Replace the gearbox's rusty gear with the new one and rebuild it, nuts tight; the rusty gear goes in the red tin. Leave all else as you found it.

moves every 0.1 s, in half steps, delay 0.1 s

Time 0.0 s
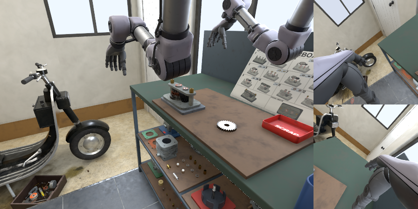C524 R584528504500600500456500590096t515488623i526605624m505606625r484606622l460602603e620524420 L457548459500600500544500410096t515512623i526395624m505394625r484394622l460398603e511523374

hold
R500504497500498500500
R497520484499492499500
R494544463499482499500
R489570437499472499500
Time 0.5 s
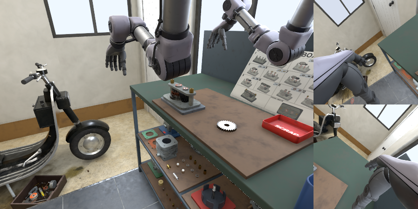C524 R584531502501600500452501588096t515488623i526605624m505606625r484606622l460602603e620525418 L457548459500600500544500410096t515512623i526395624m505394625r484394622l460398603e511523374

R489588416497464497500
R489596397499458499500
R492590389500458500500
R496580391500462503500
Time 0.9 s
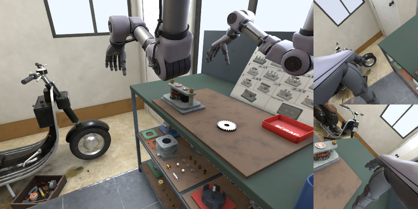C524 R582549484503600500431502572096t515488623i526605624m505606625r484606622l460602603e625530402 L457548459500600500544500410096t515512623i526395624m505394625r484394622l460398603e511523374

R497562406498470504500
R500544428498478504500
R501524456500486503500
R501510480
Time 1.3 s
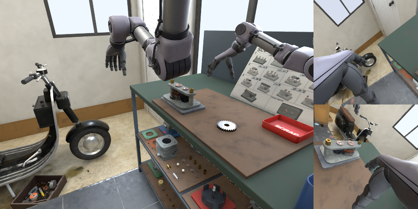C524 R581561466501600500418501557096t515488623i526605624m505606625r484606622l460602603e630532382 L457548459500600500544500410096t515512623i526395624m505394625r484394622l460398603e511523374

hold
hold
R500500500
hold
R500494500e501492499 L500494500e500494500
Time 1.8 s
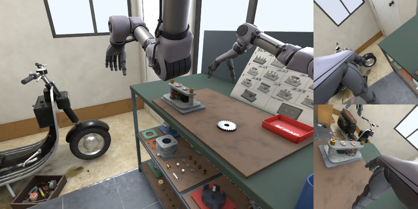C524 R581561464500600500417500556096t515488623i526605624m505606625r484606622l460602603e631531380 L457548459500600500544500410096t515512623i526395624m505394625r484394622l460398603e511523374

R500480500e501480499 L500480500e500480500
R500464500e500464500 L500464500e500464500
R500454500e501456501 L500452500e499456501
R499444501e501454504 L500442500e498452504
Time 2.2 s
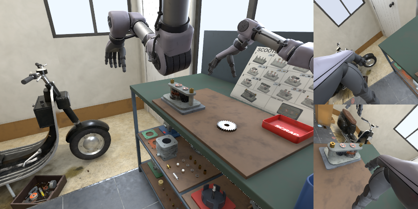C524 R581556464500600500417500556096t515488623i526605624m505606625r484606622l460602603e631528380 L457543459500600500544500410096t515512623i526395624m505394625r484394622l460398603e511519374

R499448501e501456501 L500448500e500454503
R500452500e501456501 L500452500e499454501
R500458500e501458499 L500460500e500458500
R500458500e501458499 L500458500e500458500
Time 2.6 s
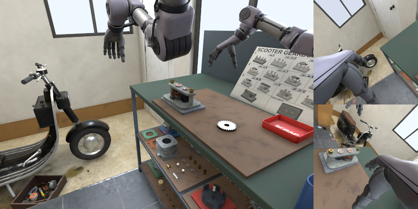C524 R581545464500600500417500556096t515488623i526605624m505606625r484606622l460602603e631518381 L457532459500600500544500410096t515512623i526395624m505394625r484394622l460398603e511510374

R500458500e501458499 L499458501e500458500
R500458500e501458499 L500458500e500458500
R500458500e501456499 L500460500e500458500
R500464500e500456497 L500466500e500458497
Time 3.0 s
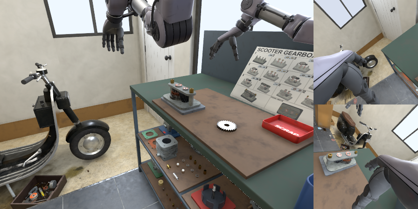C524 R581536464500600500417500556096t515488623i526605624m505606625r484606622l460602603e632509381 L457523459500600500544500410096t515512623i526395624m505394625r484394622l460398603e511501375

R500478500e499464496 L500478500e500466494
hold
hold
hold
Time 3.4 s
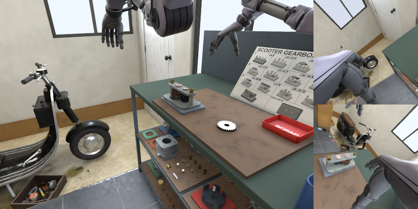C524 R581533464500600500417500556096t515488623i526605624m505606625r484606622l460602603e631502380 L457520459500600500544500410096t515512623i526395624m505394625r484394622l460398603e511494374

hold
hold
B500500502
B501503512
B502507528
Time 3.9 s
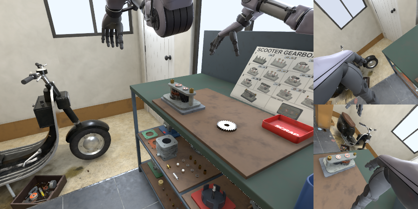C524 R581532464500600500417500555096t515488623i526605624m505606625r484606622l460602603e631502380 L457519458500600500544500410096t515512623i526395624m505394625r484394622l460398603e511494374

B503511546
B503514559
B503516567
B503516569
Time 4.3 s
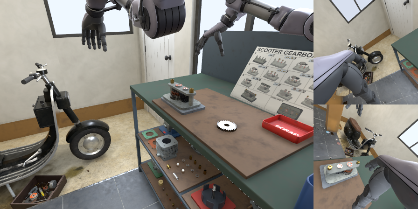C524 R560532464500600500410500543096t515488623i526605624m505606625r484606622l460602603e623502386 L438519441500600500556500417096t515512623i526395624m505394625r484394622l460398603e505494366

B503515564
B503512554
B502509541
B501505522
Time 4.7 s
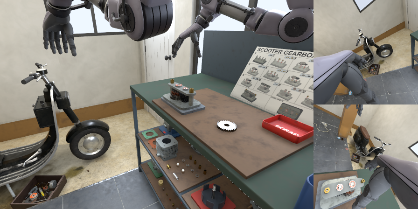C524 R533532459500600500404500527096t515488623i526605624m505606625r484606622l460602603e609502394 L417519415500600500570500429096t515512623i526395624m505394625r484394622l460398603e496494352

hold
hold
hold
hold
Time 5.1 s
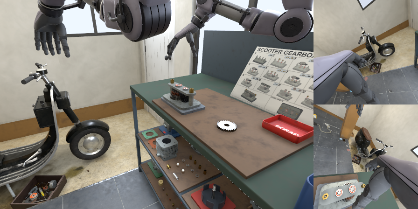C524 R531532458500600500403500524096t515488623i526605624m505606625r484606622l460602603e606502396 L416519411500600500572500430096t515512623i526395624m505394625r484394622l460398603e495494349

hold
hold
Rr501492501l500499501
Rr503462496l504480506
Rr505438470l511449498
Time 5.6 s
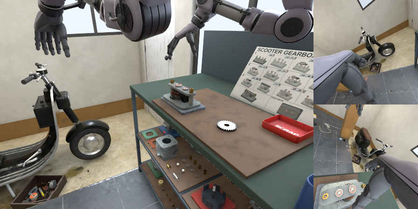C524 R530532458500600500403500524096t515488623i526605624m505606625r484601622l461601604e606502396 L416519411500600500572500430096t515512623i526395624m505394625r484394622l460398603e495494349

Rr504446450l512438470
Rr502472454l508459452
Rr500495473l502485462
hold
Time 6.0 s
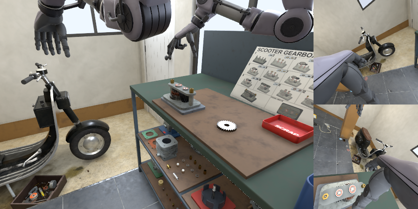C524 R530532458500600500403500524096t515488623i526605624m505606625r489539573l473536570e606502396 L416519411500600500572500430096t515512623i526395624m505394625r484394622l460398603e495494349

Rr500501495l500500495
R501504499500494500500t500503501i500497501m500497500l500501497
R505514493500486500500t500507501i499493501m500493500
R508530485500468500500t500510501i499490501m500490500
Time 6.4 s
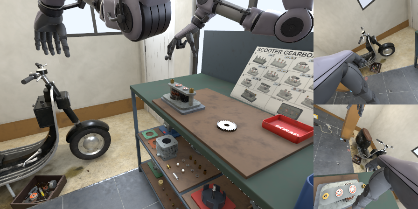C524 R531533458500600500402500522096t515489623i526604625m505605625r489540566l473537560e606502396 L416519411500600500572500430096t515512623i526395624m505394625r484394622l460398603e495494349

R511550474500446500500t500511501i499490500m500489500
R514562468500434500500t500510500i499491500m500489500
R515568465499428501500t500510500i499490500m500489500
R513558470499436501500t500511500i499490500m500489500
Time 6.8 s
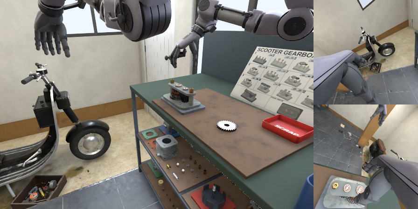C524 R533544452501600500401501483074t515502625i524591626m505591625r489540566l473538560e611501399 L416519411500600500572500430096t515512623i526395624m505394625r484394622l460398603e495494349

R510538481500456500500t500511500i499490500m500489500
R505520490500476500500t500506500i500499500m500497500l500500499
Rt501522497i499491499m500490498r500500498l500500498
R501502499t500499500i500498500m500498500r500499500l500500499
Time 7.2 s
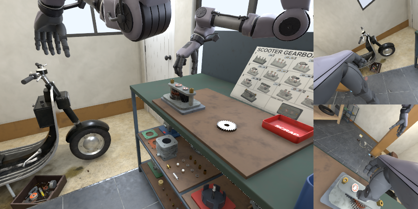C524 R535551448500600500410500456053t515514625i524582626m505581625r489540566l473538560e609501402 L416519411500600500572500430096t515512623i526395624m505394625r484394622l460398603e495494349

Rt500499500i500497500
Rr500500501l500500501
hold
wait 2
R503508492
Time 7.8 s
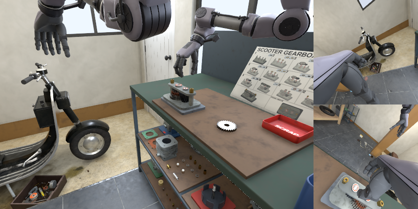C524 R535551448500600500410500456048t515516624i523578626m505578625r489540566l473538559e609501402 L416519411500600500572500430096t515512623i526395624m505394625r484394622l460398603e495494349

R507518483
R513534467
R516542458
R515538463
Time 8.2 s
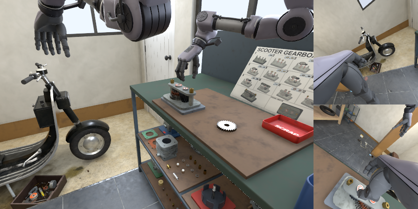C524 R537556444500600500410500456048t515516624i523578626m505578625r489540566l473538559e609501398 L416519411500600500572500430096t515512623i526395624m505394625r484394622l460398603e495494349

R510526475
R506512489
hold
hold
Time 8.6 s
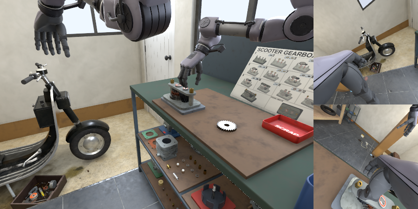C524 R539561439500600500410500456048t515516624i523578626m505578625r489540566l473538559e610501392 L416519411500600500572500430096t515512623i526395624m505394625r484394622l460398603e495494349

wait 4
R499508499
R499516499
R500526497
R501532499
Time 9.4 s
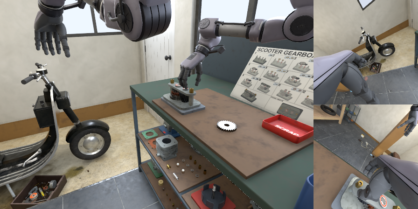C524 R538562439500600500410500456048t515516624i523578626m505578625r489540566l473538559e610502392 L416519411500600500572500430096t515512623i526395624m505394625r484394622l460398603e495494349

R500530500
R497520500
R488510495
R479504489
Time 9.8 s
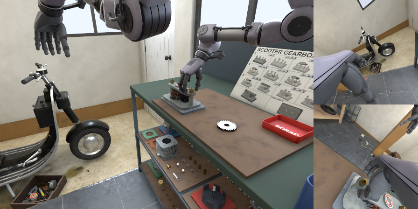C524 R538568439500600500410500456048t515516624i523578626m505578625r489540566l473538559e608502392 L416519411500600500572500430096t515512623i526395624m505394625r484394622l460398603e495494349

R474500489
R478500493
R480502499t500502500
R481500503
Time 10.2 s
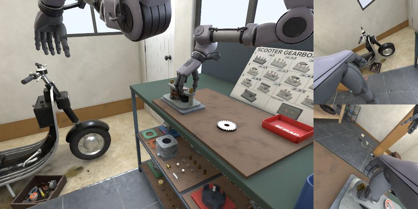C524 R534568437500600500410501456052t515511624i523578626m505578625r489540566l473538559e603503389 L416519411500600500572500430096t515512623i526395624m505394625r484394622l460398603e495494349

R479500503t499507500
R476500500t498510500
R475500493t498513500
R481500485499500501500t500513499
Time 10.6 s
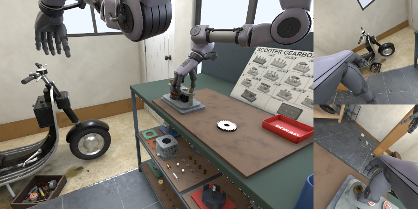C524 R531568438501600500410501456055t514508625i523578626m505578625r489540566l473538559e599504389 L416519411500600500572500430096t515512623i526395624m505394625r484394622l460398603e495494349

R491500478t502511499
R501500477t503507499
R508500482t503502500
R512500486t501496501
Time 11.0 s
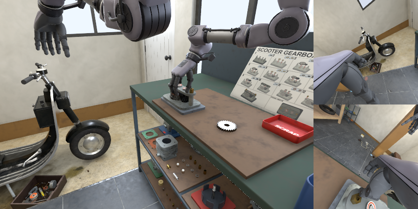C524 R528568434500600500410500456042t514522624i523578626m505578625r489540566l473538559e597504386 L416519411500600500572500430096t515512623i526395624m505394625r484394622l460398603e495494349

R517500492t501493501
R521502500t501491501
R519500510t500491500
R518500517t498489500
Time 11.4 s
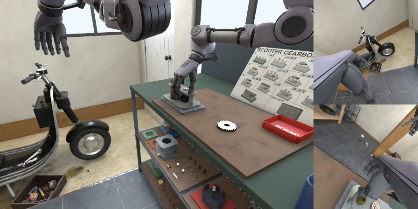C524 R531568432500600500410500456041t517522624i523578626m505578625r489540566l473538559e600503384 L415519411500600500572500430096t515512623i526395624m505394625r484394622l460398603e495494349

R513500523t496488500
R504500529t494487501
R493500528t492489500
R484498525t490492500
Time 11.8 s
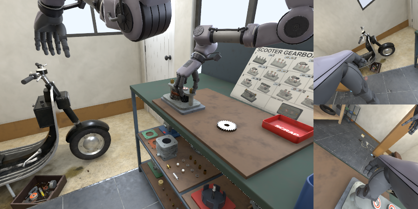C524 R534568434501600499410500457047t521516624i523578626m505578625r489540566l473538559e603503387 L416519411500600500572500430096t515512623i526395624m505394625r484394622l460398603e495494349

R478500517t489497499
R476498506t493504500
R481500493t499506500
R486500488t503507501
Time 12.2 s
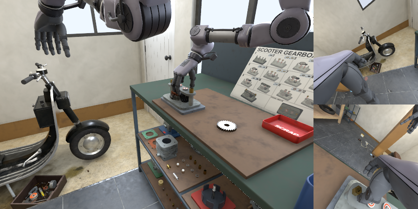C524 R530568437500600500410500456056t510508624i523578626m505578625r489540566l473538559e599504389 L416519411500600500572500430096t515512623i526395624m505394625r484394622l460398603e495494349

R492500483t505507500
R498500477t506507500
R508500479t506505500
R517502482t506502500
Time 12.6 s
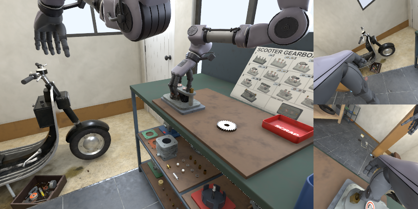C524 R528568435500600500410500456048t511516624i523578626m505578625r489540566l473538559e597504386 L415519411500600500572500430096t515512623i526395624m505394625r484394622l460398603e495494349

R523502490t506499501
R524504497t504496501
R522502507t502494501
R519502515t500491501
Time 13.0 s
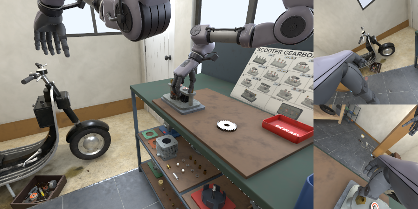C524 R531568432500600500410500456041t518523624i523578626m505578625r489540566l473538559e600503384 L415519411500600500572500430096t515512623i526395624m505394625r484394622l460398603e495494349

R513500521t498490500
R506500527t495489500
R493500525t493490500
R484498525t492492500
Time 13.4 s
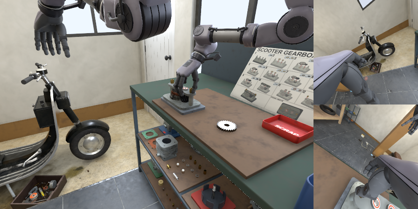C524 R534568434500600499410500456046t523517624i523578626m505578625r489540566l473538559e602503387 L416519411500600500572500430096t515512623i526395624m505394625r484394622l460398603e495494349

R479498519t491495500
R477498510t490502500
R482498500t492508500
Rt495510500
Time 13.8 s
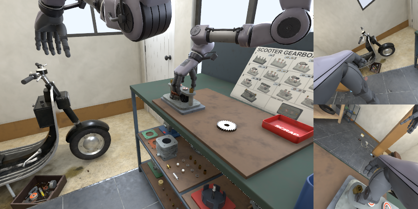C524 R531568438500600500410500456059t515504624i523578626m505578625r489540566l473538559e600504390 L416519411500600500572500430096t515512623i526395624m505394625r484394622l460398603e495494349

Rt499509500
Rt503505500
Rt505502500
hold
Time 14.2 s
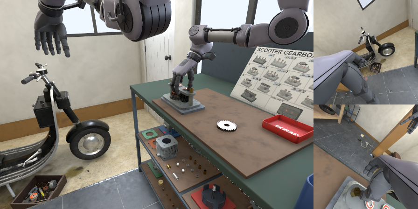C524 R530568437500600500410500456049t511515624i523578626m505578625r489540566l473538559e598504390 L416519411500600500572500430096t515512623i526395624m505394625r484394622l460398603e495494349

Rt504500500
hold
R499500496
R495500488t504501500
R492500483t504501500
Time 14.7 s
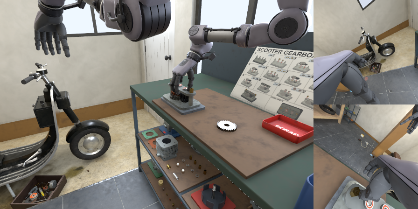C524 R529568438500600500410500456049t513515624i523578626m505578625r489540566l473538559e598504390 L416519411500600500572500430096t515512623i526395624m505394625r484394622l460398603e495494349

R496500477
R503500476t505502500
R513502478
R519504485
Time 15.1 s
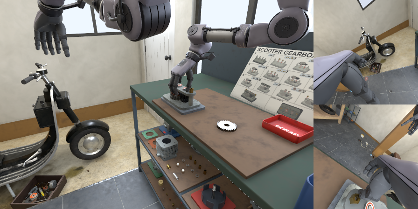C524 R528567434500600500410500456045t514518624i523578626m505578625r489540566l473538559e597504386 L415519411500600500572500430096t515512623i526395624m505394625r484394622l460398603e495494349

R523504493t503496501
R524502503t502494501
R521502511t500492501
R516500518t498491501
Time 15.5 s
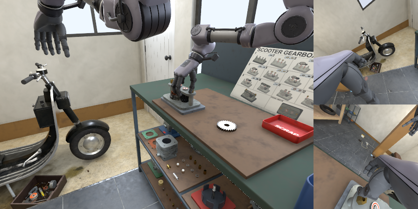C524 R531568432500600500410500456042t519521624i523578626m505578625r489540566l473538559e600503385 L415519411500600500572500430096t515512623i526395624m505394625r484394622l460398603e495494349

R509500525t495491501
R499498525t494492500
R489498523t492494500
R482498519t491498499
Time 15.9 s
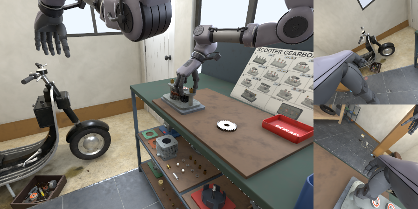C524 R534568435501600499410500456051t522512625i523578626m505578625r489540566l473538559e603503388 L416519411500600500572500430096t515512623i526395624m505394625r484394622l460398603e495494349

R477498510t491504499
R475498499t494507499
R479498489t498508499
R489500485t501507500
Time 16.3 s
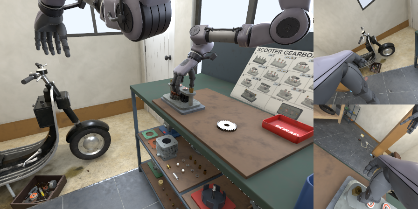C524 R530568437500600500410500456054t511509624i523578626m505578625r489540566l473538559e599504389 L416519411500600500572500430096t515512623i526395624m505394625r484394622l460398603e495494349

R497500481t503506500
R504500480t504504500
R511500482t505502500
R516502485t506500501
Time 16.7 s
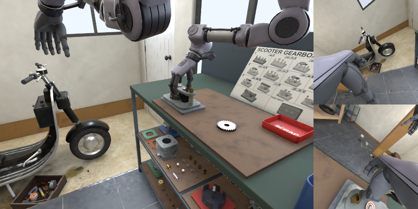C524 R528567434500600500410500456046t510518623i523578626m505578625r489540566l473538559e597504386 L415519411500600500572500430096t515512623i526395624m505394625r484394622l460398603e495494349

R522504491t506497501
R524504500t505494501
R523502511t503492501
R517502519t501490501
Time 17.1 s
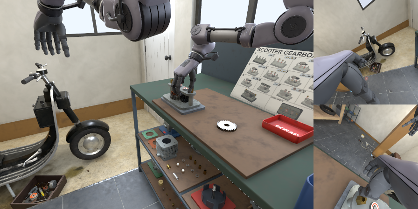C524 R531567432500600500410500456040t517523624i523578626m505578625r489540566l473538559e600503384 L415519411500600500572500430096t515512623i526395624m505394625r484394622l460398603e495494349

R510500526t498488501
R500500527t495489501
R490498525t493490500
R482496522t492494500
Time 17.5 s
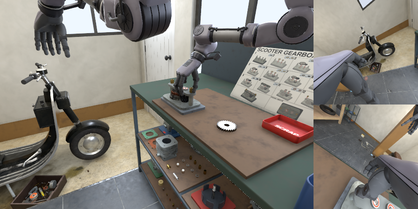C524 R534568435501600499410500456049t523514625i523578626m505578625r489540566l473538559e603503388 L416519411500600500572500430096t515512623i526395624m505394625r484394622l460398603e495494349

R475496511t491500500
R476498500t492506500
R481500490t494509500
R485500486t498512500
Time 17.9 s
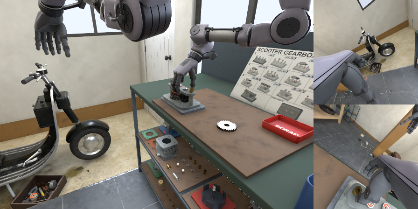C524 R530568437500600500410500456060t513504624i523578626m505578625r489540566l473538559e599504389 L416519411500600500572500430096t515512623i526395624m505394625r484394622l460398603e495494349

R491500481t502512500
R500500479t504511499
R510500481t506508499
R518500484t506504500
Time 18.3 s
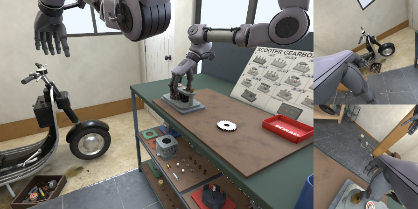C524 R528567434500600500410500456047t509517624i523578626m505578625r489540566l473538559e597504386 L415519411500600500572500430096t515512623i526395624m505394625r484394622l460398603e495494349

R523502493t506500500
R523502501t505496501
R521502511t504493501
R518502517t502489502
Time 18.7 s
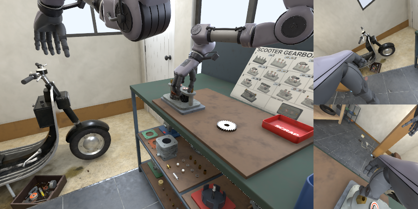C524 R531567432500600500410500456038t516526623i523578626m505578625r489540566l473538559e600503384 L415519411500600500572500430096t515512623i526395624m505394625r484394622l460398603e495494349

R513502523t499487502
R504502526t495485502
R493500528t493485501
R483498523t492487500
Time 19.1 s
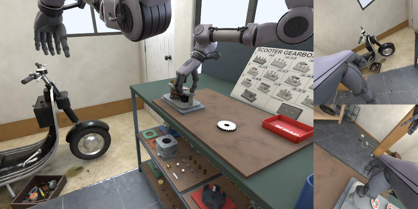C524 R534567434501600499410500457043t524520624i523578626m505578625r489540566l473538559e602503387 L416519411500600500572500430096t515512623i526395624m505394625r484394622l460398603e495494349

R476496519t490492499
R475496511t490500499
Rt490508499
Rt493511500
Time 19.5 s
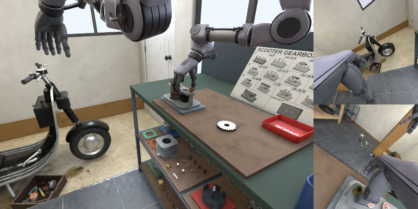C524 R531567438500600500410500456061t515502624i523578626m505578625r489540566l473538559e599504389 L416519411500600500572500430096t515512623i526395624m505394625r484394622l460398603e495494349

R499500499t497511500
Rt503507501
R499500499t505503501
R493500493t505501500
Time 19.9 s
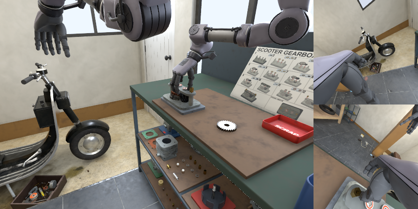C524 R530567437500600500410500456049t510514624i523578626m505578625r489540566l473538559e599504389 L416519411500600500572500430096t515512623i526395624m505394625r484394622l460398603e495494349

R491500487t504501500
R494500478t505502500
R501500477
R511502479t506502500
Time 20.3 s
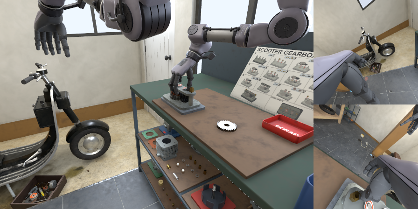C524 R528567436500600500410500456049t512514624i523578626m505578625r489540566l473538559e597504387 L415519411500600500572500430096t515512623i526395624m505394625r484394622l460398603e495494349

R518502487
R522502494t502497500
R521500503
R518500511t499495501
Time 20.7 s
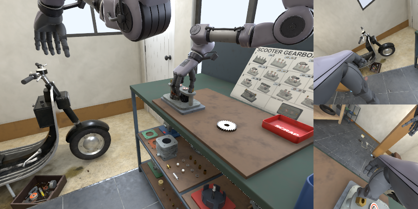C524 R531567432500600500410500456044t518519624i523578626m505578625r489540566l473538559e599503384 L416519411500600500572500430096t515512623i526395624m505394625r484394622l460398603e495494349

R513500518t497495501
R507500520t496495500
R500500524t494495500
R490498525t493497500
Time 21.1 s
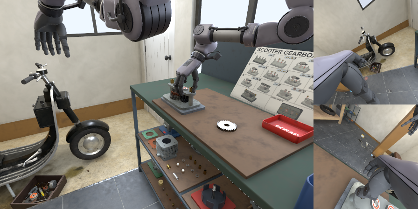C524 R534567434500600499410500456048t521516625i523578626m505578625r489540566l473538559e603503387 L416519411500600500572500430096t515512623i526395624m505394625r484394622l460398603e495494349

R480496520t492501500
R475498509t494505499
R478500496t498507499
R482500489t500506499
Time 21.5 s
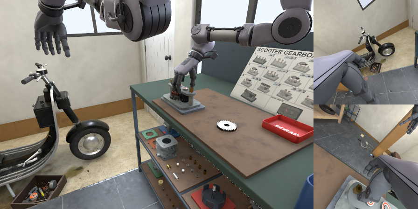C524 R531567438500600500410500456053t512510625i523578626m505578625r489540566l473538559e600503390 L416519411500600500572500430096t515512623i526395624m505394625r484394622l460398603e495494349

R488500487t502504500
R495500483t502503500
R502500482t503502501
R511500482
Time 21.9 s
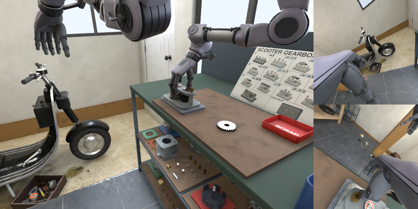C524 R528567435500600500410500456047t512517624i523578626m505578625r489540566l473538559e597504387 L416519411500600500572500430096t515512623i526395624m505394625r484394622l460398603e495494349

R516502488t503498501
R520502495t503496500
R521502503
R521500511t500493500
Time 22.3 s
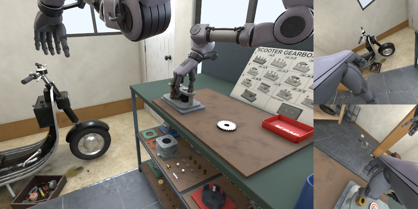C524 R530567432500600500410500456043t516521624i523578626m505578625r489540566l473538559e599503384 L415519411500600500572500430096t515512623i526395624m505394625r484394622l460398603e495494349

R513500518t498493500
R506500524t497493500
R504498526t495494500
R509498525t493496500
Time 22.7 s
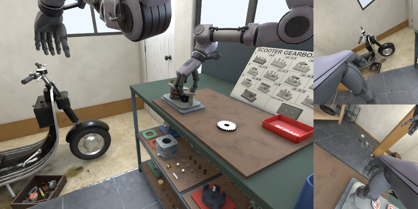C524 R534568434500600499410500456048t520516624i523578626m505578625r489540566l473538559e603503387 L416519411500600500572500430096t515512623i526395624m505394625r484394622l460398603e495494349

R513498518t494501500
R519500510t498503500
R521500508t501503500
R514500506t502503500
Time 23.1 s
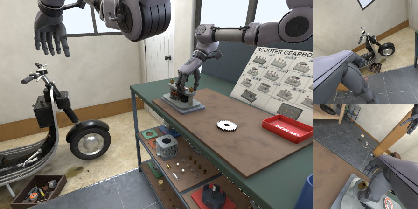C524 R537567438500600500410500456051t513512624i523578626m505578625r489540566l473538559e606502391 L416519411500600500572500430096t515512623i526395624m505394625r484394622l460398603e495494349

R507500505
hold
hold
hold
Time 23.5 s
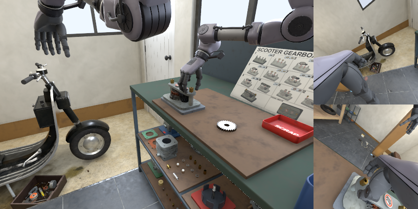C524 R539567439500600500410500456049t515515624i523578626m505578625r489540566l473538559e609502392 L416519411500600500572500430096t515512623i526395624m505394625r484394622l460398603e495494349

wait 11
R500500500500508500500t500503500i500496500m500496500
R500500500500520500500t500507500i499493500m500493500
R500500500500536500500t500510500i499490500m500490500
R500500497500550500500t500511500i499489500m500489500
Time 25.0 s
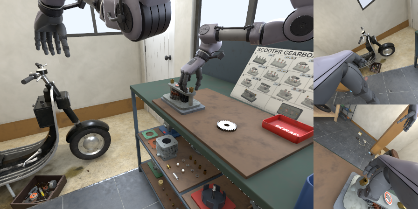C524 R539567439500600500406500465040t515519624i523573626m505573625r489540566l473538559e610502391 L416519411500600500572500430096t515512623i526395624m505394625r484394622l460398603e495494349

R499498499500560500500t500511500i499489500m500489500
R499498499500566500500t500510500i499494500m500495500
R500498500501564501500t500504500i499494500m500495500
R499500499503558500500t500502499i500498499m500499499
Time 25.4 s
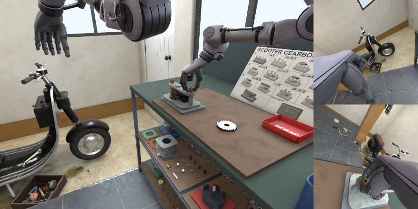C524 R539567439500600499400500508018t515529625i522562626m505563625r489540566l473538559e611500380 L416519411500600500572500430096t515512623i526395624m505394625r484394622l460398603e495494349

R497498500503544500500t501508497i500495498m500496498r500500498l500500499
R497498500500528500500t502515495i499493497m500494497r500500497l500500497
R500500503500514500500t502516494m500494497
R499500501t501517494i499493497m500493497r500500497
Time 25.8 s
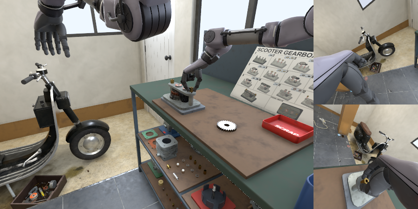C524 R539567438500600499406500535012t516532624i521558624m505559624r489540564l473538558e608499370 L416519411500600500572500430096t515512623i526395624m505394625r484394622l460398603e495494349

Rr500500497l500500498
Rt500516495i499492498m500492497l500500498
Rr500500497l500500498
Rl500500498
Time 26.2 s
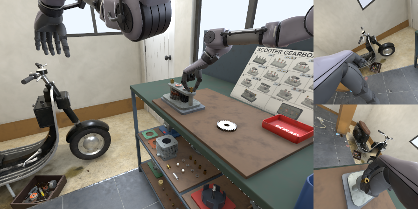C524 R539567438500600499407500536009t517533623i521556624m505559624r489540561l473538555e608499369 L416519411500600500572500430096t515512623i526395624m505394625r484394622l460398603e495494349

Rt499517494r500501497l500501498
R498498504501494499500
R498498504501470499500
R498496504500444500500i500495498r500501498l500501498
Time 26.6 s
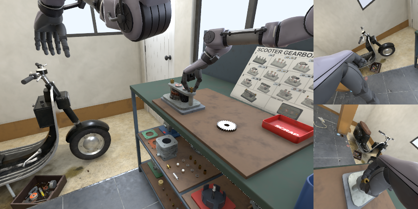C524 R539567438500600500406500533009t516533623i521555624m505558624r488541558l473538553e608499369 L416519411500600500572500430096t515512623i526395624m505394625r484394622l460398603e495494349

R500496506500430500500
R500494506501426501500
R498494507500426503500t496516494i500493497r500501500l500501499
R498494507499426501500
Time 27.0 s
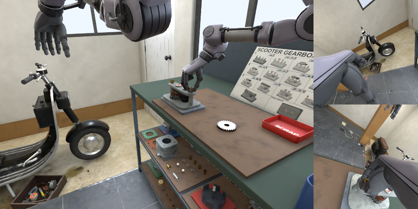C524 R539567438500600500401500486008t520535623i521556625m505558624r488542556l472539551e612501382 L416519411500600500572500430096t515512623i526395624m505394625r484394622l460398603e495494349

R498494507500430500500t493515494r500501500
R497494508500440500500
R495492510501458501500t497516494i500494498m500491497
R492492512501474501500
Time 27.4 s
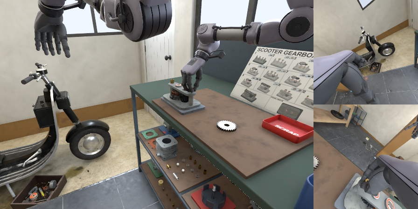C524 R540567437501600499417500444003t519538622i521552623m505559624r488543556l472540551e608502393 L416520411500600500572500430096t515512623i526395624m505394625r484394622l460398603e495494349

hold
hold
R492496509501498501500t497512496i500496499
Rt497510497i500497500m500492497
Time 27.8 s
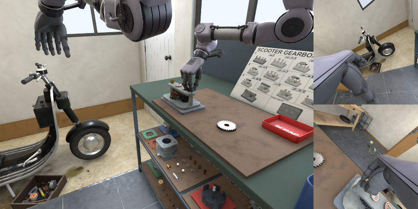C524 R540567437501600499422500438002t520539622i521552623m505559625r488543556l472540551e606502395 L416520411500600500572500430096t515512623i526395624m505394625r484394622l460398603e495494349

Rt496508498i500498500
Rt496504498i500502500m500496498r500499501l500500501
Rt495492501i501513502m500507500r500498505l500499504
Rt495480502i502521502m500517500r500497507l501497506
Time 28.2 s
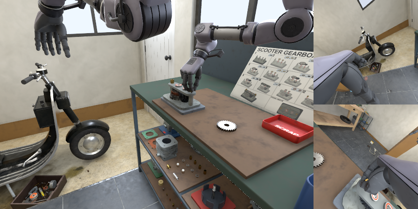C524 R540567438501600499422500438004t520538623i521553624m505559625r488542556l472540551e606502395 L416520411500600500572500430096t515512623i526395624m505394625r484394622l460398603e495494349

Rt495478501i502519501m500518500r500499505l500499505
Rt497483500i501516500r500499506l500499505
Rt499493500i501508500
R500500500500502500500
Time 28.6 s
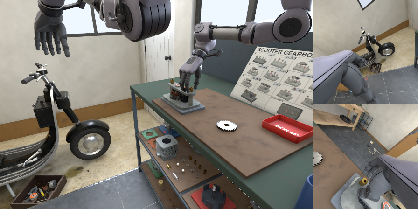C524 R539566439500600500422500437047t515515624i523576625m505578625r489540564l473538558e605502396 L416519411500600500572500430096t515512623i526395624m505394625r484394622l460398603e495494349

R500500500500508500500
R500502500500520500500
R500506500500528500500
R500506500500526500500
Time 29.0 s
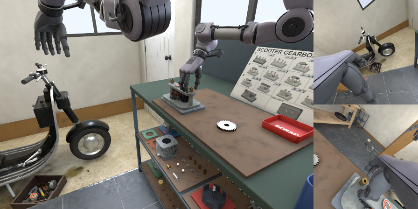C524 R539566439500600500416500445048t515515625i523578626m505578625r489540566l473538559e606502395 L416519411500600500572500430096t515512623i526395624m505394625r484394622l460398603e495494349

R499504501500520500500
R492502497500512500500
R481500490
R474500489
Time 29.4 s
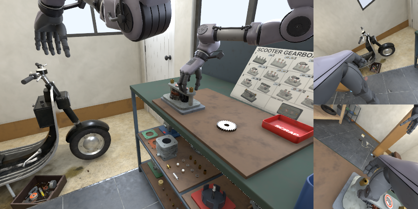C524 R538567438500600500410500456048t515515625i523578626m505578625r489540566l473538559e608502392 L416519411500600500572500430096t515512623i526395624m505394625r484394622l460398603e495494349

R476500492
R482500498
R481498503t501503500
R479500503
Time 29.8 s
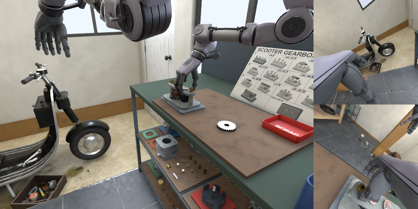C524 R533567437500600500410500456053t514510625i523578626m505578625r489540566l473538559e603503389 L416519411500600500572500430096t515512623i526395624m505394625r484394622l460398603e495494349

R477500499t501507499
R481500490t502507499
R485500486t503507499
R492502483t503505500
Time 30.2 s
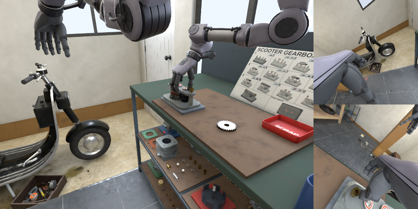C524 R529567437500600500410500456047t514516624i523578626m505578625r489540566l473538559e599504389 L415519411500600500572500430096t515512623i526395624m505394625r484394622l460398603e495494349

R498500480t502502500
R505500482
R512500484t501498501
R517502492t501496501
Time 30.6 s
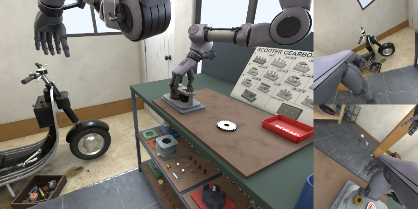C524 R529567433500600500410500456043t516521624i523578626m505578625r489540566l473538559e597504386 L416519411500600500572500430096t515512623i526395624m505394625r484394622l460398603e495494349

R521502497t501495501
R519500507t500494501
R518500514t498493500
R510500520t497494500
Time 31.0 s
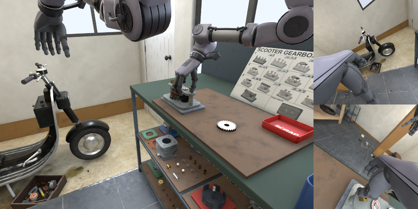C524 R533567433500600500410500456045t519519625i523578626m505578625r489540566l473538559e601503385 L416519411500600500572500430096t515512623i526395624m505394625r484394622l460398603e495494349

R503500524t495494500
R493498525t494495500
R483496520t493499500
R478498512t496503499
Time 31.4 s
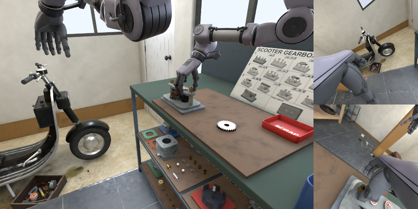C524 R534567437501600500410500456055t515509625i523578626m505578625r489540566l473538559e603503389 L416519411500600500572500430096t515512623i526395624m505394625r484394622l460398603e495494349

R477500502t498505500
R482500495t500506500
R485500489t502505500
R491500484t503505500
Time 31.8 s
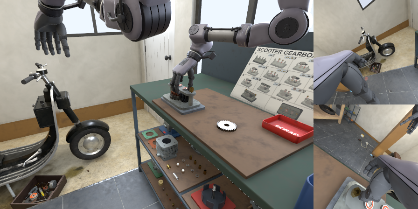C524 R529567437500600500410500456050t511513624i523578626m505578625r489540566l473538559e599504389 L416519411500600500572500430096t515512623i526395624m505394625r484394622l460398603e495494349

R497500481
R505500482t504502500
R512502484
R519502488t504497500
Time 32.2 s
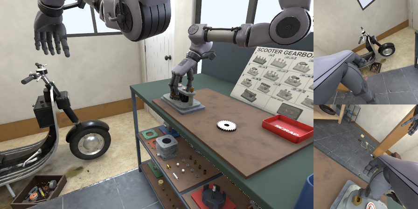C524 R529567434500600500410500456044t514520624i523578626m505578625r489540566l473538559e597504386 L415519411500600500572500430096t515512623i526395624m505394625r484394622l460398603e495494349

R523502496
R522500507t501494500
R516500515t499494500
R510500520t497494500
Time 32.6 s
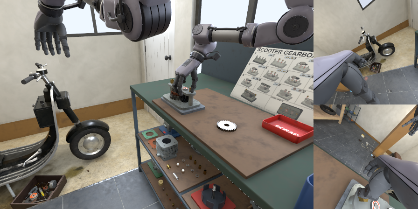C524 R533567433500600500410500456045t519518624i523578626m505578625r489540566l473538559e601503385 L416519411500600500572500430096t515512623i526395624m505394625r484394622l460398603e495494349

R506500524
R502498523t494495500
Rt493499500
Rt495502500
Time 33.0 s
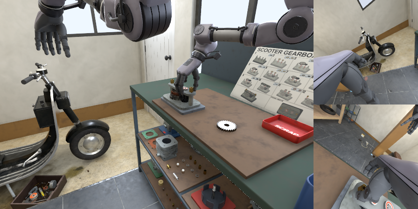C524 R534567437500600500410500456053t516510624i523578626m505578625r489540566l473538559e603503388 L416519411500600500572500430096t515512623i526395624m505394625r484394622l460398603e495494349

Rt497504500
Rt499506500
R501500501t500507500
R510500505t501507500
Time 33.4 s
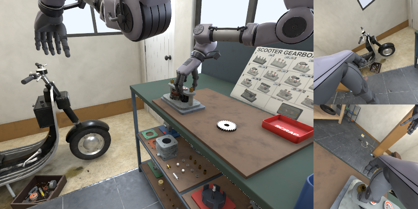C524 R534567437500600500410500456053t512510624i523578626m505578625r489540566l473538559e603503389 L416519411500600500572500430096t515512623i526395624m505394625r484394622l460398603e495494349

R518500508t502508500
R521500511t502506500
R519500510t502501500
R512500505t502498500
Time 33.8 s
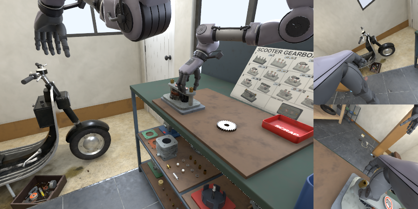C524 R537567438500600500410500456045t514518624i523578626m505578625r489540566l473538559e607502391 L416519411500600500572500430096t515512623i526395624m505394625r484394622l460398603e495494349

R507500502
hold
Rt500499500
hold
hold
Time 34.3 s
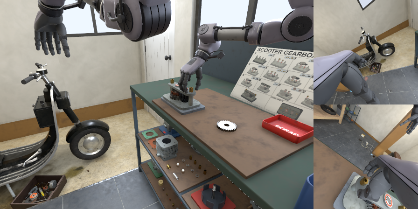C524 R539567439500600500410500456048t515516624i523578626m505578625r489540566l473538559e609502392 L416519411500600500572500430096t515512623i526395624m505394625r484394622l460398603e495494349

R499500501500510500500t500503500i500497500m500497500
R499500501500522500500t500506500i499493500m500494500
R499500499500540500500t500509500i499490500m500491500
R500500497500556500500t500511500i499489500m500489500
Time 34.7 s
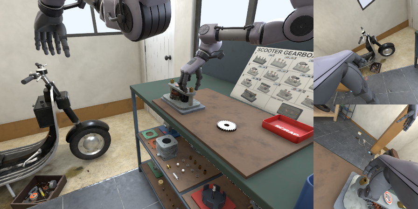C524 R539567439500600500406500466040t515519624i523573626m505574625r489540566l473538559e609502391 L416519411500600500572500430096t515512623i526395624m505394625r484394622l460398603e495494349

R500498497501564501500t500510500i499489500m500489500
R500498497501562501500t500510500i499494500m500489500
R499498499501548501500t500505500i499494500m500495500
R497500500501532499500t500499500i500498500m500500499
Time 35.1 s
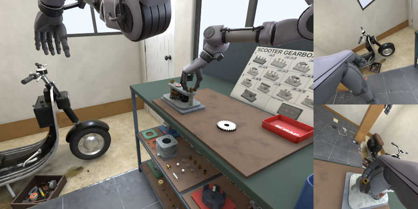C524 R539567439500600499400500508016t515530625i522562626m505561626r489540566l473538559e611500379 L416519411500600500572500430096t515512623i526395624m505394625r484394622l460398603e495494349

R497500500501516499500t501504498i500496498m500500498r500500499
Rt501512496i500494497m500496497r500500497l500500498
Rt502520493i499491496m500492496
Rm500493498r500500497l500500497
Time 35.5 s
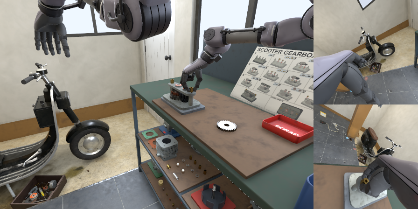C524 R539567438500600500402500519011t515532623i521558624m505559623r489540564l473538558e610500374 L416519411500600500572500430096t515512623i526395624m505394625r484394622l460398603e495494349

Rt502517494i499492497m500493498r500500497
Rl500500498
Rt501518494i499493498r500500497l500500498
R497498503500494500500r500501497l500500498
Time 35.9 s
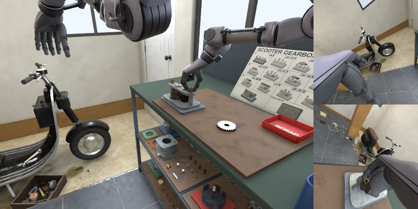C524 R539567438500600500402500519010t515532623i521556624m505558623r489540561l473538555e610500374 L416519411500600500572500430096t515512623i526395624m505394625r484394622l460398603e495494349

R497498503500470500500l500501498
R497498503501444501500r500501498l500501498
R498496504500430503500
R498496504499426501500r500501498l500501498
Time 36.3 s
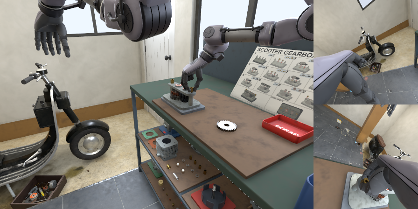C524 R539567438500600501400500492009t517533624i521556624m505557623r488541558l473539553e611500380 L416519411500600500572500430096t515512623i526395624m505394625r484394622l460398603e495494349

R498496504500426500500
R497496503500428500500t496517494i499491497r500501499
R497496503500434500500t493516494r500501499l500501499
R497494503497440500500
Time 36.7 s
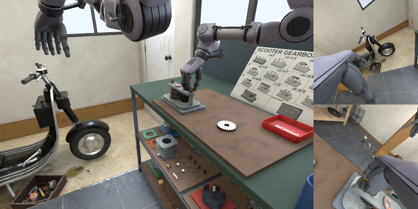C524 R539567438500600501416500445009t522534624i521558625m505557623r488542556l472539551e608502392 L416519411500600500572500430096t515512623i526395624m505394625r484394622l460398603e495494349

R497494505499456501500t490516494
R492494509501474501500i500497499m500493497
hold
R490494507500494500500
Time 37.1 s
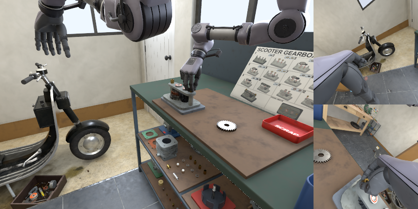C524 R540567438500600500434500425007t517535623i521555624m505559624r488543556l472540551e602503398 L416520411500600500572500430096t515512623i526395624m505394625r484394622l460398603e495494349

R490496507
Rt495513495m500492496
Rt495511496i500496498m500493496
Rt498505498i500498499m500497498
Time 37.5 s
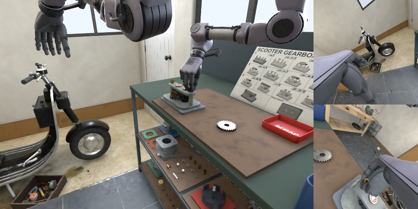C524 R540567438501600499435500424008t517534623i521555624m505559624r488543556l472540551e601503398 L416520411500600500572500430096t515512623i526395624m505394625r484394622l460398603e495494349

Rt501500500i500501500m500500501
Rm500501500
R491496505501500501500t499500500m500501500
Rt499500500i500500499m500502500
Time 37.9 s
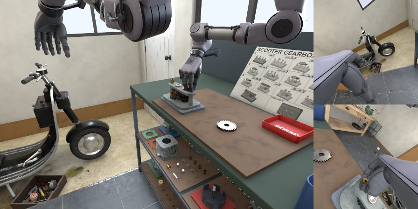C524 R539566438500600500435500424012t518532624i521558625m505559624r488543556l472540551e601503398 L416519411500600500572500430096t515512623i526395624m505394625r484394622l460398603e495494349

Rt499500499i500501499m500503500
R497500503501508501500t499496499i501506500m500506500r500499502l500499501
R497502503500518500500t498491500i501513501m500509501r500499505l500499504
R500504500500534500500t497486500i502518501m500511501r500497506l501498506
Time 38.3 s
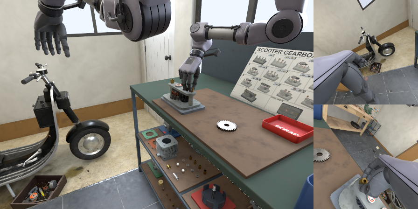C524 R539566439500600500432500427020t517528623i522562624m505564624r488542557l472540551e601503398 L416519411500600500572500430096t515512623i526395624m505394625r484394622l460398603e495494349

R500504500500548500500t498487501m500512501r500498506l500498506
R501504499500548500500t499492500m500509500r500499505l500499504
R500502500501536501500t500498500r500500504l500500503
R492502497501522501500l500500502
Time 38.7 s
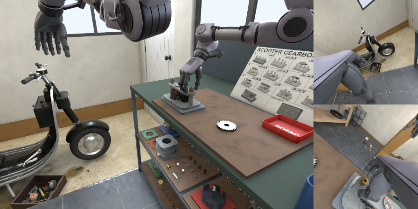C524 R539567439500600500413500450048t515515624i523578625m505577625r489540564l473538558e607502394 L416519411500600500572500430096t515512623i526395624m505394625r484394622l460398603e495494349

R481502490
R474500489500502500500
R474498491
R482500498
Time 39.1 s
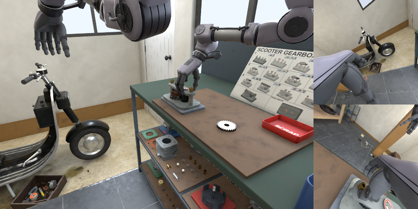C524 R535567437500600500410500456050t515514624i523578625m505578625r489540566l473538559e605503390 L416519411500600500572500430096t515512623i526395624m505394625r484394622l460398603e495494349

R481500503
R477500504t500506500
R474500501t499509500
R476498494t499512500
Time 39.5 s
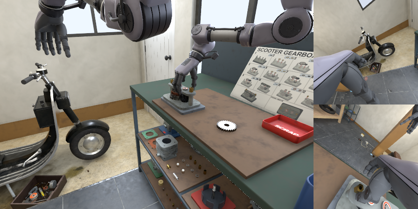C524 R532567438500600500410500456056t515508624i523578625m505578625r489540566l473538559e601503390 L416519411500600500572500430096t515512623i526395624m505394625r484394622l460398603e495494349

R482500486t501511500
R493500480
R498502477t503504500
R507500481
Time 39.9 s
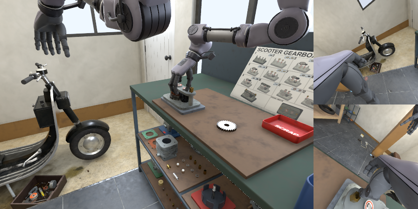C524 R528567435500600500410500456043t513521624i523578625m505578625r489540566l473538559e597504388 L415519411500600500572500430096t515512623i526395624m505394625r484394622l460398603e495494349

R512502484t503498500
R518500490t502497500
R520500498t501495501
R521502505t501492501
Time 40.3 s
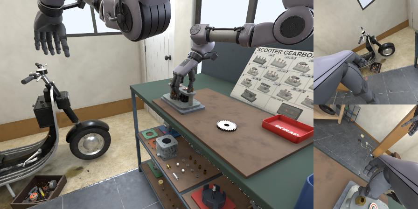C524 R530567432500600500410500456040t516524624i523578625m505578625r489540566l473538559e599503384 L415519411500600500572500430096t515512623i526395624m505394625r484394622l460398603e495494349

R520502514t499490501
R512500522t497490500
R506500527t495489500
R497500530t492486500
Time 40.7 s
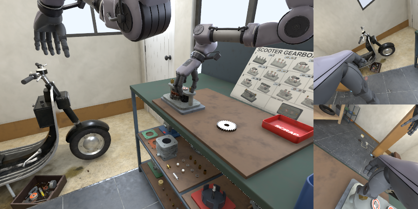C524 R533567433500600499410500457040t523524624i523578625m505578625r489540566l473538559e602503386 L415519411500600500572500430096t515512623i526395624m505394625r484394622l460398603e495494349

R493500531t490484501
R486500529t488481501
R482500527t485481500
R480500520t481481500
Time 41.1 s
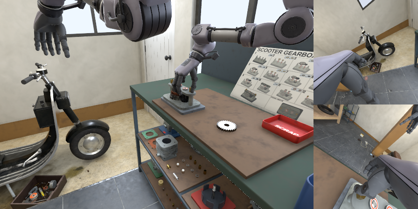C524 R531567434501600499409500458044t529520624i523578625m505578625r489540566l473538559e601503387 L416520410500600500572500430096t515512623i526395624m505394625r484394622l460398603e495494349

R481500515t478483499
R484500509t476487499
R491498505t474491498
R498498504t476495498
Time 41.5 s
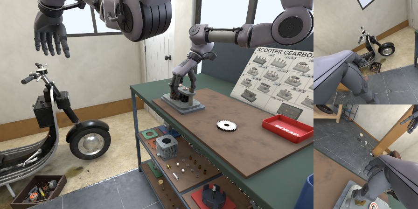C524 R529568433501600499409501459057t525507625i523578625m505578625r489540566l473538559e598504385 L416520410500600500572500430096t515512623i526395624m505394625r484394622l460398603e495494349

R505498506t480498498
R509496510t480500498
R515496514t483501498
R516498521t485500498
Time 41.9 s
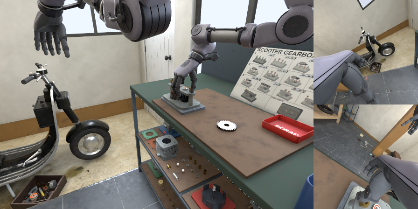C524 R531568431500600499409500458053t514511625i523578625m505578625r489540566l473538559e599503383 L416519411500600500572500430096t515512623i526395624m505394625r484394622l460398603e495494349

R514498528t488498498
R509498535t489494498
R506498540t489491499
R502498538t488486499
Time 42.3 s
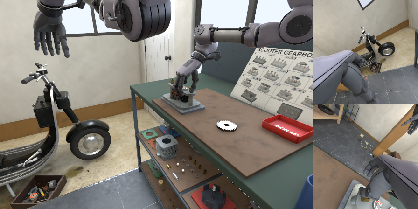C524 R533567432500600499409500458040t515524623i523578625m505578625r489540566l473538559e602503384 L415519410500600500572500430096t515512623i526395624m505394625r484394622l460398603e495494349

Rt486482499
Rt484479499
Rt483477499
Rt482475499
R501492531t481474498
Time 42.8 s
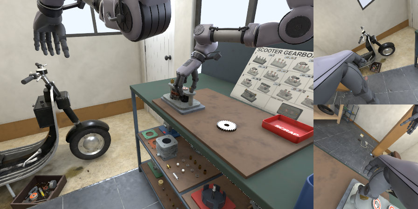C524 R533567433500600499409500458038t518525623i523578625m505578625r489540566l473538559e603503386 L415520410500600500572500430096t515512623i526395624m505394625r484394622l460398603e495494349

R503482530t481473497
R504472531t480472496
R502468533t480472496
R501476531t480473496
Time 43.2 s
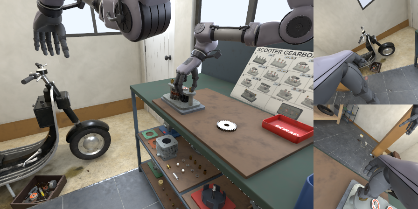C524 R533565432500600498409500458044t518520624i523578625m505578625r489540566l473538559e604503386 L415520410500600500572500430096t515512623i526395624m505394625r484394622l460398603e495494349

Rt480474496
R499498511t499500500
Rt513516503
Rt515519503
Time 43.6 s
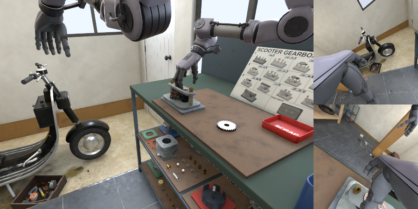C524 R534562437500600500410500457068t499495621i523578625m505578625r489540566l473538559e604503389 L416519411500600500572500430096t515512623i526395624m505394625r484394622l460398603e495494350

Rt510513501
hold
Rt502503500
R500500500500502500500t501501500i500498500m500498500
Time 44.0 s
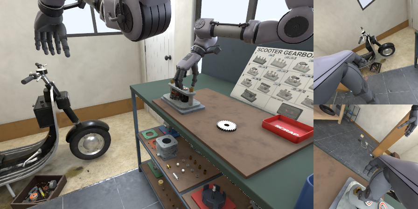C524 R534562436500600500410500456050t514514624i523578625m505578625r489540566l473538559e604503389 L416519411500600500572500430096t515512623i526395624m505394625r484394622l460398603e495494349

R501502501500508500500t501504500i499495500m500494500
R504504502500520500500t500507500i499491500m500491500
R507508502500538500500t500510500i499490500m500490500
R510512502500552500500t500511500i499489500m500489500
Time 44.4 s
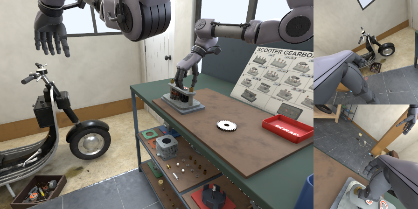C524 R534562437500600500407500463041t515518624i523573625m505573625r489540566l473538559e605502387 L416519411500600500572500430096t515512623i526395624m505394625r484394622l460398603e495494349

R511514501500562500500t500497500i499489500m500489500
R513520499500564500500t502500500i500501500m500500499
R514524498500564500500t502505499i500501499m500501498r500500498l500500498
R517526495499556501500t503512498i500498498m500499497r500500497
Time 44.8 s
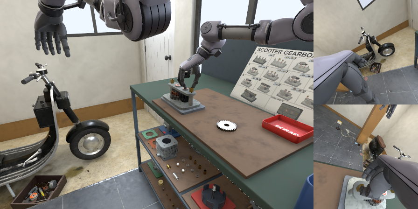C524 R536563438500600500400500504022t513525623i522562625m505561625r489540566l473538559e608501377 L416519411500600500572500430096t515512623i526395624m505394625r484394622l460398603e495494349

R512528492499542501500t503513497i500494497m500495497r500500497l500500497
R506526492500526503500r500500497
R500524492500514503500t502506500r500500497l500500498
Ri500499500m500499500r500500497l500500498
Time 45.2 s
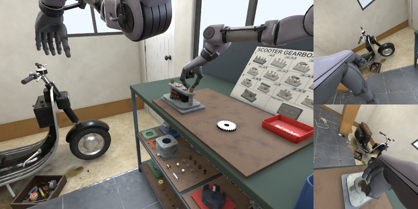C524 R539564439501600500406500534009t515536619i522559622m505560622r489540562l473538556e608499369 L416520411500600500572500430096t515512623i526395624m505394625r484394622l460398603e495494349

Rt502503501r500500497l500500498
R495524494r500501497l500500498
Rl500501498
Rr500501498l500501498
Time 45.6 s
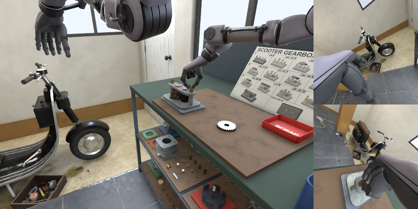C524 R539564439500600500407500536007t515537619i522559623m505559622r489540558l473538554e608499368 L416520411500600500572500430096t515512623i526395624m505394625r484394622l460398603e495494349

Rr500501499l500501498
Rr500501499
Rr500502499l500501499
hold
Rl500501499
R495524494499492501500
R496522496499468501500
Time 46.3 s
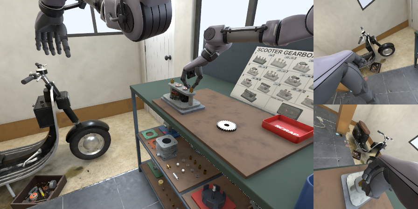C524 R539564439500600500407500536007t515537619i522558623m505559622r488543556l472540551e607499368 L416520411500600500572500430096t515512623i526395624m505394625r484394622l460398603e495494349

R496522496499442501500
R496522496499428501500
R496522496499426501500
R497520494499426501500
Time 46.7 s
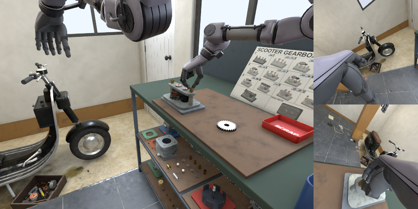C524 R539564439501600501400501503007t516537619i522559623m505559622r488543556l472540551e611500378 L416519411500600500572500430096t515512623i526395624m505394625r484394622l460398603e495494349

R497520494497426503500
R496520493497434503500
R496518496497442503500
R496518493497460503500
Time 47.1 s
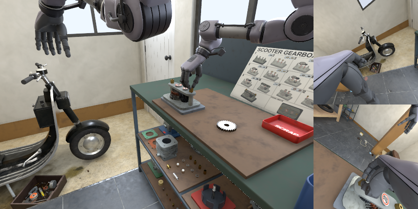C524 R539564439501600501411501455006t517538619i522559623m505559622r488543556l472540551e609502391 L416519412500600500572500430096t515512623i526395624m505394625r484394622l460398603e495494349

R496518493496476501500
hold
hold
R496518493499498501500
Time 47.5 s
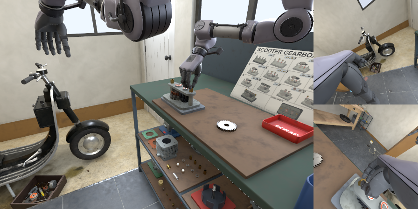C524 R539564439501600501422501438006t518538619i522559623m505559622r488543556l472540551e605503395 L416519412500600500572500430096t515512623i526395624m505394625r484394622l460398603e495494349

hold
hold
R496510493
R498502491
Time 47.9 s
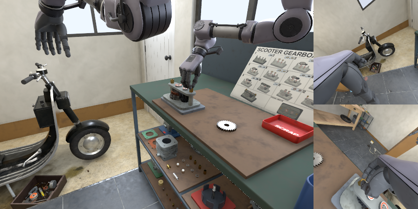C524 R539564439501600501422501437006t517538619i522559623m505559622r488543556l472540551e605503395 L416519412500600500572500430096t515512623i526395624m505394625r484394622l460398603e495494349

R500488492
R508480491499502501500
R532496479499510501500
R560524465500516500500t500508498i499494499m500494499
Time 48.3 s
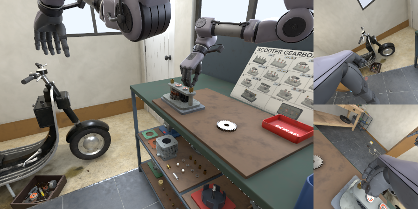C524 R540561437500600500421500438005t517539620i522559623m505559622r488543556l472540551e607502395 L415519411500600500572500430096t515512623i526395624m505394625r484394622l460398603e495494349

R576556453500520500500t498491505i501507503m500505504r501497510l501498509
R573576453501520501500t498493505i500504503m500503504
R569582457501518501500t499494504i500502502m500502503
R564580461500516500500t501504500i500498500m500498500l500500502
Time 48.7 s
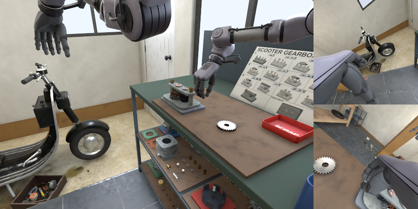C524 R554573428500600500413500450013t515534624i522562625m505561625r489540564l473538558e621498387 L416519411500600500572500430096t515512623i526395624m505394625r484394622l460398603e495494349

R539550478500510500500t500501500i500499500m500499500r500500501
Ri500499500m500499500
hold
Rt500499500
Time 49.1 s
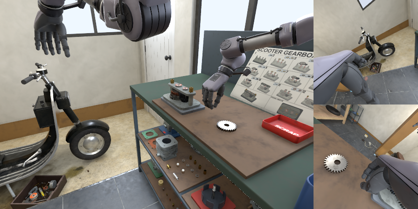C524 R561582424500600500411500455009t515536624i522560625m505559625r489540566l473538559e626495383 L416519411500600500572500430096t515512623i526395624m505394625r484394622l460398603e495494349

hold
L500500500
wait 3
R500498500t500499500i500501500m500501500
R500488500t500496500i500504500m500505500
R499472501t500492500i501507500m500508500
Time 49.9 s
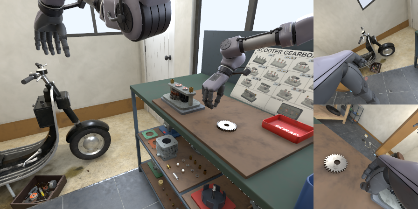C524 R561581424500600500411500455009t515535624i522559625m505558625r489540566l473538559e626495383 L416519411500600500572500430096t515512623i526395624m505394625r484394622l460398603e495494349

R485448511t500490500i501510500m500510500
R466428522t500489500i501511500m500511500
R443416535t500489500i501511500m500511500
R428416543500502500500t500490500i501509500m500509500
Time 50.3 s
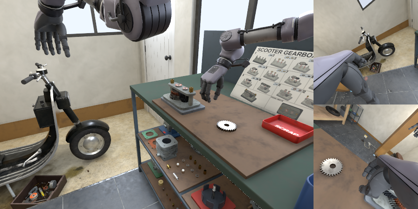C524 R558572426500600500411500455029t515525624i522569625m505569625r489540566l473538559e628494384 L416519411500600500572500430096t515512623i526395624m505394625r484394622l460398603e495494349

R421446547
R421478547t500497500
R443504535
R468514518
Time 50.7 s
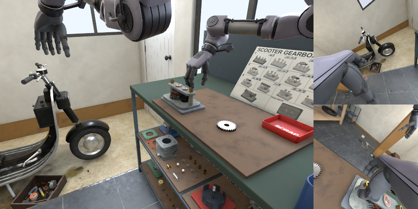C524 R543560435500600500410500456048t515516624i523578625m505578625r489540566l473538559e616500389 L416519411500600500572500430096t515512623i526395624m505394625r484394622l460398603e495494349

R491514505
hold
hold
R500500500
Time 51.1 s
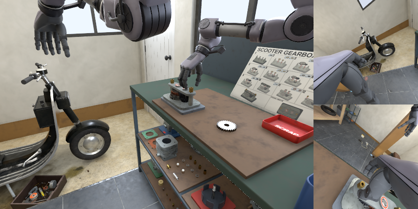C524 R538562438500600500410500456048t515515624i523578625m505578625r489540566l473538559e610501391 L416519411500600500572500430096t515512623i526395624m505394625r484394622l460398603e495494349

hold
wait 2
R501502501500512500500t500504500i500497500m500497500
R501504501500524500500t500508500i499493500m500493500
R500504500500534500500t500511500i499490500m500490500
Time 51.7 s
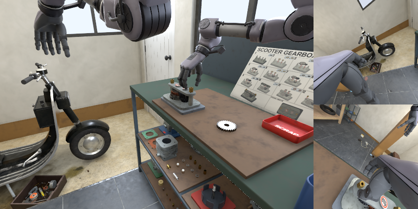C524 R538562438500600500409500459047t515516624i523578625m505578625r489540566l473538559e610501390 L416519411500600500572500430096t515512623i526395624m505394625r484394622l460398603e495494349

R497506500500542500500t500511500i499489500m500489500
R499506499500546500500t500510500i499489500m500489500
R500506500500546500500t500505500i499495500m500495500
R501506501500546500500t501505499m500498499r500500499
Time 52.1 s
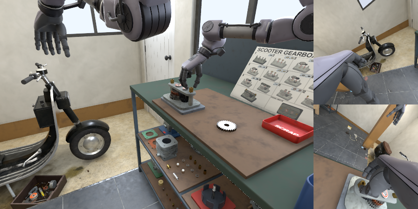C524 R538563438500600500401500486022t515529624i522565625m505565625r489540566l473538559e612501383 L416519411500600500572500430096t515512623i526395624m505394625r484394622l460398603e495494349

R499506501501546501500t501505498i500500499m500500499r500500498l500500498
R497506500501546501500t501507498i500497499m500497499r500500497
R496508498500544500500l500500498
R497514500500534500500r500501498l500500498
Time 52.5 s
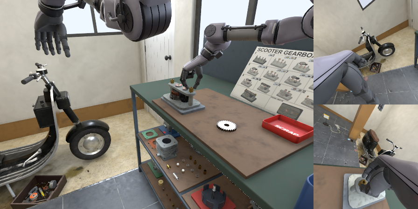C524 R539564438500600500402500519016t515531624i522562624m505562624r489540564l473538558e611499374 L416519411500600500572500430096t515512623i526395624m505394625r484394622l460398603e495494349

R497518500503520500500t501507499i500499500m500498500r500501498
R497512503t501508498i500499500l500501498
R496506501t500509498i500498500m500498499r500500498
R497502503500500500500t500510497i500497499m500496498
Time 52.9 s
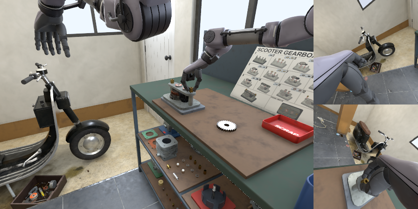C524 R539567438500600500407500536012t516533624i522560624m505560624r489541562l473538556e608499369 L416519411500600500572500430096t515512623i526395624m505394625r484394622l460398603e495494349

Rt500512496i500497499r500500498l500500499
Rt501513496i500497499m500495498r500501498
Rt501513496l500500498
Rt501514496i500497499m500494498l500501498
Rt501515495i500496499r500500499
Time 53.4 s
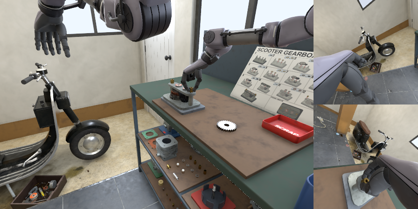C524 R539567438500600500407500536010t516534623i521558624m505559624r488542559l473539554e608499369 L416519411500600500572500430096t515512623i526395624m505394625r484394622l460398603e495494349

Rt501516495m500493498
Rt501517494i500496499m500493497r500501498l500500499
Rt501519494i500495499
Rt501519493i500495498m500493496l500501499
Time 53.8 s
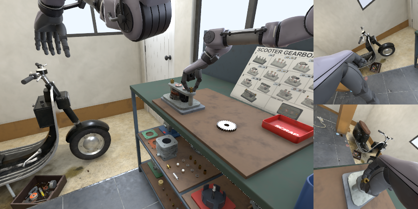C524 R539567438500600500407500536009t516534624i521557624m505559624r488542557l472539552e608499369 L416519411500600500572500430096t515512623i526395624m505394625r484394622l460398603e495494349

Rr500500499
Rm500492497
R497500503
R500500500
hold
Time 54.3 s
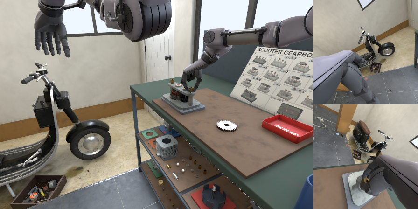C524 R539567438500600500407500536009t516534623i521557624m505559624r488543556l472540551e608499369 L416519411500600500572500430096t515512623i526395624m505394625r484394622l460398603e495494349

R500500500500500500500
hold
hold
R500500500500466500500
R501500501500432500500
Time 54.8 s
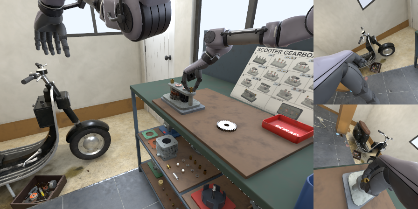C524 R539567438500600500406500534009t516535623i521557624m505560625r488543556l472540551e608499368 L416519411500600500572500430096t515512623i526395624m505394625r484394622l460398603e495494349

R503498503500416500500t500514495i500497499m500492496l500500499
R501498501500416500500t499515495i500495499m500491496
R501496501499426501500t497516495i499493498
R501496501497440500500t496515494
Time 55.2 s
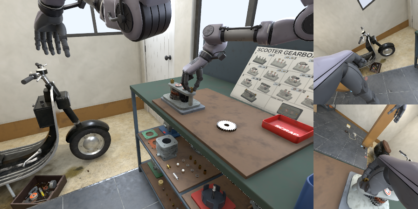C524 R539567438500600501402500478008t520536623i522559624m505559625r488543556l472540551e612501384 L416519411500600500572500430096t515512623i526395624m505394625r484394622l460398603e495494349

R501496501499458499500t494515494m500491495
R500496503500474500500
R498496507500488500500t495513495i500499499m500489494
Rt499516494i500497499m500489496
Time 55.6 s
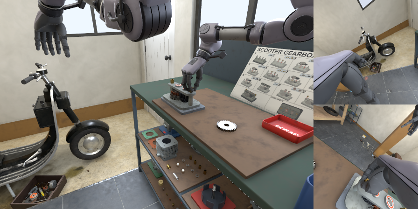C524 R540567437500600500412500453004t518538623i521553623m505561625r488543556l472540550e610502391 L416519411500600500572500430096t515512623i526395624m505394625r484394622l460398603e495494349

hold
hold
R497498505501500501500
Rt498512495
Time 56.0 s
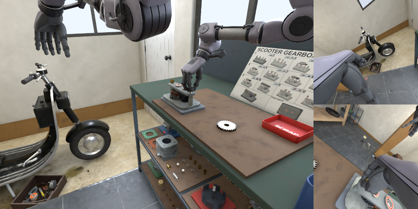C524 R540566438500600499412500452002t519540622i521553623m505561626r488543556l472540550e609502392 L416519411500600500572500430096t515512623i526395624m505394625r484394622l460398603e495494349

Rt498510496i500498499m500490496
Rt499505498i500499500m500495498
Rt501500500i500501500m500499500
Rt500499500m500501500
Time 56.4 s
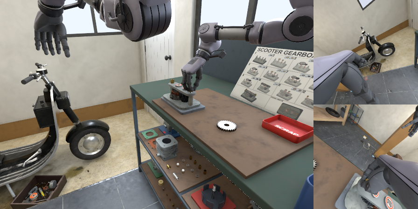C524 R540566438500600500412500452003t519540623i521553623m505561626r488543556l472540550e610502392 L416519411500600500572500430096t515512623i526395624m505394625r484394622l460398603e495494349

Ri500501500
R498500504t499499500i500501500m500501500
R497500505t499499500i500502500m500502500
Rt498494500i501507500m500505499r500500501l500500501
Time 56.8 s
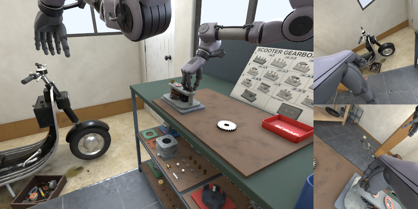C524 R540566438500600500412500452006t520538623i521555623m505563626r488543556l472540550e610502392 L416519411500600500572500430096t515512623i526395624m505394625r484394622l460398603e495494349

Rt496487500i501514501m500508499r500499505l500499504
R497500503t494482501i502519502m500508500r500497506l501497505
Ri501513502m500505500r500498507l501498506
Rt498495501i500505501r500499505
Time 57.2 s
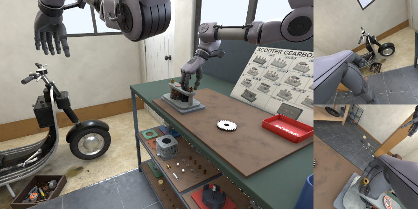C524 R539566439500600500412500452033t516523624i523571624m505571625r489541561l473538555e609502393 L416519411500600500572500430096t515512623i526395624m505394625r484394622l460398603e495494349

Ri500499501l500500504
Ri500498500r500500502
hold
hold
hold
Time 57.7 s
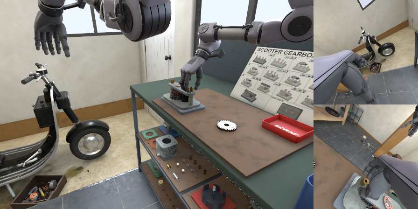C524 R539566439500600500412500452036t515521624i523572625m505572625r489540566l473538559e609502393 L416519411500600500572500430096t515512623i526395624m505394625r484394622l460398603e495494349

R500500500500498500500
hold
hold
R500500500500508500500m500499500
R500500500500518500500t500504500i500497500m500496500
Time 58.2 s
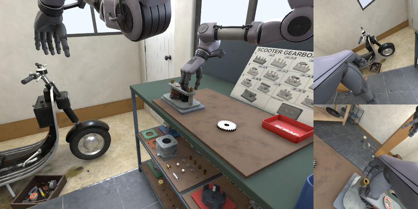C524 R539566439500600500412500452036t515521624i523572625m505572625r489540566l473538559e609502393 L416519411500600500572500430096t515512623i526395624m505394625r484394622l460398603e495494349

R500500500500524500500t500508500i499493500m500493500
R500500500500526500500t500510500i499490500m500490500
R500500500500528500500t500508500i499492500m500496500
R500500500500528500500t501504499i500499500m500498499
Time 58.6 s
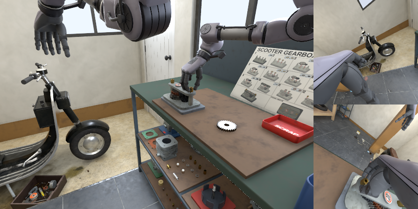C524 R539566439500600500405500468020t515529624i522564625m505563625r489540566l473538559e611501390 L416519411500600500572500430096t515512623i526395624m505394625r484394622l460398603e495494349

R500500500500528500500t500499500i500499500m500499500
R500498500500528500500t500502500i500497500m500495500
R500500500500526500500m500496500
R500500500501520499500t500504500i500497500m500497500
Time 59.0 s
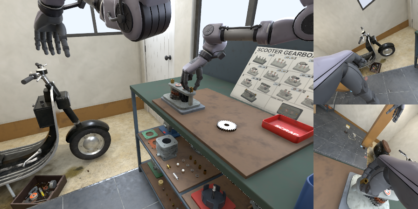C524 R539566439500600499401500487015t515531624i522561625m505561625r489540566l473538559e612501385 L416519411500600500572500430096t515512623i526395624m505394625r484394622l460398603e495494349

R500500500501512499500t500504499m500499499
Rt501509497i500497498m500496498r500500497l500500498
Rt501511496i500496498m500495497
Rt500507498m500496498r500500497l500500497
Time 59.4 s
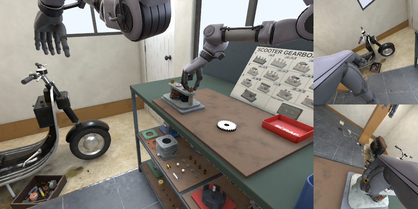C524 R539566439501600500400501495011t515534624i522559625m505560625r489540564l473538558e612500382 L416519411500600500572500430096t515512623i526395624m505394625r484394622l460398603e495494349

Rt500507498i500496499m500494498r500500497
Rl500500498
Rr500500497l500500498
hold
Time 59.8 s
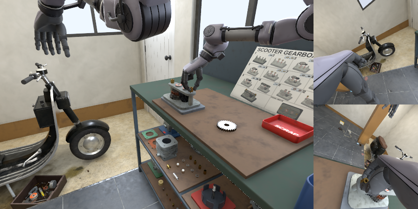C524 R539566439501600500400501495011t515534624i521559625m505560625r489540561l473538556e612500382 L416519411500600500572500430096t515512623i526395624m505394625r484394622l460398603e495494349

R500500500501498501500t500508498r500501497l500500498
R500498500501484501500
R500498500500468500500r500501498l500501498
R500496503499458499500
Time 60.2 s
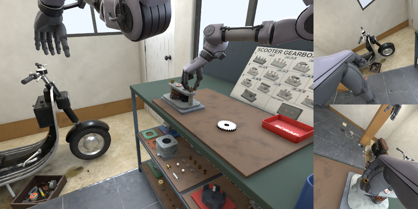C524 R539566439500600501401500487011t515534624i521558625m505560625r488541558l473538554e613500383 L416519411500600500572500430096t515512623i526395624m505394625r484394622l460398603e495494349

R500496503499458501500t500509497r500501498l500501498
R500498500499466501500t500511497i500496499m500494498
R500498500500476500500t500512496i500495499m500493497r500501499l500501499
R500498500499488499500t500510497i500496499r500501500l500501499
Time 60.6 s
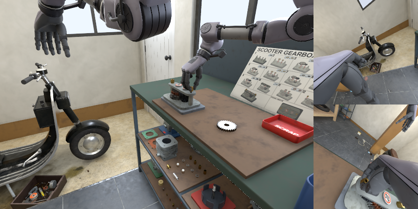C524 R539566439500600500408500461010t515534624i521558625m505560625r488542556l473539552e611501390 L416519411500600500572500430096t515512623i526395624m505394625r484394622l460398603e495494349

R500500500t500508497i500497499m500494497
R500500500500498500500t500508498
hold
Rm500495498
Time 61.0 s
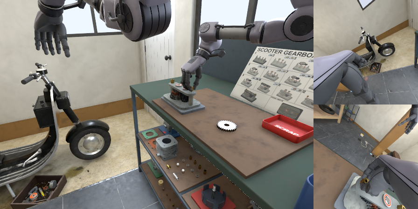C524 R539565439500600500409500457011t515533624i521558625m505560625r488543556l472540551e610501392 L416519411500600500572500430096t515512623i526395624m505394625r484394622l460398603e495494349

hold
hold
R500492500
R500484500
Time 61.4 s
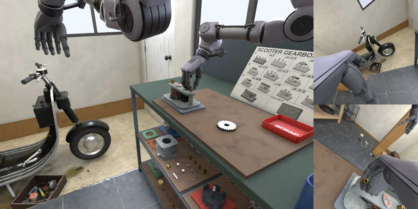C524 R539565439500600500409500458011t515534624i521558625m505560625r488543556l472540551e610501392 L416519411500600500572500430096t515512623i526395624m505394625r484394622l460398603e495494349

R503474497
R510472493
R534492478
R559522461
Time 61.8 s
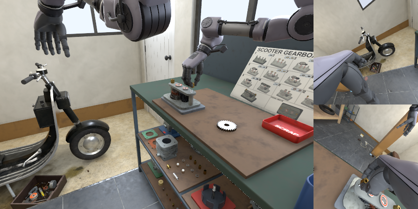C524 R541560438500600500409500458011t515534624i521558625m505560625r488543556l472540551e613501391 L416519411500600500572500430096t515512623i526395624m505394625r484394622l460398603e495494349

R572556452t501509497
R571576453500498500500
R565582455
R562582458500498500500t501510497m500494497
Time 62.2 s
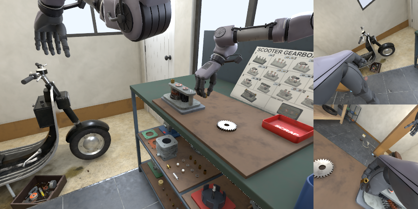C524 R555572428500600500410500457010t515534624i521558625m505560625r488543556l472540551e624496385 L416519411500600500572500430096t515512623i526395624m505394625r484394622l460398603e495494349

R543572470t501511497i500496499m500493497
R521560487t501513496m500492497
R504540496
R500522500t500512496
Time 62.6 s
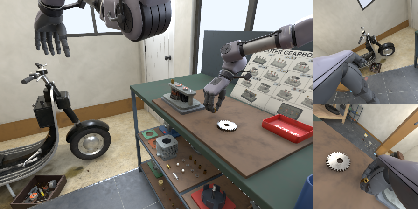C524 R562587423500600500410500456010t516534624i521559625m505560625r488543556l472540551e625495383 L416519411500600500572500430096t515512623i526395624m505394625r484394622l460398603e495494349

R500514500t500510497m500493497
R500512500t500507498i500497499m500494497
hold
hold
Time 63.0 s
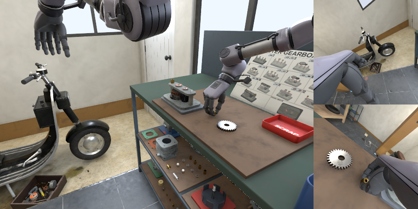C524 R563590423500600500410500456010t515534624i521558625m505559625r488543556l472540551e623496383 L416519411500600500572500430096t515512623i526395624m505394625r484394622l460398603e495494349

Rt500510497
Rt500509497m500495498
Rt500506498i500498499m500496498
Rt500502500i500499500m500499500
Rt500499500i500501500m500501500
hold
Rt500499500i500501500m500501500
Rt500499500i500501500m500501500
R499498501t500497500i500503500m500503500
R499488501t500493500i501508500m500507500r500499503l500499502
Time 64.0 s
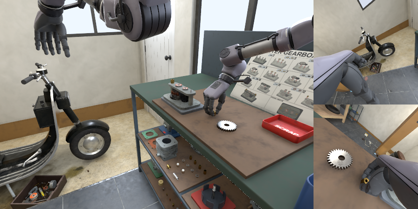C524 R563590423500600500410500456014t515532624i522560625m505562625r488543556l472540551e623496383 L416519411500600500572500430096t515512623i526395624m505394625r484394622l460398603e495494349

R499474501t500490500i501511500m500510500r500499505l501498505
R498456504t500489500i501512500m500511500r500499505l501498506
R492438509t500489500i501511500m500510500r500499505l500499505
R479420527t500493500m500507500r500499505l500500504
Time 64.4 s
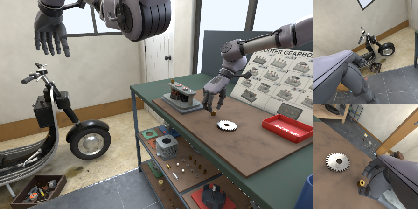C524 R562583424500600500410500456037t515521624i523572625m505573625r488542561l473538556e626495383 L416519411500600500572500430096t515512623i526395624m505394625r484394622l460398603e495494349

R463408546r500499504
R450412564r500499503
R444424575
R436452584
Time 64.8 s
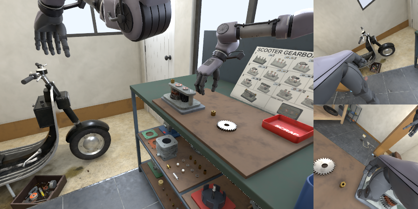C524 R554565434500600500410500456048t515516624i523578625m505578625r489540566l473538559e628495389 L416519411500600500572500430096t515512623i526395624m505394625r484394622l460398603e495494349

R428478591
R423492596
R421496600
R422496599
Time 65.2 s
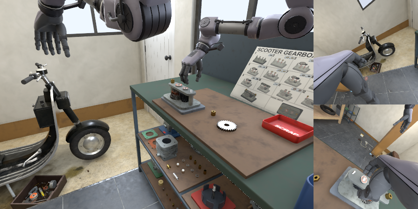C524 R539560453500600500410500456048t515515624i523578625m505578625r489540566l473538559e614499404 L416519411500600500572500430096t515512623i526395624m505394625r484394622l460398603e495494349

R427496592
R435496583
R445498571
R462502547
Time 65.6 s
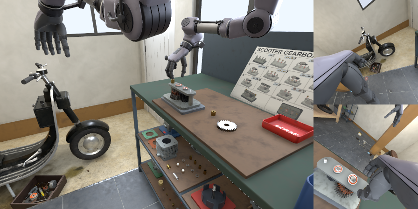C524 R525560472500600499410500456048t515515624i523578625m505578625r489540566l473538559e593500420 L416519411500600500572500430096t515512623i526395624m505394625r484394622l460398603e495494349

R477504528
R491504511
hold
hold
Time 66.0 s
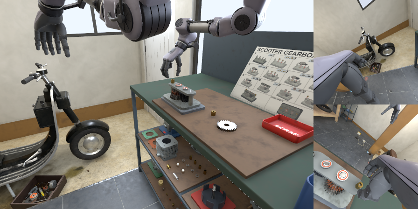C524 R520560477500600500410500456048t515515624i523578625m505578625r489540566l473538559e584497426 L416519411500600500572500430096t515512623i526395624m505394625r484394622l460398603e495494349

R500500500
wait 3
R501508501
R504516504
R503524506
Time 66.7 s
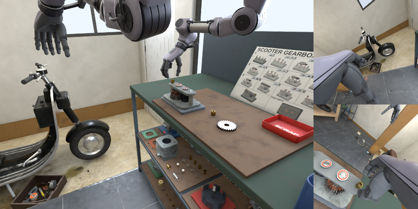C524 R521561478500600500410500456048t515515624i523578625m505578625r489540566l473538559e584497426 L416519411500600500572500430096t515512623i526395624m505394625r484394622l460398603e495494349

R501530504
R499528501
R499522499
R489512494
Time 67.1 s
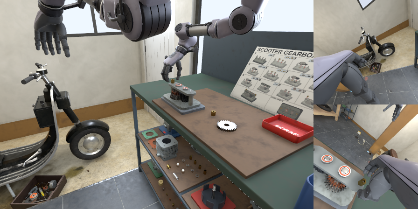C524 R521566478500600500410500456048t515515624i523578625m505578625r489540566l473538559e582497427 L416519411500600500572500430096t515512623i526395624m505394625r484394622l460398603e495494349

R478504490
R475498490
R478498493
R482500500
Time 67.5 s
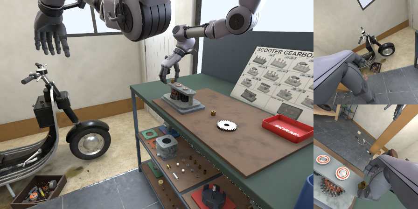C524 R517568477500600500410500456048t515515624i523578625m505578625r489540566l473538559e579497426 L416519411500600500572500430096t515512623i526395624m505394625r484394622l460398603e495494349

R481500503
R479498503t499504500
R477498499t499507500
R476500492t499508500
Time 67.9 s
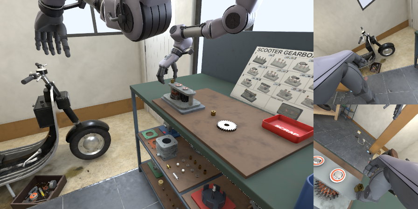C524 R514568477501600500410501456054t515510624i523578625m505578625r489540566l473538559e576496426 L416519411500600500572500430096t515512623i526395624m505394625r484394622l460398603e495494349

R482500483t501510500
R491500478
R500502476t504508499
R508502476
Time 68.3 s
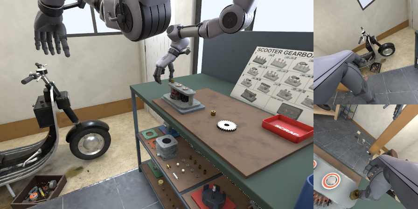C524 R510567476500600500410500456047t512516624i523578625m505578625r489540566l473538559e573496425 L415519411500600500572500430096t515512623i526395624m505394625r484394622l460398603e495494349

R515504481t505501500
R522502491t503497501
R521500500t502495501
R521500508t500493501
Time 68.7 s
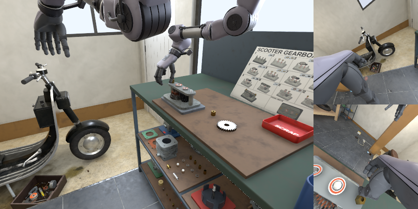C524 R512568472500600500410500456040t517524624i523578625m505578625r489540566l473538559e576498422 L416519411500600500572500430096t515512623i526395624m505394625r484394622l460398603e495494349

R519502515t499490501
R512502522t497489501
R504500526t495488500
R493498525t493490500
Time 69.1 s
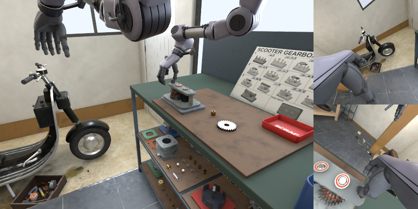C524 R516568473500600500410500457043t521520624i523578625m505578625r489540566l473538559e579498423 L416519411500600500572500430096t515512623i526395624m505394625r484394622l460398603e495494349

R483496523t491493500
R477496513t492499500
R477498502t495503500
R482500492t500505500
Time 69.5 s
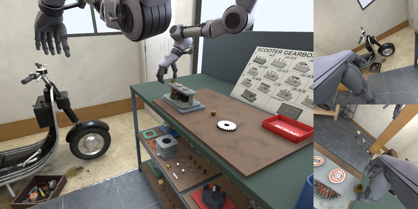C524 R514568477500600500410500457055t513508624i523578625m505578625r489540566l473538559e575496426 L416519411500600500572500430096t515512623i526395624m505394625r484394622l460398603e495494349

R485498486t502507500
R491500481t504508500
R501502477t505507500
R508502479
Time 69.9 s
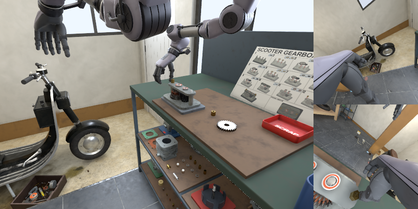C524 R510567475500600500410500456050t511513624i523578625m505578625r489540566l473538559e573496425 L415519411500600500572500430096t515512623i526395624m505394625r484394622l460398603e495494349

R515504481t506503500
R523504490t506499500
R526504499t505496500
R524502508t503493501
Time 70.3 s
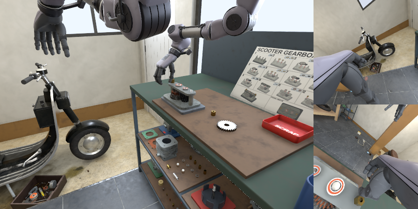C524 R512567472500600500410500456041t516523624i523578625m505578625r489540566l473538559e576498422 L415519411500600500572500430096t515512623i526395624m505394625r484394622l460398603e495494349

R519502515t500491501
R512500522t497490501
R504500526t495490500
R494498524t494491500
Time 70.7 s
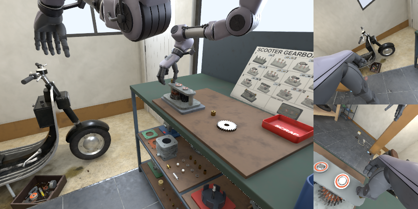C524 R516568473500600500410500456044t521519624i523578625m505578625r489540566l473538559e578498423 L416519411500600500572500430096t515512623i526395624m505394625r484394622l460398603e495494349

R486496523t492494500
R479496516t491499500
R477498504t493504500
R485498498t496506500
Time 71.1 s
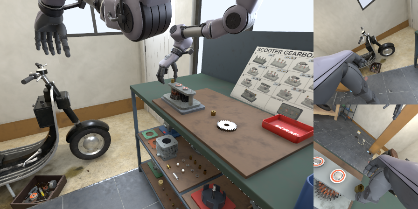C524 R514568477500600500410500457056t515507624i523578625m505578625r489540566l473538559e576496426 L416519411500600500572500430096t515512623i526395624m505394625r484394622l460398603e495494349

Rt499506500
R500500500t502507500
Rt503506500
Rt504505500
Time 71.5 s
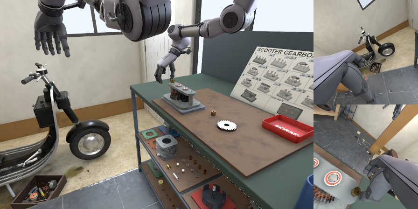C524 R512567477500600500410500456051t510512624i523578625m505578625r489540566l473538559e574496426 L416519411500600500572500430096t515512623i526395624m505394625r484394622l460398603e495494349

Rt504504500
R496502493t505503500
R491502487
R494502481t505502500
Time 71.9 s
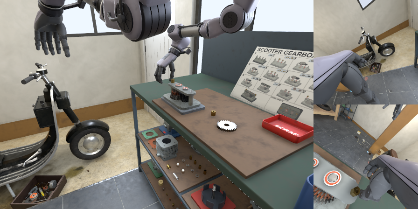C524 R512567477500600500410500456047t512517624i523578625m505578625r489540566l473538559e574496426 L416519411500600500572500430096t515512623i526395624m505394625r484394622l460398603e495494349

R501500480t504500500
R508502479t504500501
R515504481t504497501
R522504488t503495501
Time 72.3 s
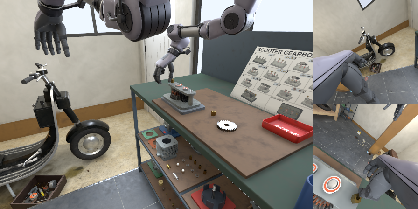C524 R511567474500600500410500456043t515520624i523578625m505578625r489540566l473538559e574497423 L415519411500600500572500430096t515512623i526395624m505394625r484394622l460398603e495494349

R524502497t502493501
R522502507t501492500
R519502515t499491500
R512500522t497491500
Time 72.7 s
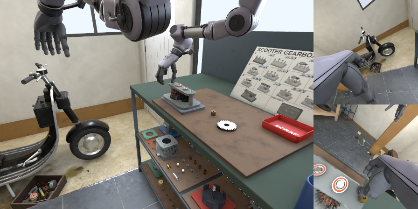C524 R514567472500600500410500456043t520520625i523578625m505578625r489540566l473538559e578498421 L416519411500600500572500430096t515512623i526395624m505394625r484394622l460398603e495494349

R501498526t495493500
R492498524t494495500
R486496520t493498500
R479496513t494502500
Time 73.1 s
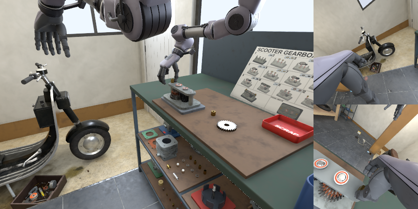C524 R516568475501600500410500457054t519509625i523578625m505578625r489540566l473538559e578497425 L416519411500600500572500430096t515512623i526395624m505394625r484394622l460398603e495494349

R476498503t496505500
R481500493t499506500
R485500486t501507500
R492500483t503508500
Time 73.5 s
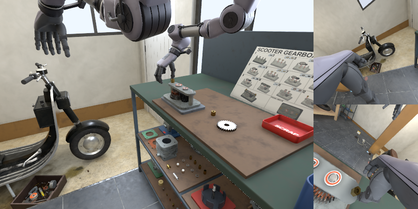C524 R512567477500600500410500456054t511509624i523578625m505578625r489540566l473538559e574496426 L416519411500600500572500430096t515512623i526395624m505394625r484394622l460398603e495494349

R498502477t504506500
R508502479t504504500
R515502481t505502500
R522504488t505499500
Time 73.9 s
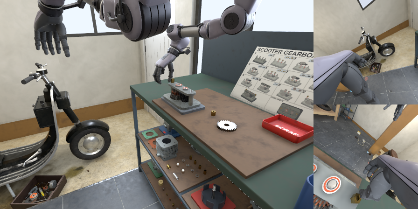C524 R510567474500600500410500456044t511519624i523578625m505578625r489540566l473538559e574497423 L415519411500600500572500430096t515512623i526395624m505394625r484394622l460398603e495494349

R526504496t505496500
R525504507t504493500
R522502515t502490501
R514502522t499489501
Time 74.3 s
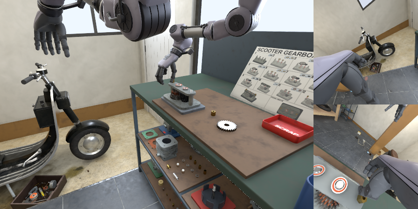C524 R514567472500600500410500456039t518524623i523578625m505578625r489540566l473538559e578498421 L415519411500600500572500430096t515512623i526395624m505394625r484394622l460398603e495494349

R507500526t496488501
R496498525t494491500
R485496522t492494500
R478496514t492499500
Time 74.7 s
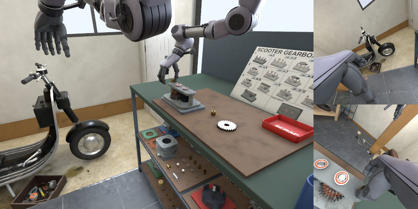C524 R516568475501600500410500457052t520511624i523578625m505578625r489540566l473538559e578497424 L416519411500600500572500430096t515512623i526395624m505394625r484394622l460398603e495494349

R477498504t494504500
R479498495t497507500
R486500488t500507500
R492500483t502508500
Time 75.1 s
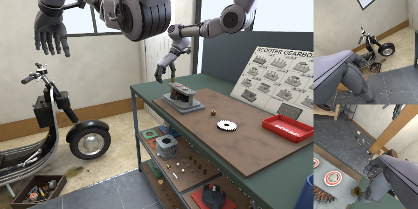C524 R512567477500600500410500456055t511508624i523578625m505578625r489540566l473538559e574496426 L416519411500600500572500430096t515512623i526395624m505394625r484394622l460398603e495494349

R498502477t504508500
R507504478t505505500
R515504481t506503501
R522504488t506499501
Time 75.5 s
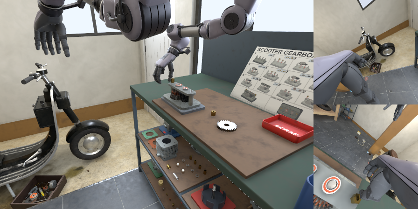C524 R510567474500600500410500456044t510519624i523578625m505578625r489540566l473538559e574497423 L415519411500600500572500430096t515512623i526395624m505394625r484394622l460398603e495494349

R527504497t505496501
R525502507t504493501
R523502514t502490501
R516502521t499489501
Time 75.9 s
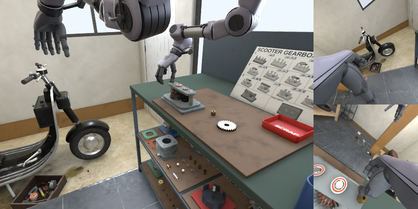C524 R514567472500600500410500456040t518524624i523578625m505578625r489540566l473538559e578498422 L415519411500600500572500430096t515512623i526395624m505394625r484394622l460398603e495494349

R507500526t496488500
R494498527t494491500
R486496523t493494499
R479496516t492499499
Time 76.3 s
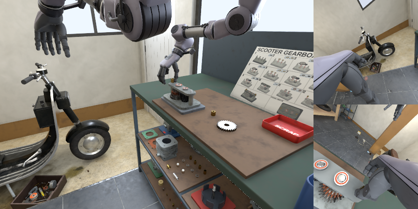C524 R516567475501600499410500457052t521511625i523578625m505578625r489540566l473538559e578497424 L416519411500600500572500430096t515512623i526395624m505394625r484394622l460398603e495494349

R477498504t494503499
Rt497506500
R496500498t499506500
Rt501508501
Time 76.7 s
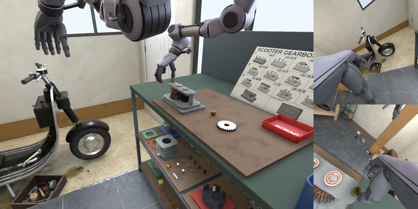C524 R512567477500600500410500456055t511508624i523578625m505578625r489540566l473538559e574496426 L416519411500600500572500430096t515512623i526395624m505394625r484394622l460398603e495494349

Rt503507500
Rt504506500
R496500493t504505500
R491500487t504504500
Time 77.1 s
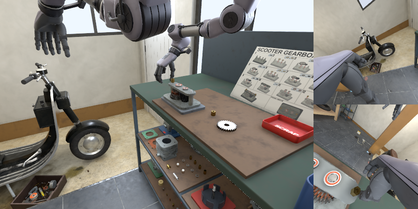C524 R512567477500600500410500456048t511515624i523578625m505578625r489540566l473538559e574496426 L416519411500600500572500430096t515512623i526395624m505394625r484394622l460398603e495494349

R493502480t504503500
R500502479t504501500
R508502479t504500501
R517504482t504498501
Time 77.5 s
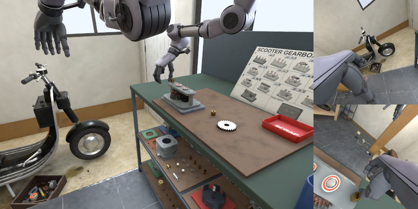C524 R510566474500600500410500456044t513520624i523578625m505578625r489540566l473538559e574497424 L415519411500600500572500430096t515512623i526395624m505394625r484394622l460398603e495494349

R522504491t503496501
R524504497t503493501
R522502507t501491501
R519502515t499490500
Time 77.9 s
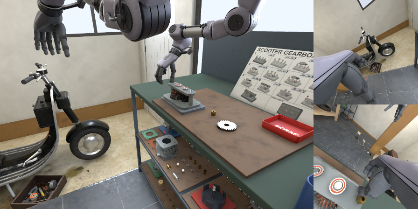C524 R513567472500600500410500456041t518522624i523578625m505578625r489540566l473538559e577498421 L415519411500600500572500430096t515512623i526395624m505394625r484394622l460398603e495494349

R513500523t497491500
R504498526t495492500
R493496525
R485496519t494498499
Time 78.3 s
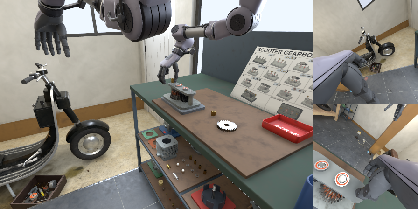C524 R516567474500600500410500457051t519512625i523578625m505578625r489540566l473538559e579498424 L416519411500600500572500430096t515512623i526395624m505394625r484394622l460398603e495494349

R481498509t496502499
R480500499t498504499
R481500493t500505500
R485500486t501506500
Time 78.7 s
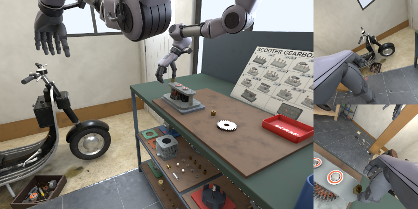C524 R513567477500600500410500456054t512509624i523578625m505578625r489540566l473538559e575496426 L416519411500600500572500430096t515512623i526395624m505394625r484394622l460398603e495494349

R495502483t502505500
R501502480t503505500
R507502481
R514502482t505501501
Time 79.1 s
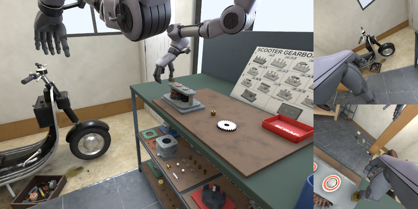C524 R510566474500600500410500456047t511517624i523578625m505578625r489540566l473538559e574497424 L415519411500600500572500430096t515512623i526395624m505394625r484394622l460398603e495494349

R520502490t504498501
R524502500t503496501
R521500508t501495500
R518500517t499494500
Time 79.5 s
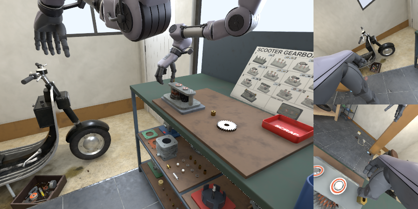C524 R514567472500600500410500456043t518520624i523578625m505578625r489540566l473538559e578498421 L416519411500600500572500430096t515512623i526395624m505394625r484394622l460398603e495494349

R509498522t498495500
R502498523t496495500
R490498522t495498500
R483498518t495501500
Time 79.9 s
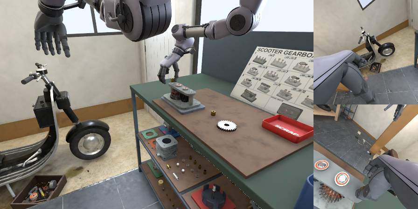C524 R516567475500600500410500457051t519512625i523578625m505578625r489540566l473538559e579498424 L416519411500600500572500430096t515512623i526395624m505394625r484394622l460398603e495494349

R478498509t496504500
R479500500t498506500
R481500493t500506500
R486500488t502505500
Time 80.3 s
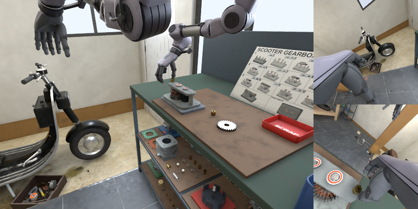C524 R513567477500600500410500456052t512512624i523578625m505578625r489540566l473538559e575496426 L416519411500600500572500430096t515512623i526395624m505394625r484394622l460398603e495494349

R494500481t502504500
R501500480t503503500
R507502481t503501500
R515502484t504498500
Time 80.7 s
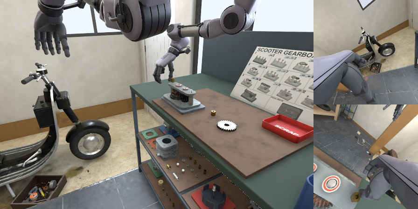C524 R510566474500600500410500456044t512519624i523578625m505578625r489540566l473538559e574497424 L415519411500600500572500430096t515512623i526395624m505394625r484394622l460398603e495494349

R519502491
R523502498t502495500
R521502508t500494500
R518500517t499493500
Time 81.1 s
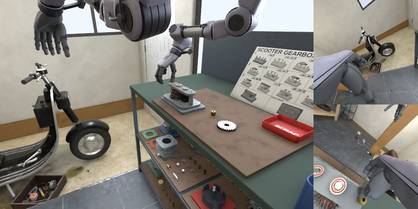C524 R513567472500600500410500456043t518520624i523578625m505578625r489540566l473538559e578498421 L416519411500600500572500430096t515512623i526395624m505394625r484394622l460398603e495494349

R509498522t498495500
R500498524t496495500
R490498522t495498500
R485498516t495502500
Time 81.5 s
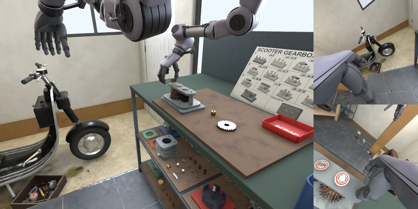C524 R516567475501600500410500457052t518511624i523578625m505578625r489540566l473538559e579498424 L416519411500600500572500430096t515512623i526395624m505394625r484394622l460398603e495494349

R481498509t497504500
R480500502t498506500
R485500498t500506500
Rt502506500
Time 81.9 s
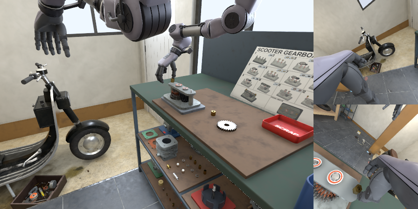C524 R513567477500600500410500456052t512511624i523578625m505578625r489540566l473538559e575496426 L416519411500600500572500430096t515512623i526395624m505394625r484394622l460398603e495494349

hold
Rt503503500
hold
Rt503501500
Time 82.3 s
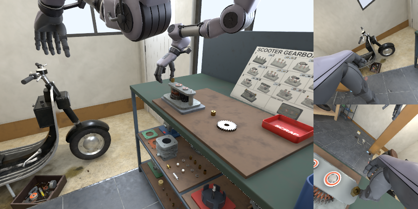C524 R512567477500600500410500456047t513516624i523578625m505578625r489540566l473538559e574496426 L416519411500600500572500430096t515512623i526395624m505394625r484394622l460398603e495494349

Rt503501501
R497500494t504500501
R492500488
R492502483t504500500
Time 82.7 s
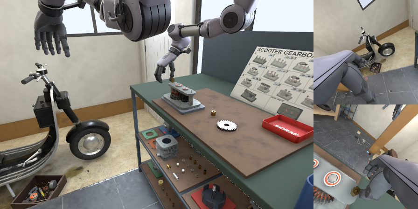C524 R512566477500600500410500456047t513517625i523578625m505578625r489540566l473538559e574496426 L416519411500600500572500430096t515512623i526395624m505394625r484394622l460398603e495494349

R497502479
R507502478t503499500
R514502482t502497500
R519502491t501496500
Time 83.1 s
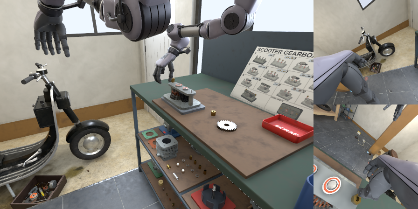C524 R511566473500600500410500456044t516519624i523578625m505578625r489540566l473538559e574497423 L415519411500600500572500430096t515512623i526395624m505394625r484394622l460398603e495494349

R521500500t500495500
R519500507t499494500
R518500514t497494500
R510498520t497495500
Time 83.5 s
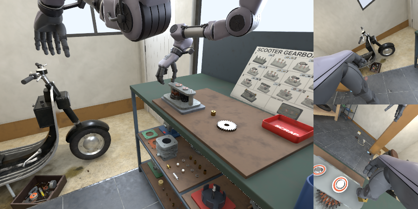C524 R515567472500600500410500456046t518517624i523578625m505578625r489540566l473538559e578498421 L416519411500600500572500430096t515512623i526395624m505394625r484394622l460398603e495494349

R506498524t496496500
R504498523t495499500
R511498515
R519500510t498503500
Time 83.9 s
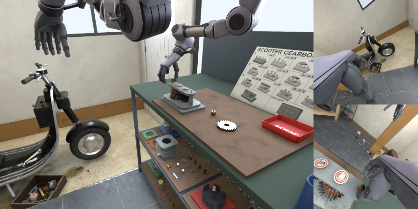C524 R517567476500600500410500456052t515511624i523578625m505578625r489540566l473538559e579497425 L416519411500600500572500430096t515512623i526395624m505394625r484394622l460398603e495494349

R522500510t501503500
R516500509
R511500506t501502500
hold
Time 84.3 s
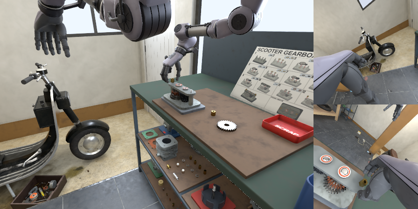C524 R520566478500600500410500456049t514514624i523578625m505578625r489540566l473538559e582497426 L416519411500600500572500430096t515512623i526395624m505394625r484394622l460398603e495494349

hold
hold
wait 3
R500500500500508500500t500502500i500499501m500498500
R500500500500520500500t500506500i500495500m500494500
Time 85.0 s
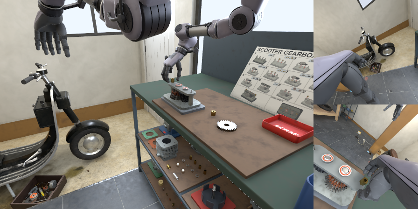C524 R521567478500600500410500456048t515515625i523578625m505578625r489540566l473538559e582497426 L416519411500600500572500430096t515512623i526395624m505394625r484394622l460398603e495494349

R501500499500540500500t500509500i499492500m500491500
R501498499500556500500t500511500i499490500m500490500
R501500499500566500500t500511500i499489500m500489500
R501500499501570501500t500511500i499489500m500489500
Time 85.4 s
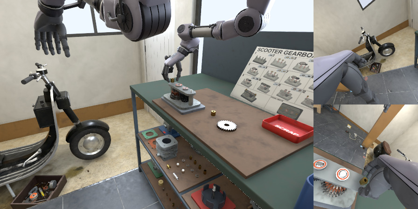C524 R521566478501600500402500481032t515523625i523570625m505570625r489540566l473538559e587499421 L416519411500600500572500430096t515512623i526395624m505394625r484394622l460398603e495494349

R501498499501568501500t500502499i500498499m500498499
R501498499501564501500t501507498i500497499m500497499r500500498l500500499
R500498500501550501500t500499500i500497500m500498500r500500499l500500501
R500500500501530499500t500503500i500498500m500498500l500500501
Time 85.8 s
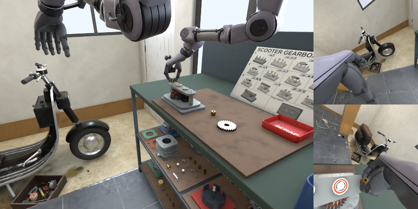C524 R521566478500600499404500529016t515532624i522563625m505562625r489540566l473538559e591503409 L416519411500600500572500430096t515512623i526395624m505394625r484394622l460398603e495494349

R500500500501514499500t501507498i500497499m500497499r500500498l500500499
Rm500498499r500500497l500500497
Rt501505498i500499499
R500500500500500500500t500505499i500497500r500500497l500500498
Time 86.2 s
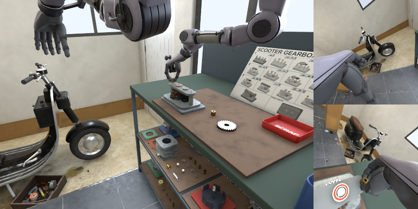C524 R521566478500600500409500542012t515534624i522561625m505561625r489540563l473538558e590503405 L416519411500600500572500430096t515512623i526395624m505394625r484394622l460398603e495494349

Rt500506498i500496499m500497498r500500497l500500498
Rl500500498
Rt500508498i500495499m500496499r500501497l500500498
R500500500500496500500m500496499l500501498
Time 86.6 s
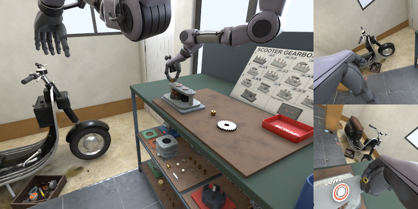C524 R521566478500600500409500542012t515534623i522561625m505560624r489540560l473538555e590503405 L416519411500600500572500430096t515512623i526395624m505394625r484394622l460398603e495494349

R500500500500472500500r500501498l500501498
R501500501500444500500r500501498l500501498
R500498503500430500500
R500498503500426500500t500510497i500495498m500495498r500501499l500501498
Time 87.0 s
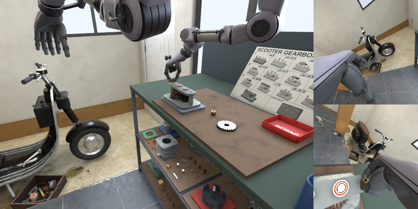C524 R521566478500600500403500524011t516534624i522561625m505560625r488541557l473539553e591502410 L416519411500600500572500430096t515512623i526395624m505394625r484394622l460398603e495494349

R501496501500428500500t499511497i500494498r500501499
R500496500499428501500t499512496i499493497l500501499
R500496500497434500500i499491497
R500496497497444500500
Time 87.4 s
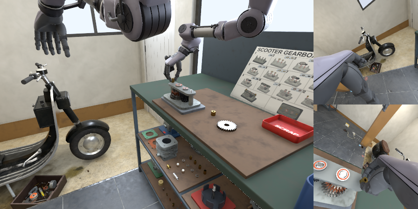C524 R522566478500600501404500472010t516535624i522562626m505558624r488543556l472540551e587499422 L416519411500600500572500430096t515512623i526395624m505394625r484394622l460398603e495494349

R500498497499458499500t499510497
R502498496500474500500
R500498497500488500500t499508497i499491497m500498499
Rt502506498i500494498m500498499
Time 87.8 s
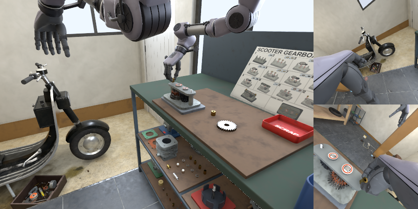C524 R522566478500600500417500444010t514535624i522562625m505559624r488543556l472540551e580496429 L416519411500600500572500430096t515512623i526395624m505394625r484394622l460398603e495494349

hold
Rt503507498
R501498499m500499500
R501492499
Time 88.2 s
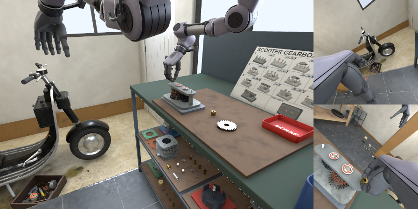C524 R521565478500600500418500443011t514534624i522561625m505559624r488543556l472540551e580495429 L416519411500600500572500430096t515512623i526395624m505394625r484394622l460398603e495494349

R503484500
R508474500
R520472501500502500500
R552494501500506500500
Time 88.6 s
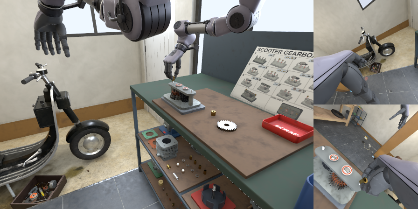C524 R522562478500600500418500443011t514534624i522561625m505559625r488543556l472540551e582496429 L416519411500600500572500430096t515512623i526395624m505394625r484394622l460398603e495494349

R585522502500510500500
R603552501499514499500
R606568502500514500500
R599574503500512500500
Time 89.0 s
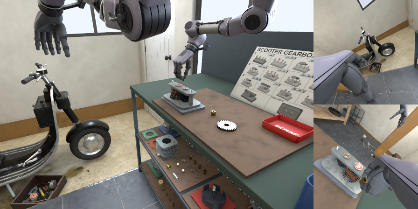C524 R538566478500600500414500448011t514534624i522561625m505559625r488543556l472540551e596496428 L416519411500600500572500430096t515512623i526395624m505394625r484394622l460398603e495494349

R592578501500512500500t503508498m500498499
R566574502t503510497i499493498
R538564501501504501500t503511497i499492498m500497499
R513544502t502512496i499492497
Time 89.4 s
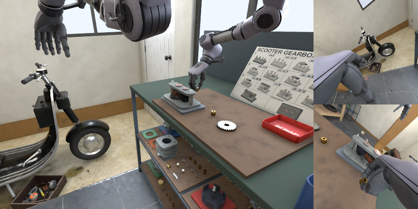C524 R556582478500600499411500455011t515534624i522561625m505558624r488543556l472540551e604495428 L416519411500600500572500430096t515512623i526395624m505394625r484394622l460398603e495494349

R503528500i499490497m500496499
R500516500
R500512500t502507498i499493498m500499500
hold
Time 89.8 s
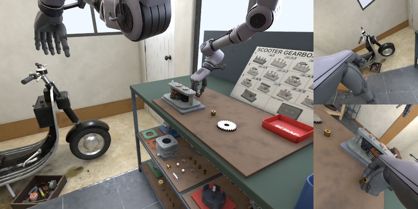C524 R558589479499600500410499456010t515535623i522561625m505558625r488543556l472540551e600494430 L416519411500600500572500430096t515512623i526395624m505394625r484394622l460398603e495494349

Rt502508498i499492498
Rt502510497i499491497m500498499
Rt502511497m500497499
Rt501509498i499493498m500498499
Rt500503499i500498499m500499500
Rt500499500i500501500m500501500
hold
Rt500499500i500501500m500502500
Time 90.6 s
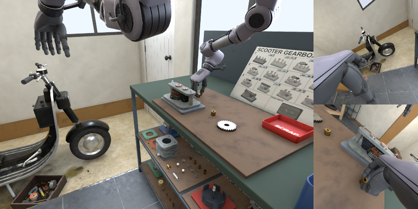C524 R558589479500600500410500456011t515534624i522562625m505558625r488543556l472540551e599494431 L416519411500600500572500430096t515512623i526395624m505394625r484394622l460398603e495494349

Rt500499500i500501500m500502500
R500496500t500497500i500503500m500504500
R499486499t500493500i501506500m500509500r500499503l500499502
R500470500t500490500i501509500m500512500r500499505l501498505
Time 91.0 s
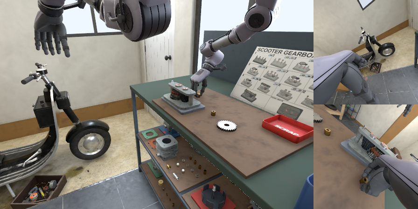C524 R558589479500600500410500456016t515532624i522564625m505560625r488543556l472540551e599494431 L416519411500600500572500430096t515512623i526395624m505394625r484394622l460398603e495494349

R500446500t500488501i501510500m500513501r500499506l501498506
R496422496t500487501i501510500m500512501r500499506l500499505
R476408482t500487500i501510500m500511500r500499505l500500504
R450404462499502501500t500489500i501510500m500510500r500499504
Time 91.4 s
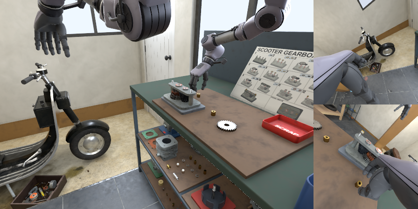C524 R557579478500600501410500456041t515519625i523575625m505575625r488541562l473538557e608494427 L416519411500600500572500430096t515512623i526395624m505394625r484394622l460398603e495494349

R422424443m500507500
R409450431497502503500
R405480430
R420502440
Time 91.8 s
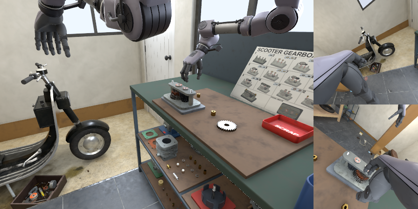C524 R543563468499600500410499457062t515508625i524585625m505585625r489540566l473538559e611497419 L416519411500600500572500430096t515512623i526395624m505394625r484394622l460398603e495494349

R447516462499500501500
R471522480
R492516494
hold
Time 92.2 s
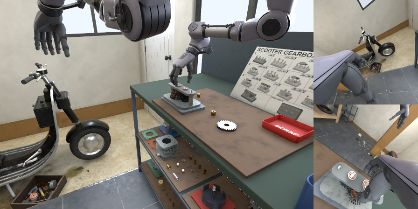C524 R531565459498600499410498457063t515508625i524585625m505585625r489540566l473538559e600501410 L416519411500600500572500430096t515512623i526395624m505394625r484394622l460398603e495494349

hold
hold
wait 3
R499508501
R497516500
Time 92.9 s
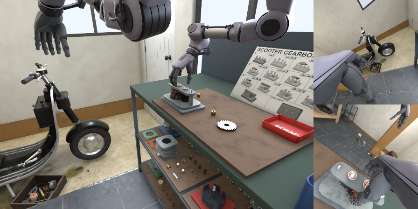C524 R531566459498600499410498457063t515508625i524585625m505585625r489540566l473538559e600502410 L416519411500600500572500430096t515512623i526395624m505394625r484394622l460398603e495494349

R496524498
R499526499
R500522500
R500514500
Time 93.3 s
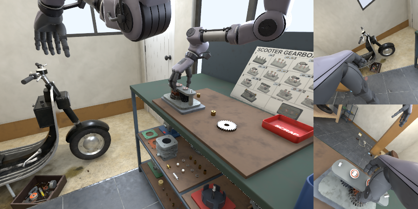C524 R530571459498600499410498457063t515508625i524585625m505585625r489540566l473538559e597502410 L416519411500600500572500430096t515512623i526395624m505394625r484394622l460398603e495494349

R500506500
hold
hold
R500500500t500503500i500497500m500496500
Rt500505500i500495500m500495500
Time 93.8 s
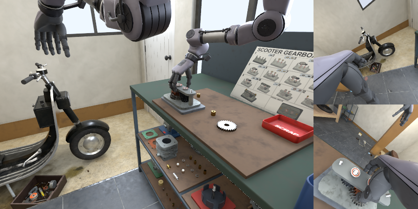C524 R530572459498600499410498457062t515508625i524585625m505585625r489540566l473538559e597502410 L416519411500600500572500430096t515512623i526395624m505394625r484394622l460398603e495494349

Rm500495500
Rt500504500i500495500m500495500
Rt500504500i500495500m500495500
Rt500504500i500495500m500499500
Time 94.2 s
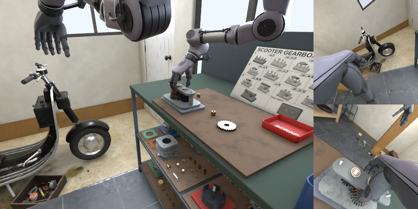C524 R530572459498600499410498457052t515513625i523580625m505580626r489540566l473538559e597502410 L416519411500600500572500430096t515512623i526395624m505394625r484394622l460398603e495494349

Rt500499500i500501500
Rt501510499i500496500m500495499r500500499l500500499
Rt501520496i499490498m500489497r500500497l500500497
Rt502529493i499484497m500484495
Rt502527494r500500497
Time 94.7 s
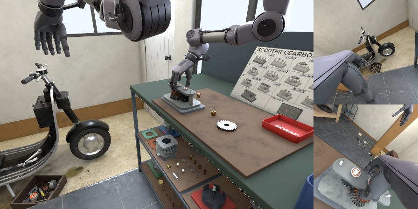C524 R530572459498600499410498457048t515516624i523578625m505579625r489540564l473538557e597502410 L416519411500600500572500430096t515512623i526395624m505394625r484394622l460398603e495494349

Rt502528493i499483497m500484496r500500497l500500498
Rl500500498
Rr500500497l500500498
Rt503529493i499484497r500501497l500501498
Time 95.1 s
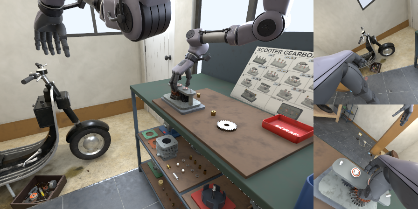C524 R530572459498600499410498457046t514516624i523577625m505578625r489540561l473538555e597502410 L416519411500600500572500430096t515512623i526395624m505394625r484394622l460398603e495494349

R501494501
R501486501r500501498l500501498
R501474501
R501466501r500501498l500501498
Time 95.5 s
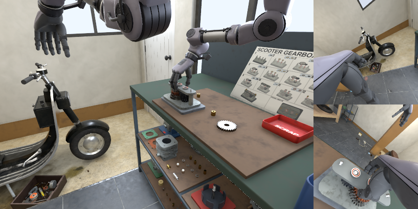C524 R530571459498600499410498457046t515516624i523577625m505577625r488541558l473539553e597502410 L416519411500600500572500430096t515512623i526395624m505394625r484394622l460398603e495494349

R501464501
R501468501
R500478500
R497488500
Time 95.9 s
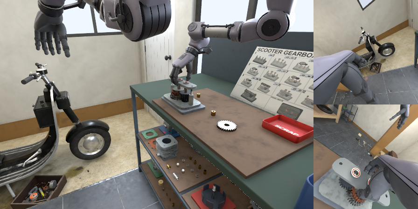C524 R531564459498600499410498457046t515516624i523577625m505577625r488542556l472540551e600502410 L416519411500600500572500430096t515512623i526395624m505394625r484394622l460398603e495494349

hold
hold
hold
R503484500
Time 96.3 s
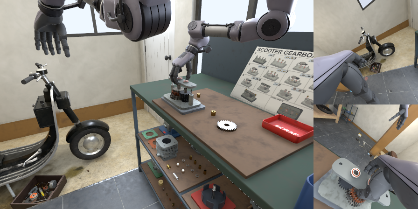C524 R530563459498600499410498457046t515516624i523577625m505577625r488542556l472540551e600501410 L416519411500600500572500430096t515512623i526395624m505394625r484394622l460398603e495494349

R510474499500502500500
R541488492
R576512483
R603532474500498497500
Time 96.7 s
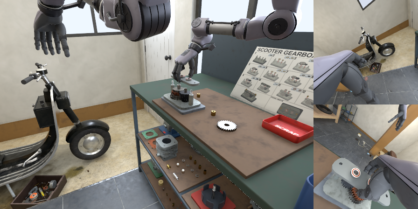C524 R536561458498600499409498458046t515516624i523577625m505577625r488542556l472540551e605501410 L415519411500600500572500430096t515512623i526395624m505394625r484394622l460398603e495494349

R613544474
R616554474
R616560474
R613564474500498500500
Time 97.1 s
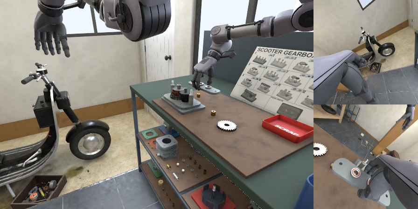C524 R559571452499600499410499457046t515516624i523577625m505577625r488542556l472540551e625494408 L416519411500600500572500430096t515512623i526395624m505394625r484394622l460398603e495494349

R603562474501498499500
R576560483
R549560488
R519544497
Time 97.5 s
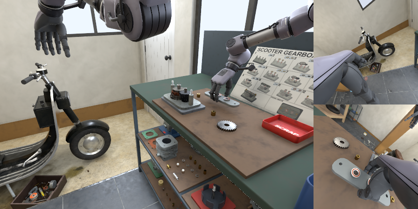C524 R578584447500600500410500457046t515516624i523577625m505577625r488542556l472540551e635489407 L416519411500600500572500430096t515512623i526395624m505394625r484394622l460398603e495494349

R504526499
R501516501
R500510500
R500504500
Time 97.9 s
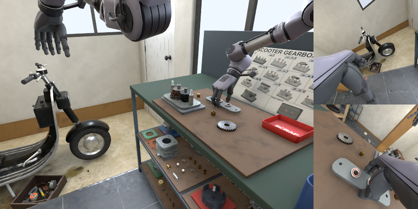C524 R580590447500600500410500457046t515516624i523577625m505577625r488542556l472540551e632491407 L416519411500600500572500430096t515512623i526395624m505394625r484394622l460398603e495494349

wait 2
Rt501515497i499492499m500493498
Rt500501500i500500501m500499500
Rt500499500i500501500m500501500
R500500500
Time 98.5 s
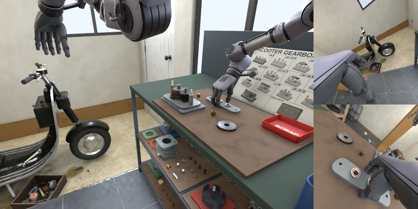C524 R580590447500600500410500456048t515515624i523577625m505577625r488542556l472540551e631491406 L416519411500600500572500430096t515512623i526395624m505394625r484394622l460398603e495494349

Rt500501500i500502500m500501500
Rt501500500i500502500m500502500
R499490499t500496500i501506500m500506500
R499476499t500492500i501510500m500509500r500498505l500499504
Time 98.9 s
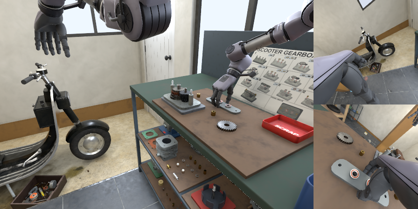C524 R580590447500600500410500456052t515513625i523579625m505579625r488542556l472540551e631491407 L416519411500600500572500430096t515512623i526395624m505394625r484394622l460398603e495494349

R496458501t500489499i501511500m500510500r500497506
R484444506t500492500m500507500r500498508l500499504
R457436515500496500500t500497500i500503500l500499504
R427436523499494501500r500501504l500499504
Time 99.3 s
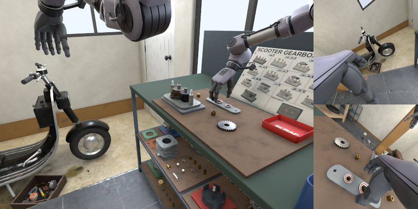C524 R577581448500600500410500456073t515502624i524591626m505590625r489540563l473539555e636488407 L416519411500600500572500430096t515512623i526395624m505394625r484394622l460398603e495494349

R406434530499494501500
R403436533500494500500r500500501
R400444533500494500500
R395456533500494500500
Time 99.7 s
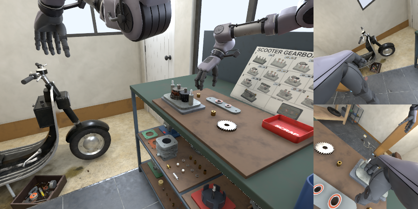C524 R559567454500600500412500452073t515503624i525591626m505590625r489540566l473538559e629492410 L416519411500600500572500430096t515512623i526395624m505394625r484394622l460398603e495494349

R389474535499494501500
R392494535499494501500
R405510532500494500500
R425520521
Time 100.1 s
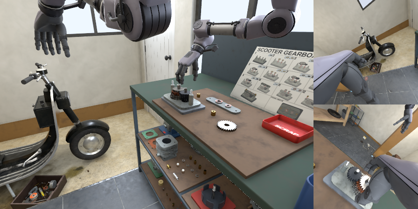C524 R536563462499600499414499448073t515503624i525591626m505591625r489540566l473538559e607499414 L416519411500600500572500430096t515512623i526395624m505394625r484394622l460398603e495494349

R457526512500496500500
R480524505
R494516503
hold
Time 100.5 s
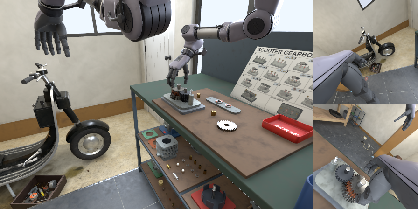C524 R528568464499600499416499446073t515503624i525591626m505591625r489540566l473538559e592501417 L416519411500600500572500430096t515512623i526395624m505394625r484394622l460398603e495494349

hold
hold
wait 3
R501506501500494500500
R501514501500486500500
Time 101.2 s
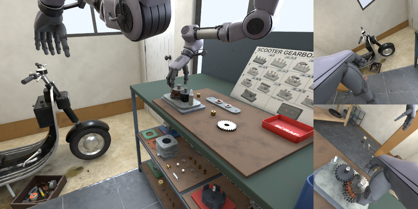C524 R528568464499600499416499446073t515503624i525591626m505591625r489540566l473538559e591501417 L416519411500600500572500430096t515512623i526395624m505394625r484394622l460398603e495494349

R500524500500484500500
R500528500500488500500
R501524499
R500514500
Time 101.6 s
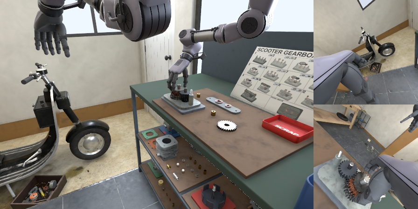C524 R528573464499600499421499438073t515503624i525591626m505591625r489540566l473538559e587500419 L416519411500600500572500430096t515512623i526395624m505394625r484394622l460398603e495494349

R500506500
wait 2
Rt500501500i500499500m500498500
Rt500505500i500496500m500495500
hold
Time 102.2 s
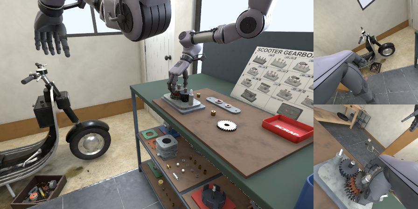C524 R528575464499600499421499438073t515503624i525591626m505590625r489540566l473538559e587500419 L416519411500600500572500430096t515512623i526395624m505394625r484394622l460398603e495494349

Rt500505500i500496500m500495500
Rt500504500i500496500m500495500
Rt500504500i500496500m500495500
Rt500499500i500495500m500501500
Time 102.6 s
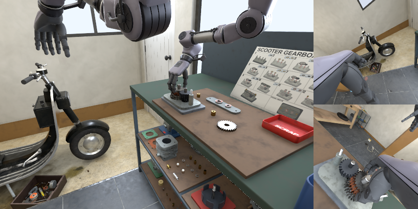C524 R528575464499600499421499438063t515508624i524586626m505585625r489540566l473538559e587500419 L416519411500600500572500430096t515512623i526395624m505394625r484394622l460398603e495494349

R500500500t500505500i500498500m500497499
Rt501513500i500495500m500494499r500500497l500500498
Rt501519499i499493500m500491499
Ri499492500m500492499r500500497l500500498
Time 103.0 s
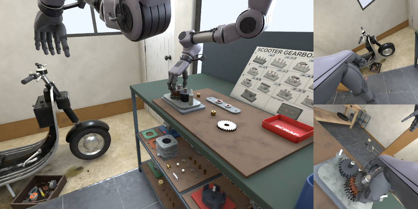C524 R528575464499600499421499438061t515509625i524585626m505584625r489540565l473538559e586500419 L416519411500600500572500430096t515512623i526395624m505394625r484394622l460398603e495494349

Rt502517498i499490499m500490498r500500497l500500498
R499490499l500500498
R500478497r500500497l500500498
R499464499t502518498i499492500m500492499r500501497l500500498
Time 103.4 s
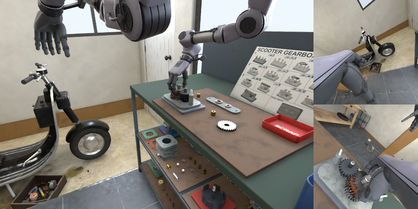C524 R528574464499600499421499438059t515510625i524584625m505583625r489540561l473538556e587500419 L416519411500600500572500430096t515512623i526395624m505394625r484394622l460398603e495494349

R500456500
R500454500500500500500r500501498l500501498
R504454499
R518462500500502500500r500501498l500501498
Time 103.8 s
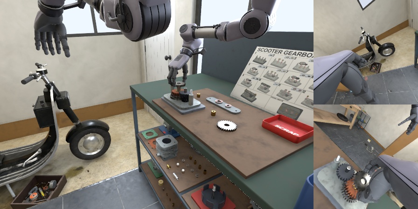C524 R528566464499600499421499438059t515510624i524584626m505583625r488541558l473538554e590500418 L416519411500600500572500430096t515512623i526395624m505394625r484394622l460398603e495494349

R540476502500506500500
R573502504500510500500
R600528507500514500500r500501499l500501499
R616550506500516500500
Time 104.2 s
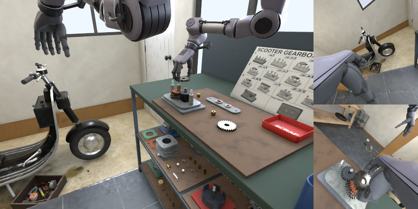C524 R536561464499600500419499442059t515510624i524584626m505583625r488542556l472539552e601499418 L415519411500600500572500430096t515512623i526395624m505394625r484394622l460398603e495494349

R613560506500518500500
R609566505500516500500
R602566506501514499500
R576566504501512499500
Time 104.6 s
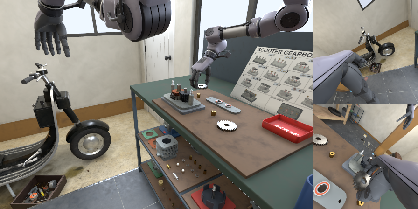C524 R559573465499600500412499452059t515510624i524584626m505583625r488543555l472540551e620494418 L416519411500600500572500430096t515512623i526395624m505394625r484394622l460398603e495494349

R545560502
R517546501
R506528500
R500516500
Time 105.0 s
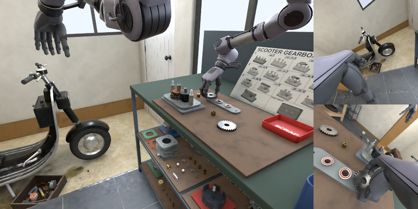C524 R571586466500600500410500456059t515510624i524584626m505583625r488543555l472540551e621493419 L416519411500600500572500430096t515512623i526395624m505394625r484394622l460398603e495494349

R500512500
R500506500500502500500
hold
hold
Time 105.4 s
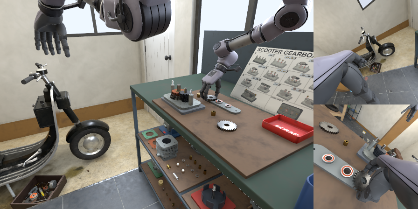C524 R571588466500600500410500457059t515510624i524584626m505583625r488543555l472540551e619494419 L416519411500600500572500430096t515512623i526395624m505394625r484394622l460398603e495494349

Rt501513499i500493500m500493499
Rt500504500i500498500m500498500
Rt500499500i500501500m500501500
hold
Ri500501500m500501500
R499498501t500499500i500501500m500501500
R499490501t500497500i500503500m500503500
R499478499t500493500i501506500m500506500r500499503l500499502
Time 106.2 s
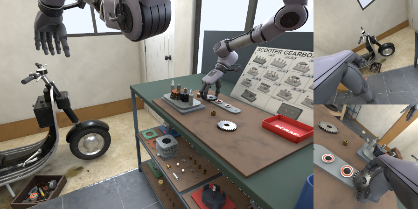C524 R571588466500600500410500457063t515508624i524587626m505585625r488543555l472540551e619494419 L416519411500600500572500430096t515512623i526395624m505394625r484394622l460398603e495494349

R497458497i500505500m500505500r500499505l501498505
R489444494t500497500i500502500r500499506l501498506
R464436487500504500500i500499500r500499506l500499505
R436432474500506500500t500501500r500499505l500500504
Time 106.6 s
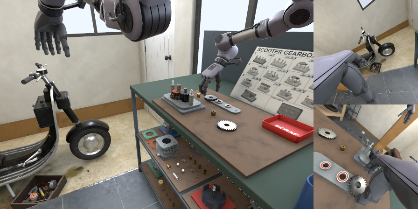C524 R569579465500600501410500457074t515502625i525592626m505590625r488542561l473538556e625492418 L416519411500600500572500430096t515512623i526395624m505394625r484394622l460398603e495494349

R420430464499508501500r500499504
R414434461499508501500
R409454461499508501500
R402476459499508501500
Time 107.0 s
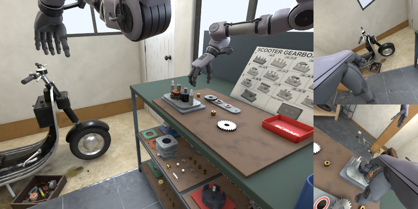C524 R552565458500600500407500463073t515503625i524591626m505591625r489540566l473538559e625493412 L416519411500600500572500430096t515512623i526395624m505394625r484394622l460398603e495494349

R414504464499508501500
R435520472500506500500
R461526484
R482522492
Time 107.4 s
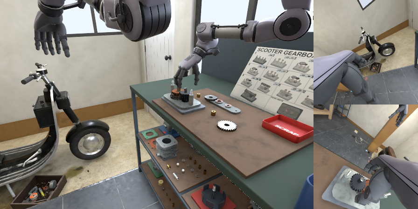C524 R536566451499600500405499467073t515503625i524591626m505591625r489540566l473538559e609501402 L416519411500600500572500430096t515512623i526395624m505394625r484394622l460398603e495494349

R495514497
R499506499
hold
hold
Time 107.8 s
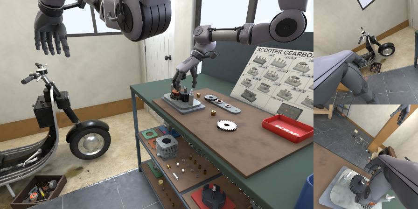C524 R534568450499600500406499467073t515503625i524591626m505591625r489540566l473538559e605502400 L416519411500600500572500430096t515512623i526395624m505394625r484394622l460398603e495494349

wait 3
R500508500t500503500i500498500m500498500
R501518501t500504500i500499500
R500526500t500501500m500499500
R500526500t500501500m500499500
R500522500t500507500i500496500m500496500r500500499l500500499
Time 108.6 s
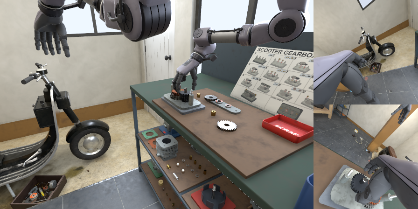C524 R535571451499600500406499467069t515506625i524589626m505589625r489540566l473538559e604502400 L416519411500600500572500430096t515512623i526395624m505394625r484394622l460398603e495494349

R500516500t500501500i500499500m500499500r500500501l500499500
Rt500502500i500499500m500498500r500499500
Rt500496500m500501500r500500501
Rm500501500
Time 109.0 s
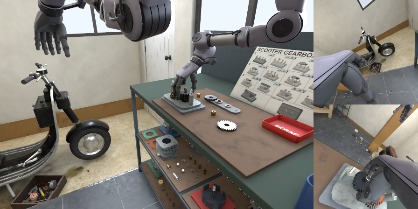C524 R534575451499600500406499467064t515508625i524588626m505587625r489540566l473537559e603503400 L416519411500600500572500430096t515512623i526395624m505394625r484394622l460398603e495494349

hold
Rt500501500i500499500m500498500
R500500500500498500500t500504500i500496500m500495500
hold
Rt500504500i500496500m500495500
Rt500504500i500496500m500495500
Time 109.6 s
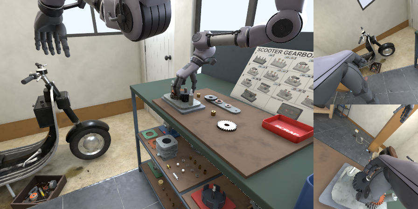C524 R534575450499600500406499466061t515509625i524585626m505584625r489540566l473537559e603503401 L416519411500600500572500430096t515512623i526395624m505394625r484394622l460398603e495494349

Rt500504500i500496500m500495500
Rt500499500i500495500m500501500
Rt500505500i500498500m500498500r500500499
Rt501512499i500495500m500494499r500500497l500500498
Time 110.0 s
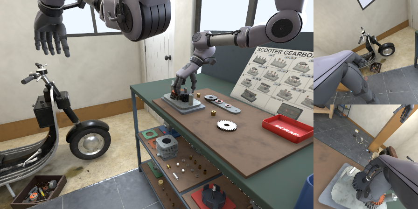C524 R534575450499600500406499466057t515510625i524582626m505582625r489540566l473537559e603503401 L416519411500600500572500430096t515512623i526395624m505394625r484394622l460398603e495494349

Rt501518498i499493499m500491498
Ri499492499m500491498r500500497l500500497
Rt501518498i499490499m500489498r500500497
R500498500l500500498
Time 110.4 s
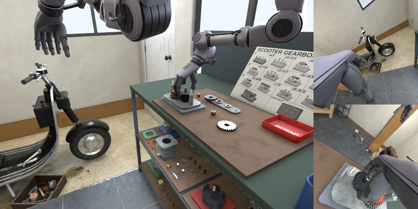C524 R534575451499600500406499466054t515512624i524582625m505580625r489540563l473537557e603503401 L416519411500600500572500430096t515512623i526395624m505394625r484394622l460398603e495494349

R500488500m500490498r500500497l500500498
R500478500r500500497l500500498
R500466500
R500456500r500501497l500501498
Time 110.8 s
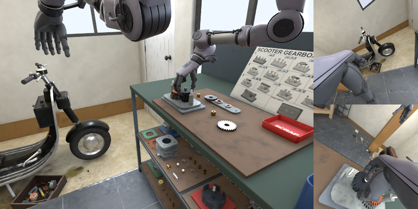C524 R534572450499600500406499466053t515512625i524581625m505580625r489540559l473537554e604502400 L416519411500600500572500430096t515512623i526395624m505394625r484394622l460398603e495494349

R500452500
R501452499
R516460494r500501499l500501499
R539470484
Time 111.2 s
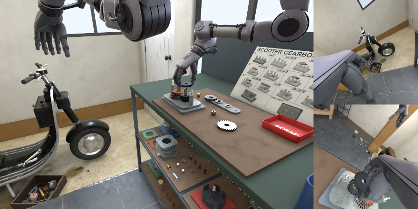C524 R535562450499600500406499467053t515512625i524581625m505579625r488541557l473538553e607502400 L415519411500600500572500430096t515512623i526395624m505394625r484394622l460398603e495494349

R574490471500496500500
R598510460500494500500r500501499l500501499
R613528455500494500500
R616542453499494501500
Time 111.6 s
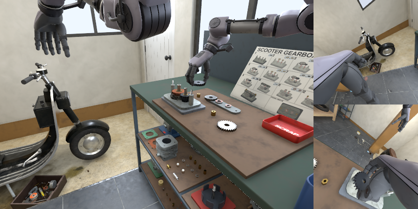C524 R551561444500600500407500464053t515512625i524581625m505579625r488543556l472539552e624496398 L416519411500600500572500430096t515512623i526395624m505394625r484394622l460398603e495494349

R614552454500492500500
R611558457499494499500
R604558458499494499500
R601558460500494500500
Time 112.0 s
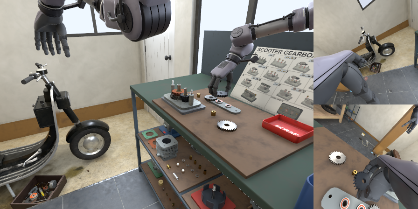C524 R574573434500600500408500460053t515512625i524581625m505579625r488543555l472540551e643485397 L416519411500600500572500430096t515512623i526395624m505394625r484394622l460398603e495494349

R575558470
R545556481500498500500
R517544492
R504528499
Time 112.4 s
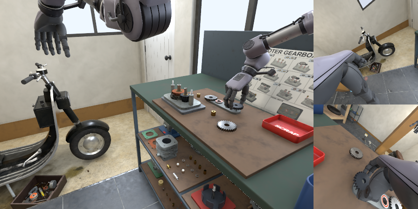C524 R588585428499600500410499457053t515512625i524581625m505579625r488543555l472540551e647481395 L416519411500600500572500430096t515512623i526395624m505394625r484394622l460398603e495494349

R501518501
R500512500
hold
hold
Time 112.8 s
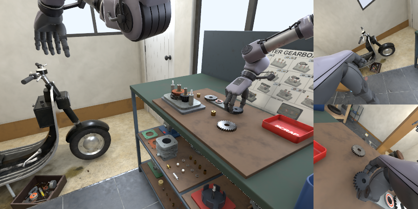C524 R588588428499600500410499457053t515512625i524581625m505579625r488543555l472540551e643484394 L416519411500600500572500430096t515512623i526395624m505394625r484394622l460398603e495494349

hold
R500500500t503518497
R500502500t502514499i500493500m500493499
Rt500505500i500498500m500498500
R500500500t499500500i500501500m500501500
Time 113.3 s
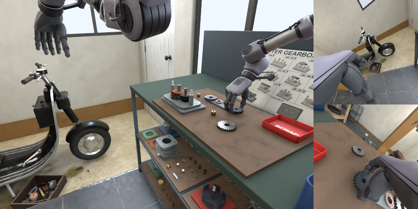C524 R589588428499600500410500457054t515512625i524581626m505579625r488543555l472540551e643484394 L416519411500600500572500430096t515512623i526395624m505394625r484394622l460398603e495494349

Rt499500500
Rt499500500i500501500m500501500
Rt500499500i500501500m500501500
R500498500t500497500i500503500m500503500
R500488500t500493500i501507500m500508500r500499503l500499502
R499476501t500491500i501509500m500511500r500498506l500499504
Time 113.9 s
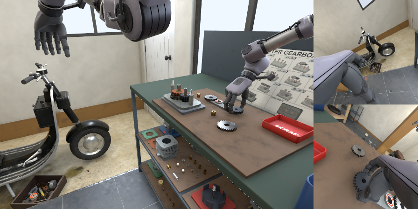C524 R588588428500600500410500457060t515508625i524584626m505583625r488543555l472540551e643484394 L416519411500600500572500430096t515512623i526395624m505394625r484394622l460398603e495494349

R493458504t500492500i501509500m500510500r500498507l501498505
R481444512500498500500r500498506l500499505
R455440527500496500500i500502500r500499505l500499504
R425442543500496500500l500500503
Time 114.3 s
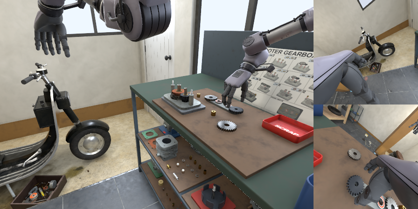C524 R586579430500600500410500456080t515499625i525594626m505594625r489540563l473538557e648480396 L416519411500600500572500430096t515512623i526395624m505394625r484394622l460398603e495494349

R406444554500496500500
R405444556499496501500
R405446556499496501500
R404450554500496500500
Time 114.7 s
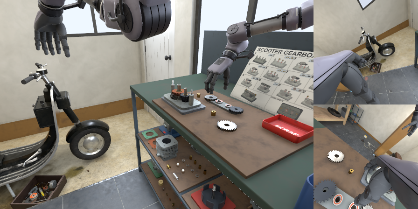C524 R567567441499600500411499454080t515499625i525594626m505594625r489540566l473538559e641485402 L416519411500600500572500430096t515512623i526395624m505394625r484394622l460398603e495494349

R398468557500494500500
R398488560500494500500
R395504562
R398518560500496500500
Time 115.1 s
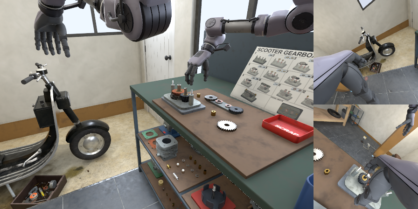C524 R546561453499600500413499450080t515499625i525594626m505594625r489540566l473538559e621496408 L416519411500600500572500430096t515512623i526395624m505394625r484394622l460398603e495494349

R415534549500496500500
R436544536501496501500
R461542522
R481528512
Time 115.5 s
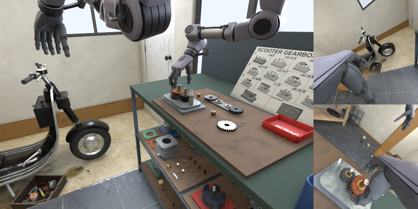C524 R530569463499600499415498448080t515499625i525594626m505594625r489540566l473538559e596501415 L416519411500600500572500430096t515512623i526395624m505394625r484394622l460398603e495494349

R494514505
hold
R500500500
hold
hold
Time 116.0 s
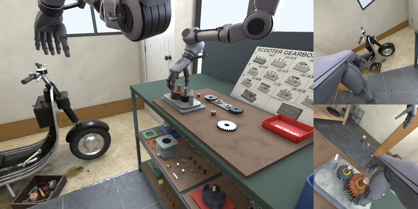C524 R528571464499600500415499448080t515499625i525594626m505594625r489540566l473538559e591501416 L416519411500600500572500430096t515512623i526395624m505394625r484394622l460398603e495494349

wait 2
R500508500
R501516499
R500524497
R499528499
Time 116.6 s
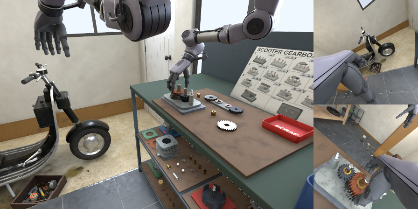C524 R529574464499600500415499448080t515499625i525594626m505594625r489540566l473538559e591501416 L416519411500600500572500430096t515512623i526395624m505394625r484394622l460398603e495494349

R500522500
R500514500
hold
hold
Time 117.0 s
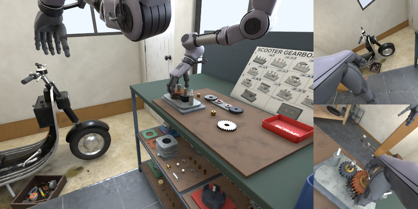C524 R528578463499600500415499448080t515499625i525594626m505594625r489540566l473538559e589501417 L416519411500600500572500430096t515512623i526395624m505394625r484394622l460398603e495494349

R500500500
hold
Rm500499500
Rt500504500i500496500m500495500
hold
Ri500496500m500495500
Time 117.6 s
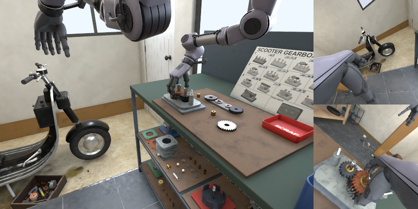C524 R528578463499600500415499448076t515501625i525592626m505591625r489540566l473538559e589501417 L416519411500600500572500430096t515512623i526395624m505394625r484394622l460398603e495494349

Rt500503500i500496500m500495500
Rt500503500i500496500m500495500
Rt500503500i500496500m500501500
Rt501501500i500500499m500499500
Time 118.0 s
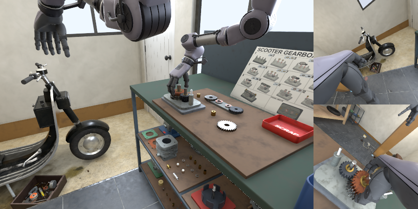C524 R528578463499600500414499448070t515504625i524588626m505588626r489540566l473538559e589501417 L416519411500600500572500430096t515512623i526395624m505394625r484394622l460398603e495494349

Rt501508500i500497500m500495499r500500499l500500499
Rt501515500i500494500m500491499r500500497l500500497
Rt501517500i499492501m500491499
Rt501518499i499491500m500490499r500500497
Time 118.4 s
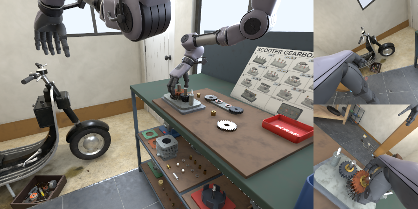C524 R528578463499600500414499448067t515505625i524588625m505588625r489540564l473538557e589501417 L416519411500600500572500430096t515512623i526395624m505394625r484394622l460398603e495494349

R500498500i499490500m500489499r500500497l500500498
R499490499l500500498
R499478499r500500497l500500498
R500466500t502518499r500501497l500501498
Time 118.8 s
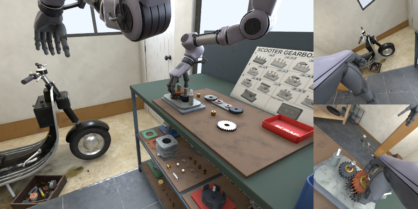C524 R528577463499600500414499448067t514505624i524586626m505587626r489540560l473538555e589501416 L416519411500600500572500430096t515512623i526395624m505394625r484394622l460398603e495494349

R500458500499500499500
R500454500i500492499m500491498r500501498l500501498
R501452499
R507454493500498500500
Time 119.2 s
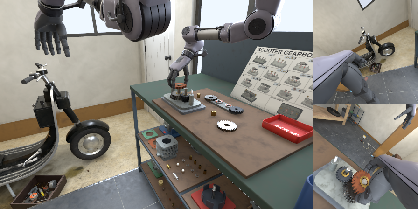C524 R528568463499600499414499448066t514505624i524586625m505586625r488541557l473539553e592501416 L416519411500600500572500430096t515512623i526395624m505394625r484394622l460398603e495494349

R518458484500496500500i499492500m500491499r500501499l500501499
R543474464500490500500
R571492444500482500500
R589502428500478500500
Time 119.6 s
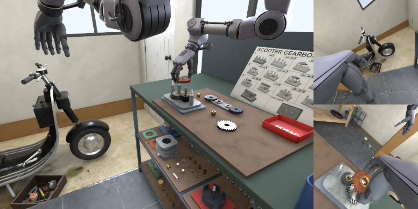C524 R534561458499600500417500444066t515505624i524587625m505587625r488542556l472540552e600501413 L415519411500600500572500430096t515512623i526395624m505394625r484394622l460398603e495494349

R595502423500476500500
R596506422499476499500
R598512420497474500500
R596518422497476500500
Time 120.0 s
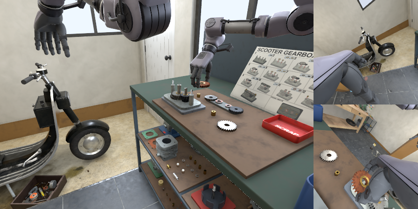C524 R554562442500600500428500430066t515505624i524587625m505587625r488542556l472540552e620497404 L416519411500600500572500430096t515512623i526395624m505394625r484394622l460398603e495494349

R598522420500476500500
R598524420500476500500
R598526420499474499500
R593524424499476499500
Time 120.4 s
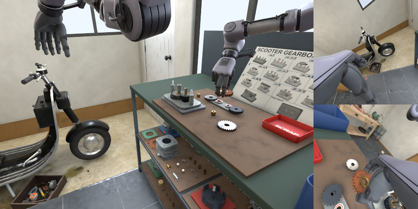C524 R574567425499600500442500419066t515505624i524587625m505587625r488542556l472540552e637489396 L416519411500600500572500430096t515512623i526395624m505394625r484394622l460398603e495494349

R598524420500476500500
R598524420500476500500
R598524420499474499500
R596524422499476499500
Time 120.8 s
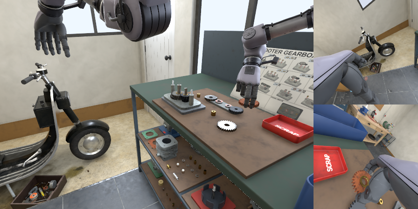C524 R594572408500600500457500410066t515505624i524587625m505587625r488542556l472540552e648480386 L416519411500600500572500430096t515512623i526395624m505394625r484394622l460398603e495494349

R593524424500476500500
R586522431501478499500
R570516440500482500500
R550512457500488500500
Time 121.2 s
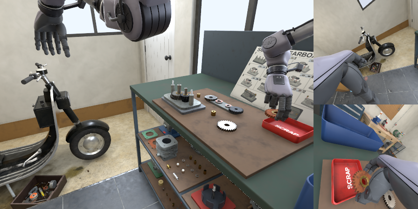C524 R613577393500600500473500404066t515505624i524587625m505587625r488542556l472540552e653473377 L416519411500600500572500430096t515512623i526395624m505394625r484394622l460398603e495494349

R531506475499492499500
R513502491t500518499r500501499l500501499
hold
hold
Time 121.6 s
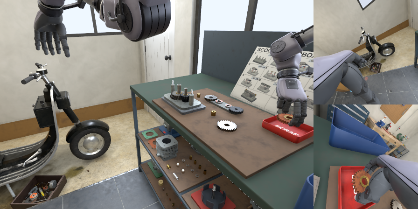C524 R619579388500600499477499403066t514505624i524587625m505587625r488543556l472540551e654470373 L416519411500600500572500430096t515512623i526395624m505394625r484394622l460398603e495494349

hold
hold
R500498500
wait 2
R505508503503500500500
R511518503
R508532503
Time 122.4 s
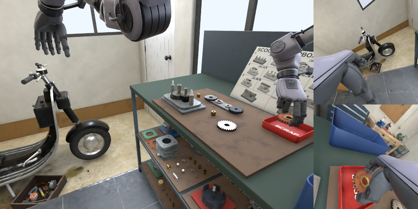C524 R619580388500600500477500403066t514506624i524587625m505587625r488543555l472541551e654471373 L416519411500600500572500430096t515512623i526395624m505394625r484394622l460398603e495494349

R504540502
R500536500
R501524499
R503516500
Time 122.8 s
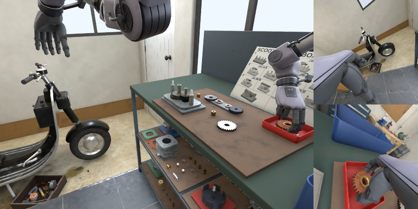C524 R620587389500600500477500403066t514506624i524587625m505587625r488543555l472541551e650475373 L415519411500600500572500430096t515512623i526395624m505394625r484394622l460398603e495494349

R500510500t502518499
R499504501
R499502501500500500500
hold
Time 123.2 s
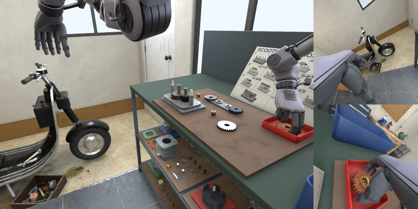C524 R621589389500600500477500403066t514505624i524587625m505587625r488543555l472541551e648477373 L416519411500600500572500430096t515512623i526395624m505394625r484394622l460398603e495494349

hold
Rt501509500i500496500m500495499
Rt499500500i500499500m500499500
Rt500499500i500501500m500501500
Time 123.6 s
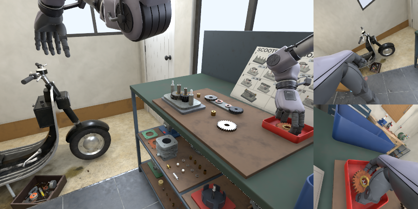C524 R621589389500600500477500403067t515505624i524587625m505587625r488543555l472541551e648477373 L416519411500600500572500430096t515512623i526395624m505394625r484394622l460398603e495494349

Ri500501500
Rt501500500i500502500m500501500
R500498500m500502500
R500486500t500496500i500505500m500506501r500500501
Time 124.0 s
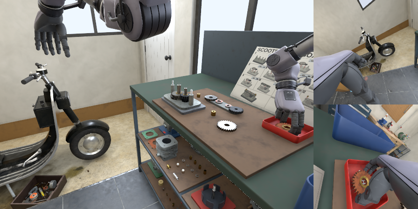C524 R620589389500600500477500403070t514503624i524588625m505588625r488543555l472541551e648477373 L416519411500600500572500430096t515512623i526395624m505394625r484394622l460398603e495494349

R500472500t500495500i501505500m500507500r500498505l500498504
R497452500t500496500m500504500r500499505l501497505
R487442501500506500500t501500500r500499505l501498506
R449458509500522500500t500501500r500499505l500499505
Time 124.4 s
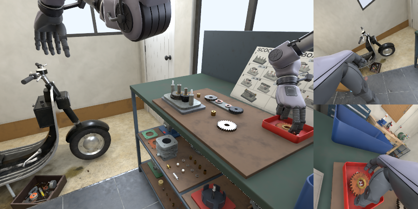C524 R620584389500600500477500403081t515498624i525593625m505594625r488542559l473539554e652473373 L416519411500600500572500430096t515512623i526395624m505394625r484394622l460398603e495494349

R407480516499540501500r500499505
R374496521499550501500t500501500r500499504l500500502
R369500521499554501500l500500501
R370508520499554501500
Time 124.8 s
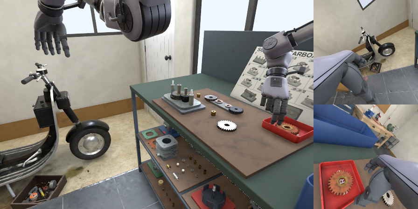C524 R603578392500600500454500411080t515499624i525593625m505594625r489541565l473538559e650475372 L416519411500600500572500430096t515512623i526395624m505394625r484394622l460398603e495494349

R371514521499554501500
R383520519500548503500
R401522516500542503500
R434522511501528501500
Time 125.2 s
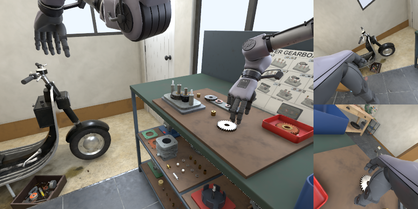C524 R577581396499600499424499435079t515500624i525593625m505594625r489540566l473538559e635486365 L416519411500600500572500430096t515512623i526395624m505394625r484394622l460398603e495494349

R460518506500516500500
R486510502500506500500
R497504500
hold
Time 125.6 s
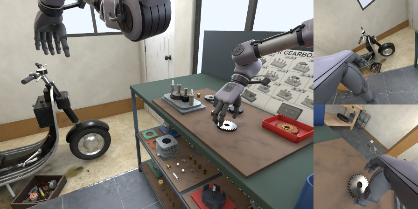C524 R567584398499600499416498446079t515500624i525593625m505594625r489540566l473538559e626490363 L416519411500600500572500430096t515512623i526395624m505394625r484394622l460398603e495494349

hold
hold
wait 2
R503508500500498500500
R504516502500496500500
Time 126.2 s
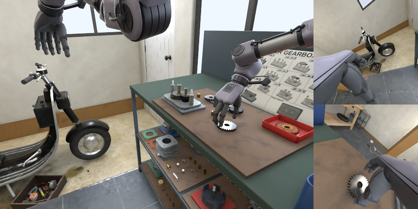C524 R567585398499600499416498446079t515500624i525593625m505594625r489540566l473538559e626490363 L416519411500600500572500430096t515512623i526395624m505394625r484394622l460398603e495494349

R504524502500494500500
R503526500
R501522499
R500514500
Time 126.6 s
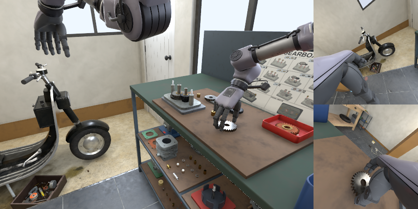C524 R568590398499600499418498443079t515500624i525593625m505594625r489540566l473538559e625491365 L416519411500600500572500430096t515512623i526395624m505394625r484394622l460398603e495494349

R500508500
hold
hold
Rt500505500i500495500m500496500
Rt500506500i499494500m500495500
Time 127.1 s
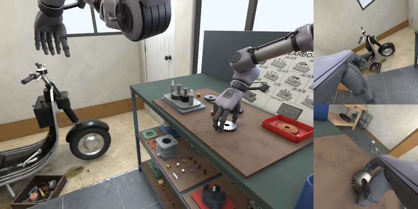C524 R568591398499600499418499443079t515500624i525593625m505594625r489540566l473538559e624492365 L416519411500600500572500430096t515512623i526395624m505394625r484394622l460398603e495494349

Ri499494500
Rt500507500i499494500m500494500
Rt500508500i499494500
Ri500499500m500495500
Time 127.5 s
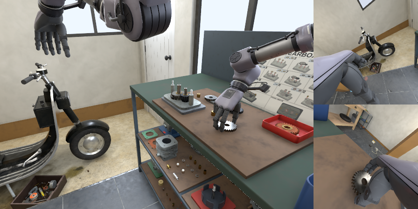C524 R568591398499600499418499443074t515500624i524587625m505592625r489540566l473538559e624492365 L416519411500600500572500430096t515512623i526395624m505394625r484394622l460398603e495494349

Rm500495500
Rt500503500
Rm500495500
Rm500495500
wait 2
Rt500508501i500497500m500498500
Rt500517500i499493500m500494500r500500498l500500498
Rt501525499i499489500m500490499r500500497
Rt501527499i499489500m500489499l500500497
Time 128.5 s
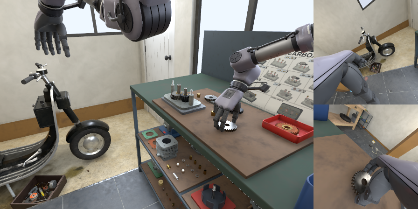C524 R568591398499600499418499443070t515502624i524586625m505587625r489540565l473538559e624492365 L416519411500600500572500430096t515512623i526395624m505394625r484394622l460398603e495494349

Ri499489500m500489499r500500497
Rt501526498i499489499r500500497l500500498
Rl500500498
Rr500500497l500500498
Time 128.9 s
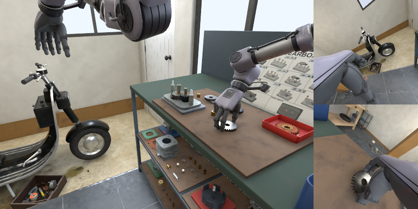C524 R568590398499600499418499443066t515504624i524585625m505585625r489540561l473538556e624492365 L416519411500600500572500430096t515512623i526395624m505394625r484394622l460398603e495494349

hold
R499502499t502526498r500501497l500501498
hold
R499500499
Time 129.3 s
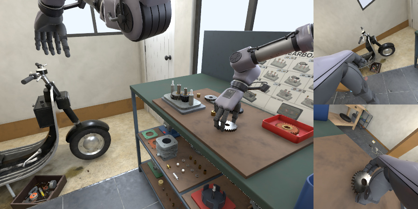C524 R568590398499600499418499443066t515504624i524585625m505585625r488541558l473538553e624492365 L416519411500600500572500430096t515512623i526395624m505394625r484394622l460398603e495494349

Rr500501499l500501498
hold
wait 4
R499498499
R499492499
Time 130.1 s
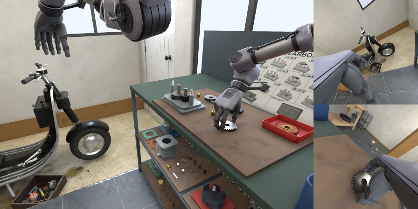C524 R568590398499600499418499443066t515504624i524585625m505585625r488542557l472539551e624492365 L416519411500600500572500430096t515512623i526395624m505394625r484394622l460398603e495494349

R500486500
R498472507
R492454515
R478438536
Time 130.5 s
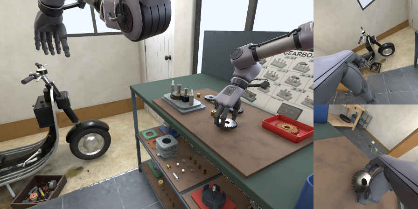C524 R567586399499600499418498443066t515505624i524585625m505585625r488542557l472539551e625491365 L416519411500600500572500430096t515512623i526395624m505394625r484394622l460398603e495494349

R461434562500502500500
R447434585
R441432593500502500500
R441432596500504500500
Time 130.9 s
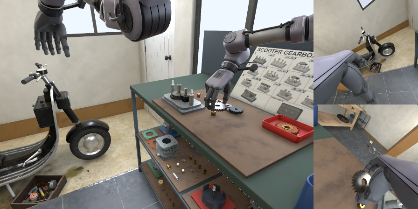C524 R559573412499600499417498444066t515505624i524585625m505585625r488542556l472539551e626493371 L416519411500600500572500430096t515512623i526395624m505394625r484394622l460398603e495494349

R442436595
R439450600501502499500
R435472604501502499500
R432490607500504500500
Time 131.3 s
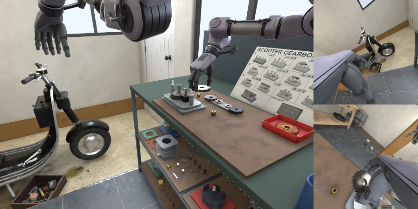C524 R547561433499600500416499446066t515505624i524585625m505585625r488542556l472539551e620498388 L416519411500600500572500430096t515512623i526395624m505394625r484394622l460398603e495494349

R433498608500504500500
R436504603503504500500
R443508592
R455510570501502499500
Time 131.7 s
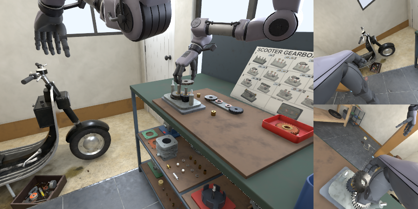C524 R533561455500600500415500448066t515505624i524585625m505585625r488542556l472539551e604502407 L416519411500600500572500430096t515512623i526395624m505394625r484394622l460398603e495494349

R471510545
R486508520
hold
hold
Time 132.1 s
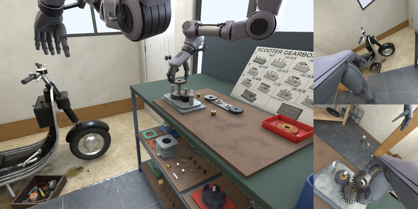C524 R528564463500600500414500449066t515505624i524585625m505585625r488542556l472539551e594501415 L416519411500600500572500430096t515512623i526395624m505394625r484394622l460398603e495494349

R500498500
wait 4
R500504503
R500508503500500503500t503525498i499488500m500489498r500501499l500501500
R501512501
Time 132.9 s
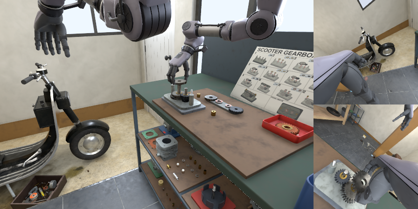C524 R528564463500600500414500449066t515505624i524585625m505585625r488542556l472539551e593501415 L416519411500600500572500430096t515512623i526395624m505394625r484394622l460398603e495494349

R503512500
R500512500
R499512501
R500518500
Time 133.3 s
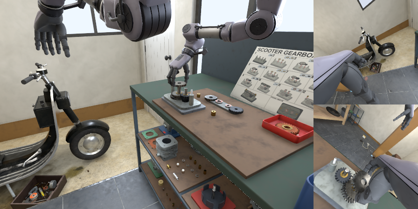C524 R528567464499600500414499449066t516505624i524585626m505585625r488543556l472540551e593501415 L416519411500600500572500430096t515512623i526395624m505394625r484394622l460398603e495494349

R501524499
R500530500
R500530500
R500524500
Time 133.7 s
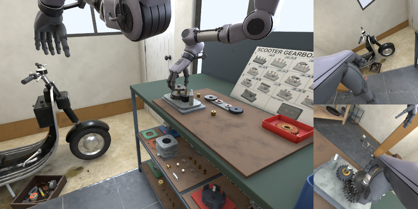C524 R528573463499600500414499449066t516505624i524585626m505585625r488543556l472540551e591501416 L416519411500600500572500430096t515512623i526395624m505394625r484394622l460398603e495494349

R500518500
R500514500
R500512500
hold
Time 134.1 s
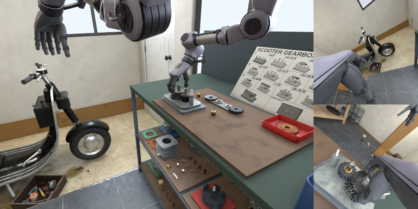C524 R528577463499600500414499449066t516505624i524585626m505585625r488543556l472540551e589501416 L416519411500600500572500430096t515512623i526395624m505394625r484394622l460398603e495494349

Rt500524498
hold
hold
R499500501t501517500i500491500m500492499
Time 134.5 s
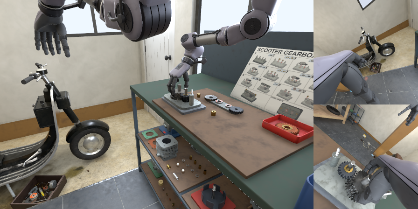C524 R528577463499600500414499449066t515505624i524585626m505585625r488543556l472540551e589501416 L416519411500600500572500430096t515512623i526395624m505394625r484394622l460398603e495494349

Rt501505500i500498500m500498500
Rt501500500i500501500m500501500
Rt500499500
Ri500501500m500501500
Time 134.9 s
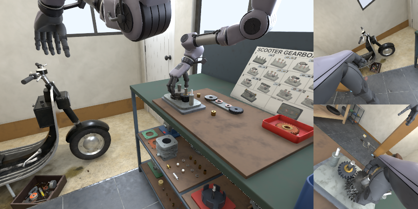C524 R528577464499600500414499449069t516503624i524587626m505586625r488543556l472540551e589501416 L416519411500600500572500430096t515512623i526395624m505394625r484394622l460398603e495494349

R500498500i500501500m500501500
R500490500t500498500i500504500m500503500
R500478500t500495500i501507500m500507500r500499503l500499503
R500460500r500499505l501498505
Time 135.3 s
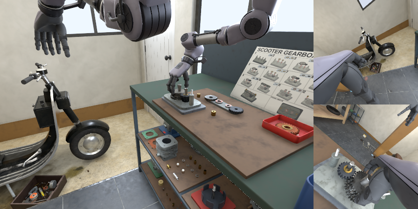C524 R528576464499600500414499449073t516501624i524589626m505589625r488543556l472540551e589501416 L416519411500600500572500430096t515512623i526395624m505394625r484394622l460398603e495494349

R501448499t500499500r500499505l501498506
R501452499r500499505l500499505
R500466500r500499505
R500484500r500499504l500500502
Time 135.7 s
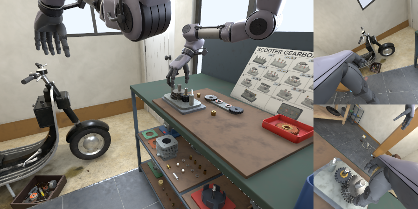C524 R528566463499600500414499449081t516499624i525594626m505594625r488541562l473538558e593501415 L416519411500600500572500430096t515512623i526395624m505394625r484394622l460398603e495494349

Rr500499503
hold
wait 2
Rt499498500i500503500m500489498
Rt499495500i500506500m500471488
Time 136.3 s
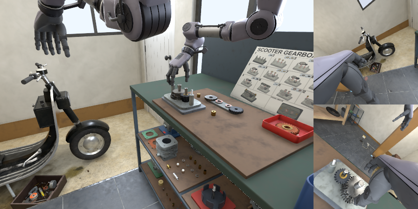C524 R528565463499600500414499449081t516499624i525594626m505594625r489540566l473538559e594501415 L416519411500600500572500430096t515512623i526395624m505394625r484394622l460398603e495494349

Rt500491499i501509499m500455467
Rt500491499i501507499m500462455
Rm500480467
hold
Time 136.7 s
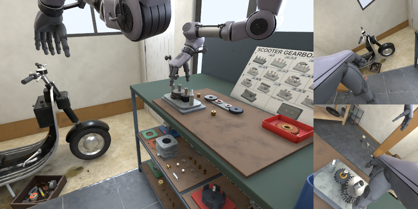C524 R528565463499600500414499449071t515489623i526604625m505546586r489540566l473538559e594501415 L416519411500600500572500430096t515512623i526395624m505394625r484394622l460398603e495494349

Rm500499493
Rm500500495
hold
hold
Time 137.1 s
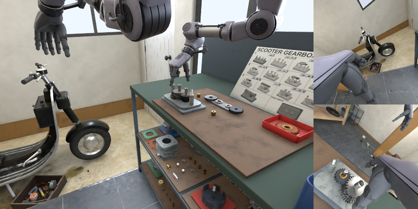C524 R528565463499600500414499449072t515488623i526605625m505544575r489540566l473538559e594501415 L416519411500600500572500430096t515512623i526395624m505394625r484394622l460398603e495494349

R500488500t500506501i499496501
R506476497500498500500t500510501i499492501
R524474481500492500500t500512501i499490501
R547480463500486500500t500511499i499490500
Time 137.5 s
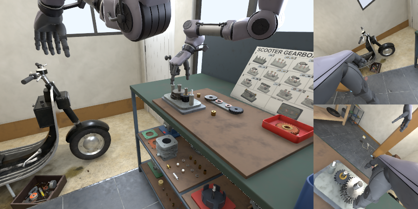C524 R529562463499600500415499448061t515495624i525598626m505544575r489540566l473538559e595501415 L416519411500600500572500430096t515512623i526395624m505394625r484394622l460398603e495494349

R568492444499480499500t500511494i499490496
R581498435499476499500t500511489i499489491
R586502431499474501500t500511486i499490487
R587506430499474501500t500510490i499491488
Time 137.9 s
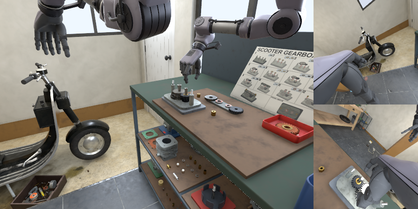C524 R543560451499600500424500435038t515510617i524583620m505544575r489540566l473538559e608500410 L416519411500600500572500430096t515512623i526395624m505394625r484394622l460398603e495494349

R584512432499474499500t500504494i500497493
R582516432499474499500t500503498i500496497
R583520434499474499500t500503499i500501500
R586524431500474500500t501507499i500496500m500500498r500500499l500500499
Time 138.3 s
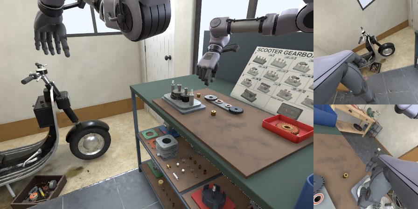C524 R561562437499600500437500422028t515517608i524577610m505544575r489540566l473538559e625495403 L416519411500600500572500430096t515512623i526395624m505394625r484394622l460398603e495494349

R584524432500474500500t500501500i500498499m500500499r500500501l500499501
R584524432499474499500t500502500r500499500
R581522435499476499500t500497500m500500501r500500501
R582524432500476500500
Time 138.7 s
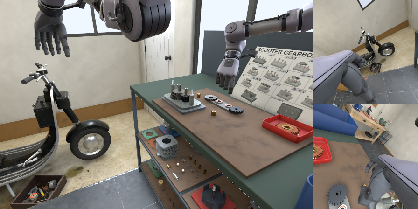C524 R579568422500600500453500412023t516521608i523574609m505544574r489540566l473537560e638489395 L416519411500600500572500430096t515512623i526395624m505394625r484394622l460398603e495494349

R582522432500476500500t500498500
R582522432499474499500
R584524432499474499500
R583524434500474500500
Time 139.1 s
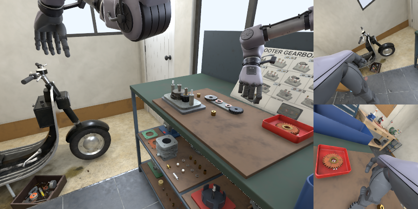C524 R596572408500600500470500405025t516519608i523574609m505544574r489540566l473537560e646482385 L416519411500600500572500430096t515512623i526395624m505394625r484394622l460398603e495494349

R583522434500474500500
R580522434500476500500
R574528439501478499500
R564534448501482499500
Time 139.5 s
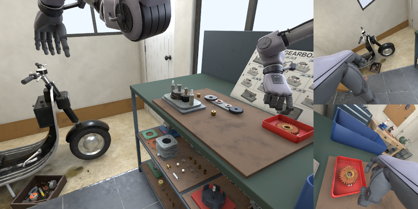C524 R613577394499600500487500401025t516519608i523574609m505544574r489540566l473537560e650476376 L416519411500600500572500430096t515512623i526395624m505394625r484394622l460398603e495494349

R536534471500488500500
R513530491
R500518500
hold
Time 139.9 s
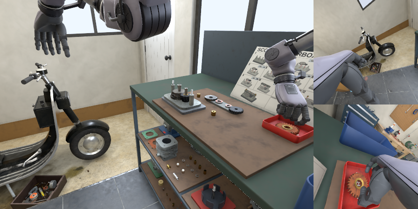C524 R619584389499600500495500400025t516519608i523574609m505544574r489540566l473537560e649476370 L416519411500600500572500430096t515512623i526395624m505394625r484394622l460398603e495494349

hold
hold
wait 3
R501510501
R501520501500500497500
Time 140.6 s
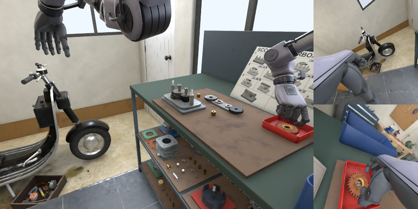C524 R619584389499600500494500400025t516519608i523574609m505544574r489540566l473537560e648476370 L416519411500600500572500430096t515512623i526395624m505394625r484394622l460398603e495494349

R501528501
R499530501500500500500
R501522501
R500514500
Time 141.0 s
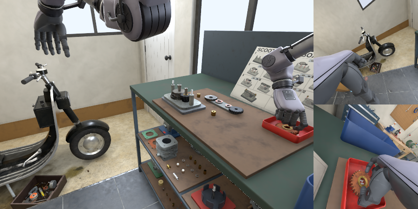C524 R620589389500600500494500400025t516519608i523574609m505544574r489540566l473537560e644480370 L416519411500600500572500430096t515512623i526395624m505394625r484394622l460398603e495494349

R501506499
hold
Ri500500501
hold
Rt500503501i500499501
Rt500506500i500496500
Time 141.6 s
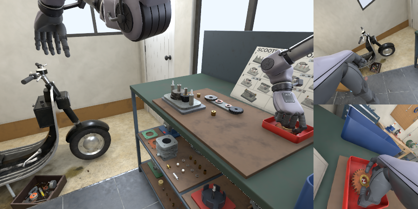C524 R620591389500600500494500400025t516519608i523574609m505544574r489540566l473537560e643481371 L416519411500600500572500430096t515512623i526395624m505394625r484394622l460398603e495494349

Ri500495500
hold
Ri500496500
Ri500496500
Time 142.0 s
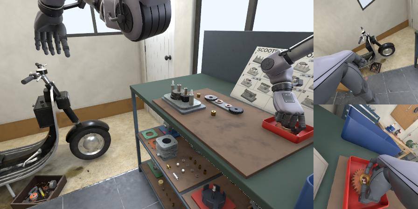C524 R620591389500600500494500400017t516524608i523569609m505544574r489540566l473537560e643481371 L416519411500600500572500430096t515512623i526395624m505394625r484394622l460398603e495494349

Rt500501500i500496500
Rt500502500i500496500
Rt500501500i500499500m500500499r500500499l500501499
Rt500503499i500497499m500500497r500500497l500500498
Rl500500497
Rt500504499i499495499m500500497r500500497
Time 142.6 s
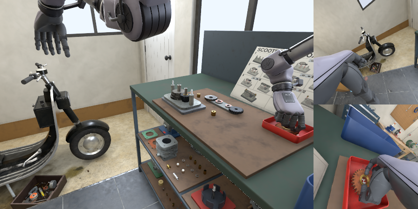C524 R620591389500600500494500400016t516525608i523566609m505544572r489540565l473537559e643481371 L416519411500600500572500430096t515512623i526395624m505394625r484394622l460398603e495494349

Rm500500497r500500497l500500497
hold
Ri500495498m500500497r500500497l500500498
R499496501m500500497r500500497l500501498
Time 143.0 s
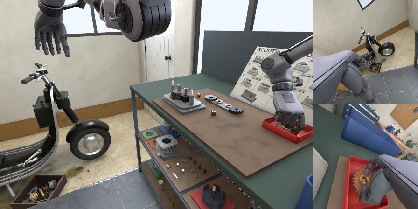C524 R620591389500600500494500400016t515525608i523566610m505544569r489540561l473537555e643481371 L416519411500600500572500430096t515512623i526395624m505394625r484394622l460398603e495494349

R499490501
R500484500m500500497r500501498l500501498
R501480499
R501474499
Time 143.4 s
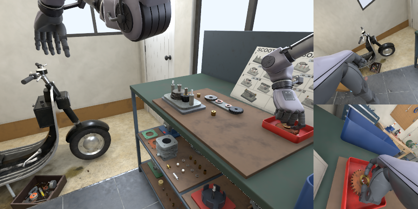C524 R619589389500600500494500400016t515525609i523566610m505544566r488541558l473538553e644480371 L416519411500600500572500430096t515512623i526395624m505394625r484394622l460398603e495494349

R499468501r500501499l500501499
R490458509500504500500
R473452524500510500500
R445456547500518500500
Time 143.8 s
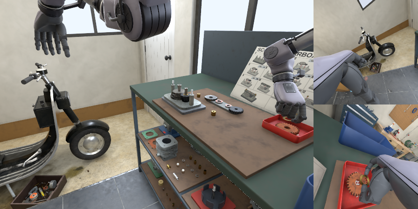C524 R618581390500600500492500400016t515525609i523566610m505544565r488542557l472539552e649476371 L416519411500600500572500430096t515512623i526395624m505394625r484394622l460398603e495494349

R419468565500526500500
R404474575500530500500
R402474580499532501500
R404474581499532501500
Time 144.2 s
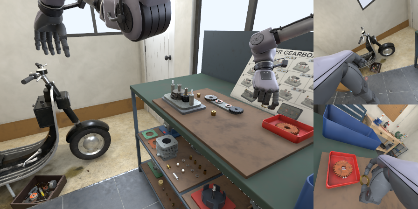C524 R601574404501600500474500403016t515525609i523566610m505544565r488542557l472539552e649478380 L416519411500600500572500430096t515512623i526395624m505394625r484394622l460398603e495494349

R402474580500532500500
R402474577500532500500
R401474578501534501500
R404474578501532501500
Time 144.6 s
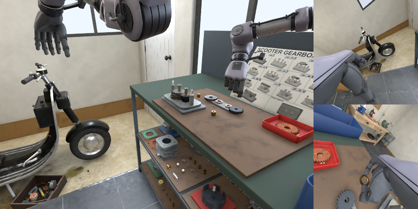C524 R581568421501600500452500412016t515525609i523566610m505544565r488542557l472539552e642486391 L416519411500600500572500430096t515512623i526395624m505394625r484394622l460398603e495494349

R404474578501532501500
R402474580500532500500
R402474580500532500500
R401482578501532501500
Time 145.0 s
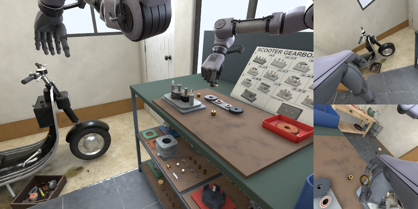C524 R560563437501600500433500426016t515525609i523566610m505544565r488542557l472539552e629493401 L416519411500600500572500430096t515512623i526395624m505394625r484394622l460398603e495494349

R401490578501532501500
R402500580501532501500
R404508578501532501500
R416518568500528500500
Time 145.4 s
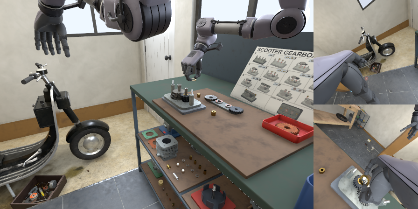C524 R540561454500600499417500444016t515525609i523566610m505544565r488542557l472539552e611500409 L416519411500600500572500430096t515512623i526395624m505394625r484394622l460398603e495494349

R432528553501524499500
R460532533503514500500
R485530513503506500500
R500520503
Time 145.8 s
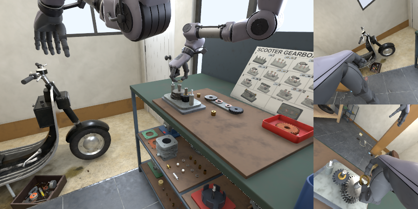C524 R527567464500600499410500456016t515525609i523566610m505544565r488542557l472539552e594501415 L415519411500600500572500430096t515512623i526395624m505394625r484394622l460398603e495494349

Rt502504499
hold
hold
hold
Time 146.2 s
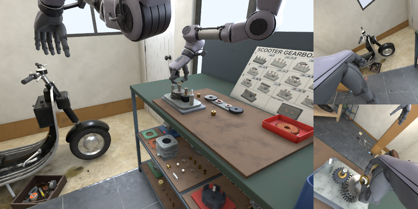C524 R527568464500600500410500456016t516524609i523566610m505544565r488542557l472539552e593501414 L416519411500600500572500430096t515512623i526395624m505394625r484394622l460398603e495494349

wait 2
R500502500t500507497i499493497
R501506499t501511496i499490495
R501508499m500501499r500501499
R501508499i499489495l500501499
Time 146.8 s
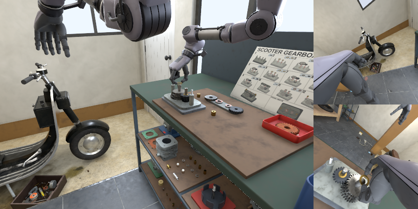C524 R528569464500600500410500456016t516525609i523566610m505544565r488542557l472539552e593501414 L416519411500600500572500430096t515512623i526395624m505394625r484394622l460398603e495494349

Rt502511496m500501498
hold
hold
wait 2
R501502499
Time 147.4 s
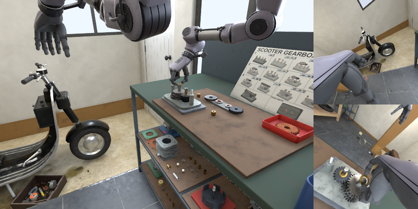C524 R528570464500600500410500456016t516524609i523566610m505545563r488543556l472540551e593501414 L416519411500600500572500430096t515512623i526395624m505394625r484394622l460398603e495494349

R501504499
R501506499
R501504499
R499502499
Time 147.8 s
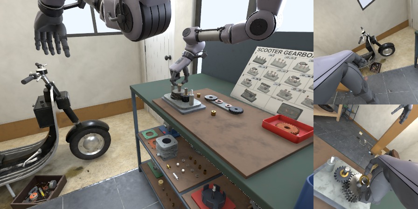C524 R528571464500600500410500456016t515525609i523566610m505545563r488543556l472540551e593501414 L416519411500600500572500430096t515512623i526395624m505394625r484394622l460398603e495494349

R497500500
R497500503
R500500503
R503502503
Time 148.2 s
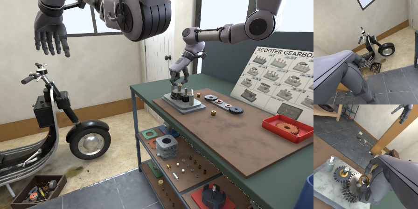C524 R528571464500600500410500456016t516524609i523566610m505545563r488543556l472540551e592501414 L416519411500600500572500430096t515512623i526395624m505394625r484394622l460398603e495494349

R503502500
R503500497
R502500496
hold
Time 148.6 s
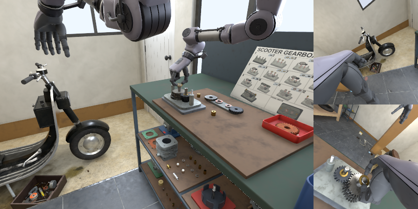C524 R528571464500600500410500456016t515524609i523566610m505545563r488543556l472540551e592501414 L416519411500600500572500430096t515512623i526395624m505394625r484394622l460398603e495494349

R497502500
R499502501
hold
R504500502
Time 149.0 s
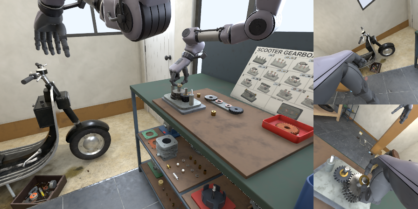C524 R528571464500600500410500456016t515524609i523566610m505545563r488543556l472540551e592501414 L416519411500600500572500430096t515512623i526395624m505394625r484394622l460398603e495494349

hold
R501500499
R500500497
hold
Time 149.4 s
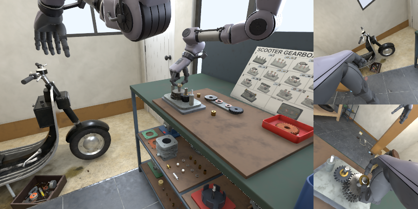C524 R528571464500600500410500456016t515524609i523566610m505545563r488543556l472540551e592501414 L416519411500600500572500430096t515512623i526395624m505394625r484394622l460398603e495494349

R500502500
hold
hold
hold
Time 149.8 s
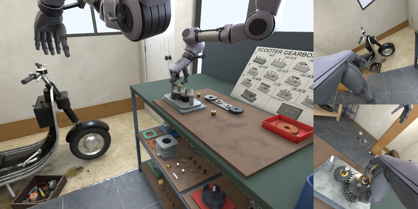C524 R528571464500600500410500456016t515524609i523566610m505545563r488543556l472540551e592501414 L416519411500600500572500430096t515512623i526395624m505394625r484394622l460398603e495494349

R503502500
hold
hold
R500502500
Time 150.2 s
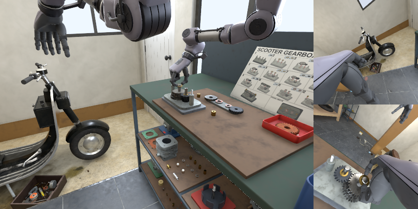C524 R528572464500600500410500456016t515525609i523566610m505545563r488543556l472540551e592501414 L416519411500600500572500430096t515512623i526395624m505394625r484394622l460398603e495494349

hold
hold
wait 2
R501504499
R501508499
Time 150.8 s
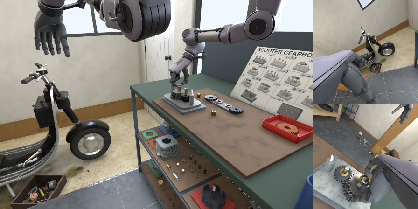C524 R528572464500600500410500456016t515525609i523566610m505545563r488543556l472540551e592501414 L416519411500600500572500430096t515512623i526395624m505394625r484394622l460398603e495494349

R501514499
R500518500
R501522499
R501524499
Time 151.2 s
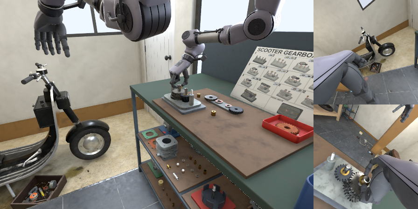C524 R528574464500600500410500456016t515525609i523566610m505545563r488543556l472540551e591501415 L416519411500600500572500430096t515512623i526395624m505394625r484394622l460398603e495494349

R501522499
R500516500
hold
hold
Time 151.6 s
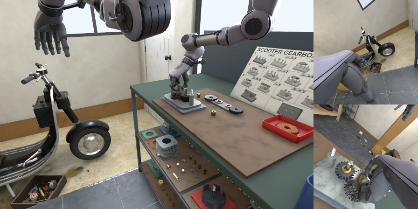C524 R527578464500600500410500456017t516524609i523566610m505546561r488543556l472540551e589501415 L415519411500600500572500430096t515512623i526395624m505394625r484394622l460398603e495494349

hold
R503504497t501506498i500495498
R503502497500498500500t499500500i500499500m500500501
Rt500499500i500501500
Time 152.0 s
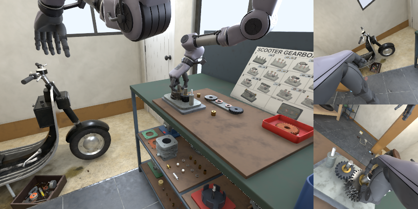C524 R527578464500600500410500456017t516524609i523566610m505546561r488543556l472540551e589501415 L416519411500600500572500430096t515512623i526395624m505394625r484394622l460398603e495494349

hold
Rt500498500i500502500
R503500497t500498500i500502500
R503488497t500495500i500506500m500499501r500500501l500500501
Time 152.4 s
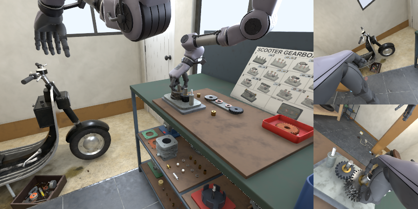C524 R527578464500600500410500456018t516523609i523567610m505546561r488543556l472540551e589501416 L416519411500600500572500430096t515512623i526395624m505394625r484394622l460398603e495494349

R503474497t500494500i501508500m500498507r500498505l500499504
R501452501t500497500m500499506r500499505
R500436503i500503500m500500506r500499505l500499504
R499444501m500500506r500499505l500499504
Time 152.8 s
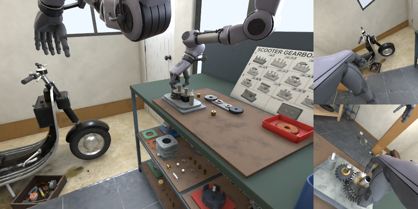C524 R528573464500600500410500456027t516517609i523574610m505544567r488541560l472539554e592501414 L416519411500600500572500430096t515512623i526395624m505394625r484394622l460398603e495494349

R500460500l500499504
R500480500m500499504r500499503l500499503
R500494500
hold
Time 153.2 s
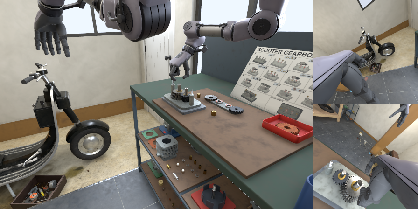C524 R528564464500600500410500456027t516518609i523575610m505544573r489540565l473538559e595501414 L416519411500600500572500430096t515512623i526395624m505394625r484394622l460398603e495494349

Rm500500501
hold
Rt499499502i500503504m500500503
Rt499492510i501512512m500504520
Rt499481515i502523515m500521540
Rt500473511i502525509m500553546
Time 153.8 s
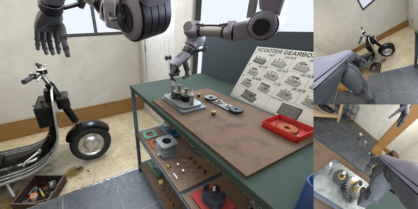C524 R528564464500600500410500456030t515516612i524580616m505543580r489540566l473538559e595501414 L416519411500600500572500430096t515512623i526395624m505394625r484394622l460398603e495494349

Ri501515503m500553530
Ri501506499m500542510
Rt500495499i500502499m500519500
hold
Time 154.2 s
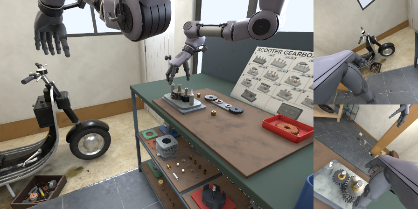C524 R528564464500600500410500456096t515490623i526604625m505598626r489540566l473538559e595501414 L416519411500600500572500430096t515512623i526395624m505394625r484394622l460398603e495494349

Rm500503500
hold
R501500499t500507502i500501500m500498500
R510498493t500510502i500498500m500494500
R523496487500498500500t500513501i499494500m500491500
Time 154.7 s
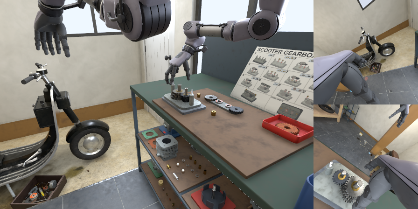C524 R528564464500600500410500456096t515489623i525601626m505606625r489540566l473538559e595501414 L416519411500600500572500430096t515512623i526395624m505394625r484394622l460398603e495494349

R545492476500494500500t500512500i499491500m500489500
R566490463499492501500t500509499i499490499m500489500
R591488448499490501500t500503500i499492499m500495500
R601490442499488501500t500502500i500497500m500495500
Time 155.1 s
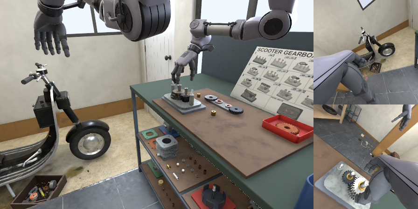C524 R537562459500600500412500453074t515504624i525592626m505594625r489540566l473538559e606500411 L415519411500600500572500430096t515512623i526395624m505394625r484394622l460398603e495494349

R608498438500486500500i500499500m500496500
R605512438500486500500
R601532439499486501500
R595550444499488501500
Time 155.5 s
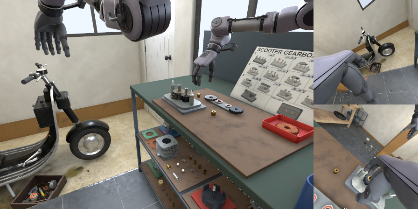C524 R558562446500600501417500445067t515506624i524588625m505588625r489540566l473538559e630492406 L416519411500600500572500430096t515512623i526395624m505394625r484394622l460398603e495494349

R594562446497488500500
R588562448497488500500
R582558453500490500500
R570550461500492500500
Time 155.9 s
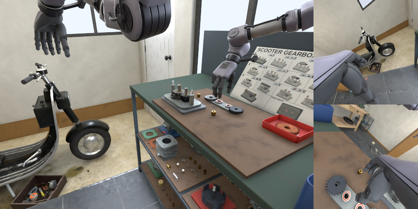C524 R577573435499600499422499437067t515506624i524588625m505588625r489540566l473538559e642485402 L416519411500600500572500430096t515512623i526395624m505394625r484394622l460398603e495494349

R548536473500494500500
R526522484500496500500
R510510493
R503504497
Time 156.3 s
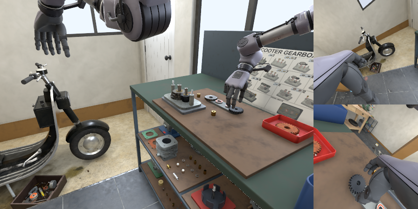C524 R588581428499600499425499434067t515506624i524588625m505588625r489540566l473538559e644483398 L416519411500600500572500430096t515512623i526395624m505394625r484394622l460398603e495494349

hold
hold
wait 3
R500502500500508500500
R500506500499518499500
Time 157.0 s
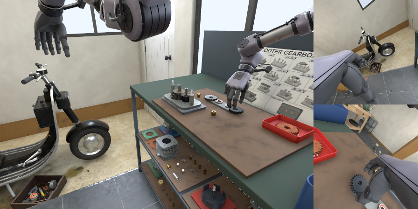C524 R589582428499600499425499434067t515506624i524588625m505588625r489540566l473538559e644483398 L416519411500600500572500430096t515512623i526395624m505394625r484394622l460398603e495494349

R500510500499530499500
R500512500500536500500
R501518499500532500500
R501524499500522500500
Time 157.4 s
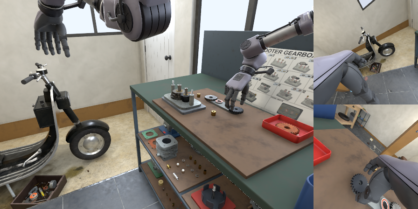C524 R589584428499600499414499449067t515506624i524588625m505588625r489540566l473538559e645482396 L416519411500600500572500430096t515512623i526395624m505394625r484394622l460398603e495494349

R497522500
R499516501501504501500
R500508500
hold
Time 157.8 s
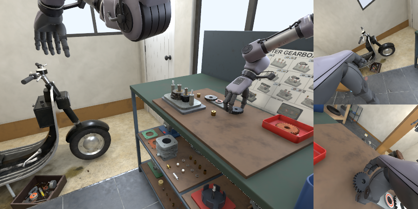C524 R589588428499600499409499458067t515506624i524588625m505588625r489540566l473538559e644484395 L416519411500600500572500430096t515512623i526395624m505394625r484394622l460398603e495494349

hold
hold
Rt500503500i500496500m500497500
Rt500505500i500495500m500495500
Ri500495500m500495500
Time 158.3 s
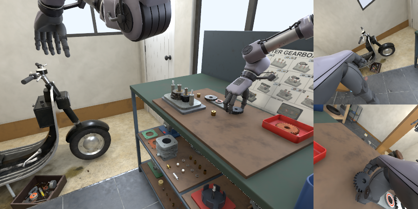C524 R589588428499600499409498458064t515507624i524586625m505586625r489540566l473538559e644484395 L416519411500600500572500430096t515512623i526395624m505394625r484394622l460398603e495494349

Rt500505500i500495500m500495500
Rt500499500i500495500m500495500
Rt500499500i500499500m500495500
Rt500504500i500499500m500499500
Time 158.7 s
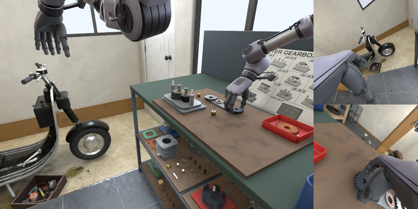C524 R589588428499600499409498458057t515509624i524581625m505580625r489540566l473538559e644484395 L416519411500600500572500430096t515512623i526395624m505394625r484394622l460398603e495494349

Rt501513499i500497500m500498499r500500498l500500499
Rt501519498i500493499m500495498r500500497l500500497
Rt501519498i499492499m500493498
Rt501518498i499489499m500491498r500500497
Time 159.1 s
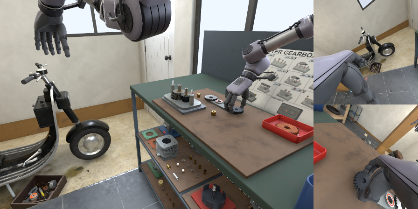C524 R589588428499600499409499458054t515512624i524581625m505580625r489540563l473538557e644484395 L416519411500600500572500430096t515512623i526395624m505394625r484394622l460398603e495494349

Rr500500497l500500498
R500492500m500491499l500500498
R499482501r500500497l500500498
R496464504t502518498l500501498
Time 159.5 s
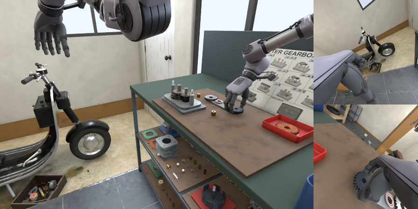C524 R589587428499600499409498458053t515512624i524581625m505580625r489540560l473538555e644484395 L416519411500600500572500430096t515512623i526395624m505394625r484394622l460398603e495494349

R483448508
R455440519r500501498l500501498
R423436531500498500500
R403436539
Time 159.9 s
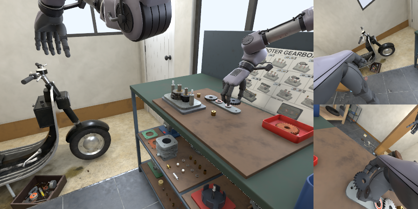C524 R582577431499600499409499458053t515512624i524581625m505579625r488541558l473539553e648480396 L416519411500600500572500430096t515512623i526395624m505394625r484394622l460398603e495494349

R402438540r500501499l500501499
R399440540
R394446544501498499500
R390464545
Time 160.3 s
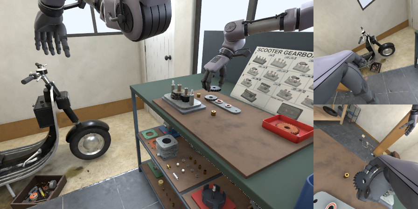C524 R562564439499600499410499457053t515512624i524581625m505579625r488542556l472540551e639488399 L416519411500600500572500430096t515512623i526395624m505394625r484394622l460398603e495494349

R389482543
R396496540
R416504532500498500500
R449514521
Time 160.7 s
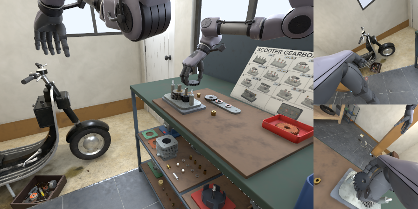C524 R540561448500600500410500456053t515512624i524581625m505579625r488542556l472540551e615500401 L415519411500600500572500430096t515512623i526395624m505394625r484394622l460398603e495494349

R474518510
R491514502
hold
hold
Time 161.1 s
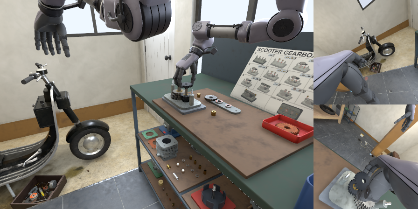C524 R534564450500600500410500456053t515512624i524581625m505579625r488542556l472540551e605502403 L416519411500600500572500430096t515512623i526395624m505394625r484394622l460398603e495494349

hold
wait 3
R503504500
R504508502
R504512502
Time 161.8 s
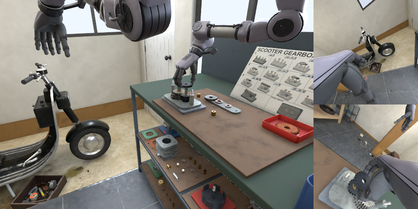C524 R535564450500600500410500456053t515512624i524581625m505579625r488542556l472540551e605502402 L416519411500600500572500430096t515512623i526395624m505394625r484394622l460398603e495494349

R501512501
R499512501
R500514500
R500520500
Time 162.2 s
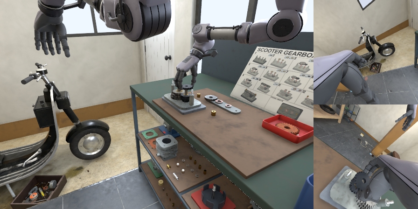C524 R535567450500600500410500456053t515512624i524581625m505579625r488542556l472540551e604502403 L416519411500600500572500430096t515512623i526395624m505394625r484394622l460398603e495494349

R503526500
R500526500
R500520500
R501516501
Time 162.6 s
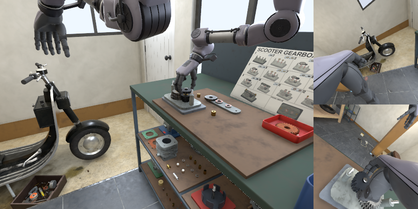C524 R535572450500600500410500456053t515512624i524581625m505580625r488542556l472540551e602502403 L416519411500600500572500430096t515512623i526395624m505394625r484394622l460398603e495494349

R501512501
hold
hold
hold
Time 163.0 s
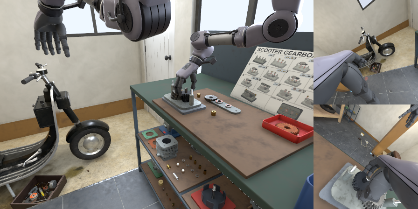C524 R535575450500600500410500456054t515512624i524581625m505580626r488542556l472540551e601503403 L416519411500600500572500430096t515512623i526395624m505394625r484394622l460398603e495494349

R503500500t500509499i500495499m500496499
Rt500499500i500499500m500499500
Ri500501500m500501500
R500500500
Rt500499500i500501500m500501500
R500498500m500501500
R500490500t500495500i500504500m500505500
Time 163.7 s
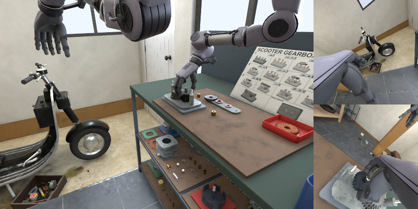C524 R535575450500600500410500456058t515510624i524583625m505582626r488542556l472540551e601503403 L416519411500600500572500430096t515512623i526395624m505394625r484394622l460398603e495494349

R500478500t500493500i501508500m500509500r500499505l500499504
R503458500i501507500r500498506l501498505
R511444503t500497500i500503500m500504500r500498506l501498506
R540450518r500499505l500499504
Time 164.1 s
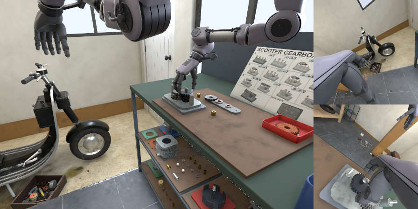C524 R535568450500600500410500456072t515504624i524590625m505590626r489540561l473538555e603502403 L416519411500600500572500430096t515512623i526395624m505394625r484394622l460398603e495494349

R572472532r500500504l500500503
R596500541l500500502
R598524541499502501500
R589550539
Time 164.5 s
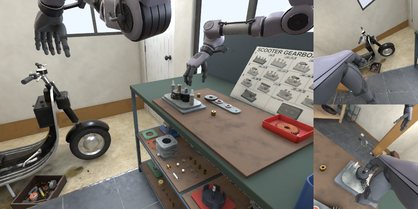C524 R551565457500600500410500456072t515503624i524590625m505590626r489540566l473538559e619497410 L416519411500600500572500430096t515512623i526395624m505394625r484394622l460398603e495494349

R580566536
R569568529
R557558524
R537540518
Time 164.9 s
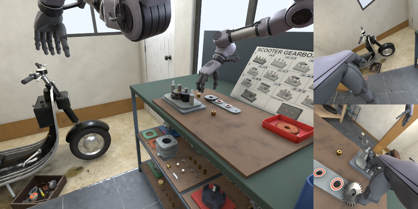C524 R567577464499600499410499457072t515503624i524590625m505590626r489540566l473538560e626492417 L416519411500600500572500430096t515512623i526395624m505394625r484394622l460398603e495494349

R522526510
hold
R503504500
hold
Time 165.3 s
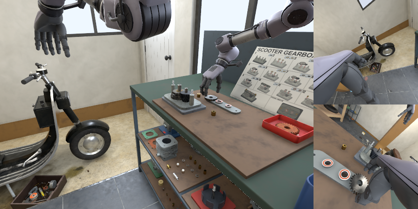C524 R571582466499600500410499457072t515503624i524590625m505590626r489540566l473538560e624492419 L416519411500600500572500430096t515512623i526395624m505394625r484394622l460398603e495494349

hold
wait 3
R499508499
R499516499500502500500
R497524500
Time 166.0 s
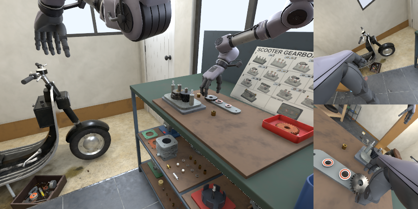C524 R571583465499600500410499457072t515503624i524590625m505590626r489540566l473538560e624492419 L416519411500600500572500430096t515512623i526395624m505394625r484394622l460398603e495494349

R500526500
R500522500
R500514500
hold
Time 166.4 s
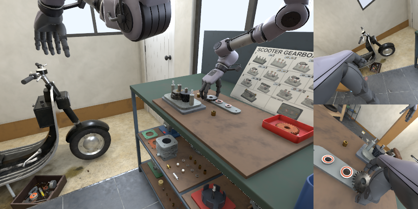C524 R571588465499600500410499457072t515503624i524590625m505590626r489540566l473538560e620494419 L416519411500600500572500430096t515512623i526395624m505394625r484394622l460398603e495494349

hold
R500500500
hold
Rt500502500i500499500m500499500
Rt500505500i500495500m500495500
hold
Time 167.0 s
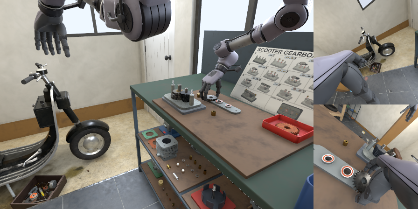C524 R571588465499600500410499457071t515504624i524589625m505590626r489540566l473538560e619494419 L416519411500600500572500430096t515512623i526395624m505394625r484394622l460398603e495494349

Rt500505500i500495500m500495500
Rt500504500i500495500m500495500
Rt500499500i500500499m500495500
Rt501500500i500500499m500499500
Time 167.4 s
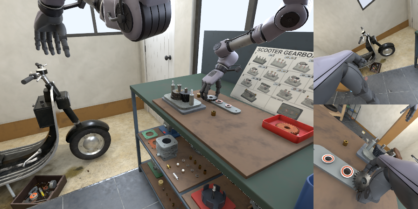C524 R571588465499600500410499457062t515508624i524585625m505584626r489540566l473538560e619494419 L416519411500600500572500430096t515512623i526395624m505394625r484394622l460398603e495494349

Rt501508500i500497500m500498499r500500499l500500499
Rt501516499i500494500m500495498r500500497l500500497
Rt501520498i499491500m500492498
Rt501518499r500500497
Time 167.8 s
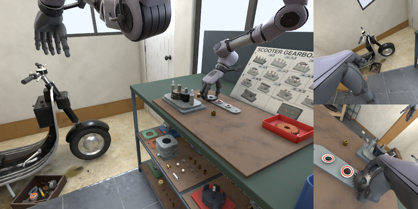C524 R571588465499600500410499457060t515509624i524584625m505583625r489540564l473538558e619494419 L416519411500600500572500430096t515512623i526395624m505394625r484394622l460398603e495494349

Rt501518499i499489500m500490499r500500497l500500498
Rl500500498
R500494500t501518498r500500497l500500498
R499484501r500501497l500500498
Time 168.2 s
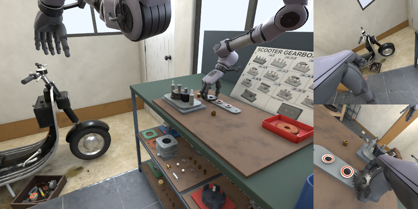C524 R571588465499600500410499457059t515509625i524583625m505582625r489540561l473538555e619494419 L416519411500600500572500430096t515512623i526395624m505394625r484394622l460398603e495494349

R496466501
R489448499i499491499r500501498l500501498
R463434498500496500500
R434428498500494500500r500501498l500501498
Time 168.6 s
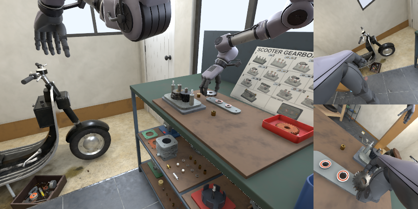C524 R569580465500600500410500457059t514509625i524583625m505582626r488541558l473538553e623492418 L416519411500600500572500430096t515512623i526395624m505394625r484394622l460398603e495494349

R411424497500492500500
R405430496499492499500
R398448497500492500500r500501499l500501499
R388466495500490500500
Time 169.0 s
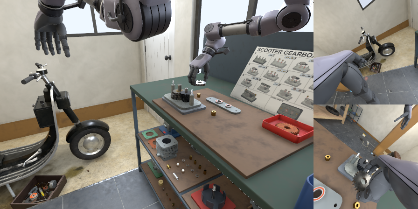C524 R551565465500600500412500452058t514509625i524583625m505582626r488542556l473539551e619494418 L416519411500600500572500430096t515512623i526395624m505394625r484394622l460398603e495494349

R398486494500490500500
R412496495500492500500
R442504498
R466508498500498500500
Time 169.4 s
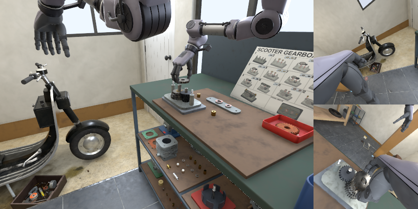C524 R531563464500600500415500447058t514510625i524583625m505582626r488543555l472540551e598500416 L416519411500600500572500430096t515512623i526395624m505394625r484394622l460398603e495494349

hold
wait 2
R500500500
hold
hold
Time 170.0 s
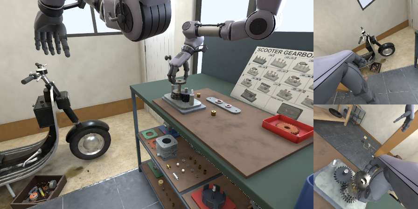C524 R528564464500600500416500446058t514510625i524583625m505582626r488543555l472540551e593501416 L416519411500600500572500430096t515512623i526395624m505394625r484394622l460398603e495494349

hold
R501504501
R501508501
R500510503499502501500
R499512501
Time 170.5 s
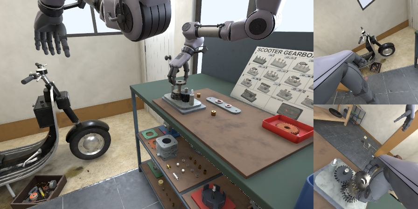C524 R528565464500600500416500446058t514510625i524583625m505582626r488543555l472540551e593501416 L416519411500600500572500430096t515512623i526395624m505394625r484394622l460398603e495494349

R501512501
R500514500
R500520500
R500526500
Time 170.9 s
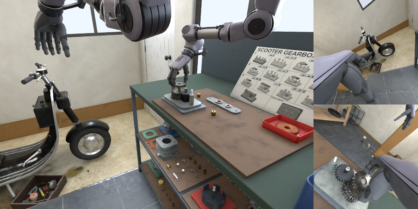C524 R528569464499600499415499447059t514509625i524583625m505582626r488543555l472540551e592501416 L416519411500600500572500430096t515512623i526395624m505394625r484394622l460398603e495494349

R499524501
R500520500
R500514500
R500512500
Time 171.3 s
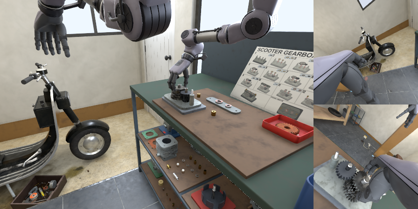C524 R528574464499600499415499447059t514509624i524583625m505582626r488543555l472540551e590501417 L416519411500600500572500430096t515512623i526395624m505394625r484394622l460398603e495494349

hold
hold
hold
hold
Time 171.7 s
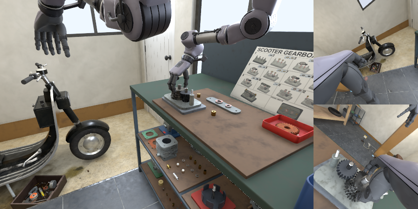C524 R528575464499600499415499447058t514509624i524583625m505582626r488543555l472540551e589501417 L416519411500600500572500430096t515512623i526395624m505394625r484394622l460398603e495494349

hold
R500500500t501511500i500495500m500496500
Rt500501500i500499500m500499500
Rt500499500i500501500m500501500
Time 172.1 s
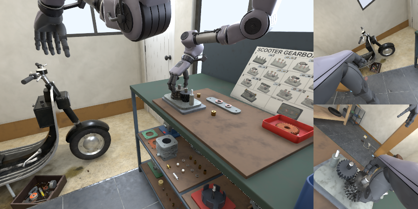C524 R528575464499600499415499447059t514509625i524583625m505583626r488543555l472540551e589501417 L416519411500600500572500430096t515512623i526395624m505394625r484394622l460398603e495494349

hold
Rt500499500i500501500m500501500
Ri500501500m500501500
R500490500t500496500i500505500m500505500
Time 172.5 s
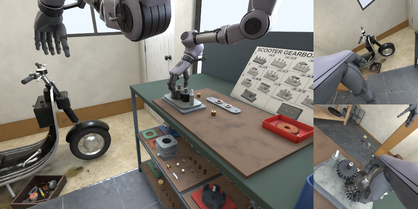C524 R528575464499600499415499447063t514507624i524585625m505584626r488543555l472540551e589501417 L416519411500600500572500430096t515512623i526395624m505394625r484394622l460398603e495494349

R500476500t500495500i501506500m500507500r500498504l500499504
R504456499t501496500r500497506l501498505
R513444496t501499500i500502500m500503499r500497507l501498507
R546454486500502500500r500499506
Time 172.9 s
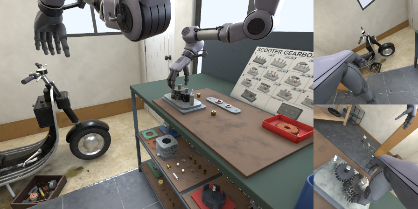C524 R529568464499600500415499447073t515503625i525591625m505591626r489540560l473538555e592501416 L416519411500600500572500430096t515512623i526395624m505394625r484394622l460398603e495494349

R582472475500506500500r500500505l500500503
R608492465499506499500l500500502
R611506465500506500500
R608528465500506500500
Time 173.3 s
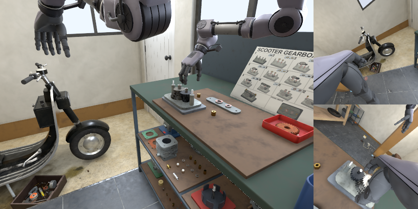C524 R546563458500600500413500450073t515503625i525591625m505591625r489540566l473538559e611498413 L416519411500600500572500430096t515512623i526395624m505394625r484394622l460398603e495494349

R604550466499506501500
R594564470499506501500
R589570474500506500500
R576564474500504500500
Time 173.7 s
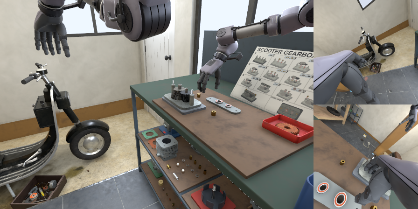C524 R566574452499600500411499454073t515503625i525591625m505591625r489540566l473537560e631491409 L416519411500600500572500430096t515512623i526395624m505394625r484394622l460398603e495494349

R564554478500504500500
R546538486
R529524490
R510510496
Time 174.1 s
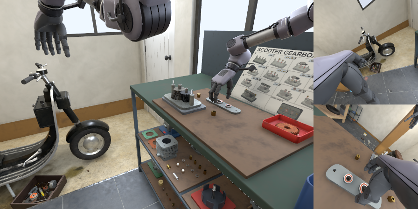C524 R578584447499600500410499456073t515503625i525591625m505591625r489540566l473537560e635488407 L416519411500600500572500430096t515512623i526395624m505394625r484394622l460398603e495494349

hold
R500500500
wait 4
R501504501t500503500i500496500m500496500
R501508501t500504500i499495500m500495500
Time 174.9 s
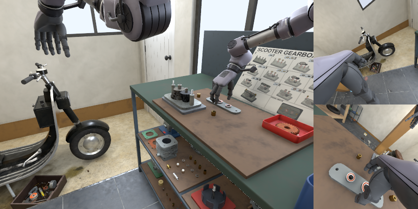C524 R579585447499600500410499456073t515503625i525591625m505591625r489540566l473537560e636488407 L416519411500600500572500430096t515512623i526395624m505394625r484394622l460398603e495494349

R503510500t500504500i499495500m500495500
R503510500500502500500t500501500i500499500m500499500
R503518500t500507500i500496500m500497500r500500499l500500499
R501524501t500502500i500499500m500499500r500500501l500501500
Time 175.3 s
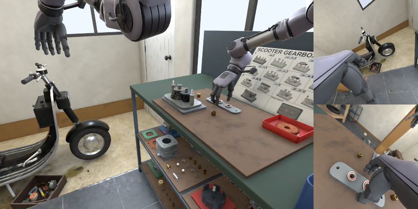C524 R580586447499600500410499457065t515507625i524586625m505586625r489540566l473537560e634489407 L416519411500600500572500430096t515512623i526395624m505394625r484394622l460398603e495494349

R500522500t500505500i500497500m500497500r500500499l500500499
R500514500t500499500i500501500m500500501r500500501l500500501
R501508499
Rt500498500m500501500
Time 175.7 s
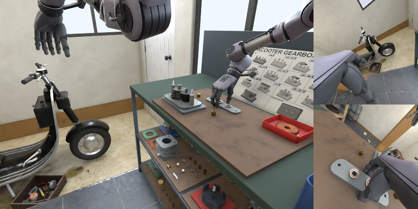C524 R580590448499600500410499457059t515511624i524584625m505584625r489540565l473538559e631491407 L416519411500600500572500430096t515512623i526395624m505394625r484394622l460398603e495494349

Rt499497500
Rm500502500
Rt499501500i500498500m500499500
Rt500504500i500495500m500495500
hold
Rt500505500i500495500
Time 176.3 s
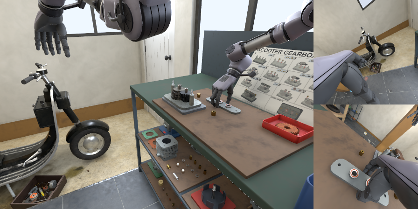C524 R580590448500600500410500457057t515510624i524582625m505583625r489540566l473538560e631491407 L416519411500600500572500430096t515512623i526395624m505394625r484394622l460398603e495494349

Ri500495500m500495500
Ri500495500m500495500
Rt499500500i500495500m500495500
Ri500499500m500495500
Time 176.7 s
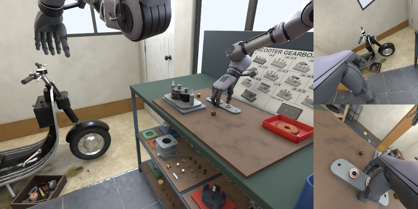C524 R580590448500600500410499457053t515510624i523578626m505578625r489540566l473538560e631491407 L416519411500600500572500430096t515512623i526395624m505394625r484394622l460398603e495494349

Rm500495500
Rt500501500i500501500m500495500
Rm500495500
Rm500495500
Rm500494500
Rt500503500i500499500m500499500
Rt500509500i500496500m500496499r500500499l500500499
Rt500516499i499493499m500493498r500500497l500500497
Rt501520498i499492499m500490498
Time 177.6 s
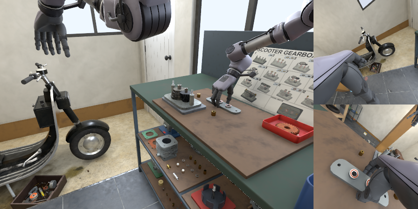C524 R580590448499600500410499457052t515510624i523577626m505577625r489540566l473538559e631491407 L416519411500600500572500430096t515512623i526395624m505394625r484394622l460398603e495494349

Rr500500497
Rt501519498i499491499m500490498r500500497l500500498
Rl500500498
Rr500500497l500500498
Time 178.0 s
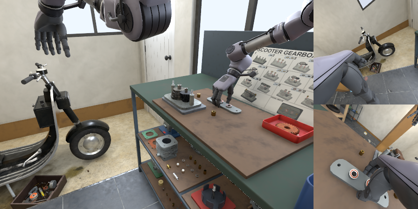C524 R580590448500600500410500457048t515512625i523575625m505574625r489540562l473538556e631491407 L416519411500600500572500430096t515512623i526395624m505394625r484394622l460398603e495494349

Rt501524496i499490498m500489497r500500497l500500498
R499504499t502530494i499488497m500487496l500501498
R499502499t502531494i499487498m500486496r500501497l500501498
R499498499t502531493i499487497l500501498
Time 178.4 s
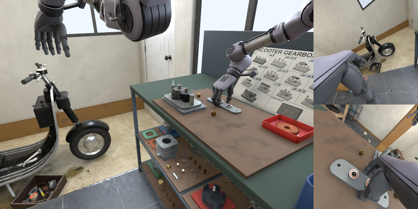C524 R580590448500600500410500457047t515512624i523574625m505574625r489540559l473538554e631491407 L416519411500600500572500430096t515512623i526395624m505394625r484394622l460398603e495494349

R499494499l500501498
R499480499r500501499
R500468500i499486497m500485495l500501499
R501464501r500502499l500501499
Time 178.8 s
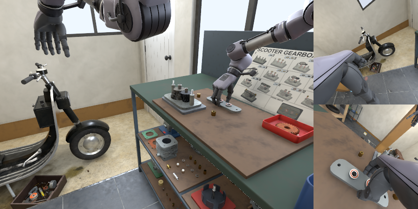C524 R580588447499600500410499457046t515513624i523575625m505575626r488542556l472539552e633490407 L416519411500600500572500430096t515512623i526395624m505394625r484394622l460398603e495494349

R501466501
R500476500
hold
hold
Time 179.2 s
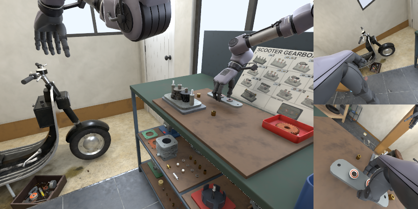C524 R580582447500600500410500457046t515513624i523574625m505574626r488543556l472540551e638487407 L416519411500600500572500430096t515512623i526395624m505394625r484394622l460398603e495494349

hold
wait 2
R487492504
R473482508
R447468513
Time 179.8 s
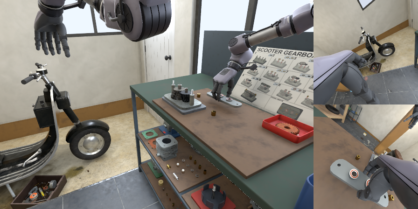C524 R578582448499600500410499457046t515513624i523574625m505574626r488543556l472540551e638487407 L416519411500600500572500430096t515512623i526395624m505394625r484394622l460398603e495494349

R427456517
R401442522
R391436525
R384434526
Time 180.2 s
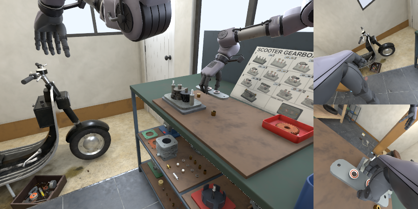C524 R562572452499600500410499457046t515513624i523574625m505574626r488543556l472540551e631491408 L416519411500600500572500430096t515512623i526395624m505394625r484394622l460398603e495494349

R385442525
R388458525
R403480520
R430492515t504530494m500484495
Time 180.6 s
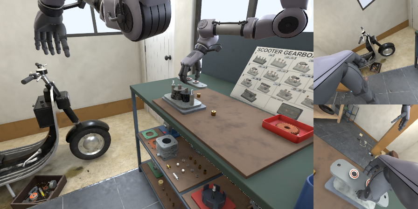C524 R539562457499600500410499457046t515513624i523574625m505574626r488543556l472540551e612499409 L415519411500600500572500430096t515512623i526395624m505394625r484394622l460398603e495494349

R453496510
R480498505
R496498501
hold
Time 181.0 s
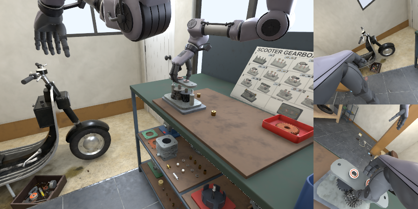C524 R530561459500600499410499457046t516513625i523574625m505574626r488543556l472540551e600502410 L416519411500600500572500430096t515512623i526395624m505394625r484394622l460398603e495494349

hold
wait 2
Rt501530493
hold
hold
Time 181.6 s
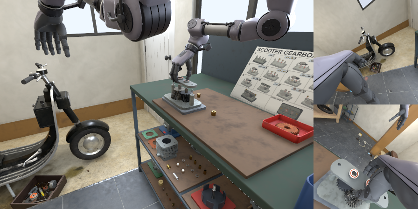C524 R530561459499600500410499457046t516513624i523574625m505574626r488543556l472540551e600502410 L416519411500600500572500430096t515512623i526395624m505394625r484394622l460398603e495494349

R501504501500498500500t502528494i499487497m500486495
R501508501501496499500t502526495i499488498
R501512501t502524496i499489498m500487496
R500512500500498500500
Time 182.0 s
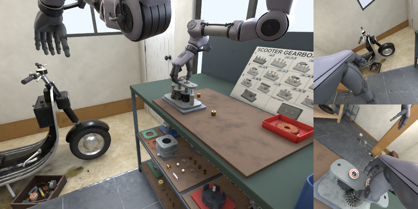C524 R531563459500600500410500455046t515513624i523575625m505574626r488543556l472540551e600502410 L416519411500600500572500430096t515512623i526395624m505394625r484394622l460398603e495494349

R500514500t502523496m500488496
R499514501i499490498
R500520500t501522496
R501524501
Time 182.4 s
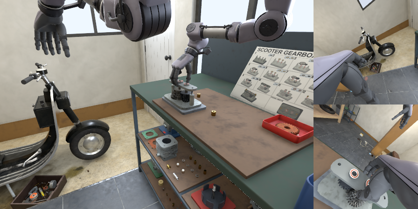C524 R530566459500600500411500455047t516513624i523575625m505574626r488543556l472540551e598502410 L416519411500600500572500430096t515512623i526395624m505394625r484394622l460398603e495494349

R501522501
R500516503
hold
R501500501
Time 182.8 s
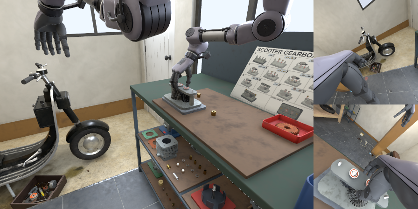C524 R530571459500600500411500455047t516513624i523575625m505574625r488543556l472540551e597502410 L416519411500600500572500430096t515512623i526395624m505394625r484394622l460398603e495494349

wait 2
R500500500t500513499i500494499m500493498
Rt500502500i500499500m500499500
Rt500499500i500501500m500501500
R501500501
Rt500499500i500501500
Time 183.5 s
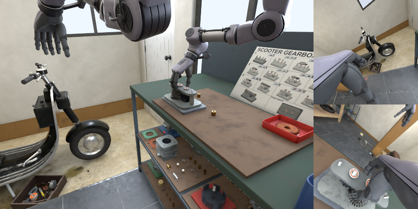C524 R530571459500600500411500455050t516512624i523577626m505576626r488543556l472540551e596502410 L416519411500600500572500430096t515512623i526395624m505394625r484394622l460398603e495494349

R501498501t500499500m500501500
R500486500t500496500i500504500m500504500
R503472500t500495500i501508500m500509500r500498504l500499503
R508454506500498500500t499497500r500499505l501498505
R520446517t499500500i500504500m500504500r500499505l501498506
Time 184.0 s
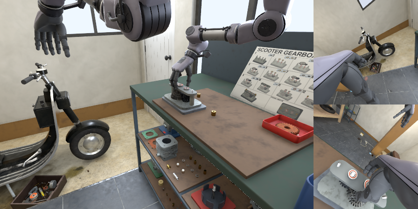C524 R531568459500600500411500455058t516508624i524581626m505581626r488543556l472540551e598502410 L416519411500600500572500430096t515512623i526395624m505394625r484394622l460398603e495494349

R550468544499498499500t499502500r500499506l500499505
R579500567499496499500l500499504
R592530579500494500500r500499504
R588552574500494500500
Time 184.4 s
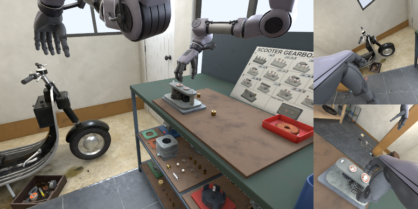C524 R540562467501600500412500453061t515509624i524585626m505585626r489541564l473538558e607498418 L416519411500600500572500430096t515512623i526395624m505394625r484394622l460398603e495494349

R568572555
R542576538500498500500
R523564520
R512542511
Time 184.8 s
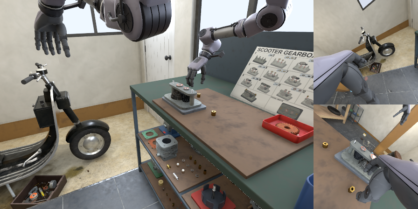C524 R555575479500600499413500450061t515509624i524585626m505585626r489540566l473537559e606494429 L416519411500600500572500430096t515512623i526395624m505394625r484394622l460398603e495494349

R505520503
hold
hold
hold
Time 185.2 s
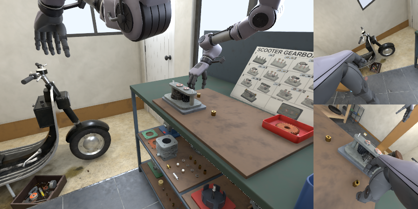C524 R556581480500600500413500450061t515509624i524585626m505585626r489540566l473537559e602494431 L416519411500600500572500430096t515512623i526395624m505394625r484394622l460398603e495494349

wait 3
Rt500503500i500497500m500496500
R501502499t500507500i499494500m500492500
Rt500510500i499491500m500490500
R501502499501498501500t500511500i499489500m500489500
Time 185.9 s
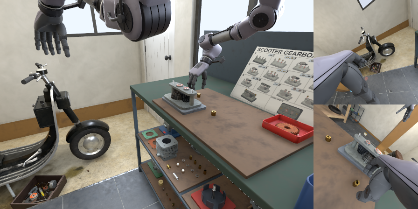C524 R556581480500600500413500450055t515512625i524582626m505581626r489540566l473537559e602494431 L416519411500600500572500430096t515512623i526395624m505394625r484394622l460398603e495494349

R501502499t500510500i499489500m500494500
R501504499t500503500i499495500m500494500
R501504499t500503500i500496500
R500502497m500498499
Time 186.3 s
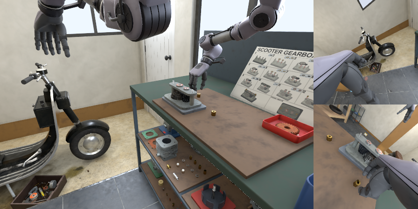C524 R557581480500600500414500449033t515523625i523570626m505571626r489540566l473537559e603494430 L416519411500600500572500430096t515512623i526395624m505394625r484394622l460398603e495494349

R502502496t501508498i500494499m500496498r500500499l500501499
R503504497t500502500i500499500m500499500r500500501l500501500
R501504499500498500500
R501502499l500500501
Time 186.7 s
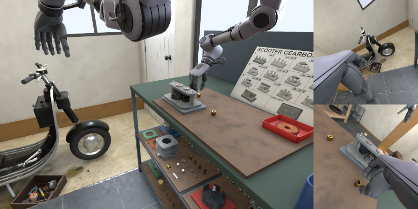C524 R557582479500600500414500449024t515528624i522566625m505567625r489540565l473538559e603494430 L416519411500600500572500430096t515512623i526395624m505394625r484394622l460398603e495494349

R503502497i500501500
R503502497
R501502499
R500504497
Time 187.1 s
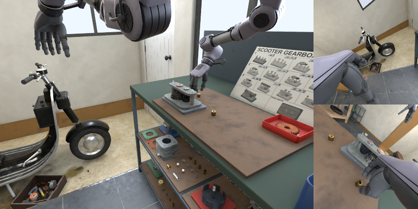C524 R558583479500600500414500449028t515525625i522568626m505568626r489540566l473538560e603494430 L416519411500600500572500430096t515512623i526395624m505394625r484394622l460398603e495494349

R502506496500498500500
R504510496
R503520497
R500528497
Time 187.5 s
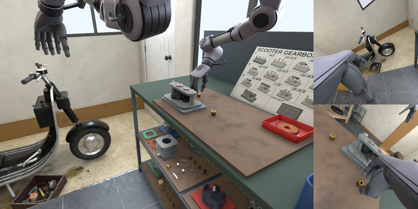C524 R558584478500600500415500448028t515525625i522568625m505568626r489540566l473538560e602494430 L416519411500600500572500430096t515512623i526395624m505394625r484394622l460398603e495494349

R499524499
R500518500
hold
hold
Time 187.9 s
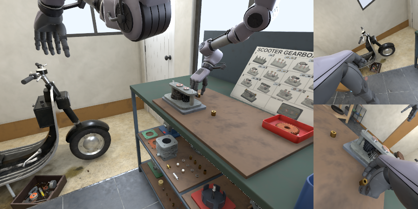C524 R558589478500600500415500448028t515525625i522568625m505568626r489540566l473538560e598494431 L416519411500600500572500430096t515512623i526395624m505394625r484394622l460398603e495494349

hold
hold
Rt500504500i500496500m500496500
Rt500506500i499495500m500494500
Rt500506500i499494500m500494500
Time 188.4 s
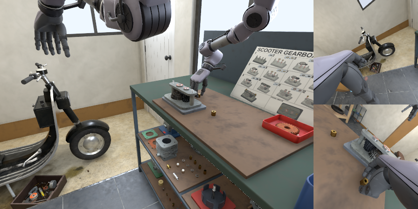C524 R558589478500600500415500448024t515527625i522566626m505566626r489540566l473538560e597494432 L416519411500600500572500430096t515512623i526395624m505394625r484394622l460398603e495494349

Rt500505500i499494500m500494500
Ri500497500m500498500
Rt500506498i500497499m500497498r500500499l500500499
Rt501512496i500495498m500494497r500500497l500500497
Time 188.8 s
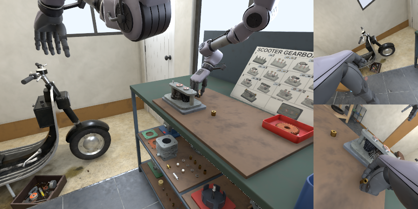C524 R558589478500600500415500448014t515532625i522561626m505561626r489540566l473538560e597494432 L416519411500600500572500430096t515512623i526395624m505394625r484394622l460398603e495494349

Rt502517494i499492497m500492496
Rr500500497
R500500500500498500500m500491496r500500497l500500498
R500492500t501514495l500500498
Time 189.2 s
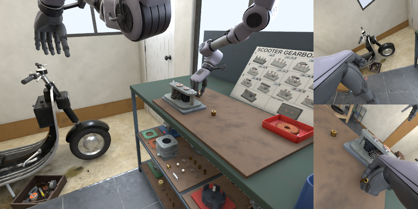C524 R558589478500600500415500448010t516535624i522560625m505561625r489541563l473538557e597494432 L416519411500600500572500430096t515512623i526395624m505394625r484394622l460398603e495494349

R499482501r500500497l500500498
R496462501500498500500r500500497l500500498
R486446499499490499500
R456428499500470500500r500501497l500501498
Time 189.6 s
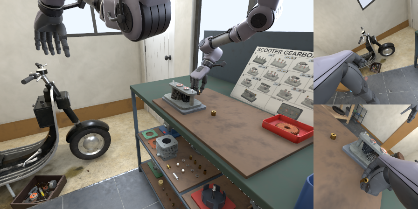C524 R557584478500600500416500446010t516535623i522559625m505560625r489541559l473538554e601494430 L416519411500600500572500430096t515512623i526395624m505394625r484394622l460398603e495494349

R424420499500452500500
R398416500500436500500
R391424501499430499500t500513495r500501499l500501498
R394442501499430499500
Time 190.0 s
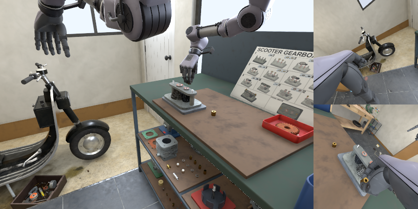C524 R542567478500600501441501419010t516535623i522559625m505560625r488542557l473539552e592494432 L416519411500600500572500430096t515512623i526395624m505394625r484394622l460398603e495494349

R402464499499436499500
R427484496497452500500
R452496497499468499500
R482502500
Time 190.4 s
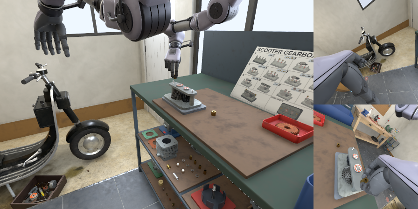C524 R524561478499600500477500403010t515535623i522559625m505560625r488542556l472540551e564488437 L415519411500600500572500430096t515512623i526395624m505394625r484394622l460398603e495494349

R494502500500496500500
R499500499t499508498i500496499m500493498r500501499l500501500
hold
Rm500493497
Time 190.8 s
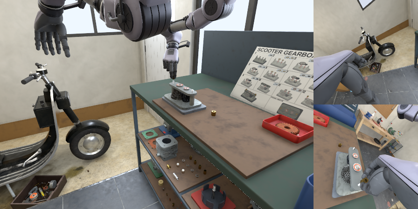C524 R523561478500600500480500402011t515534623i522559625m505560625r488543556l472540551e560485438 L416519411500600500572500430096t515512623i526395624m505394625r484394622l460398603e495494349

hold
hold
R501504501
R501508501
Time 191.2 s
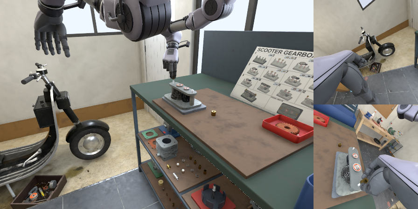C524 R523561478500600500480500402011t515534624i521558625m505560625r488543555l472540551e560485438 L416519411500600500572500430096t515512623i526395624m505394625r484394622l460398603e495494349

R500510503
R499510501
R499512501t501510497
R501512499
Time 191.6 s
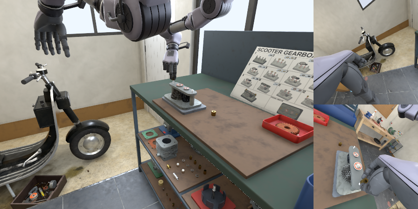C524 R523564478500600500480500402011t515534624i521558625m505560625r488543555l472540551e558484439 L416519411500600500572500430096t515512623i526395624m505394625r484394622l460398603e495494349

R500512500
R500512500
hold
hold
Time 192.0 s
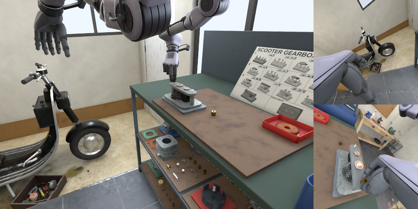C524 R523566478500600500480500402011t515534624i521559625m505560625r488543555l472540551e556482440 L416519411500600500572500430096t515512623i526395624m505394625r484394622l460398603e495494349

Rt500511497
hold
R500502500500504500500t500512496i500496498
R499502501500534500500
R499502501501570499500t500512496i500495498m500493497
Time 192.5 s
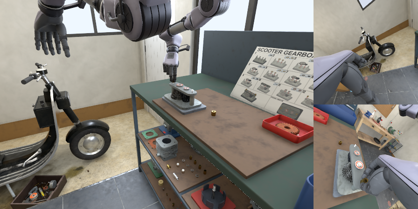C524 R523566478500600500477500403011t515534624i522559625m505560625r488543555l472540551e557482440 L416519411500600500572500430096t515512623i526395624m505394625r484394622l460398603e495494349

R500500500500592500500t500513496i500493498m500491497
R497500500501596501500t500514496m500491496
R497500500501600501500
R497500500500600503500
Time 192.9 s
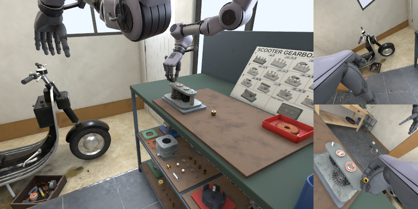C524 R523566478501600500424501435010t515534624i522559625m505560625r488543555l472540551e575493432 L416519411500600500572500430096t515512623i526395624m505394625r484394622l460398603e495494349

R497500503500600503500
R497500503501598501500
R497500503501598501500
R499500501503594503500
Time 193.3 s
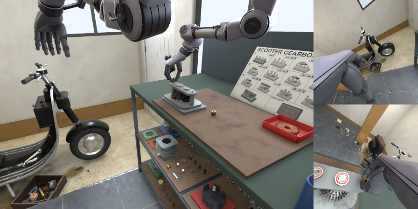C524 R522566478501600499400501500010t515534624i521559625m505560625r488543555l472540551e589500418 L416519411500600500572500430096t515512623i526395624m505394625r484394622l460398603e495494349

R499500501503562503500
hold
hold
hold
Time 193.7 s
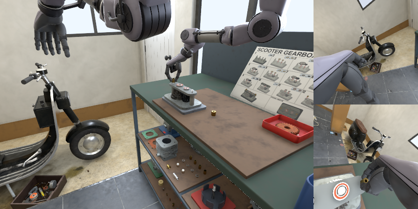C524 R522566477500600499407500536010t515534624i521558625m505560625r488543555l472540551e591503407 L416519411500600500572500430096t515512623i526395624m505394625r484394622l460398603e495494349

Ri500495498m500492497
Rt500507498i500498499m500496499
Rt500499500i500501500m500499500
Rm500501500
Ri500501500
R500500503500490500500t500500499i500501500m500501500
R500500503500476500500t500499500i500502500m500502500
R500500503500458500500t500495500i501506500m500505500r500499501l500500501
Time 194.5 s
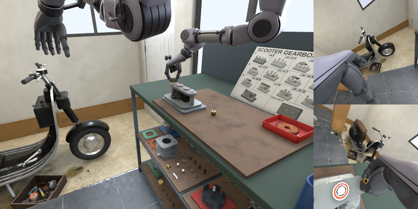C524 R522566478500600500406500533014t515532624i522560625m505561625r488543555l472540551e591503407 L416519411500600500572500430096t515512623i526395624m505394625r484394622l460398603e495494349

R500500503500446500500t500490500i501510500m500509500r500498505l500499504
R501500501500450500500t500488500i501512501m500511500r500497506l501497505
R499500501500464500500t500489500i501512501m500512500r500498507l501498506
R487500498499482499500t500492500i501509500r500499505
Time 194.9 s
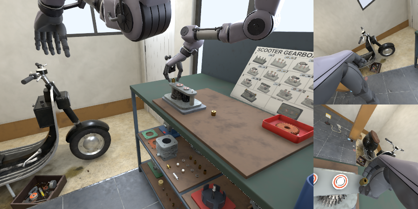C524 R522566478500600500400500501032t515523624i523570625m505570625r488541560l473539554e591501416 L416519411500600500572500430096t515512623i526395624m505394625r484394622l460398603e495494349

R476500497t500496500r500500504l500500503
R472500496i500502500
R478500493
R484500491r500500501l500500501
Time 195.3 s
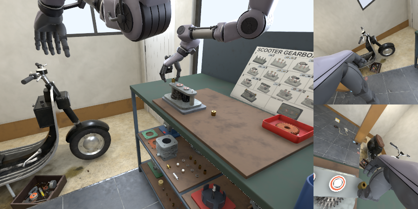C524 R518567478500600500400500493048t515515624i523578625m505578625r489540565l473538559e586500417 L416519411500600500572500430096t515512623i526395624m505394625r484394622l460398603e495494349

R485500486t501503500
R482500486t502506500
R479500489t501508500
R476498497t501509500
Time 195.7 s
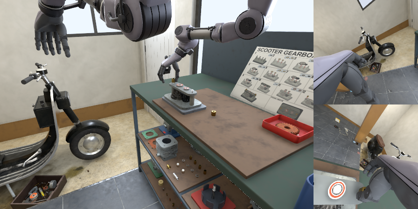C524 R516567475501600500400501493054t515510625i523578625m505578625r489540566l473538559e584501416 L416519411500600500572500430096t515512623i526395624m505394625r484394622l460398603e495494349

R477498504t500511499
R479498513t498511499
R487498522
R496498525t495503500
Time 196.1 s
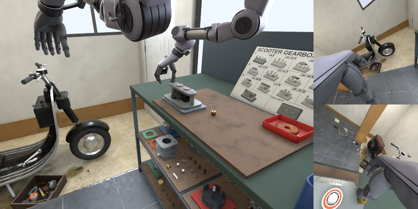C524 R512567475501600499400501494045t519519624i523578625m505578625r489540566l473538560e580501416 L416519411500600500572500430096t515512623i526395624m505394625r484394622l460398603e495494349

R506498524t495499500
R515500516t497496500
R516502509t499495500
R520502501t500493501
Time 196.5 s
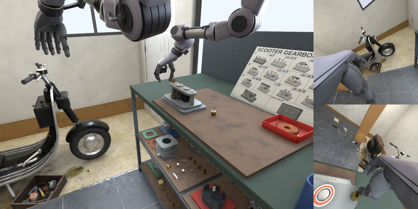C524 R512566480500600500400500493040t514523624i523578625m505578625r489540566l473538560e579499420 L416519411500600500572500430096t515512623i526395624m505394625r484394622l460398603e495494349

R522502494t501492501
R518502487t502493501
R514504480t503493501
R507504475t505494501
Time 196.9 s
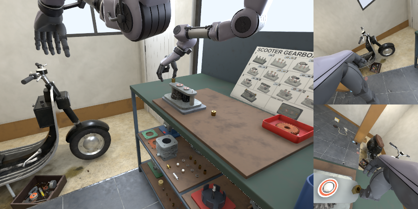C524 R515566480500600500400500493045t511518624i523578625m505578625r489540566l473538560e583500419 L415519411500600500572500430096t515512623i526395624m505394625r484394622l460398603e495494349

R497502473499500501500t507497500
R487502479t507501500
R480500486t506505500
R478500496t503507500
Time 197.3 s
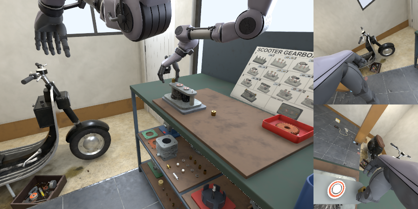C524 R516567476500600500400500493056t515507624i523578625m505578625r489540566l473538560e584501416 L416519411500600500572500430096t515512623i526395624m505394625r484394622l460398603e495494349

R479498503t500507500
R481498512t498508499
R486498518t496509499
R494498524t495507499
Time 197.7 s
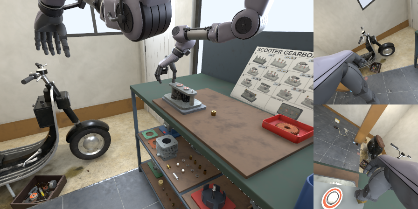C524 R512567475500600499400500493051t521512625i523578625m505578625r489540566l473538560e580500416 L416519411500600500572500430096t515512623i526395624m505394625r484394622l460398603e495494349

R504498526t493503500
R514500522t493499500
R519502515t494495501
Rt497492501
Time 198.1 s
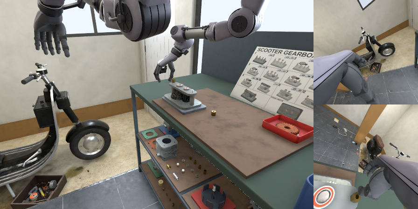C524 R511566479500600500400500493040t515524623i523578625m505578625r489540566l473538560e579499419 L415519411500600500572500430096t515512623i526395624m505394625r484394622l460398603e495494349

R507502499t499493501
Rt501493501
Rt502493500
R503502500t503494500
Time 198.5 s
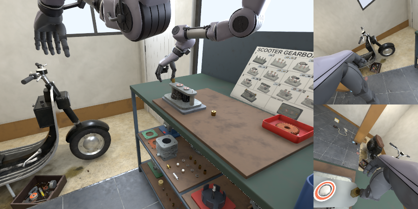C524 R513567480500600500400500493045t511518624i523578625m505578625r489540566l473538560e581499420 L415519411500600500572500430096t515512623i526395624m505394625r484394622l460398603e495494349

hold
Rt504496500
hold
R503500497t504496501
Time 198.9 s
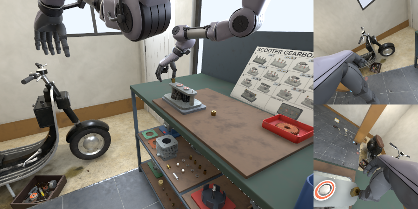C524 R513567481500600500400500493048t513515624i523578625m505578625r489540566l473538560e581499420 L415519411500600500572500430096t515512623i526395624m505394625r484394622l460398603e495494349

R510502493t504497501
R516502491t504497501
R518502484t505498500
R513502478
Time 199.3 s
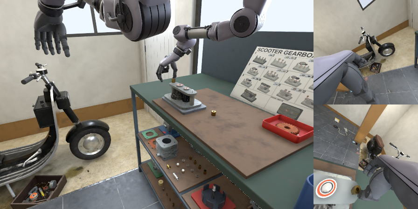C524 R515567480500600500400500493050t513513625i523578625m505578625r489540566l473538560e582499420 L416519411500600500572500430096t515512623i526395624m505394625r484394622l460398603e495494349

R503504476
R493502477t505503500
R485500481t503506500
R481498488t501507500
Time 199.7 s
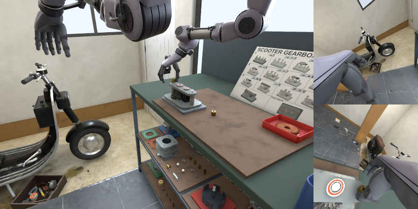C524 R516567476500600500400500493054t518509625i523578625m505578625r489540566l473538560e584501417 L416519411500600500572500430096t515512623i526395624m505394625r484394622l460398603e495494349

R480498499t499507500
R478498506t498507500
R484500512t497504499
R491500516t496503499
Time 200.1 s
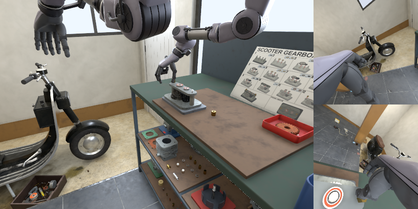C524 R512567475500600500400500493048t520516625i523578625m505578625r489540566l473538560e581501416 L416519411500600500572500430096t515512623i526395624m505394625r484394622l460398603e495494349

R497498524t495501499
R506500524t494498500
R515502519t494496501
R522502513t495494501
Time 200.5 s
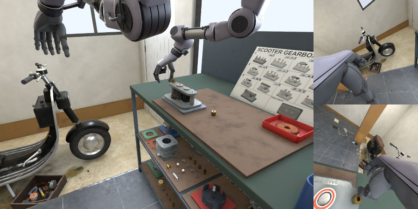C524 R511567478500600500400500493041t517522623i523578625m505578625r489540566l473538560e579499419 L415519411500600500572500430096t515512623i526395624m505394625r484394622l460398603e495494349

R524502503t497492501
R526504496t499491501
R521504487t501491501
R515504481t503492500
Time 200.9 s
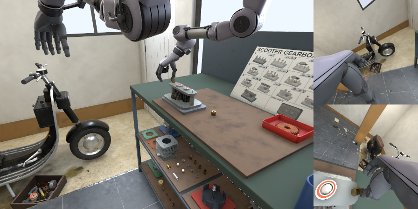C524 R514567480500600500400500493044t511519624i523578625m505578625r489540566l473538560e582499420 L415519411500600500572500430096t515512623i526395624m505394625r484394622l460398603e495494349

R506504476t505494500
R497504476t506498500
R490502480t507502500
R482500486t506506500
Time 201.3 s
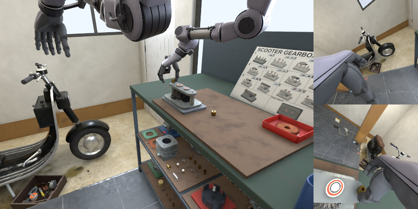C524 R516567477500600500400500493056t512507624i523578625m505578625r489540566l473538560e584501417 L416519411500600500572500430096t515512623i526395624m505394625r484394622l460398603e495494349

R479500495t505508500
R477500502t502510500
R480498510t500512500
R485498519t497512500
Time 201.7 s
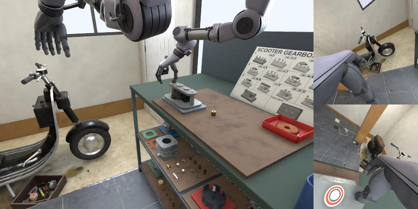C524 R513568475500600500400500493055t520508624i523578625m505578625r489540566l473538560e581501416 L416519411500600500572500430096t515512623i526395624m505394625r484394622l460398603e495494349

R494498524t495509500
R504500526t493504500
R515500519t494499500
R520500514t495495500
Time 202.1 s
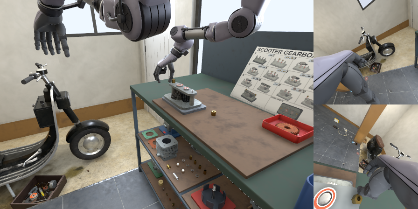C524 R511567478500600500400500493040t518523624i523578625m505578625r489540566l473538560e579499419 L415519411500600500572500430096t515512623i526395624m505394625r484394622l460398603e495494349

R522502504t497493500
R522504494t499492500
R519504485t501491500
R515504481t503491501
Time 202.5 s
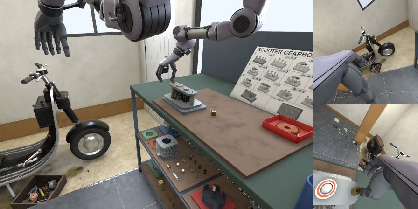C524 R514567480500600500400500493042t511521624i523578625m505578625r489540566l473538560e582499420 L415519411500600500572500430096t515512623i526395624m505394625r484394622l460398603e495494349

R507504478
R496502474t507497501
R488502478t507501500
R481502485t507505500
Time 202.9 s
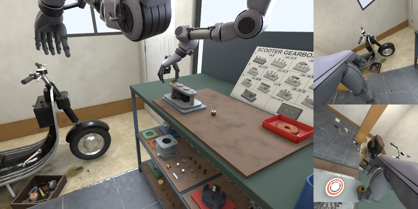C524 R516567477500600500400500493055t511508624i523578625m505578625r489540566l473538560e584501417 L416519411500600500572500430096t515512623i526395624m505394625r484394622l460398603e495494349

R476500494t504508500
R476498503t502510500
R481498512t500511500
R486498518t497511499
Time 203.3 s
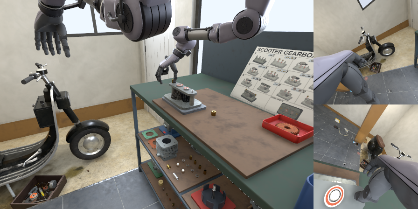C524 R513568475500600499400500493054t520509624i523578625m505578625r489540566l473538560e581501416 L416519411500600500572500430096t515512623i526395624m505394625r484394622l460398603e495494349

R494496524t495508499
R504498526t493503500
R513500521t493498500
R518502514t494495501
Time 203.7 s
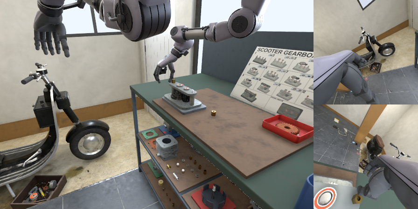C524 R511567478500600500400500493040t518524623i523578625m505578625r489540566l473538560e579499419 L415519411500600500572500430096t515512623i526395624m505394625r484394622l460398603e495494349

Rt496492501
Rt498490501
Rt500490501
R504502499t501490500
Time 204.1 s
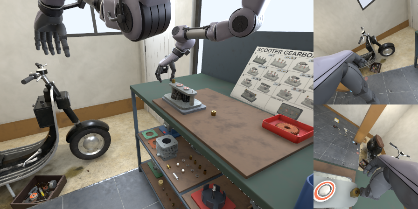C524 R513567480500600500400500493042t512521624i523578625m505578625r489540566l473538560e580499420 L416519411500600500572500430096t515512623i526395624m505394625r484394622l460398603e495494349

Rt502491500
R504502499t503493500
Rt504495500
Rt504496501
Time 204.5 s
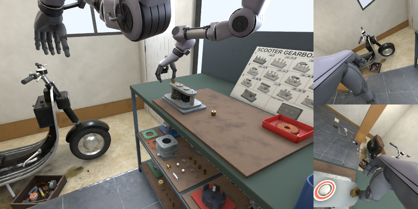C524 R513567480500600500400500493050t512514624i523578625m505578625r489540566l473538560e580499420 L416519411500600500572500430096t515512623i526395624m505394625r484394622l460398603e495494349

R503502497t504497501
R509502495t505499501
R516504491
R518504487t505500500
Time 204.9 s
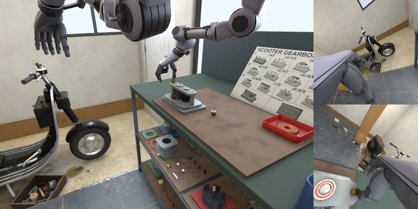C524 R513567481500600500400500493051t513513625i523578625m505578625r489540566l473538560e581499420 L415519411500600500572500430096t515512623i526395624m505394625r484394622l460398603e495494349

R514504480
R506502476t505501500
R497502476t505504500
R487500479t504506500
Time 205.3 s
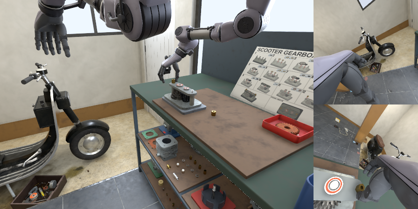C524 R517568478500600500400500493054t515510625i523578625m505578625r489540566l473538560e584500418 L416519411500600500572500430096t515512623i526395624m505394625r484394622l460398603e495494349

R481500485t502507499
R479500495t499507499
R479498503t498506499
R481498512t496504500
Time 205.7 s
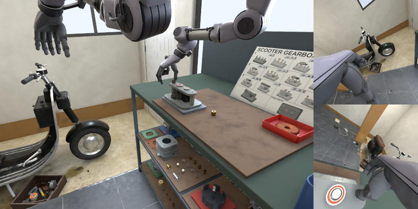C524 R514568475500600500400500493049t520514624i523578625m505578625r489540566l473538560e582501415 L416519411500600500572500430096t515512623i526395624m505394625r484394622l460398603e495494349

R489498518t496502500
R497500521t495500500
R506500524t495498500
R513502518t496496500
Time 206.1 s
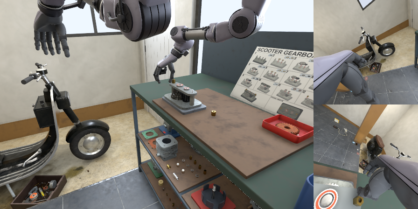C524 R511568477500600500400500493043t517521624i523578625m505578625r489540566l473538560e579500418 L415519411500600500572500430096t515512623i526395624m505394625r484394622l460398603e495494349

R519502512t497494501
R522502504t498492501
R522502494t500493501
R521500487t501493500
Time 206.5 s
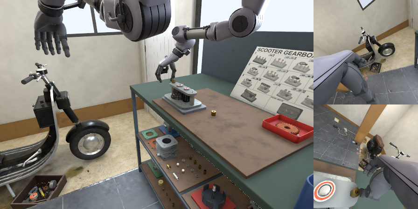C524 R513567480500600500400500493044t512519624i523578625m505578625r489540566l473538560e581499420 L416519411500600500572500430096t515512623i526395624m505394625r484394622l460398603e495494349

R519498483t503492500
R522492483t505491501
R526486487t507491501
R527486492t509495501
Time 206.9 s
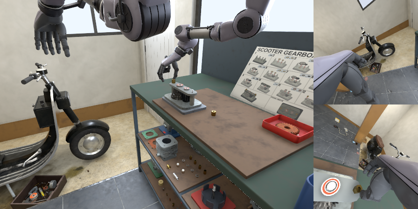C524 R516566479500600501400500492049t509514624i523578625m505578625r489540566l473538560e585500418 L415519411500600500572500430096t515512623i526395624m505394625r484394622l460398603e495494349

R523488501t502502500
R518494502t499505500
R511500501
hold
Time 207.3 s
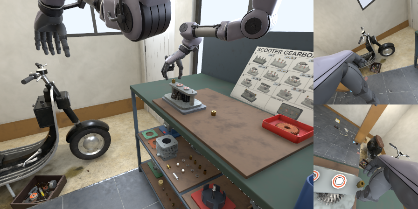C524 R522564478500600500400500493051t516512625i523578625m505578625r489540566l473538560e590500418 L416519411500600500572500430096t515512623i526395624m505394625r484394622l460398603e495494349

hold
hold
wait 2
R501500499500492500500t500502500i500498500m500498500
R501502499500482500500t500506500i499494500m500494500
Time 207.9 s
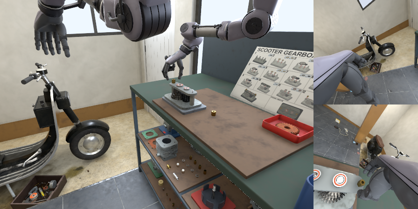C524 R522564478500600500400500493048t515515625i523578625m505578625r489540566l473538560e591500418 L416519411500600500572500430096t515512623i526395624m505394625r484394622l460398603e495494349

R501508501500468500500t500509500i499491500m500491500
R501510501500454500500t500511500i499489500m500489500
R503512500500446500500t500511500i499489500m500489500
R503510500500448500500t500512500i499489500m500489500
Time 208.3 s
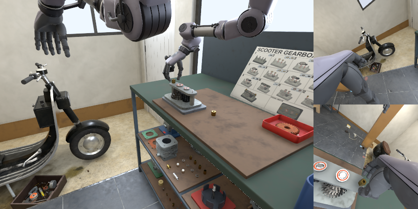C524 R522565478500600500404500471032t515523625i522570625m505569625r489540566l473538560e588499423 L416519411500600500572500430096t515512623i526395624m505394625r484394622l460398603e495494349

R501508499500460500500t500504499i500497499m500498499
R501504499500474500500t501510497i500495498m500496498r500500498l500500498
R503504500499488499500t502515494i499492497m500493496r500500497
R503502500499496499500t501512496i499493498m500494498l500500497
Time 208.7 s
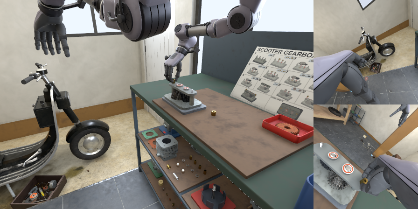C524 R523567478499600501417500444014t515533624i522562625m505562625r489540566l473538559e581496428 L415519411500600500572500430096t515512623i526395624m505394625r484394622l460398603e495494349

Rm500494498r500500497
R501500499i499493498m500493498r500500497l500500498
Rl500500498
Rt502512496m500492497r500500497l500500498
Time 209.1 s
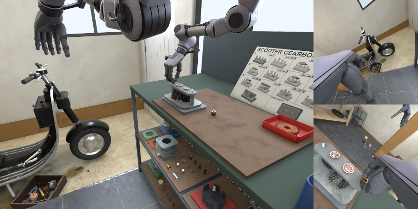C524 R523567478500600500418500443011t515535623i522561625m505561625r489540562l473538556e580495429 L416519411500600500572500430096t515512623i526395624m505394625r484394622l460398603e495494349

Rl500500498
Rt502513496i499493498r500501497l500501498
Rt502514495l500501498
R500502500500506500500r500501498l500501498
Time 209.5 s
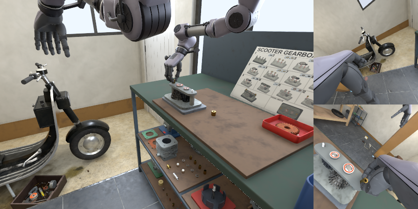C524 R523567478500600500418500443011t515535623i522560625m505561625r488541558l473539553e580495429 L416519411500600500572500430096t515512623i526395624m505394625r484394622l460398603e495494349

R500502500500538500500r500501498l500501498
R501502499501574499500i499492497m500492496
R501500499501594499500t502516494i499491496m500492496r500501499l500501499
R500500500501596501500r500501500
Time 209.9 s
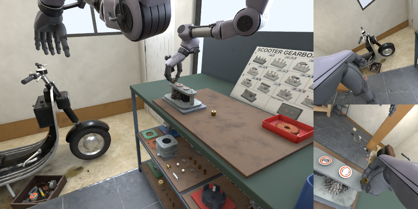C524 R523567478501600500404501474011t513535623i522560625m505561624r488542556l472540551e586498424 L416519411500600500572500430096t515512623i526395624m505394625r484394622l460398603e495494349

R500500500501584501500t505515495i499491497
R500500500501566501500m500492497
R499500501501542501500t507515494
R500500500501524501500
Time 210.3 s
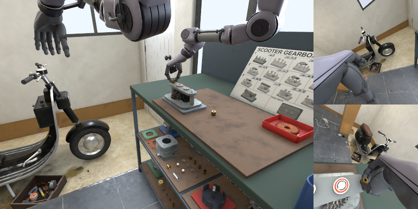C524 R523567478500600500404500527010t511535623i522560625m505560624r488543556l472540551e592502410 L415519411500600500572500430096t515512623i526395624m505394625r484394622l460398603e495494349

R500500500500512500500t508516494i499491497
hold
hold
R501500501501526499500
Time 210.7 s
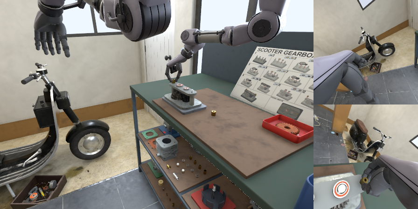C524 R523567478500600500406500534010t512535623i522560625m505560624r488543556l472540551e592503407 L416519411500600500572500430096t515512623i526395624m505394625r484394622l460398603e495494349

R501500501501552499500t509516494
R501500499500564500500
R500500500500562500500
R501500501501546499500
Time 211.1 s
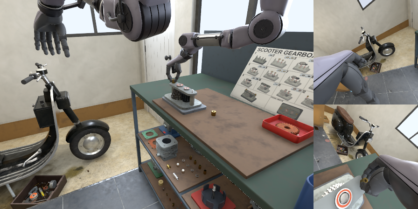C524 R522567478500600499423500564010t517535623i522559624m505561624r488543556l472540551e589504401 L415519411500600500572500430096t515512623i526395624m505394625r484394622l460398603e495494349

R503500503501528499500
hold
Rt503516495i499494498m500490496
hold
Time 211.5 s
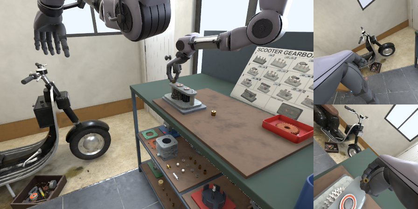C524 R522567477500600500435500576010t515535623i521558624m505561624r488543556l472540551e586504396 L415519411500600500572500430096t515512623i526395624m505394625r484394622l460398603e495494349

hold
Rt502508497i500497499m500495498
Rt501500500i500501500m500499500
Rt500499500m500501500
Ri500501500
R504490502t500500499i500500499m500501500
R503476500t500499500i500500499m500502500
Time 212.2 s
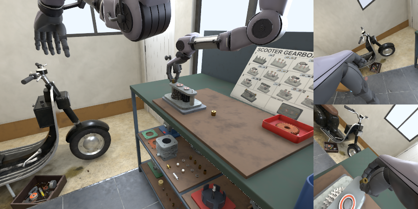C524 R522567478500600500436500577014t515533624i522561625m505562625r488543556l472540551e586504396 L416519411500600500572500430096t515512623i526395624m505394625r484394622l460398603e495494349

R504458496500498500500t500495500i500503500m500505500
R511450485500492500500t500493500i501506500m500505500r500498505l500499504
R534468457500476500500t500494501i501506501r500497506l501497505
R556492428500458500500i500504501m500502501r500497507l501498506
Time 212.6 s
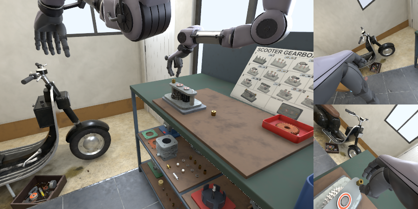C524 R524558476500600500432500574024t515528623i522566624m505567625r488542558l472539553e588504394 L415519411500600500572500430096t515512623i526395624m505394625r484394622l460398603e495494349

R569508409500448500500t500498501r500499505l500499505
R572508403499444501500m500501500r500500504
R575508401497442500500l500500502
R576508399497442500500
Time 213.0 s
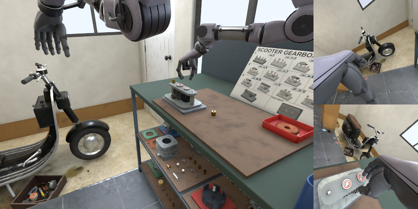C524 R538559457500600501410500544029t515525624i522568625m505568625r489540565l473538559e607502385 L415519411500600500572500430096t515512623i526395624m505394625r484394622l460398603e495494349

R575510401499444501500
R573518402499444501500
R566542414497450500500
R554568428497458500500
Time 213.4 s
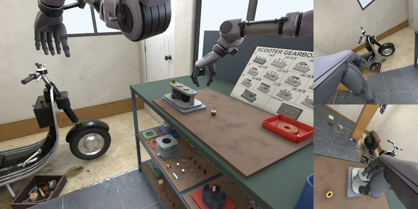C524 R554562437500600501400500506029t515525624i522568625m505569625r489540566l473538559e628494380 L416519411500600500572500430096t515512623i526395624m505394625r484394622l460398603e495494349

R538580447497470500500
R528576462499478501500
R515558478499488501500
R508536491500494500500
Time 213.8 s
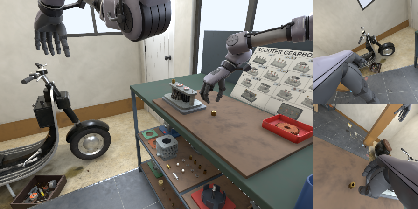C524 R561577426500600501401500485029t515525624i522568625m505569625r489540566l473538559e631492378 L416519411500600500572500430096t515512623i526395624m505394625r484394622l460398603e495494349

R501516499
R500504500
hold
hold
hold
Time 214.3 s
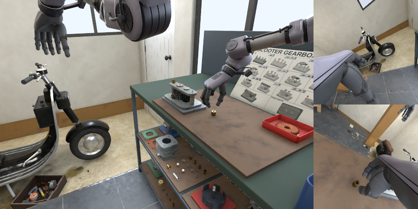C524 R562581426500600501401500484029t515525624i522568625m505569625r489540566l473538559e629493378 L416519411500600500572500430096t515512623i526395624m505394625r484394622l460398603e495494349

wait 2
R502512493
R506522486497502500500
R505532485
R503534495500500500500
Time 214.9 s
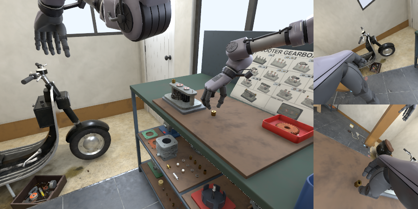C524 R562583424500600500401500485029t515525624i522568625m505569625r489540566l473538559e629493377 L416519411500600500572500430096t515512623i526395624m505394625r484394622l460398603e495494349

R500530500
R501520499
R501510499
R500504500
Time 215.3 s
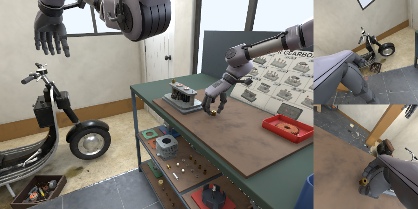C524 R563589423500600500401500484029t515525624i522568625m505569625r489540566l473538559e626494378 L416519411500600500572500430096t515512623i526395624m505394625r484394622l460398603e495494349

hold
hold
Rt500502500i500498500m500499500
Rt500505500i499495500m500495500
Rt500505500i499495500m500492500
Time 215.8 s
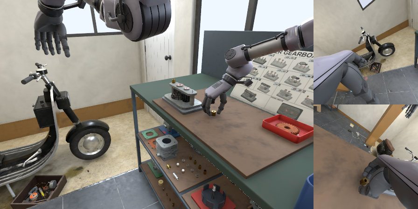C524 R563589423500600500401500485028t515525624i522568625m505569625r489540566l473538559e626494378 L416519411500600500572500430096t515512623i526395624m505394625r484394622l460398603e495494349

Rt500505500i499494500m500496500
Rt500504500i499494500m500495500
Rt500504500m500496500
Rt500502500i500499500m500499500
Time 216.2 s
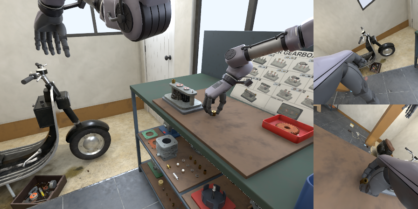C524 R563589423500600500401500485016t515531624i522561626m505562625r489540566l473538559e626494378 L416519411500600500572500430096t515512623i526395624m505394625r484394622l460398603e495494349

Rt500505498i500497498m500500499
Rt501509497i500495498m500498498r500500497l500500497
R500498500t501509497i500494498m500497498
R500492500t501509497m500496498r500500497
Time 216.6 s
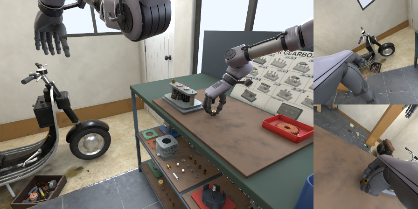C524 R563589423500600500401500485013t515533624i522560625m505561625r489540565l473538559e626494378 L416519411500600500572500430096t515512623i526395624m505394625r484394622l460398603e495494349

R500484500t501509497i499493498m500496499r500500497l500500498
R500468500l500500498
R499452501500498500500r500500497l500500498
R494440505500488500500t501510498r500501497l500501498
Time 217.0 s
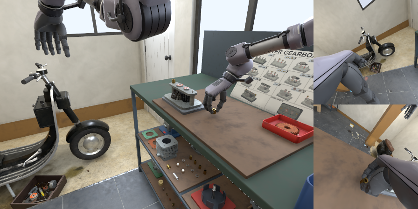C524 R562586423500600500401500485012t515533624i522560625m505560624r489540561l473538555e627493377 L416519411500600500572500430096t515512623i526395624m505394625r484394622l460398603e495494349

R482434513500472500500t501511497i499493498m500496498l500501498
R463436528500444500500t501513496i499492497m500495498r500501498l500501498
R445440541500416500500t502515495i499491497m500494497r500501498l500501498
R433442552500400500500
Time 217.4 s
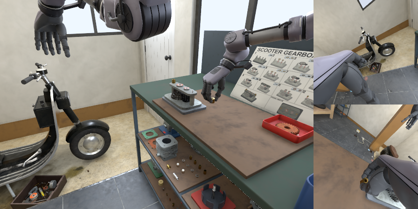C524 R559573426500600500407500465011t515534624i522560625m505560624r488541558l473539553e629493381 L416519411500600500572500430096t515512623i526395624m505394625r484394622l460398603e495494349

R434446549499400499500r500501499l500501499
R441458542497410500500r500501499l500501499
R450474537497422500500
R466492525499444499500
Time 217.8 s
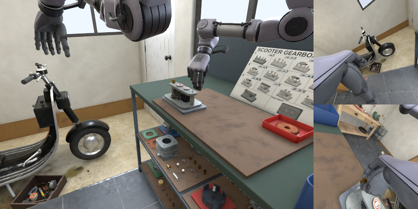C524 R546562435499600501450500413011t515534624i522560625m505560624r488542556l472540551e606502397 L416519411500600500572500430096t515512623i526395624m505394625r484394622l460398603e495494349

R478502514499466499500
R491504505499484499500
hold
hold
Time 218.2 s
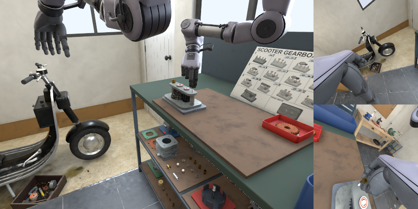C524 R541561439500600500477500403011t515534624i522560625m505560624r488543556l472540551e591504402 L416519411500600500572500430096t515512623i526395624m505394625r484394622l460398603e495494349

hold
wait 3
R500504500
R500508500501500499500
R501510501
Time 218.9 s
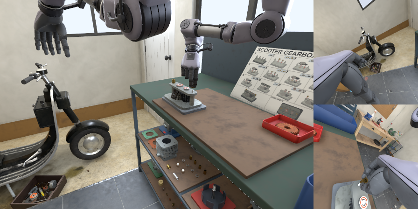C524 R541562439500600500477500403011t515534624i522560625m505560624r488543556l472540551e591504402 L416519411500600500572500430096t515512623i526395624m505394625r484394622l460398603e495494349

R500510500
R500512500
R500512500
R500514500
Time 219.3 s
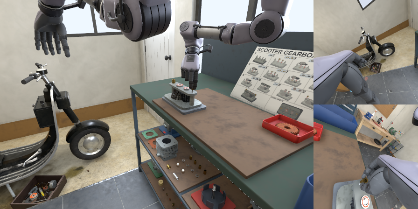C524 R541564439501600500477500403011t515534624i522560625m505560624r488543556l472540551e590504402 L416519411500600500572500430096t515512623i526395624m505394625r484394622l460398603e495494349

R501512501
R501508501
hold
hold
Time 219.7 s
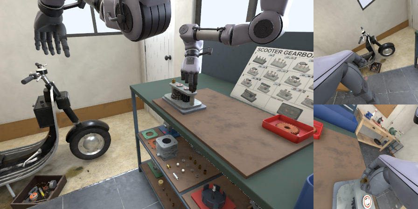C524 R541566439500600500477500403011t515534624i522560625m505560624r488543556l472540551e590504402 L416519411500600500572500430096t515512623i526395624m505394625r484394622l460398603e495494349

R500500500500538500500
R500500500500576500500
R500500500501596501500i499490497m500495499
R500500500501596501500
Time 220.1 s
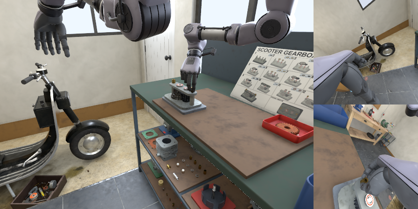C524 R541566439501600500452501412011t515534624i522560625m505560624r488543556l472540551e597503401 L416519411500600500572500430096t515512623i526395624m505394625r484394622l460398603e495494349

R500500500501600501500
R499500501500596503500
R499500501501598501500
R497500500501598501500
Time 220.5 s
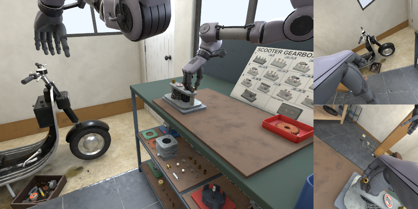C524 R541566439501600500407501462011t515534624i522560626m505559625r488543556l472540551e612501391 L416519411500600500572500430096t515512623i526395624m505394625r484394622l460398603e495494349

R497500500501598501500
R499500501501592501500
R499500501503558500500
hold
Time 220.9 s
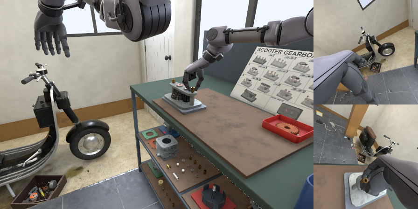C524 R541566439500600499405500530011t515534624i522560626m505559625r488543556l472540551e612499372 L416519411500600500572500430096t515512623i526395624m505394625r484394622l460398603e495494349

R499500501
hold
Rt503514495m500496498
R499500501500500500500t501507498i500495498m500498499
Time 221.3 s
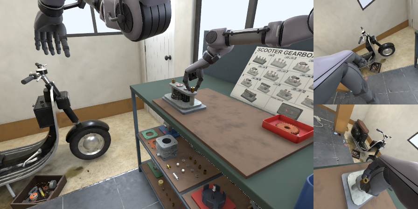C524 R541566439500600500408500539011t515534624i522560626m505559625r488543556l472540551e610498369 L416519411500600500572500430096t515512623i526395624m505394625r484394622l460398603e495494349

Rt499500500i500501500m500500501
Rt500499500m500501500
Ri500501500m500501500
R500500500500494500500i500501500m500502500
R500500500500486500500t500499500i500502500m500502500
R500500500500468500500t500495500i501506500m500506500r500500501l500500501
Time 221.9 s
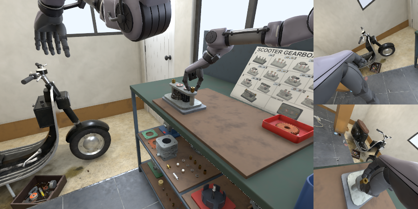C524 R540566439500600500408500538015t515531624i522561626m505560625r488543556l472540551e610498369 L416519411500600500572500430096t515512623i526395624m505394625r484394622l460398603e495494349

R500500500500446500500t500490500i501509500m500509500r500499505l500499504
R501500501500428500500t500489500i501511500m500511500r500497506
R501502501499416499500t500488500i501511500m500512500r500498507l500499504
R501500501497414500500i501508500m500509500r500499505l500499504
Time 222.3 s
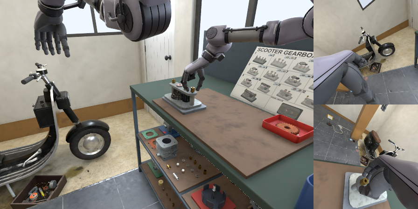C524 R541566439500600501400500504032t515523624i523570626m505569625r488541560l472539554e614500379 L416519411500600500572500430096t515512623i526395624m505394625r484394622l460398603e495494349

R500498503499422501500t500496500r500500504l500499504
R501500501499438501500l500499503
R500502500497458500500l500499502
R493500495499478499500
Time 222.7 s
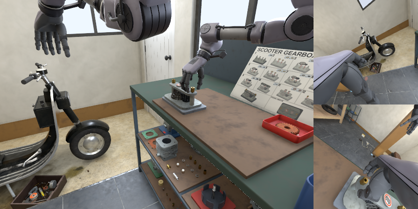C524 R541567439500600501413500451048t515516624i523578626m505578625r489540565l473538558e611501393 L416519411500600500572500430096t515512623i526395624m505394625r484394622l460398603e495494349

R484498488
R478500482
R480500483
R488500484
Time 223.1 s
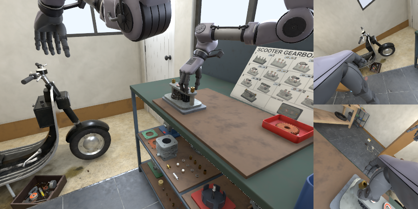C524 R538567437500600500418500443048t515516624i523578626m505578625r489540566l473537559e606503393 L416519411500600500572500430096t515512623i526395624m505394625r484394622l460398603e495494349

R495500483
R495500480
R490500480t502506500
R484500482t502508500
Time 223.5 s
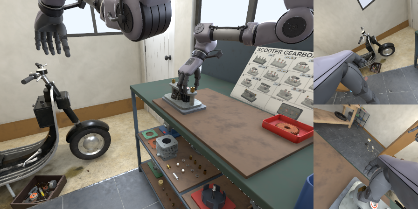C524 R537567434501600500418501443054t513510624i523578626m505578625r489540566l473537559e604503390 L416519411500600500572500430096t515512623i526395624m505394625r484394622l460398603e495494349

R478500487t502510500
R476500497t500512500
R476500506t498511499
R481498515t496508499
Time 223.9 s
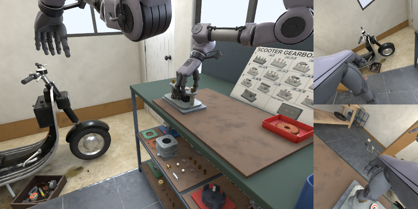C524 R534567431501600500418501443049t519514625i523578626m505578625r489540566l473537559e600503387 L416519411500600500572500430096t515512623i526395624m505394625r484394622l460398603e495494349

R489500521t494502499
R500500524500498500500t495498500
R507500520t497495501
R513500515t498493501
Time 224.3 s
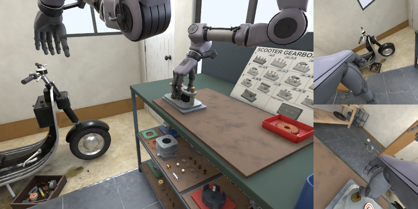C524 R531567435500600500418500443039t515524623i523578626m505578625r489540566l473537559e598504390 L415519411500600500572500430096t515512623i526395624m505394625r484394622l460398603e495494349

R519502510t499491501
R523502501t501492501
R523502493t502492501
R519504485t504493500
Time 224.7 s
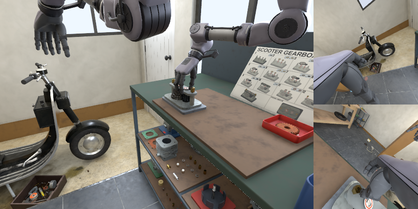C524 R534566437500600500418500443045t510519624i523578626m505578625r489540566l473537559e601503392 L415519411500600500572500430096t515512623i526395624m505394625r484394622l460398603e495494349

R514504480t506496500
R503502476t507500500
R496500477t507504500
R488500481t505507500
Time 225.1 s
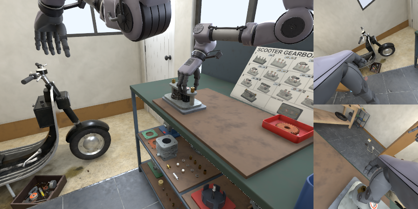C524 R536567434500600500418500443056t513508624i523578626m505578625r489540566l473537559e603503390 L416519411500600500572500430096t515512623i526395624m505394625r484394622l460398603e495494349

R481500488t503509500
R478500496t501510500
R477498504t498510500
R479498513t496509500
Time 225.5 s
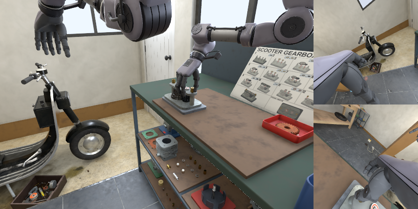C524 R534567432501600500418500443052t521511624i523578626m505578625r489540566l473537559e600503387 L416519411500600500572500430096t515512623i526395624m505394625r484394622l460398603e495494349

R486498520t494506500
R494500524t492501500
R504500523t492496500
R509500516t494492500
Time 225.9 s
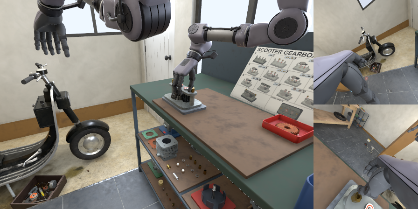C524 R531567434500600500418500443038t518525624i523578626m505578625r489540566l473537559e598504390 L415519411500600500572500430096t515512623i526395624m505394625r484394622l460398603e495494349

R508502509t496490500
R505502503t499489500
Rt501490500
Rt502492500
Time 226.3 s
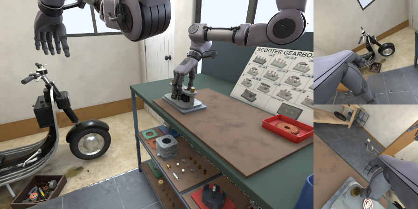C524 R532567437500600500418500443045t511518624i523578626m505578625r489540566l473537559e599504392 L416519411500600500572500430096t515512623i526395624m505394625r484394622l460398603e495494349

R507500499t503495501
R514500501t504497501
R517502498t504500501
R519502494t504502500
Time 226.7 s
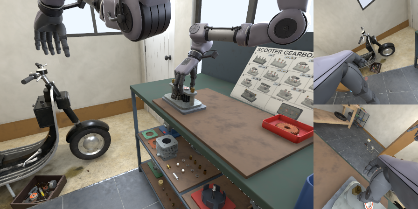C524 R533567437500600500418500443053t512510624i523578626m505578625r489540566l473537559e600503392 L416519411500600500572500430096t515512623i526395624m505394625r484394622l460398603e495494349

R515502487t505503500
R510500481t505505500
R500500479t504506500
R493500480t502507500
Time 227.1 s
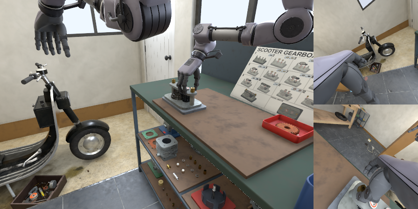C524 R537567435500600500418500443054t516510624i523578626m505578625r489540566l473537559e603503391 L416519411500600500572500430096t515512623i526395624m505394625r484394622l460398603e495494349

R485500486t501508500
R479500489t500509500
R477498499t498508500
R478498509t497506500
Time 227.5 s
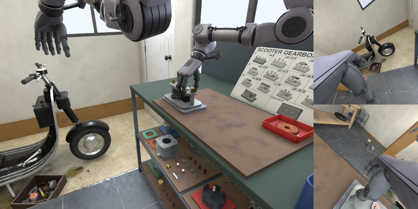C524 R535567431501600500418500443049t519514625i523578626m505578625r489540566l473537559e601503387 L416519411500600500572500430096t515512623i526395624m505394625r484394622l460398603e495494349

R482498516t496502500
R489500521t495499500
R497500524t494496500
R506500524t494493500
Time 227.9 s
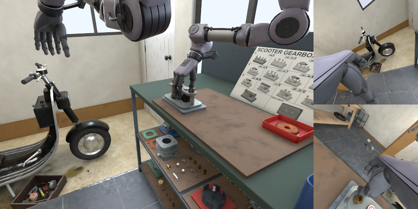C524 R531567433500600499418500443040t518524624i523578626m505578625r489540566l473537559e598504389 L416519411500600500572500430096t515512623i526395624m505394625r484394622l460398603e495494349

R515502519t496490500
R521502511t498489500
R524502503t500488500
R523502493t502490500
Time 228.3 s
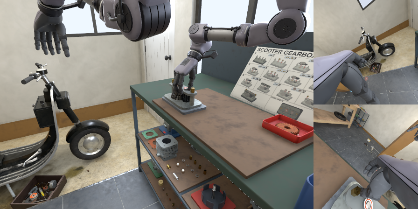C524 R533567437500600500418500443044t511520624i523578626m505578625r489540566l473537559e600504392 L415519411500600500572500430096t515512623i526395624m505394625r484394622l460398603e495494349

R518502487t504493501
R512502481t506497501
R503502479t507502501
R495502480t505505500
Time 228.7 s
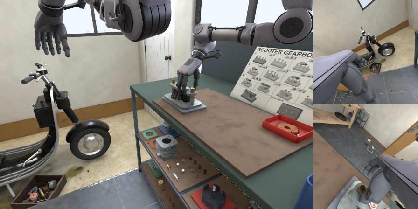C524 R536567435500600500418500443056t512507624i523578626m505578625r489540566l473537559e603503391 L416519411500600500572500430096t515512623i526395624m505394625r484394622l460398603e495494349

R486500488t503506500
R481498490t501508500
R477498499t499507500
R478500509t497507500
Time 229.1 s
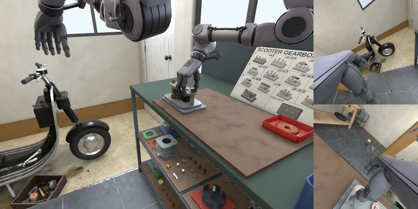C524 R535568431500600500418500443052t519511624i523578626m505578625r489540566l473537559e601503387 L416519411500600500572500430096t515512623i526395624m505394625r484394622l460398603e495494349

R482500516t496506500
R486498523t493504500
R497498527t492499500
R507500526t493495500
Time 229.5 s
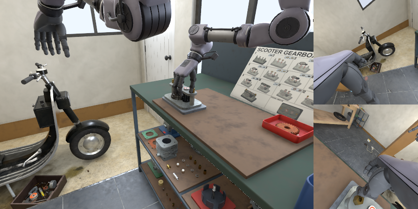C524 R531567433500600500418500443041t519522624i523578626m505578625r489540566l473537559e598504388 L415519411500600500572500430096t515512623i526395624m505394625r484394622l460398603e495494349

R516502518t495492500
R521502511t497491500
R524504503t500490500
R524504494t502491500
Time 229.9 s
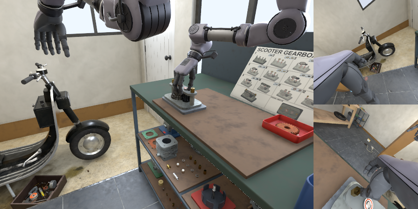C524 R533567437500600500418500443043t511521624i523578626m505578625r489540566l473537559e600504392 L415519411500600500572500430096t515512623i526395624m505394625r484394622l460398603e495494349

R521502487t504493501
R514502480t506496501
R504502478t507500501
R494502478t507504500
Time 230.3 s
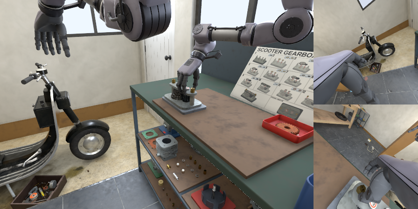C524 R536567435500600500418500443055t510508624i523578626m505578625r489540566l473537559e603503391 L416519411500600500572500430096t515512623i526395624m505394625r484394622l460398603e495494349

R488500484t505507500
R481500488t503509500
R479500497t501510500
R477500507t499511500
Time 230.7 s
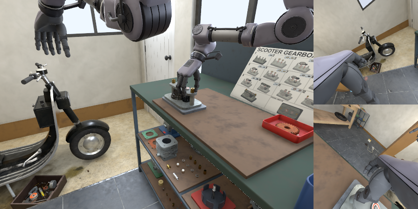C524 R535568432501600500418500443055t518508624i523578626m505578625r489540566l473537559e601503387 L416519411500600500572500430096t515512623i526395624m505394625r484394622l460398603e495494349

R481498515t497509500
R487498522t494506500
R496500525t493501500
R506500524t493497500
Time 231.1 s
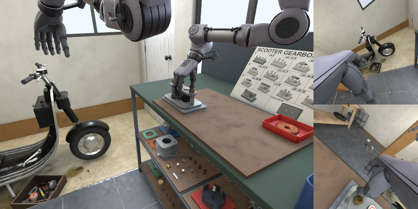C524 R531568433500600500418500443041t520522624i523578626m505578625r489540566l473537559e598504389 L415519411500600500572500430096t515512623i526395624m505394625r484394622l460398603e495494349

R510502518t494493500
Rt496491500
Rt498489500
Rt501490500
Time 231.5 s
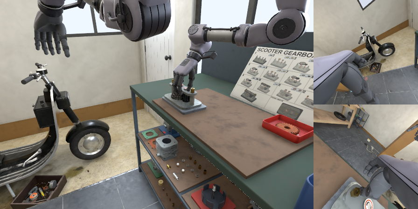C524 R532568437500600500418500443041t512522624i523578626m505578625r489540566l473537559e598504392 L415519411500600500572500430096t515512623i526395624m505394625r484394622l460398603e495494349

Rt502491501
Rt503493501
Rt504494501
hold
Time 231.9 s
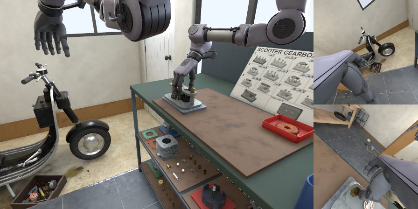C524 R532568437500600500418500443050t512514624i523578626m505578625r489540566l473537559e598504392 L415519411500600500572500430096t515512623i526395624m505394625r484394622l460398603e495494349

Rt504498500
R504500499t504499500
R511500501t505500500
R520500501
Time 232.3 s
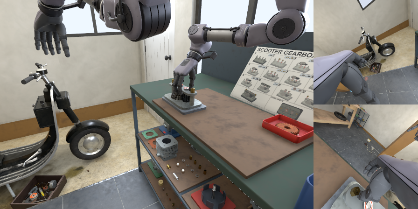C524 R532568437500600500418500443051t513512624i523578626m505578625r489540566l473537559e598504392 L415519411500600500572500430096t515512623i526395624m505394625r484394622l460398603e495494349

R523502496t505500500
R523502490t505500500
R517502482t506502500
R510502478t506504501
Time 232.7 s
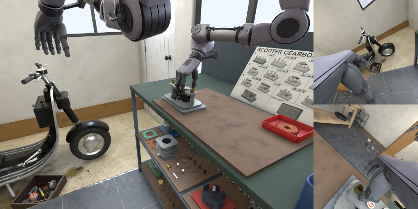C524 R535568437500600500418500442053t513510624i523578626m505578625r489540566l473537559e602503392 L416519411500600500572500430096t515512623i526395624m505394625r484394622l460398603e495494349

R498502477t505506501
R491500481t501507500
R485500489
R482500495t498505499
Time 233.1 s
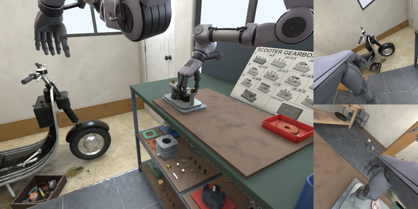C524 R536568433500600500418500443050t520514625i523578626m505578625r489540566l473537559e602503388 L416519411500600500572500430096t515512623i526395624m505394625r484394622l460398603e495494349

R483500502t497502500
R483498508t496501500
R485498516t494500500
R489498523t493500500
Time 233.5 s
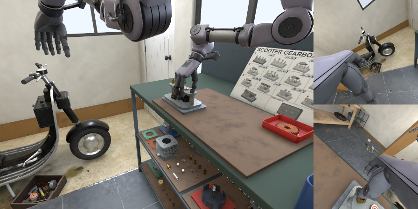C524 R533568432501600500418500443046t521517625i523578626m505578625r489540566l473537559e599504387 L416519411500600500572500430096t515512623i526395624m505394625r484394622l460398603e495494349

R496498528t490498500
R501498531t489495500
R507500529t488492500
R513498526t486489500
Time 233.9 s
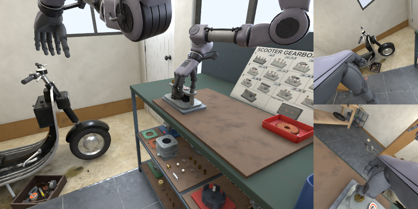C524 R532568433501600499417500444039t524524624i523578626m505578625r489540566l473537559e599504390 L416520410500600500572500430096t515512623i526395624m505394625r484394622l460398603e495494349

R519496521t484484500
R520492517t482480500
R523486522t480477500
R524480530t480474500
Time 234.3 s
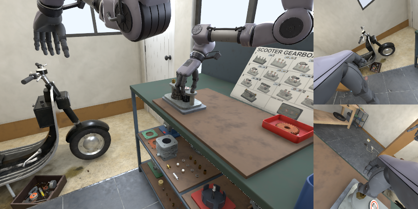C524 R535567434500600499417500444034t521530622i523578626m505578625r489540566l473537559e602503390 L415519410500600500572500430096t515512623i526395624m505394625r484394622l460398603e495494349

R524480535t480470499
R522486537t480467499
R513492523t491485498
R508500503t509507502
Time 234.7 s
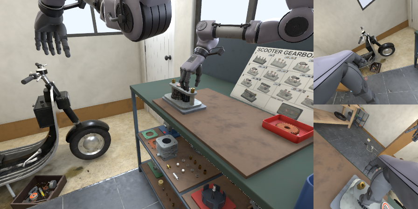C524 R540564439500600500418500443060t502504622i523578626m505578625r489540566l473537559e608502394 L416519412500600500572500430096t515512623i526395624m505394625r484394622l460398603e495494350

Rt514515503
R503500503
Rt506508500
Rt502503500
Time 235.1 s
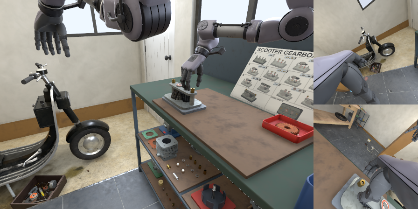C524 R541564439500600500418500443051t513512625i523578626m505578625r489540566l473537559e609502396 L416519411500600500572500430096t515512623i526395624m505394625r484394622l460398603e495494349

hold
hold
R501506499500492500500t500501500i500498500m500499500
R501514499500486500500t500504500i499495500m500495500
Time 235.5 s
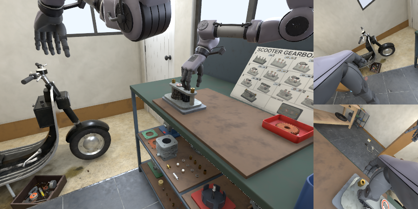C524 R541564439500600500418500442048t515515625i523578626m505578625r489540566l473537559e610501396 L416519411500600500572500430096t515512623i526395624m505394625r484394622l460398603e495494349

R501516499500482500500t500508500i499491500m500492500
R501514499500484500500t500510500i499489500m500490500
R501510499500488500500t500511500i499489500m500489500
Rt500511500i499494500m500489500
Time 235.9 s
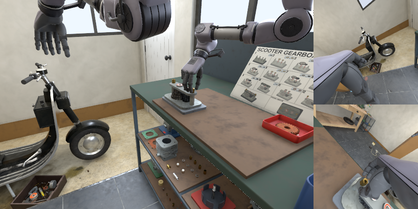C524 R541567439500600500426500433030t515524625i522568626m505569625r489540566l473537559e607502397 L416519411500600500572500430096t515512623i526395624m505394625r484394622l460398603e495494349

Rt500510500i499494500m500495500
Rt500504500i500495500m500495500
Rt500500499i500498500m500499500
Rt501507497i500496498m500496498r500500499l500500499
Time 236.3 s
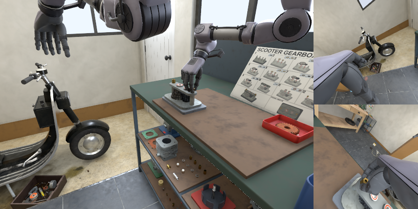C524 R541567439500600500426500432015t515532624i522561626m505561626r489540566l473537559e606502397 L416519411500600500572500430096t515512623i526395624m505394625r484394622l460398603e495494349

Rt502516495i499493497m500493497r500500497l500500497
Rt502520493i499491497m500491496
Rt502519493i499492497m500491496r500500497
Rt502519493i499492497m500489495r500500497l500500498
Rl500500498
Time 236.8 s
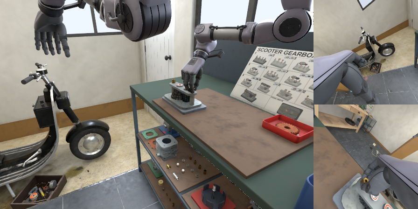C524 R541567439500600500426500432010t515535624i521558625m505561625r489540562l473537556e606502397 L416519411500600500572500430096t515512623i526395624m505394625r484394622l460398603e495494349

Rt501516495i500494498m500490496r500500497l500500498
Rt501513496i500496499m500492497r500501497l500501498
R499500501500506500500l500501498
R497500500500540500500t501513496r500501498l500501498
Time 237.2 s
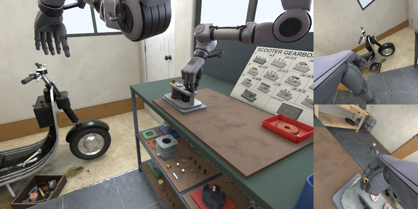C524 R541567439500600500426500432010t515534624i521558625m505561625r488541559l473538554e606502397 L416519411500600500572500430096t515512623i526395624m505394625r484394622l460398603e495494349

R497500500500576500500r500501498l500501498
R500500500500592500500t500514495i500495498
R499500501501594501500t500516495i500494498m500491496r500501499l500501499
R500500500503580500500t501516494i499493497m500490495r500501499l500501499
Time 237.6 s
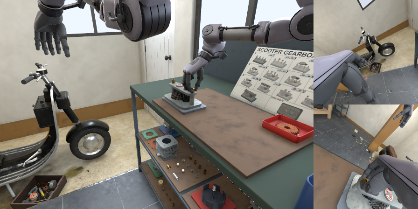C524 R541567439500600499402500479010t515535624i521559625m505561625r488542556l472539552e613501389 L416519411500600500572500430096t515512623i526395624m505394625r484394622l460398603e495494349

R500500500503562500500m500489495
R501500501500542500500t501514495i500494498m500490495
R501500501500524500500t501515494i500493498m500489495
R501500501501510499500t501516494
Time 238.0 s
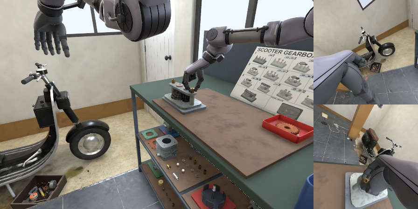C524 R541567439500600499402500519010t515535624i521559625m505561625r488543556l472540551e613499376 L415519411500600500572500430096t515512623i526395624m505394625r484394622l460398603e495494349

Rt501518493i499492497
Rm500488495
hold
R501500501500504500500
R501500501500526500500
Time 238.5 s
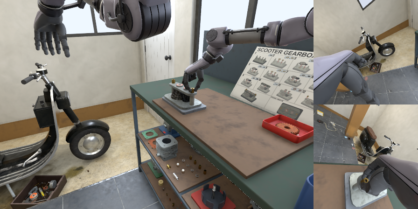C524 R541567439500600500402500522010t514535623i521558625m505561625r488543556l472540551e612499374 L416519411500600500572500430096t515512623i526395624m505394625r484394622l460398603e495494349

R503500503500548500500
R501500501501562499500
R501500501501560499500
R501500501501544499500
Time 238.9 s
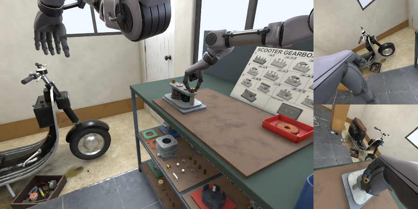C524 R541567439500600499413500549010t514535623i521558624m505561625r488543556l472540551e608498366 L416519411500600500572500430096t515512623i526395624m505394625r484394622l460398603e495494349

R503500503501526499500t505518494i500494498m500487494
R503498503501512499500
hold
hold
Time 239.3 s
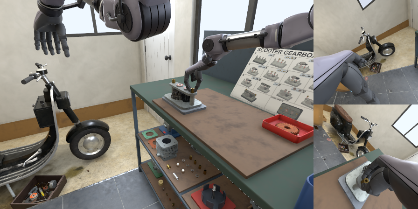C524 R540567439500600500426500567010t512535624i521558624m505561625r488543556l472540551e603497360 L415519411500600500572500430096t515512623i526395624m505394625r484394622l460398603e495494349

Rt504514496i500496499m500490496
R503500503t501505499i500498500m500496499
Rt500499500i500501500m500501500
R503500503499494499500
R505500503499466499500
R503500503500434500500t500499500i500500499m500501500
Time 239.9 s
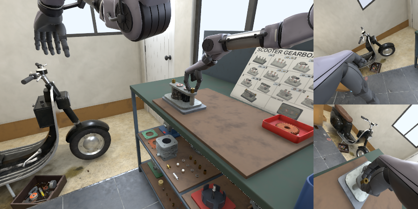C524 R541567439500600500424500565014t512533624i522560625m505563626r488543556l472540551e603497360 L415519411500600500572500430096t515512623i526395624m505394625r484394622l460398603e495494349

R503500503500416500500t500497500i500502500m500503500
R501500501499410501500t501493500i501506500m500506500r500499503l500499502
R500500500499410501500t502493500i501508500m500504500r500499505l501498505
R500498500499412501500t502496500i501506500r500499505l501498506
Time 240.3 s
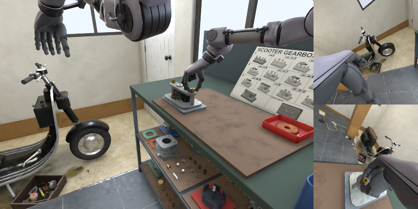C524 R541567439501600501401500512023t513528624i522564625m505567626r488542557l472539552e612499375 L416519411500600500572500430096t515512623i526395624m505394625r484394622l460398603e495494349

R499498499497412500500i500502500r500499506l500499505
R500498500497418500500r500499505l500500504
R500498500499446501500r500499504
hold
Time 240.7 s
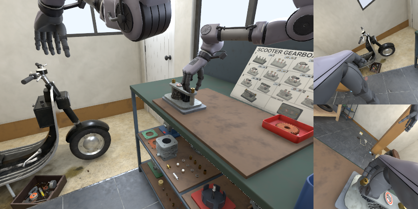C524 R541567439501600501410501456028t514526624i522568625m505568626r489541564l473538558e612501391 L416519411500600500572500430096t515512623i526395624m505394625r484394622l460398603e495494349

R502500496497494500500r500499501
hold
R499500501r500500501
Rt501501501m500497500
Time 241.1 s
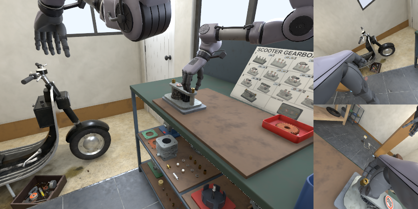C524 R541567439500600500413500451027t514526624i522568625m505568626r489540566l473538559e610501393 L416519411500600500572500430096t515512623i526395624m505394625r484394622l460398603e495494349

Rt501504500i500497500m500494499
Rt501505500i499493500
Rt500505500i499491501m500495500
Rt500504500i500496500m500496500
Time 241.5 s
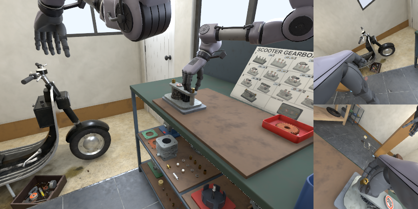C524 R541567439500600500413500451019t515529624i522563625m505562625r489540566l473538559e610501393 L416519411500600500572500430096t515512623i526395624m505394625r484394622l460398603e495494349

Rt500504500i500497500m500499500
Rt500501500
Rt501508498i499494499m500496498r500500498l500500499
Rt501515495i499490497m500491497r500500497l500500497
Rt501513495i499491497m500492497
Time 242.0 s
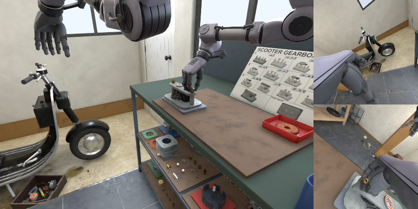C524 R541567439500600500413500451013t515533624i522560626m505562625r489540566l473538559e610501393 L416519411500600500572500430096t515512623i526395624m505394625r484394622l460398603e495494349

Rt501513495m500491497r500500497
Rt502513496m500492497r500500497l500500498
Rl500500498
Rr500500497l500500498
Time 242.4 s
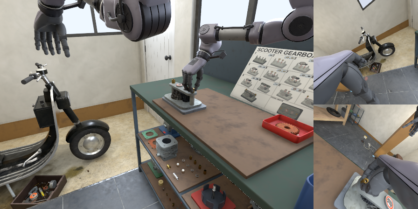C524 R541567439500600500413500451011t515534624i521558625m505560625r489540561l473538555e610501393 L416519411500600500572500430096t515512623i526395624m505394625r484394622l460398603e495494349

Rl500501498
hold
Rt502512496r500501497l500501498
hold
R500500500500506500500l500501498
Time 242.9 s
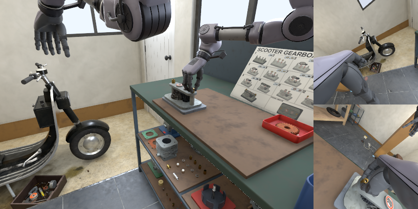C524 R541567439500600500413500451011t515534624i521558625m505560625r488540558l473539553e610501393 L416519411500600500572500430096t515512623i526395624m505394625r484394622l460398603e495494349

R500500500500534500500r500501499
R499500501500564500500t502515496i499492498m500492497r500502499l500501499
R499500501500582500500t502517494i499491497m500491496
R499500501501578501500t504518494
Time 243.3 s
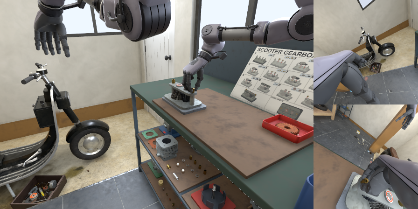C524 R541567439501600500404500473011t513533624i521558625m505560625r488542556l472540551e613501388 L416519411500600500572500430096t515512623i526395624m505394625r484394622l460398603e495494349

R500500500501556501500t505516495m500493497
R500498500503530500500t507514496i499492497m500494498
R500498500501512499500t507513496
Rt508512497i499493498m500494498
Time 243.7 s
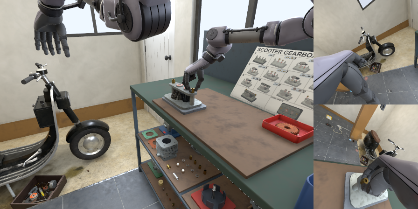C524 R541567439500600500401500514011t511533624i521558625m505559625r488543556l472540551e613499377 L416519411500600500572500430096t515512623i526395624m505394625r484394622l460398603e495494349

Rt503510497
Rt500506498i500496498m500496498
Rt499505499i500496499
Rt500502499i500499499m500499499
R501500501t501500500i500500501m500500501
Ri500501500m500501500
Rt500499500
R500492500i500501500m500501500
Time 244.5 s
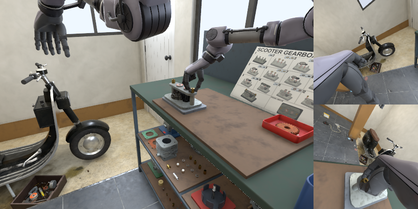C524 R541567439500600500401500515012t518533624i521559626m505561626r488543556l472540551e613499376 L416519411500600500572500430096t515512623i526395624m505394625r484394622l460398603e495494349

R500480500t500497500i500502500m500503500
R500462503500494500500t499494500i501508499m500506500r500499502l500499502
R497446508500484500500t499490500i501511499m500509499r500499505l501498505
R490428519500460500500t498488500i501512500m500510500r500499505l501497506
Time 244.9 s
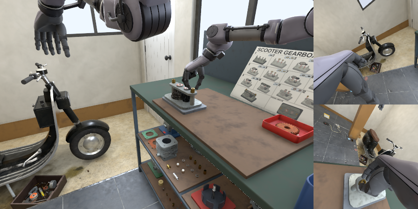C524 R541563439500600500401500514018t517530624i522562626m505564626r488543556l472540551e614499376 L416519411500600500572500430096t515512623i526395624m505394625r484394622l460398603e495494349

R486416529500438500500t498488500i501511500m500511500r500499505l500499505
R486416532500434500500t499488500i501511500m500511500r500499505l500500504
R487428528497440500500t499488500i501511500m500511500r500499504
R492450518497458500500t500488500i501511500m500511500r500499503
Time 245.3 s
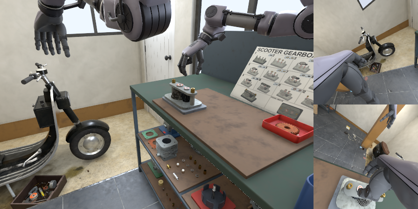C524 R539547444500600501403500478046t515516624i523577625m505577625r489541563l473538558e617499393 L416519411500600500572500430096t515512623i526395624m505394625r484394622l460398603e495494349

R494468514497472500500t500490500i501510500m500510500r500499502
R497486505t500494500m500507500
R499496501500496500500
hold
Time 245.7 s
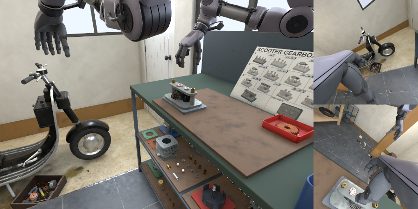C524 R537539447500600500410500457071t515504624i524590625m505589625r489540566l473538559e615499405 L416519411500600500572500430096t515512623i526395624m505394625r484394622l460398603e495494349

R500500500
hold
hold
hold
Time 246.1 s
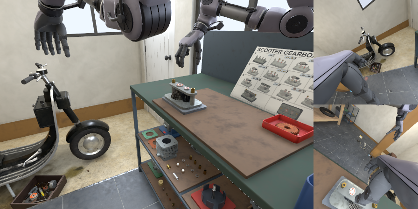C524 R537539447500600501410500456073t515503624i524590625m505591625r489540566l473538559e615499405 L416519411500600500572500430096t515512623i526395624m505394625r484394622l460398603e495494349

hold
hold
hold
hold
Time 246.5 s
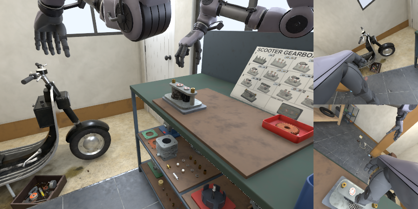C524 R537539447500600500410500456073t515503624i524590625m505591625r489540566l473538559e615499405 L416519411500600500572500430096t515512623i526395624m505394625r484394622l460398603e495494349

hold
hold
hold
hold
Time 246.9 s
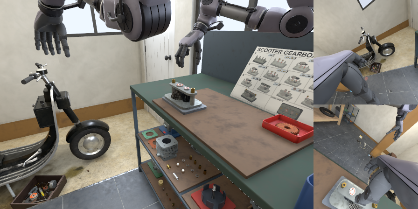C524 R537539447500600500410500456073t515503624i524590625m505591625r489540566l473538559e615499405 L416519411500600500572500430096t515512623i526395624m505394625r484394622l460398603e495494349

done
